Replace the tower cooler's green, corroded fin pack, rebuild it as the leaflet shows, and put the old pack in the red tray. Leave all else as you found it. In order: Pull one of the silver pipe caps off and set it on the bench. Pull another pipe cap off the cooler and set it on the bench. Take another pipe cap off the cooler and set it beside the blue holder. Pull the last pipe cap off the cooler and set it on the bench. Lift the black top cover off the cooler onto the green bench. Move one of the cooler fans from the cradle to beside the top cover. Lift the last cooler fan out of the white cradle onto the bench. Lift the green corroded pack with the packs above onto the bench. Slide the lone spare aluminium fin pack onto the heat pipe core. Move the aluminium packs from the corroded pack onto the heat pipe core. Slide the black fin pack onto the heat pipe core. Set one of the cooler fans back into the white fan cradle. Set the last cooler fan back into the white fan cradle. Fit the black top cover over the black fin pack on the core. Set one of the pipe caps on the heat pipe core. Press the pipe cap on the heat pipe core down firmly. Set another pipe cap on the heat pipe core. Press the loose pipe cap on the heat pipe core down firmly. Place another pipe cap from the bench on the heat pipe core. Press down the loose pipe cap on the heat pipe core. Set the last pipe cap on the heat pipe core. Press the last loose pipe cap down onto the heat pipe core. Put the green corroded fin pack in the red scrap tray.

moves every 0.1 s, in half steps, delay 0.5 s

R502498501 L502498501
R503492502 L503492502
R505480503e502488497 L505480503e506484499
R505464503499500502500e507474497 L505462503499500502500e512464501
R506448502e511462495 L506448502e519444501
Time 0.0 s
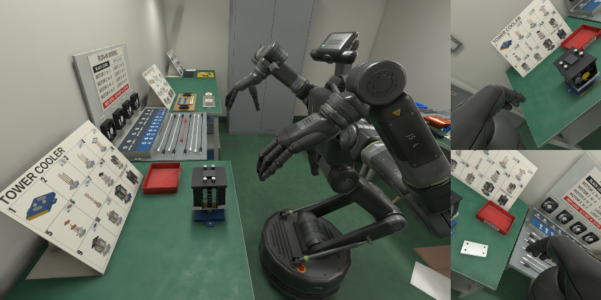C531 R517576456500600500400500501096t515488623i521606624m504606625r487607622l472604602e545540535 L534572344500600500600500499096t515512623i521394624m504394625r487393622l472396602e608580326

R506440502e512456493 L506440502e523430501
R503444502e512456493 L503442502e523432501
R501452503e511458495 L501450503e521438502
R499460502e509460497 L499458502e517448500
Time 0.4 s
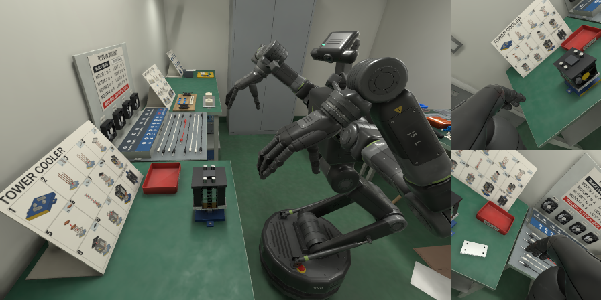C531 R518573456500600500400500501096t515488623i521606624m504606625r487607622l472604602e546537535 L534569344500600500600500499096t515512623i521394624m504394625r487393622l472396602e609576326

R499456502e509458497 L499454502e519442501
R501454503e509456497 L501454503e519440501
R501452503e509454497 L501450503e521434502
R501454503e508454496 L499450504e519436501
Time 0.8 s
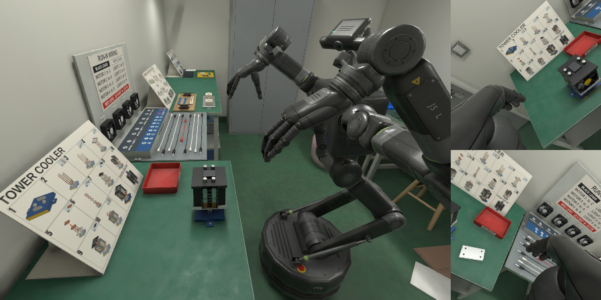C531 R518562456500600500400500501096t515488623i521606624m504606625r487607622l472604602e548529534 L535558344500600500600500499096t515512623i521394624m504394625r487393622l472396602e613563327

R498454503e508454496 L498452503e518434502
R498454503e506456495 L498454503e518436502
R498460503e505460496 L499458502e515442503
R499468502e502464497 L499466502500500500500e510454500
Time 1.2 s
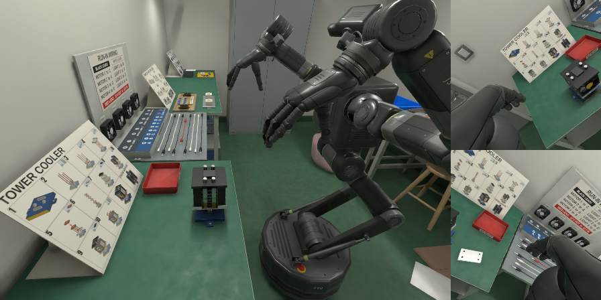C531 R518554456500600500400500501096t515488623i521606624m504606625r487607622l472604602e550521534 L535550344500600500600500499096t515512623i521394624m504394625r487393622l472396602e617550327

R499482502e499478497 L499482502e506474499
hold
hold
hold
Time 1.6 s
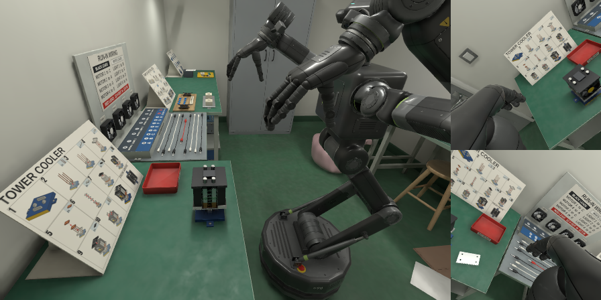C531 R518545456500600500400500501096t515488623i521606624m504606625r487607622l472604602e552512534 L535541344500600500600500499096t515512623i521394624m504394625r487393622l472396602e620537328

R501496503500500500500 L501494503
hold
B500501500
B501506501
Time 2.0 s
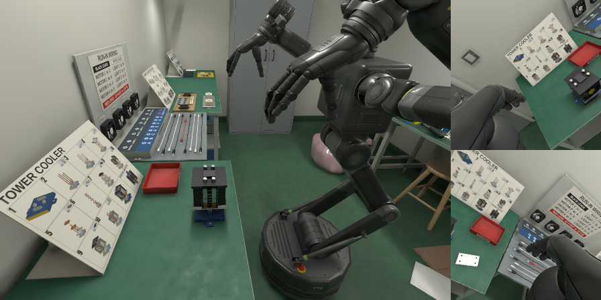C531 R517544456500600500400500501096t515488623i521606624m504606625r487607622l472604602e551510534 L534539344500600500600500499096t515512623i521394624m504394625r487393622l472396602e621534327

B504515503
B506525505
B508534506
B510542507
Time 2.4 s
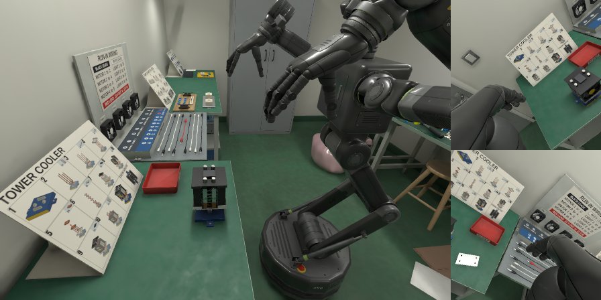C531 R517543456500600500400500501096t515488623i521606624m504606625r487607622l472604602e552510534 L534539344500600500600500499096t515512623i521394624m504394625r487393622l472396602e621533327

B512549508
B512553509
B512556510
B513556510
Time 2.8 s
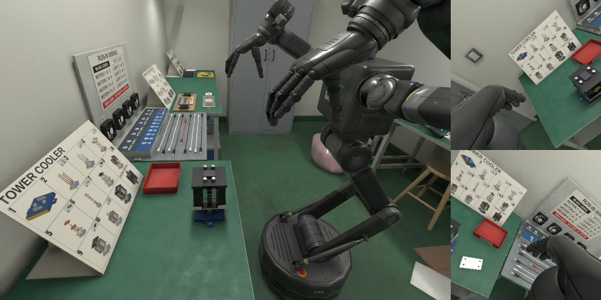C531 R515543446500600500400500500096t515488623i521606624m504606625r487607622l472604602e548510524 L534539334500600500600500500096t515512623i521394624m504394625r487393622l472396602e621534318

B513555510
B512553509
B511548509
B510542507
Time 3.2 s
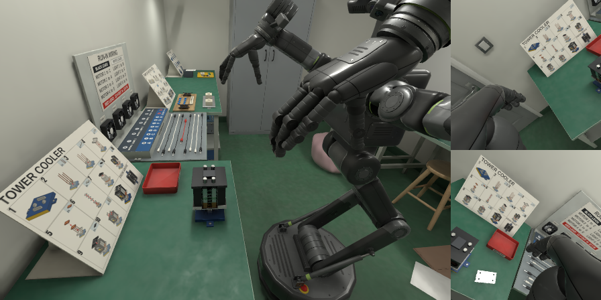C531 R511544421500600500400500497096t515488623i521606624m504606625r487607622l472604602e542510500 L532539309500600500600500503096t515512623i521394624m504394625r487393622l472396602e619534296

B508535506
B505526504
B503515503
hold
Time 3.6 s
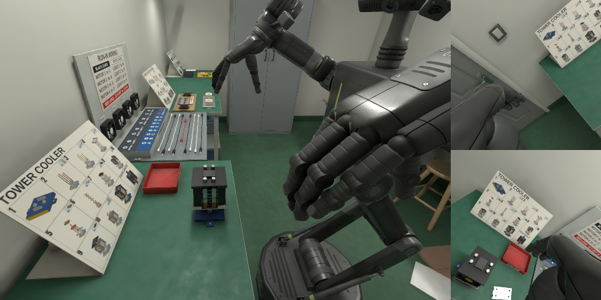C531 R507544395500600500400500494096t515488623i521606624m504606625r487607622l472604602e536510476 L531539284500600500600500506096t515512623i521394624m504394625r487393622l472396602e619533274

hold
hold
hold
hold
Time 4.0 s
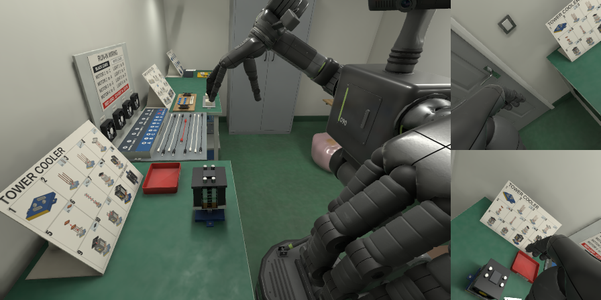C531 R505544382500600500400500493096t515488623i521606624m504606625r487607622l472604602e533510464 L531540271500600500600500507096t515512623i521394624m504394625r487393622l472396602e619533263

hold
hold
hold
R501498506 L501496506
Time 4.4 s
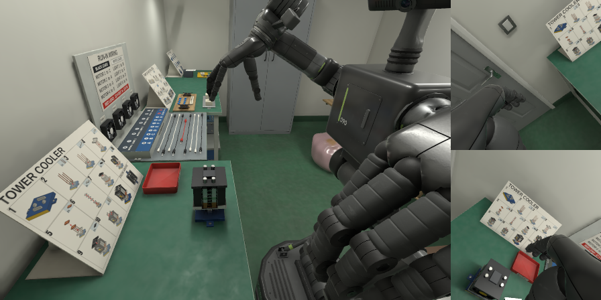C531 R505543383500600500400500493096t515488623i521606624m504606625r487607622l472604602e533510463 L531539273500600500600500507096t515512623i521394624m504394625r487393622l472396602e619533263

Lt500501499i500498499
Lt500508497i500491496m500495498r500498499
Lt499515492i500484491m500490494r500492495l499495497
Lt501520487i500478485m500481487r500485490l499489492
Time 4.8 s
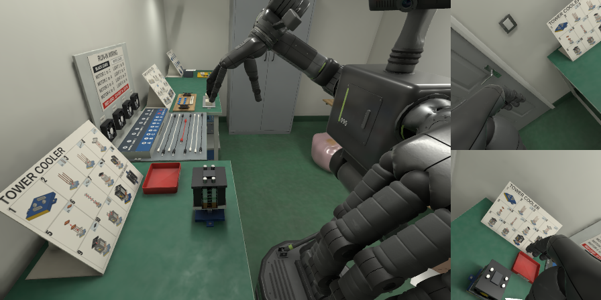C531 R505543382500600500400500493096t515488623i521606624m504606625r487607622l472604602e533510463 L531539272500600500600500507096t515512623i521394624m504394625r487393622l472396602e619533262

Lt502518486m500481486r500482488l498482484
Lt499510491i500489489r500488491l499486487
Lt499505495m500493494r500492494
Lt499501497r500494495l499496495
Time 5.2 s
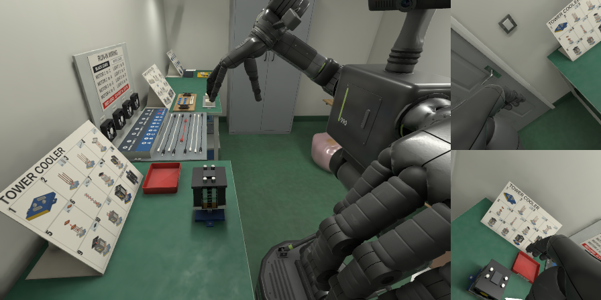C531 R505543382500600500400500493096t515488623i521606624m504606625r487607622l472604602e533510463 L531539272500600500600500507096t515519620i521389622m504390623r487391620l472395602e619534262

Ll499497496
Lt500501499
Ri501500500r500489501l500498501
Ri502500500m501500500r500458494l502476507
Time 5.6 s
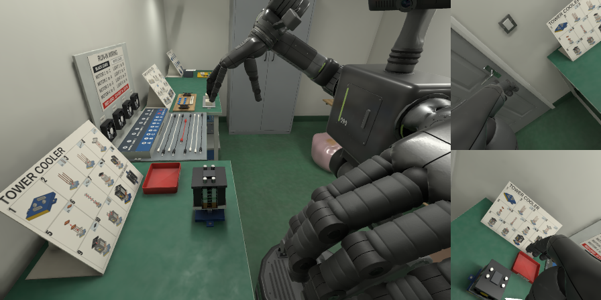C531 R505543382500600500400500493096t515488623i521606624m504606625r487607622l472604602e533510463 L531539272500600500600500507096t515536608i521371608m504371609r487374608l470378587e619534262

Rm502500500r502436467l506446496
Ri502500500m502500500r503447447l507438468
Rr502475452l504460454
hold
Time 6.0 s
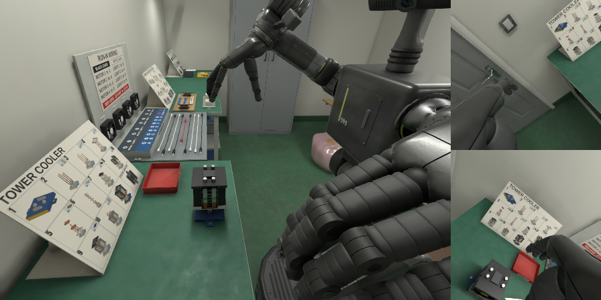C531 R505543382500600500400500493096t515488623i521606624m504606625r487605622l472604602e533510463 L531539272500600500600500507096t515536606i521370607m504370608r487369605l470377586e619534262

Rl501500485
Ri500498501r500500498l501500494 Li500501501r500501501l501500500
Rt500506501i500491501m500494500l501500496 L501498503503500499500t500494506i500507506m500506506r500507506l502506507
Rt500511501i500486501m500488500 L499496504504500501500t500488510i500512510m500512510r500512510l502510510
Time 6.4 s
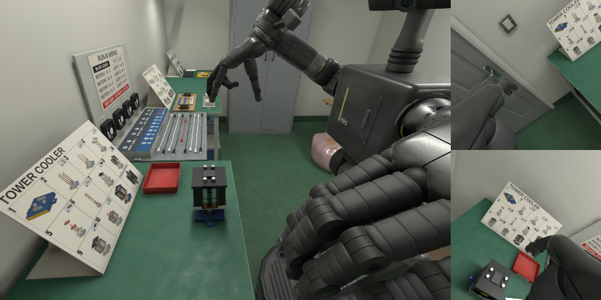C531 R505543382500600500400500493096t515488623i524605624m506606625r490539574l478538578e533510463 L531539272500600500600500507096t515536606i521370607m504370608r487369605l470377586e619534262

Rt500511501i500488500m500488500 L497498508512500501500i500513510m500512510r500513510l501506507
Rt500512500i500490499m500488500 L494502513518500502500t500490506i500507504m500506504r500506504l500505504
Rt500513500i500489500m500488500 L491508520525500503500t500495503i500503501m500503501r500505503
Rt500513500i500488500m500488500 L487514530528500502500i500505502m500503500r500502501
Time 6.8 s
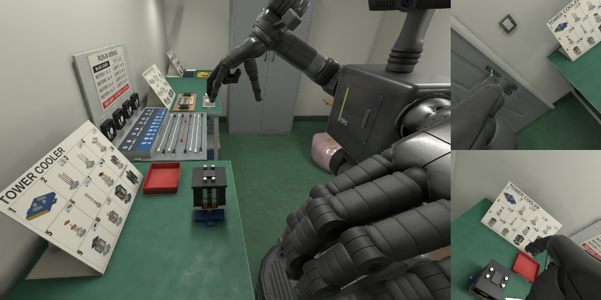C531 R505543382500600500400500493096t515489623i524602625m506605625r490540567l479539561e533510463 L531539272500600500600500507096t515536607i521372609m504371609r487371606l470378587e619534262

Rt500513500i500487500m500488500 L483522539528500502500t500506496i500501501m500503502
Rt500512500i500488500m500488500 L481528545528500502500t500502498i500501501
Rt500510500i500488500m500488500 L477534552528500502500t500498501i500498499m500499500
Rt500509500i500488500m500488500 L475538558530500501500t500485506i500506502m500502500
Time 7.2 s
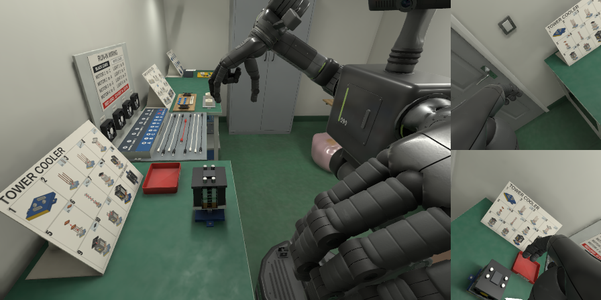C531 R505543382500600500400500493069t515504624i524587625m506589625r490540567l479539560e533510463 L530540274499599511600500507096t515523617i521384617m504381618r487382615l472387596e618536262

Rt500509500i500490500m500488500 L470546565532500503500t500500501i500500501m500501501
Rt500510500i500495500m500495500 L468552572537500503500t500499500i500498499m500499500
Rt500509500i500497500m500495500 L465560580538500504500t500491503i500503501m500503501
Rt500504499i499496499m500497499r500500499 L462566588541500504500t500501499i500499500m500500501
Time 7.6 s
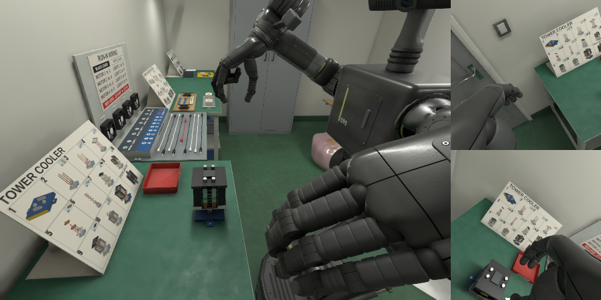C531 R505543382500600500400500493039t515519624i524571625m506574625r490540567l479539560e533510463 L526545283498596530600500507096t515524616i521385618m504384619r487384616l471387596e616543261

Rt501515495i498490497m500489496r500500497l500500498 L460570591541500504500m500500501e479580513
Rt500502500i500499500m500499500r500501500l501500500 L460572591539498503500i500497499e482578516
Rt501512497i500496499m500495499r500501499l500500499 L461574589539498503500e480584523
Rt499494503i501505502m500504502r500500501l500500501 L461574589539500503500
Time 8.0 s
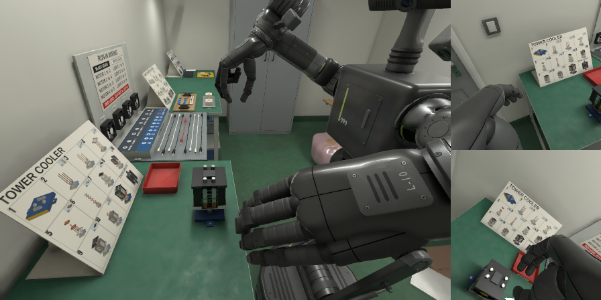C531 R505543382500600500400500493019t515530624i524562625m506565626r490540567l479539560e533510463 L520555297496586551600500507096t515518619i521386619m504384620r487384616l471387596e611555261

L461576589538500504500t500501500
L462578588538498504500
L463582586541498504500
Rt500499500 L463582586541500504500
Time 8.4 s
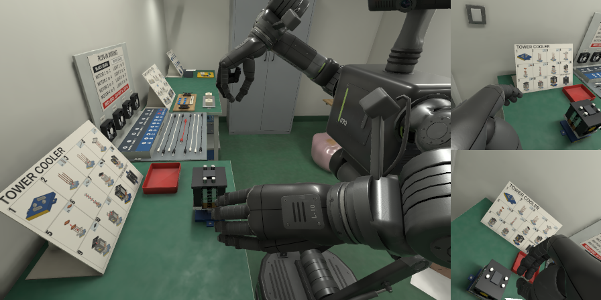C531 R505543382500600500400500493006t515537623i523557624m506559624r490540565l479539559e533510463 L512569315495569572600500507096t515520618i521385619m504384621r487384616l471387596e607571264

L464586584541500504500
L467584580538498504500
L471584570538498502500
L477574559535498502500
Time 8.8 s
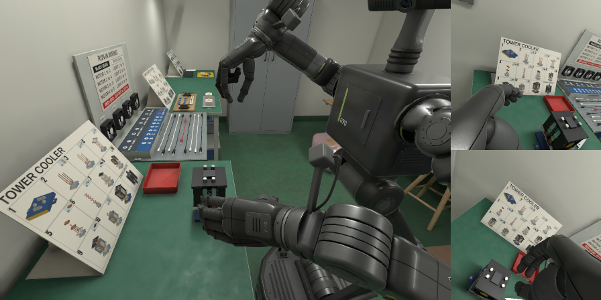C531 R505543382500600500400500493012t515533625i523560626m506561625r490540566l478539559e533510463 L505583332494548588600500507096t515521618i521385619m504384621r487384616l471387596e603590273

L481566545532500503500
L489558534527500504500
L494546520521500502500
L498530511514498500500
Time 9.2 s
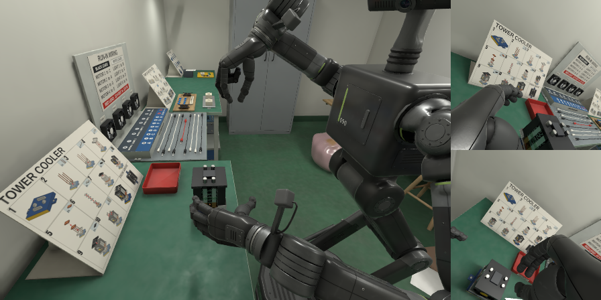C531 R505543382500600500400500493013t515533625i523560626m506561625r490540566l478539559e533510463 L498599348493523597600500507096t515521618i521385619m504384621r487384616l471387596e600609289

L499516504509498501500
hold
hold
hold
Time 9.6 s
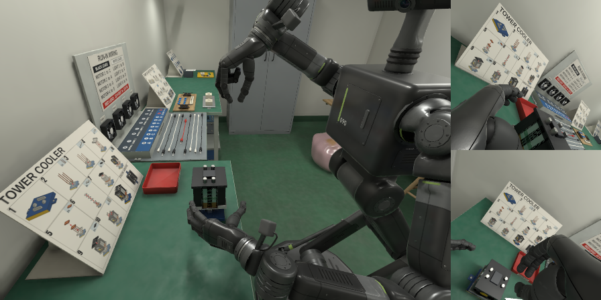C531 R505543382500600500400500493013t515533625i523560626m506561625r490540566l478539559e533510462 L495610355493504600600500507096t515521618i521385619m504384621r487384616l471387596e600620304

hold
hold
R502498504 L502496504
R503496507 L502494504
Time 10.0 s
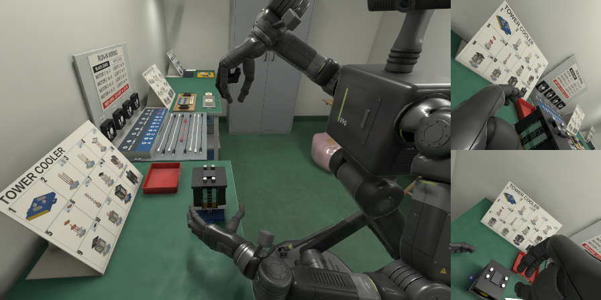C531 R505543382500600500400500493013t515533625i523560626m506561625r490540566l478539559e533510462 L495612355492500600600500508096t515521618i521385619m504384621r487384616l471387596e600621307

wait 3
L502498501
R504500501498500499500
R507504497496500495500
R512508493492500490500
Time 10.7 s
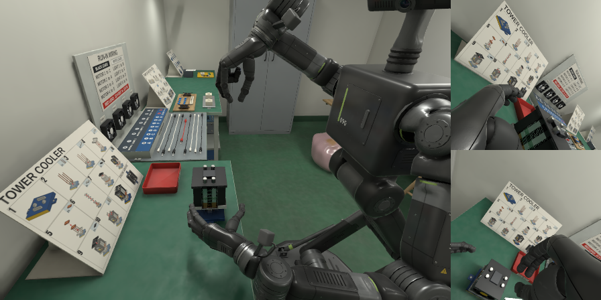C531 R505543383500600500400500493013t515533625i523560626m506561625r490540566l478539559e533510463 L495612355492500600600500508096t515521618i521385619m504384621r487384616l471387596e600621307

R518512488487500484500e495510504
R526516484481500478500e495510507
R534518479479502471500e494514508
R541520475474502463500e490522510
R549516471471504458500e489526509
R554512467468506451500e488530511
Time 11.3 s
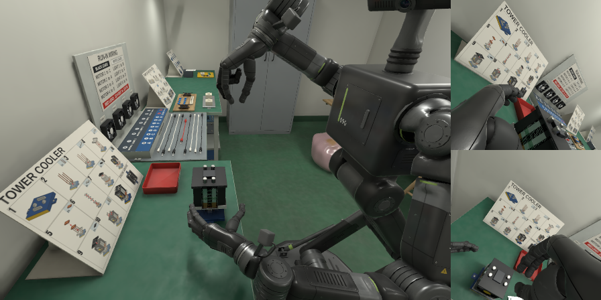C531 R507544381504600497400504493013t515533625i523560626m506561625r490540566l478539559e532511463 L495612355492500600600500508096t515521618i521385619m504384621r487384616l471387596e600621307

R561504464464510446500e487536513
R564494464461512437500e487538515
R566482463460516431500e488542518
R564466464458518423500e488546518
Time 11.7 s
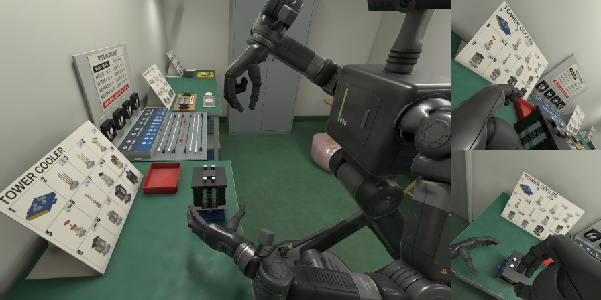C531 R514548376524595482403523492013t515533625i523560626m506561625r490540566l478539559e531515465 L495612355492500600600500508096t515521618i521385619m504384621r487384616l471387596e600621307

R560450466460520417500e489546519
R550434473460522410500e490552522
R536420479463524402500e491554520
R519408486465526396500e493558522
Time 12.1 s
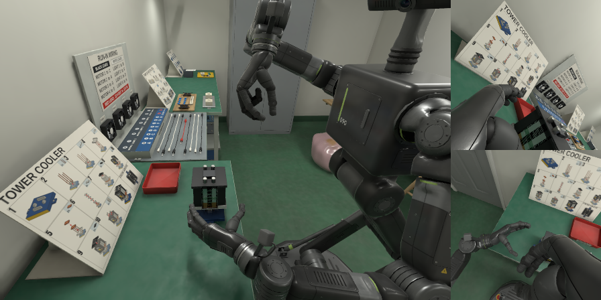C531 R527548367554573458417555489013t515533625i523560626m506561625r490540566l478539559e528521467 L495612355492500600600500508096t515521618i521385619m504384621r487384616l471387596e600621307

R496398495467528388500e494560523
R472396505471526383500e498562528
R447398517473524377500e499566523
R422406529476520372500e501564523
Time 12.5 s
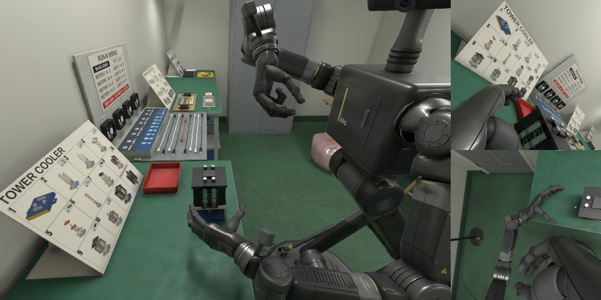C531 R538536360573522436456587479013t515533625i523560626m506561625r490540566l478539559e526531471 L495612355492500600600500508096t515521618i521385619m504384621r487384616l471387596e600621307

R398422539479518367500e505568525
R378438547480514366500e507562524
R365464553482510364500e510564524
R356490547484506361500e511556522
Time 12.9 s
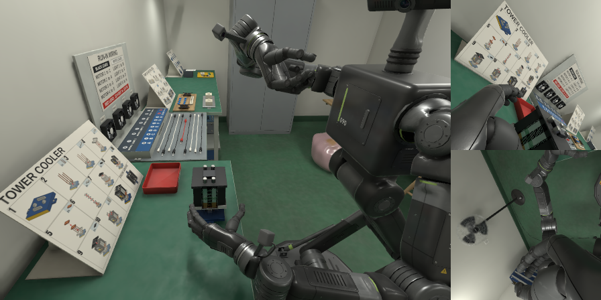C531 R535515358552458426519590462013t515533625i523560626m506561625r490540566l478539559e526541475 L495612355492500600600500508096t515521618i521385619m504384621r487384616l471387596e600621307

R363518523491506361500e506536509
R380540491502506366500
R405560469511504374500
R425578461516504378500
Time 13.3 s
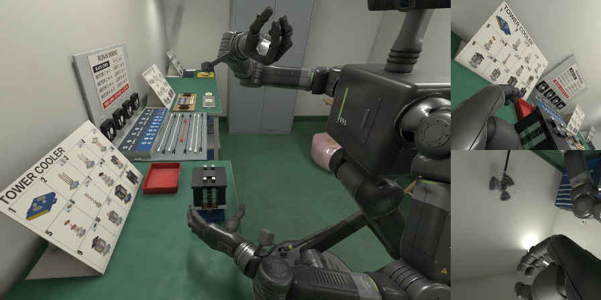C531 R513499365489428431575540447013t515533625i523560626m506561625r490540566l478539559e527553480 L495612355492500600600500508096t515521618i521385619m504384621r487384616l471387596e600621307

R444596464517506383500
R464608471519510387500
R479622478522514394500
R489628488525518406500
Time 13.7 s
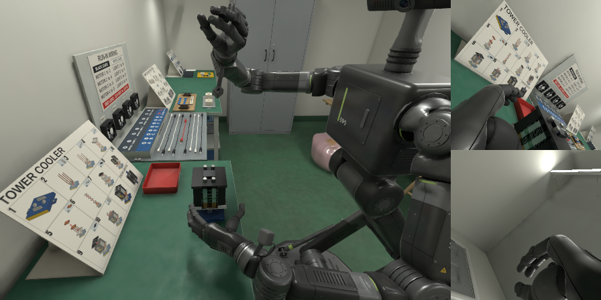C531 R485505368433464435574465443013t515533625i523560626m506561625r490540566l478539559e527556480 L495612355492500600600500508096t515521618i521385619m504384621r487384616l471387596e600621307

R497632498527522414500e495498482
R503626509527526424500e496494485
R508620520529528430500e496492488
R515610525527530436500e496492485
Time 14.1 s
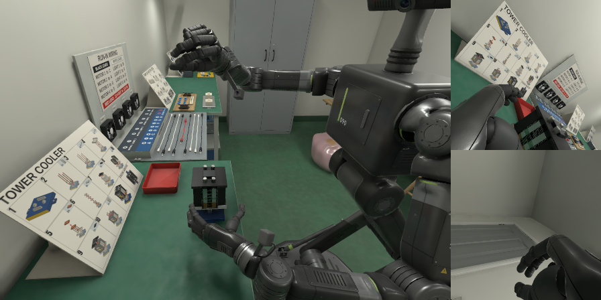C531 R474527362427528438529430435013t515533625i523560626m506561625r490540566l478539559e526553477 L495612355492500600600500508096t515521618i521385619m504384621r487384616l471387596e600621307

R519596530525532442500
R522584532524532451500
R522572535522530457500
R525564534523526463500
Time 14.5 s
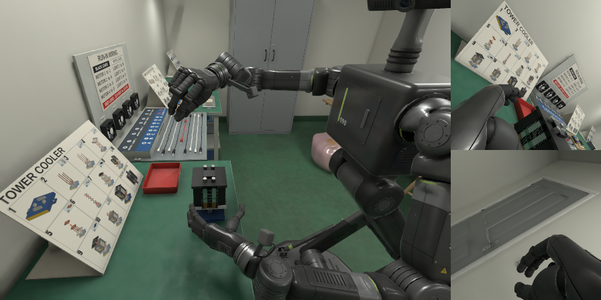C531 R473554362448574456480440423013t515533625i523560626m506561625r490540566l478539559e525553474 L495612355492500600600500508096t515521618i521385619m504384621r487384616l471387596e600621307

R523554533520524467500
R523544530518522474500
R520534528515520479500
R517526524514516483500
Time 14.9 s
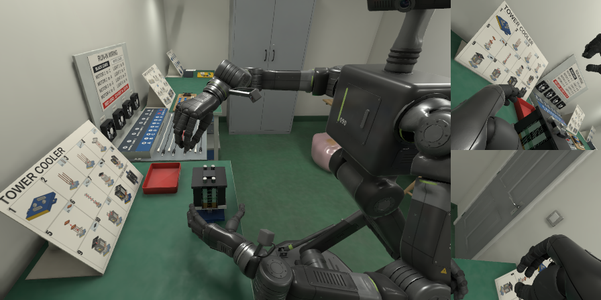C531 R478574368473594478446467423013t515533625i523560626m506561625r490540566l478539559e525553472 L495612355492500600600500508096t515521618i521385619m504384621r487384616l471387596e600621307

R514518519511514488500
R511512512508510491500
hold
R504500505
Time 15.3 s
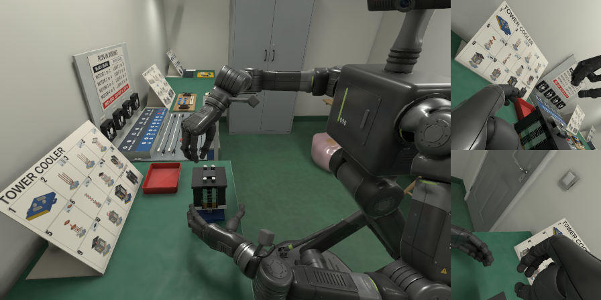C531 R482585375492599493429489430013t515533625i523560626m506561625r490540566l478539559e524553470 L495612355492500600600500508096t515521618i521385619m504384621r487384616l471387596e600621307

hold
hold
R502498501
hold
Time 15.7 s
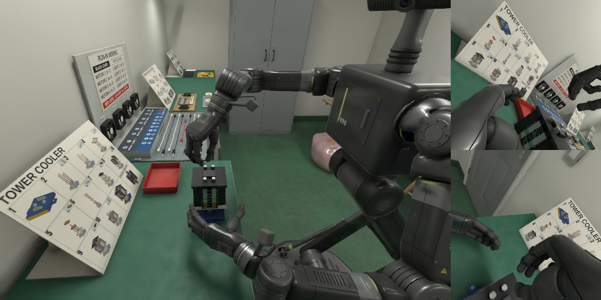C531 R485589378500600500423500437013t515533625i523560626m506561625r490540566l478539559e524552469 L495612355492500600600500508096t515521618i521385619m504384621r487384616l471387596e600621307

L500500507
L495502514
L488508528
L481512542
L476516556
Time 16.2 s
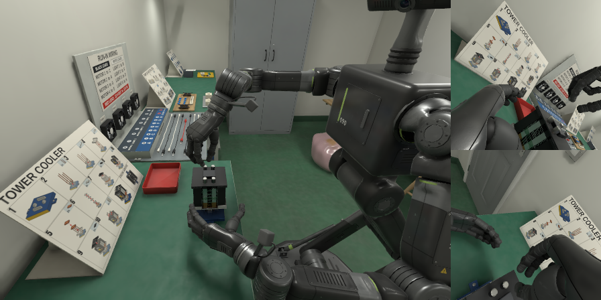C531 R485589378500600500423500437013t515533625i523560626m506561625r490540566l478539559e524552470 L495612355492500600600500508096t515521618i521385619m504384621r487384616l471387596e600621307

L473518564
L480514569
L486506566t500499501i500501501m500502501r500501501l500502502
L496500553t500495503i500505503m500506503r500505503l500506505
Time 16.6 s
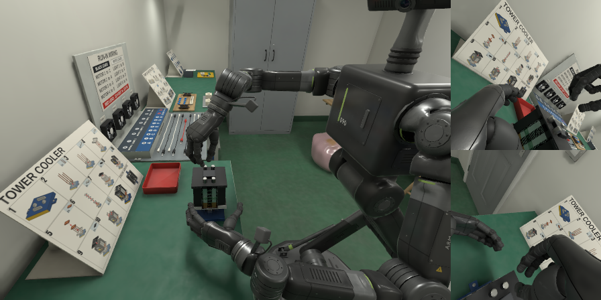C531 R485589378500600500423500437013t515533625i523560626m506561625r490540566l478539559e524552469 L493614360492500600600500508096t515521618i521385619m504384621r487384616l471387596e598622310

L500498536m500506503
R502502501 L502496518t500494503i500506503m500506503r500505503
R502512501 L502496508t500494503i500506503m500505502r500506503l501504502
R501522503e501504503 Lt500490504i500510504m500509502r500510502l501507504
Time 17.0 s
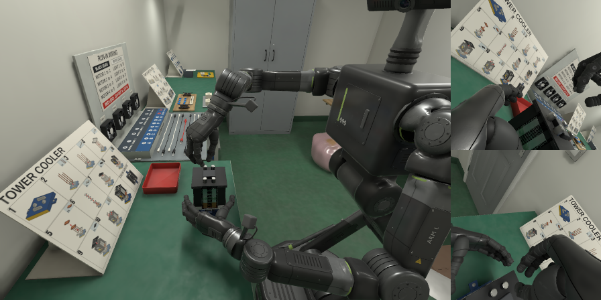C531 R485589378500600500423500436013t515533625i523560626m506561625r490540566l478539559e524552469 L488617372492500600600500508096t515521618i521385619m504385621r487384616l471388596e593624317

R501528503 Lt500490503i500510503m500511501r500512502l501508505
R501532503 L502498501t500494502i500503501m500499500r500505501l500503502
R502534504 Lt500495502i500498500m500497500
R502534504 Lt501487503i500502501m500497500
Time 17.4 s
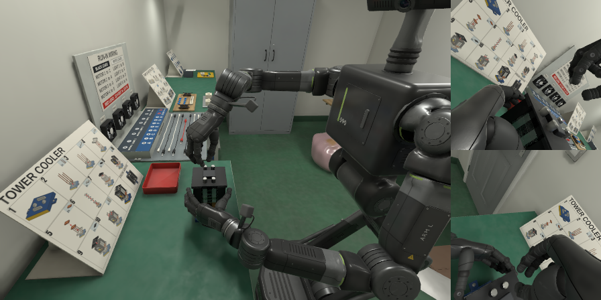C531 R485590378500600500423500437013t515533625i523560626m506561625r490540566l478539559e524553470 L488617377492500600600500508096t515515622i521392623m504392624r487390620l472394601e593624319

R501534503 L501498498t501479504i500509502m500504501r500502500
R502532501 Li500511503
R501532503 Lt500478504i500514504m500507501r500504501l500501500
R502528501 Lt499478503i500516504m500507500l500503502
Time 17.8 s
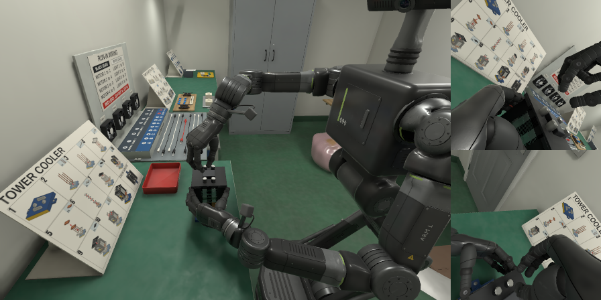C531 R485596379500600500423500436013t515533625i523560626m506561625r490540566l478539559e525555470 L488617377492500600600500508096t515511623i521396624m504396625r487399622l472400605e593624319

R502522501 Lt499477503r500505501
R502512501 Lm500504499r500503500
Li499515503
R501500503 Lm500503500
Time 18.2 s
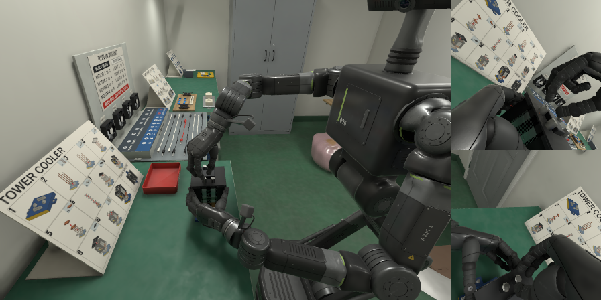C531 R485603379500600500423500436013t515533625i523560626m506561625r490540566l478539559e525559470 L488617376492500600600500508095t515508624i521395624m504399626r487398622l472400605e593624319

Li499514503r500503500
Lr500504501
hold
Rt499498500
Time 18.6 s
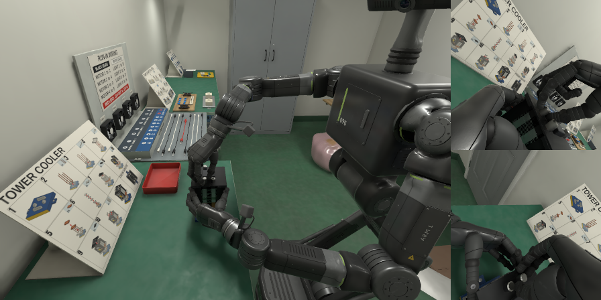C531 R485606379500600500423500437012t516534624i523560626m506561625r490540566l478539559e525561470 L488617376492500600600500508094t515509624i521397625m504401626r487399622l472403606e593624319

hold
Lm500504500r501503500
Rt499504500i500494500m500495500
hold
Ri500494499m500495500 Lr500504501
Rt500499500i500498499m500495500
Rm500497500
Rt500509497i499494498m500497498 Lt500477503i500514503
R502498501t501517494i498491497m500495496r500500497l501500497 Lr500503500
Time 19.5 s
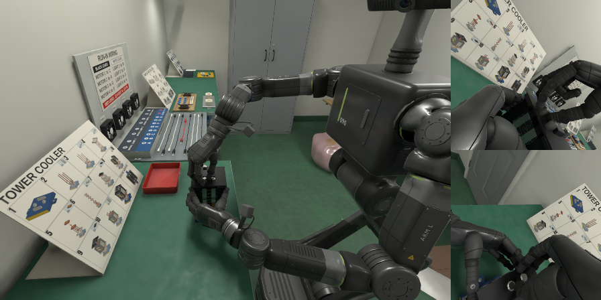C531 R485606379500600500423500437007t515535624i524557626m506558625r490540566l478539559e525561470 L488617376492500600600500508094t515508624i521397625m504401626r488399622l472403606e593624319

Rt501517494i498491497
Rt501515495i498491497r500500497
R502494501r500500497l501501497 Lr500504501
hold
R502492501r500500497
Rr500501497l500500498
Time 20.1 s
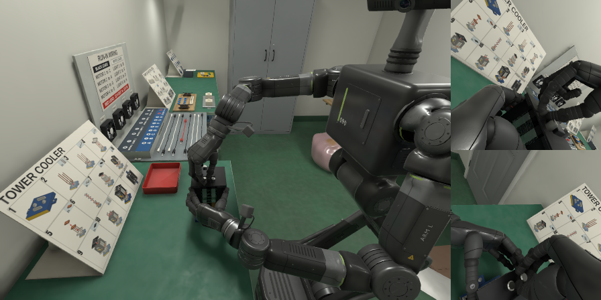C531 R485606379500600500423500437003t516537624i524555626m506555624r490540564l479539557e525561470 L488617376492500600600500508094t515508624i521397625m504401626r488400622l472403606e593624319

R502490501t501515495m499494498l500500498 Lr500503500
Rt501517494i497490496m499493497r500501497l500500498
R500490500t501519493i497489496m499492496l500501498 Lt499477503
R502496501t502520492i497488495m500491495r500501498 Lr500504501
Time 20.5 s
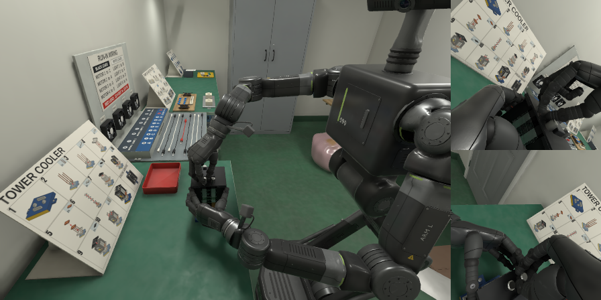C531 R485606379500600500423500437003t516537624i524555626m506555625r490540561l479540555e525561470 L488617376492500600600500508094t515508624i521397625m504401626r488400622l472403606e593624319

hold
Rt502517494i497490496m500493496r500501499l500501499 Lt499478503
Rt502513495i498492497m500494497r499502499
hold
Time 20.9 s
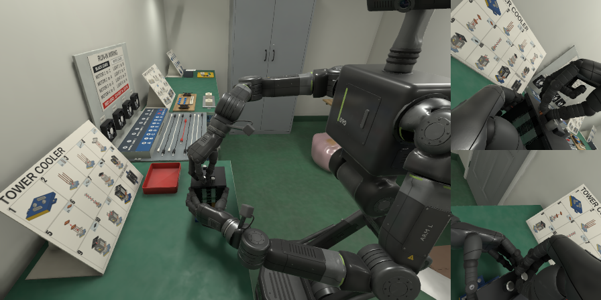C531 R485605379500600500423500436002t515538624i524555626m505555625r490541557l479540552e525560470 L488617376492500600600500508094t515508624i521397625m504401626r487399622l472403606e593624319

Ri498492497
hold
hold
hold
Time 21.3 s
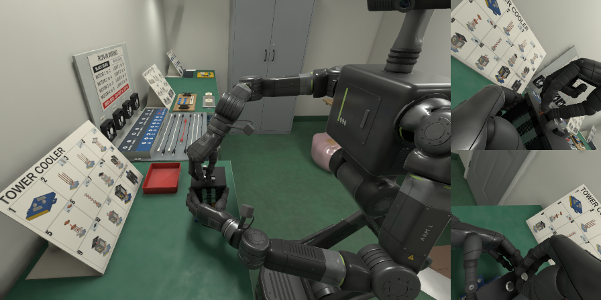C531 R484605379500600500423500437002t515538624i524555626m506555625r490542556l478542551e525560470 L488617376492500600600500508094t515508624i521397625m504401626r487400622l472403606e593624319

R503498499
hold
Li499513503
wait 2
R502496501t503513496m499495498
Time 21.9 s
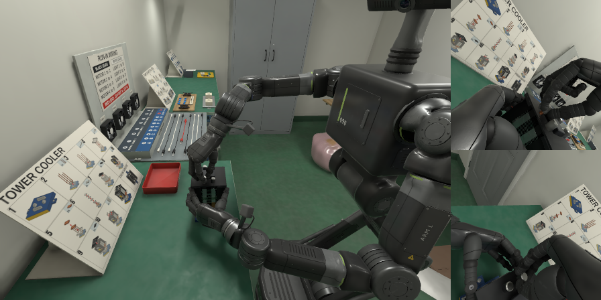C531 R484605379500600500423500437003t515537624i524554626m506555625r490543556l478542551e525560470 L488617376492500600600500508094t515508624i521397625m504401626r487400622l472403606e593624319

R502492501t503510497i498494497m500496498
R502488501t502508498i498494498m500497499
R502484501t502507498i498495498m500498499
R501478503t502507498
R499472504t502506498i499495498r500500501l500500501 Lt499479503m500504501
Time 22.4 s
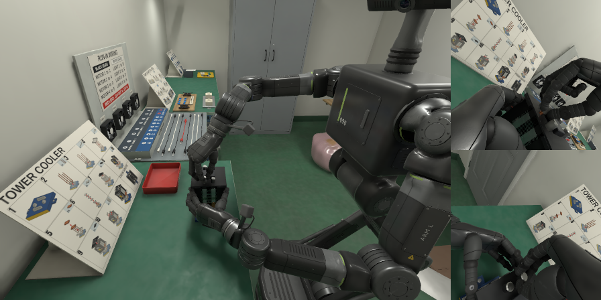C531 R485605378500600500423500437003t515537624i524554626m506555625r490543556l478542551e525560470 L488617376492500600600500508094t515508624i521397625m504401626r487400622l472403606e593624319

R493472517500498500500m500498499
R486478531r500499502l501499502
R473486554498496499500t501505499i499496499 Li500513503
R463492572498494499500e513492552
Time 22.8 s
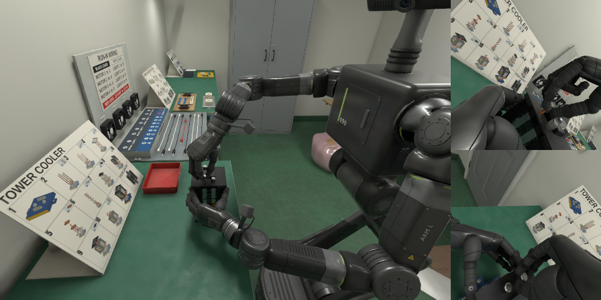C531 R485603378500600500423500436004t515537624i524555626m506556625r490543556l478542551e525559470 L488617376492500600600500508094t515508624i521397625m504401626r487400622l472403606e593624319

R452504591500492500500m500499500r500500501
R447514599500492500500l500500501
R451532593500492500500
R460544577500494500500m500498499r500500501
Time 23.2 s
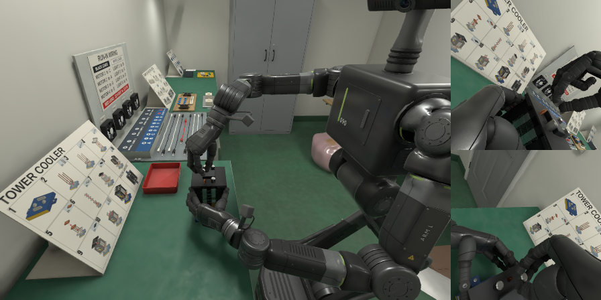C531 R483598382500600500423500436004t515536624i524555625m506555625r490542557l478541552e526558474 L488617376492500600600500508094t514508624i521397625m504402626r487400622l472403606e593624319

R476560549500496500500t502506498
R486574527
R495596511t501505499e510540500
R501608503e509546494
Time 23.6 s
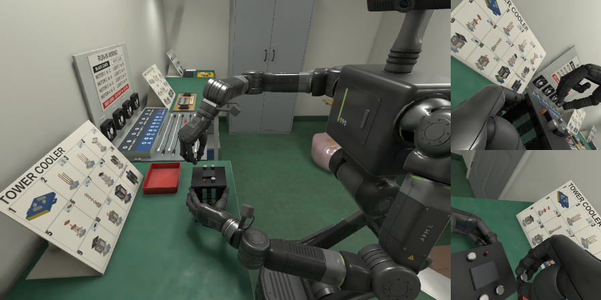C531 R473600399500600500427500432004t515536624i524555626m506556625r490542559l478541553e530559486 L488617376492500600600500508094t514508624i521397625m504402626r487400622l472403606e593625319

R503610499e508548488
R503604499e509548487
R502584501
R503566499
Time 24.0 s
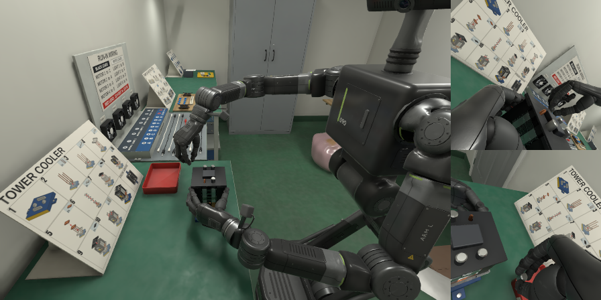C531 R468613408501600500429500430004t516537624i524555626m506556625r490542559l478541554e532565488 L488617376492500600600500508094t514508624i521397625m504402626r487400622l472403606e593624319

R503544499
R502534501 Lt500479503
R502522501 Li499513503
R500514500
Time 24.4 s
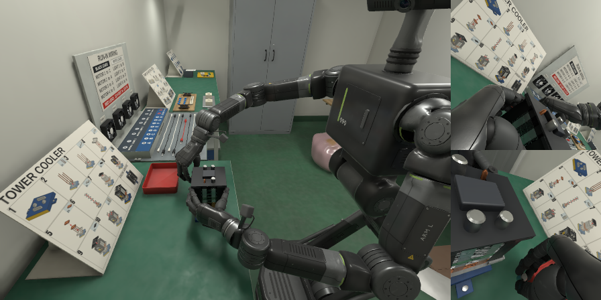C531 R468634408501600500428500430004t515536625i524555626m506556625r490542559l478541554e534574486 L488617376492500600600500508094t514508624i521397625m504402626r487400622l472403606e593624319

hold
hold
hold
Rt501504499i499497499m500499499
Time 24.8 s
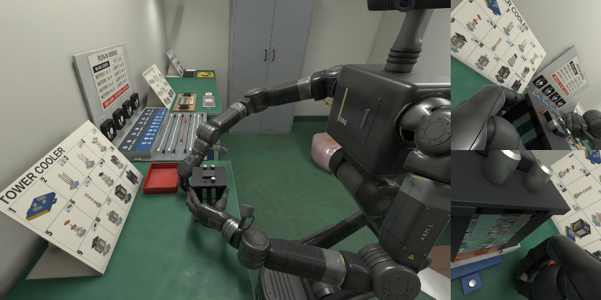C531 R468643408500600500428500430004t515536625i524555626m506556625r490542559l478541554e534578484 L488617376492500600600500508094t514508624i521397625m504402626r487400622l472403606e593624319

Rt501501500i500499500m500499500
Rt500499500i500501500m500501500
Rt500499500i500501500m500502500
Rt500498500i500502500m500502500
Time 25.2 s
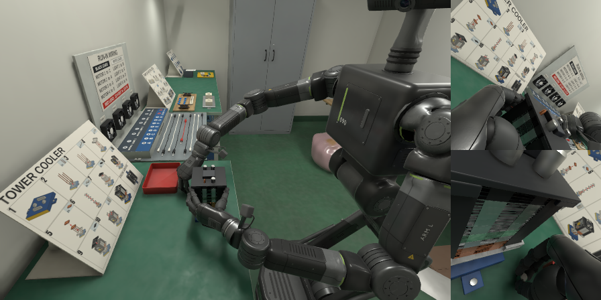C531 R468644408500600500428500430004t515536625i524555626m506556625r490542559l478541554e534578484 L488617376492500600600500508094t514509624i521397625m504402626r487400622l472403606e593624319

Rt500497500i500503500m500503500
Rt500496500i500504500m500504500
Rt500496500i500504500m500502500
Rt500496500m500501500
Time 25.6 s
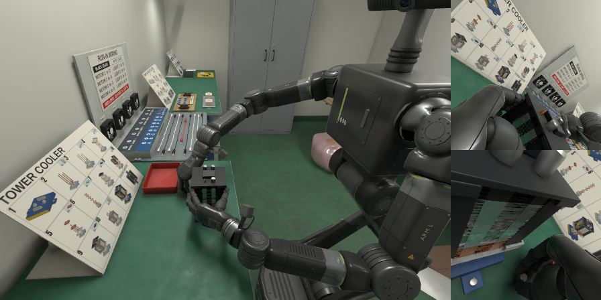C531 R468644408500600500428500430007t515535625i524556626m506557625r490542559l478541554e534578484 L488617376492500600600500508094t514509624i521397625m504402626r487400622l472403606e593624319

Ri500501500
R503498499
R503490499t501499500
R503478499t501501500
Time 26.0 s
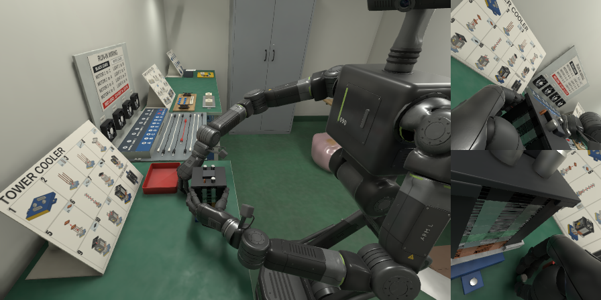C531 R468644408500600500428500430013t515532625i524559626m506561625r490542559l478541554e534578484 L488617376492500600600500508094t514509624i521397625m504402626r487400622l472403606e593624319

R502454501t500503500i500501500r500500502l500500502
R502434501r500499504l500500503
R500408500r500499504
R502394501t500501500r500498503e489448517
R502384501r500499503l500500502e488442514
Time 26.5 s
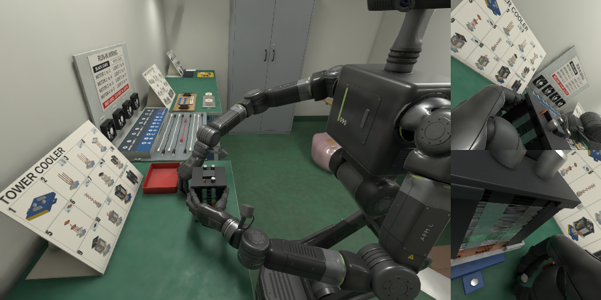C531 R468643408500600500428500430016t515529625i524560626m506560625r490542559l478541554e534578484 L488617376492500600600500508094t514509624i521397625m504402626r487400622l472403606e593624319

R504388498r500500502e490444510
R510400490500506500500r500500502
R519416476500512500500l501499501
R530436463500520500500
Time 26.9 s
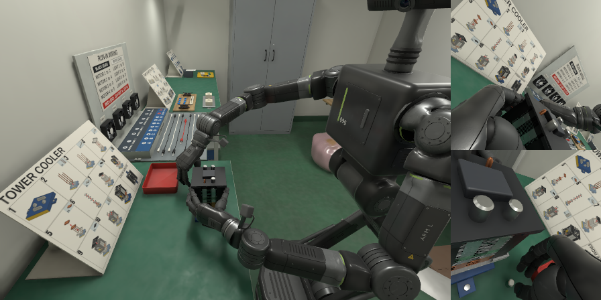C531 R468627408500600500428500430014t515532625i524561626m506560625r490541563l478541556e533571487 L488617376492500600600500508094t514509624i521397625m504402626r487400622l472403606e593624319

R539450454500526500500
R547462442500532500500l500499501 Lt500480503
R553468432500536500500
R558476426500540500500
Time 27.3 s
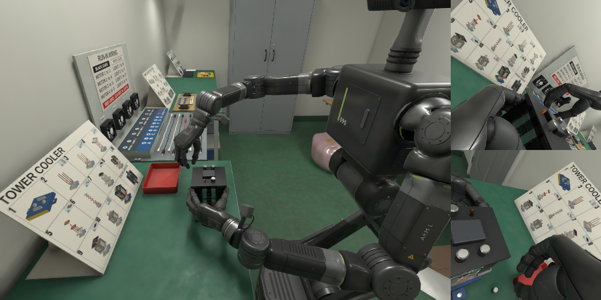C531 R470608407500600500426500433013t515532625i524561626m506560625r490540566l478540558e531562488 L488617377492500600600500508094t514509624i521397625m504402626r487400622l472403606e593624319

R560484427500540500500e476486428
R554494435501536498500
R546500444500532500500
R534508460500524500500
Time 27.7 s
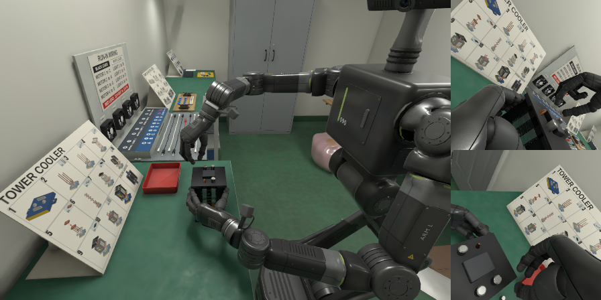C531 R478600396500600500414500449014t515532625i524561626m506560625r490540566l478539559e528558482 L488617377492500600600500508094t514509624i521397625m504402626r487400622l472403606e593624319

R525516474500518500500
R513524487
R506530495
R503526499
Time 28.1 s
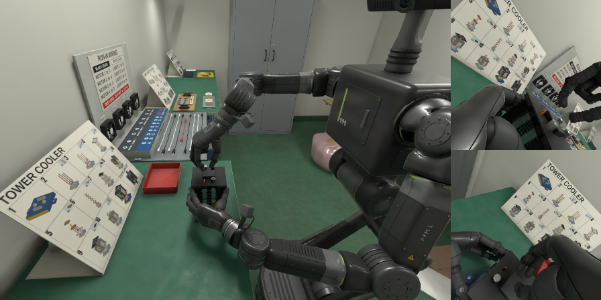C531 R488598383500600500404500471014t515532625i524561626m506560625r490540566l478539560e524557469 L488617376492500600600500508094t514509624i521397625m504402626r487400622l472403606e593625319

R502520501 Li500512503
R502510501
hold
R502500501
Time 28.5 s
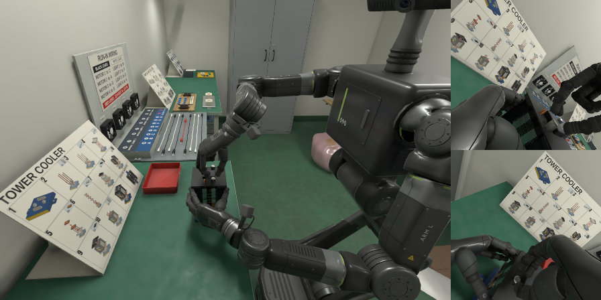C531 R491603379500600500402500479014t515532625i524561626m506560625r490540566l478539560e524559464 L488617376492500600600500508094t514509624i521397625m504402626r487400622l472403606e593625319

Rm500501501
Rm500502501
hold
hold
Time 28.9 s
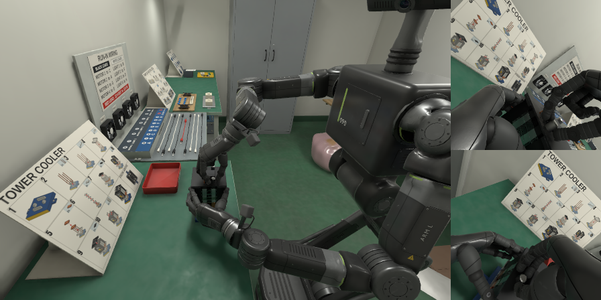C531 R491606379500600500402500479013t515532625i524561626m506560625r490540566l478539560e524561464 L488617376492500600600500508094t514509624i521397625m504402626r487400622l472403606e593625319

hold
Rt500502500i500498500m501500501
R504500501t500506500i500494500m500496501
Rm500495500
Rt500501500i499493500m500494500
Ri499497499m500494499
Rt501509497i499495498m500497498r500500499
R502498501t502518494i498493497m500494496r500500497l501501498
Rt503525491i498490496m499491495
Rm499491495r500500497l501501497
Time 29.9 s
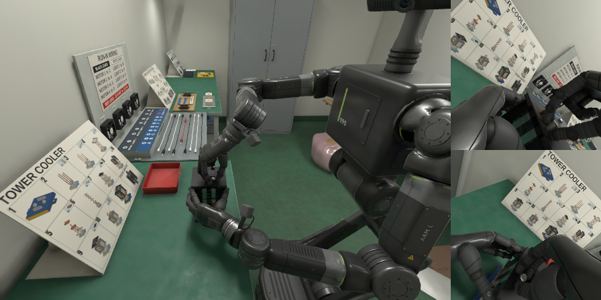C531 R491606379500600500402500479006t515535625i524557626m506556626r490540566l478539560e524561464 L488617376492500600600500508094t514509624i521397625m504402626r487400622l472403606e593625319

Ri498489496r500500497l501500498 Li499513503
R500494500l501500498
Ri497489495r500500497l500500498
R500492500
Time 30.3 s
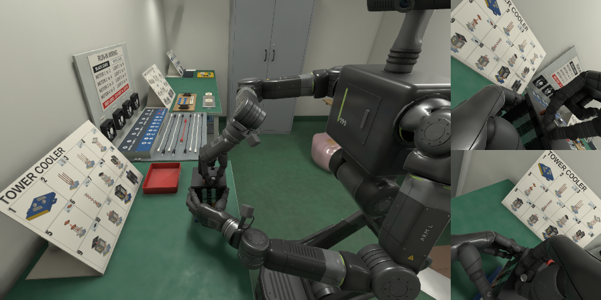C531 R491606379500600500402500479004t515536624i524555626m506555625r490540565l479539559e524561464 L488617376492500600600500508094t514509624i521397625m504402626r487400622l472403606e593625319

Ri496489495r500500497l500500498
R500490500
R502490501m500493497r500501497l500501498
R502490501 Li500513503
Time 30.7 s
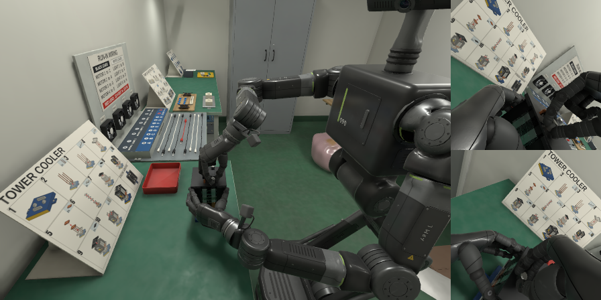C531 R491606379500600500402500479000t515539624i525555626m505553624r490540561l479540555e524561464 L488617376492500600600500508094t515509624i521397625m504402626r487400622l472403606e593624319

Lr501504501
Rt502516494i497490496m500496498r500501499l500501498
Rt502514495i498491497m500497499
Rr500501499
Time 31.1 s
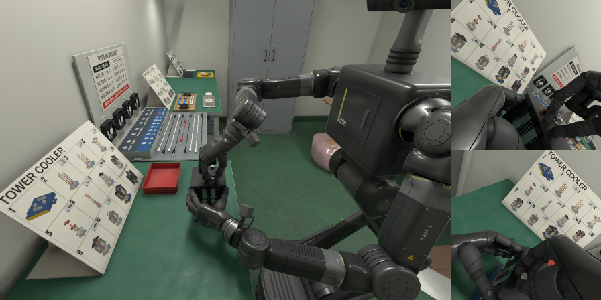C531 R491605379500600500402500479000t515539624i524555625m505553624r490540558l479540553e524561464 L488617376492500600600500508094t515508624i520397625m504402626r487400622l472403606e593624319

Ri498490496m500496498r499502499 Lr500503501
Rt502516494i497490496m500495497
R502496501t502515494i497491496
R502494501t502511496i497493497m501498499 Lr500503500
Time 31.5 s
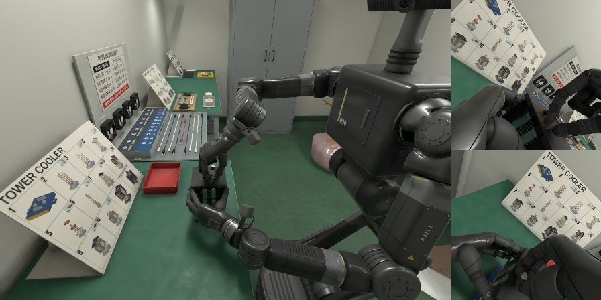C531 R491605379500600500402500479001t515538624i524556626m505553625r490541556l478542551e524561464 L488617376492500600600500508094t515508624i521397625m504402626r488400622l472403606e593624319

R502490501t501507498i498494498m501500500
R502486501t501506498i498494498
R502480501i499494498r500500501l501500501
R501472503t501506498 Lr500504501
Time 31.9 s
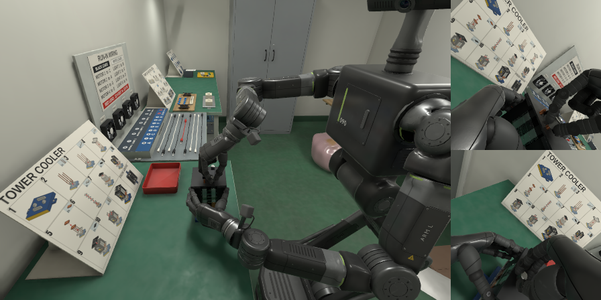C531 R491605379500600500402500479001t515539624i524555626m505553625r490543556l478542551e524561464 L488617376492500600600500508094t515508624i521397625m504402626r488400623l472403606e593624319

R498468511500498500500m500499500r500499502l501499502e499478509
R491468523500494500500t501505499
R481472545500492500500i498495498 Lr500503500
R472476566500490500500i498496499m500498499r500500501l500500501
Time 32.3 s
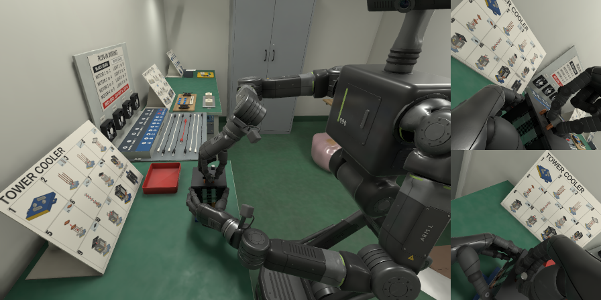C531 R491603379500600500402500479003t515538624i524556626m506554625r490543556l478542551e524560464 L488617376492500600600500508094t515509624i521397625m504402626r488400622l472403606e593624319

R463488586500488500500
R456502600500486500500 Lr500504501
R453526604500486500500t500505498r500500501e531510589
R454548599500488500500e534518581
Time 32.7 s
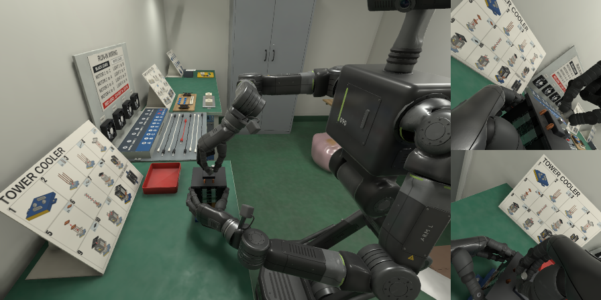C531 R489597383500600500403500476003t515537624i525556626m506555626r490542558l479541553e524556468 L488617376492500600600500508094t515509624i521397625m504402626r488400623l472403606e593624319

R462572583500490500500e534530564
R470590569500492500500t500506498i499494498e531542548 Lr500503500
R478604553500492500500t500507498m500498499r500500499e526546532
R483614539500494500500l500500499e523550520
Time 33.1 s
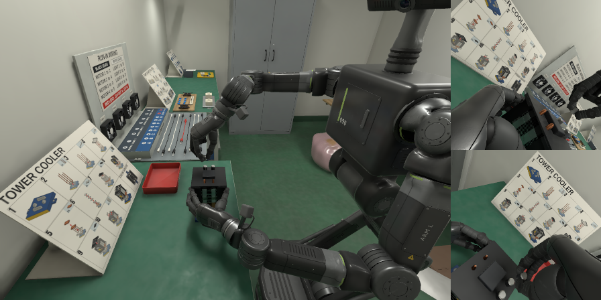C531 R481598400500600500405500468003t515538625i524557626m506554625r490542559l478541553e529557484 L488617376492500600600500508094t515509624i521397625m504402626r487400622l472403606e593624319

R490612525499494502500i498494498r500500498e517550507 Lr500504501
R494606515499496502500e512548496
R499588509
R499568504500498500500
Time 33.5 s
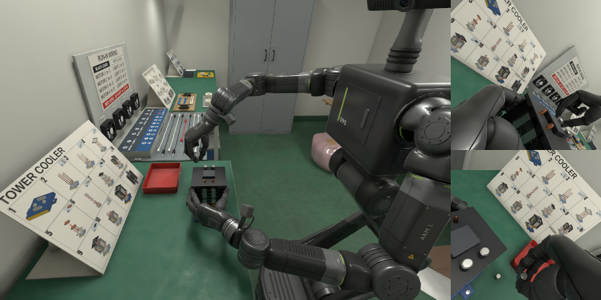C531 R474614415500600500408501462003t515538624i525556626m506554625r490542559l478541553e535564494 L488617376492500600600500508094t515509624i521397625m504402626r487400622l472403606e593624319

R502548501 Lr501503501
R503536499 Li499512503
R503524499
R502516501 Lr500502500
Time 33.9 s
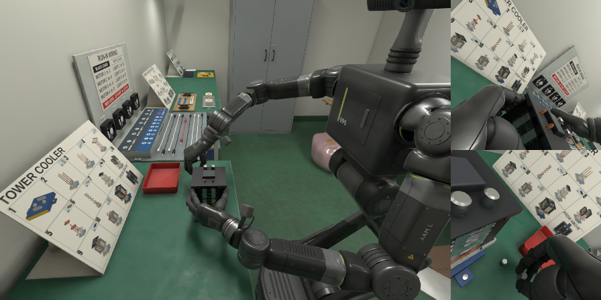C531 R473635418500600500409500459002t515538624i524556626m506554625r490542558l478541552e537573494 L488617376492500600600500508094t515509624i521397625m504402626r487400622l472403606e593624319

hold
R503502499 Li500513503
Lr500503501
Rt500506498m500499499r500501500
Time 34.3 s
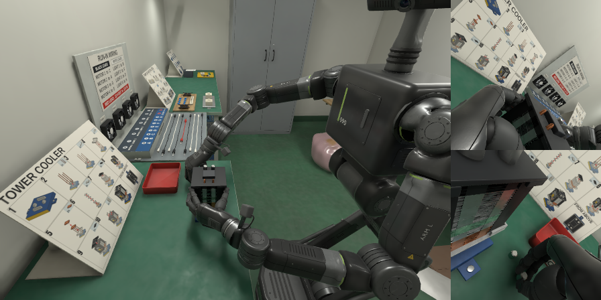C531 R473643419501600500409501458003t515538624i524556626m506554625r490542557l478541552e538577493 L488617376492500600600500508094t515509624i521397625m504402626r488400623l472403606e593624319

Rl501500500
Rt500504499i499496499m500499500 Lr500502500
Rt500502499i500498499m500499500r500499500
Rt500499500i500501500m500500501l499500500
Rm500501500 Lr500503501
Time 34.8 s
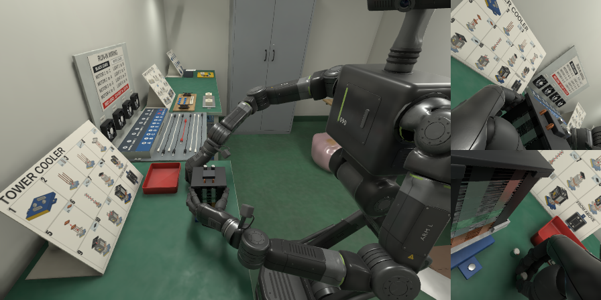C531 R473644419500600500409500458003t515538624i524556626m506554625r490542557l478541552e538577492 L488617376492500600600500508094t515509624i521397625m504402626r488400623l472403606e593624319

Rt500498500i500502500m500502500
Rt500498500i500503500m500503499
Rt500496500i500505500m500505500l501500500 Lr500502500
Rt500498500i500506500m500505500
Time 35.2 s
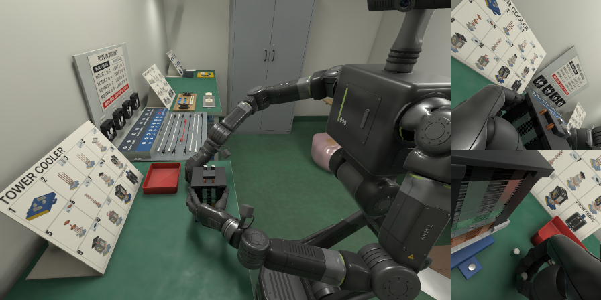C531 R473644419500600500409500458004t514537624i525556626m506555625r490542558l478541552e538577492 L488617377492500600600500508094t515509624i521397625m504402626r488399623l472403606e593624319

Rm500505501
Ri499504501 Lr500503500
R500498500
R500492500m501501500
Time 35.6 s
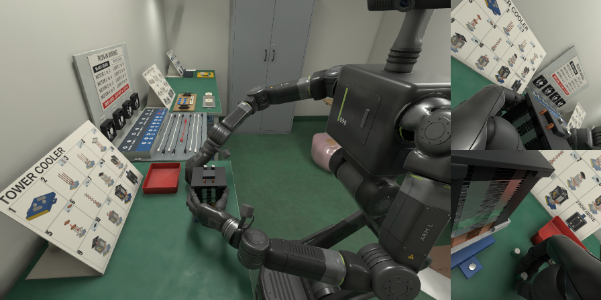C531 R473644419500600500409500458008t514534624i525558626m506557624r490542558l477541552e538577492 L488617376492500600600500508094t514509624i521397625m504402626r488399623l472403606e593624319

R500484500m501500500 Lr500504501
R500464500500504500500m500499500r500500501l500500501
R503444499500508500500i500498499m500499500r500500503l501498503 Li499512503
R505428493500516500500t501500500i500497499r500500504e491470503 Lr500503500
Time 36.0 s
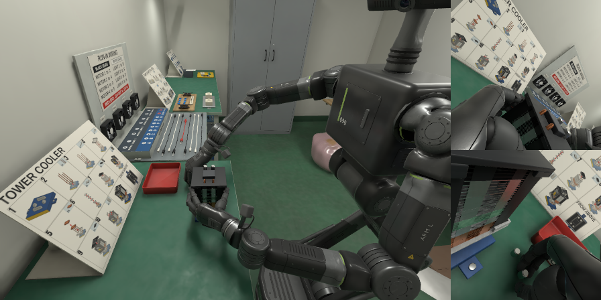C531 R473644418500600500409500458014t514533624i524563626m505561625r490542558l478541552e538577492 L488617376492500600600500508094t514509624i521397625m504402626r488400622l472403606e593624319

R507420486500524500500l501498503e486470495
R511416476500532500500l501499503e481474482
R516416470500536500500r500500502l500500502e478474473 Lr500504501
R519418465502538501500r500500502l500500502
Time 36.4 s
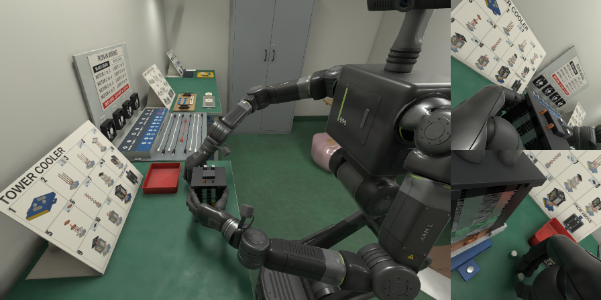C531 R473639419500600500408500461014t514533624i524564626m506561625r490541559l478541553e538575493 L488617377492500600600500508094t514509624i521397625m504402626r488400623l472403606e593624319

R519424462502538501500r500500502
R521430459500540500500r500500502l500500502 Lr500503500
R521434459500540500500
R522442457501540498500
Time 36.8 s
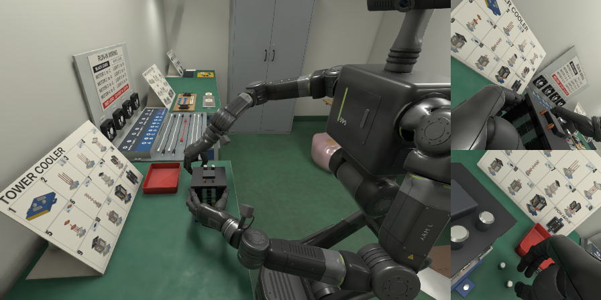C531 R474623415500600500402500479013t515533624i524561626m506561625r490541562l479538557e535570491 L488617376492500600600500508094t514509624i521397625m504402626r487400622l472403606e593624319

R521448459501538498500r500499501 Lr500504501
R520456460500538500500e478478429
R520464463502538501500r500499501e482482430
R517476468502538501500e486486435 Lr500503501
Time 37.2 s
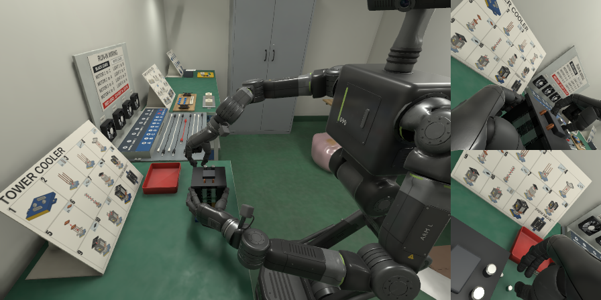C531 R478610407500600499400500505013t515533624i524561626m506561625r490541565l478539559e529566481 L488617376492500600600500508094t514509624i521397625m504402626r487400622l472403606e593624319

R515488474500536500500e491486443
R510498485500530500500e494484459
R506506492500522500500e496488473 Li500513503r500502500
R502516497500512500500e497488486
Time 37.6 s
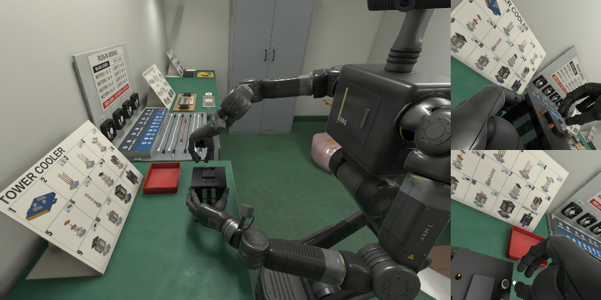C531 R481601399500600500405500531013t515533624i524561626m506561625r490540566l478539559e525562468 L488617376492500600600500508094t514509624i521397625m504402626r487400623l472403606e593624319

R503526499e498486496
R502524501e498490499 Lr500503501
R503520502
R503510502
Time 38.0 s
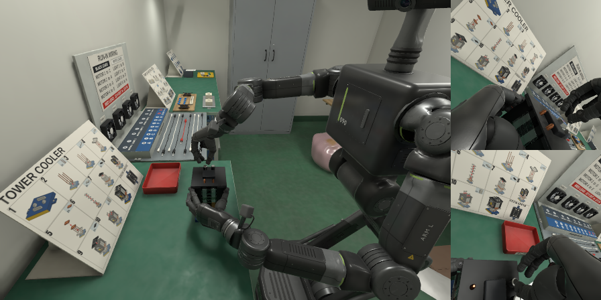C531 R483600395500600500413500550013t515533624i524561626m506561625r490540566l478539559e524560460 L488617376492500600600500508094t514509624i521397625m504402626r487400623l472403606e593624319

hold
Lr500502500
hold
hold
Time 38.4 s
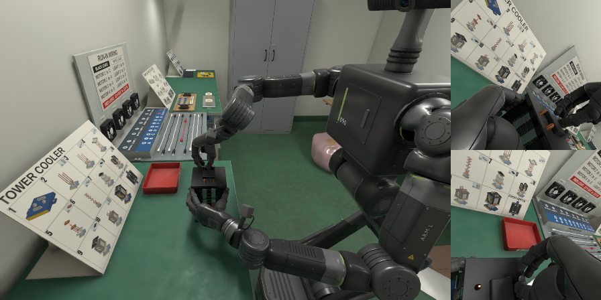C531 R483605395500600500414500551013t515533624i524561626m506561625r490540566l478539559e523558459 L488617376492500600600500508094t515509624i521397625m504402626r487400623l472403606e593624319

Lr500503500
hold
R502498501500502500500
Li499512503r500504501
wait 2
Lr501503500
Rt500499500i500496500m500496500
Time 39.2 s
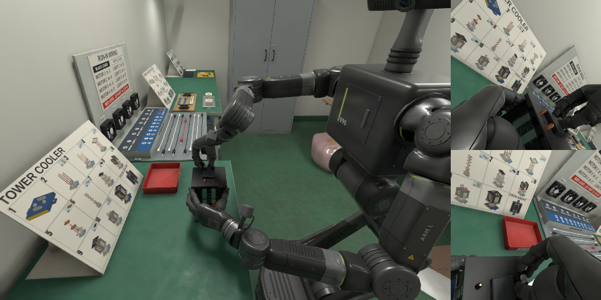C531 R483606395500600500414500552013t515533624i524561626m506561625r490540566l478539559e524559459 L488617376492500600600500508094t514509624i521397625m504402626r487400622l472403606e593624319

Ri500495500m500495500
Ri500494500m500495500 Lr500504501
Ri500494500m500495500
Ri500494500m500495500
Rt501501500i500498499m500499499 Lr500503500
Rt501508498i499497498m500497498r500500499l501501499
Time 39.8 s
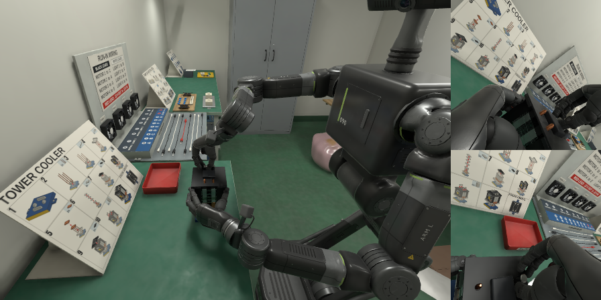C531 R483606395500600500415500552012t515533624i524560626m506559625r490540566l478539559e524559459 L488617376492500600600500508094t514509624i521397625m504402626r488400622l472403606e593624319

Rt502514496i498496497m499495496r500500497l501500497
Rt502515495i498494497m499493496 Lr500504501
Rr500500497l501500497
R502494501t501513496i499493498m500493497r500500497l501500497
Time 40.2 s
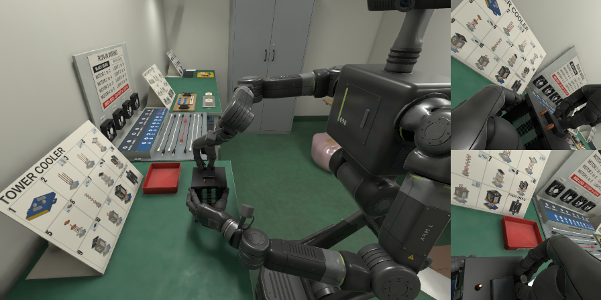C531 R483606395500600500415500552007t515532624i524553626m506554626r490540566l478539559e524559459 L488617376492500600600500508094t514509624i521397625m504402626r488400623l472403606e593624319

Lr500503501
R502492501r500500497l500500498
R502492501
R502492501r500501497l500501498 Lr500502500
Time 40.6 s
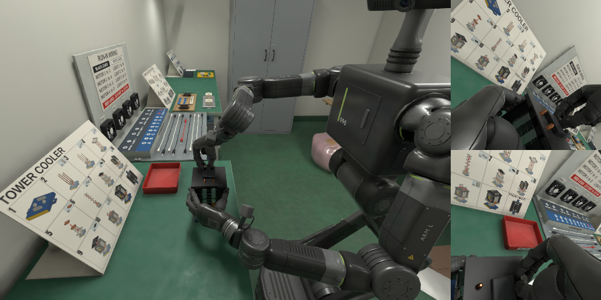C531 R483606395500600500415500552004t515535624i523553625m506554625r490540563l479539557e524559459 L488617376492500600600500508094t514509624i521397625m504402626r487400622l472403606e593624319

R502490501t501516495i498493497m499491496
Rt501518493i498492496m499490495
Ri498491496r499501498l500501499 Lr500503500
Rt501512496i498494498m500494497 Li500513503
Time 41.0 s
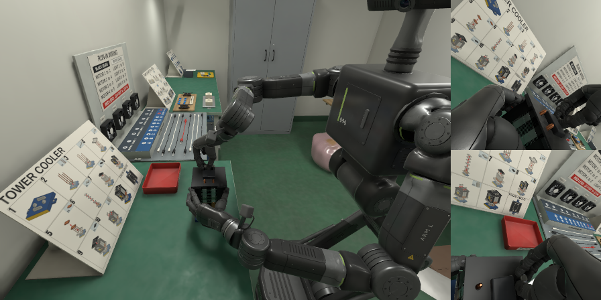C531 R483606395500600500415500552004t515535624i524553625m506554625r490540560l479539554e524559459 L488617376492500600600500508094t514509624i521397625m504402626r487400623l472403606e593624319

Lr500504501
Rt500511496i498493497r500501499l500501499 Lr500504501
Rr500502499
Rt499509498i499494498m500495498 Lr500503500
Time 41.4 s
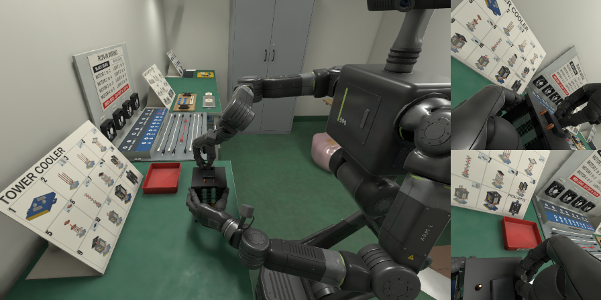C531 R483605395500600500415500552002t515536624i524553625m505553625r490541558l479540552e523558459 L488617376492500600600500508094t514509624i521397625m504402626r487400622l472403606e593624319

R503496502t499507498i499496499m500496498e499488502
R503492502t499506498i499497499m500497498e498478503
R502488501t499505498m500497498e497474501 Lr500504501
R502482501i499498499l500500501e498480499
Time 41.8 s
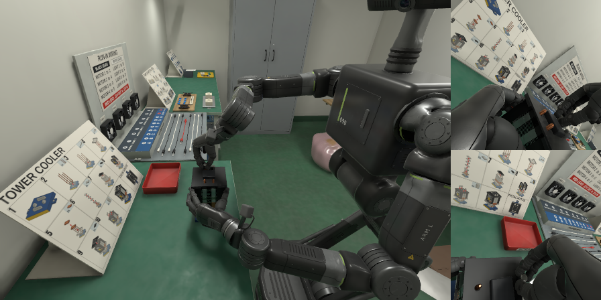C531 R483605395500600500415500552003t515536624i524553625m506554625r490542556l478541551e523558459 L488617376492500600600500508094t514509624i521397625m504402626r487400623l472403606e593624319

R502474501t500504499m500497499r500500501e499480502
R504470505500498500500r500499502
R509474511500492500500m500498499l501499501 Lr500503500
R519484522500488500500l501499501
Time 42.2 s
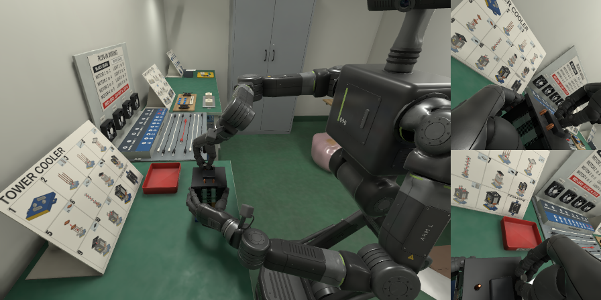C531 R484604395500600500415500552004t515535624i524553625m506554625r490543556l478542551e523555459 L488617376492500600600500508094t514509624i521397625m504402626r487400622l472403606e593624319

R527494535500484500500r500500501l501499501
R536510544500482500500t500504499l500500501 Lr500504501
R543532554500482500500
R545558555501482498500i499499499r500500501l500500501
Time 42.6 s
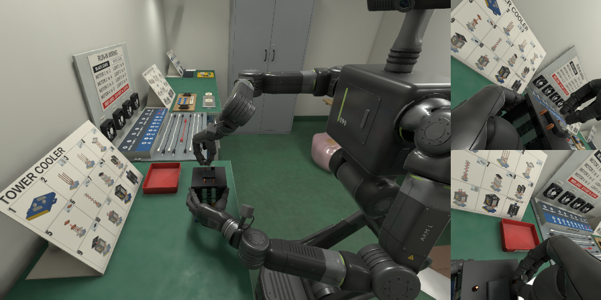C531 R484600395500600500414500551004t514534624i524553625m506554625r490542557l478542552e523552460 L488617376492500600600500508094t514509624i521398625m504402626r487400623l472403606e593624319

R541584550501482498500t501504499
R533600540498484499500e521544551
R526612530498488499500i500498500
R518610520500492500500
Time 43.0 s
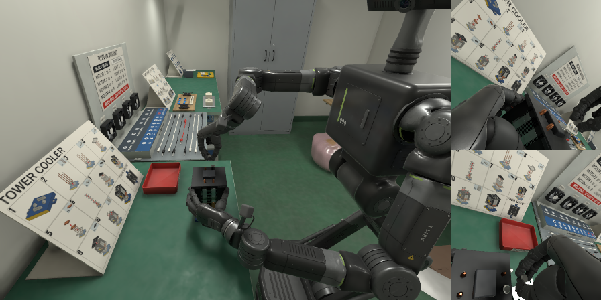C531 R489600402500600500409500542004t514534624i524553625m506554625r490542558l478541553e525553471 L488617376492500600600500508094t514509624i521397625m504402626r487400622l472403606e593624319

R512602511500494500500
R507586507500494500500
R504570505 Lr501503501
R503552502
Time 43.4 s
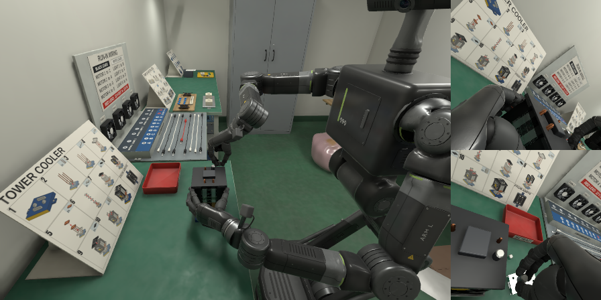C531 R496617411500600500405500531005t514534624i523554625m506554625r490542559l478541554e529562482 L488617376492500600600500508094t514509624i521398625m504402626r487400622l472403606e593624319

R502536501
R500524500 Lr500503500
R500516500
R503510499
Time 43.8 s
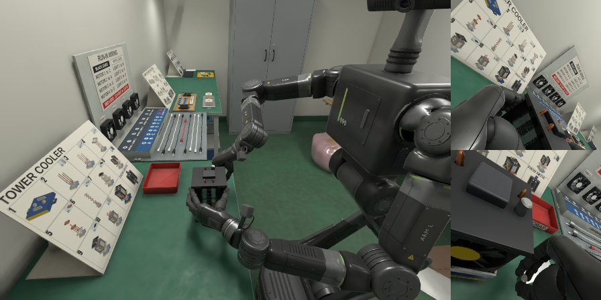C531 R498636413501600500404501527005t515534624i524553626m506554625r490542559l478541554e531571483 L488617376492500600600500508094t514509624i521398625m504402626r487400622l472403606e593624319

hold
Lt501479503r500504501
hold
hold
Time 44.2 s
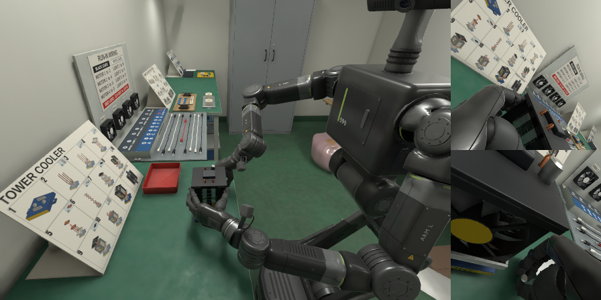C531 R498643413501600500404501527005t515534624i524553626m506554625r490542559l478541554e532575482 L488617376492500600600500508094t514509624i521397625m504402626r488400623l472403606e593624319

Rt500503499m500499500 Li499512503r500503501
Rt500501500i500499500
Rt500499500i500501500m500501500 Lt500480503m500504500
hold
Rt500498500i500503500m500502500 Lr500503500
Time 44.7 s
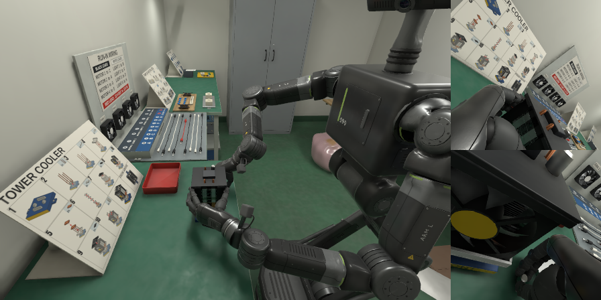C531 R498644413501600500404501527005t515534624i524553626m506554625r490542559l478541554e532575482 L488617376492500600600500508094t515508624i521397625m504402626r488400623l472403606e593624319

Rt500498500i500503500m500503500
Rt500498500
Rt500499500
Rt500502500i500502500m500502500r500500501l500500501
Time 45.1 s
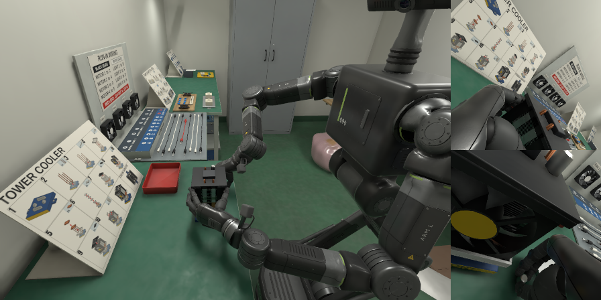C531 R498644413501600500404501527007t514533624i524554626m506555625r490542559l478541554e532575482 L488617376492500600600500508094t515508624i521397625m504402626r487400623l472403606e593624319

R500490500 Lr500504501
R500480500i500503500m500502500r500499501
R500458500t501501500i500503500r500498503l501499502
R503438499499498502500m500501500r500498503l501498503 Lr500503500
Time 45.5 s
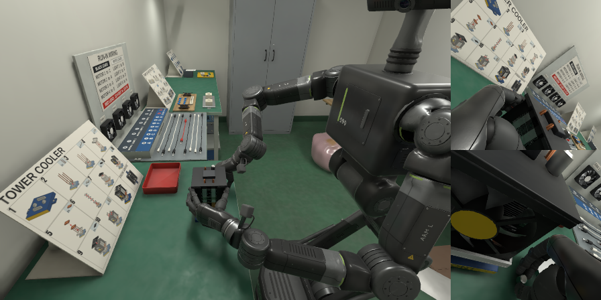C531 R498644413501600500404501527012t514531624i524557626m506558625r490542559l478541554e532575482 L488617376492500600600500508094t515508624i521397625m504402626r487400622l472403606e593624319

R501414496499496502500r500499504l501499504
R497398493500494500500r500500502l500499502e488446504
R494388484501494498500r500500502l500500502e483438496 Lr501504501
R490382476500492500500r500500502e483438486
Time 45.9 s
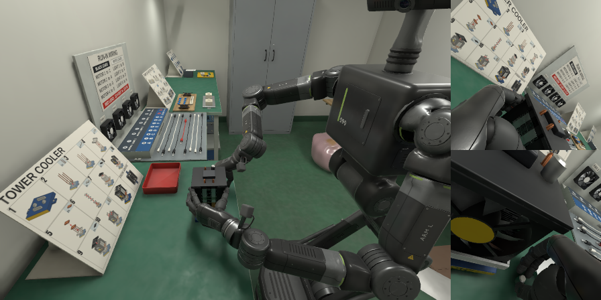C531 R498641413501600500404500527012t514533624i524560625m506560625r490541561l478540555e532574483 L488617376492500600600500508094t515508624i521397625m504402626r487400623l472403606e593624319

R486388464500488500500e483444476
R480396455500486500500e482446466 Lr500503501
R477414448500486500500e482454459
R478438444500486500500e484466455 Li500513503
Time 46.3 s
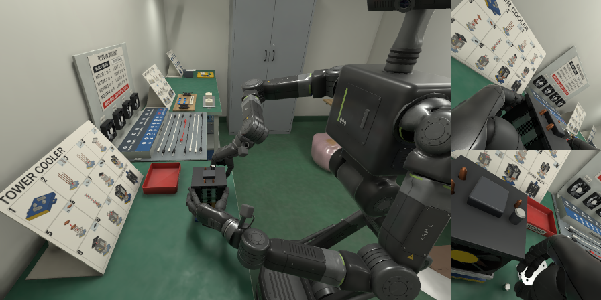C531 R497623411500600500403500524012t515533624i524561626m506560625r490540564l479539558e530564484 L488617376492500600600500508094t515508624i521397625m504402626r487400622l472403606e593624319

R481472453500486500500 Lr500502500
R485498465500486500500
R492520483
R498530492 Lr500503501
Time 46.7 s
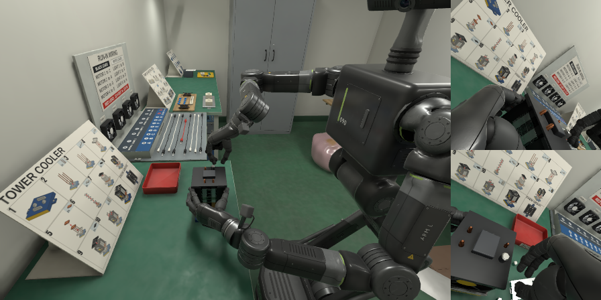C531 R493603403500600500401500516012t515533624i524561626m506560625r490540566l479539559e527554478 L488617376492500600600500508094t515508624i521397625m504402626r488400623l472403606e593624319

R501530498499498502500 Lr500504501
R502522501
R502510504 Lr500503500
hold
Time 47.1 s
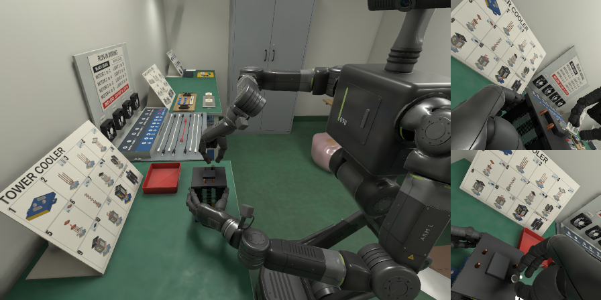C531 R490601396501600500400500507012t515533624i524561626m506560625r490540566l479539559e525553473 L488617376492500600600500508094t515508624i521397625m504402626r488399623l472403606e593624319

R502498501
hold
Lr500504501
hold
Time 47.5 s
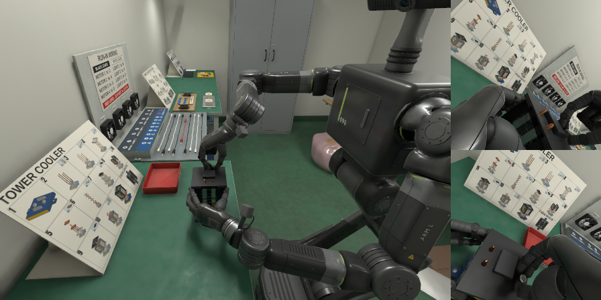C531 R490606395500600500400500506013t515533624i524561626m506560625r490540566l479539559e525556473 L488617376492500600600500508094t515508624i521397625m504402626r487400623l472403606e593624319

Rt500501500i500497500m500498500
Rt500504500i500494500m500495500 Lr500503500
hold
Rt500499500i500494500m500495500
Ri500494500 Lt499480503r500504501
Rt500508498i499496499m500497499r500500499
Rt501518495i498494497m500495497r500500497l500501498
Rt502524491i497492495m499492495l501500497
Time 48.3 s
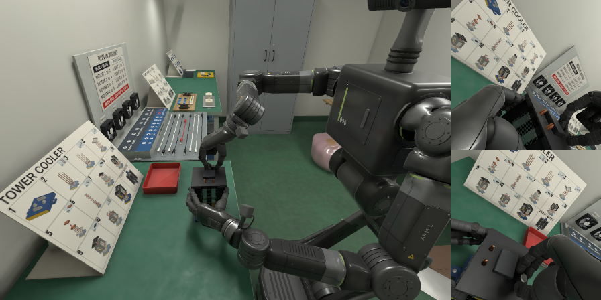C531 R490606395500600500400500506008t515534624i524557626m506558625r490540566l479539559e525556473 L488617376492500600600500508094t515508624i521397625m504402626r487400622l472403606e593624319

Rt502516495i498494497m499494497r500500497l501501497 Lr500503500
Rt501514495r500500497l501501498
R501494503m500494497r500500497l501500498
Rr500500497l500500498 Lt500480503r501504501
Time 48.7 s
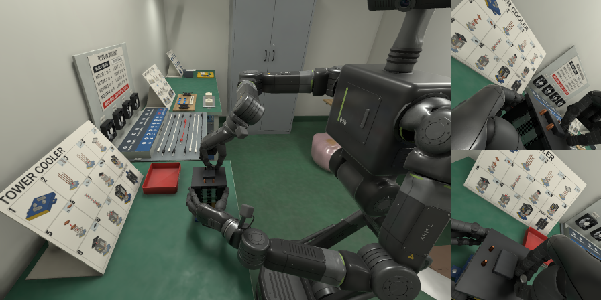C531 R490606395500600500400500506005t515534624i524554626m506555626r490540566l479539559e525556473 L488617376492500600600500508094t514508624i521397625m504402626r487400623l472403606e593624319

R501492503
Rt501516494i498492496m500493496r500501497l500500498
R502492501t502518493i498491496m500492496l500501498
R502490501t502520492i498490496m500491495r500501498l500501498 Lr500503501
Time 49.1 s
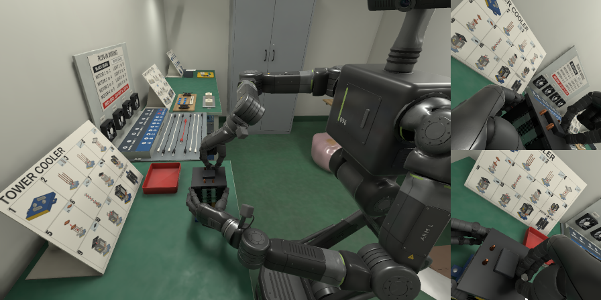C531 R490606395500600500400500506003t515537624i524554625m505555625r490540562l479540556e525556473 L488617376492500600600500508094t514508624i521397625m504402626r487400622l472403606e593624319

Rr499501498l500501498
hold
Rr500501499l500501499 Lr500503500
hold
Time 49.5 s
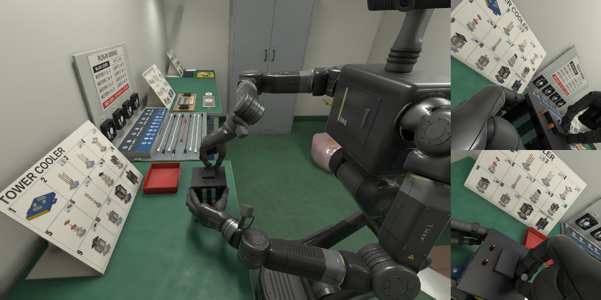C531 R490606395500600500400500506003t515537624i524555625m506555625r490540559l479540553e525556473 L488617376492500600600500508094t515508624i521397625m504402626r488400623l472403606e593624319

Rt502518493m499490495r500502499
hold
Lr500504501
hold
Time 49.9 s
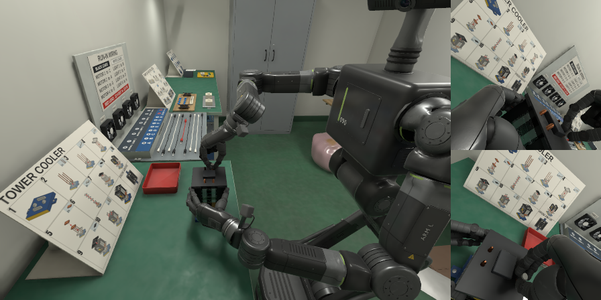C531 R490605396500600500400500506002t516538624i525554625m507556625r490541557l478541551e525555473 L488617376492500600600500508094t515508624i521397625m504402626r488400623l472403606e593624319

hold
R502496501t501514495i497494497m499493496 Lr500503501
R502494501t501511496i498495498m499494497
R502490501t501509497i498496498m500495497
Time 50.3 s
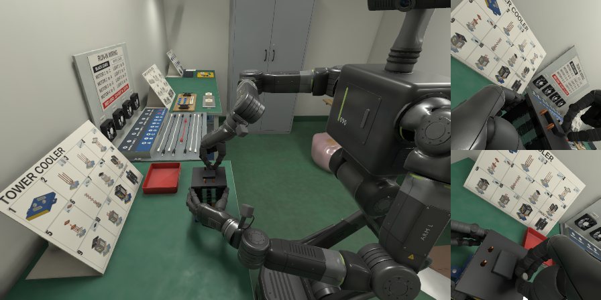C531 R490605395500600500400500506002t516538624i525554625m506556625r490543556l478542551e525555473 L488617376492500600600500508094t515508624i521397625m504402626r488400622l472403606e593624319

R502488501t500508497m500496498 Lr500502500
R502480501t500507498i499495499
R502472501i499495499m500496499
R499470504500498500500t501507498i499496499m500497499 Lr500503501
R498474511500494500500t501507498
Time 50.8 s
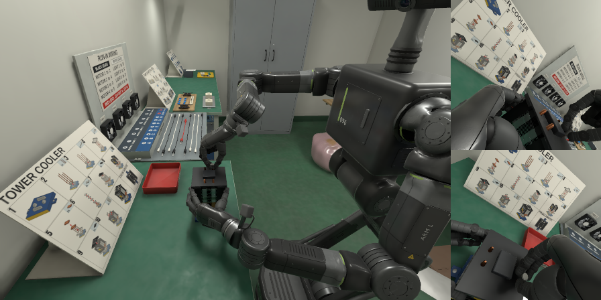C531 R490604395500600500400500506003t516538624i524555625m506555625r490543556l478542551e525555473 L488617376492500600600500508094t515508624i521397625m504402626r487400623l472403606e593624319

R493482517500486500500
R490490522500480500500t501506498r500500501e510490536
R484504530500474500500e513496548 Lr500502500
R481516538500468500500l500500501
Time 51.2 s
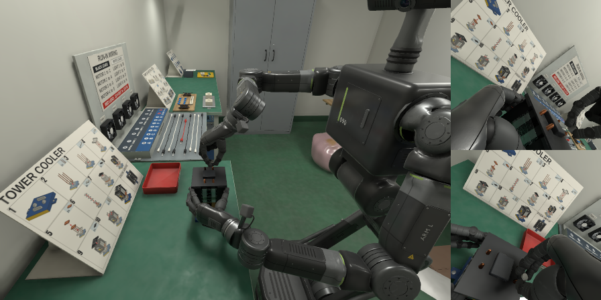C531 R490601395500600500400500506004t515537624i524555626m506556625r490543556l478542551e525553473 L488617376492500600600500508094t515508624i521397625m504402626r487399623l472403606e593624319

R479528541500466500500
R481534538500468500500 Lr500503500
R483542532500472500500
R486544527500476500500
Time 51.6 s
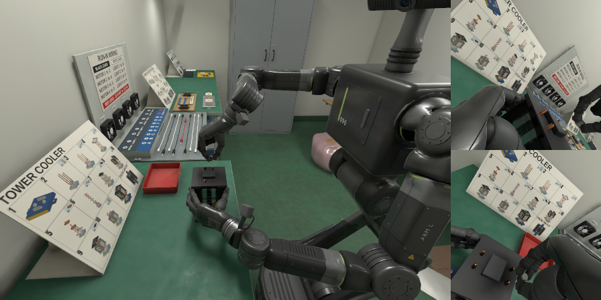C531 R488598399500600500400500497004t515537624i524555626m506556625r490543556l478542551e527551479 L488617376492500600600500508094t515508624i521397625m504402626r487400623l472403606e593624319

R488554525498478499500 Lr500504501
R489566524497480501500e517530524
R492586519499486502500e514536515
R495598511499490502500e511542502 Lr500503500
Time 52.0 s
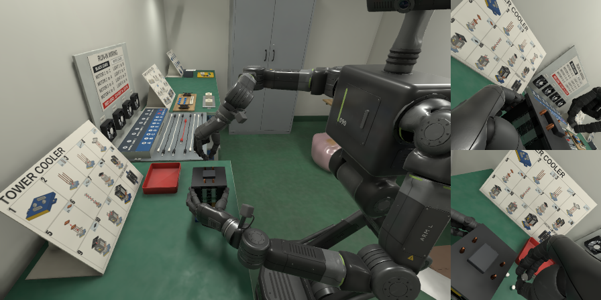C531 R484604406500600500403500475004t515536624i524555626m506556625r490543557l478542552e531555489 L488617377492500600600500508094t515508624i521397625m504402626r487400622l472403606e593625319

R498600506500494500500
R501594503
R503576499 Lr500504501
R503560499
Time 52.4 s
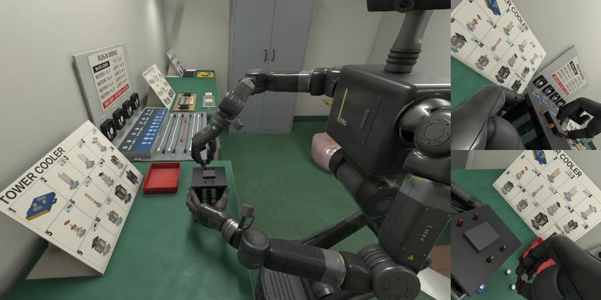C531 R481615411500600500408500462004t515536624i524555626m506556625r490543557l478542552e534561494 L488617377492500600600500508094t515509624i521397625m504402626r487400623l472403606e593624319

R502542501
R502532501
R502520501 Lr501503500
R501514498
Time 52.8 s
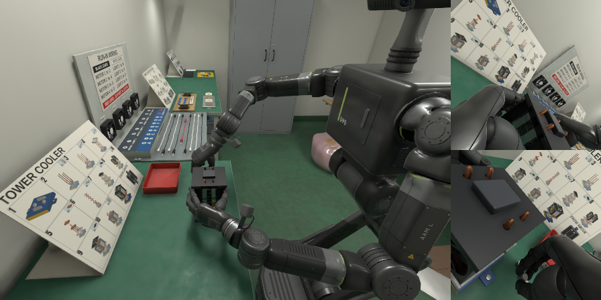C531 R481634412501600500409501458004t515536624i524555626m506556625r490543557l478542552e535570492 L488617377492500600600500508094t515509624i521397625m504402626r487400622l472403606e593624319

R501506498
Lr500504501
hold
hold
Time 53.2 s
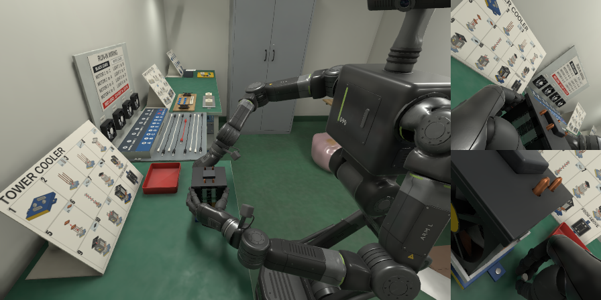C531 R481643412500600500409500458004t515536624i524555626m506556625r490543557l478542552e536574491 L488617377492500600600500508094t515509624i521397625m504402626r487400623l472403606e593624319

Rt502505499i499497499 Lt500484503i499509502m500503500r500503500
Rt501502500i500499500m500499500 Lt500494501i500503501m500501500r500501500
Rt500499500i500501500m500501500 Lt500501500i500499500m500499500r500499500
Rm500502500 Lt500501500i500499500m500499500r500499500l500499499
Rt500499500i500502500m500502500 Lt500501500i500499500m500498500r500498500l500498499
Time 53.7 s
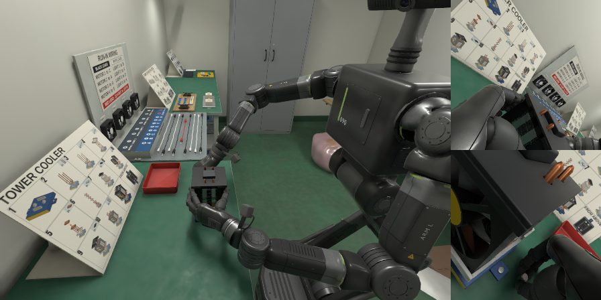C531 R481644412500600500409500458004t515536624i524555625m506556625r490543557l478542552e536574491 L488617377492500600600500508094t515508624i521397625m504402626r488400622l472403606e593624319

Rt500498500i500503500m500503500 Lt500501500i500499500m500497500r500497500l500497499
Lt500503499i500496498m500494499r500494499l500495497
Ri500503500 Lt500507497i500490495m500491498r500493498l500492495
Rt500498499 Lt501505497i500494496m500492497r500494498l499491494
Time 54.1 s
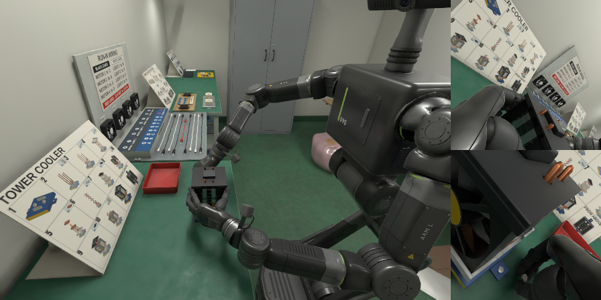C531 R481644412500600500409500458007t515535624i524556626m506557625r490543557l478542552e536574491 L488617377492500600600500508096t514512623i521395625m504401626r488399622l472403606e593624319

Ri500502500 Lt501502499i500498499r500496498l499493495
Rt500499500 Li500502501
Rt500502500 Ll500498499
hold
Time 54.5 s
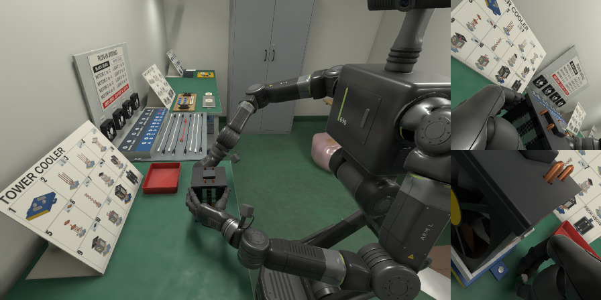C531 R481644412500600500409500458010t515533624i524558625m506560625r490543557l478542552e536574491 L488617377492500600600500508096t514515622i521392623m504395626r487393621l473400604e593624319

Rt500502500
Ri500500501 L503498499t500500499l499497498
R502490501 L503498492
R502480501t500498500i500503500m500503500 L504498481
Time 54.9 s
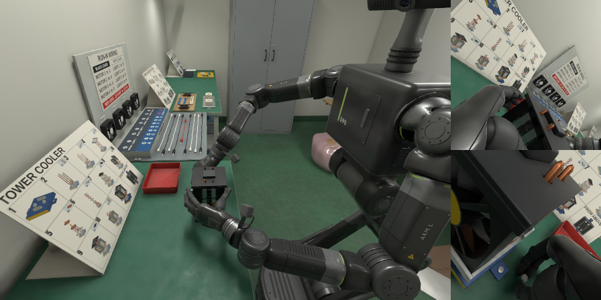C531 R481644412500600500409500458012t515532624i524559625m506560625r490543557l478542552e536574491 L488617377492500600600500508096t515517621i521390622m504390623r487389620l472395602e593624319

R502466501t500491501i500510500m500509500r500498503l500500502e495478507 L504496462
R505454503500502500500t500486501i500515500m500514500r500499503l501498505e495472511 L507494447
R511440512500504500500t500482501i500518500m500517500r500498506l500499503e501468520 L512484440
R519432522500506500500t500481500i500518500m500518500l501497504e507466532 L517472446
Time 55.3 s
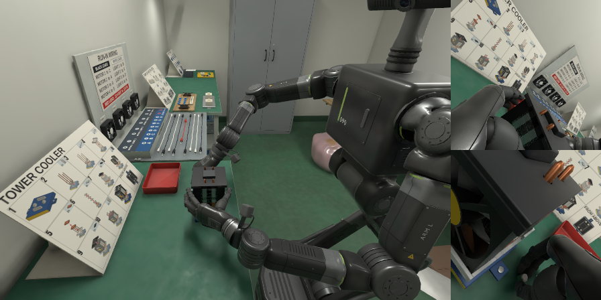C531 R481644412500600500409500458011t515534624i524559626m506560625r490543557l478542552e536574491 L488617376492500600600500508096t516516621i521390622m504390623r487389619l472393600e593624319

R526418537500508500500t500481500i500518500m500518500r500500503l501498503 L517468461
R534414550500510500500t500481500i500518500m500518500r500500502 L512476475
R538408558500510500500t500482500i500518499m500518500r500500502l500500502 L506484487
R542410563501510498500t500484498m500516500
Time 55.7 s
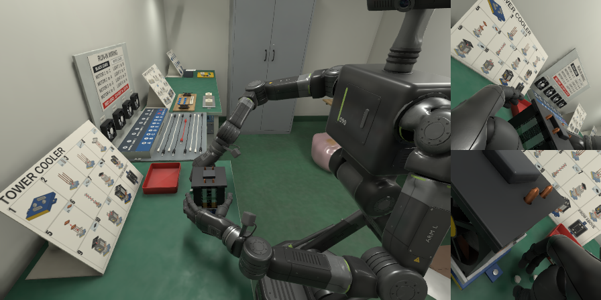C531 R481636413500600500409500459037t515522625i524573626m506573625r490542560l478540555e536570493 L489616367492500600600500508096t515516621i521390622m504390623r487389619l472393600e594623315

R544412564501510498500i500508499r500500502
R544416564501510498500i500505499r500499501e545454558
R539430556500508500500e544460549
R533444547500508500500t500499500
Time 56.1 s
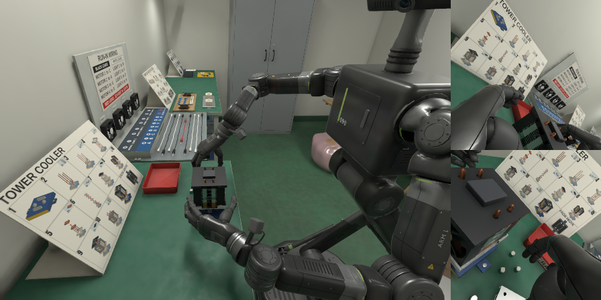C531 R487620421500600500406499465083t515498625i524597626m506596626r490541564l479538558e540562503 L491611361492500600600500508096t515516621i521390622m504390623r487389619l472393600e596622310

R525464534501508498500
R516480523501506498500
R507492512
hold
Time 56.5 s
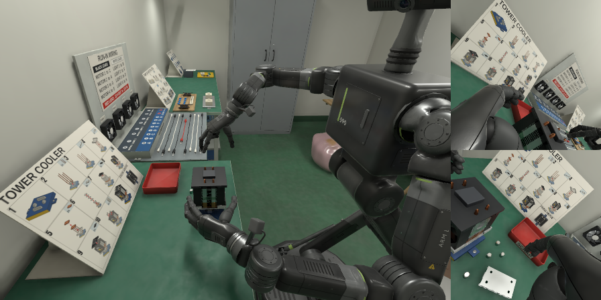C531 R495605433500600500404499471096t515489623i524606624m506606626r490540566l478539559e549554514 L491611361492500600600500508096t515516621i521390622m504390623r487389619l472393600e596622310

hold
hold
hold
hold
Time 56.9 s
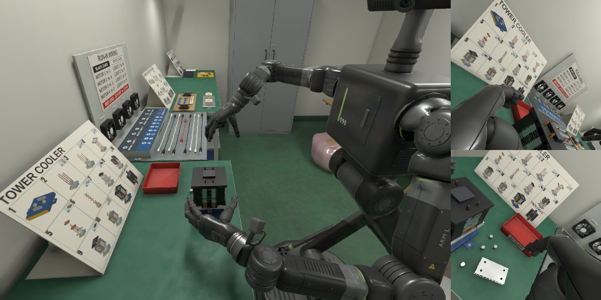C531 R498600438500600500403500475096t515488623i524606624m506606626r490540566l478539559e553552518 L491611361492500600600500508096t515516621i521390622m504390623r487389619l472393600e596622310

R501498498 L501500498
L502500497
hold
R501498498
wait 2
Ll500498498
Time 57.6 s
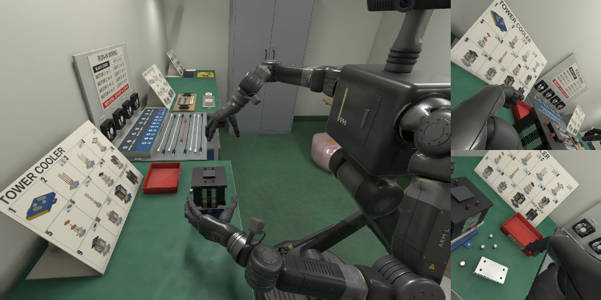C531 R498600438500600500403500475096t515488623i524606624m506606626r490540566l478539559e553551518 L491611361492500600600500508096t515516621i521390622m504390623r487389619l472393600e596622310

Lt500499501i501501501r500507501
Lt500498502i502503502m501501501r500536499l501518507
Lt500496502i502504502m502503501r501565476l505550501
Li502504502m502503502r502559455l507566475
Lr500535452l505548453
Lm501501501r501509468l502519461
Ll500501480
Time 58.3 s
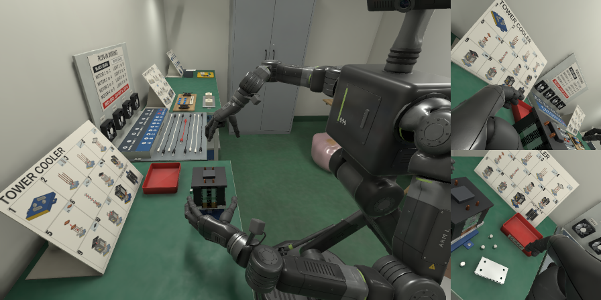C531 R498600438500600500403500475096t515488623i524606624m506606626r490540566l478539559e553551518 L491611361492500600600500508096t515516621i522390623m504390623r487400621l472396602e597622310

Ll501500494
Lr500500498
L500496500t500489502i500504501m500505500
R500498500500496500500 L500492500496500499500t500484502i500510501m500511500
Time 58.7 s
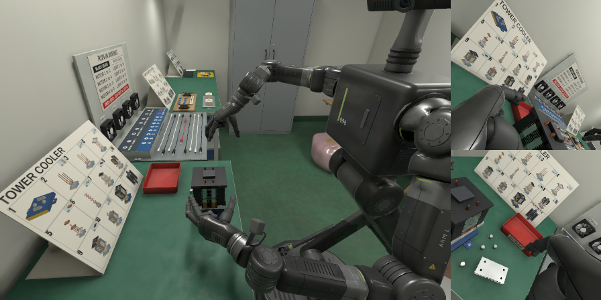C531 R498600438500600500403500475096t515488623i524606624m506606626r490540566l478539559e553552518 L491611361492500600600500508096t515512623i524394624m506393625r489460571l478461566e597622310

R500496500500492500500 L502486501491500499500t500483501i500512501m500512500
R502494501500486500500 L501476503484500499500t499488500i500512500m500512500
R502492501500480500500 L499468504477500499500t499490500i500511500m500512500
R501490503500472500500 L499464512470500499500i500511500m500512500e477456438
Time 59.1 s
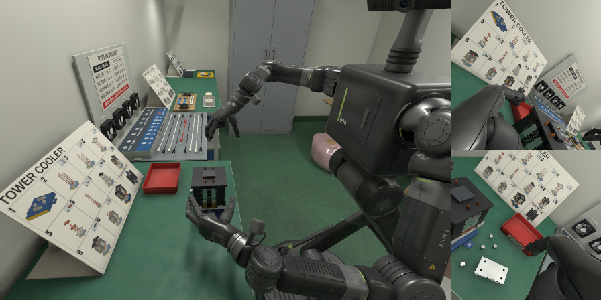C531 R498600438500600500403500475096t515488623i524606624m506606626r490540566l478539559e553552518 L491611361492500600600500508096t515510623i524395625m506394625r490460566l479461560e596622310

R499488504499466502500 L499464516463500497500t500493500i500499500m500501500e469450435
R501486506499464502500 L498466521462500496500t501489499i500501500m500501500r500499498l500499498
R503488507500462500500 L497468525459500496500t501500500i500503500m500503500r500499500l500499500
R501488506500462500500 L498470528459500496500t500497500i500505500r500500499l500500499
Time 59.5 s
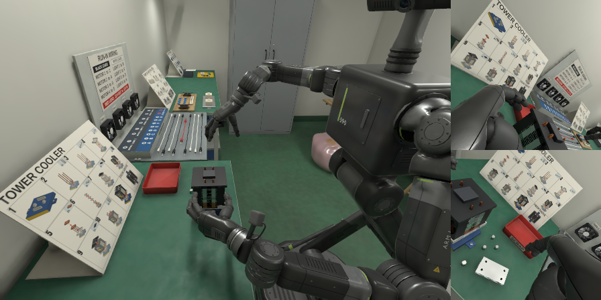C531 R498599438500600500406500467096t515488623i524606624m506606626r490540566l478539559e554551519 L491608362492510599600500508067t515492624i524411626m506409625r490460566l479461560e595619304

R500488507500462500500 L497474529459500496500t500505500i500500499m500501500r500500501l500500501
R500488507500462500500 L495476528461500497500t500502500i500500499m500501500
R501488506500460500500 L496478531461500497500t500503500i500502500m500501500
R501490506500460500500 L496480531459500496500t500502500
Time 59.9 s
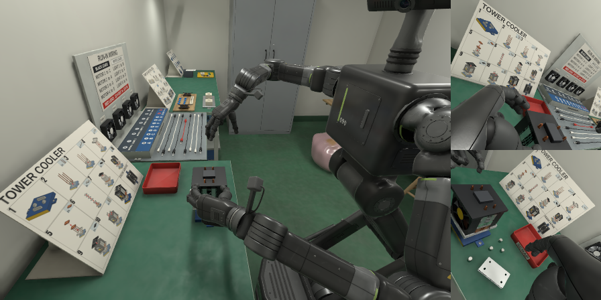C531 R498597439500600500416500446096t515488623i524606624m506606626r490540566l478539559e557550521 L490603365493534594600500508053t515483624i524415626m506414625r490460565l479461559e588610294

R501490506500462500500 L496484534459500496500
R501490506500464500500e497496498 L495486533458500498500
R502492504500466500500e495496497 L496488534458500498500
R502494501500472500500 L497488532459500496500
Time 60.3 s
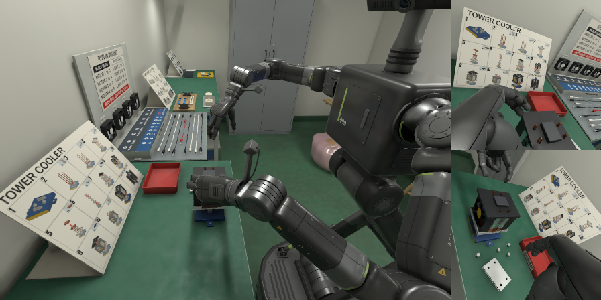C531 R498595440500600500433500426096t515488623i524606624m506606626r490540566l478539559e559550522 L490599371494558581600500508054t515486624i524417625m506417625r490460566l479461560e578604294

R502498501500478500500 L497490532459500496500
R503498499500484500500 L497490532459502496500
R503498499500490500500 L497492532459502496500
L499496530461500497500
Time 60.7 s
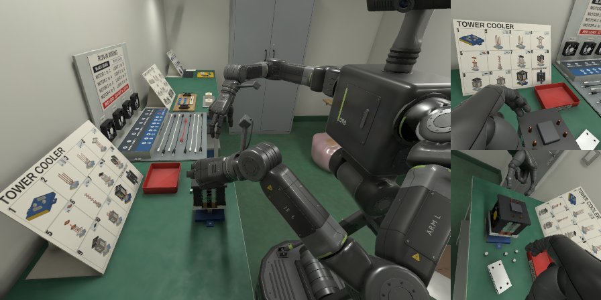C531 R498594442500600500453500412096t515488623i524606624m506606626r490540566l478539559e558550522 L488598376495578562600500508054t515488624i524419626m506418625r490460566l479461560e565598299

R503498499500498500500 L498498528461500497500
L497500525461500497500
L498500521462500498500
R501496498 L500502514468500497500
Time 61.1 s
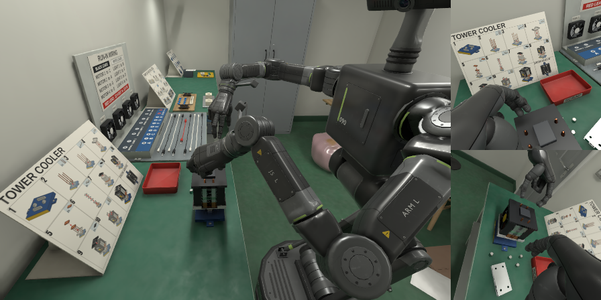C531 R498594442500600500464500407096t515488623i524606624m506606626r490540566l478539559e557550521 L488597382498592539600499507054t515488624i524419626m506418625r490460566l479461560e553591307

L502502508475500497500
L502502504484500499500
L502500501490500500500
hold
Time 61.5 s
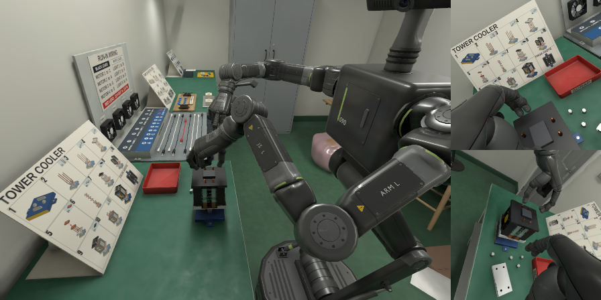C531 R498594442500600500465500406096t515488623i524606624m506606626r490540566l478539559e557551521 L487598386499599513600500508054t515488624i524419626m506418625r490460566l479461560e544584317

hold
L503506499
L503514499500502500500
L504528498
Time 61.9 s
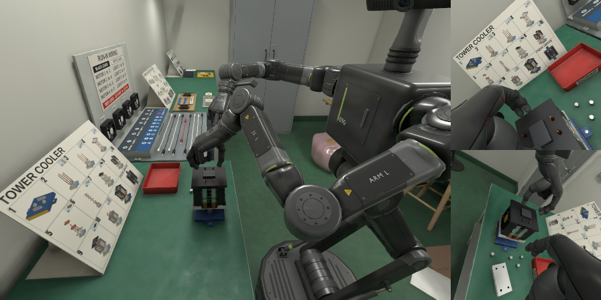C531 R498594442500600500465500406096t515488623i524606624m506606626r490540566l478539559e557550521 L487598387500600501600500508054t515488624i524419626m506418625r490460566l479461560e541581321

L504534498t500497500i500503500m500503500
L503532499t500495500i500505500m500505500
L501522498i500505500m500505500
Lt500499500i500501500m500501500
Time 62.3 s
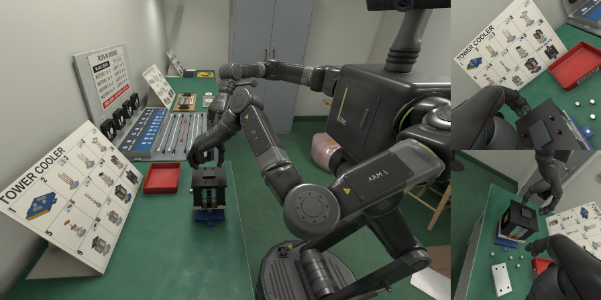C531 R498594442500600500465500406096t515488623i524606624m506606626r490540566l478539559e557550521 L487600387500600500600500507054t515488624i524419626m506418625r490460566l479461560e541581322

Lt500493499i500503499m500503499r500500499l500500499
Lt499500500i500501500m500501500r499500500l500501500
Lt500495500i500504500m500504500r500500499l500500499
Lt501491499i500506500m500505499r500500497l501500497
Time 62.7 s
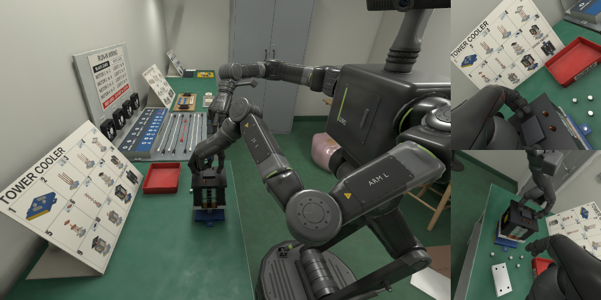C531 R498594442500600500465500406096t515488623i524606624m506606626r490540566l478539559e557550521 L487606387500600500600500507046t515484624i524423626m506422625r490460566l479461560e542585321

Lt501483497i499509499m500509498
Lr500500497
L501498498t501484496i499509498m500508498r500500497l501500498
Lt501483496l501500498
Lr500500497l500500498
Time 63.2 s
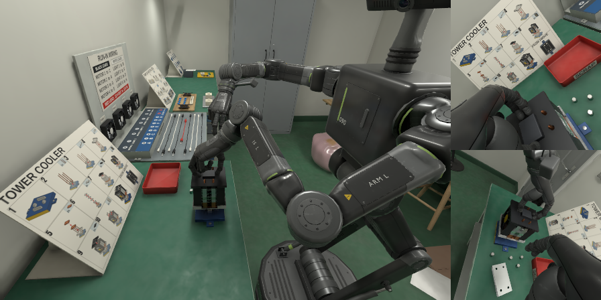C531 R498594442500600500465500406096t515488623i524606624m506606626r490540566l478539559e557550521 L487606387500600500600500507040t515481624i524426625m506425625r490460565l478461559e543585321

Lr500500497l500500498
Ll500500498
hold
Lr500499498l500499498
hold
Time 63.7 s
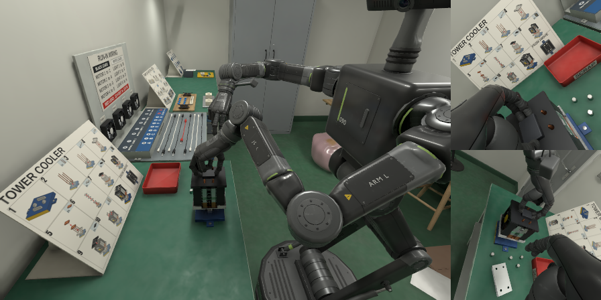C531 R498594442500600500465500406096t515488623i524606624m506606626r490540566l478539559e557550521 L487606387500600500600500507035t515479624i523429625m507429625r490460560l479461555e543585321

L501490498e495490497
L501482498r500499499l500499499
R502496494500498500500 L501474498
R502492487500494500500 L504470498
R501492470500490500500 L502468497r499498499l500499500
R502492451500486500500 L502466494500502500500
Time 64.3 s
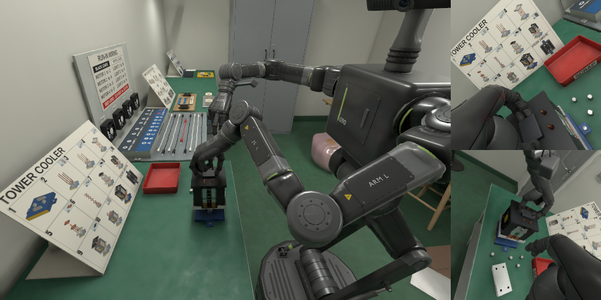C531 R498594442500600500465500406096t515488623i524606624m506606626r490540566l478539559e557551521 L487606387500600500600500507035t515479624i524429625m507429625r490459557l478460552e542584321

R502496426500482500500 L504462483500508500500
R500498408500480500500e439496444 L505456465500512500500
R500504393500480500500 L508462435500518500500
R500506386502480501500 L508472414502520501500
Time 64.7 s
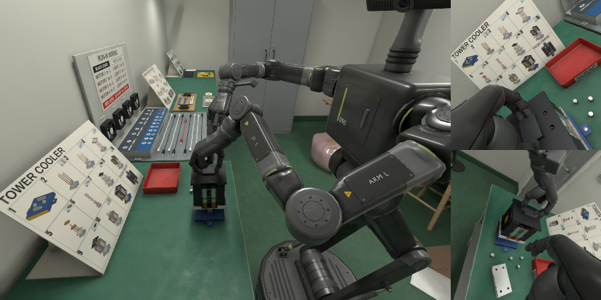C531 R498593441500600500467500406096t515488623i524606624m506606626r490540566l478539559e555551520 L487602387500600500600500507035t515479624i524429625m507428625r490459556l478459551e541582321

R501512385500480500500 L512498401500522500500
R502514387499480502500 L511520403500520500500
R501520392499480502500e449512415 L510548410501518498500
R500524401499480502500e455508414 L508568421501516498500
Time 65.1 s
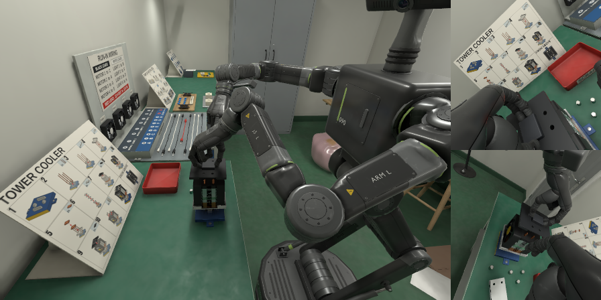C531 R497593426501600500478500402096t515488623i524606624m506606626r490540566l478539559e545550510 L487595383500600499600500502035t515479624i524429625m507428625r490457556l478458551e542579315

R500526415500482500500 L508588435500514500500
R501526435499484502500 L506600448500512500500
R502524462499488502500 L505608465500510500500e556530468
R502518482499490502500 L504608476500508500500
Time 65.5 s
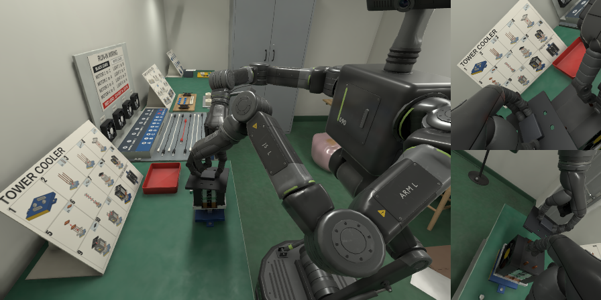C531 R497596404500600500492500400096t515488623i524606624m506606626r490540566l478539559e533553494 L488596365500600500599500488035t515479624i524429625m507428625r490457556l478458551e552581298

R501510496 L505602486499506502500
L503592492499506502500
L502574497
L502556501
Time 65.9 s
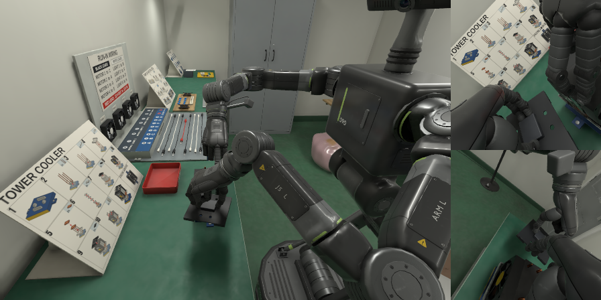C531 R497601389500600500504500400096t515488623i524606624m506606626r490540566l478539559e528555481 L489613353501600500598500478035t515479624i524429625m507428625r490457556l478458551e564587289

L502538501
L503526502t502484496m499507498
L502518501500500500500
L502512501
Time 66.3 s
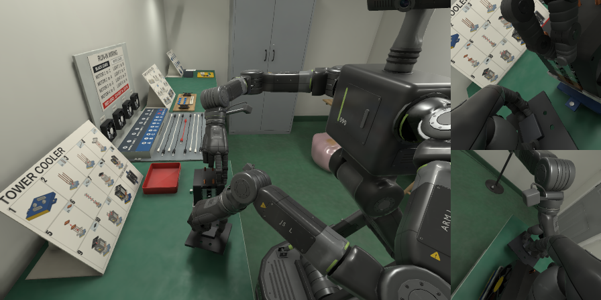C531 R497603387500600500507500400096t515488623i524606624m506606626r490540566l478539559e527556480 L490633349500600500597500474035t515479624i524429625m507428625r490457556l478458551e570592289

hold
L502500501
L502498501
hold
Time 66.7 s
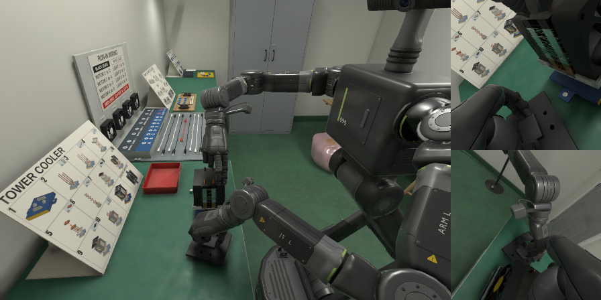C531 R496603387500600500507500400096t515488623i524606624m506606626r490540566l478539559e527556480 L490641349500600500596500474035t515479624i524429625m506428625r490457556l478458551e572595290

hold
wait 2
R502498504 L503498502
hold
hold
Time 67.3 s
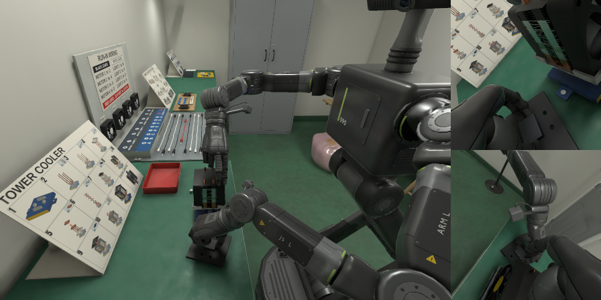C531 R496603387500600500507500400096t515488623i524606624m506606626r490540566l478539559e527556480 L490642349500600500596500474035t515479624i523429625m506429625r490457556l478458551e572595290

hold
R502506501
R501514503
R499526502
R499532502t500502501i500497501m500498500
R502530501i500498501m500499500
R503524502t500508502i500496501m500496500r500501499l501500499
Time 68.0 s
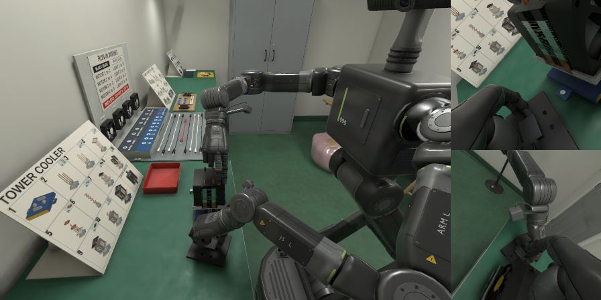C531 R497603388500600500507500400096t515488623i524606624m506606626r490540566l478539559e527556480 L490642350500600500596500474035t515479624i523429625m506429625r490457556l478458551e572595290

Rt500503501r500501500l501500500
Rt500508502i500498501
Rt500499500r500500501l500500501
Ri500499500m500495500 Lt500492499i500504499m500504499
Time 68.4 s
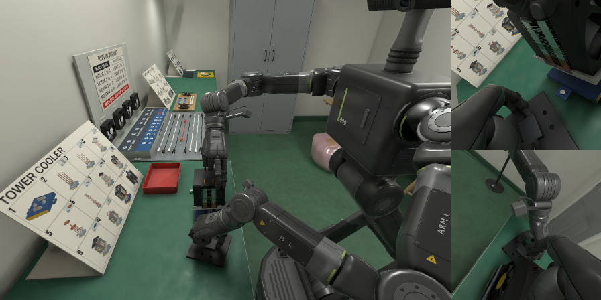C531 R496609388500600500507500400096t515489623i524604625m506605625r490540566l478539559e528560480 L490642350500600500596500474035t515479624i523429625m506429625r490457556l478458551e572595290

Ri499500500 Lt500501500i500501500m500501500
Ri500501500 Li500499500m500499500
Rt500503501i500499500m500499500 Lt500501500i500498500m500498500
Rt500511502i500494501m500496500r500500498l500501498 Lt500501500i500497500m500497500
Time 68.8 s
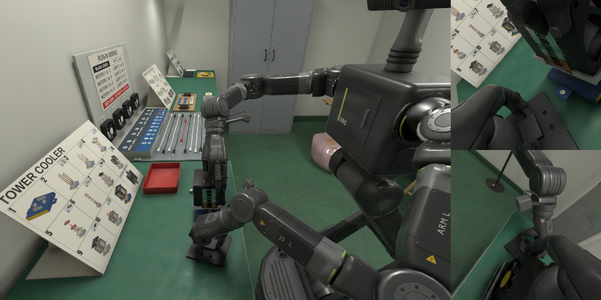C531 R496611388500600500507500400094t515494625i524603625m506602625r490541566l479539559e528561480 L490642350500600500596500474035t515479624i523429625m506429625r490457556l478458551e572595290

Rt500518503i500491502m500493500r500500497l501500497 Lt500502500i500497500m500497500
Rt500520503m500492500 L501498503t500505500i500494500m500494500r500501504l501502502
Rt501519503r500500497l501500497 Ll500501503
Rr500500497 Lr500502507l501502505
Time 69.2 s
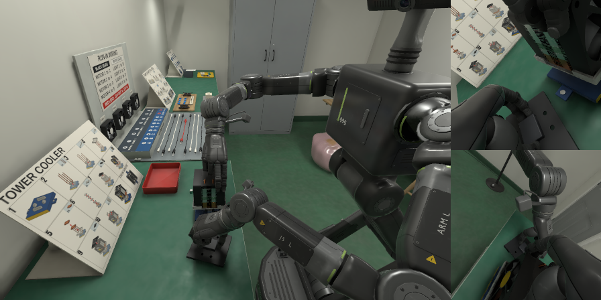C531 R496611388500600500507500400094t515491624i524603625m506599625r490540566l479539560e528561480 L490642350500600500596500474039t515481624i524427625m506427625r490457556l478458551e572595290

Rl500500498 Ll500501503
Ri499493501r500500497l500500498 Lr500500504l501502504
Lr500500502
Rr500500497l500501498 Lr500500502l501501503
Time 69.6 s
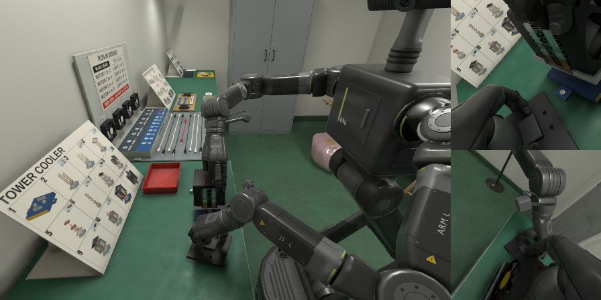C531 R496611388500600500507500400090t514493625i524600626m506597625r490540563l479539557e528561480 L490642350500600500596500474048t515485624i524422625m506422625r490458558l478459553e572595290

Lr500500502
Lr500500502
Rr499501498l500501499 Ll500499501
L502496501
R502492501 L502488501
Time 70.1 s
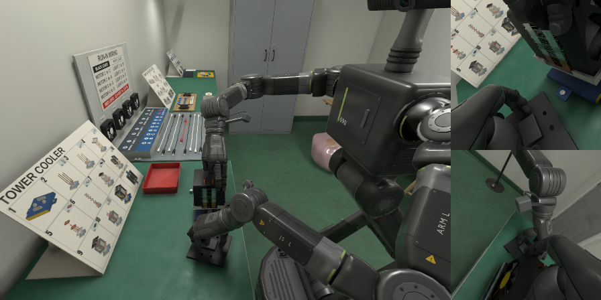C531 R496611388500600500507500400090t515493625i523600626m506597625r491540559l479540553e528561480 L490642350500600500596500474050t515486624i524421625m506421625r490459565l479462558e572595290

R502482501r500502499l500501499 L502476501
R504470501 L503460499
R509462501 L505448496500498500500
R515460503e498474506 L510438482500494500500
R515458503 L519430469500490500500
R511446502 L528422449500488500500
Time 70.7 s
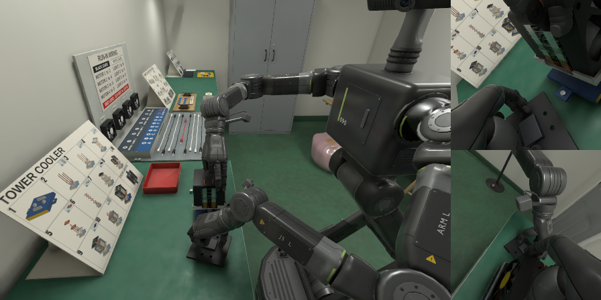C531 R496610388500600500507500400090t515493625i523600626m506597625r490541557l478541552e528560480 L490640350500600500596500474050t515486624i524421625m506421625r490459566l479461560e571595290

R506430502 L535414434500488500500e532450447
R501412498 L540412423500486500500e539440442
R497404491501502498500 L543412420500486500500
R484406477500506500500 L544414418500488500500
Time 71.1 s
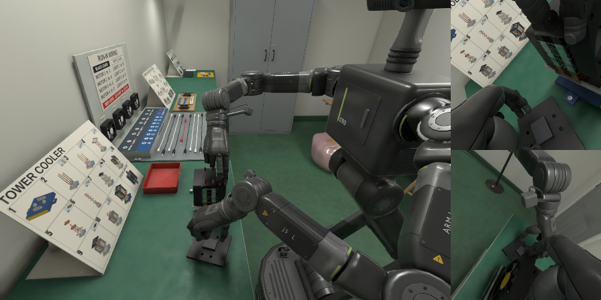C531 R498603388500600500507500400090t515493625i523600626m506597625r490543556l478542551e528556481 L491630347500600500597500477050t515486624i524421625m506421625r490459566l479461560e572591286

R472420464500510500500 L545418417501488498500
R455440445500516500500 L546420415499488497500
R444458430500520500500e485462415 L546422415498486499500
R436486420500522500500 L544426414500486500500
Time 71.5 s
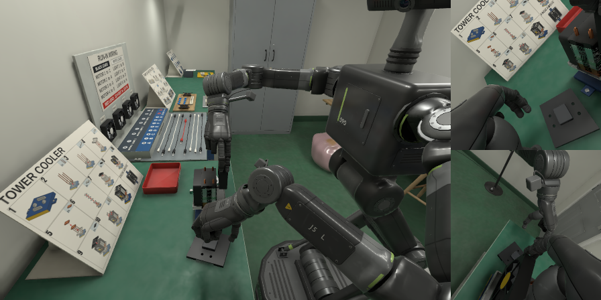C531 R498588387500600500507500400090t515493625i523600626m506597625r490543556l478542551e527549480 L498613333499600500599501486050t515486624i524421625m506421625r490459566l479461560e579581275

R431512417499524502500 L545428417500486500500
R435546422499524502500t502518503i500495501 L541440426500488500500
R441570431499522502500 L535450439500488500500
R451590445499518502500 L524470458500490500500
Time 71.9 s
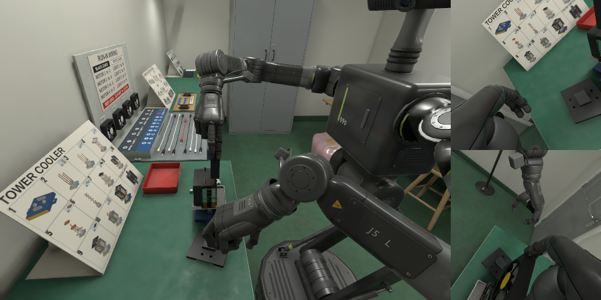C531 R490576377501600500497500400090t515493625i523600626m506597625r490543556l478542551e524541468 L507598316500600500600500494050t515486624i524421625m506421625r490459566l479461560e591568266

R462602457501514503500 L514486476498490499500
R471612468501510503500 L507494493
R480614476499508502500t500519503e511556452 L503496499
R489610485
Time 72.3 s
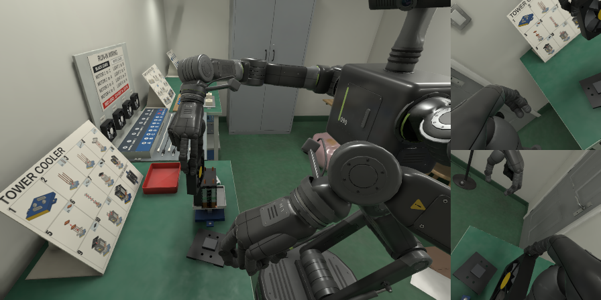C531 R477583362501600500482500402090t515493625i524600626m506597625r490543556l478542551e523543449 L514587301499600500600501503050t515486624i524421625m506421625r490459566l479461560e605555262

R494598491
R498578496501502503500
R499562502
R502544501
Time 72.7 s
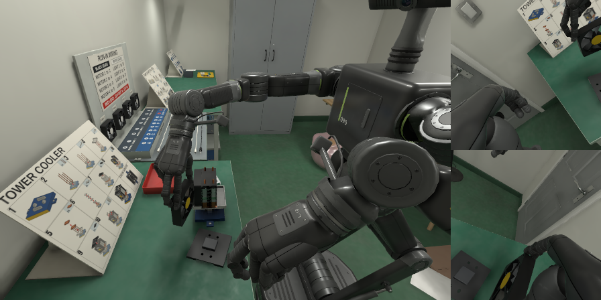C531 R471603354501600500475501403090t516493625i524600626m506597625r490543556l478542551e525554437 L516585297500600500600500507050t515486624i524421625m506421625r490459566l479461560e608553261

R502532504
R502518501
R503512502
R502504501
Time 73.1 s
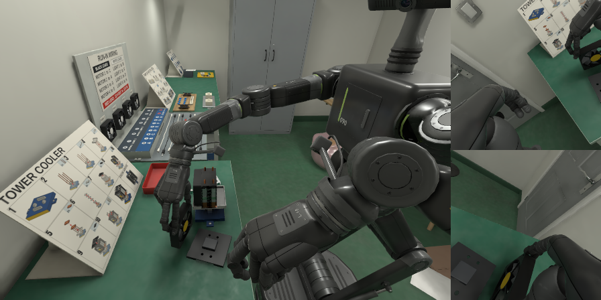C531 R470620353501600500473500404090t515493625i524600626m506597625r490543556l478542551e527562432 L516585297500600500600500507050t515486624i524421625m506421625r490459566l479461560e607553261

hold
hold
hold
R503500502t500509502i500498501m500497500
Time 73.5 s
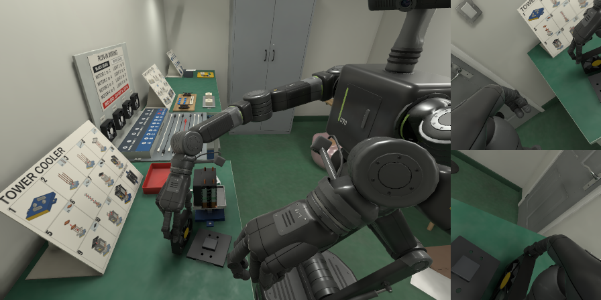C531 R470625353500600500473500404090t515493625i524600626m506597625r490543556l478542551e528565431 L516585297500600500600500507050t515486624i524421625m506421625r490459566l479461560e607553261

Rt501500500i500501500m500499500
Rt500499500m500501500
Rt500499499i500502499m500502500
Rt500499500m500502500
hold
Rm500501500
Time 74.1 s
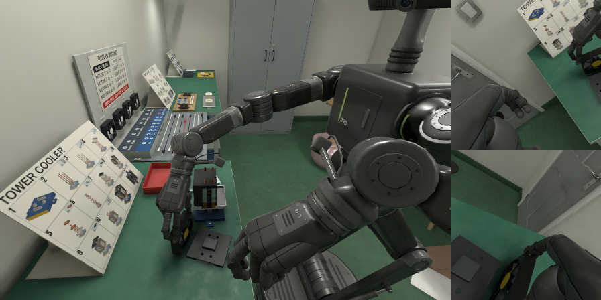C531 R470625353500600500473500404092t515492624i524600626m506597625r490543556l478542551e528565430 L516585297500600500600500507050t515486624i524421625m506421625r490459566l479461560e607553261

hold
hold
Ri500503499
Rt500502501
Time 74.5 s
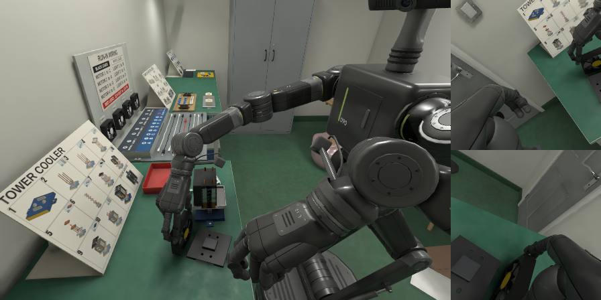C531 R470625353500600500473500404096t515489623i523600626m506599625r490543556l478542551e528566430 L516585297500600500600500507050t515486624i524421625m506421625r490459566l479461560e607553261

Ri501504499
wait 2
R502492501i499500500
R502484501i499498501
R502466501t500499500i500497501
R502448504
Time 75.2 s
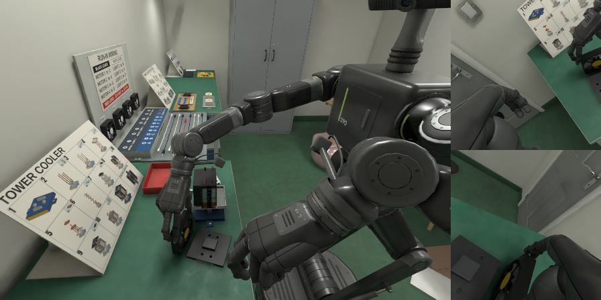C531 R470625353500600500473500404096t515490624i524602626m506600625r490543556l478542551e528566431 L516585297500600500600500507050t515486624i524421625m506421625r490459566l479461560e607553261

R502434504t500498499i500502499m500507500r500498503l500500502
R502426504500498500500t500498499i500504499r500498506l500499504e490454510
R505426513500494500500r500498506l501497504
R509428530500488500500i500505498r500500503l501498505
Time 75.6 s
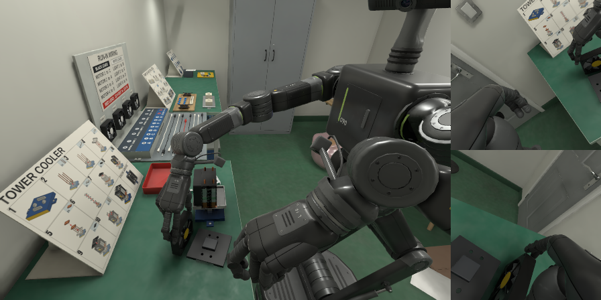C531 R470624353500600500473500404095t515491624i523602626m506600625r490543556l478542551e528564431 L516585297500600500600500507050t515486624i524421625m506421625r490459566l479461560e607553261

R514438558498482499500r500500502l500500503
R522452585498476499500r500500502l500500503
R525472605500474500500r500499503 L502496504500500500500
R527486613500474500500r500500502l501499502
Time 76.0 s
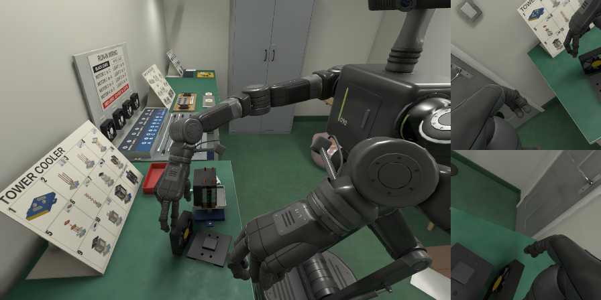C531 R470612353500600500474500403096t515488623i524601626m506606625r490541560l478541554e526557434 L516585297500600500600500507050t515486624i524421625m506421625r490459566l479461560e607553261

R525500605501476498500r500500502e502508589
R522510588499476497500e508508573
R518514563501480498500e506510545
R510514538501486498500e504512522
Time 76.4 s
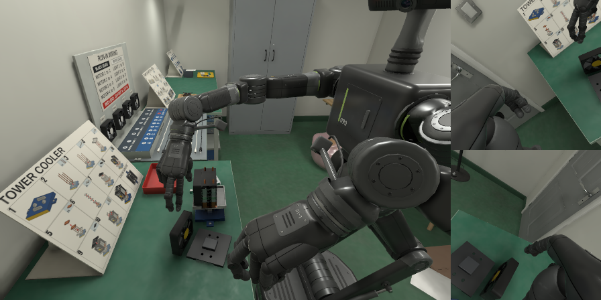C531 R473601365500600500486500401096t515488623i523601626m506606625r490540563l478540558e523554451 L516585297500600500600500507050t515486624i524421625m506421625r490459566l479461560e607553261

R505508518500492500500 L502498501
hold
hold
hold
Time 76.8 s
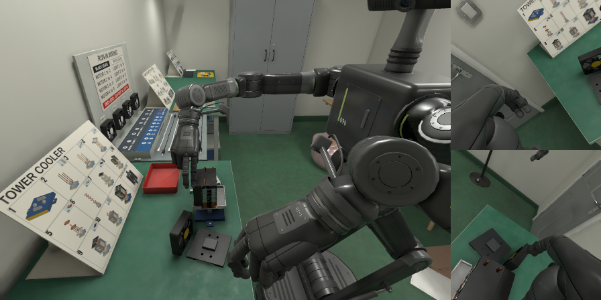C531 R477601383500600500502500400096t515488623i523601626m506606625r490540566l479539559e524556466 L516585298500600500600500507050t515486624i524421625m506421625r490459566l479461560e608553261

R503506502
R503516502
R503528502
R501534503t500504502i501500500m500497500
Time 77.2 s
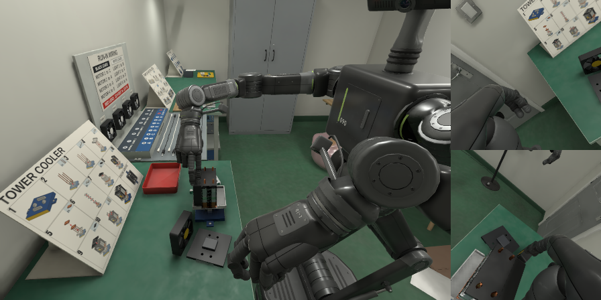C531 R477603386500600500507500400096t515488623i523601626m506606625r490540566l479539559e524557468 L516585297500600500600500507050t515486624i524421625m506421625r490459566l479461560e608553261

R501530503t500505502i500502499m500499500
R503522502t500511503i500499500m500496500r500500499l500500499
R503510502t500501500i500503499m500497500r500500501l500500501
Rt500506501i500501500r499500500l500500499
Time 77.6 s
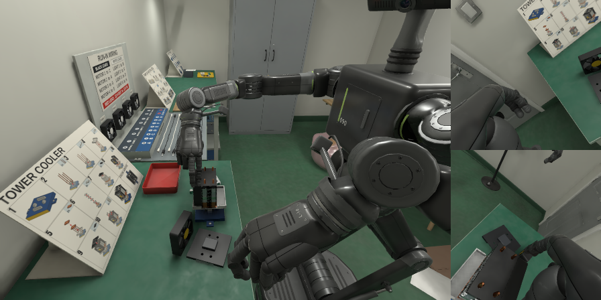C531 R478606386500600500507500400096t515488623i523601626m506606625r490540566l479539559e524558468 L516585297500600500600500507050t515486624i524421625m506421625r490459566l479461560e608553261

Rt501512503i500497501m500495501r500500498l500500498
Rt501517503i500493502m500493501r500500497l501500497
Ri500492502r500500497
Rt501516502i500490502m500494500r500500497l501501497
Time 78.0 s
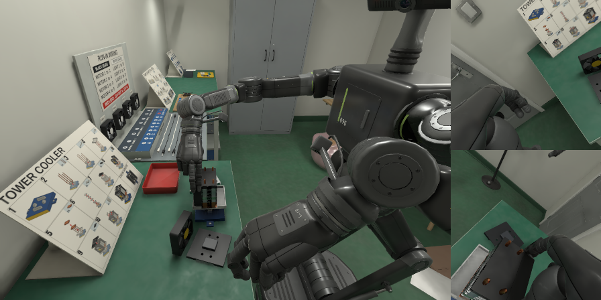C531 R478611386500600500507500400094t515493624i523600626m506603625r490540565l479539559e525561467 L516585297500600500600500507050t515486624i524421625m506421625r490459566l479461560e608553261

Rm500494500r500500497
Rl500500498
Rr500500497l500500498
hold
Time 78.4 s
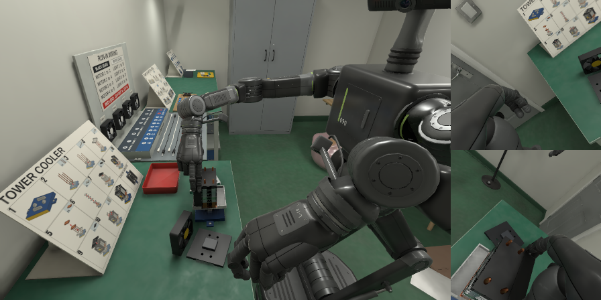C531 R478611386500600500507500400090t515495625i523601626m506600626r490540563l479539557e525561467 L516585297500600500600500507050t515486624i524421625m506421625r490459566l479461560e608553261

hold
R502492501r500501498l500501498
R502484501
R499472502
R494466501r499501499l500501499
R489462502
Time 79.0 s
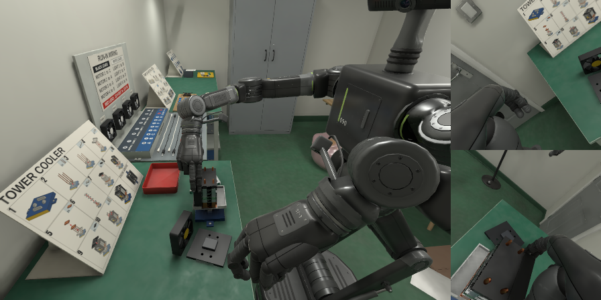C531 R478611386500600500507500400089t515496625i524600626m506599626r490540559l479540553e525561467 L516585297500600500600500507050t515486624i524421625m506421625r490459566l479461560e608553261

R483466500
R471476504r500502499
R459492506
R456522508500498500500
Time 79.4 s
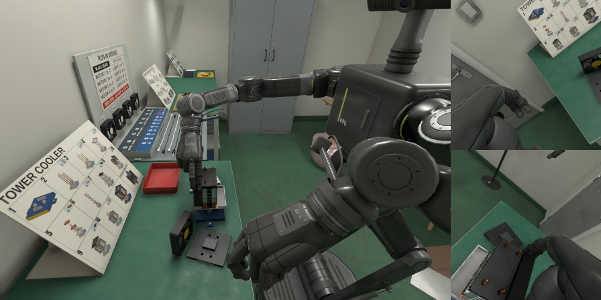C531 R477607386500600500507500400089t515496625i524600626m506599626r490541557l478541552e524559467 L516585297500600500600500507050t515486624i524421625m506421625r490459566l479461560e608553261

R458548508
R469568506e502522451
R481572506
R492566504
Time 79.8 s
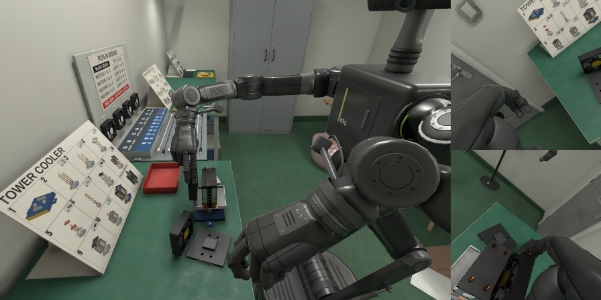C531 R471603387500600500507500400089t515496625i524600626m506599626r490543556l478542551e524557462 L516585297500600500600500507050t515486624i524421625m506421625r490459566l479461560e608553261

R498552503
R501536503
R502528501
R502518501
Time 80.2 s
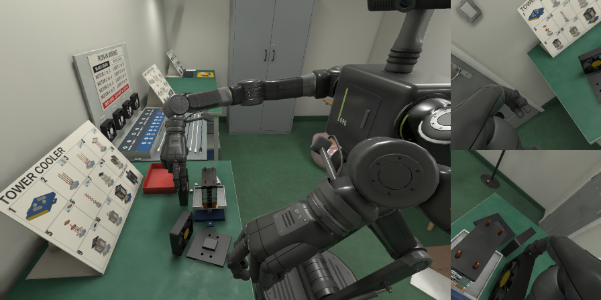C531 R465615388500600500508500400089t515496625i524600626m506599626r490543556l478542551e524561453 L516585297500600500600500507050t515486624i524421625m506421625r490459566l479461560e608553261

R502510501
hold
R503500502
hold
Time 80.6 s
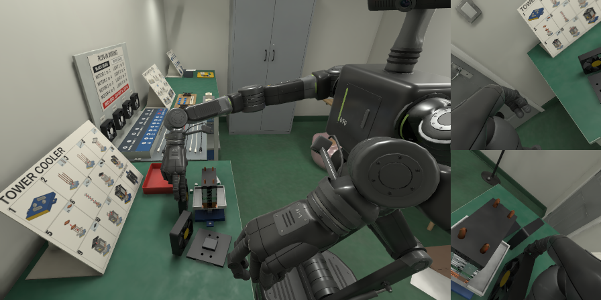C531 R464624388500600500508500400089t515496625i524600626m506599626r490543556l478542551e525566450 L516585297500600500600500507050t515486624i524421625m506421625r490459566l479461560e608553261

hold
hold
R501500503t501511502i499493502m500495501
Rt500504501i500498501m500498500
Rt500499500i500499500m500501500
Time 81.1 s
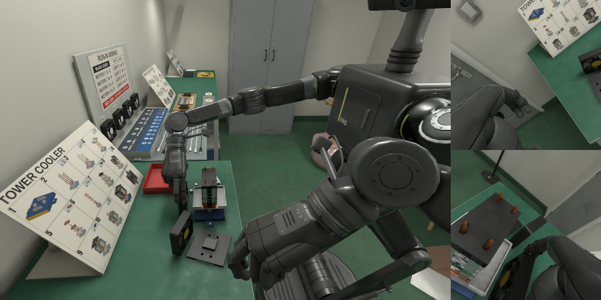C531 R464625388500600500508500400089t515496625i524600626m506599626r490543556l478542551e525566450 L516585297500600500600500507050t515486624i524421625m506421625r490459566l479461560e608553261

Rt500499500i500501500
Rt500499500m500502500
Ri500502499m500503500
R503498502
R503490502i500502499
R502478504
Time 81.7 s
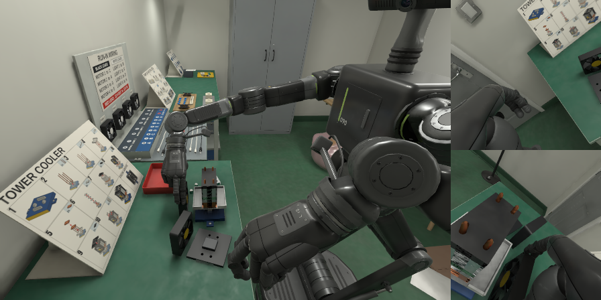C531 R464625388500600500508500400092t515493625i524601626m506600626r490543556l478542551e525566449 L516585297500600500600500507050t515486624i524421625m506421625r490459566l479461560e608553261

R501456503
R502438501i500504499
R503432499t500499500i500504499m500501500r500499504l500500502
R503440502500502500500t500498500l500499503
R501454503500508500500t500498499r500498507l501497504e496472517
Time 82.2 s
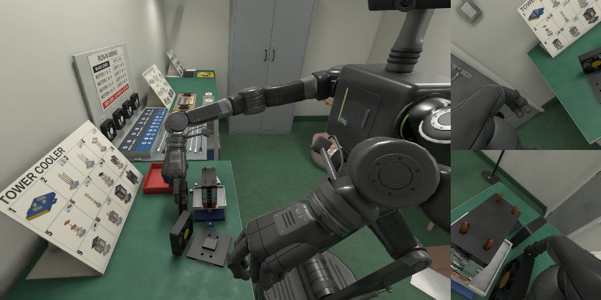C531 R464625388500600500508500400095t515492624i524601626m506603626r490543556l478542551e525566450 L516585297500600500600500507050t515486624i524421625m506421625r490459566l479461560e608553261

R503466502500516500500m500501500l501498505
R508470503500524500500t500498500r500500503l500500503
R514470505500532500500r500500502l500500503
R518468505498538499500r500500502
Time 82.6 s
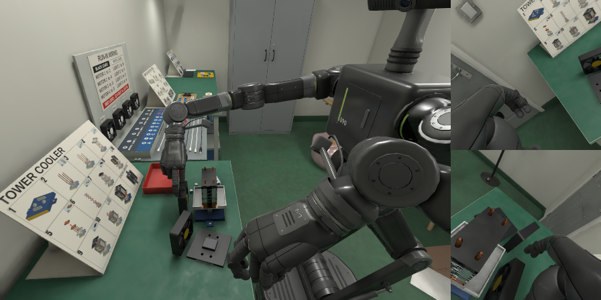C531 R464614388500600500508500400096t515492624i524603625m506603626r490542558l478541552e524561453 L516585297500600500600500507050t515486624i524421625m506421625r490459566l479461560e608553261

R519470504498540499500l501499502
R522476503498542499500
R525478503500542500500r500499501
R527484504500542500500l500500501e508464542
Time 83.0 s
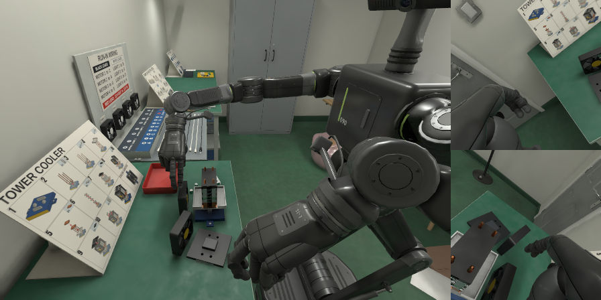C531 R465607388500600501496501400096t515490624i524604625m506604626r490541563l478540557e524557461 L516585297500600500600500507050t515486624i524421625m506421625r490459566l479461560e608553261

R527484506500542500500
R527488506500542500500
R528488505500542500500
R528490505498544499500
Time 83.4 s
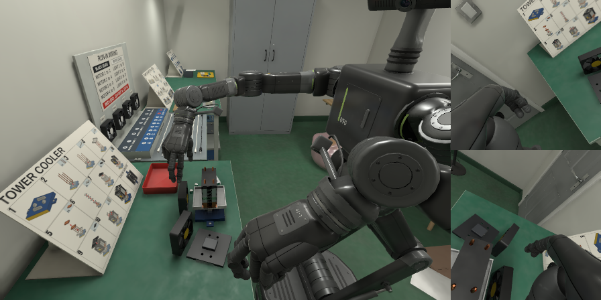C531 R468602388500600500469500405096t515490624i524604625m506604626r490541565l479539559e525553471 L516585297500600500600500507050t515486624i524421625m506421625r490459566l479461560e608553261

R528492505498544499500
R528494505500542500500
R527494504500542500500
R527498504500542500500
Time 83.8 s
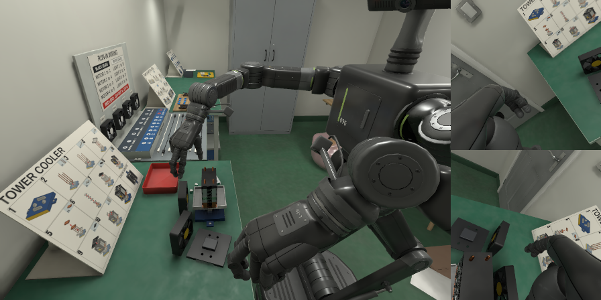C531 R473600389500600500444500417096t515490624i524604625m506604626r490540566l479539560e526546477 L516585297500600500600500507050t515486624i524421625m506421625r490459566l479461560e608553261

R527498504500542500500
R525500503500542500500e497484483
R524500504500542500500
R521502505500542500500
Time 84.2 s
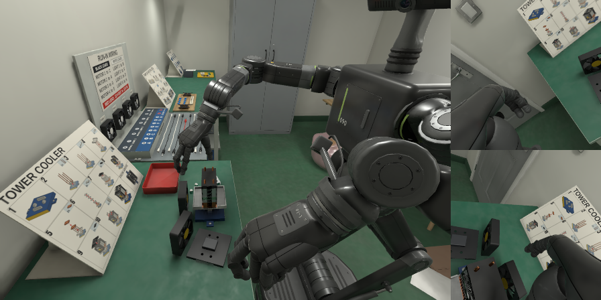C531 R478599389500600500423500436096t515490624i524604625m506604626r490540566l479539560e527542478 L516585297500600500600500507050t515486624i524421625m506421625r490459566l479461560e608553261

R519502504500540500500
R515504503500536500500
R511504502500530500500
R505504503501520498500
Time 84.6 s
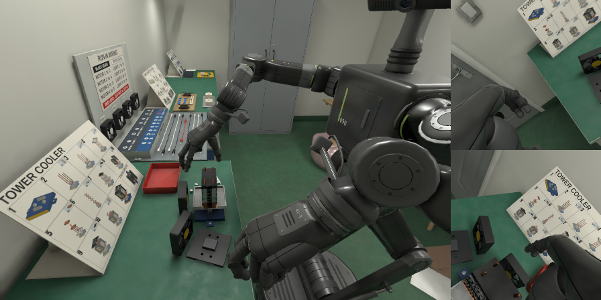C531 R483599390500600500408500460096t515490624i524604625m506604626r490540566l479539560e526540476 L516585297500600500600500507050t515486624i524421625m506421625r490459566l479461560e608553261

R503500502501512498500
R502498501500506500500
hold
hold
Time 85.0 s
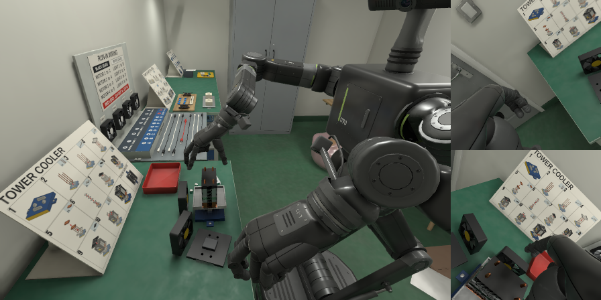C531 R486600390499600500401499484096t515490624i524604625m506604626r490540566l479539560e525540472 L516585297500600500600500507050t515486624i524421625m506421625r490459566l479461560e608553261

hold
Ri500501500
Rt500499500i499501500r500499505l501500501
Ri498502499m499501499r499502527l501498514
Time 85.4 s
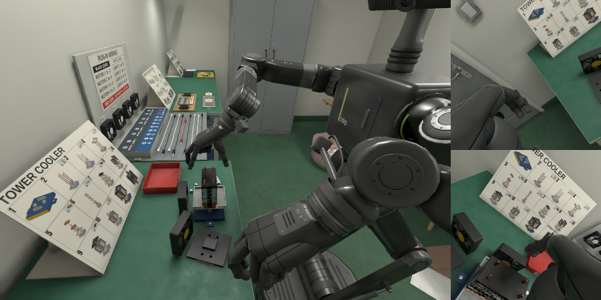C531 R486600390500600500400500492096t515490624i524604625m506604626r490540566l479539560e525540470 L516585297500600500600500507050t515486624i524421625m506421625r490459566l479461560e608553261

Rt500498499m498502499r497528551l499510538
Rr497560549l494542547
Ri499501500r499559529l492562530
Rm499501500r500542506l494552507
Rr500515498l499526495
Rr500508499l500510496
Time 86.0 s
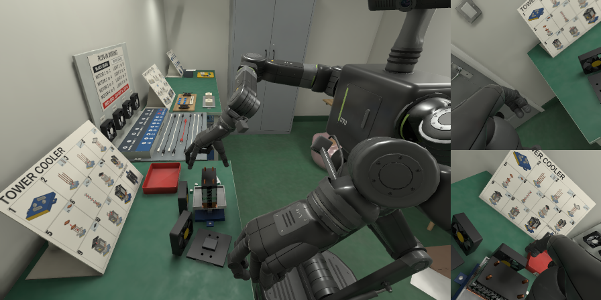C531 R487600390500600500400500492096t515489623i522605624m506605625r489541593l480536575e525540470 L516585297500600500600500507050t515486624i524421625m506421625r490459566l479461560e608553261

Rl500506497
R502502504t500512502i500495501m500494500r500495500l500499501
R503510502t500517502i500490501m500489500r500488500l500493503
R503524502500498500500t500517501i500487501m500487500l500490504
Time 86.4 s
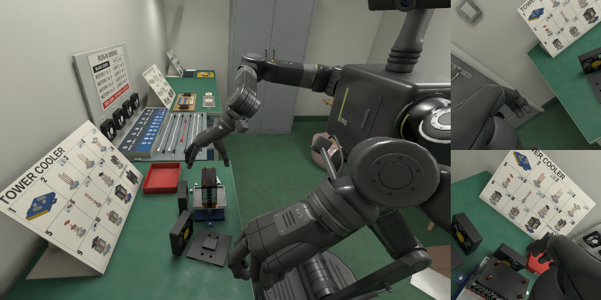C531 R487600390500600500400500492096t515488623i521606624m504606625r488603622l472598606e525540470 L516585297500600500600500507050t515486624i524421625m506421625r490459566l479461560e608553261

R503540502t500512500i500488500m500487500r500489500l500493503e498516496
R501554503t500505500i500489500m500489500r500490500l500493503
R501566503t500503500i500495500m500495500r500495500
R502566501t500501500i500496500m500496500r500496500
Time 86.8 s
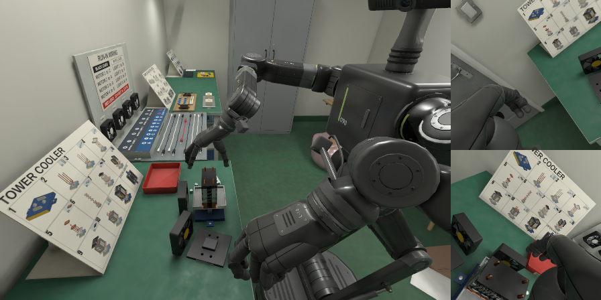C531 R487601390500600500400500492089t515496624i521600625m504601625r488600622l472599605e525541470 L516585297500600500600500507050t515486624i524421625m506421625r490459566l479461560e608553261

R503558502l500500499
R502542501t500505500i500495500m500495500r500495500l500497500
R501530503i500495500m500495500r500495500l500498500
R502518501t500505500i500495500m500495500r500495500l500499499e499504494
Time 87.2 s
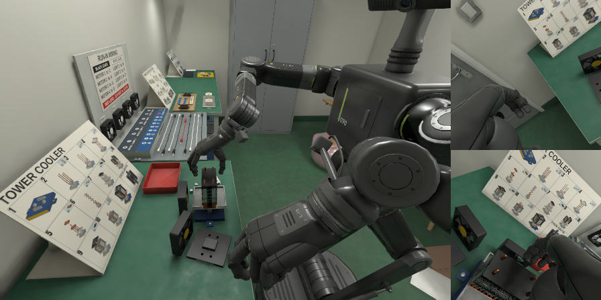C531 R487611390500600500400500492064t515507624i521587625m504587625r488587622l472590609e524546469 L516585297500600500600500507050t515486624i524421625m506421625r490459566l479461560e608553261

Ri500499500m500499500l500499498
Rt500509500i500495500m500498500r500498500l499499498
Rt500501500i500499500m500499500l499503498
Rt500506500i500495500m500497500r500494500l499499499
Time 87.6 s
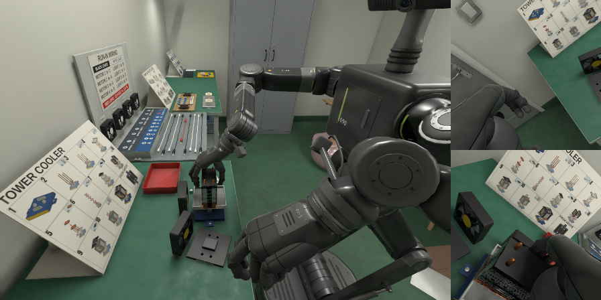C531 R487621390500600500400500491056t515511624i521582625m504583625r488583622l473584611e524552468 L516585297500600500600500507050t515486624i524421625m506421625r490459566l479461560e608553261

Rt501513498i500493499m500496499l500494500
Rt502521496i500489498m500494499
Rr500497499
Rt501523495i500487498m500493499r500496499l500496500
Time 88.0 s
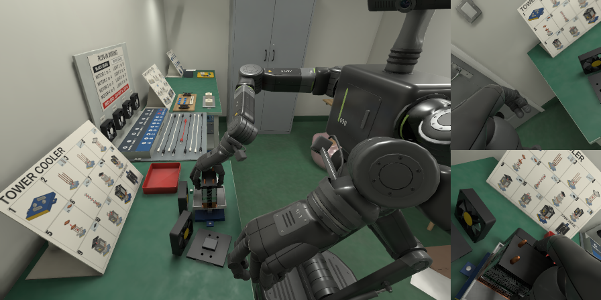C531 R487622390500600500400500491048t515516624i521578625m504580625r488580622l473582609e524551468 L516585297500600500600500507050t515486624i524421625m506421625r490459566l479461560e608553261

hold
Rl500497500
hold
Rm500495499
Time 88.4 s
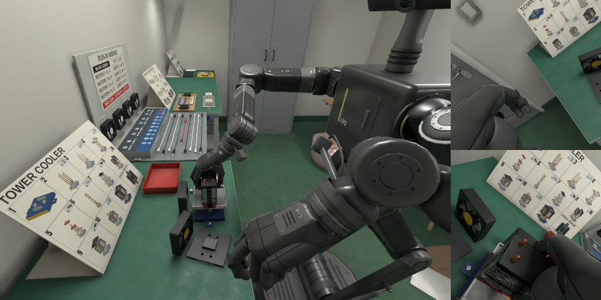C531 R487622390500600500400500491043t515518624i521576625m504577625r488576622l472576609e524551468 L516585297500600500600500507050t515486624i524421625m506421625r490459566l479461560e608553261

hold
R501492503
R501484503
R501472503
R501460503
R501450503
R502446501
R502446501
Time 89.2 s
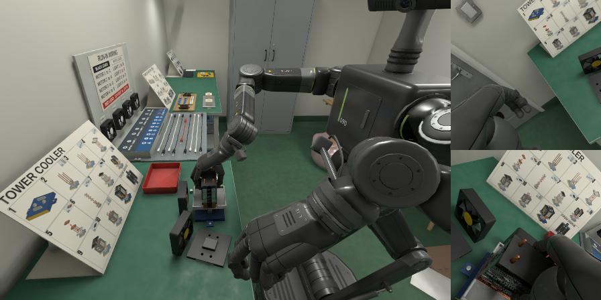C531 R487621390500600500400500491043t515518624i521576625m504576625r488576622l472573609e524551468 L516585297500600500600500507050t515486624i524421625m506421625r490459566l479461560e608553261

R502446501
R499450502e502470501
R496452502e503468499
R484462501500498500500
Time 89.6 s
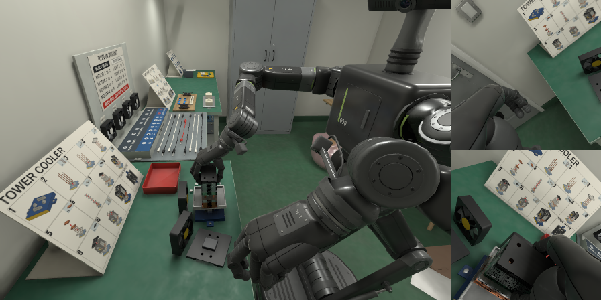C531 R487614390500600500400500491043t515518624i521576625m504576625r488576622l472573609e524547469 L516585297500600500600500507050t515486624i524421625m506421625r490459566l479461560e608553261

R470470501500494500500
R451488501500492500500
R432494500500492500500
R416506498498492499500
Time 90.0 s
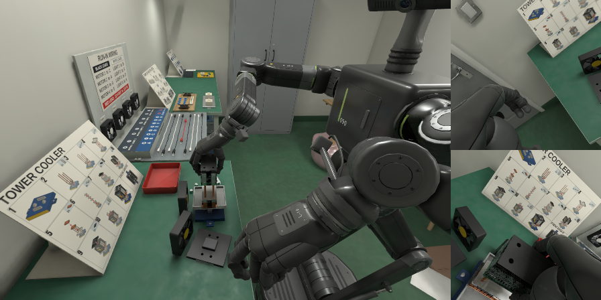C531 R487605390500600500400500491043t515518624i521576625m504576625r488576622l472573609e524542470 L516585297500600500600500507050t515486624i524421625m506421625r490459566l479461560e607554261

R405516498498490499500e495520472
R402534498499490502500e493532461
R402550498501492503500e493542449
R413570499499492502500e496552446
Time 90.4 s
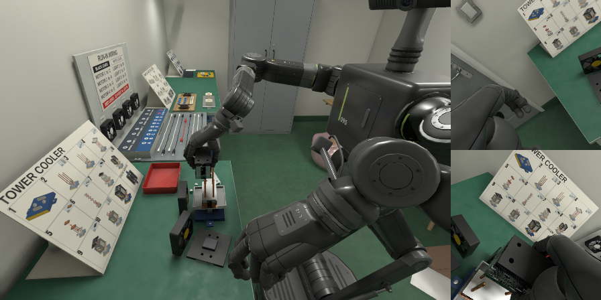C531 R479600390500600501401500488043t515518624i521576625m504576625r488576622l472573609e524541469 L516585297500600500600500507050t515486624i524421625m506421625r490459566l479461560e608553261

R425584500499492502500
R444596500
R458600501499496502500
R473596501498496503500
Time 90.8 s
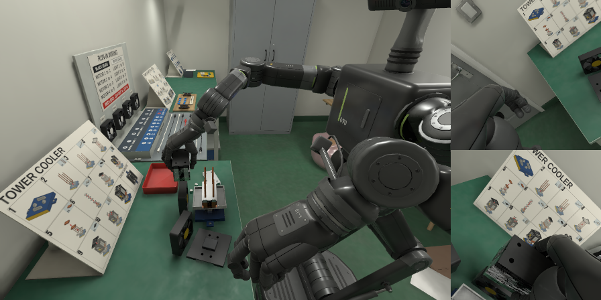C531 R461605389501600500402501482043t515518624i521576625m504576625r488576622l472573609e523547462 L516585297500600500600500507050t515486624i524421625m506421625r490459566l479461560e608553261

R484586501
R494572501501498503500
R500556500
R500540500
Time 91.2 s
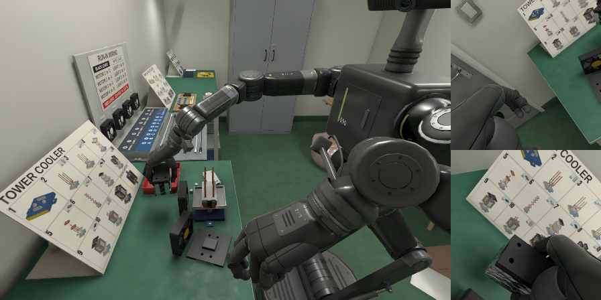C531 R447622389501600501403501477043t515518624i521576625m504576625r488576622l472573609e523559451 L516585297500600500600500507050t515486624i524421625m506421625r490459566l479461560e608553261

R502528501
R502518501
R503512502
R502506501
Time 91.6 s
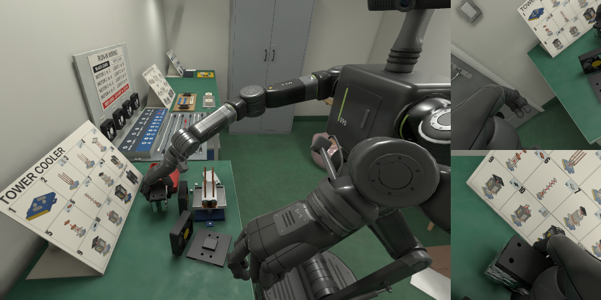C531 R444638389501600500403501475043t515518624i521576625m504576625r488576622l472573609e526569444 L516585297500600500600500507050t515486624i524421625m506421625r490459566l479461560e608553261

hold
hold
hold
Rt500513498i499493499m500497500r500498500
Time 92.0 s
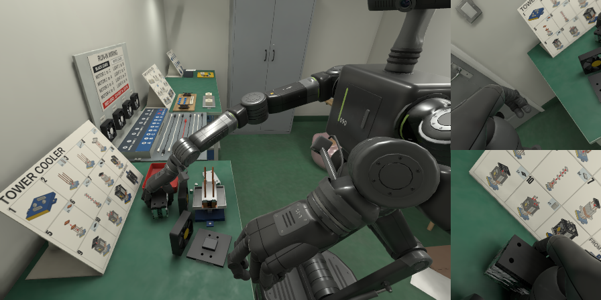C531 R444644389500600500403500475043t515518624i521576625m504576625r488576622l472573609e527572441 L516585297500600500600500507050t515486624i524421625m506421625r490459566l479461560e608553261

Rt500501500i500499500m500499500r500499500
Rt500499500i500501500m500501500r500501500l500501500
Rt500499500i500502500m500502500r500502500l500502500
R503500502t500499500i500503500m500503500r500503500l500503500
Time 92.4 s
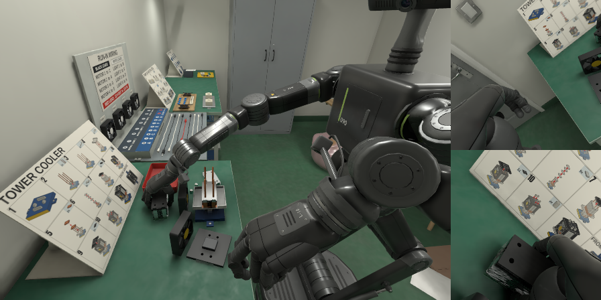C531 R444644389500600500403500475043t515518624i521576625m504576625r487576622l472573609e527572440 L516585297500600500600500507050t515486624i524421625m506421625r490459566l479461560e608553261

Rt500498500i500503500m500503500r500503500l500504500
Rt500491500i500509500m500508500r500508500l500512500
Rt500489500i500511500l500512500
Rt500488500i500511500m500505500r500506500
Rt500494499
Rt500500499i500505500
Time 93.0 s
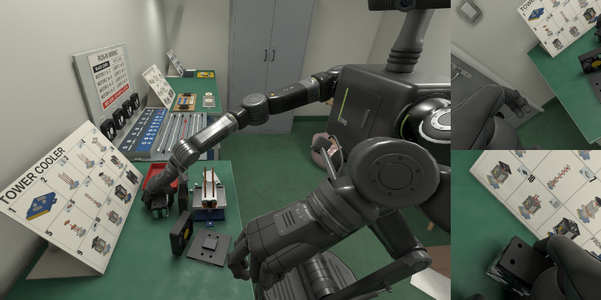C531 R444644388500600500403500475048t515516624i521578625m504579625r487579622l472576609e527572440 L516585297500600500600500507050t515486624i524421625m506421625r490459566l479461560e608553261

Rt500503500
R502496504i501500500
R502486504m500501501
R501474503i500496500
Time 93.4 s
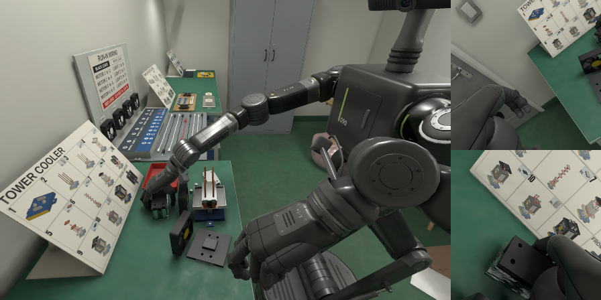C531 R444644388500600500403500475068t515504624i521589625m504586625r487586622l472588609e527572440 L516585297500600500600500507050t515486624i524421625m506421625r490459566l479461560e608553261

R502458501i499496500
R502450501
R503446502i500498500
R503446502t500502500m500499499
R502446504500498500500t500501500i500499500
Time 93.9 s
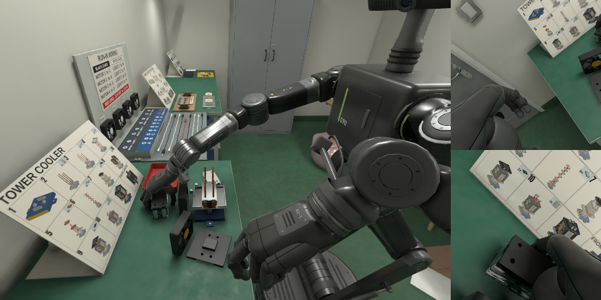C531 R444643389500600500403500475066t515507624i522590625m504586625r487586622l472588609e527571442 L516585297500600500600500507050t515486624i524421625m506421625r490459566l479461560e608553261

R505444506m500499500
R516438516498496499500
R531438533498496499500
R548444554500494500500
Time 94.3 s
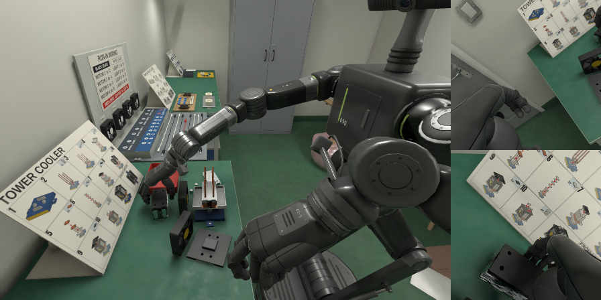C531 R444635389500600500403500475064t515507624i521586625m504586626r487586622l472588609e525566446 L516585297500600500600500507050t515486624i524421625m506421625r490459566l479461560e608553261

R564460573500494500500
R575478585500494500500e519476624
R581494591499494497500e529484621
R582508592499494497500e538492615
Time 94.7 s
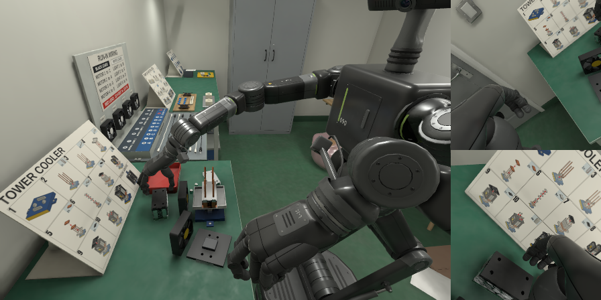C531 R445624390500600500404500474062t515508624i521586625m504585625r487586622l472588609e524560455 L516585297500600500600500507050t515486624i524421625m506421625r490459566l479461560e608553261

R583518591499492497500e545504608
R582530590501492498500e550508600
R576538584501494498500e553512589
R569544576501494498500e552514577
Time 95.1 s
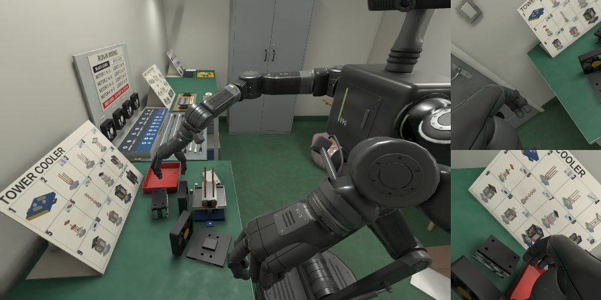C531 R457617404499600500405499470062t515508624i521586625m504585626r487586622l472588609e527555479 L516585298500600500600500507050t515486624i524421625m506421625r490459566l479461560e608553261

R558548564499494497500e546516560
R544550549499494497500
R529544532
R516534518500498500500
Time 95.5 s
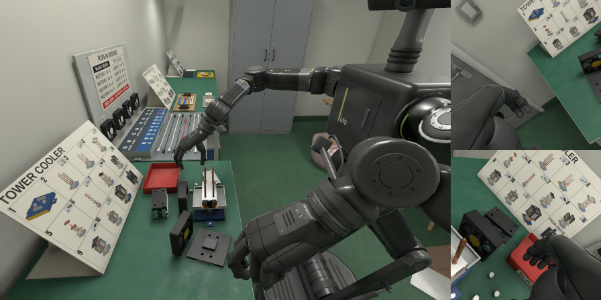C531 R473621421499600500406499466062t515508624i521586625m504585626r487586622l472588609e536556499 L516585297500600500600500507050t515486624i524421625m506421625r490459566l479461560e608553261

R507522507
R502510501
R502504501
hold
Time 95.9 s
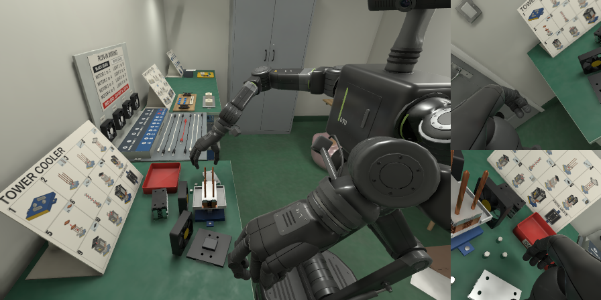C531 R483630432500600500407500462062t515508624i521586625m504585626r487586622l472588609e544560508 L516585297500600500600500507050t515486624i524421625m506421625r490459566l479461560e608553261

hold
R502504501500498500500
R502512501
R502524501500498500500
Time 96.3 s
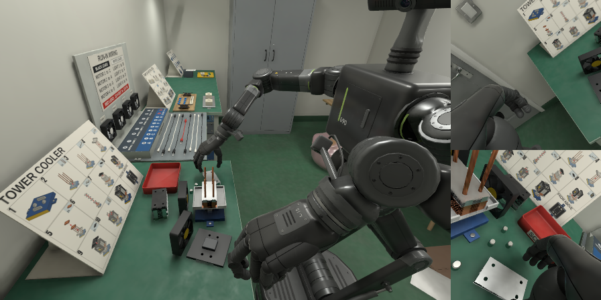C531 R484634433500600500408500462062t515508624i521586625m504585626r487586622l472588609e545561508 L516585297500600500600500507050t515486624i524421625m506421625r490459566l479461560e608553261

R503534502500498500500
R503536502
R504536501500498500500t500503500i500497500m500497500r500497500l500497500
R500526500t500505500i500495500m500495500r500495500l500495500
R501518503t500505500i500495500m500495500l500495500
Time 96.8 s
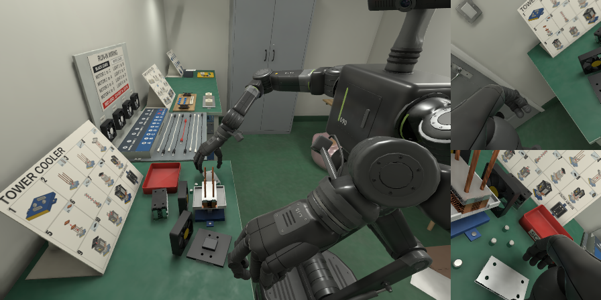C531 R485636433500600500408500461062t515508624i521586625m504585626r487586622l472588609e545562508 L516585297500600500600500507050t515486624i524421625m506421625r490459566l479461560e608553261

R499506502t500502500i500499500m500499500r500496500
Rt500510499i500495499m500497499
Rt501518498i500491499m500495499
Rr500494500l500495500
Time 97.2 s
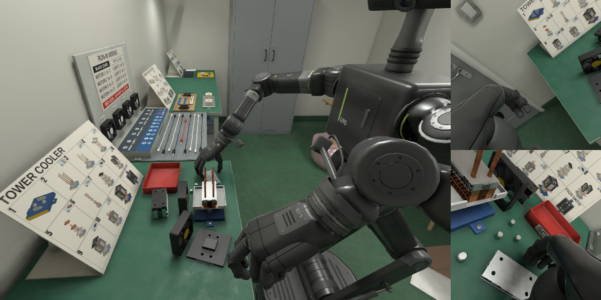C531 R485643433500600500408500460060t515509624i521584625m504584626r487585622l472586609e545566507 L516585297500600500600500507050t515486624i524421625m506421625r490459566l479461560e608553261

R502500501t501520496i500488499m500493499r500493500l500493500
Rr500497499
Rt501521495i500486498m500491499r500497499l500496500
Rl500497500
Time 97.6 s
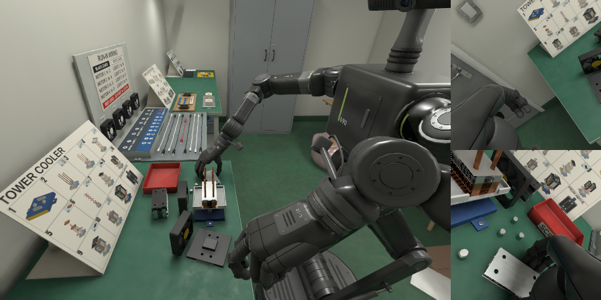C531 R485644433500600500408500460048t515517624i521579625m504580625r487580622l472582609e545567507 L516585297500600500600500507050t515486624i524421625m506421625r490459566l479461560e608553261

hold
hold
R502492501
R502482501e498484503
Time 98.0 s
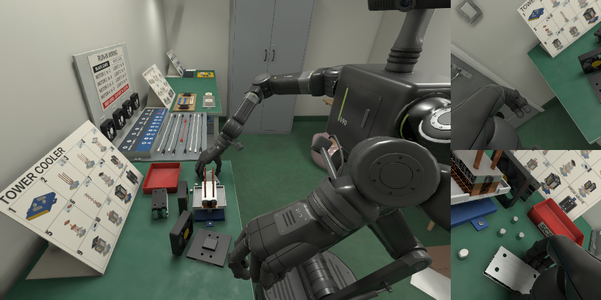C531 R485644433500600500408500460043t516520624i521577625m504578625r487578621l472575609e545567507 L516585297500600500600500507050t515486624i524421625m506421625r490459566l479461560e608553261

R500460500
R500442500500502500500
R501420496500504500500
R501404488500506500500
R501390477500506500500e489450498
R503388468500508500500e483448489
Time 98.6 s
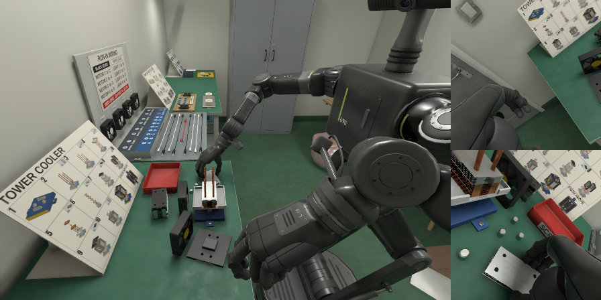C531 R485643433500600500408500460043t516519624i521577625m504577625r487578621l472573609e544564507 L516585297500600500600500507050t515486624i524421625m506421625r490459566l479461560e608553261

R503390453500510500500e474448475
R503398442500510500500
R505408428500512500500t499521495r501498500
R506416417500514500500
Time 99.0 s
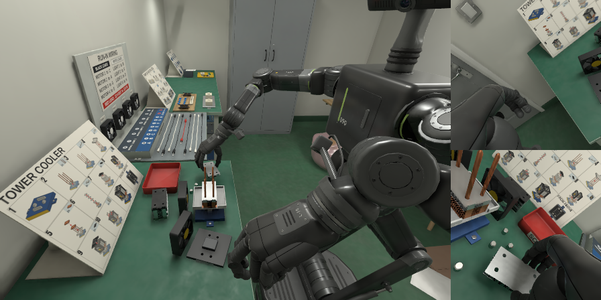C531 R485627432500600500407500463043t516519624i521577625m504577625r487578621l472573609e544557508 L516585297500600500600500507050t515486624i524421625m506421625r490459566l479461560e608553261

R507432405500516500500
R506446400500516500500e452466404
R506468407500516500500
R505482419500514500500
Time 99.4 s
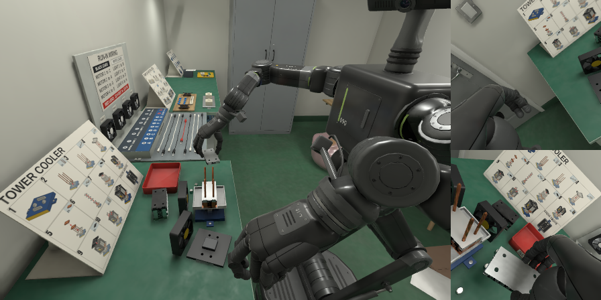C531 R485607422500600500405500469043t516519624i521577625m504577625r487578621l472573609e538548502 L516585297500600500600500507050t515486624i524421625m506421625r490459566l479461560e608553261

R506500438500512500500
R506508453500510500500
R503514471500510500500
R501516484
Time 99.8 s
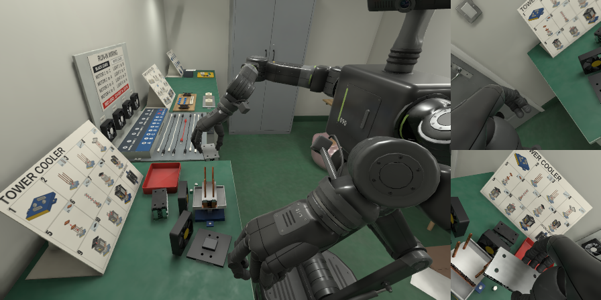C531 R486594404500600500402500479043t515519624i521577625m504577625r488578622l472573609e529542484 L516585297500600500600500507050t515486624i524421625m506421625r490459566l479461560e608553261

R502510494499504502500
hold
R503498502
hold
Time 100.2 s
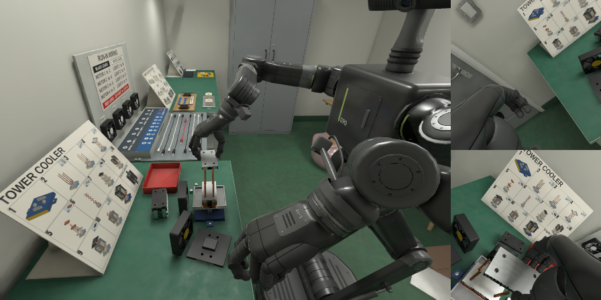C531 R487595391500600501401500487043t515519624i521577625m504577625r488578622l472573609e525543473 L516585297500600500600500507050t515486624i524421625m506421625r490459566l479461560e608553261

hold
R502506504500504500500
R502514504500508500500
R502522504e498504492
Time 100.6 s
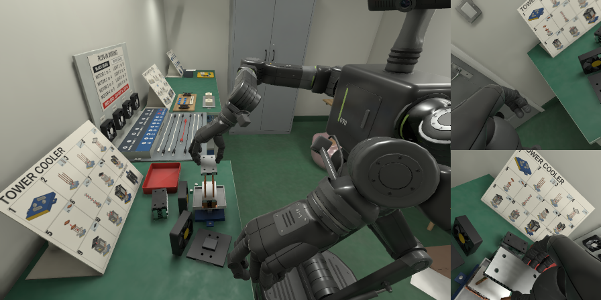C531 R487597390500600500401500489043t515519624i521577625m504577625r488578622l472573609e525544472 L516585297500600500600500507050t515486624i524421625m506421625r490459566l479461560e608553261

R502522501
R502520501
R503518502
R502512504
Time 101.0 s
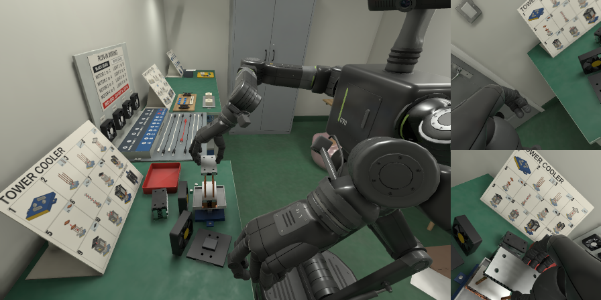C531 R487598390500600500400500492043t515519624i521577625m504577625r488578622l472573609e525545471 L516585297500600500600500507050t515486624i524421625m506421625r490459566l479461560e608553261

R501508503t501521495m501492498r500498500
R501508503
R501508503
hold
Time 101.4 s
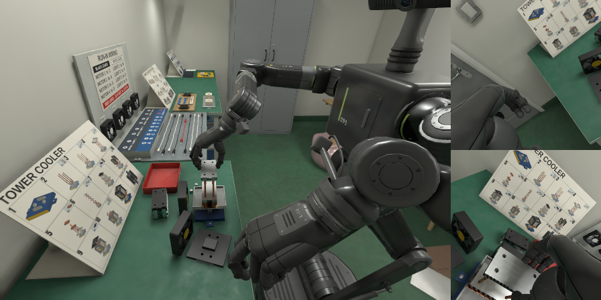C531 R487603390500600500400500493043t515519624i521577625m504577625r488578622l472573609e524546471 L516585297500600500600500507050t515486624i524421625m506421625r490459566l479461560e608553261

hold
R502498501
hold
hold
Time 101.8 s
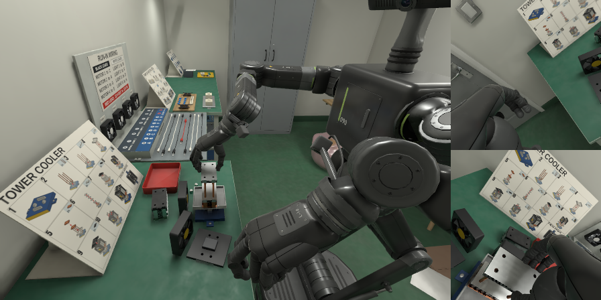C531 R487605390500600500400500493043t515519624i521577625m504577625r488578622l472573609e524547471 L516585297500600500600500507050t515486624i524421625m506421625r490459566l479461560e608553261

R501506503
R501514503
R501528503
R502540501
R502550501
R503552502
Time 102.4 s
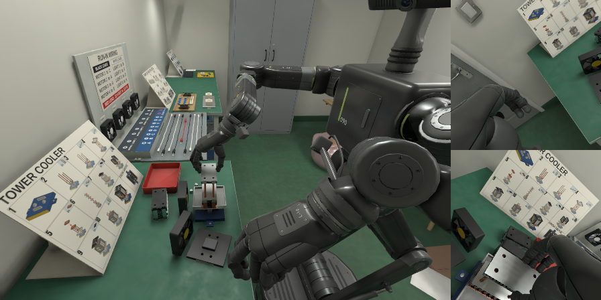C531 R487605390500600500400500493043t515519624i521577625m504577625r488578622l472573609e524548471 L516585297500600500600500507050t515486624i524421625m506421625r490459566l479461560e608553261

R501546503e499518494
R501536503e499514494
R501524503
R502514501
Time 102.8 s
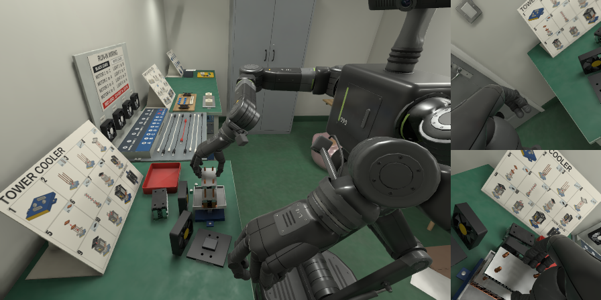C531 R487613390500600500400500493043t515519624i521577625m504577625r488578622l472573609e524552470 L516585297500600500600500507050t515486624i524421625m506421625r490459566l479461560e608553261

hold
hold
hold
Rt501516497i499491499m500494499
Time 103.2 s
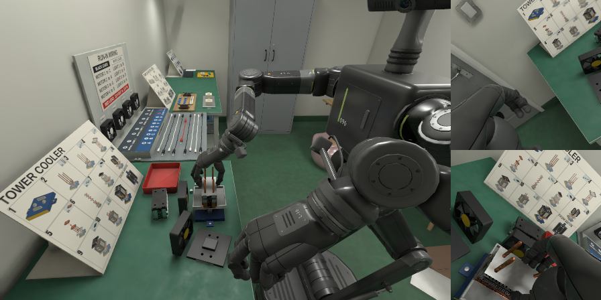C531 R487620390500600500400500493043t515519624i521577625m504577625r488578622l472573609e524556469 L516585297500600500600500507050t515486624i524421625m506421625r490459566l479461560e608553261

Rt500506500i500497500m500498500r500499500
Rt500499500i500501500m500501500r500501500l500501500
Rt500499500i500501500m500501500r500502500l500502500
R503500502t500499500i500502500m500502500r500503500l500503500
Rt500498500i500502500m500502500r500503500l500503500
Rt500493500i500506500m500505500r500506500l500507500
R501498503i500506500m500505500r500504500l501508500
Ri500503500m500503500r500502500
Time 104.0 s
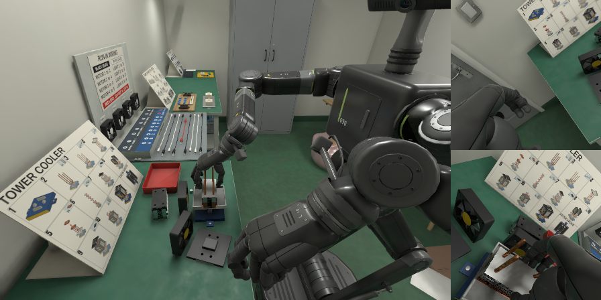C531 R487621390500600500400500493047t515517624i521578625m504579626r488579622l472574609e524556469 L516585297500600500600500507050t515486624i524421625m506421625r490459566l479461560e608553261

Rl501504500
Rl500503500
R502490501
R502480501
R502460501
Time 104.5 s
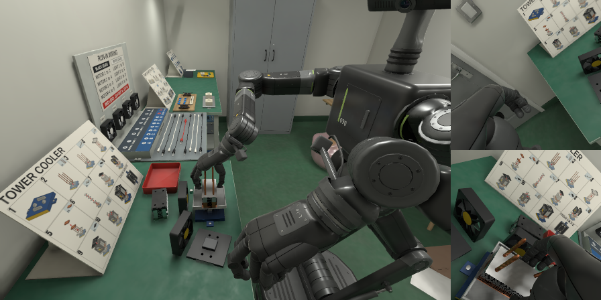C531 R487622390500600500400500493058t515511625i521584625m504584626r488585622l472582609e524557469 L516585297500600500600500507050t515486624i524421625m506421625r490459566l479461560e608553261

R501444503t500498500i500502500m500502500r500501500l500502500
R501432503
R501428503l500501500e499458502
R499426502r500501500e500456500
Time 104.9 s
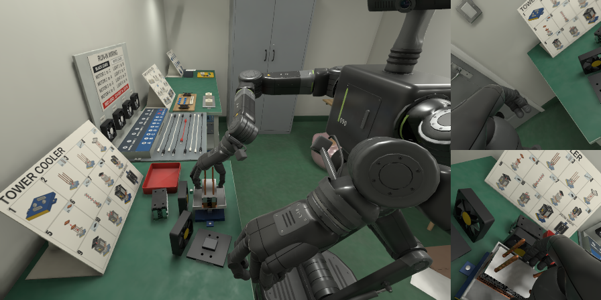C531 R487620390500600500400500493059t515510624i521584625m504584626r488584622l473586609e524556469 L516585297500600500600500507050t515486624i524421625m506421625r490459566l479461560e608553261

R492428502e501458498
R477442501498496499500
R458460501500494500500
R437488500500492500500
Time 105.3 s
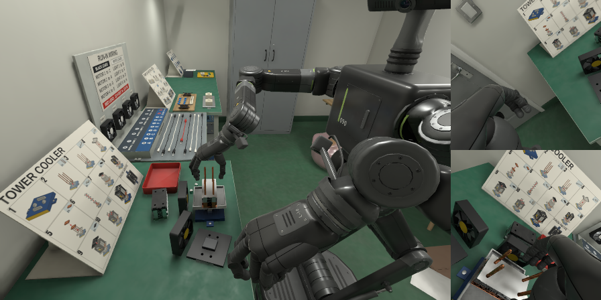C531 R487609390500600500400500493062t515508624i521585625m504585626r488585622l472588609e524550471 L516585297500600500600500507050t515486624i524421625m506421625r490459566l479461560e608553261

R419510498500492500500
R409534498500492500500
R405550498500492500500
R406562499499492502500e493536454
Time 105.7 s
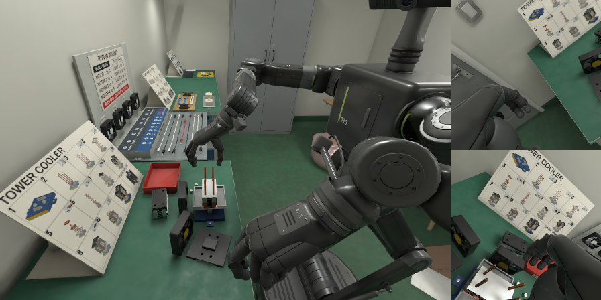C531 R483598390500600500400500491062t515508624i521586625m504586626r488586622l472588609e525544471 L516585297500600500600500507050t515486624i524421625m506421625r490459566l479461560e608553261

R412570498499492502500
R421574499499492502500
R428574499499494502500
R442570499499494502500
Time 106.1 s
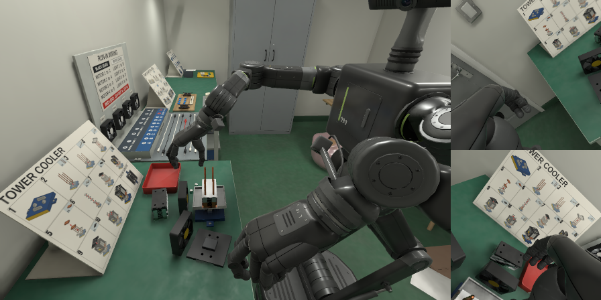C531 R466602389501600501401501486062t515508624i521586625m504586626r488586622l472588609e524548466 L516585297500600500600500507050t515486624i524421625m506421625r490459566l479461560e608553261

R458560501
R477544501499496504500
R490528500
R497512501
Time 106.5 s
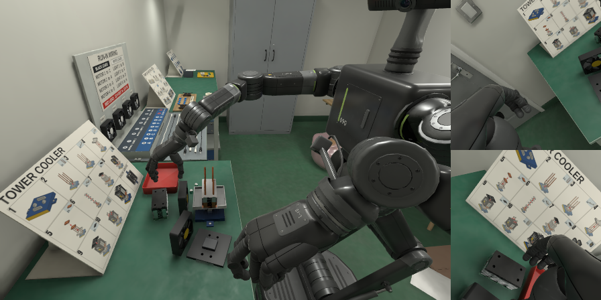C531 R450616389501600500402501481062t515508624i521586625m504586626r488586622l472588609e523557455 L516585297500600500600500507050t515486624i524421625m506421625r490459566l479461560e608553261

R502504501
R503500502500500500500
hold
hold
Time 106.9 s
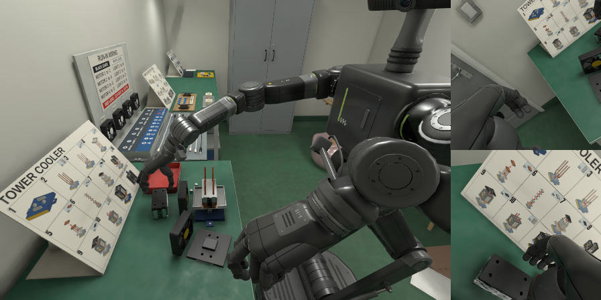C531 R444626389500600500402500478062t515508624i521586625m504586626r488586622l472588609e524563448 L516585297500600500600500507050t515486624i524421625m506421625r490459566l479461560e608553261

R501504503500498500500
R499512502500496500500
R500532500
R502548501
R503556502
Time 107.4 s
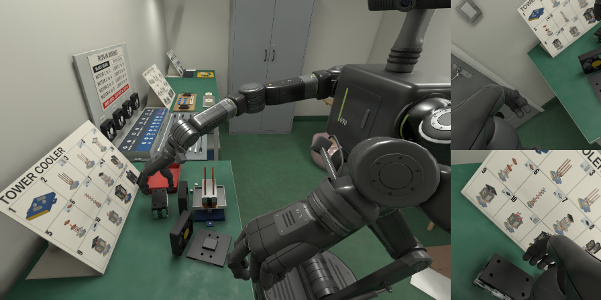C531 R444627389500600500402500478062t515508624i521586625m504586626r488586622l472588609e524563448 L516585297500600500600500507050t515486624i524421625m506421625r490459566l479461560e608553261

R502554501t500503500i500497500m500497500r500497500l500498500
R501540503t500505500i500495500m500495500r500495500l500496500
R502528501m500495500l500496500
R502512504t499500500i500499500m500499500r500496500l500496500
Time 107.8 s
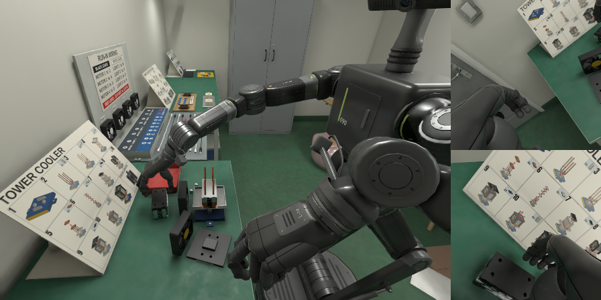C531 R443631389500600500403500476062t515508624i521586625m504586626r488586622l472588609e525567446 L516585297500600500600500507050t515486624i524421625m506421625r490459566l479461560e608553261

Rt500506500i500497500m500498500r500498500
Rt500501500i500498500l500499500
R502498501t500504500r500496500l500496500
Rt500511498i500493499m500495499r500494500l500494500
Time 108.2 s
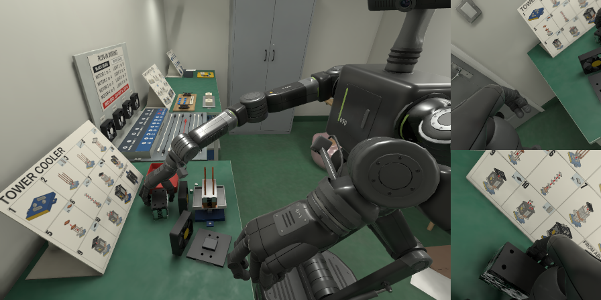C531 R443641389500600500403500476056t515511625i521582625m504582626r488582622l472585610e527572442 L516585297500600500600500507050t515486624i524421625m506421625r490459566l479461560e608553261

Rt500504500i500495500m500495500r500495500l500497500
Rt500498500i500495500m500495500r500499500l500497500
Rt500505500i500498500m500499500r500498499l500498500
Rt500516497i500494499m500499499r500498499
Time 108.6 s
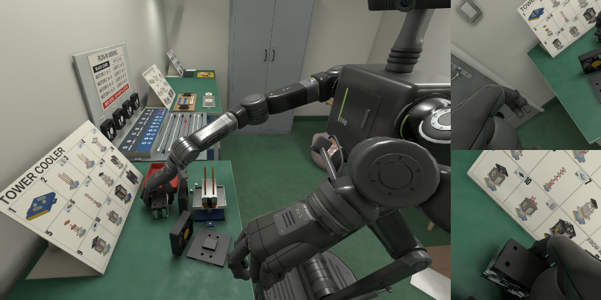C531 R443642389500600500403500476050t515515625i521579625m504580626r488580622l472582610e527572442 L516585297500600500600500507050t515486624i524421625m506421625r490459566l479461560e608553261

Rt501526495i500491499m500497499r500497499
Rm500496499
Rt501524495i500487498m500493499l500498500
hold
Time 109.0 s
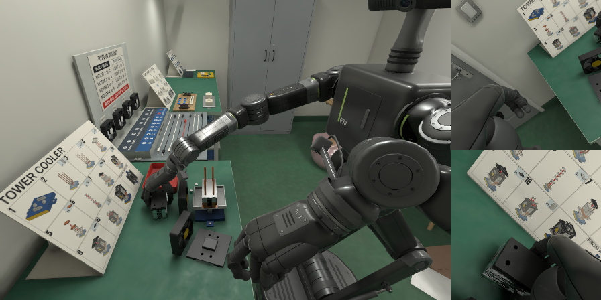C531 R443642389500600500403500476046t515515625i521576625m504576626r488576622l472577610e527572441 L516585297500600500600500507050t515486624i524421625m506421625r490459566l479461560e608553261

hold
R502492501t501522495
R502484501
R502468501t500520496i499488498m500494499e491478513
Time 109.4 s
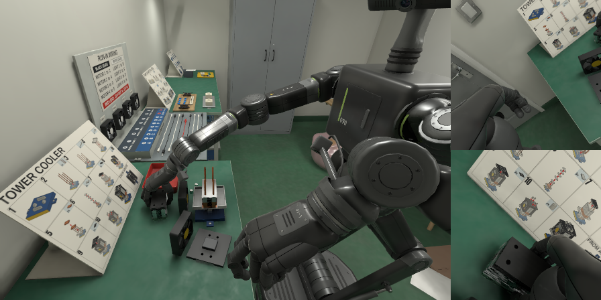C531 R443642389500600500403500476043t516519624i521577626m504577625r487576621l472574610e527572441 L516585297500600500600500507050t515486624i524421625m506421625r490459566l479461560e608553261

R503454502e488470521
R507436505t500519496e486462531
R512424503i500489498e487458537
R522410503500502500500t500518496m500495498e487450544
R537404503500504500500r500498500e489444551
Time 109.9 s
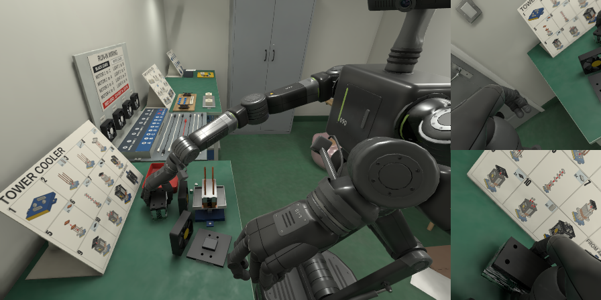C531 R443640388500600500403500476043t516519624i521577626m504577626r487576621l472573610e527571442 L516585297500600500600500507050t515486624i524421625m506421625r490459566l479461560e608553261

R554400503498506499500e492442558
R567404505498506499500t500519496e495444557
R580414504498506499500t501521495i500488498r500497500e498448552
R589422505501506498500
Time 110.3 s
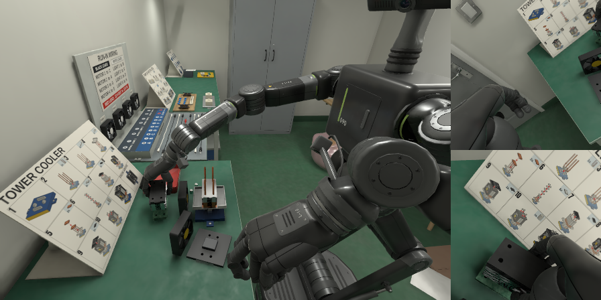C531 R445627389500600500403500477043t515519624i521577626m504576626r487575621l472573610e524563450 L516585297500600500600500507050t515486624i524421625m506421625r490459566l479461560e608553261

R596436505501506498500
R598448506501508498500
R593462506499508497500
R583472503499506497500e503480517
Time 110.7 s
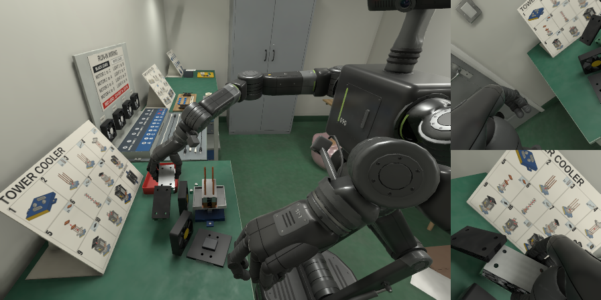C531 R457609389499600500402499481043t515519624i521576625m504576625r487576621l472573610e523552462 L516585297500600500600500507050t515486624i524421625m506421625r490459566l479461560e608553261

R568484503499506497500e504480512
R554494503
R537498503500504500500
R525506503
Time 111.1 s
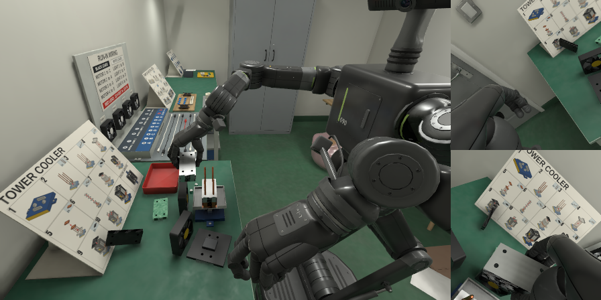C531 R475598390499600500401499485043t515519624i521576625m504576625r487576622l472573610e524546470 L516585297500600500600500507050t515486624i524421625m506421625r490459566l479461560e608553261

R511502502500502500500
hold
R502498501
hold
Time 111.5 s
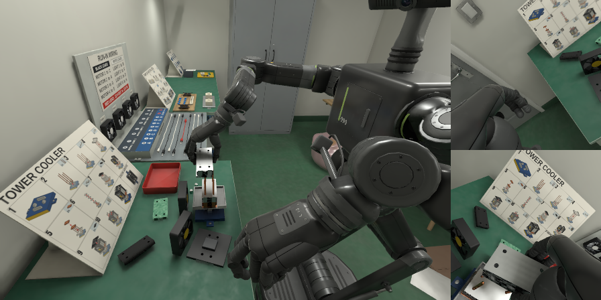C531 R486597390500600500401500488043t515519624i521576625m504576625r487576622l472573610e525543472 L516585297500600500600500507050t515486624i524421625m506421625r490459566l479461560e608553261

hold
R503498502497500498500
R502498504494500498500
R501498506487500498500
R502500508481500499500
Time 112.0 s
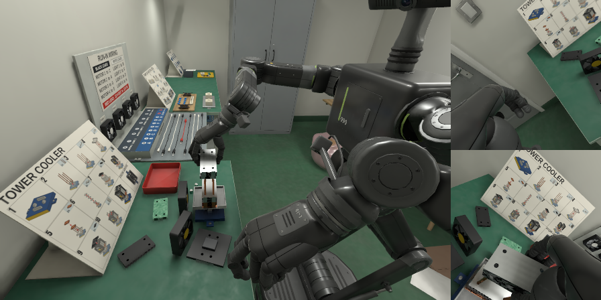C531 R487597390500600500401500489043t515519624i521576625m504576625r487576622l472573610e525544472 L516585297500600500600500507050t515486624i524421625m506421625r490459566l479461560e608553261

R503502509479500498500
R502502508479500498500
R503500507479500498500
R503502507481500499500
R501500506486500500500
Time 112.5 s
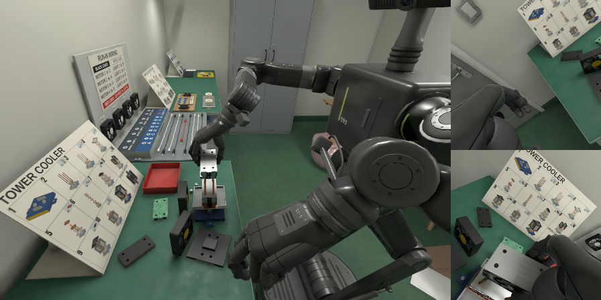C531 R487598390501600494401500489043t515519624i521576625m504576625r487576622l472573610e526545475 L516585297500600500600500507050t515486624i524421625m506421625r490459566l479461560e608553261

R502500504488500499500
hold
hold
hold
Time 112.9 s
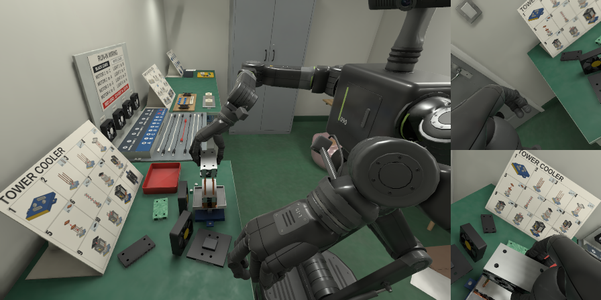C531 R487598391502598481401500489043t515519624i521576625m504576625r487576622l472573610e528549482 L516585297500600500600500507050t515486624i524421625m506421625r490459566l479461560e608553261

R502502501
R502506501t500521495
R502512501
R501512503
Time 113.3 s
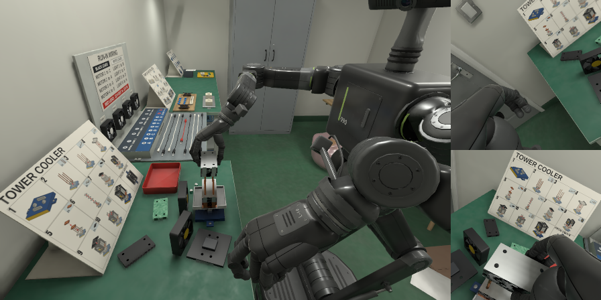C531 R487599391502597475401500489043t515519624i521576625m504576625r487576622l472573610e528551484 L516585297500600500600500507050t515486624i524421625m506421625r490459566l479461560e608553261

R501512503
R501510503502500501500
R501510503
R502508501
R502508501
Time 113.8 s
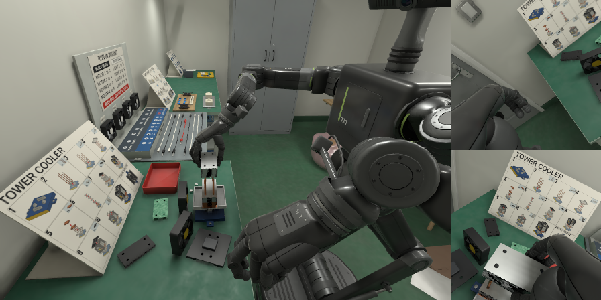C531 R487600390502597475401500489043t515519624i521576625m504576625r487576622l472573610e528552484 L516585297500600500600500507050t515486624i524421625m506421625r490459566l479461560e608553261

R503508502
R502508504
R502508504e498496499
Re498496499
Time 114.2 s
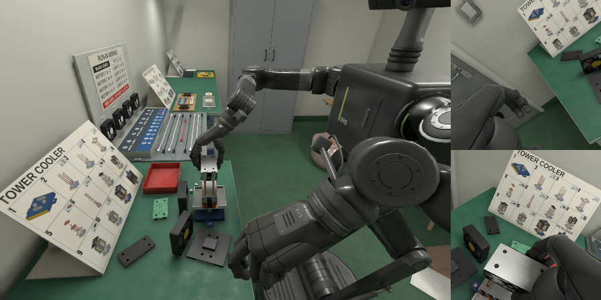C531 R487603391502597476401499489043t515519624i521576625m504576625r487576622l472573610e528554483 L516585297500600500600500507050t515486624i524421625m506421625r490459566l479461560e608553261

hold
hold
hold
hold
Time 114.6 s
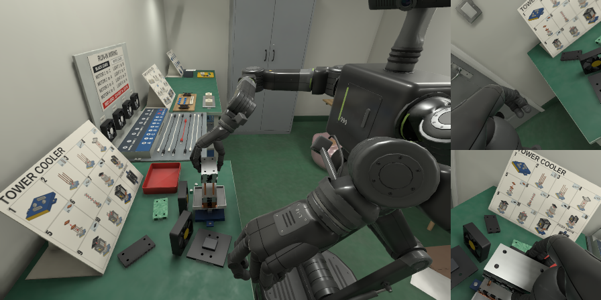C531 R487605391502597476401499489043t514519624i521576625m504577625r487576622l472573610e528554483 L516585297500600500600500507050t515486624i524421625m506421625r490459566l479461560e608553261

R501504503
R501510503
R502518501
R502522501
R502524501
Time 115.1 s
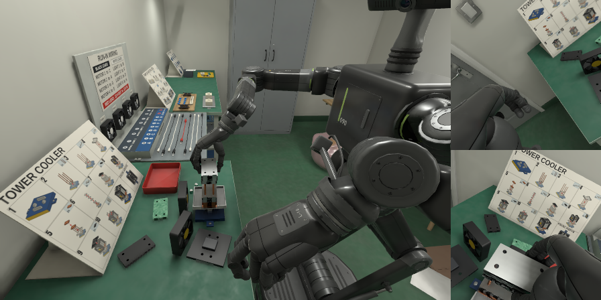C531 R487606391502597476401499489043t514519624i521576625m504577625r487576622l472573610e528554483 L516585297500600500600500507050t515486624i524421625m506421625r490459566l479461560e608553261

R501524503
R501524503
R502524504
R501522503t502522495i500487497m501495499
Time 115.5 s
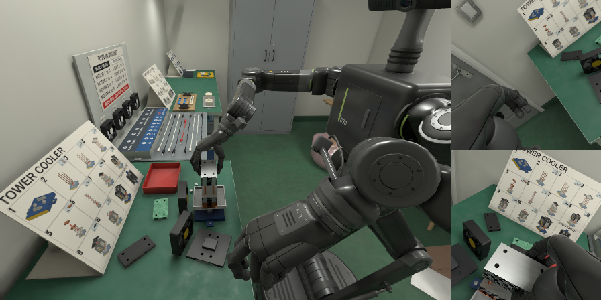C531 R487609391502597476401499489043t514519624i521576625m504576625r487576622l472573610e528556483 L516585297500600500600500507050t515486624i524421625m506421625r490459566l479461560e608553261

R501522503
R502520501
R502514501
Rt502523495i499487498
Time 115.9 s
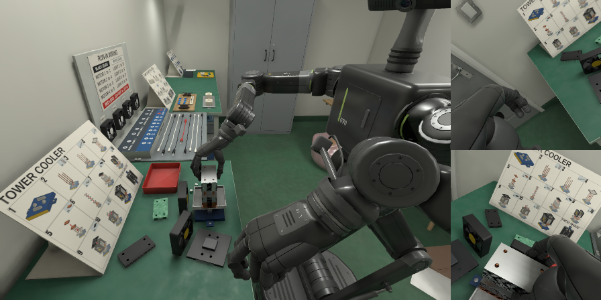C531 R487614391502597476401499489043t514519624i521576625m504576625r487576622l472573610e529559483 L516585297500600500600500507050t515486624i524421625m506421625r490459566l479461560e608553261

hold
hold
Rt501518496i500490498m500496499 L499496504500504500500t500503500i500497500m500497500
R501498503t500506499i500496500m500499500r500499500 L495496507499506502500t500506500i500494500m500494500
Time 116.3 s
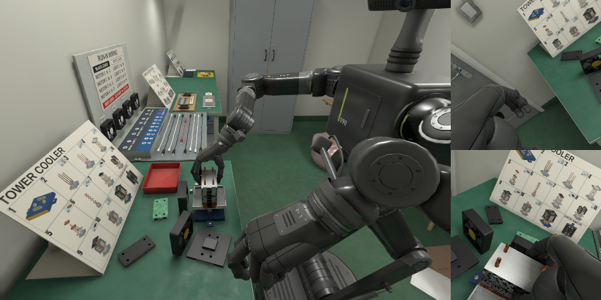C531 R487618391502597476401499489043t515519624i521576625m505576625r487576622l472573610e529562482 L516585297500600500600500507050t515486624i524421625m506421625r490459566l479461560e608553261

Rt500499500i500501500m500501500r500501500l500501500 L484496513496510502500
Rt500499500r500502500l500502500 L472498520494514501500
Rt500498500i500502500m500502500r500502500l500503500 L454500532494520501500
Rt500498500i500502500m500503500r500503500l500503500 L439504540494522501500
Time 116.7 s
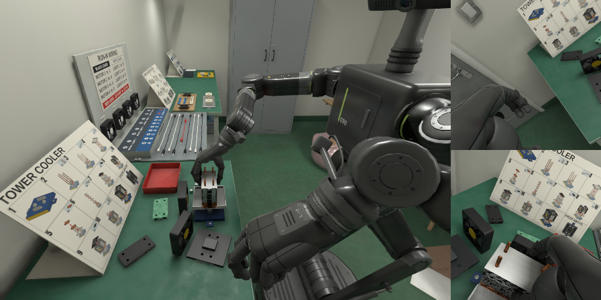C531 R487618391502597476401499489043t515519624i521576625m505577625r487576622l472573610e529562482 L516585297500600500600500507051t515486624i524420625m506420625r490459566l479461560e608553261

Rt500493500i500506500m500506500r500506500l500507500 L422510551493524503500
Rt500491500i500508500m500508500r500508500l501509500 L411514560492524504500
R502490501t500493500i500505500m500505500 L403516564492524504500e394540549
R503478502l501504500e497482501 L402518566492524504500e397530555
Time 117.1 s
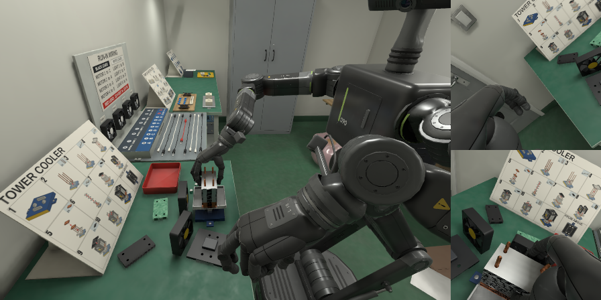C531 R487618391502597476401499489047t515516624i521578625m505578625r487577622l472575610e529562482 L511585300499600497600501498062t515492624i524415625m506415625r490459566l479461560e600559262

R503456502l500503500 L403520564492524504500e403522560
R502440504l500503500 L403520564492524504500e410518564
R502432504 L401520563492522504500e415512568
R504434508 L402522562492522504500
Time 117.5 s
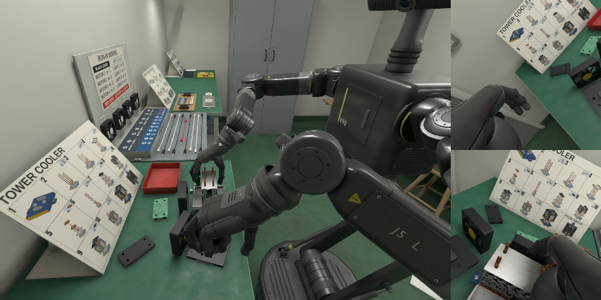C531 R487618391502597476401499489062t514508624i521585625m504585625r487585622l473584610e529562482 L494588311497600493598502482062t515492624i524415625m506415625r490459566l479461560e581569270

R506446526504500501500 L402524562492522504500
R510458546507500500500l499501499 L402524562492524504500
R515464573510500500500 L404524563492524504500
R519466593507500500500l500501500 L407526562494524505500
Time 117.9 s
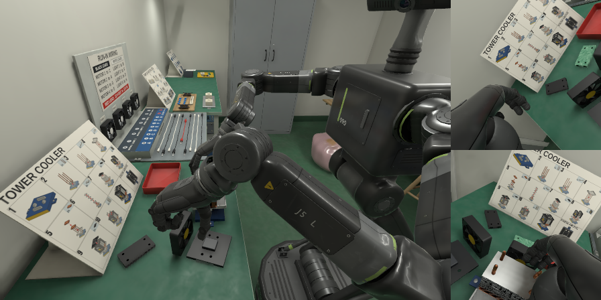C531 R487609391502597475401499489063t515507624i521585625m504586625r487586622l473588609e528555483 L475592323494599489594502466062t515492624i524415625m506415625r490459566l479461560e563572283

R522466610509502501500e548472586 L416526556494524505500
R524468613509500501500e557472587 L430524546494522505500
R524468613509500501500l500499500 L449518533494518505500
R524470613508500498500 L464516521495516504500
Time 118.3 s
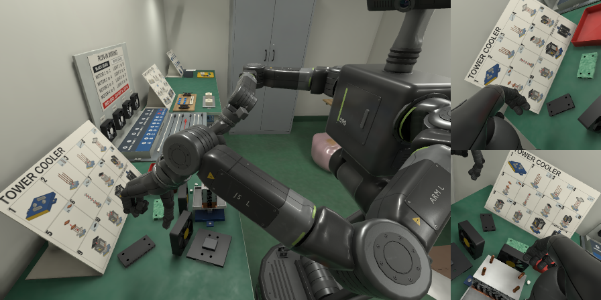C531 R488600398502598479401500489063t515507624i521585625m504586625r487586622l472588609e531550489 L455597334491599485587501452062t515492624i524415625m506415625r490459566l479461560e548572298

R524472613508502498500 L479512510496512502500
R524470613510502500500 L489508505498510503500
R524472613509500501500
R524474611509500501500
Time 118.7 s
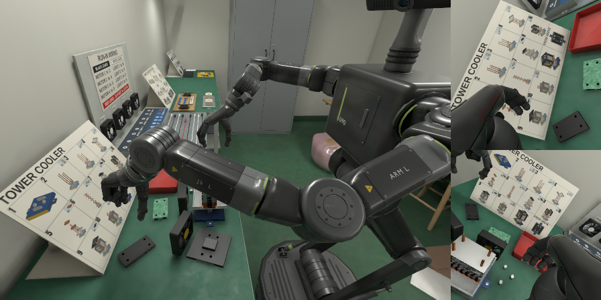C531 R493594420501599485401499490063t515507624i521585625m504586625r487586622l473589609e541545506 L441602344487598483579500439062t515492624i524415625m506415625r490459566l479461560e538568315

R523476612510500500500
R522478610510502500500
R519484596510502500500
R517488577509500501500
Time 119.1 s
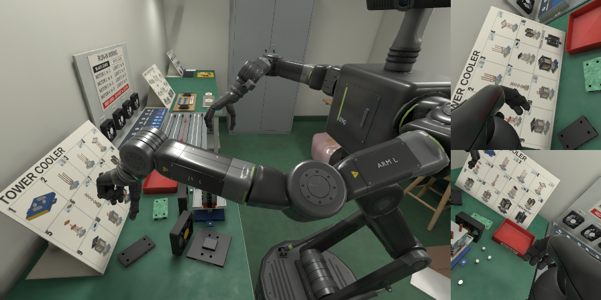C531 R497589442500600490400500491063t515507624i521585625m504586625r487586622l472589609e557544521 L437604346484597482575500433062t515492624i524415625m506415625r490459566l479461560e536566319

R512496550507500500500
R509498530506500499500
R504500512
hold
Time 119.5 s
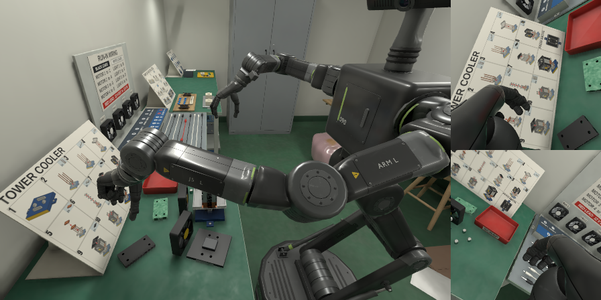C531 R501585464500600496400500491063t515507624i521585625m504586625r487586622l472589609e574545530 L437604346484597482575500434062t515492624i524415625m506415625r490459566l479461560e536566319

R503498499502500501500 L501498498
hold
hold
R502498497
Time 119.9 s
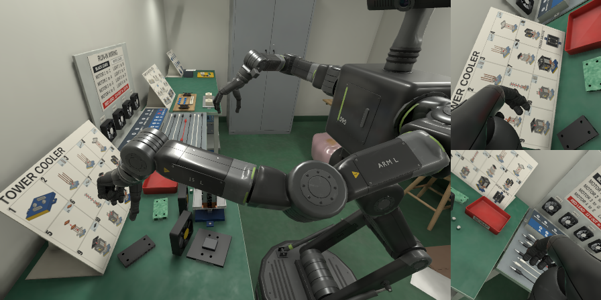C531 R503585472500600499400500491063t515507624i521585625m504586625r487586622l472589609e580546532 L437604346484597482575500434062t515492624i524415625m506415625r490459566l479461560e536566319

hold
hold
L503498495
hold
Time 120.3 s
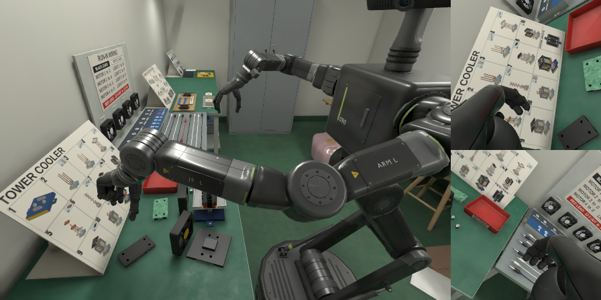C531 R503585472500600500400500491063t515507624i521585625m504586625r487586622l472589609e580546532 L437604346484597482575500434062t515492624i524415625m506415625r490459566l479461560e536566319

hold
hold
hold
R501506498e498510499 L501506498e498512503
R501520498e496532499 L501522498e495534507
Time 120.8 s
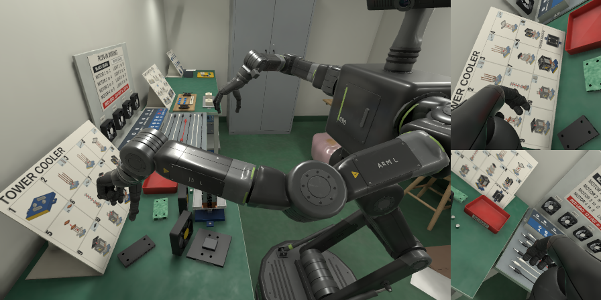C531 R503585472500600500400500491063t515507624i521585625m504586625r487586622l472589609e580546532 L437604345484597482575500434062t515492624i524415625m506415625r490459566l479461560e536566319

R501538498e494554501 L501542498e495556507
R501552498e494564501 L501554498501500498500e495568507
R501556498e494566501 L501558498e495572504
R501550498e494562501 L503552499e496570499
R501544498e493558500 L503544499e495564497
R501542498501500498500e493554500 L502540497e493560495
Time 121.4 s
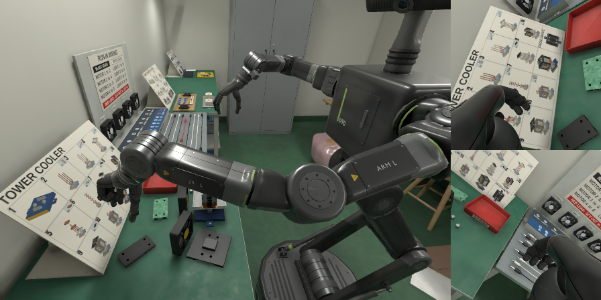C531 R502588472500600500400500491063t515507624i521585625m504586625r487586622l472589609e579551532 L437608345484597482575500434062t515492624i524415625m506415625r490459566l479461560e536572320

R504542498e493552500 L502542497e493560495
R502540497e494552501 L502542497e493562495
R502540497e496552502 L503542499e493562495
R501538498e496552502 L501538498e492560494
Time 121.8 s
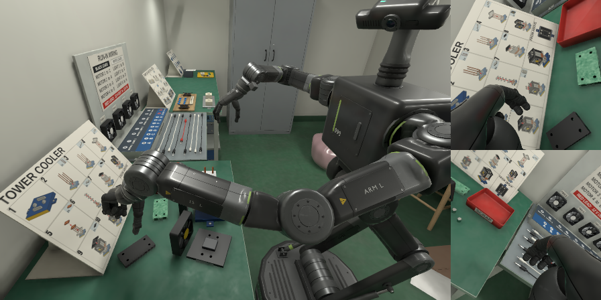C531 R502599472500600500400500491063t515507624i521585625m504586625r487586622l472589609e579563533 L437619345485597482575500434062t515492624i524415625m506415625r490459566l479461560e535586320

R503540499e496554502 L503538499e492562494
R504534498499500502500e496554502 L502532497e489562495
R504520498e494550501 L504518498499500502500e489554495
Re496530499 L503500499e491530499
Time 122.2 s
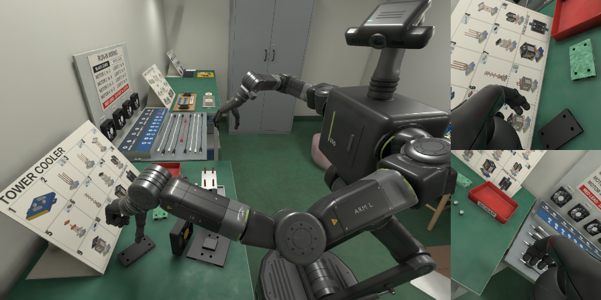C531 R502607472501600500400501491063t515507624i521585625m504586625r487586622l472589609e577573533 L437627345485597482575500434062t515492624i524415625m506415625r490459566l479461560e534598319

R503496499 L503492499
hold
R504498498
hold
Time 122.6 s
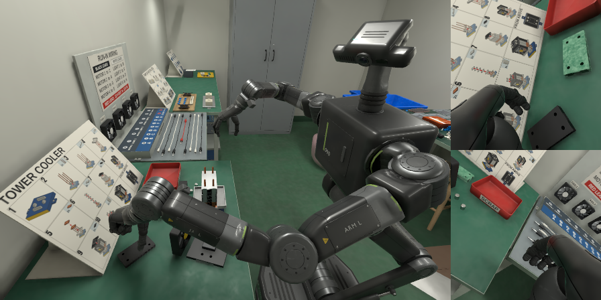C531 R502615472500600500400500491063t515507624i521585625m504586625r487586622l472589609e577583533 L437635345485597482575500434062t515492624i524415625m506415625r490459566l479461560e533610317

hold
L501502498501500498500
L502502497504500498500
L501504496507500493500
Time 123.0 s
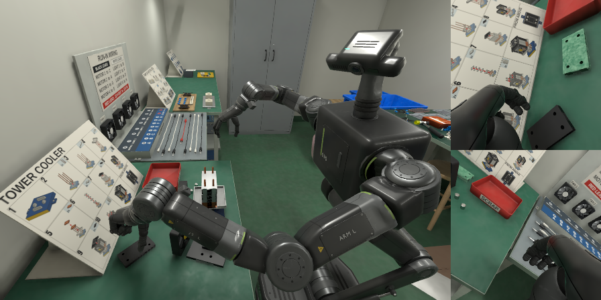C531 R503615472500600500400500491063t515507624i521585625m504586625r487586622l472589609e577584533 L438634345484597482575500434062t515492624i524415625m506415625r490459566l479461560e532611317

L501510496512500489500
L499514497516500487500
L501516496520500485500
L499514494518500484500
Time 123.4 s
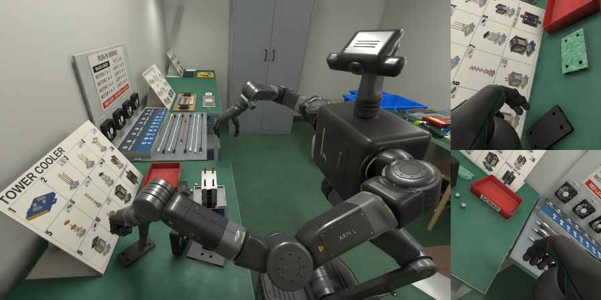C531 R502615472500600500400500491063t515507624i521585625m504586625r487586622l472589609e576584533 L437634345484597482575500434062t515492624i524415625m506415625r490459566l479461560e532611318

L501512496515502486500
L501516498510500492500
L503526499505500496500t500497500i500502500m500501500
L504530498t500494500i500506500m500505500
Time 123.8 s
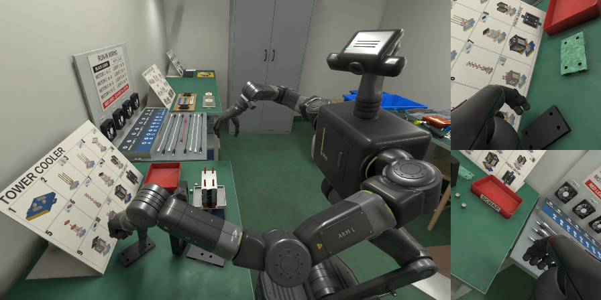C531 R502615472500600500400500491063t515507624i521585625m504586625r487586622l472589609e576584533 L437637345492599491575500434062t515492624i524415625m506415625r490459566l479461560e531608319

L502524497
L502514497m500505500
L501504498t500495500m500501500
Lt501488499i500505500m500504500r500500497l500500498
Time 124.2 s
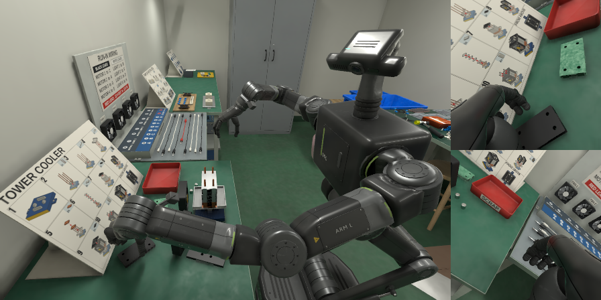C531 R502615472500600500400500491063t515507624i521585625m504586625r487586622l472589609e577584533 L437640345500600500575500433062t515492624i524415625m506415625r490459566l479461560e529606322

Lt501485498i499507499m500506499l501500497
Lt501478496i499512499m500511498r500500497
Li499512498r500500497l501499497
Lt501480496i499514499m500511498r500500497
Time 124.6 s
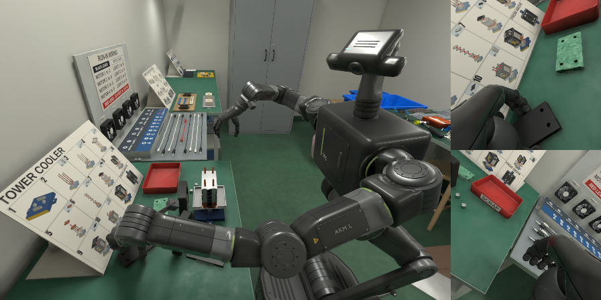C531 R502615472500600500400500491063t515507624i521585625m504586625r487586622l472589609e577584533 L437645345500600500575500433051t515486624i524420625m506420625r490459566l479461560e530607322

Lt501479495i499514498m500512497l500500498
Lr500500497l500500498
Ll500500498
hold
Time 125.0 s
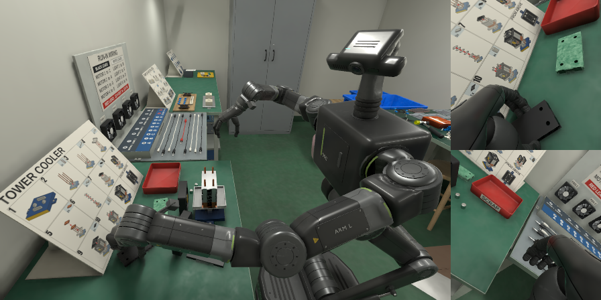C531 R502615472500600500400500491063t515507624i521585625m504586625r487586622l472589609e576584533 L437644345500600500575500433043t515480624i523422625m506422625r490459563l479460557e530607322

L504496498t502479495m499511498r500499497l500499498
L504488498
L503472499500498500500
L503454502500496500500
R503498499 L508438506500492500500t502478495i499512498r500499499l500499499
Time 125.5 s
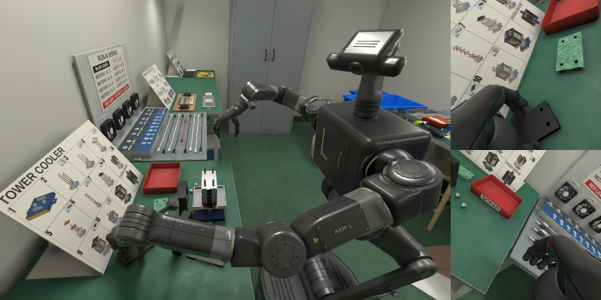C531 R502615472500600500400500491063t515507624i521585625m504586625r487586622l472589609e576584533 L437644345500600500575500433043t515480624i524423625m506422625r490459559l479460553e530607322

L515430510500488500500
L527420521500482500500
L542412531500478500500
L554412542500476500500
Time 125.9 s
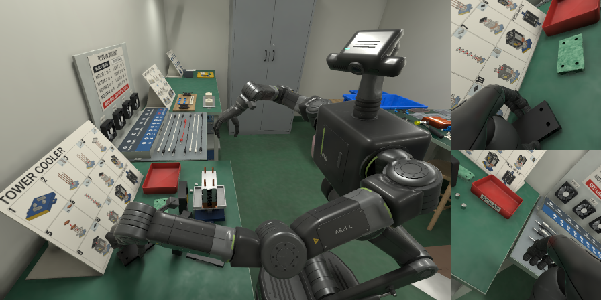C531 R502615472500600500400500491063t515507624i521585625m504586625r487586622l472589609e576584533 L438640345500600500575500434043t515480624i524423625m506423625r490458557l478459552e529606321

L563414550500474500500
L570422557500474500500
L575428561500472500500
L578434563501472498500
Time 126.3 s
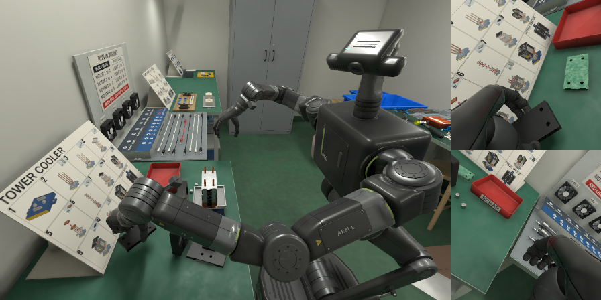C531 R502615472500600500400500491063t515507624i521585625m504586625r487586622l472589609e577584533 L442626349500600500582500443043t515480624i524423625m506423625r490458556l478458551e530606319

L580438567501472498500e490490518
L582446568501472498500e487476513
L584450569501470498500e485460507
L581458565501470498500e484450506
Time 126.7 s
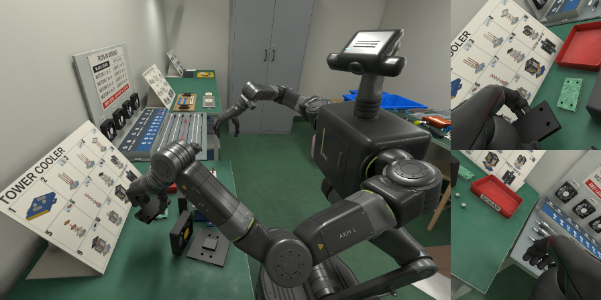C531 R503615472500600500400500491063t515507624i521585625m504586625r487586622l472589609e577584533 L455611359499600499591500458043t515480624i524423625m506423625r490458556l478458551e531608318

L576464562501472498500e482444509
L566476552499474497500e482448512
L554484544499476497500e485454514
L541494533500480500500e489462512
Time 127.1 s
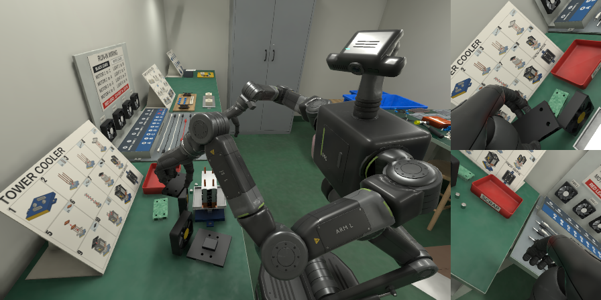C531 R502615472500600500400500491063t515507624i521585625m504586625r487586622l472589609e576584533 L470600372499600500597501477043t515480624i524423625m506423625r490458556l478458551e529605321

L534500525500482500500e494466505
L521506515500484500500e496472502
L513506506501490498500e499480497
L504506501501494498500e499490497
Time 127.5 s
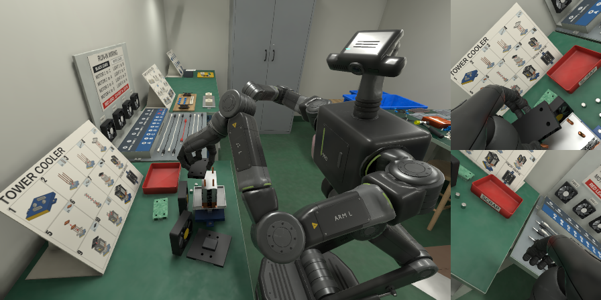C531 R502615472500600500400500491063t515507624i521585625m504586625r487586622l472589609e576585533 L483595383500600500600500495043t515480624i524423625m506423625r490458556l478458551e526595322

hold
L501498498
hold
hold
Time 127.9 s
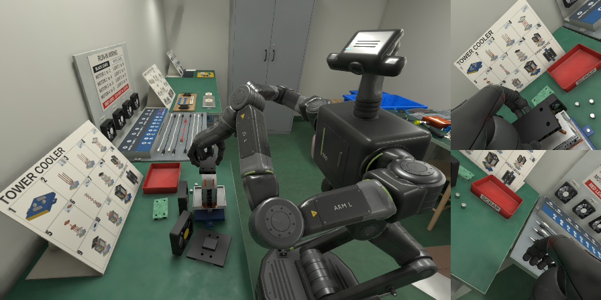C531 R503615472500600500400500491063t515507624i521585625m504586625r487586622l472589609e576584533 L487597387500600500600500505043t515480624i524423625m506423625r490458556l478458551e525590323

L504506498
L504514498500498500500e501498491
L504522498e503496488
L504520498e503494485
L504518498e503496488
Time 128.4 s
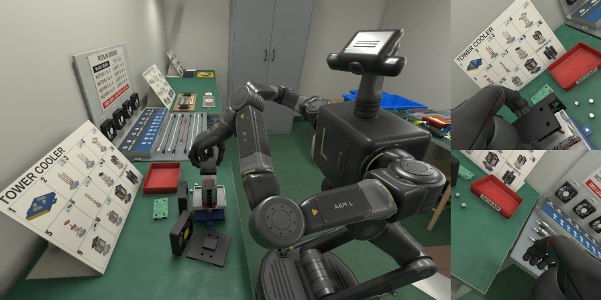C531 R502615472500600500400500491063t515507624i521585625m504586625r487586622l472589609e576584533 L487597387500600500600500506043t515480624i524423625m506423625r490458556l478458551e525589322

L504516498e502494489
L501512498e502492489
L501510498e502490489
L501508498e501490491
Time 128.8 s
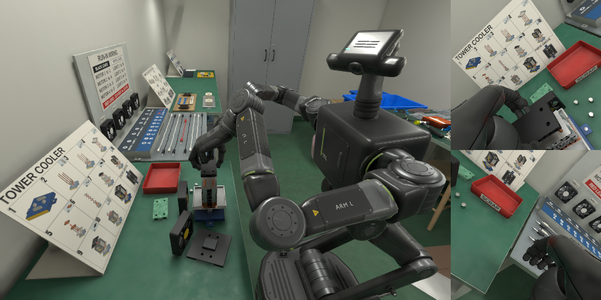C531 R502615472500600500400500491063t515507624i521585625m504586625r487586622l472589609e576584533 L488600387500600500600500507043t515480624i524423625m506423625r490458556l478458551e526589320

L501506498e501488491
L502504497
L502500497502498501500
hold
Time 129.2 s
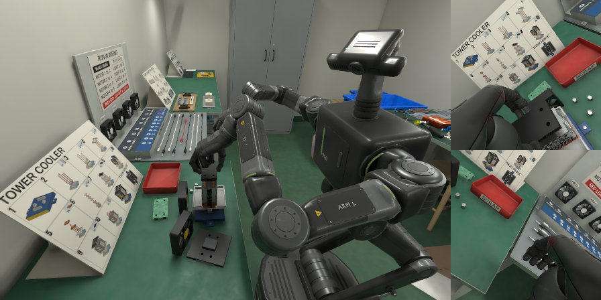C531 R502615472500600500400500491063t515507624i521585625m504586625r487586622l472589609e576584533 L488604387500600500600500507043t515480624i524423625m506423625r490458556l478458551e526588318

hold
L503504499e501494498
L503510499e502492494
L501516498e503492492
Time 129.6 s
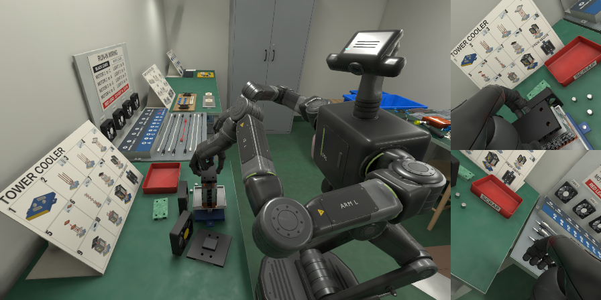C531 R502615472500600500400500491063t515507624i521585625m504586625r487586622l472589609e576585533 L488605387500600500600500507043t515480624i524423625m506423625r490458556l478458551e527586317

L501520498e503496492
L503518499e503494492
L504514498e502492494
Le501492496
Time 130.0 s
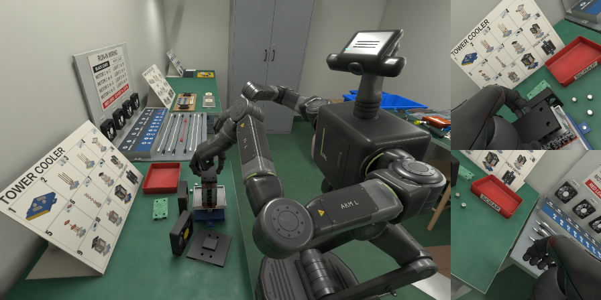C531 R502615472500600500400500491063t515507624i521585625m504586625r487586622l472589609e576584533 L488606387500600500600500508043t515480624i524423625m506423625r490458556l478458551e527586316

hold
L501500498
hold
hold
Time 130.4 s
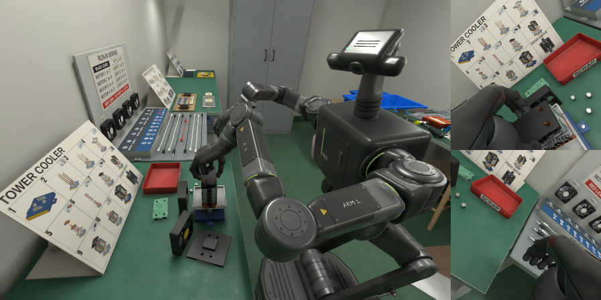C531 R502615472500600500400500491063t515507624i521585625m504586625r487586622l472589609e576584533 L488610387500600500600500508043t515480624i524423625m506423625r490458556l478458551e527585314

Lt501489498i499506499m500505498
Lt500499500i500500501m500501500
Lt500501500i500499500m500499500
Lt500501500i500498500m500498500
Lt500502500i500498499m500498500
Lt500502500i500497500m500497500
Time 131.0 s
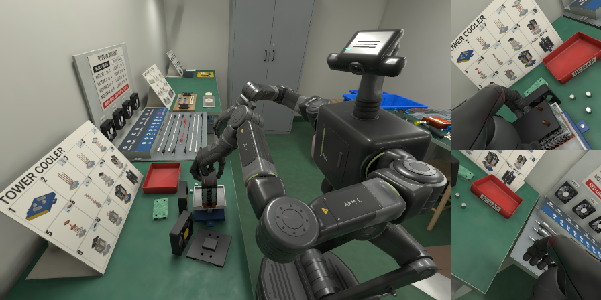C531 R502615472500600500400500491063t515507624i521585625m504586625r487586622l472589609e576584533 L488610387500600500600500508045t515482624i524422626m506422625r490458556l478458551e527584314

Lt500508500i500494500m500494500r500500503l500501503
Lt500507500i500496500m500496500r500501504
Lt500505500r500503504l501502506
Lr500500504l500501503
L502494497r500500504
L502490497r500500504l500500502
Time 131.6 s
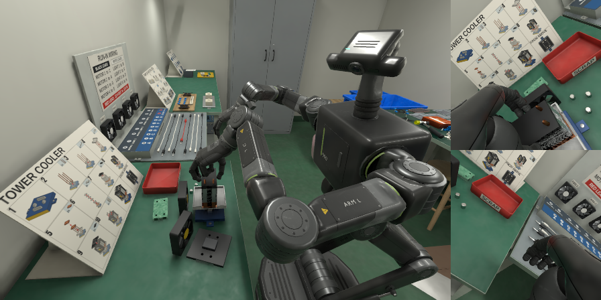C531 R502615472500600500400500491063t515507624i521585625m504586625r487586622l472589609e576584533 L488610387500600500600500508052t515485624i524418626m506418625r490458556l478458551e527584314

L501480498r500501503e499482502
L503470499r500500502e500464500
L503468499r500500502l500500501e500458500
L504474498e500470500
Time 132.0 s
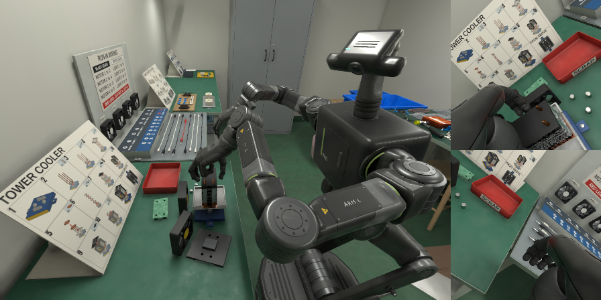C531 R502615472500600500400500491063t515507624i521585625m504586625r487586622l472589609e576584533 L488610387500600500600500508059t515490624i524416625m506416625r490459562l478460556e527584314

L502486497
L501490498l501501501
hold
hold
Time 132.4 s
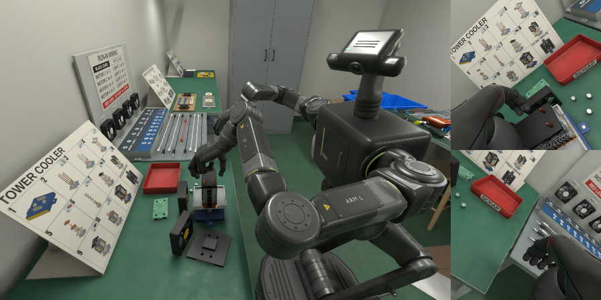C531 R502615472500600500400500491063t515507624i521585625m504586625r487586622l472589609e576584533 L488606387500600500600500508059t515490624i524416625m506416625r490459565l478460558e528579314

hold
hold
R504488498e501496498 L504488498e501504506
R504472498501500503500e501486498 L504472498499500502500e504504512
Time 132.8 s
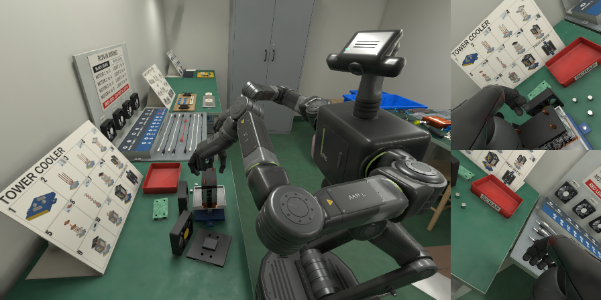C531 R502615472500600500400500491063t515507624i521585625m504586625r487586622l472589609e576585533 L488604387500600500600500508059t515490624i524416625m506416625r490460566l479461559e527577314

R504454498e502474497 L504454498e509496516
R503442499e499468494 L504444498e512484518
R503434499e496466492 L504436498e512474518
R501442498e495466494 L503442499e511472515
R499452497e499466494 L501454498e511474512
R501456498e501466496 L501456498e512474511
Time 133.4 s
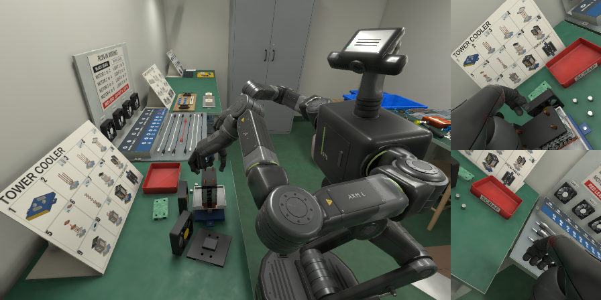C531 R503612472499600500400499491063t515507624i521585625m504586625r487586622l472589609e577582533 L488601387500600500600500508059t515490624i524416625m506416625r490460566l479461559e528577315

R501454498e501464496 L501456498e512472511
R502452497e501464496 L501454498e511472512
R502452497e499464494 L501454498e511474512
R501454498e499466494 L501454498e510476514
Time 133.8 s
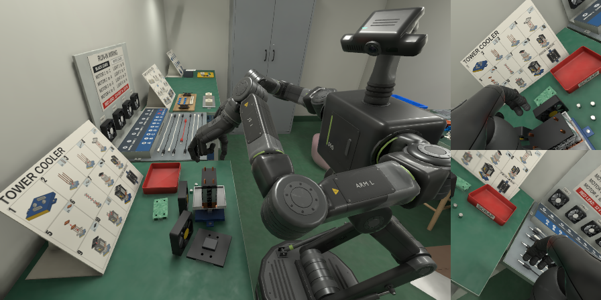C531 R503600472499600500400499491063t515507624i521585625m504586625r487586622l472589609e576576532 L488589387500600500600500508059t515490624i524416625m506416625r490460566l479461559e530572318

R501458498e499468494 L501460498e509482516
R501466498e501470496 L499468497e509488516
R501480498501500498500e502480497 Le509500516
hold
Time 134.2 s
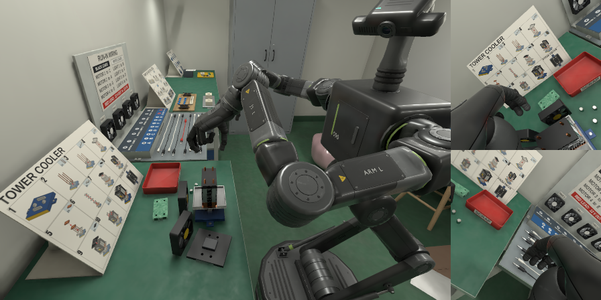C531 R503592472499600500400499491063t515507624i521585625m504586625r487586622l472589609e576569530 L488581387500600500600500508059t515490624i524416625m506416625r490460566l479461559e533566321

hold
L504498498500500500500
R502494497
hold
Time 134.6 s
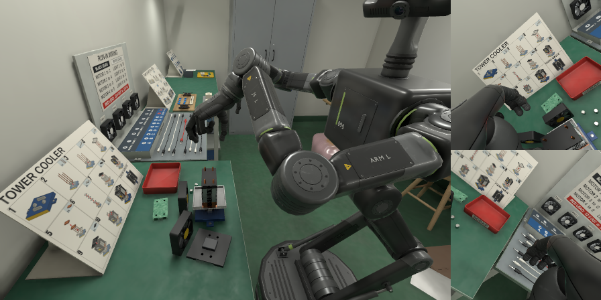C531 R503585472499600500400499491063t515507624i521585625m504586625r487586622l472589609e576563530 L488574387500600500600500508059t515490624i524416625m506416625r490460566l479461559e534564323

Ri500501500 L501496498
Rt500498500i501504500m500502500r500498500 L501496498
Rt500492501i501510501m500507501r500483494l501491501
Rt500485500i502516500m501514501r502459475l505466495
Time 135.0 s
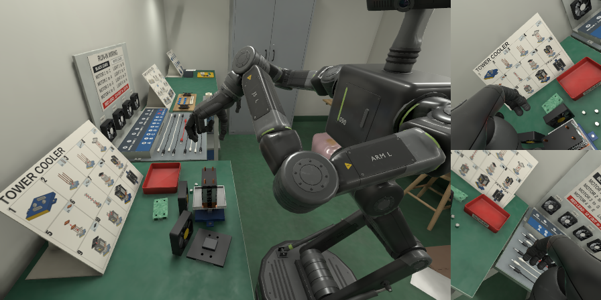C531 R502585472500600500400500491063t515507624i521585625m504586625r487586622l472589609e576563529 L488574387500600500600500508059t515490624i524416625m506416625r490460566l479461559e535565324

Rt501483499i502516499m502517500r503458456l507450472
Rm502514499r504473453l505461454
Rr503492469l503484458
Rr500499487l500501477
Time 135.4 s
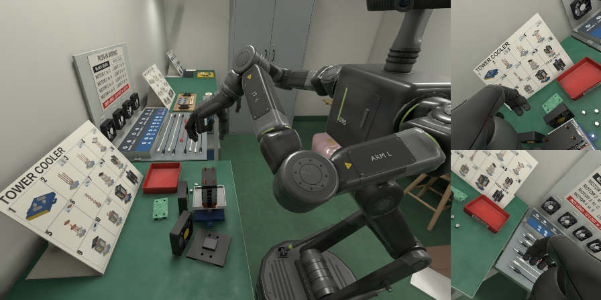C531 R503585472500600500400500491069t514505625i521590626m504588625r487582621l473587609e576563529 L488574387500600500600500508059t515490624i524416625m506416625r490460566l479461559e535565324

Rr500500495l501501494
Rl501501497 L503496495
R502496497500498500500 L505494489
R501496496500492500500 L509494480e505490479
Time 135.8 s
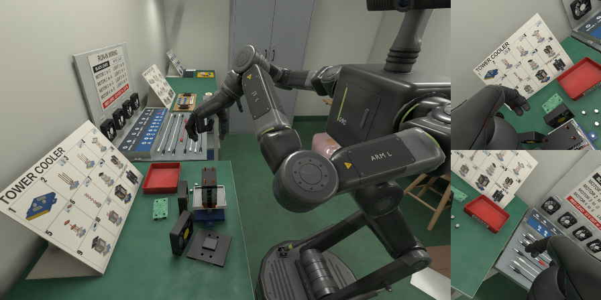C531 R503585472500600500400500491096t516489623i523604625m506605625r490540571l478537568e576563529 L488574387500600500600500508059t515490624i524416625m506416625r490460566l479461559e535565324

R498494489499486502500 L515494460e511478452
R494496481500480500500 L522496440e519466426
R490498469500476500500 L528500417e533458399
R485500458500472500500 L533504402e548458383
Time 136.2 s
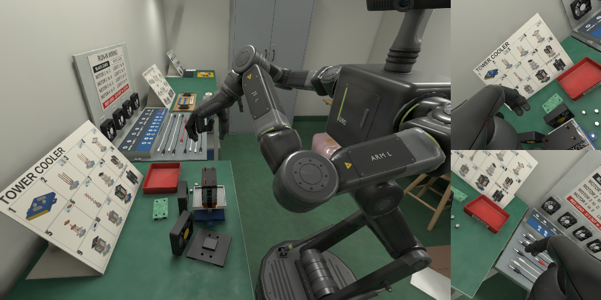C531 R503585472500600500400500491096t515488623i523604625m507606625r490540566l479539560e576563529 L488574387500600500600500508059t515490624i524416625m506416625r490460566l479461559e535564323

R482504452500470500500 L538506391e561476386
R478506444500468500500 L541506390e567498403
R475512434500466500500 L541510390e575510408
R469514425499464502500 L540510389e584510409
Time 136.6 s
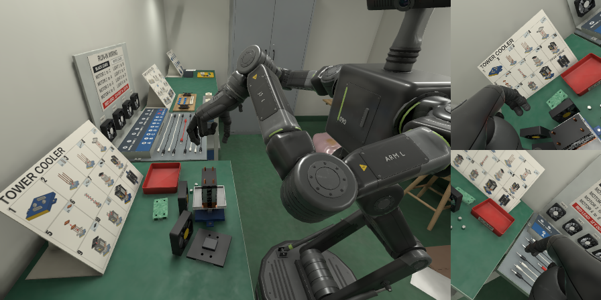C531 R501585469500600500402500479096t515488623i523604625m507606625r490540566l479539560e574565528 L491573377499600499600501508059t515490624i524416625m506416625r490460566l479461559e538559310

R464518417500462500500 L538512388e590508414
R463518412500460500500 L538510388e599504420
R461518408500460500500 L538512388
R462520406499460502500 L540512389
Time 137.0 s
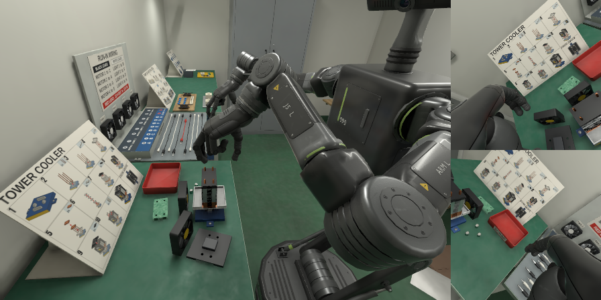C531 R497586458500600500409500459096t515488623i523604625m507606625r490540566l479539560e565569523 L498575356499600500600501508059t515490624i524416625m506416625r490460566l479461559e551557290

R461524405499460502500 L540514392
R461524405499460502500 L540514392
R459524404499460502500 L538516395
R459524407499460502500 L534516400
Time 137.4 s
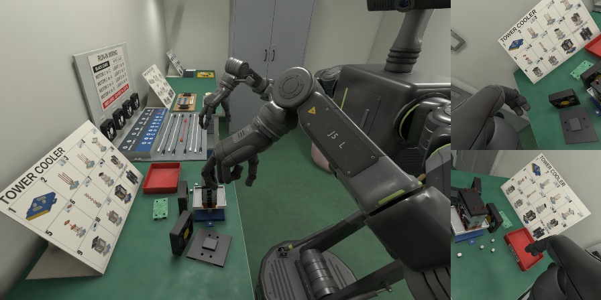C531 R489590442501600500423501436096t515488623i523604625m507606625r490540566l479539560e552575511 L505578334500600500600500508059t515490624i524416625m506416625r490460566l479461559e570558274

R460526410499460502500 L531514415
R462526411499460502500 L525512432
R464524417501462503500 L517510458
R465524423499464502500 L510508475
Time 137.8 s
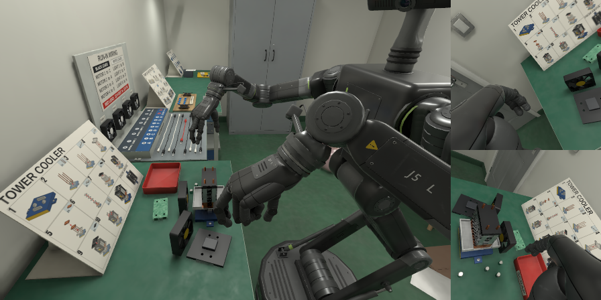C531 R481595423501600500443501418096t515488623i523604625m507606625r490540566l479539560e541578496 L512581313500600500600500508059t515490624i524416625m506416625r490460566l479461559e593555264

R468524430499464502500 L506504492
R471524436499464502500
R477522445499466502500
R481520458499470502500
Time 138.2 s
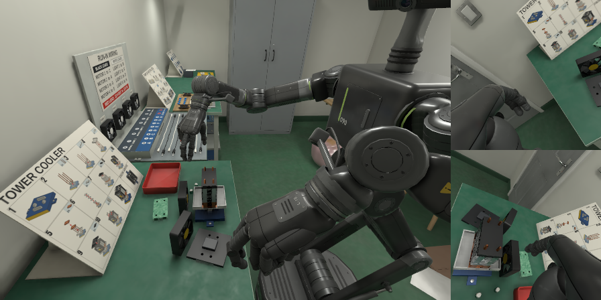C531 R473600405501600500467500406096t515488623i523604625m507606625r490540566l479539560e532577478 L517584299500600500600500508059t515490624i524416625m506416625r490460566l479461559e608550261

R487518469499474502500
R492512480501476503500
R497508491502482501500
R499504497500490500500
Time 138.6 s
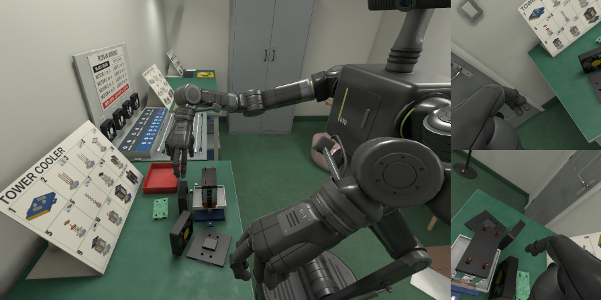C531 R467605393501600500490500401096t515488623i523604625m507606625r490540566l479539560e527573461 L517585297500600500600500508059t515490624i524416625m506416625r490460566l479461559e610549261

R502502501500496500500
hold
hold
hold
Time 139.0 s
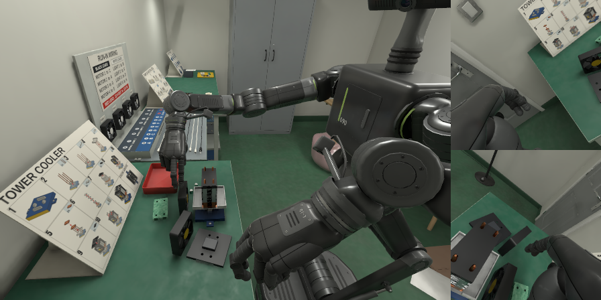C531 R465609387500600500506500400096t515488623i523604625m507606625r490540566l479539560e526569450 L517585297500600500600500508059t515490624i524416625m506416625r490460566l479461559e610549261

hold
hold
L501496506
hold
hold
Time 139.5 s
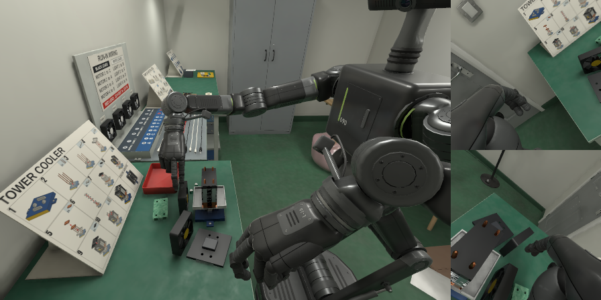C531 R465609387500600500508500400096t515488623i523604625m507606625r490540566l479539560e525568449 L517585297500600500600500508059t515490624i524416625m506416625r490460566l479461559e610549261

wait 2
R502504504500498500500
R502516504500496500500
R502536504
R501554503
R501562503
R502558501t500504501i501498500m500497500
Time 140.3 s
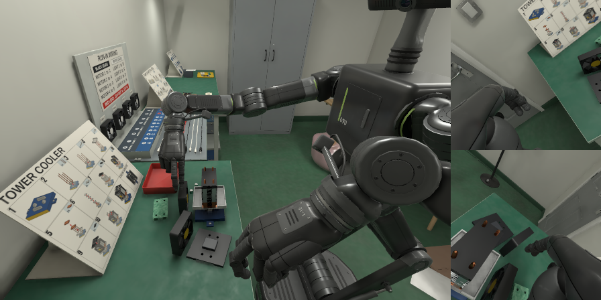C531 R465609387500600500508500400096t515488623i523604625m507606625r490540566l479539560e525568449 L517585298500600500600500508059t515490624i524416625m506416625r490460566l479461559e609550261

R502542501t500507502i500499500m500498500
R503528502t500511503i500497501m500496501r500501499l500500498
R503512502t500501500i500501499m500497500r500501500l500500499
Ri501502499
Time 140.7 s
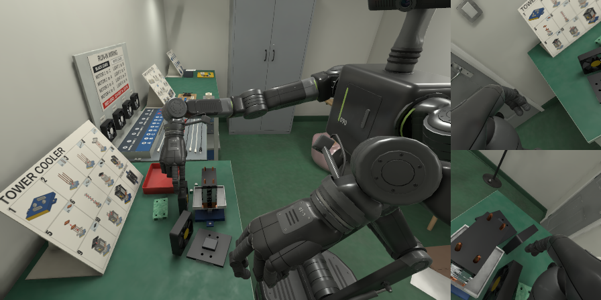C531 R464617388500600500510500400096t515488623i523604625m507606625r490540566l479539560e526571447 L517585298500600500600500508059t515490624i524416625m506416625r490460566l479461559e609550261

Rt500501500i501503499m500501500l500500501
R501502503t500508502i500501500m500499500
Rt500515503i500498501m500496501r499500497l500500498
Rt500520503i499493502m500492501
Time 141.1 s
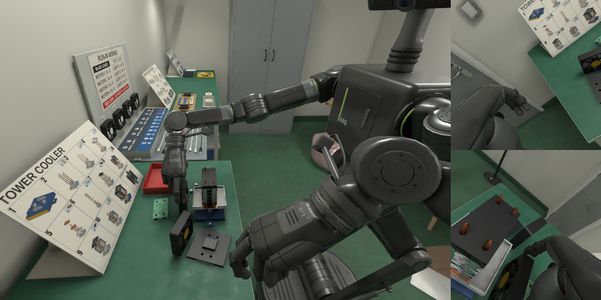C531 R464625388500600500510500400094t515493624i523600626m506603626r490540565l479539559e527573445 L517585298500600500600500508059t515490624i524416625m506416625r490460566l479461559e609550261

Rt500517502i499491502l501500497
Rt500517502i499489503m500493500r500500497l501501497
hold
Rt501516502i500491502r500500497l500500498
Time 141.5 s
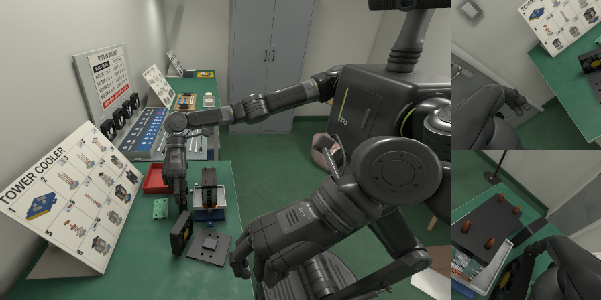C531 R464626388500600500510500400093t515494624i524602626m506602625r491541566l479539559e527573445 L517585298500600500600500508059t515490624i524416625m506416625r490460566l479461559e609550261

Rr500501497l500500498
R502494501
R502488501
R502474501t501517502i499492502r500501497l500501498
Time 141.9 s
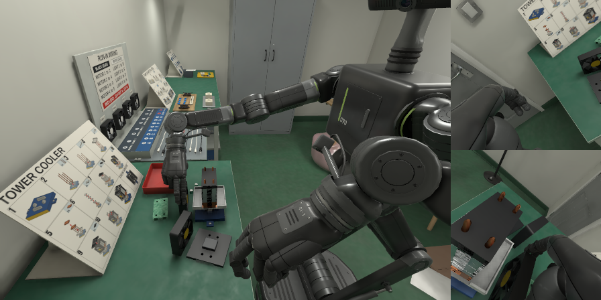C531 R464625388500600501510501400089t515496625i523602626m506599626r490541561l479540555e527573445 L517585298500600500600500508059t515490624i524416625m506416625r490460566l479461559e609550261

R503456502
R506434502
R511418502
R517416500e492478529
R528426498
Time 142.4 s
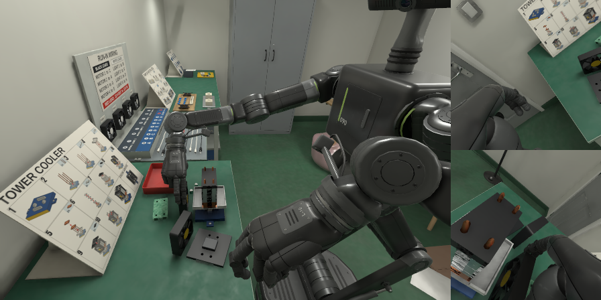C531 R464625388500600501510501400089t515496625i524601626m507599626r490541559l479540553e527573445 L517585298500600500600500508059t515490624i524416625m506416625r490460566l479461559e609550261

R534444497498502499500
R537464496
R534486497
R533500498500502500500
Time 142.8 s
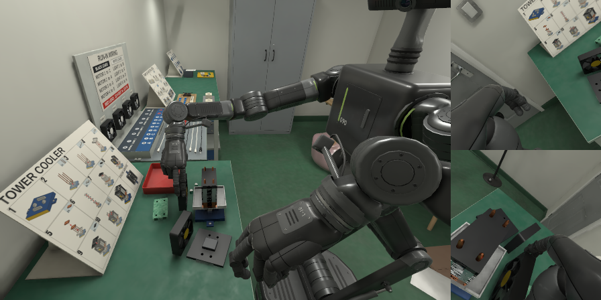C531 R465612387500600500510500400089t515496625i523602626m506599626r490542556l478541551e526570450 L517585298500600500600500508059t515490624i524416625m506416625r490460566l479461559e609550261

R529510500
R522512503
R515508503
hold
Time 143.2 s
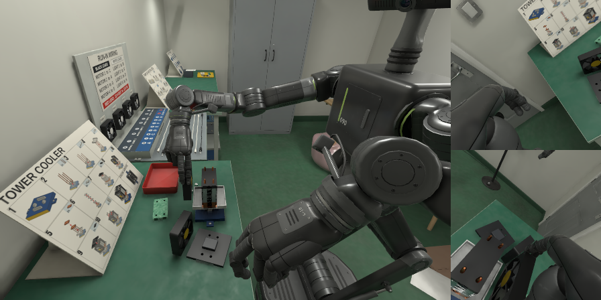C531 R471603386500600500509500400089t515496625i523601626m506599626r490542556l478541551e526571456 L517585298500600500600500508059t515490624i524416625m506416625r490460566l479461559e609550261

hold
hold
Ri499490502r500501499l500501499
R502502504499500497500
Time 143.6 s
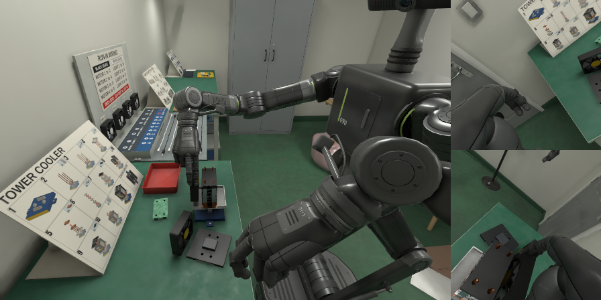C531 R476605386500600500508500400089t515496625i523601626m506599626r490542556l478541551e527575459 L517585298500600500600500508059t515490624i524416625m506416625r490460566l479461559e609550261

R501506506501500496500
R503510507
R505508503
R507510505
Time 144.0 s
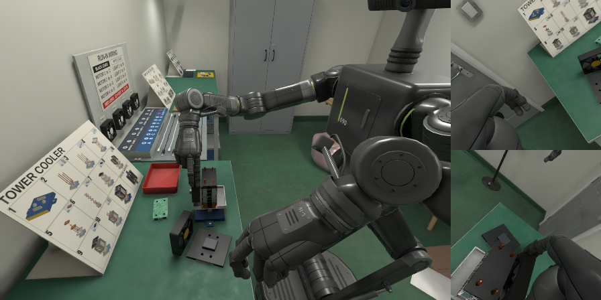C531 R477605386500600500508500400089t515496625i523601626m506599626r490542556l478541551e528575459 L517585298500600500600500508059t515490624i524416625m506416625r490460566l479461559e609550261

R505510503
R503510502
R502510501
R502510501
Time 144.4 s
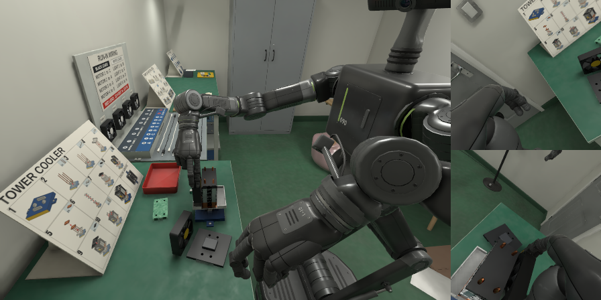C531 R477607387502600500508500400089t515496625i523600626m506599626r490543555l478542551e528576459 L517585298500600500600500508059t515490624i524416625m506416625r490460566l479461559e609550261

R503510502
R503506502
hold
hold
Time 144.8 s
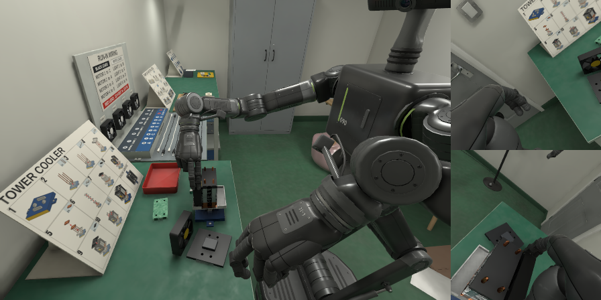C531 R477610387502600500508500400089t515496625i523600626m506599626r490543555l478542551e528577459 L517585298500600500600500508059t515490624i524416625m506416625r490460566l479461559e609550261

Rt500511501i500494501m500495500
Rt500503500i500498500m500499500
Rt500499500i500501500m500501500
Rt500499500i500502500m500502500
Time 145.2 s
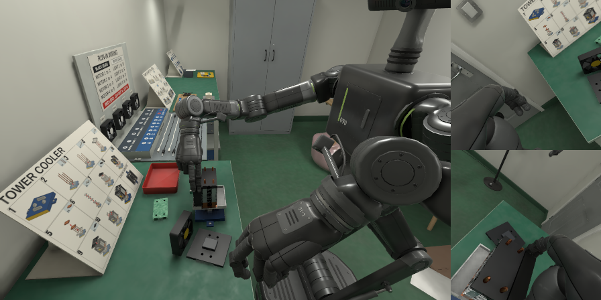C531 R477611387502600500508500400089t515496625i523600626m506599626r490543555l478542551e529578459 L517585298500600500600500508059t515490624i524416625m506416625r490460566l479461559e609550261

Rt500498500i500502500m500502500
Ri500501500m500502500
Rt500499500
hold
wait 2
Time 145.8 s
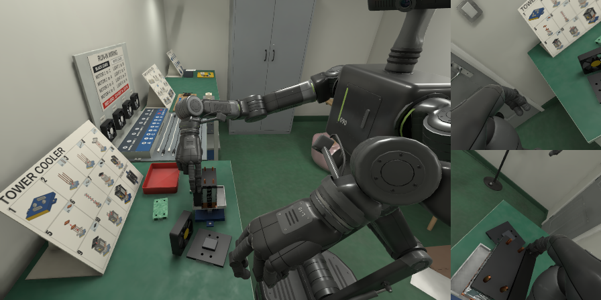C531 R477611387502600500508500400094t515494624i524603625m506601626r490543555l478542551e529578459 L517585298500600500600500508059t515490624i524416625m506416625r490460566l479461559e609550261

Ri500499500
R502488501
R502480501t500499500i500501500m500502500
R502468501t500498499m500503500r500500501l500500501
R501466498500502500500t500497499i500502500r500499504l500498504
R500470490499508502500t500497499i500501500m500502500r500497505l500499503
R497478476499512502500r500498506l501499504
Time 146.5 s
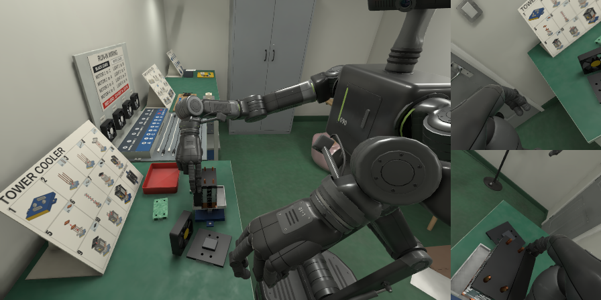C531 R477611387502600500508500400095t515492624i523603625m506603626r490543555l478542551e529578459 L517585298500600500600500508059t515490624i524416625m506416625r490460566l479461559e609550261

R492484456499516502500
R488486436500518500500t500499500i500501500l501498504
R483490415502522501500r500500502
R480496402501524503500r500500502l501499503e496466417
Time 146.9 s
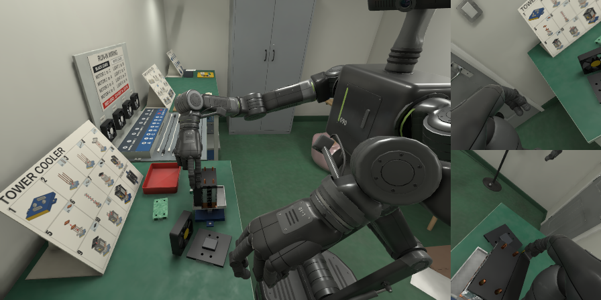C531 R477605386502600500506500400096t515490623i524604625m507605626r490541559l478541553e528576459 L517585298500600500600500508059t515490624i524416625m506416625r490460566l479461559e609550261

R480504402501524503500r500500502l500500502e499458420
R482510413499522502500r500500502e502456426
R486516432499520502500l500500501e505466440 L502498504
R489520452498516503500e506480456
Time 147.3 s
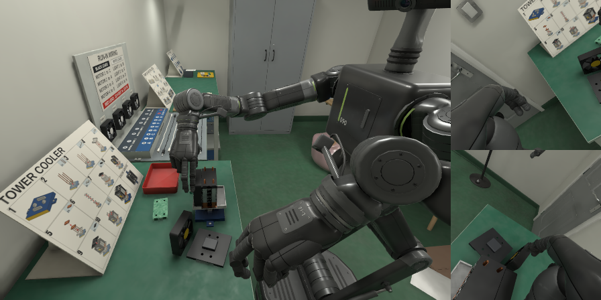C531 R474603374502600500494500400096t515488623i524605625m507606626r490540563l479539557e527573450 L517585298500600500600500508059t515490624i524416625m506416625r490460566l479461559e609550261

R495522472498512503500e504490476
R498518489499508502500
R499510497
hold
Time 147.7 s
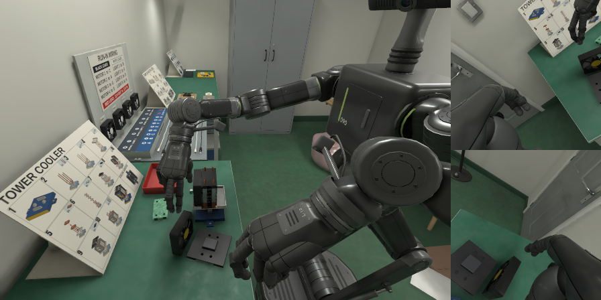C531 R471605357501600501479501402096t515488623i524604625m507606626r490540565l478539559e527565435 L517585298500600500600500508059t515490624i524416625m506416625r490460566l479461559e609550261

hold
R503496502
hold
hold
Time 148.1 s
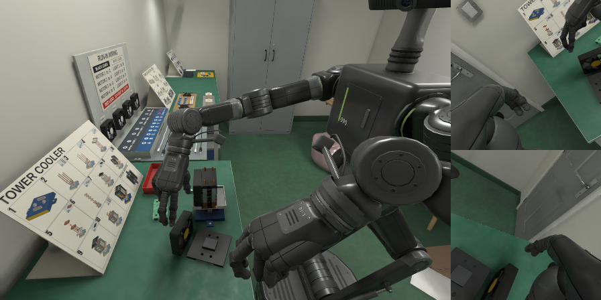C531 R470609353501600500473500404096t515488623i524604625m507606626r490540566l479539560e527564432 L517585298500600500600500508059t515490624i524416625m506416625r490460566l479461559e609550261

R501504503500502500500
R501512503
R502530501500502500500e502504497
R502548501e504506498
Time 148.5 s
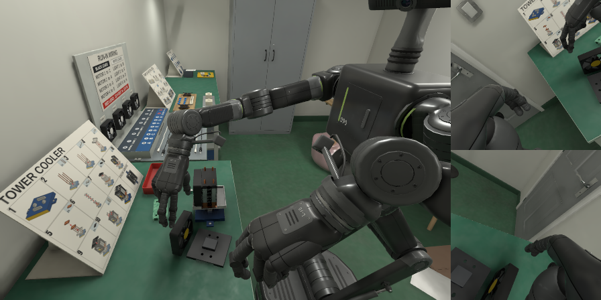C531 R470609353500600500474500404096t515488623i524604625m507606626r490540566l479539560e527564432 L517585298500600500600500508059t515490624i524416625m506416625r490460566l479461559e609550261

R502560504e503508495
R502558504i500499500e507512490
R503544502t500501500i500498500e507512490
R502532501t500505502i500498501m500498500e508510488
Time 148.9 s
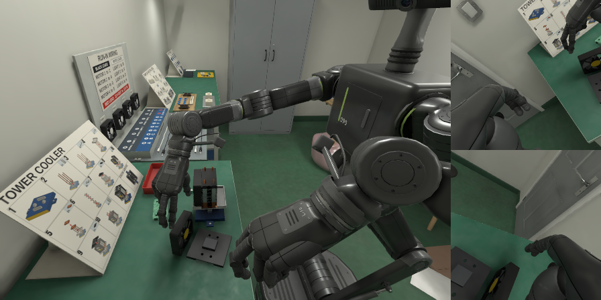C531 R469612352501600500473500404096t515488623i524604625m507606626r490540566l479539560e528565432 L517585298500600500600500508059t515490624i524416625m506416625r490460566l479461559e609550261

R502518501t500502501e508508491
Rt500506502i500503499m500499500e506504495
Rt500512502i500498500m500496500r500500498l500500498
Rt500519503i500494501m500493500r500500497l501500497
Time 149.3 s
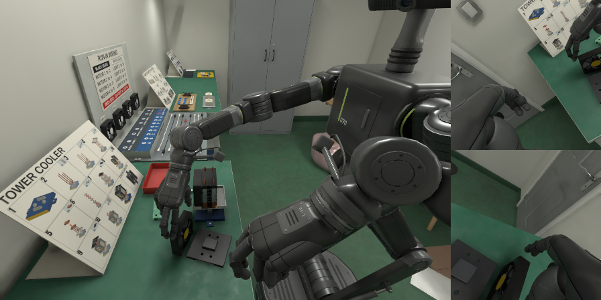C531 R469623353500600500472500404096t515488623i523600626m507606626r490540566l479539560e528567431 L517585298500600500600500508059t515490624i524416625m506416625r490460566l479461559e609550261

Rt500518503i500492502m500492501
Rt500516501i499488502m500492500r500500497l501501497
Ri499488503r500500497
Rt501516501l500500498
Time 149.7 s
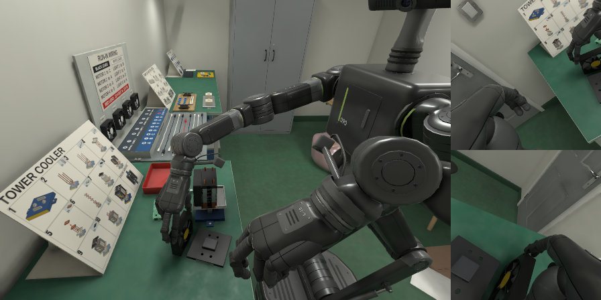C531 R469626353500600500472500404095t515493625i523602625m506604626r490540565l479539559e529568430 L517585298500600500600500508059t515490624i524416625m506416625r490460566l479461559e609550261

Rr500500497l500500498
hold
Rr500501497l500501498
L502498504t500497500i500503500m500503500
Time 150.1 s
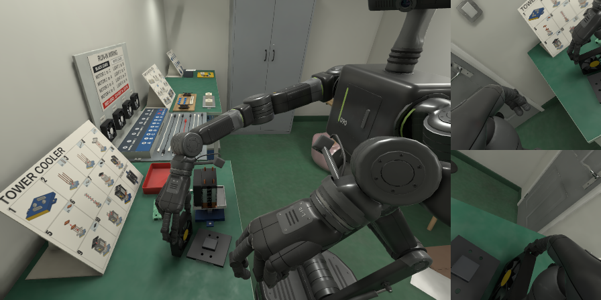C531 R469626353500600500472500404088t515497625i523601626m507600626r490540561l479540555e529568430 L517585298500600500600500508059t515490624i524416625m506416625r490460566l479461559e609550261

R503490502 L499498509500504500500t500493500r500500499
R503478502r499501499l500501499 L493502517500506500500t500498500r499500500
R502458504 L484514535500510500500t500493500i500504500m500503500r500500499
R502440504 L476528554500512500500t500502500i501500500m501500500r499500500
R505418506r500501499l500501499e485452521 L466544571500514500500i500499500r501500500
R508400510500498500500e484436528 L460556584500514500500i500498500m500499500r500500501
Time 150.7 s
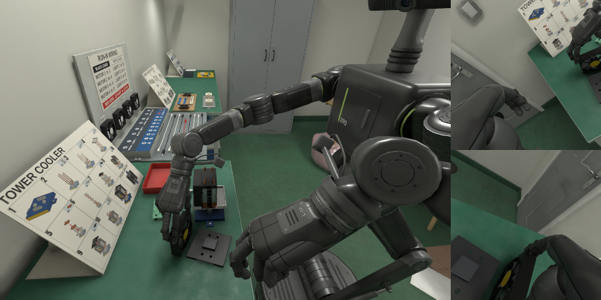C531 R469626353500600500472500404088t515497625i524601626m507600625r491541558l479540553e529568430 L517585298500600500600500508057t515489624i524417625m506417625r490460566l479461559e609550261

R513388516500496500500e484432535 L455566590500514500500
R521386522500494500500 L454570592500514500500
R529388532500492500500 L456572589499514502500
R538394540500488500500 L457572587499514502500r500500499
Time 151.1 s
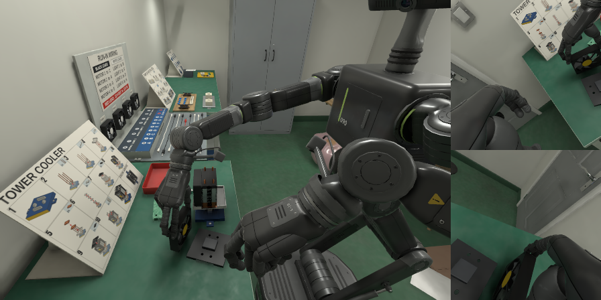C531 R469618353500600500472500404088t515497625i524601626m506600625r490542557l478541552e527563433 L513589305500600500600500501050t515485624i524420625m506420625r490460566l479461559e600555262

R546406553500484500500 L457576587499514502500
R553422561499482497500e496466570 L459576586500512500500
R558444571499480497500 L462578581502512501500
R566464577499478497500 L465578573502512501500
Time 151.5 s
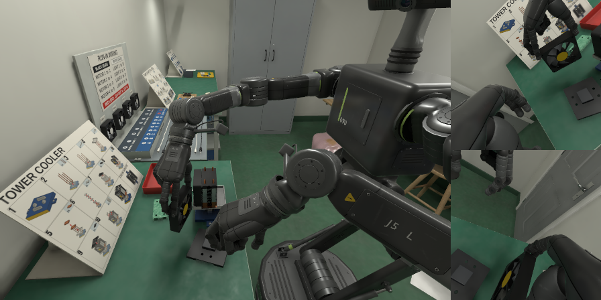C531 R472597356500600500475500403088t515497625i524601626m506600625r490542556l478542551e524551442 L504602322501600500600499492054t515488624i524419625m506419625r490460567l479461559e585565268

R573490584500476500500 L471574560501512503500
R573510584500474500500 L480562544499512502500
R566536577501478498500 L489544527499508502500
R555552562499482497500 L497530512499506502500
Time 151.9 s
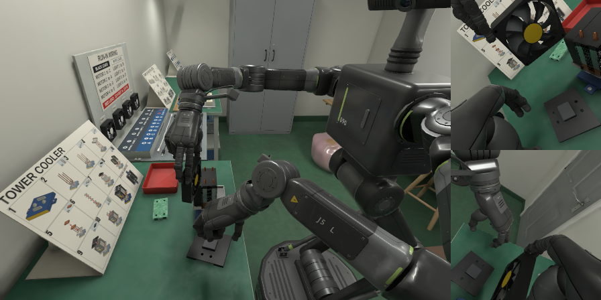C531 R481580366500600500485500401088t515497625i524601626m506600625r490542556l478542551e523544457 L496617338501600500598499483054t515488624i524419625m506419625r490460566l479461559e572576277

R537568542499488497500 L499514504
R520574524501492498500
R509578508
R503576502
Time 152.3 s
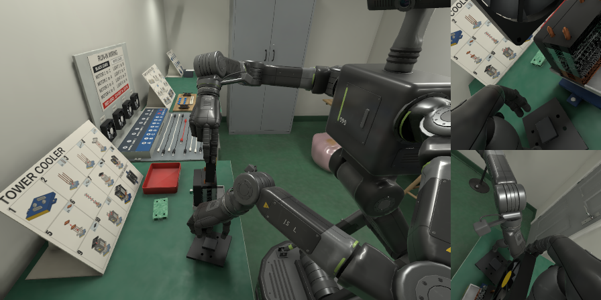C531 R494579381499600500501500400088t515497625i524601626m506600625r490542556l478542551e525548475 L491631349501600500597499475054t515488624i524419625m506419625r490460566l479461559e567584285

R500562500
R494546501
R490526500
R490516500
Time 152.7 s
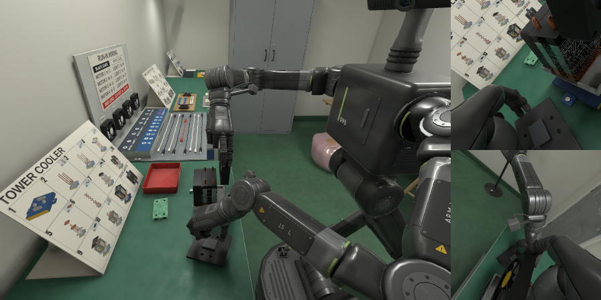C531 R500592388500600500508500400088t515497625i524601626m506600625r490542556l478542551e528557481 L490634350500600500596500473054t515488624i524419625m506419625r490460566l479461559e567585285

R494506501
hold
R502498501499500502500
hold
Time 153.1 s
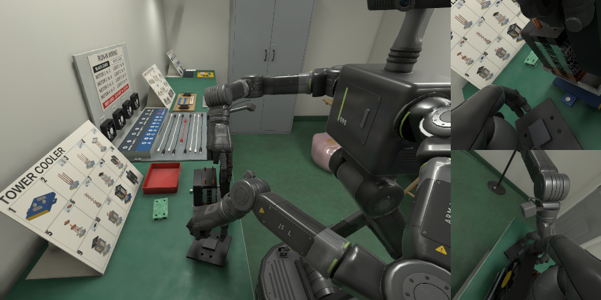C531 R499604388500600501508501400088t515497625i524601626m506600625r490542556l478542551e528562481 L490634350500600500596500473054t515488624i524419625m506419625r490460566l479461559e567585285

hold
R499500502499500497500
R496504502500502493500
R493506503501502491500
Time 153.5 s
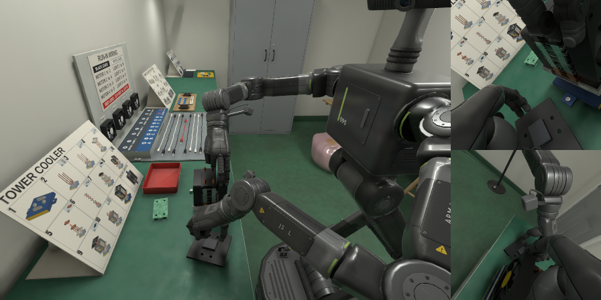C531 R498605388500600501508501400088t515497625i524601626m506600625r490542556l478542551e528563480 L490634350500600500596500473054t515488624i524419625m506419625r490460566l479461559e567585285

R494508501
R494508501
R497510501
R499510502
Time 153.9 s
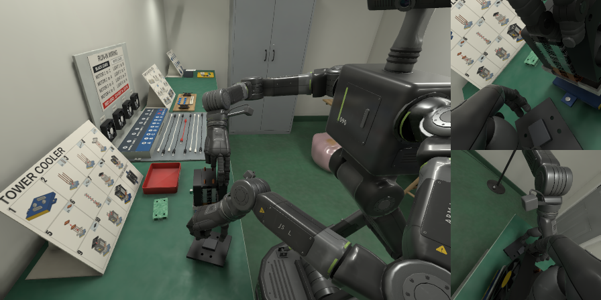C531 R498606388501600500508500400088t515497625i524601626m506600625r490542556l478542551e528563480 L490634350500600500596500473054t515488624i524419625m506419625r490460566l479461559e567585285

R502510501
R502510501t502515501m500494501r500501500
R503510502
R503508502
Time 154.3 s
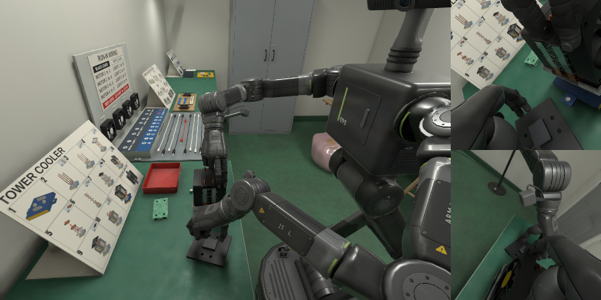C531 R496608388504600501507500400088t515497625i524601626m506600625r490542556l478542551e528564478 L490634350500600500596500473054t515488624i524419625m506419625r490460566l479461559e567585285

R502504504
R501500503
hold
R502500501
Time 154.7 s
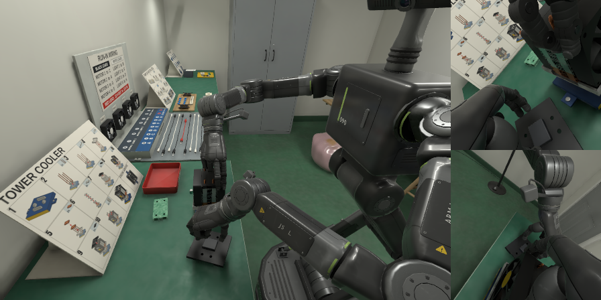C531 R496610388504600501507500400088t515497625i524601626m506600626r490543556l478542551e528566478 L490634350500600500596500473054t515488624i524419625m506419625r490460566l479461559e567585285

hold
L502500501
L502508501500498500500
Rt500516502 L500518500
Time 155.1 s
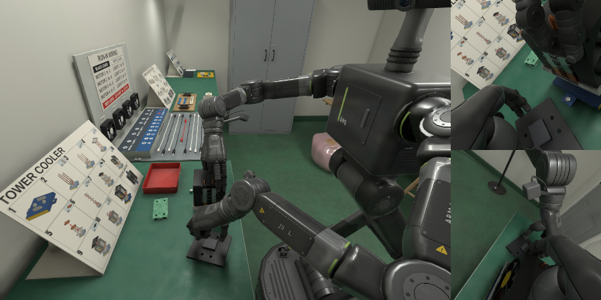C531 R496611388504600500507500400088t516497625i524601626m506599626r490543556l478542551e529566478 L490634350500600500596500473054t515488624i524419625m506419625r490460566l479461559e567585285

L502530501e501506503
L502534501t500495500i500504500m500504500
L502528501i500505500m500505500
L500518500t500495500i500505500m500505500
Li500501500m500501500
Lt500501500i500501500m500501500
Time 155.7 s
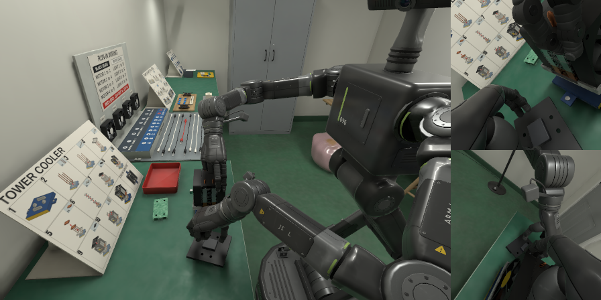C531 R496611388504600500507500400088t516497625i524601626m506599626r490543556l478542551e529566478 L490636350500600500597500474054t515488624i524419625m506419625r490460566l479461559e568586286

L503498502t500497500i500502500m500502500
Rt500510501i499494501m500497500 Lt500492499i500505499m500505499r500500498l500500498
Rt500502500i500499500m500499500 Lt500497500i500503500m500503500r500500501l500500501
Rt500499500i500501500m500501500 Lt500496500i500504500m500504500r500500501l500500501
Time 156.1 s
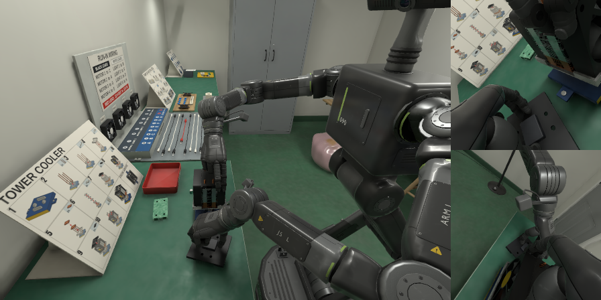C531 R496611388504600500507500400089t516497625i524601626m506599626r490543556l478542551e529566478 L490642350500600500597500474044t515483624i524423625m506424625r490460566l479461559e568587286

Rt500498500i500502500m500502500 Li500501500m500501500r500500501
Rt500498500i500502499m500502500 Lt501490498i500503499m500504499r500499498l500500498
Rt500499500m500503500 Lt501484496i499506499m500506498r500500497l501500497
Rt500499500m500501500 Lt501483496i499507499m500507498r500500497
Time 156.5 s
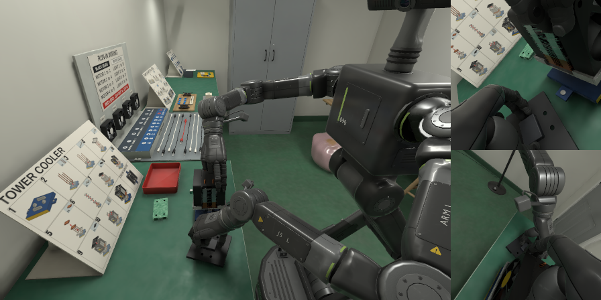C531 R496611388504600500507500400089t515496625i523601626m506600626r490543556l478542551e529566478 L490642350500600500597500474038t515479624i524426625m506426625r490460565l479461558e568587286

Li499509499m500509498r500500497l501499497
Lt501484497r500500497
Rt501501500i500503499 Lr500500497l501500498
Rt501502500 Lr500500497l500500498
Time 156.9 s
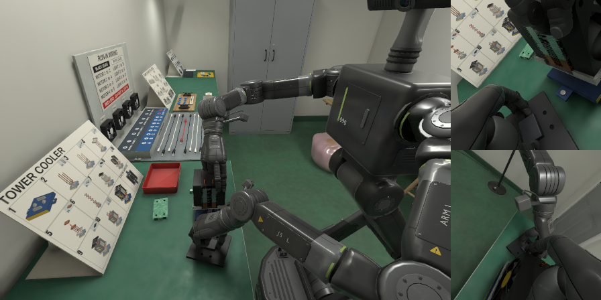C531 R496611388504600501507500400094t515493624i524603625m506602626r490543556l478542551e529566478 L490642350500600500597500474036t515478624i524427625m506427625r490460565l478461559e568587286

Ri500503499
Ri500503499 L502498501t501483496r500499497l500500498
hold
Ll500499498
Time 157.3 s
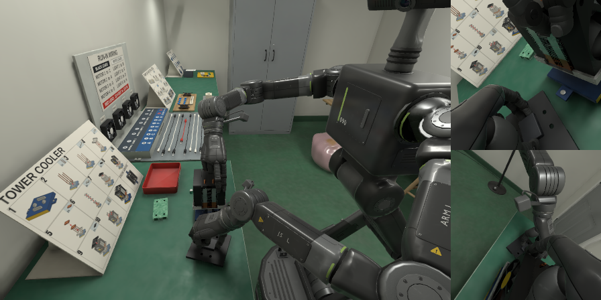C531 R496611388504600501507500400096t515491624i524602625m506603626r490543556l478542551e529566478 L490642350500600500597500474035t515478624i524428625m506428625r490460562l479460555e568587286

Ri500499500 Lr499499498
R502490501i500497501 L502492501
R502480501t500499501 L502484501
R501466503500502500500i500499500e496478502 L502464501r500498499l500499499
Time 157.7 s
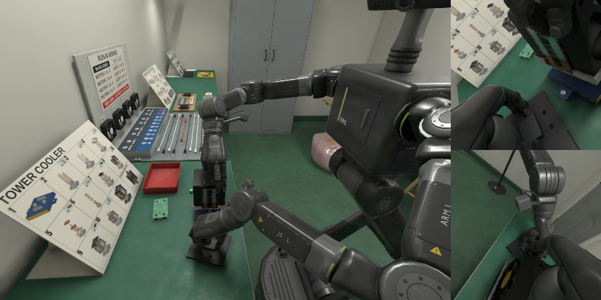C531 R496612388504600501507500400096t516493624i524605625m506603626r490543556l478542551e529566478 L490642350500600500597500474035t515478624i524428625m506428625r490459558l479460553e568587286

R501458506500504500500e497474505 L502446501
R497456512500512500500t499498500i500502500m500501500r500500503l500500502e500474514 L500424500
R489458519499520502500i500505499r500500504l501498505e503478521 L501408503
R477466537499528502500r500499503l501497505e508478534 L499394504
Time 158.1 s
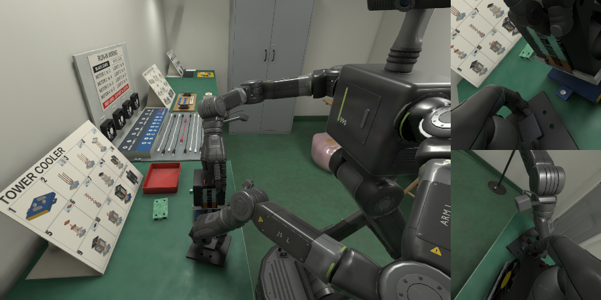C531 R496610388504600501507500400095t516493624i523602626m506603626r490543556l478542551e528566478 L490641350500600500597500474035t515478624i524428625m506428625r490458556l478459551e568587286

R466472554499532502500r500498506l501498505 L502386508500498500500
R456484572502536501500t500499500r500499504l500500503 L500386522500494500500
R447492580502536501500m500501499l500500502 L499390540500490500500
R443506587501538503500r500500502l500500502 L496402563500486500500
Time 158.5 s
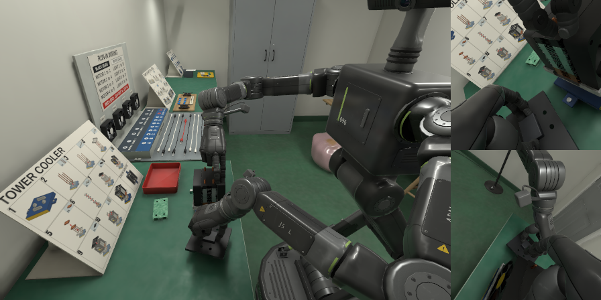C531 R495603390504600500500500400096t515491624i523602626m506603626r490543558l478542553e528561481 L490628349500600500597500474035t515478624i524428625m506428625r490457556l478458550e566582284

R438516594501540503500 L495416579501480498500
R437526595501542503500 L493434595500476500500e422476582
R438532594501542503500r500499501 L493452602498474499500e423476595
R444540585501540503500 L493472599498474499500e433482597
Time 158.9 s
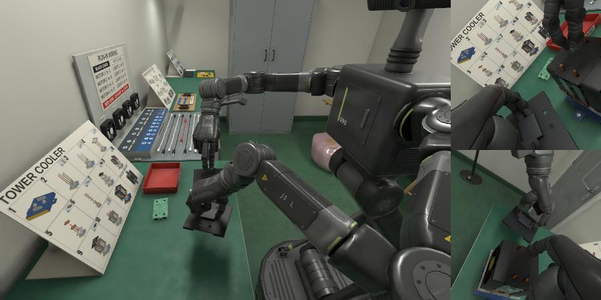C531 R487599402503600500478501403096t515490624i523602626m507604626r490541564l479540558e532558490 L490607353500600500597500477035t515478624i524428625m506428625r490457556l478458550e561575285

R452544574501538503500r500499501 L495488589500478500500e448490590
R464546556502534501500 L496500573500482500500
R477546537502528501500 L498510557499486502500
R486536520501520503500 L498514535499490502500
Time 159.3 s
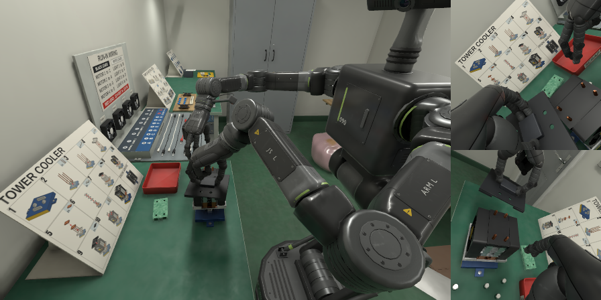C531 R474604420502600499452500412096t515490624i523602626m507604625r490541565l479540559e537559499 L488594370500600500600500492035t515478624i524428625m506428625r490457556l478458550e546570300

R494526508501512503500 L502516518502494501500
R500514500502506501500e500498500 L501510506
L503504499
hold
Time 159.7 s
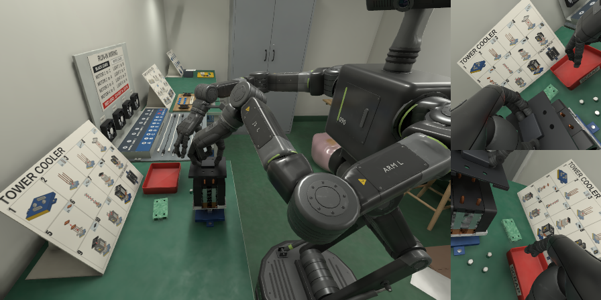C531 R467613432501600499433500426096t515490624i523602626m507604625r490540566l479540559e540562502 L487594385500600500600500505035t515478624i524428625m506428625r490457556l478458550e538569315

hold
hold
hold
hold
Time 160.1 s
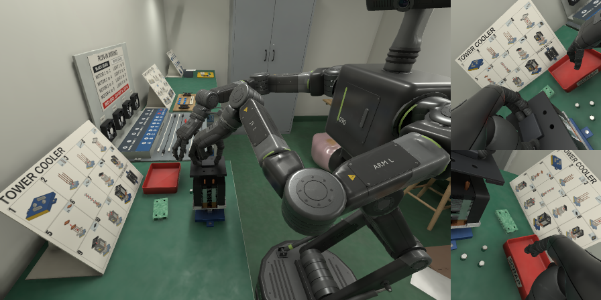C531 R465617433500600500429500430096t515490624i523602626m507604625r490540566l479540559e540563502 L487596388500600500600500508035t515478624i524428625m506428625r490457556l478458550e538571318

L502498494
R503496495
hold
hold
R503498499
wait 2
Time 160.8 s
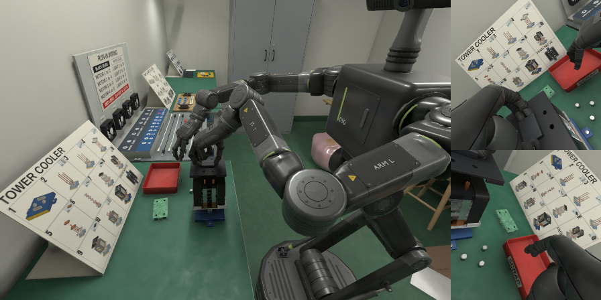C531 R466617433500600500429500430096t515490624i523602626m507604625r490540566l479540559e540563502 L487596387500600500600500508035t515478624i524428625m506428625r490457556l478458550e538571317

Ri499503499m499490500
Rt500499500i496503499m498467493
Rt500498499i493503498m499446471
Ri493502499m500452454
Rm502472461
hold
Rm500498493
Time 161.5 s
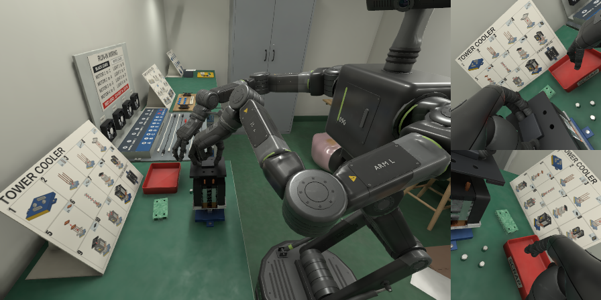C531 R466617433500600500429500430096t515490624i523603625m506599625r490540566l479540559e540563502 L487596387500600500600500508035t515478624i524428625m506428625r490457556l478458550e538571317

Rm500500495
hold
hold
Rt500510502i500496501
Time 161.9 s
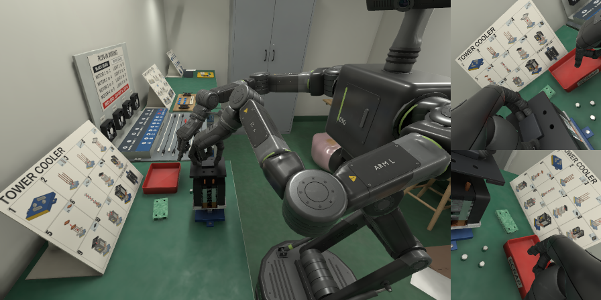C531 R466617433500600500429500430071t515488623i515604624m506544581r490540566l479540559e540563502 L487596387500600500600500508035t515478624i524428625m506428625r490457556l478458550e538571317

Rt500516502i500491501 L504502498500498500500
Rt500517502i500488501 L507506497
Rt500512500i500492499 L508510498
Rt500511499 L506510499
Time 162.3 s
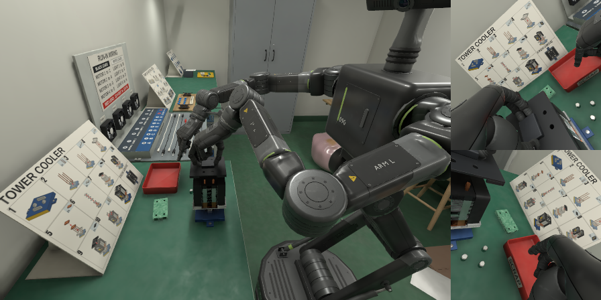C531 R466617433500600500429500430071t515488623i515604624m506544574r490540566l479540559e540563502 L487596387500600500600500508035t515478624i524428625m506428625r490457556l478458550e538571317

Rt500512500i500495499 L504512498
Rt500513500i500490500 L502512497
Rt500511500i500487500 L502512497
Rt500509500i500488500 L503510499
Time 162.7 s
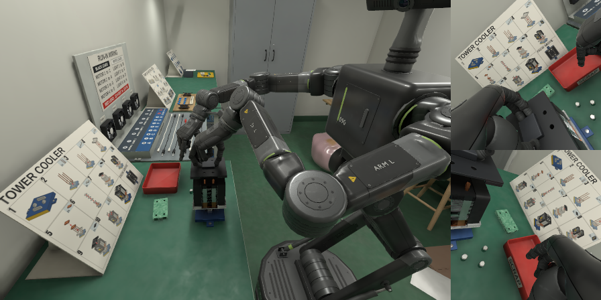C531 R466617433500600500429500430047t515505625i515590627m506544574r490540566l479540559e540563502 L487598387500600500600500509035t515478624i524428625m506428625r490457556l478458550e538571317

Rt500508500i500488500 L503510499
Rt500507500i500488500 L501510498
Rt500501499i500496499 L501510498
Rt500499500i500498500 L501510498
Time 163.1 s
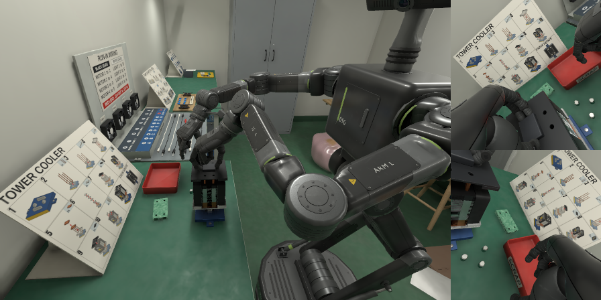C531 R466617433500600500429500430028t515519625i515581625m506544574r490540566l479540559e540563502 L487600387500600500600500509035t515478624i524428625m506428625r490457556l478458550e539573317

Rt500499500i500499500 L503510499
Rt501507499i501492499m500500499r500500499l500500499 L504510498
Rt500501500i499499500m501500500r499500500l500499500 L504510498
Rt500502500i500498500m501500500 L501508498
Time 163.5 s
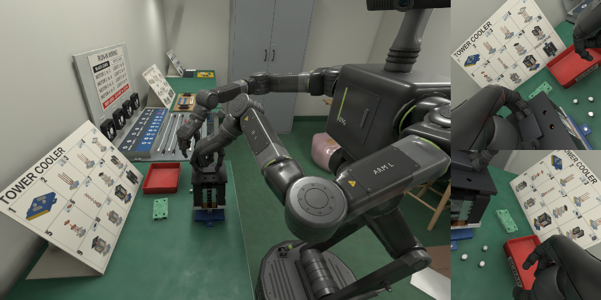C531 R466617433500600500429500430014t515527624i515568625m506544574r490540566l479540559e540563502 L487603387500600500600500509035t515478624i524428625m506428625r490457556l478458550e539574317

Rt500506499i500494499m500500499r500500499l501500499 L501506498
Rt500499500i500499500m499500500r501500500l501500500 Lt502484496m499509496
Rt501506499i501494499m499500499r500500499l501500499
Rt499497501i499503501m500500501r500500501l500500501
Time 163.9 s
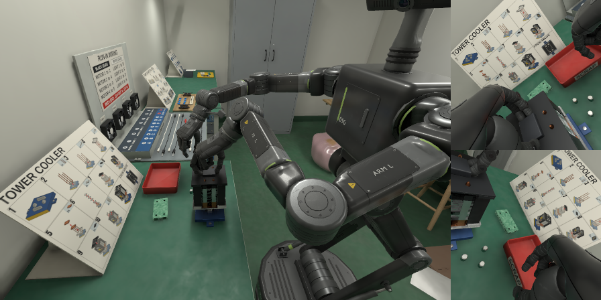C531 R466617433500600500429500430010t515529624i516564625m506544574r490540566l478539559e540563502 L487605387500600500600500509035t515478624i524428625m506428625r490457556l478458550e540576317

hold
Rt499497501 Lt502487497i500506498m500507498
Lt501495499i500502499m500503499
Ri500501500 Lt500501500i500499500m500499500
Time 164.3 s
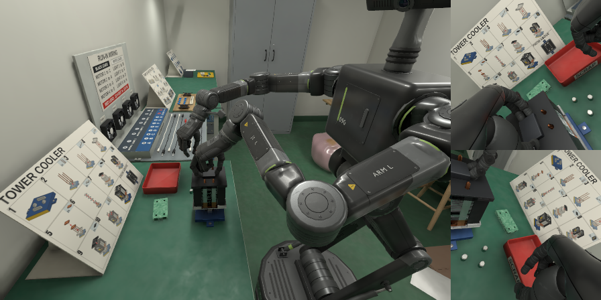C531 R466617433500600500429500430007t515530624i516562625m506544573r490540565l479539559e540563502 L487606387500600500600500509035t515478624i524428625m506428625r490457556l478458550e540576317

Lt500501500
Lt500502500i500498500m500498500
Lt500502500i500498500m500498500
L503498499t500506500i500495500m500495500r500501501l500500501
Li500495500m500495500r500502504l500501503
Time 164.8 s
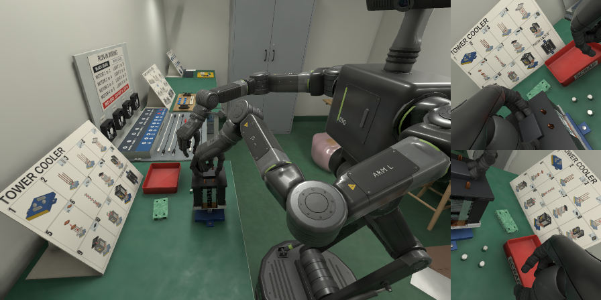C531 R466617433500600500429500430010t515529625i515564626m506544574r490540566l479539560e540563502 L487606387500600500600500509037t515479624i524427625m506427625r490457556l478458550e540576317

Lr500501503l501503504
Lr500502506l500501504
Lr500501504l500501502
R503496492500502500500 Lr500500504l500500502
R503498485 Lr500499503
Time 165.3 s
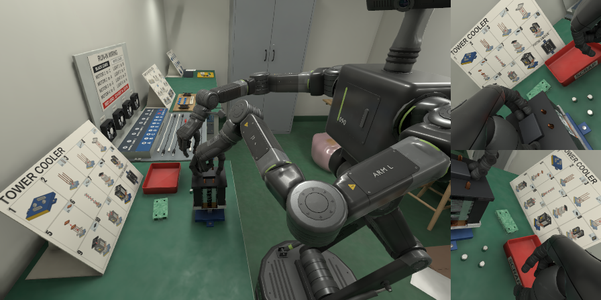C531 R466617433500600500429500430010t515529625i515565625m506544574r490540566l479539560e540563502 L487606387500600500600500509047t515484624i524422625m506422625r490458557l478459551e540576317

R504506469500504500500 Lr500500502l501500502
R505518457502504501500 Lr500500502
R507534440500506500500 L502490497r500501501l501500502
R509544431500506500500 L502480497r500501501l500500502
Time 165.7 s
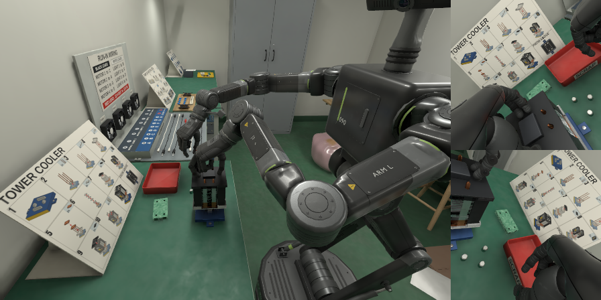C531 R466617433500600500429500430010t515529625i515565625m506544574r490540566l479539560e540563502 L487606387500600500600500509050t515486624i524420625m506421625r490459563l478460555e540576317

R508554425500508500500 L503470495r500501501
R508556428501508503500 L505468489
R508552438 L511470473l500500501e503482478
R508544452499504502500 L518474456e510484461
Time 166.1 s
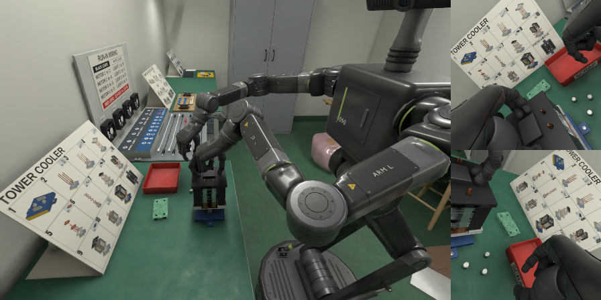C531 R466620425500600500427500432010t515529625i515565625m506544574r490540566l479539560e537564498 L487606387500600500600500509050t515486624i524420625m506421625r490459565l479461557e540576317

R505532472500504500500 L525476432e523486438
R503524485 L533476413
R502510494 L537472397
R502502497 L538472391
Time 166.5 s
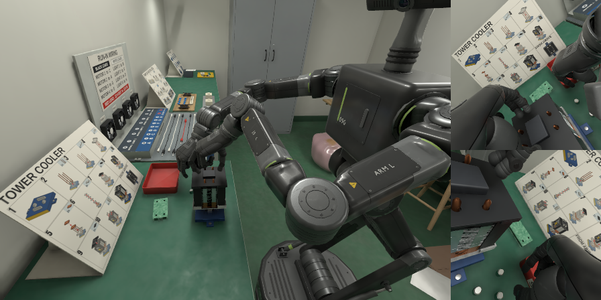C531 R467631412500600500424500435010t515529625i515565625m506544574r490540566l479539560e534571489 L488601385500600500600500509051t515486624i524420625m506421625r490460566l478461559e540573315

L540474389
L540476389
L541476387
R502498501 L540476389e589472416
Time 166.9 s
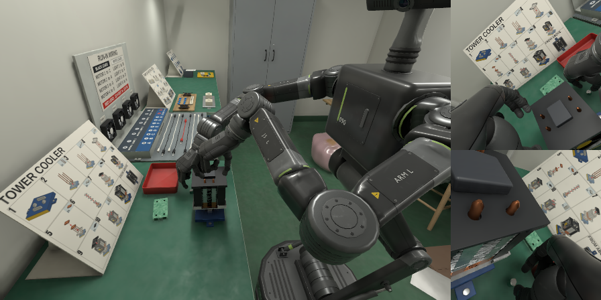C531 R468637408500600500423500437010t515529625i515565625m506544574r490540566l479539560e533573485 L493596370500600500600500509051t515486624i524420625m506421625r490460566l478461560e546571301

L540478389e597468421
L540478389e602462429
L541478390
L542480388
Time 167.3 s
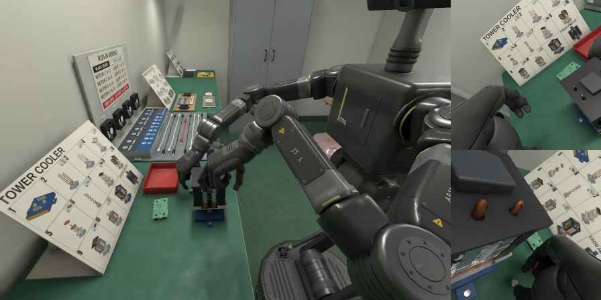C531 R468637408500600500423500437010t515529625i515565626m506544574r490540566l479539560e533574485 L500591348500600501600500509051t515486624i524420625m506421625r490460566l478461560e560569284

L541482390
L538484395
L533486409
L527490424
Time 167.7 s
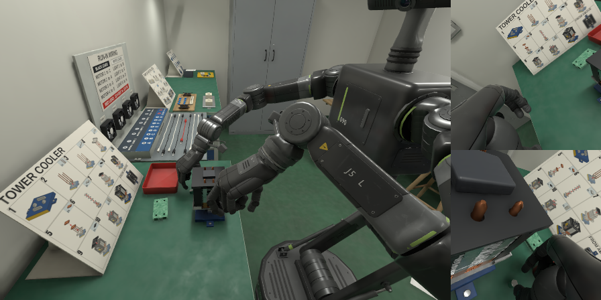C531 R468637408500600500423500437010t515529625i515565625m506544574r490540566l479539560e533574485 L508588327500600500600500509051t515486624i524420625m506421625r490460566l478461560e580562269

L520496446
L513500467
L507500486
hold
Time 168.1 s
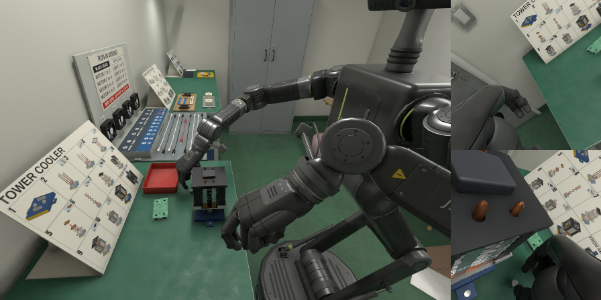C531 R468637408500600500423500437010t515529625i515565626m506544574r490540566l479539560e533574485 L515585306500600501600500509051t515486624i524420625m506421625r490460566l478461560e601554262

hold
hold
hold
hold
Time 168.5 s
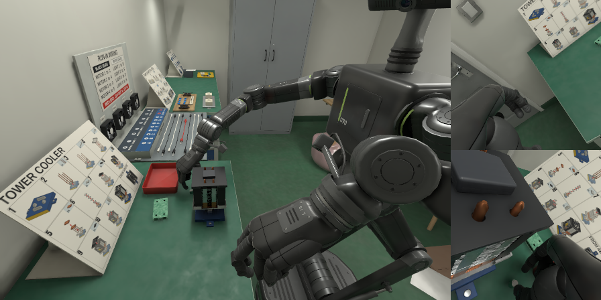C531 R468637408500600500423500437010t515529625i515565626m506544574r490540566l479539560e533574485 L518585298500600500600500509051t515486624i524420625m506421625r490460566l478461560e610550261

R501498503 L501496506
R499498504 L500498507
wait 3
R502504504
R502514504
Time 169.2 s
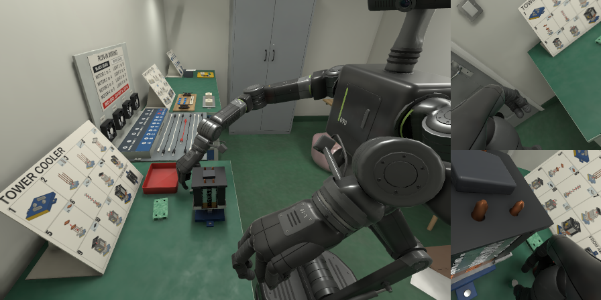C531 R468637408500600500423500437010t515529625i515565626m506544574r490540566l479539560e533574485 L518585298500600500600500509051t515486624i524420625m506421625r490460566l478461560e609550261

R502526504e502506497
R503532502t500503500i500497500
R502528501t501505499i501496499
R502522501t500503500i500498500
R502510501t500504499i500496499
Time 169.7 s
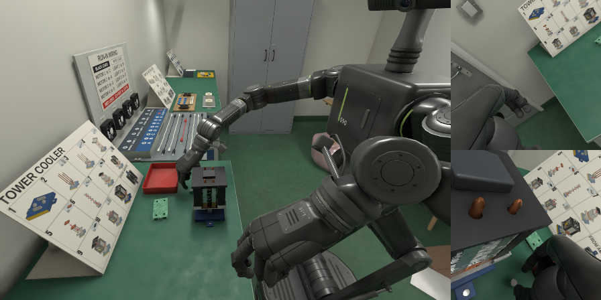C531 R468637408500600500423500437010t515529625i515565625m506544574r490540566l479539560e533574485 L517585298500600500600500509051t515486624i524420625m506421625r490460566l478461560e609550261

Rt500499500i499500500
hold
Rt500501501i500499501
Rt500503500i500497500
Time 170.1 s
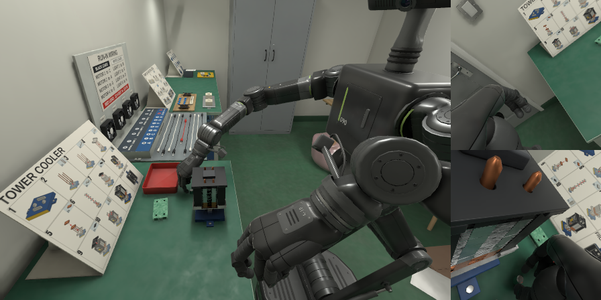C531 R468643408500600500423501437006t515532624i516562625m506544574r490540566l479539560e534576484 L517585298500600500600500509051t515486624i524420625m506421625r490460566l478461560e609550261

Rt500504500i500496500
Rt500505500i501494500
Rt500503499i500497499
Rt501507498i501493498m500500498r500500498l500500499
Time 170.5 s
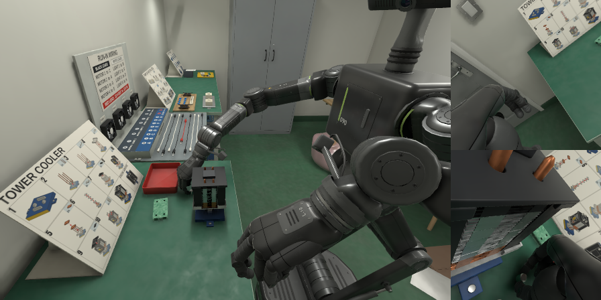C531 R468644408500600500423500437005t515532624i515561625m506544574r490540566l479539560e534577484 L517585298500600500600500509051t515486624i524420625m506421625r490460566l478461560e609550261

Rt501511496i502490496m500500497r500500497l501500497
Rt501511496i502489496
Rt501512497i502488496m500500497r500500497
Rm500500497r500500497l501500497
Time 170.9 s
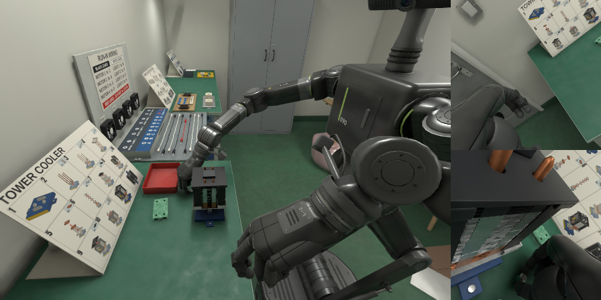C531 R468644408500600500423500437002t515535625i516559626m506544574r490540566l479539560e534576484 L517585298500600500600500509051t515486624i524420625m506421625r490460566l478461560e609550261

Rm500500497
Rt501512496m500500497r500500497
Rm500500497r500500497l500500498
hold
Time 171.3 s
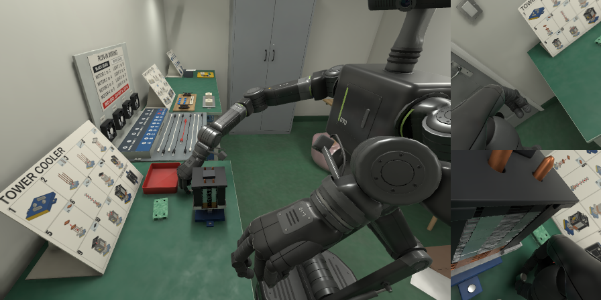C531 R468644408500600500423500437000t515536624i516558625m506544572r490540563l479539557e534576484 L517585298500600500600500509051t515486624i524420625m506421625r490460566l478461560e609550261

R501494503t501510497i501490497m500500497r500501498l500501498
R501486503t501509497m500500497
R502468501500502500500t501508497i501491497r499501499
R500448500500506500500m500501498r499501499l500501499
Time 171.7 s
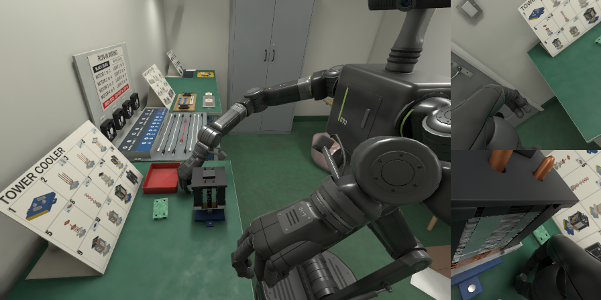C531 R468644408500600500423500437000t515536625i516558626m507544568r490540560l479539554e534576484 L517585298500600500600500509051t515486624i524420625m506421625r490460566l478461560e609550261

R501426498499510502500t501508498i501492497
R505406496499516502500r500501499
R507394493500520500500t501508498r500502499l500501500e489452509
R509392487500524500500i501493498e486448500
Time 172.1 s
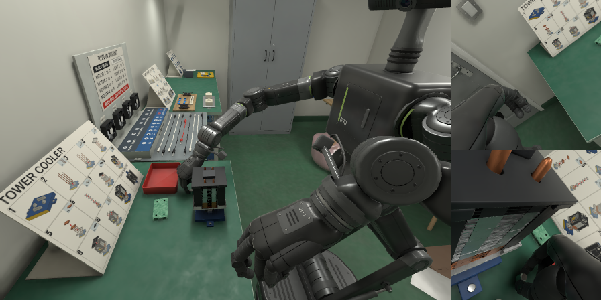C531 R468643409500600500423500437000t515536624i516558626m507544565r491540558l479540552e534576484 L517585298500600500600500509051t515486624i524420625m506421625r490460566l478461560e609550261

R511402483501526498500
R514418480500526500500m500499501
R514436483500524500500
R514446483500522500500r500500501
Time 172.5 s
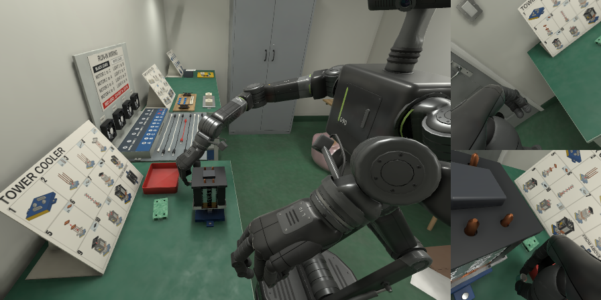C531 R468628408499600500418499443001t515535625i516558625m507545563r490541557l479541551e532569487 L517585298500600500600500509051t515486624i524420625m506421625r490460566l478461560e609550261

R515452479500524500500 L502496504
R516454472500528500500
R520458467500532500500
R523460463500536500500e482474449
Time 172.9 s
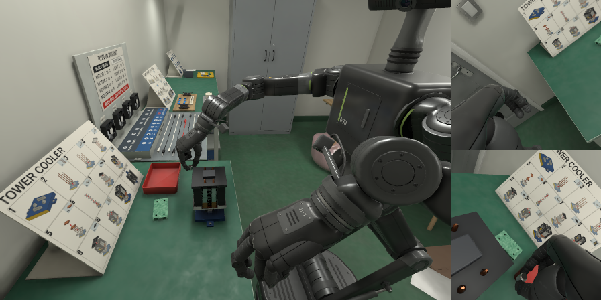C531 R470611404500600500409500458001t515536624i516558626m507545564r490543556l478542552e530562484 L517585298500600500600500509051t515486624i524420625m506421625r490460566l478461560e609550261

R526468462501540498500
R527476460501542498500
R527486458500542500500
R527492458500540500500
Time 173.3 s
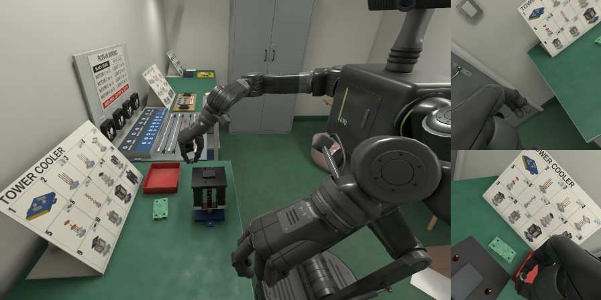C531 R473602399500600500403499474001t515536624i516558626m507544564r490543557l478542552e527558478 L517585298500600500600500509051t515486624i524420625m506421625r490460566l478461560e609550261

R525498459500540500500
R526504462500542500500
R524510465500542500500
R520514470500540500500e503500432
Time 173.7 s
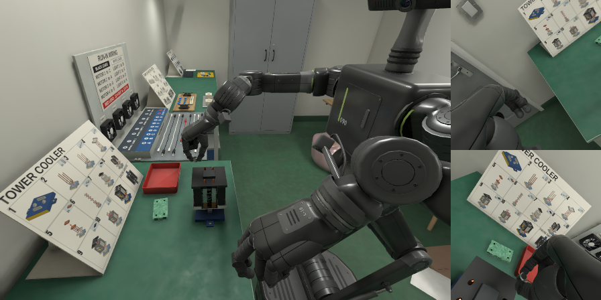C531 R477596392500600500400500501001t515536624i516558626m507544564r490543557l478542552e524555466 L518585298500600500600500509051t515486624i524420625m506421625r490460566l478461560e609550261

R516514477500534500500e502484443
R512510486502528501500e502472455
R507508493502522501500e503478468
R504504498500514500500e502482479
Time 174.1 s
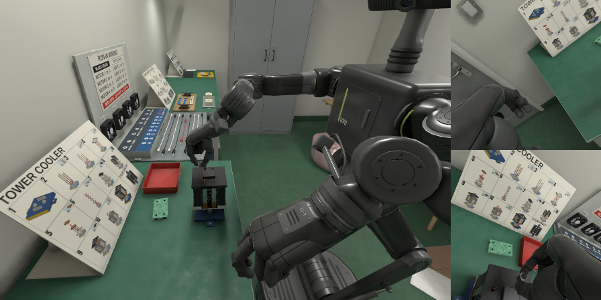C531 R482597383500600500404500528001t515536624i516558626m507544564r490543557l478542552e523556453 L517585298500600500600500509051t515486624i524420625m506421625r490460566l478461560e609550261

R502502501498508499500
hold
hold
R504504501
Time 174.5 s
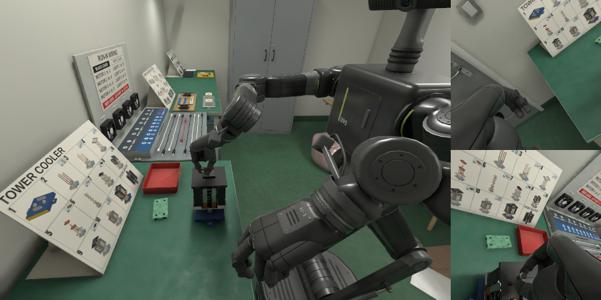C531 R484600379500600500413500549001t515536624i516558626m507544564r490543557l478542552e523552444 L518585298500600500600500509051t515486624i524420625m506421625r490460566l478461560e609550261

R506510502
R506512502
R502510504
R502510504
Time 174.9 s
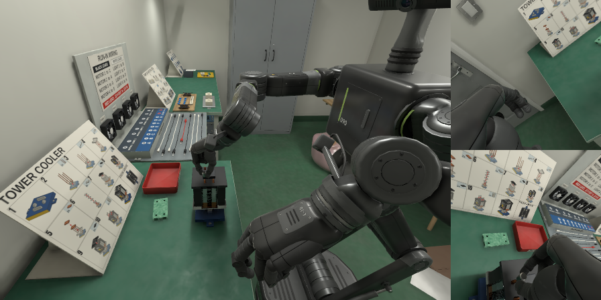C531 R485600379500600500415500553001t515536624i516558626m507544564r490543557l478542552e524551443 L518585298500600500600500509051t515486624i524420625m506421625r490460566l478461560e609550261

R502510504
R503508502
R502508501
R502508501
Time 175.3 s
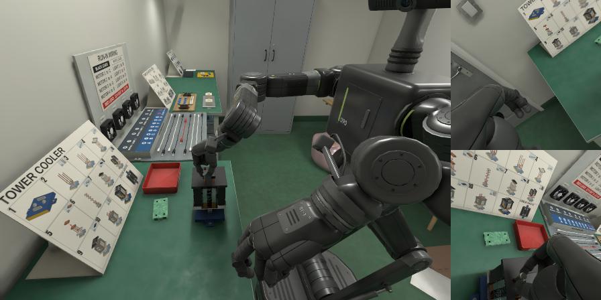C531 R485602378500600500415500553001t515536624i516558626m507544564r490543557l478542552e524553443 L518585298500600500600500509051t515486624i524420625m506421625r490460566l478461560e609550261

R503508502
R503504502
hold
hold
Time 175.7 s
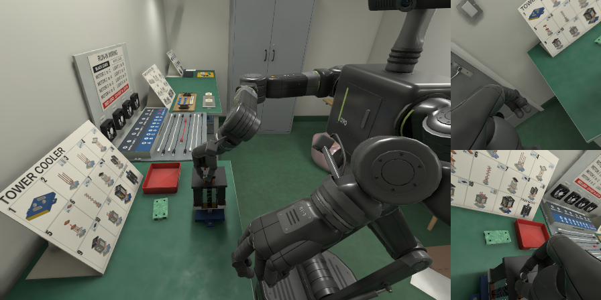C531 R485604379500600500415500553001t515536624i516558626m507544564r490543557l478542552e524554443 L517585298500600500600500509051t515486624i524420625m506421625r490460566l478461560e609550261

hold
Rt501503499i501496499
Rt499500500i500499500
Rt500499500i500501500
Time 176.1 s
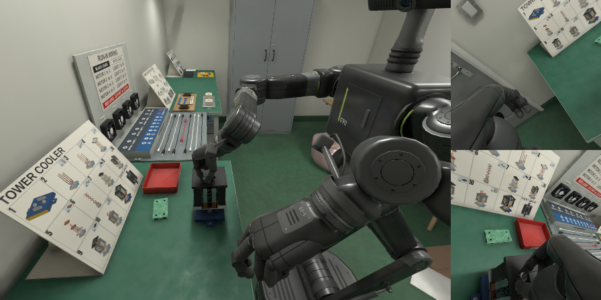C531 R485606379500600500415500553000t515536624i516558626m507544564r490543557l478542552e524555443 L517585298500600500600500509051t515486624i524420625m506421625r490460566l478461560e609550261

Rt500498500i500502500
Rt500498500
Rt500497500i499503500
Rt500495500i499505499m500499503r500500502l500499501
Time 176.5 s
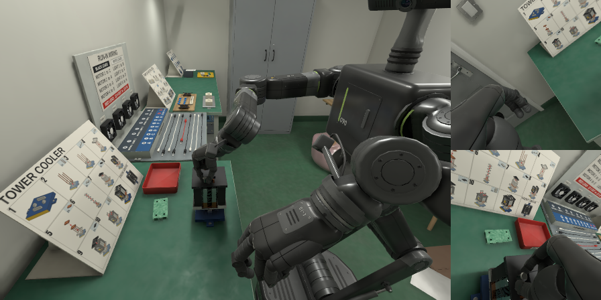C531 R485606379500600500415500553001t515536624i516559626m507544564r490543557l478542552e524555443 L517585298500600500600500509051t515486624i524420625m506421625r490460566l478461560e609550261

Ri499504499m500499505l501498505
Rm500500504r500497504l500499503
Rm500500502r500499504l501497504
R501492503i500499500m500500502l500498503
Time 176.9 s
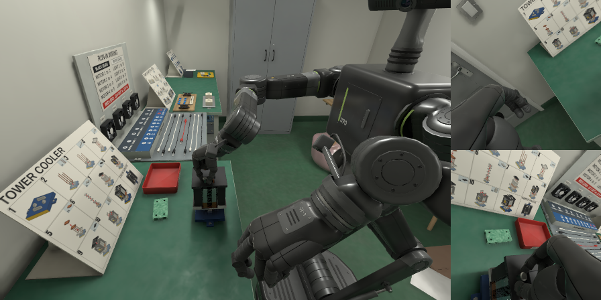C531 R485606379500600500415500553004t515534624i516561626m507544564r490543557l478542552e524555443 L518585298500600500600500509051t515486624i524420625m506421625r490460566l478461560e609550261

R501484503i500499500r500500502
R503476502m500500502r500500502
R506472502m499500502r500500502l501501501
R511474498m499500502r500500502e500478493
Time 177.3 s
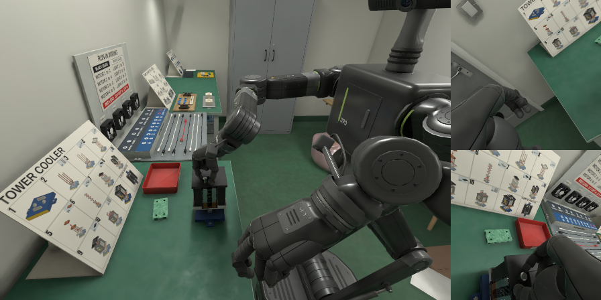C531 R485606379500600500415500553010t515529624i515566625m507544568r490541561l478540555e524555443 L518585298500600500600500509051t515486624i524420625m506421625r490460566l478461560e609550261

R519482494m500500502l500501501e500476486
R523492491m500500502r500499501l500500501e501480488
R521500495m500500502r500499501l500500501e501486488
R511504498e501492496
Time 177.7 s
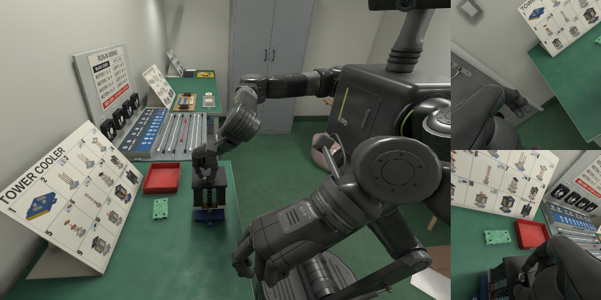C531 R485603379500600500415500553010t515529624i515565625m507543570r490541564l478538558e524553443 L517585298500600500600500509051t515486624i524420625m506421625r490460566l478461560e609550261

R506508499500500500500m500501502e501498491
R503512502m500501501
R501512503
R502516504
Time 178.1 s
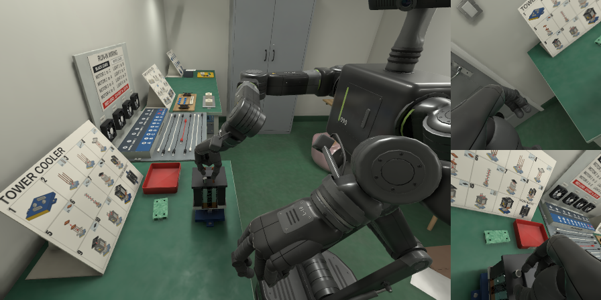C531 R489601377500600500415500553010t515529624i515565625m506543572r490540565l479539559e524549442 L518585298500600500600500509051t515486624i524420625m506421625r490460566l478461560e609550261

R502520504
R503520502i500501501
hold
Ri499503502
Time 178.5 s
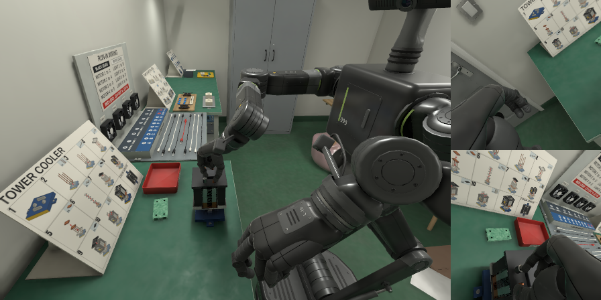C531 R489602377500600500415500553010t515529624i515565625m506544574r490540566l479539560e524549442 L518585298500600500600500509051t515486624i524420625m506421625r490460566l478461560e609550261

hold
Ri499505502
R505518503
R504512505i499505501
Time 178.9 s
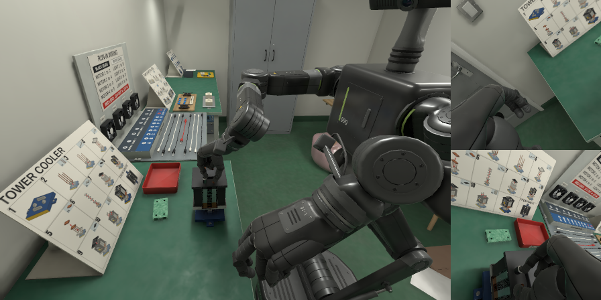C531 R489602377498600500415498553009t515529624i516562624m506544574r490540566l479539560e524550442 L518585298500600500600500509051t515486624i524420625m506421625r490460566l478461560e609550261

R502502504i499506501
R502492504501498496500
R501484506499496497500
R499478509498488499500i499502500
R499476516500480500500i500498499
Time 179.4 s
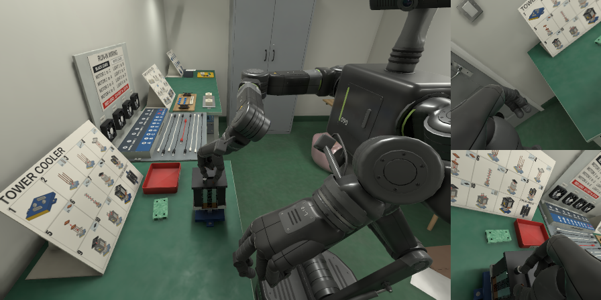C531 R489602377498600500415498553010t515529624i515563626m506544574r490540566l479539560e524549442 L518585298500600500600500509051t515486624i524420625m506421625r490460566l478461560e609550261

R495476528500472500500i500497499
R492474540500466500500
R488478550500462500500e498480574
R486482556500462500500e502482582
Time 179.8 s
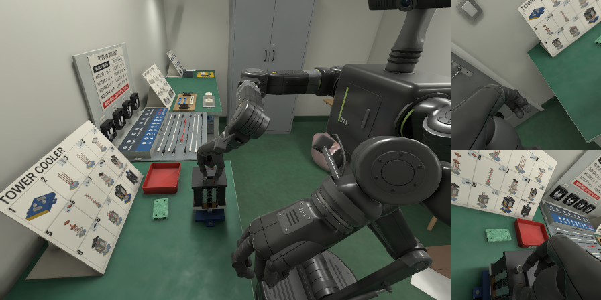C531 R489600377500600500414500550012t515529624i515568626m506544574r490540566l479539560e523548443 L517585298500600500600500509051t515486624i524420625m506421625r490460566l478461560e609550261

R485490560498460499500e507490589
R484500562498460499500
R485512565500460500500
R485520560500462500500
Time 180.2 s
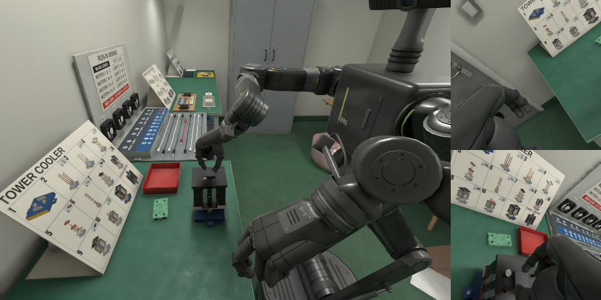C531 R488596384500600500405500531011t515529624i515565625m506544574r490540566l479539560e523545455 L518585298500600501600500509051t515486624i524420625m506421625r490460566l478461560e609550261

R487530554500468500500
R490536546500472500500
R492546540500474500500
R492556536500474500500e518524544
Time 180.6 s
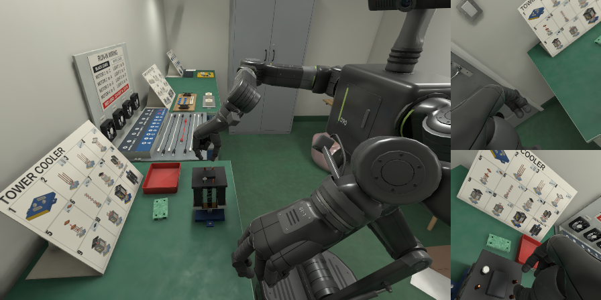C531 R484596395500600500400500505011t515529624i515565625m506544574r490540566l479539560e525545473 L518585298500600500600500509051t515486624i524420625m506421625r490460566l478461560e609550261

R492574536500474500500e519532540
R492590533500474500500e518540534
R495604528498476499500e516550526
R495604521497480501500e513550513
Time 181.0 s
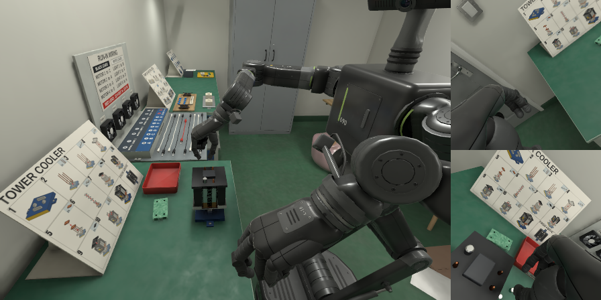C531 R482603404500600500401500484011t515529624i515565625m506544574r490540566l479539560e529549485 L518585298500600500600500509051t515486624i524420625m506421625r490460566l478461560e609550261

R499590512499486502500
R500572507499490502500
R501550503500494500500
R501530503500496500500
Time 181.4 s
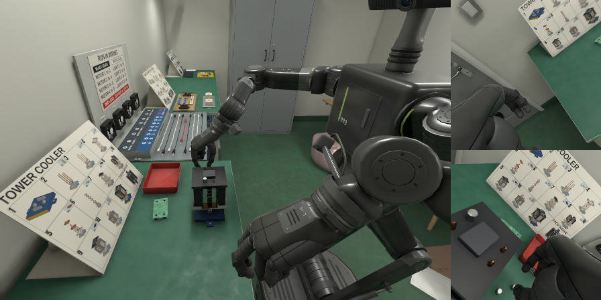C531 R480619410500600501405501467011t515529624i515565625m506544574r490540566l479539560e532556491 L518585298500600500600500509051t515486624i524420625m506421625r490460566l478461560e609550261

R501514503
hold
hold
R502498501
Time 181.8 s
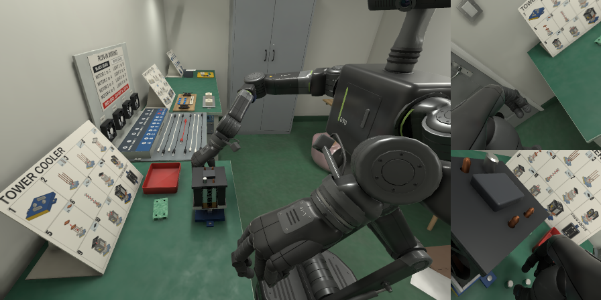C531 R480635412500600500408500460011t515529624i515565625m506544574r490540566l479539560e533564491 L518585298500600500600500509051t515486624i524420625m506421625r490460566l478461560e609550261

hold
R502502501
R501508503
R501520506
R501530506
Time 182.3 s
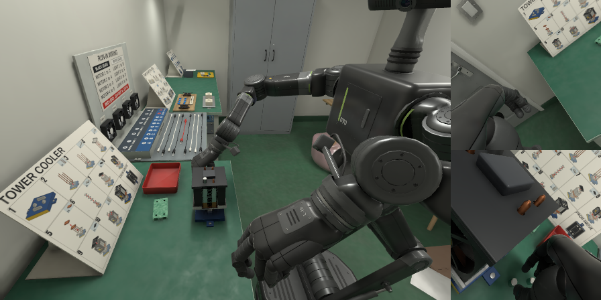C531 R480637412500600500409500459011t515529624i515565625m506544574r490540566l479539560e534565491 L518585298500600500600500509051t515486624i524420625m506421625r490460566l478461560e609550261

R501532503t500501500i500499500
R500526500t500506499i501495499m500500499r500500499l500500499
R502516501t500502500i500498500m500499500r500501500l501500500
Rt500502499i500498499l501500500
Rt501505499i501495499m500500499r500500499l500500499
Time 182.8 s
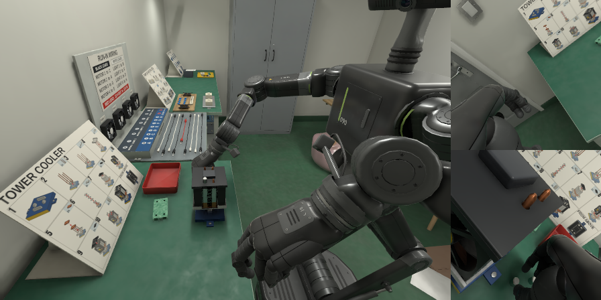C531 R480640412500600500409500459011t515529624i515565625m506544574r490540566l479539560e534567491 L518585298500600500600500509051t515486624i524420625m506421625r490460566l478461560e609550261

Rt500501500i500499500m500501500r500500501l499500500
Rt500504499i500497499m500500499r500500499l500500499
Rt500499500i500501500m500500501r500500501l500500501
Rt500504499i500496499m500500499r500500499l501500499
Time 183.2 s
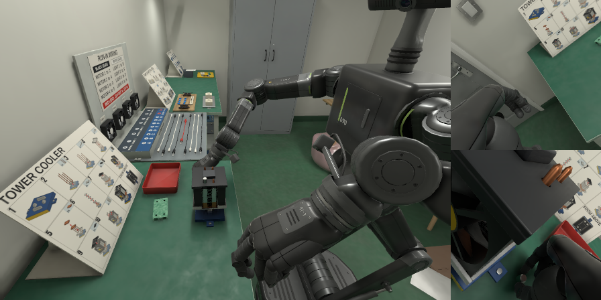C531 R480644412500600500409500459006t515532624i515562625m506543574r490540566l479539559e534569490 L518585298500600500600500509051t515486624i524420625m506421625r490460566l478461560e609550261

Rt501508498i501492498m500500497r500500497l501500497
Rt501509498
Ri501492498m500500497r500500497
Rt500508498m500500497r500500497l501500498
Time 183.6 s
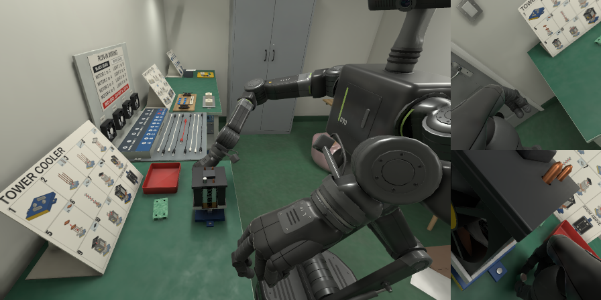C531 R480644412500600500409500459002t515534623i516560624m506543574r490540565l479539559e534569490 L518585298500600500600500509051t515486624i524420625m506421625r490460566l478461560e609550261

Rm500500497l500501498
Rt501509497i502491497m500500497r500500497l500500498
Ri501492497m500500497r500500497l500500498
R502490501t501508498i501493498m500500497l500501498
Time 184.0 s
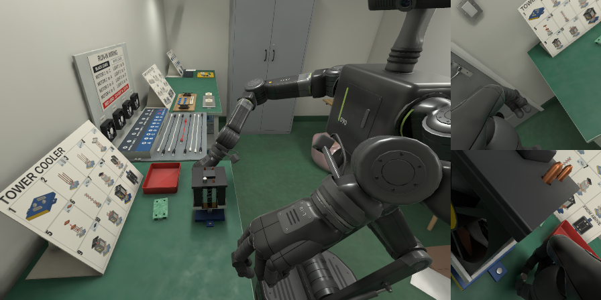C531 R480644412500600500409500459000t515536623i516559624m507544571r490540563l479539556e534569490 L518585298500600500600500509051t515486624i524420625m506421625r490460566l478461560e609550261

R502480501t501506498m500500497r500501498l500501498
R502460501500502500500i501494498m500500497e497476505
R502442501500506500500i501494498m500501498r499501499l500501499e494466505
R501418498500512500500r499501499e492458504
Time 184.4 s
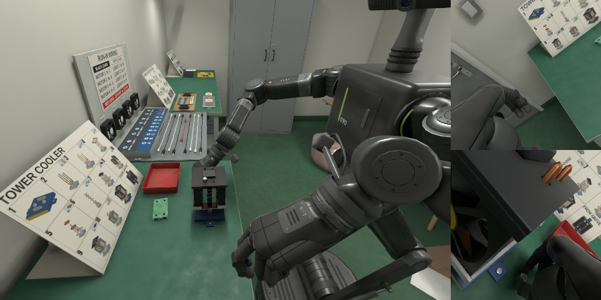C531 R480644412500600500409500459000t515536623i516559625m507544567r491540559l479539554e534569490 L518585298500600500600500509051t515486624i524420625m506421625r490460566l478461560e609550261

R505406496500518500500t501505499e492456504
R506398492500522500500i501495499r500502499e491454499
R510404490500524500500e490456493
R508418488500524500500e489464485
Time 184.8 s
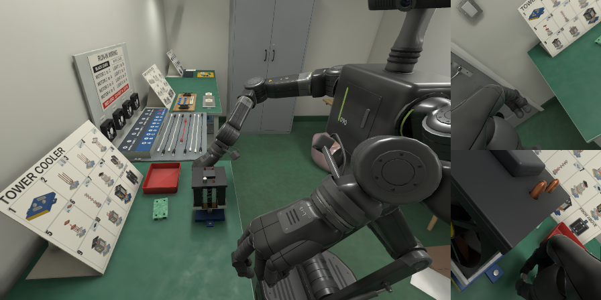C531 R480638412500600500408500461001t515536623i516559625m507544564r490541557l479540552e534566491 L517585298500600500600500509051t515486624i524420625m506421625r490460566l478461560e609550261

R511434488500522500500m500500501e488470482
R512444486500524500500i500494498r500500501
R513448485500526500500t500506499
R514450480500532500500l500500501
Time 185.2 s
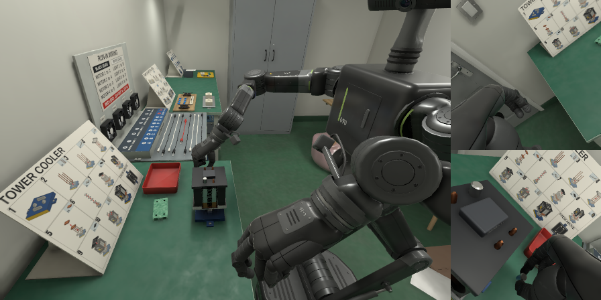C531 R481620410500600500404500474001t515536624i516559625m507545563r490543556l478541551e532557491 L518585298500600500600500509051t515486624i524420625m506421625r490460566l478461560e609550261

R516454477500534500500
R519462472500538500500
R519468472500540500500
R519478472501542498500e482486437
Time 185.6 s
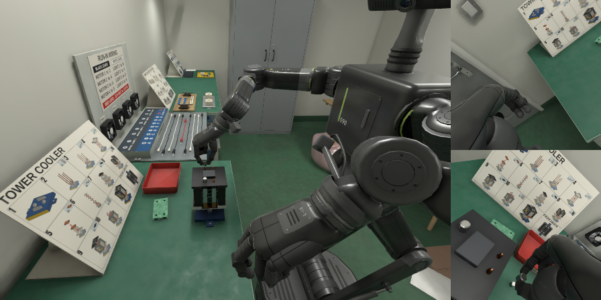C531 R483608407500600500401500490001t515535624i516559625m507545564r490543557l478541551e530552487 L518585298500600500600500509051t515486624i524420625m506421625r490460566l478461560e609550261

R517486475501540498500e485488437
R516494477500538500500
R514500480500536500500
R512504486500532500500
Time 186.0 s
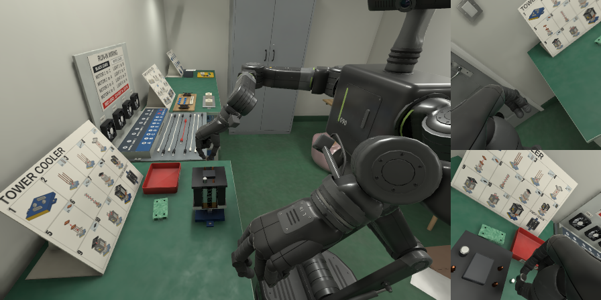C531 R486601402500600500401500515001t515536624i516559625m507545564r490543557l478541552e526549477 L518585298500600500600500509051t515486624i524420625m506421625r490460566l478461560e609550261

R508504491500526500500e496494463
R505502496500518500500e498482474
R502500501500510500500
hold
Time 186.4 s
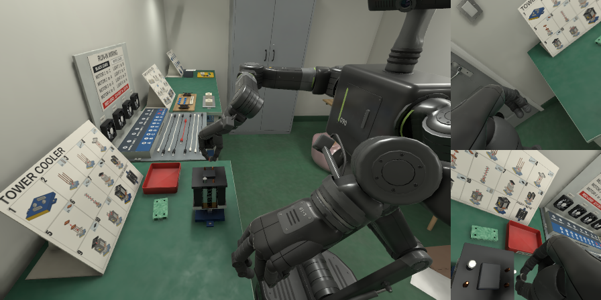C531 R489599397500600500408500540001t515536624i516559625m507545564r490543557l478541552e524549466 L518585298500600500600500509051t515486624i524420625m506421625r490460566l478461560e609550261

hold
hold
R502498501
hold
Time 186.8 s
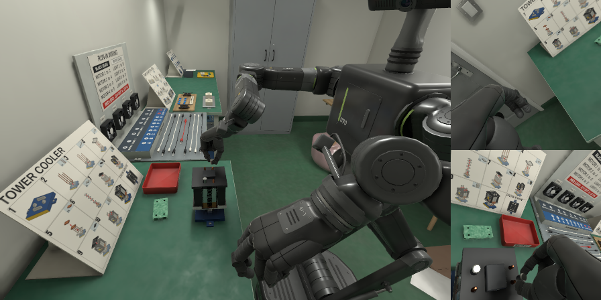C531 R490600396500600500414500552001t515536624i516559625m507545564r490543557l478541552e523547461 L517585298500600500600500509051t515486624i524420625m506421625r490460566l478461560e609550261

R502502501
R503508502
R503512502
R503512502e499500497
R502510501
R502508501
R502508501
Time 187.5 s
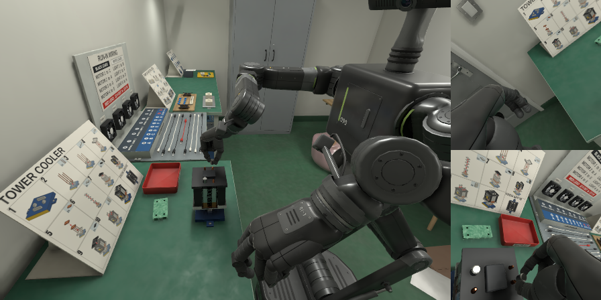C531 R490600396500600500414500552001t515536624i516559625m507545564r490543557l478541552e523547461 L518585298500600500600500509051t515486624i524420625m506421625r490460566l478461560e609550261

R501508503t502506498
R501508503
R501508503
hold
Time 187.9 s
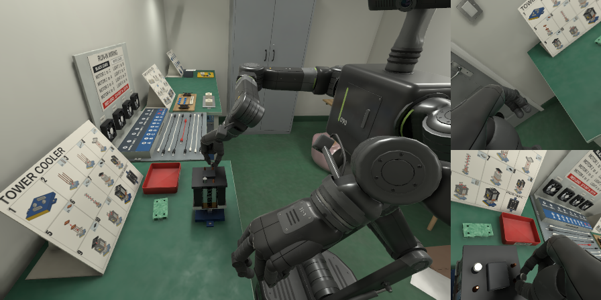C531 R490603396500600500414500552001t515536624i516559625m507545564r490543557l478541552e523548461 L518585298500600500600500509051t515486624i524420625m506421625r490460566l478461560e609550261

hold
hold
Rt500505499i500496499
Rt500502500i500499500
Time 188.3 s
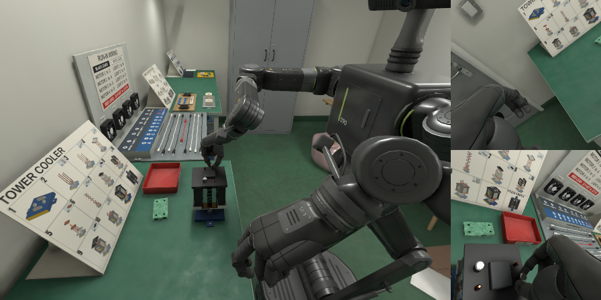C531 R490605396500600500414500552001t516536624i516559625m507545564r490543557l478541552e523549461 L518585298500600500600500509051t515486624i524420625m506421625r490460566l478461560e609550261

Rt500499500i500501500
Rt500499500i500501500
Rt501498500i500502500
Rt501498500i500502500
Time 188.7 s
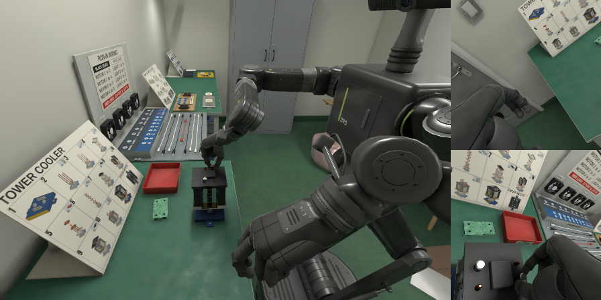C531 R490606396500600500414500552001t516536624i516559625m507545564r490543557l478541552e523549461 L518585298500600500600500509051t515486624i524420625m506421625r490460566l478461560e609550261

Rt501497500i500503500
Rt500496500m500500502r500500502l500500502
Rm500499503r500499502l500499502
Rm500500502
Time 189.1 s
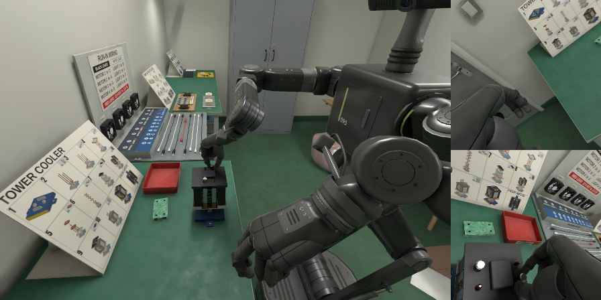C531 R490605396500600500414500552004t515534624i516560625m507545564r490543557l478541552e523549461 L518585298500600500600500509051t515486624i524420625m506421625r490460566l478461560e609550261

Rt499499500i499501500m500500502r500500502l500500502
R502490501m500500502r500500502l500500503
R503482502
R504474501m499498505r500500502
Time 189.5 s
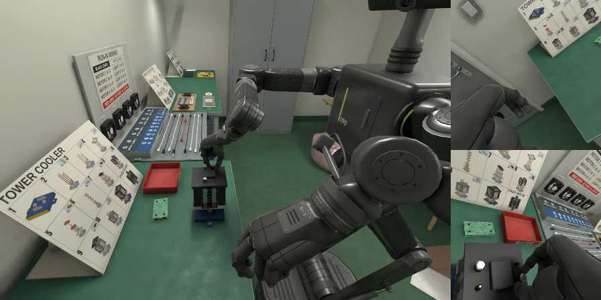C531 R490605396500600500414500552008t516531625i516563625m507545565r490543558l478541553e523549461 L518585298500600500600500509051t515486624i524420625m506421625r490460566l478461560e609550261

R507474500r500500502l501500502
R517478497e500482493
R524488493m500500502r500500502e500480490
R523496494m500501502l500499501e500476486
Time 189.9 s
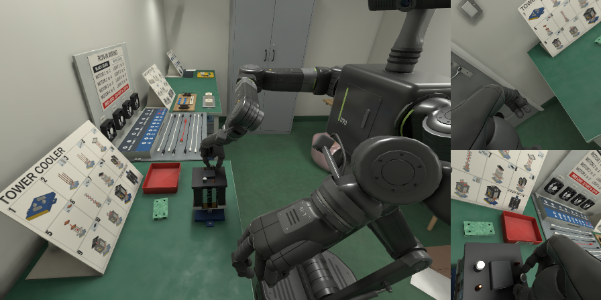C531 R490605396500600500414500552010t515529625i515565625m507544568r490542561l478540556e523548461 L518585298500600500600500509051t515486624i524420625m506421625r490460566l478461560e609550261

R517504497r500499501e500484493
R507506500r500499501
R504512501m500501501l501499501
R502512501500502500500r500499501
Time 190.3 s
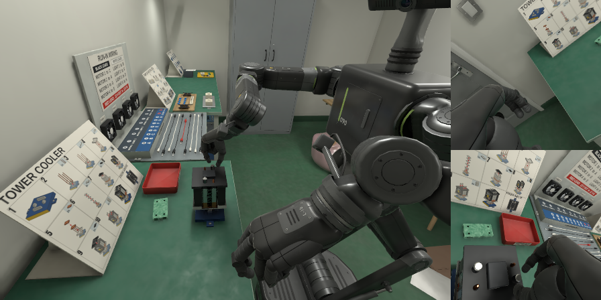C531 R492601395500600500414500552009t515529625i515565625m506542572r490542563l478540558e523545460 L517585298500600500600500509051t515486624i524420625m506421625r490460566l478461560e609550261

R501514503
R503518502r500499501
R503520502
Ri500502501
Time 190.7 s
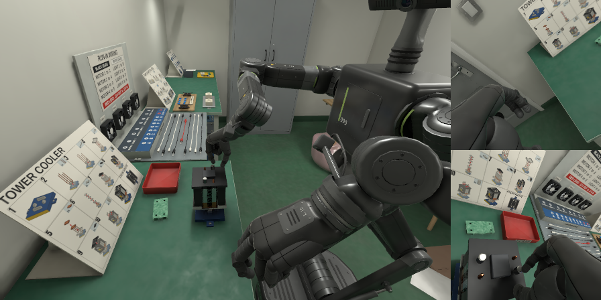C531 R494602394500600500414500552010t515529625i515565625m506543574r490541565l478539559e523544459 L518585298500600500600500509051t515486624i524420625m506421625r490460566l478461560e609550261

R502520501
Ri500503501
hold
Ri500504502
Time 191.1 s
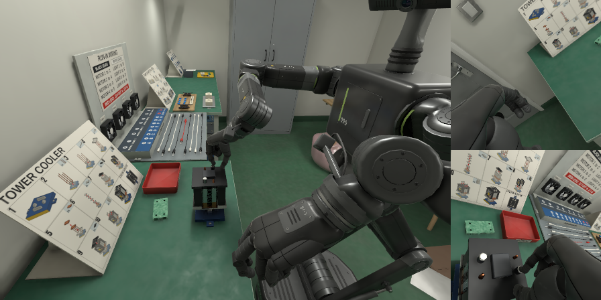C531 R494602394499600500415499553009t515529625i515563625m506544574r490540566l479539560e523544459 L518585298500600500600500509051t515486624i524420625m506421625r490460566l478461560e609550261

R502514501i499504502
R502506501i499505502
R502496501501496496500
R502486504
R501478506499490497500
R502476508498482499500i500499500
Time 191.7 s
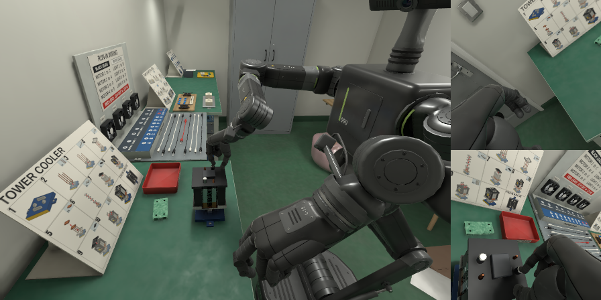C531 R494602394498600500415498553009t515529625i515563625m506544574r490540566l479539560e523544459 L518585298500600500600500509051t515486624i524420625m506421625r490460566l478461560e609550261

R504482515498472499500i500498499
R505488521500466500500e507484543
R505494525500462500500
R504502529500460500500
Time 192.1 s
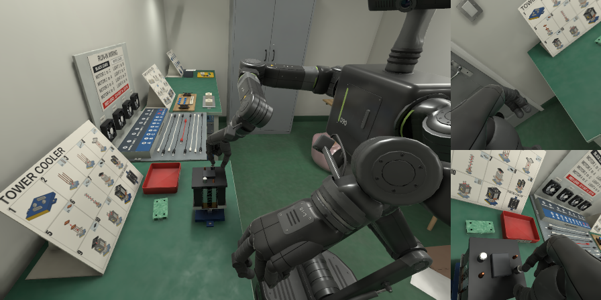C531 R494600394500600501413500550011t515529625i515567626m506544574r490540566l479539560e523543460 L517585298500600500600500509051t515486624i524420625m506421625r490460566l478461560e609550261

R506514533500458500500
R507522536500458500500
R507530536498458499500
R507538536498458499500
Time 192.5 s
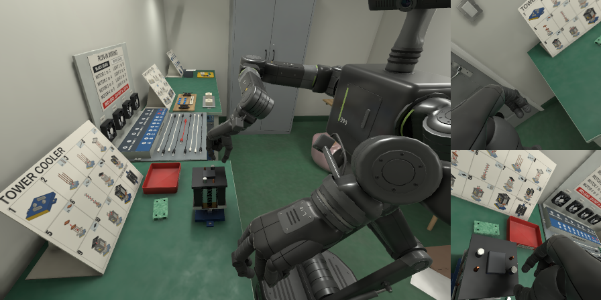C531 R495598397500600500405500531010t515529625i515565625m506544574r490540566l479539560e524540468 L518585298500600500600500509051t515486624i524420625m506421625r490460566l478461560e609550261

R508546534498460499500e523518562
R507554532499462502500
R505556528499464502500
R506560523500468500500
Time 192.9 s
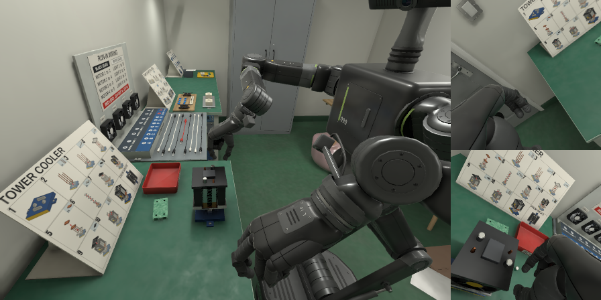C531 R496602403500600501400500503010t515529625i515565625m506544574r490540566l479539560e528543481 L518585298500600500600500509051t515486624i524420625m506421625r490460566l478461560e609549261

R504566522500470500500
R504576519500472500500
R501582516498474499500e511534515
R502580511498478499500
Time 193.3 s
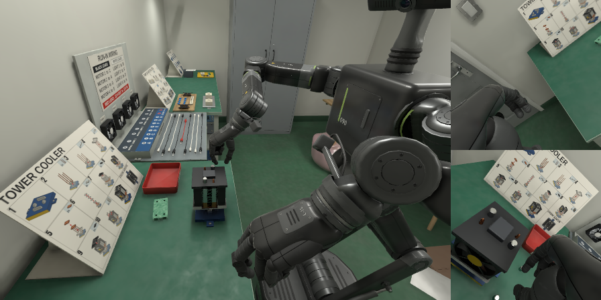C531 R497612409500600500403500477010t515529625i515565625m506544574r490540566l479539560e532547492 L518585298500600500600500509051t515486624i524420625m506421625r490460566l478461560e609550261

R500564507499484502500
R502544504499490502500
R501524503
hold
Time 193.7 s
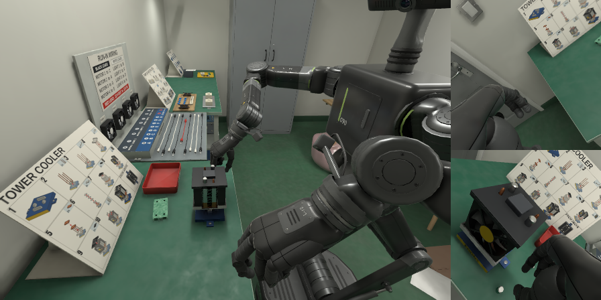C531 R498626412500600501409501459010t515529625i515565625m506544574r490540566l479539560e535554497 L518585298500600500600500509051t515486624i524420625m506421625r490460566l478461560e609550261

R501502503
hold
hold
R503506502
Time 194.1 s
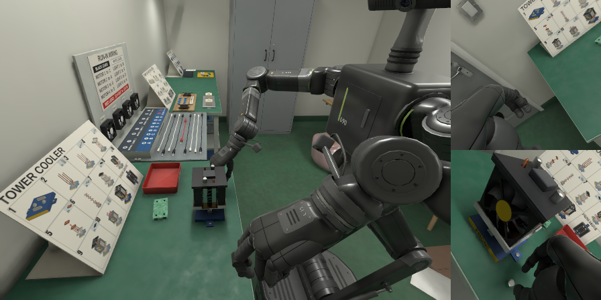C531 R498636413500600500412500452010t515529625i515565625m506544574r490540566l479539560e536559497 L518585298500600500600500509051t515486624i524420625m506421625r490460566l478461560e609550261

R504514501
R504526501
R502530501t500503500i500497500
R501530503t500504499i501496499
R501522503t500502500i500498500
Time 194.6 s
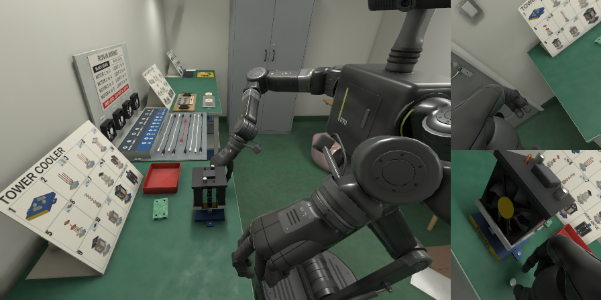C531 R498637413500600500412500452010t515529625i515565625m506544574r490540566l479539560e536560497 L518585298500600500600500509051t515486624i524420625m506421625r490460566l478461560e609550261

R502510501t500503499i500497499
Rt501506498i501494498m500500498r500500498l500501498
Rt500501500i500499500m500499500r499500500l500501500
Rt500504499i500497499m500500499r500500499l500501499
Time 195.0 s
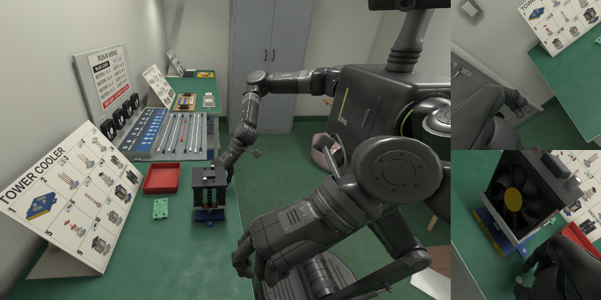C531 R498643413500600500412500452007t515531624i515563625m506544574r490540566l479539560e536563496 L518585298500600500600500509051t515486624i524420625m506421625r490460566l478461560e609550261

Rt500507498i501493498m500500497r500500497l500500497
Rt501509497i502491497m500500497l501500497
Ri501492498m500500497
Rm500500497r500500497l501501498
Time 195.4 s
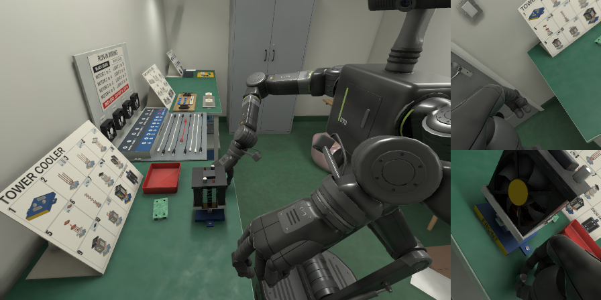C531 R498644413500600500412500452002t516534623i516560624m506544573r490540565l479539559e536564496 L518585298500600500600500509051t515486624i524420625m506421625r490460566l478461560e609550261

Rm500500497l500500498
Rm500500497r500500497l500500498
Ri501492497m500500497r500501497l500500498
R501496503t500506499i501493498m500500497l500501498
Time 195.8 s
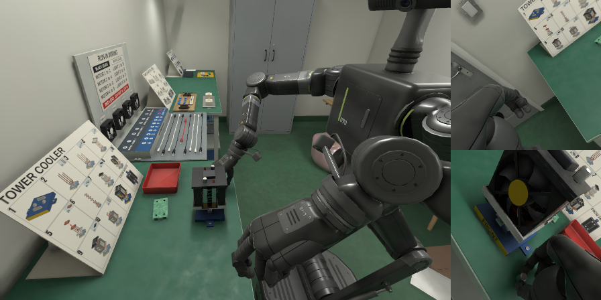C531 R498644413500600500412500452000t515536623i516559624m506543571r490540562l479539556e536564496 L518585298500600500600500509051t515486624i524420625m506421625r490460566l478461560e609550261

R501488503i501494498m500500497r500501498l500501498
R501472503t501505499m500500497l500501498e496474502
R501454503i501495499m500501498r499501499e497466505
R499432502i501496499l500501499e497454508
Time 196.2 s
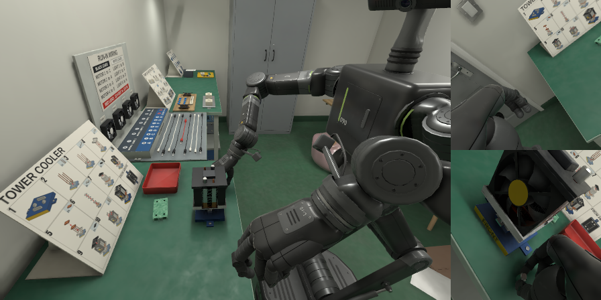C531 R498644413500600500412500452000t516536623i516558625m507544567r490540559l479540554e536564496 L518585298500600500600500509051t515486624i524420625m506421625r490460566l478461560e609550261

R502414501r499502499
R497398498500498500500i501494498
R495390494500496500500r500501500
R484388482500492500500e494430491
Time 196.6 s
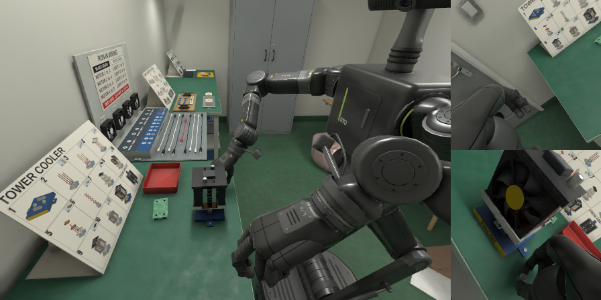C531 R498639413500600500412500452001t516535624i516558625m507544564r490541557l478541552e536561497 L518585298500600500600500509051t515486624i524420625m506421625r490460566l478461560e609550261

R472394466501486498500t500506499i500495499l501500501
R461408451501480498500m500500501
R453426444500478500500
R455450445498478499500i501493498
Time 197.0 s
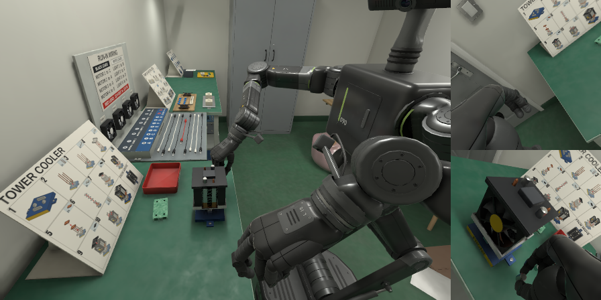C531 R498621412499600500413499451001t516535624i516558625m507545563r490543556l478542551e536550499 L518585298500600500600500509051t515486624i524420625m506421625r490460566l478461560e609550261

R457466449498480499500
R468484461500484500500
R478496475499490502500
R489502488499494502500
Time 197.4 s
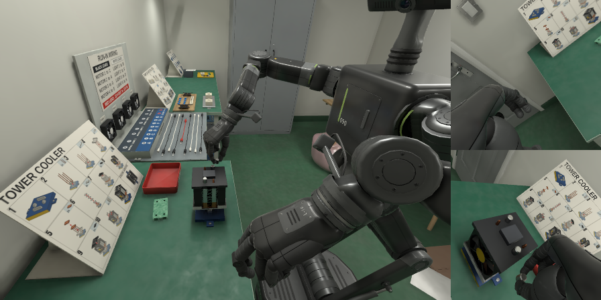C531 R491604404500600501419500441001t516536624i516559625m507545564r490543557l479542552e533539493 L518585298500600500600500509051t515486624i524420625m506421625r490460566l478461560e609550261

hold
hold
hold
R501504503
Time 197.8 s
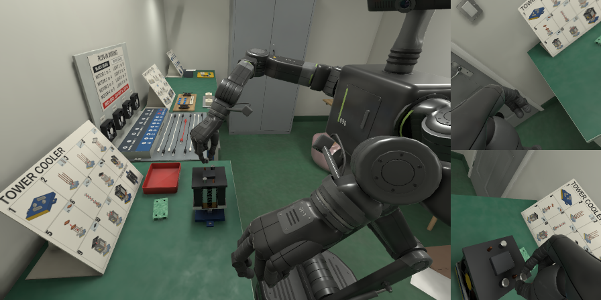C531 R484600395500600501426501433001t516536624i516559625m507545564r490543557l479542552e529538485 L517585298500600500600500509051t515486624i524420625m506421625r490460566l478461560e609550261

R499510504
R499514504
R501512503e500500500
R501510503
R502508501
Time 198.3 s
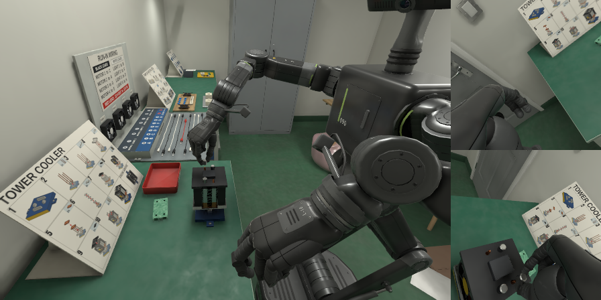C531 R483600395500600500427500432001t516536624i516559625m507545564r490543557l479542552e529539485 L518585298500600500600500509051t515486624i524420625m506421625r490460566l478461560e609550261

R502510501
R503510502
R501508503
R501506503
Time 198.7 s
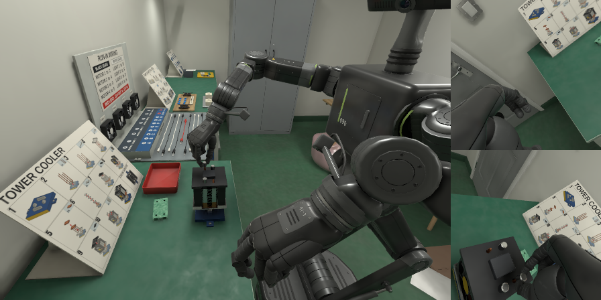C531 R483603395500600500427500432001t516536624i516559625m507545564r490543557l479542552e529540484 L517585298500600500600500509051t515486624i524420625m506421625r490460566l478461560e609550261

hold
hold
hold
Rt500503499i500497499
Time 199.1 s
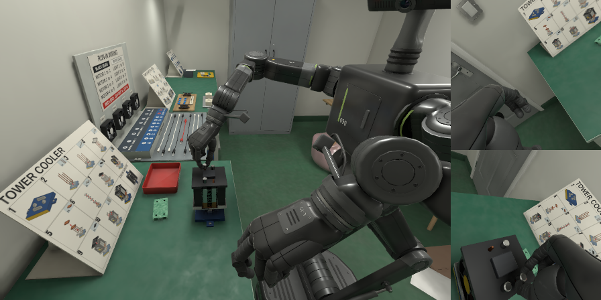C531 R483605395500600500427500432001t515535624i516559625m507545564r490543557l479542552e529541484 L518585298500600500600500509051t515486624i524420625m506421625r490460566l478461560e609550261

Rt501500500i500499500
Rt500499500i500501500
Rt500499500i500502500
Rt500498500i500503500
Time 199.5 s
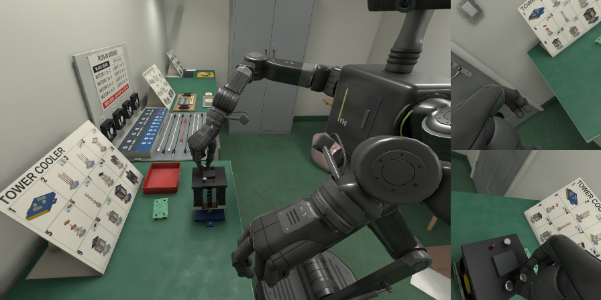C531 R483606395500600500427500432001t515535624i516558625m507545564r490543557l479542552e529541484 L518585298500600500600500509051t515486624i524420625m506421625r490460566l478461560e609550261

Rt500497500i500503500
Rt500496500i500503500
Rm500500502r500500502l500499502
Ri499502500r500500504l500500503
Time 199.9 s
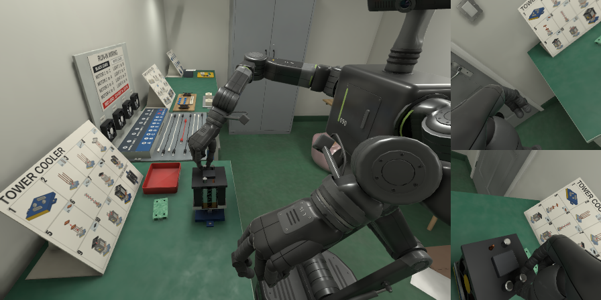C531 R483606395500600500427500432004t516533625i516560625m507545564r490543557l479542552e529541484 L518585298500600500600500509051t515486624i524420625m506421625r490460566l478461560e609550261

Rm500498505r500498505l501498505
R503494502m500499503r500500504l500499503
R503486502r500497504
R502476504t499499500m500500502r500498503l500500502
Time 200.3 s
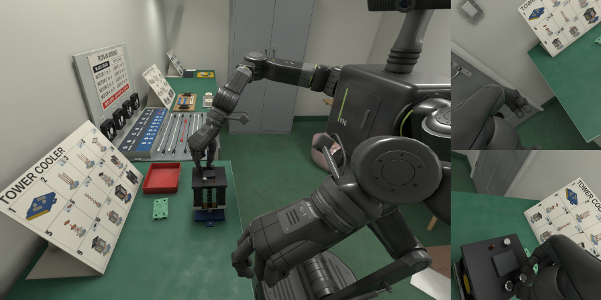C531 R483606395500600500427500432009t516530625i516563625m507545565r490543557l479542552e529541484 L518585298500600500600500509051t515486624i524420625m506421625r490460566l478461560e609550261

R504472505r500499503
R508476510r500500502
R515484517m500500502l500500501
R517492521
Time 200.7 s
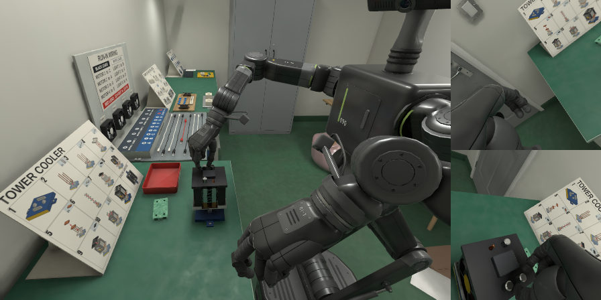C531 R483605395500600500427500432010t516529624i515564625m507543568r490542563l478540556e529541484 L517585298500600500600500509051t515486624i524420625m506421625r490460566l478461560e609550261

R514498519m499500502l500499501
R507504512m499500502
R503510507m500500502
R502512501
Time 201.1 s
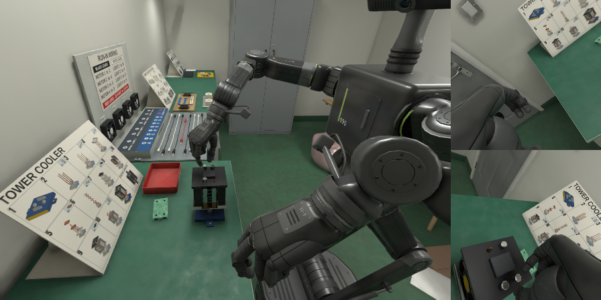C531 R484601397500600500427500432010t515529624i515564625m507543570r490540566l478540558e530539486 L518585298500600500600500509051t515486624i524420625m506421625r490460566l478461560e609550261

R502514501m500501502l501500500
R503516502i500501500
R503520502
R503520502
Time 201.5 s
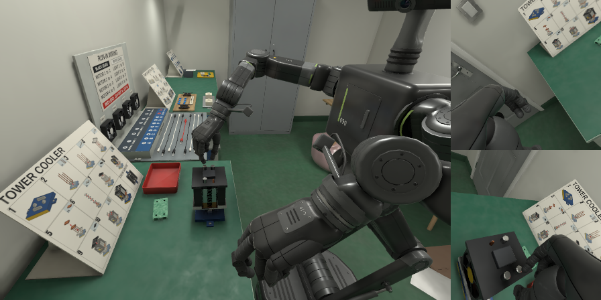C531 R486601399500600500427500432010t515529624i515565625m506543573r490540566l478539559e531539489 L518585298500600500600500509051t515486624i524420625m506421625r490460566l478461560e609550261

hold
Ri499504502
hold
Ri499505502
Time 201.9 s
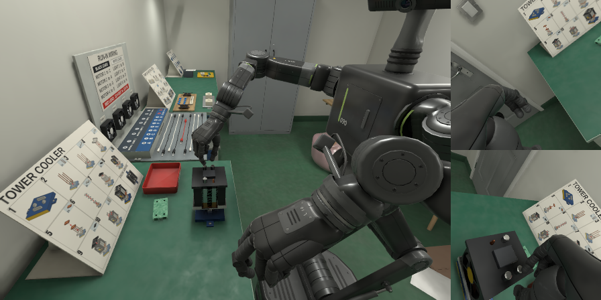C531 R486602399499600499427499432010t515529624i515563624m506544574r490540566l479539559e531540489 L518585298500600500600500509051t515486624i524420625m506421625r490460566l478461560e609550261

R505518503i499506502
R505512503e499494497
R504502505i499507502
R500492507
R495486511i499506501
R485492521i499503500
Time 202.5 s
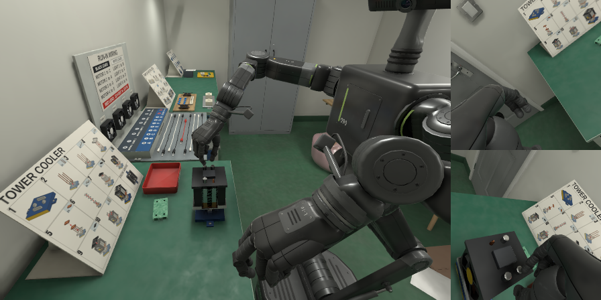C531 R485602399498600499427498432009t515528624i515562625m506544574r490540566l479539559e531540489 L518585298500600500600500509051t515486624i524420625m506421625r490460566l478461560e609550261

R479506534i500498499
R469530549500498500500i500496499
R463550557
R458574561i500498499
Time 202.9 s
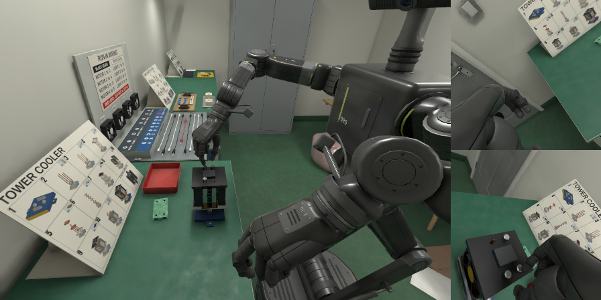C531 R485601400500600500427500432013t515528624i515568627m506544575r490540566l479539559e531538489 L518585298500600501600500509051t515486624i524420625m506421625r490460566l478461560e609550261

R461588558e505544513
R467598548e501546503
R477600537
R486592524500498500500
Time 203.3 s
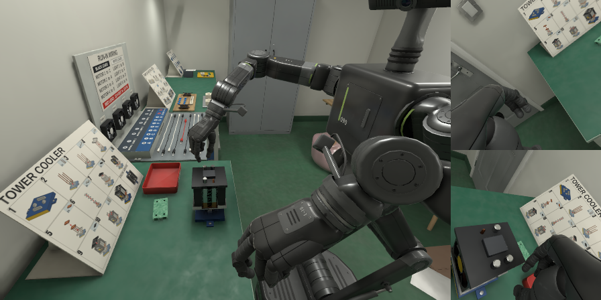C531 R480606407500600500428500431011t515528624i515566626m506544575r490540566l479539559e533542493 L518585298500600500600500509051t515486624i524420625m506421625r490460566l478461560e609550261

R493574514
R497552508
R501532503
R502514501
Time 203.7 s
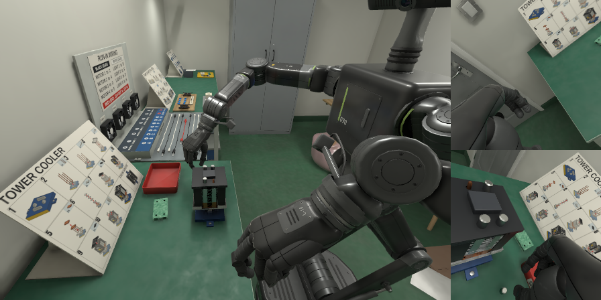C531 R473624417500600500428500431011t515528624i515564625m506544575r490540566l479539559e533551494 L517585298500600500600500509051t515486624i524420625m506421625r490460566l478461560e609550261

hold
hold
hold
R497504501
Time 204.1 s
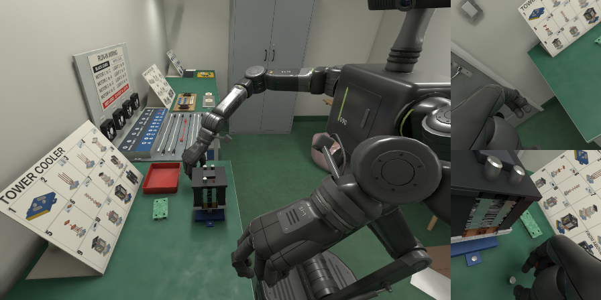C531 R472636418500600500428501430011t515528624i515564625m506544575r490540566l479539559e533558493 L517585298500600500600500509051t515486624i524420625m506421625r490460566l478461560e609550261

R497512498
R498524496
R500530500t500503500i500499500
R501530503t500503499i500498500m500500499e497512491
R502522501t501508498i501494499m500500497r500500498l500500499
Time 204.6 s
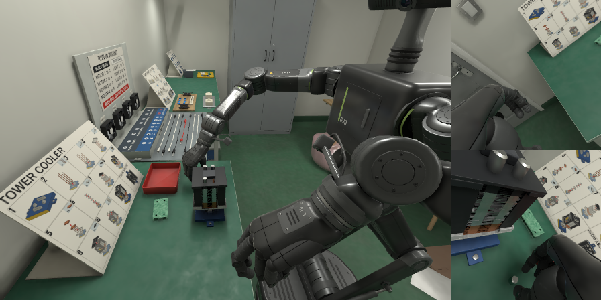C531 R472637418500600500428500430011t515528624i515564625m506544575r490540566l479539559e533558493 L518585298500600500600500509051t515486624i524420625m506421625r490460566l478461560e609550261

R500510500t501500500i500500501m500499500r500501500l500500501
Rt500503500i500498500m500499500l501500500
R501500503t501506499i501495498m500500498r500501498l500500498
Rt501511497i502489496m500500497r500500497l501500497
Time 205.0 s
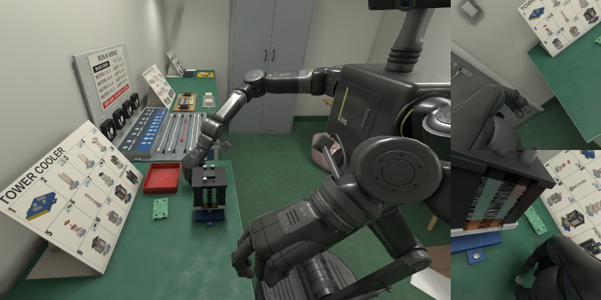C531 R471643418501600500428501430008t515530624i515563625m506544574r490540566l479539559e533561491 L517585298500600500600500509051t515486624i524420625m506421625r490460566l478461560e609550261

Rt500498501i500502501m500501501r500499501l500500501
Rt500501500i500499500m500500502r500499502l500500502
Rt500505499i500495499m500501500r500500499l500501500
Rt500510497i501489497m500500497l500500497
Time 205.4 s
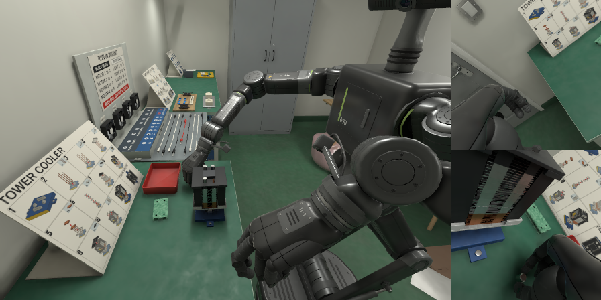C531 R471644418500600500428500430003t515534624i516560625m506543573r490541566l479539559e532562490 L517585298500600500600500509051t515486624i524420625m506421625r490460566l478461560e609550261

Rr500500497l501500497
Rt501510497m500500497r500500497l501500498
Rm500500497r500500497l501501498
Rm500500497l500500498
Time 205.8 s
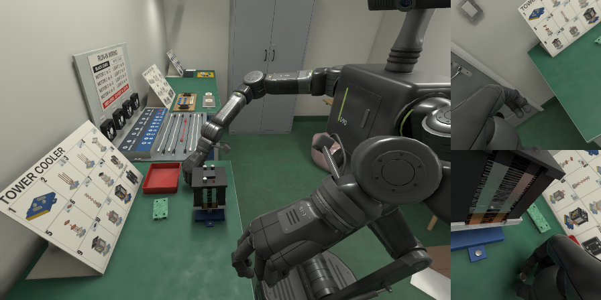C531 R471644418500600500428500430002t515535624i516559625m506544573r490540565l479539559e532562490 L517585298500600500600500509051t515486624i524420625m506421625r490460566l478461560e609550261

Rt502506498i501494498m500500497r500500497l500500498
R503494502t501503499i500498499m500500497r500501498l500500498
R503486502m500500499l500501499
R501472503l500501500
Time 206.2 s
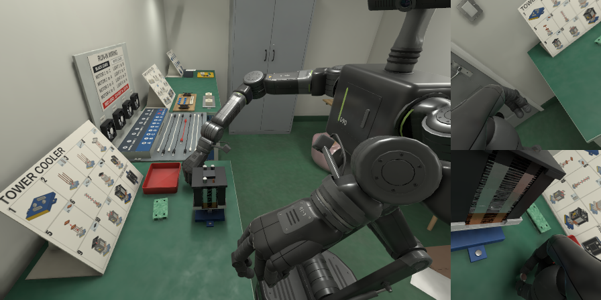C531 R471644418500600500428500430000t515536624i516558625m507544569r490540561l479540555e532562490 L517585298500600500600500509051t515486624i524420625m506421625r490460566l478461560e609550261

R501454503m500500501r500501501l500500501
R501434498m500500501
R505416496
R507402490e504446515
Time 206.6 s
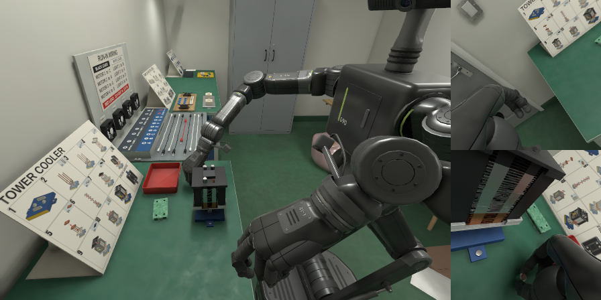C531 R472643418500600500428501430001t515535624i516559625m507544566r490541559l479540553e532561490 L517585298500600500600500509051t515486624i524420625m506421625r490460566l478461560e609550261

R510392485e502438508
R515388474
R521392466
R527400453500502500500
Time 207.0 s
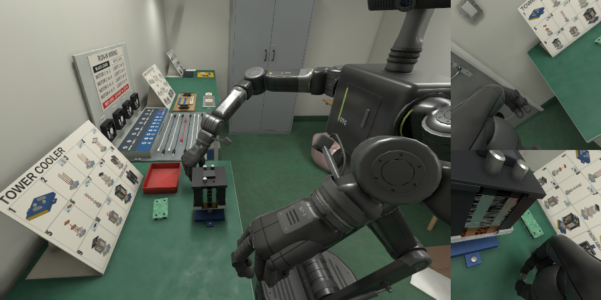C531 R472632417500600500428500430001t515535624i516559625m507544567r490542560l478540554e533556493 L517585298500600500600500509051t515486624i524420625m506421625r490460566l478461560e609550261

R533410438
R540428423e484454460
R547448413e480464448
R550470408e479474439
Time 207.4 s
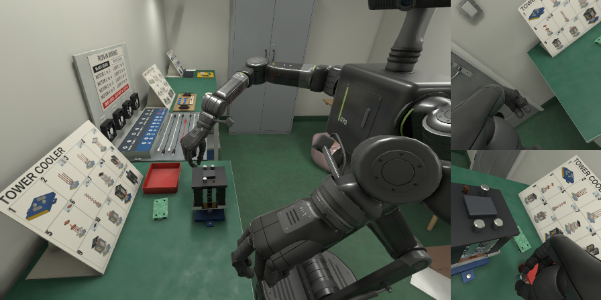C531 R474612413500600500428500430001t515535624i516559625m507544567r490542560l478540554e533545494 L518585298500600500600500509051t515486624i524420625m506421625r490460566l478461560e609550261

R548488412e478488437
R542506424e482492442
R535514439
R525518456498502499500
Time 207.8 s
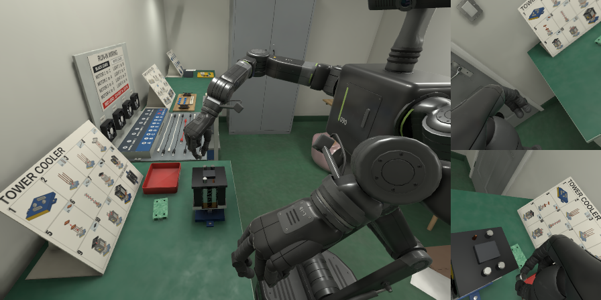C531 R481598399500600500427500431001t515535624i516559625m507544567r490542560l478540554e530537487 L518585298500600500600500509051t515486624i524420625m506421625r490460566l478461560e609550261

R515516474
R508510488
R504504498499500502500
hold
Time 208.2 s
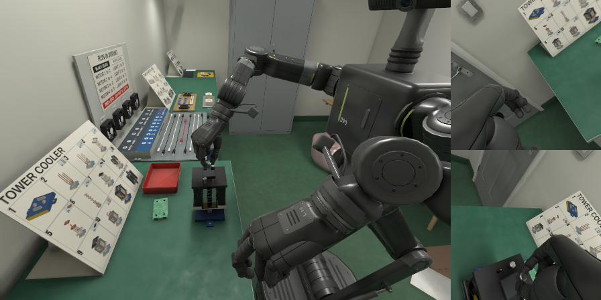C531 R489598383500600500427500431001t515535624i516559625m507544567r490542560l478540554e527535476 L518585298500600500600500509051t515486624i524420625m506421625r490460566l478461560e609550261

hold
hold
R502504504
R501510506
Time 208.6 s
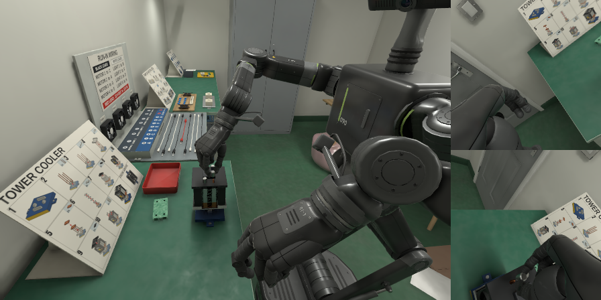C531 R491600379500600500427500432001t515535624i516559625m507544567r490542560l478540554e526536472 L517585298500600500600500509051t515486624i524420625m506421625r490460566l478461560e609550261

R501514506
R501512503
R501510503
R502510501
R502510501
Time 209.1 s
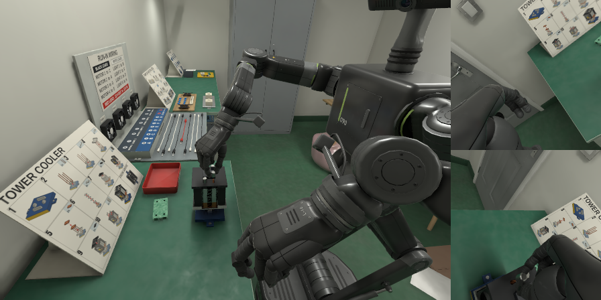C531 R491601379500600500427500432001t515535624i516559625m507544567r490542560l478540554e526537473 L518585298500600500600500509051t515486624i524420625m506421625r490460566l478461560e609550261

R502508501
R501506503
R502506504
hold
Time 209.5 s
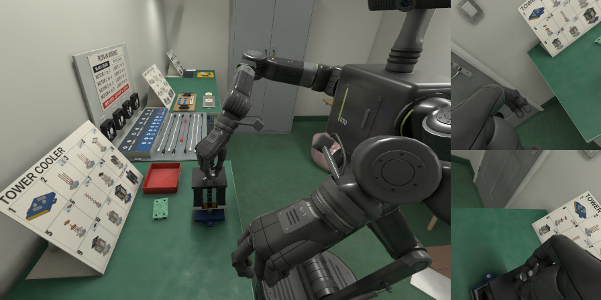C531 R491603379500600500427500432001t515535624i516559625m507544567r490542560l478540554e525539473 L518585298500600500600500509051t515486624i524420625m506421625r490460566l478461560e609550261

hold
Rt501502500m500500501r500500501l500500501
hold
hold
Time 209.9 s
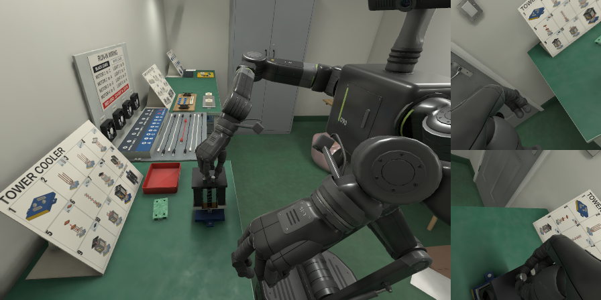C531 R491605379500600500427500432001t515535624i516559625m507544567r490542560l478540554e525540472 L518585298500600500600500509051t515486624i524420625m506421625r490460566l478461560e609550261

Rt500501500i500498500
Ri500501500m500500499r500500499l500500499
Rt500499500
Rt500498500i500502500
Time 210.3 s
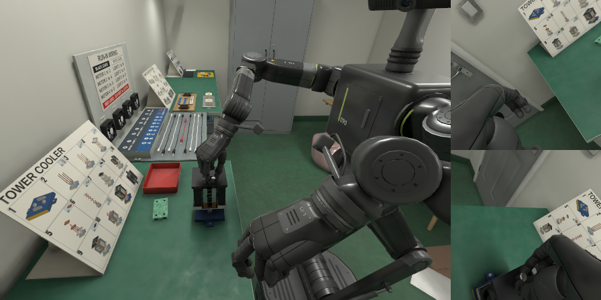C531 R491606380500600500427500432001t515535624i516559625m507544567r490542560l478540554e525540472 L518585298500600500600500509051t515486624i524420625m506421625r490460566l478461560e609550261

Rt500497500i500502500
Ri500503500
Rt499497500i499501500
R502498501
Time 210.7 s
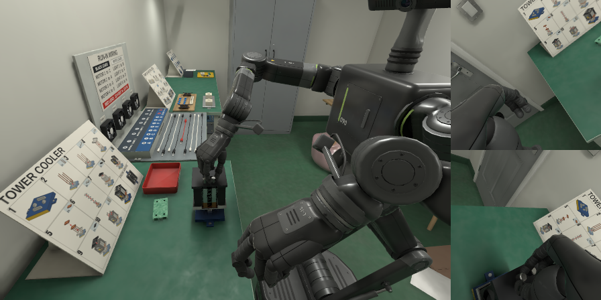C531 R491606380500600500427500432002t516535624i516560625m507544567r490542560l478540555e525540472 L518585298500600500600500509051t515486624i524420625m506421625r490460566l478461560e609550261

Rt499498499
hold
R501492503
R501484503t500501500
R502476504
R504472505t500500501i500501500m500500502r500500501l500500501
R509474511t500498501m500501503r500499503l500500502
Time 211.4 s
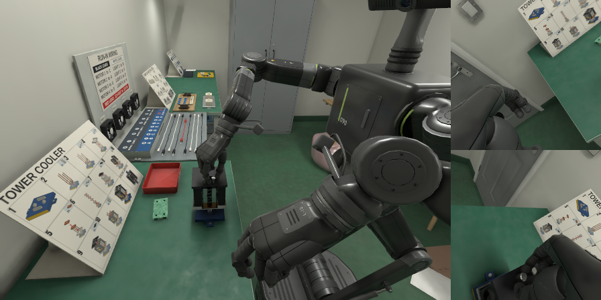C531 R491606379500600500427500432007t515531623i515562625m507544567r490541560l478540554e525540472 L518585298500600500600500509051t515486624i524420625m506421625r490460566l478461560e609550261

R515482517i500502500m499501504r500498503l500500503
R518492520m499501503r500498503
R515500517t500499500r500500502e503492509
R509504511m500500502r500500502l500500502
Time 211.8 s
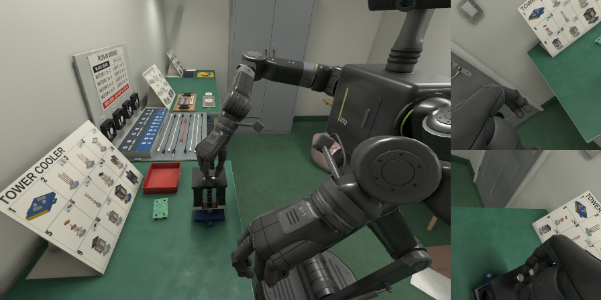C531 R491602380500600500427500432007t515531623i515563625m507544567r490541560l478540554e526538473 L517585298500600500600500509051t515486624i524420625m506421625r490460566l478461560e609550261

R504508505r500501502l501499503
R502512501m500500502l501499502
R501514503
R502516504m500500501
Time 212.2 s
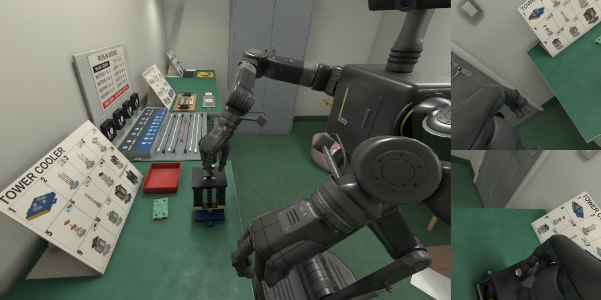C531 R494601383500600500427500432010t515530624i515565625m506545571r491540563l478540557e527537476 L518585298500600500600500509051t515486624i524420625m506421625r490460566l478461560e609550261

R502520504m500499501
R502520504i499502501
Rm500499501
Ri499504501
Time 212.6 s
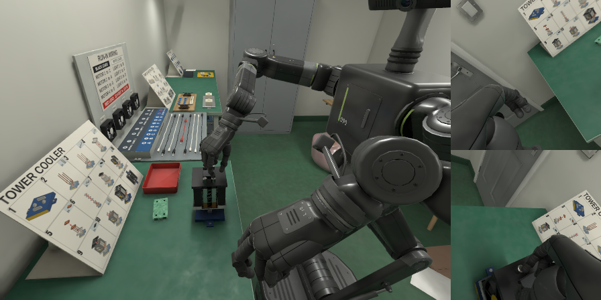C531 R494602383499600499427499432010t515529624i516564625m506544573r491540565l479539559e527537477 L518585298500600500600500509051t515486624i524420625m506421625r490460566l478461560e609550261

Ri499504502
Ri499505502
Ri499505502
R503516507i499506501
R503508507i499506501
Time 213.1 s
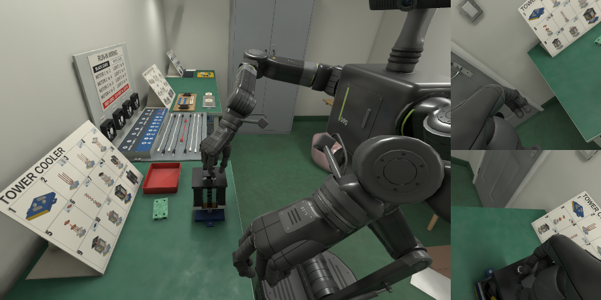C531 R494602383499600498427498432009t515529624i515562624m506543574r491540565l479539559e527538477 L518585298500600500600500509051t515486624i524420625m506421625r490460566l478461560e609550261

R501498506t500496500i499510501
R498488503504504498500t500491500i499516501
R489478502503506499500t500486500i500523500
R476474503501512498500t500483500i500517499
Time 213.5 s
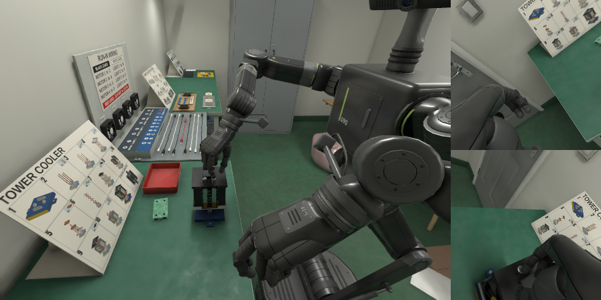C531 R494602383498600498427498432009t515529624i515563625m506543574r491540565l479539559e527538477 L518585298500600500600500509051t515486624i524420625m506421625r490460566l478461560e609550261

R456478504500516500500t500488500i501507499
R431484506500522500500i500499500e495492475
R406492506500526500500r499500501e490500464
R390502509500528500500e488510453
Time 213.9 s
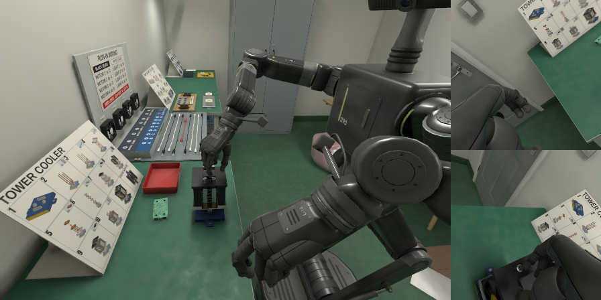C531 R493601383500600500426500433025t515521624i514579626m506543574r491540565l479539559e527536476 L517585298500600500600500509051t515486624i524420625m506421625r490460566l478461560e609550261

R385516509500528500500e487524448
R385532509499526502500e486536439
R392550509499526502500e490546437
R405568508499524502500e491558431
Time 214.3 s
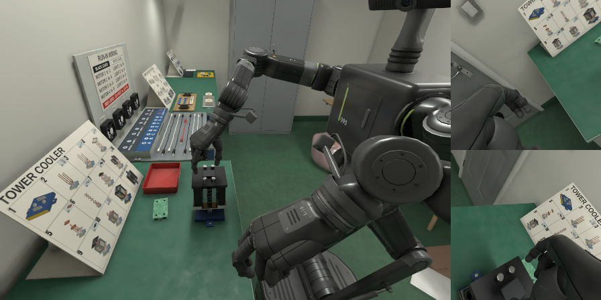C531 R481598384500600500417500444040t515510624i515585626m506543574r490540566l479539559e526535472 L518585298500600500600500509051t515486624i524420625m506421625r490460566l478461560e609550261

R419586508501522503500e495566426
R439600504501518503500e501572428
R458604505501516503500e508572438
R476596503501512503500e510564446
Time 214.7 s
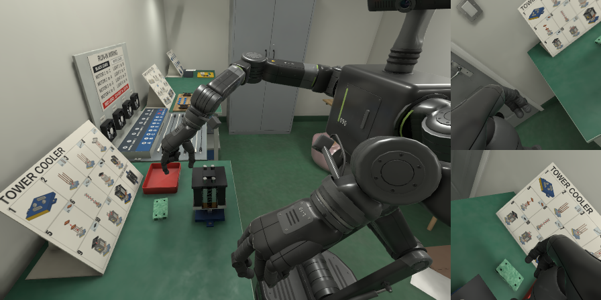C531 R459603385501600500409501459039t515509624i515584626m506543574r490540566l479539559e523541461 L517585298500600500600500509051t515486624i524420625m506421625r490460566l478461560e609550261

R488578504501508503500
R496552502
R501532503499504502500
R502514501
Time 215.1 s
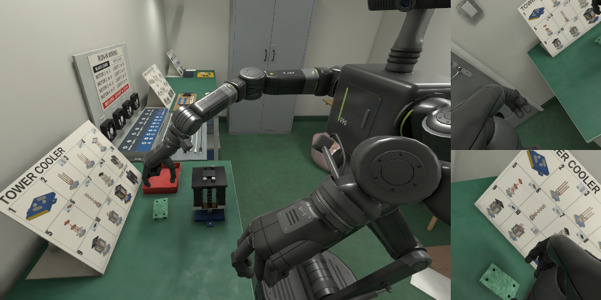C531 R446621386501600500404501471039t515509624i515584626m506543574r490540566l479539559e523555448 L517585298500600500600500509051t515486624i524420625m506421625r490460566l478461560e609550261

hold
hold
R502506501
R500518500500502500500
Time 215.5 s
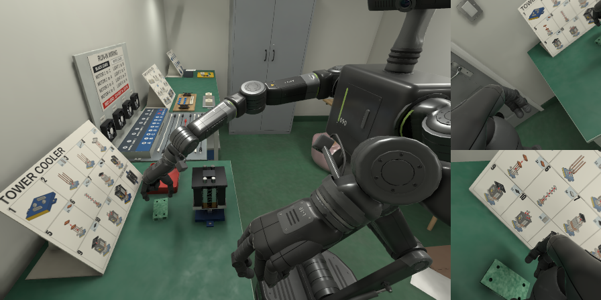C531 R444633386500600500403500475039t515509624i515584626m506543574r490540566l479539559e525562442 L517585298500600500600500509051t515486624i524420625m506421625r490460566l478461560e609550261

R500536500
R501546498500502500500t500503500i500498500e518546466
R502542501t500505500i500496500e518544471
R503532502e516532477
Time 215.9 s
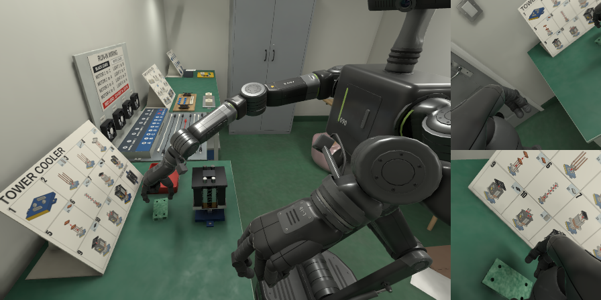C531 R444634386500600500403500476039t515509624i515584626m506543574r490540566l479539559e525563442 L517585298500600500600500509051t515486624i524420625m506421625r490460566l478461560e609550261

Rt500501500i500498500
R502504501t500509499i501491499m500500498r500500498l500500499
Rt500501500i501497500m500501500r501500500l501500500
Rt500509499i501490499m500500498r500500498l500500499
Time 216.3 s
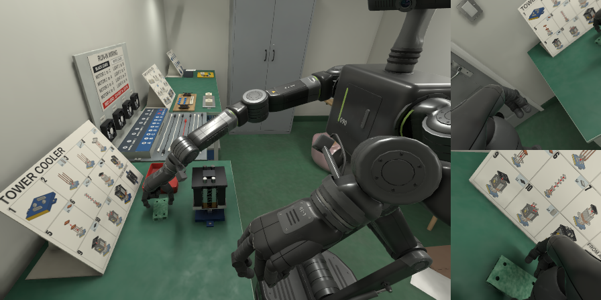C531 R444642385501600500403501477037t515511624i515583626m506543574r490540566l479539559e528570437 L517585298500600500600500509051t515486624i524420625m506421625r490460566l478461560e609550261

Rt501515498i502484498m500500497r500500497l500500497
Rt502523495i503478495l500500497
Ri502478495m500500497r500500497
Rt502523495i502476494m500500497r500500497l501501498
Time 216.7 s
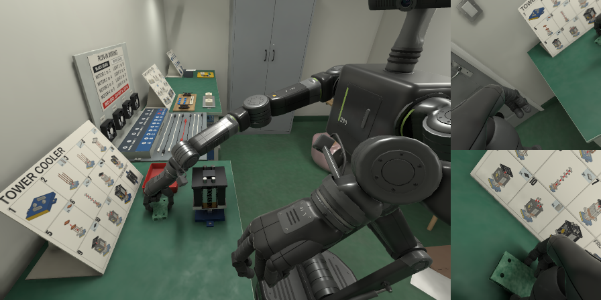C531 R443644386500600500403500477029t515517624i515577625m506543573r490540565l479539559e529572435 L518585298500600500600500509051t515486624i524420625m506421625r490460566l478461560e609550261

Rm500500497l501501498
Rm500500497r500500497l501501498
Rm500500497r500501497l500501498
R502494504
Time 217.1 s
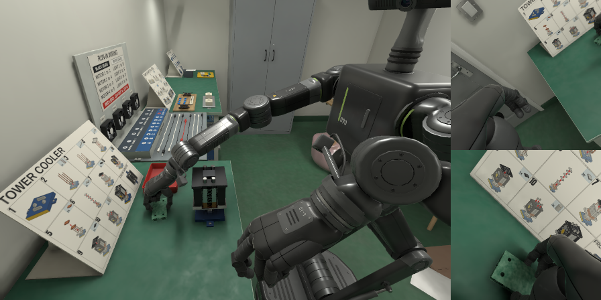C531 R443644386500600500403500477026t515519624i516576625m506544570r490540562l479539556e529572435 L517585298500600500600500509051t515486624i524420625m506421625r490460566l478461560e609550261

R502488504m500500497r500501498l500500498
R502472504m500501498r500501498l500501498
R502456504
R501444513500498500500e486478541
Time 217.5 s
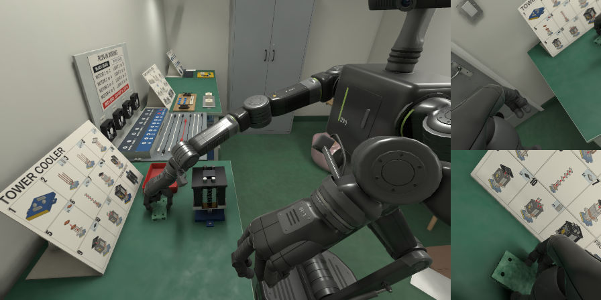C531 R443644385500600500403500477026t515519624i515576625m506544566r490540559l479541554e529572435 L518585298500600500600500509051t515486624i524420625m506421625r490460566l478461560e609550261

R498436528500494500500m500501499r499501499
R493436549500492500500
R489442573500490500500
R487458593500488500500
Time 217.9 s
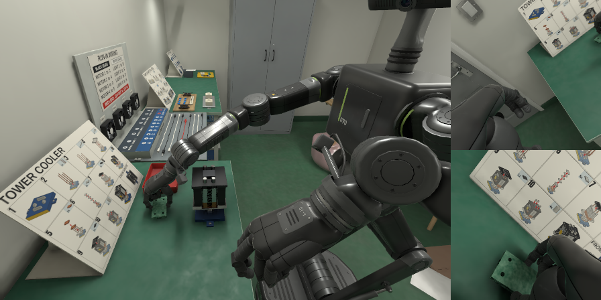C531 R443640386500600500403500477026t515519624i515576625m506544564r490542557l478542551e527570438 L517585298500600500600500509051t515486624i524420625m506421625r490460566l478461560e609550261

R484472605498488499500
R484486608498488499500
R484498605498488499500
R488508596500488500500e508504552
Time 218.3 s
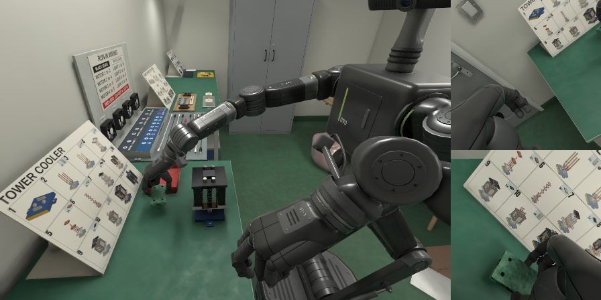C531 R442629394500600500404500473027t515519624i515576625m506545563r490542556l478542551e525565451 L517585298500600501600500509051t515486624i524420625m506421625r490460566l478461560e609550261

R489514580500490500500
R492514558500492500500
R497514537500494500500
R498508518t500522495i503477495r500501500
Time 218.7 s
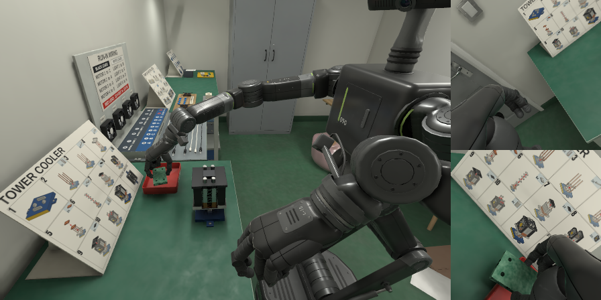C531 R439626414500600500406500465027t515519624i515576625m506545563r490542556l478542551e525564467 L517585298500600500600500509051t515486624i524420625m506421625r490460566l478461560e609550261

R500504507500498500500
hold
hold
hold
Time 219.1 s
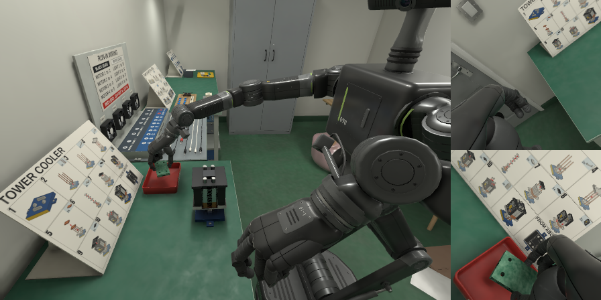C531 R437629426500600500409500460027t515519624i515576625m506545563r490542556l478542551e527566472 L517585298500600500600500509051t515486624i524420625m506421625r490460566l478461560e609550261

R503506502t503521496i503478495
R503518502
R503538502
R502548501
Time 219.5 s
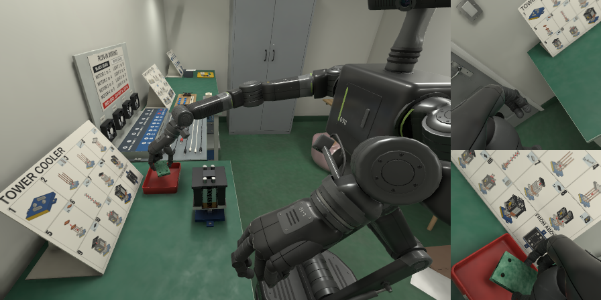C531 R437630427500600500409500459027t514519624i515576625m506545563r490543556l478542551e527566472 L517585298500600500600500509051t515486624i524420625m506421625r490460566l478461560e609550261

R501550503
R501540503
R502528501
R502518501
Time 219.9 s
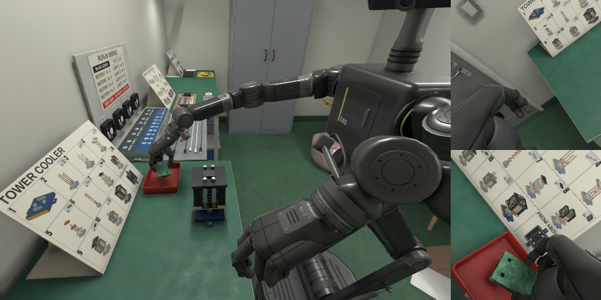C531 R437633427500600500409501459027t515518624i515576625m506545563r490543556l478542551e527568471 L518585298500600500600500509051t515486624i524420625m506421625r490460566l478461560e609550261

R502508501
hold
hold
Rt501516497i501484497
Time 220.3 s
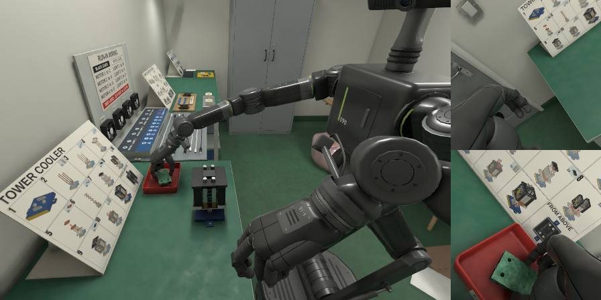C531 R437642427501600500409501459027t515519624i515576625m506545563r490543556l478542551e528573467 L517585298500600500600500509051t515486624i524420625m506421625r490460566l478461560e609550261

Rt500505499i500494499
Rt500499500i500501500
Rt500499500
Rt500499500i500502500
Rt500498500i500502500
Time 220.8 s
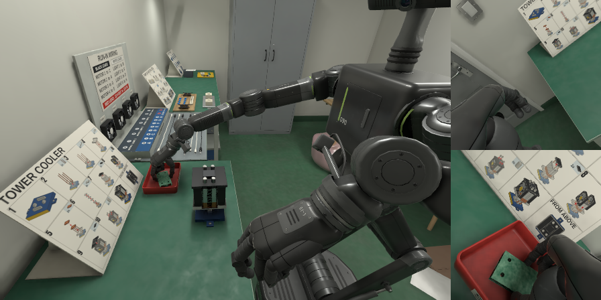C531 R437643427500600500409500459027t515518624i515576625m506545563r490543556l478542551e528574466 L517585298500600500600500509051t515486624i524420625m506421625r490460566l478461560e609550261

Rt500494500i500506500m500499502r500499501l500499501
Rt500493500i500506500m500499505r500500503l500500503
Rt500495500i500504500m500500506r500499504l500499504
Rm500500506r500497505l501497504
Rm500500506r500497504l501498505
R502492501m500499505r500498504
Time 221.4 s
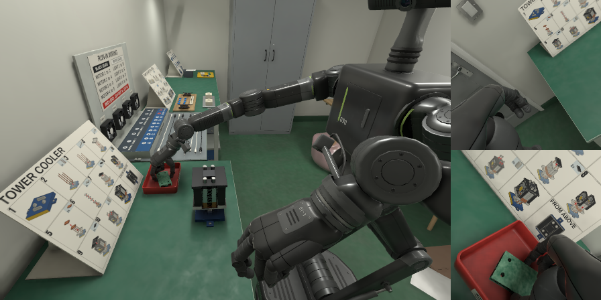C531 R437643427500600500409500459032t515515624i515579625m506545563r490543556l478542551e528574466 L517585298500600500600500509051t515486624i524420625m506421625r490460566l478461560e609550261

R502482501
R501464503r500500502l500500502
R502448504m500500501r500500502
R502428501e494458530
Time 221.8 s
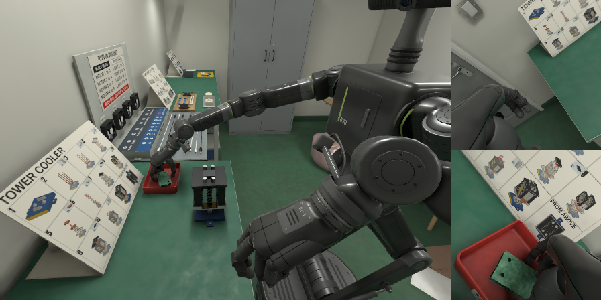C531 R437643427500600500409500459039t515510624i515584625m506545569r490540561l478540556e528574466 L517585298500600500600500509051t515486624i524420625m506421625r490460566l478461560e609550261

R503418502r500501501
R502420501
R503432502
R502452501
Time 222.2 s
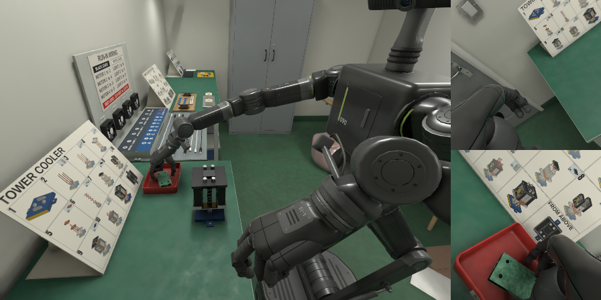C531 R437639427500600500409500459039t515509624i515584625m506544573r490539564l478539559e528571469 L517585298500600500600500509051t515486624i524420625m506421625r490460566l478461560e609550261

R502470501
R501484503
hold
hold
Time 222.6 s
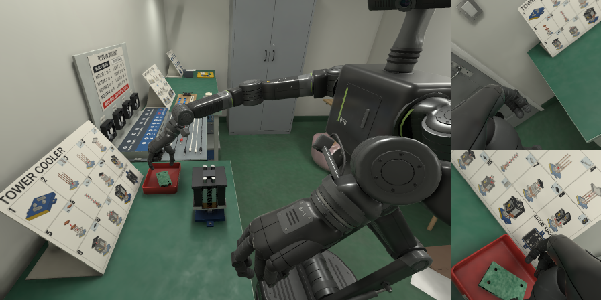C531 R437625427500600500409500459039t515509624i515584625m506544574r490540566l478539560e527563474 L518585298500600500600500509051t515486624i524420625m506421625r490460566l478461560e609550261

hold
hold
hold
hold
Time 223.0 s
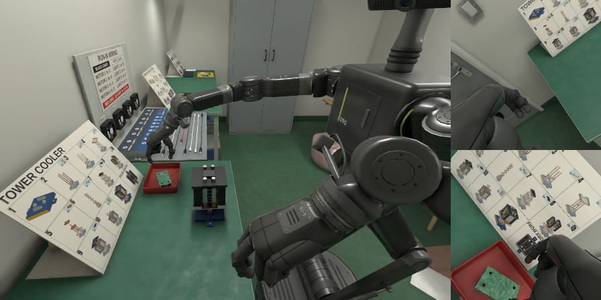C531 R437620427500600500409500459039t515509624i515584625m506544574r490540566l478539560e527561475 L517585298500600500600500509051t515486624i524420625m506421625r490460566l478461560e609550261

hold
hold
hold
hold
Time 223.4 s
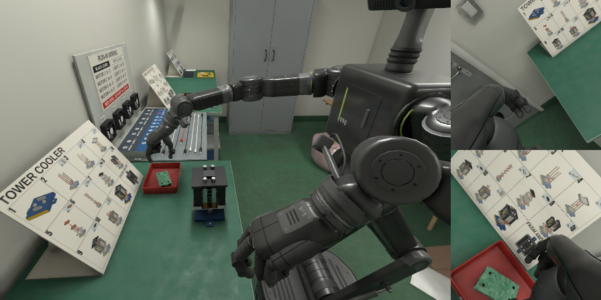C531 R437619427500600500409500459039t515509624i515584625m506544574r490540566l478539560e527561475 L517585298500600500600500509051t515486624i524420625m506421625r490460566l478461560e609550261

hold
hold
hold
hold
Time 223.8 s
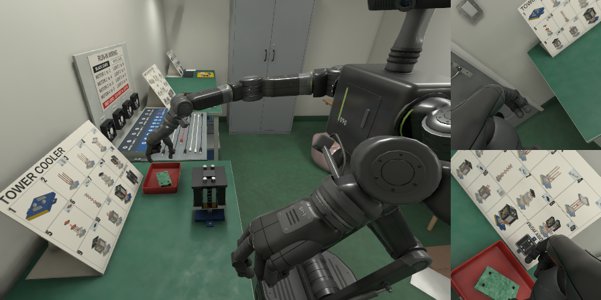C531 R437620427500600500409500459039t515509624i515584625m506544574r490540566l478539560e527561475 L517585298500600500600500509051t515486624i524420625m506421625r490460566l478461560e609550261

done
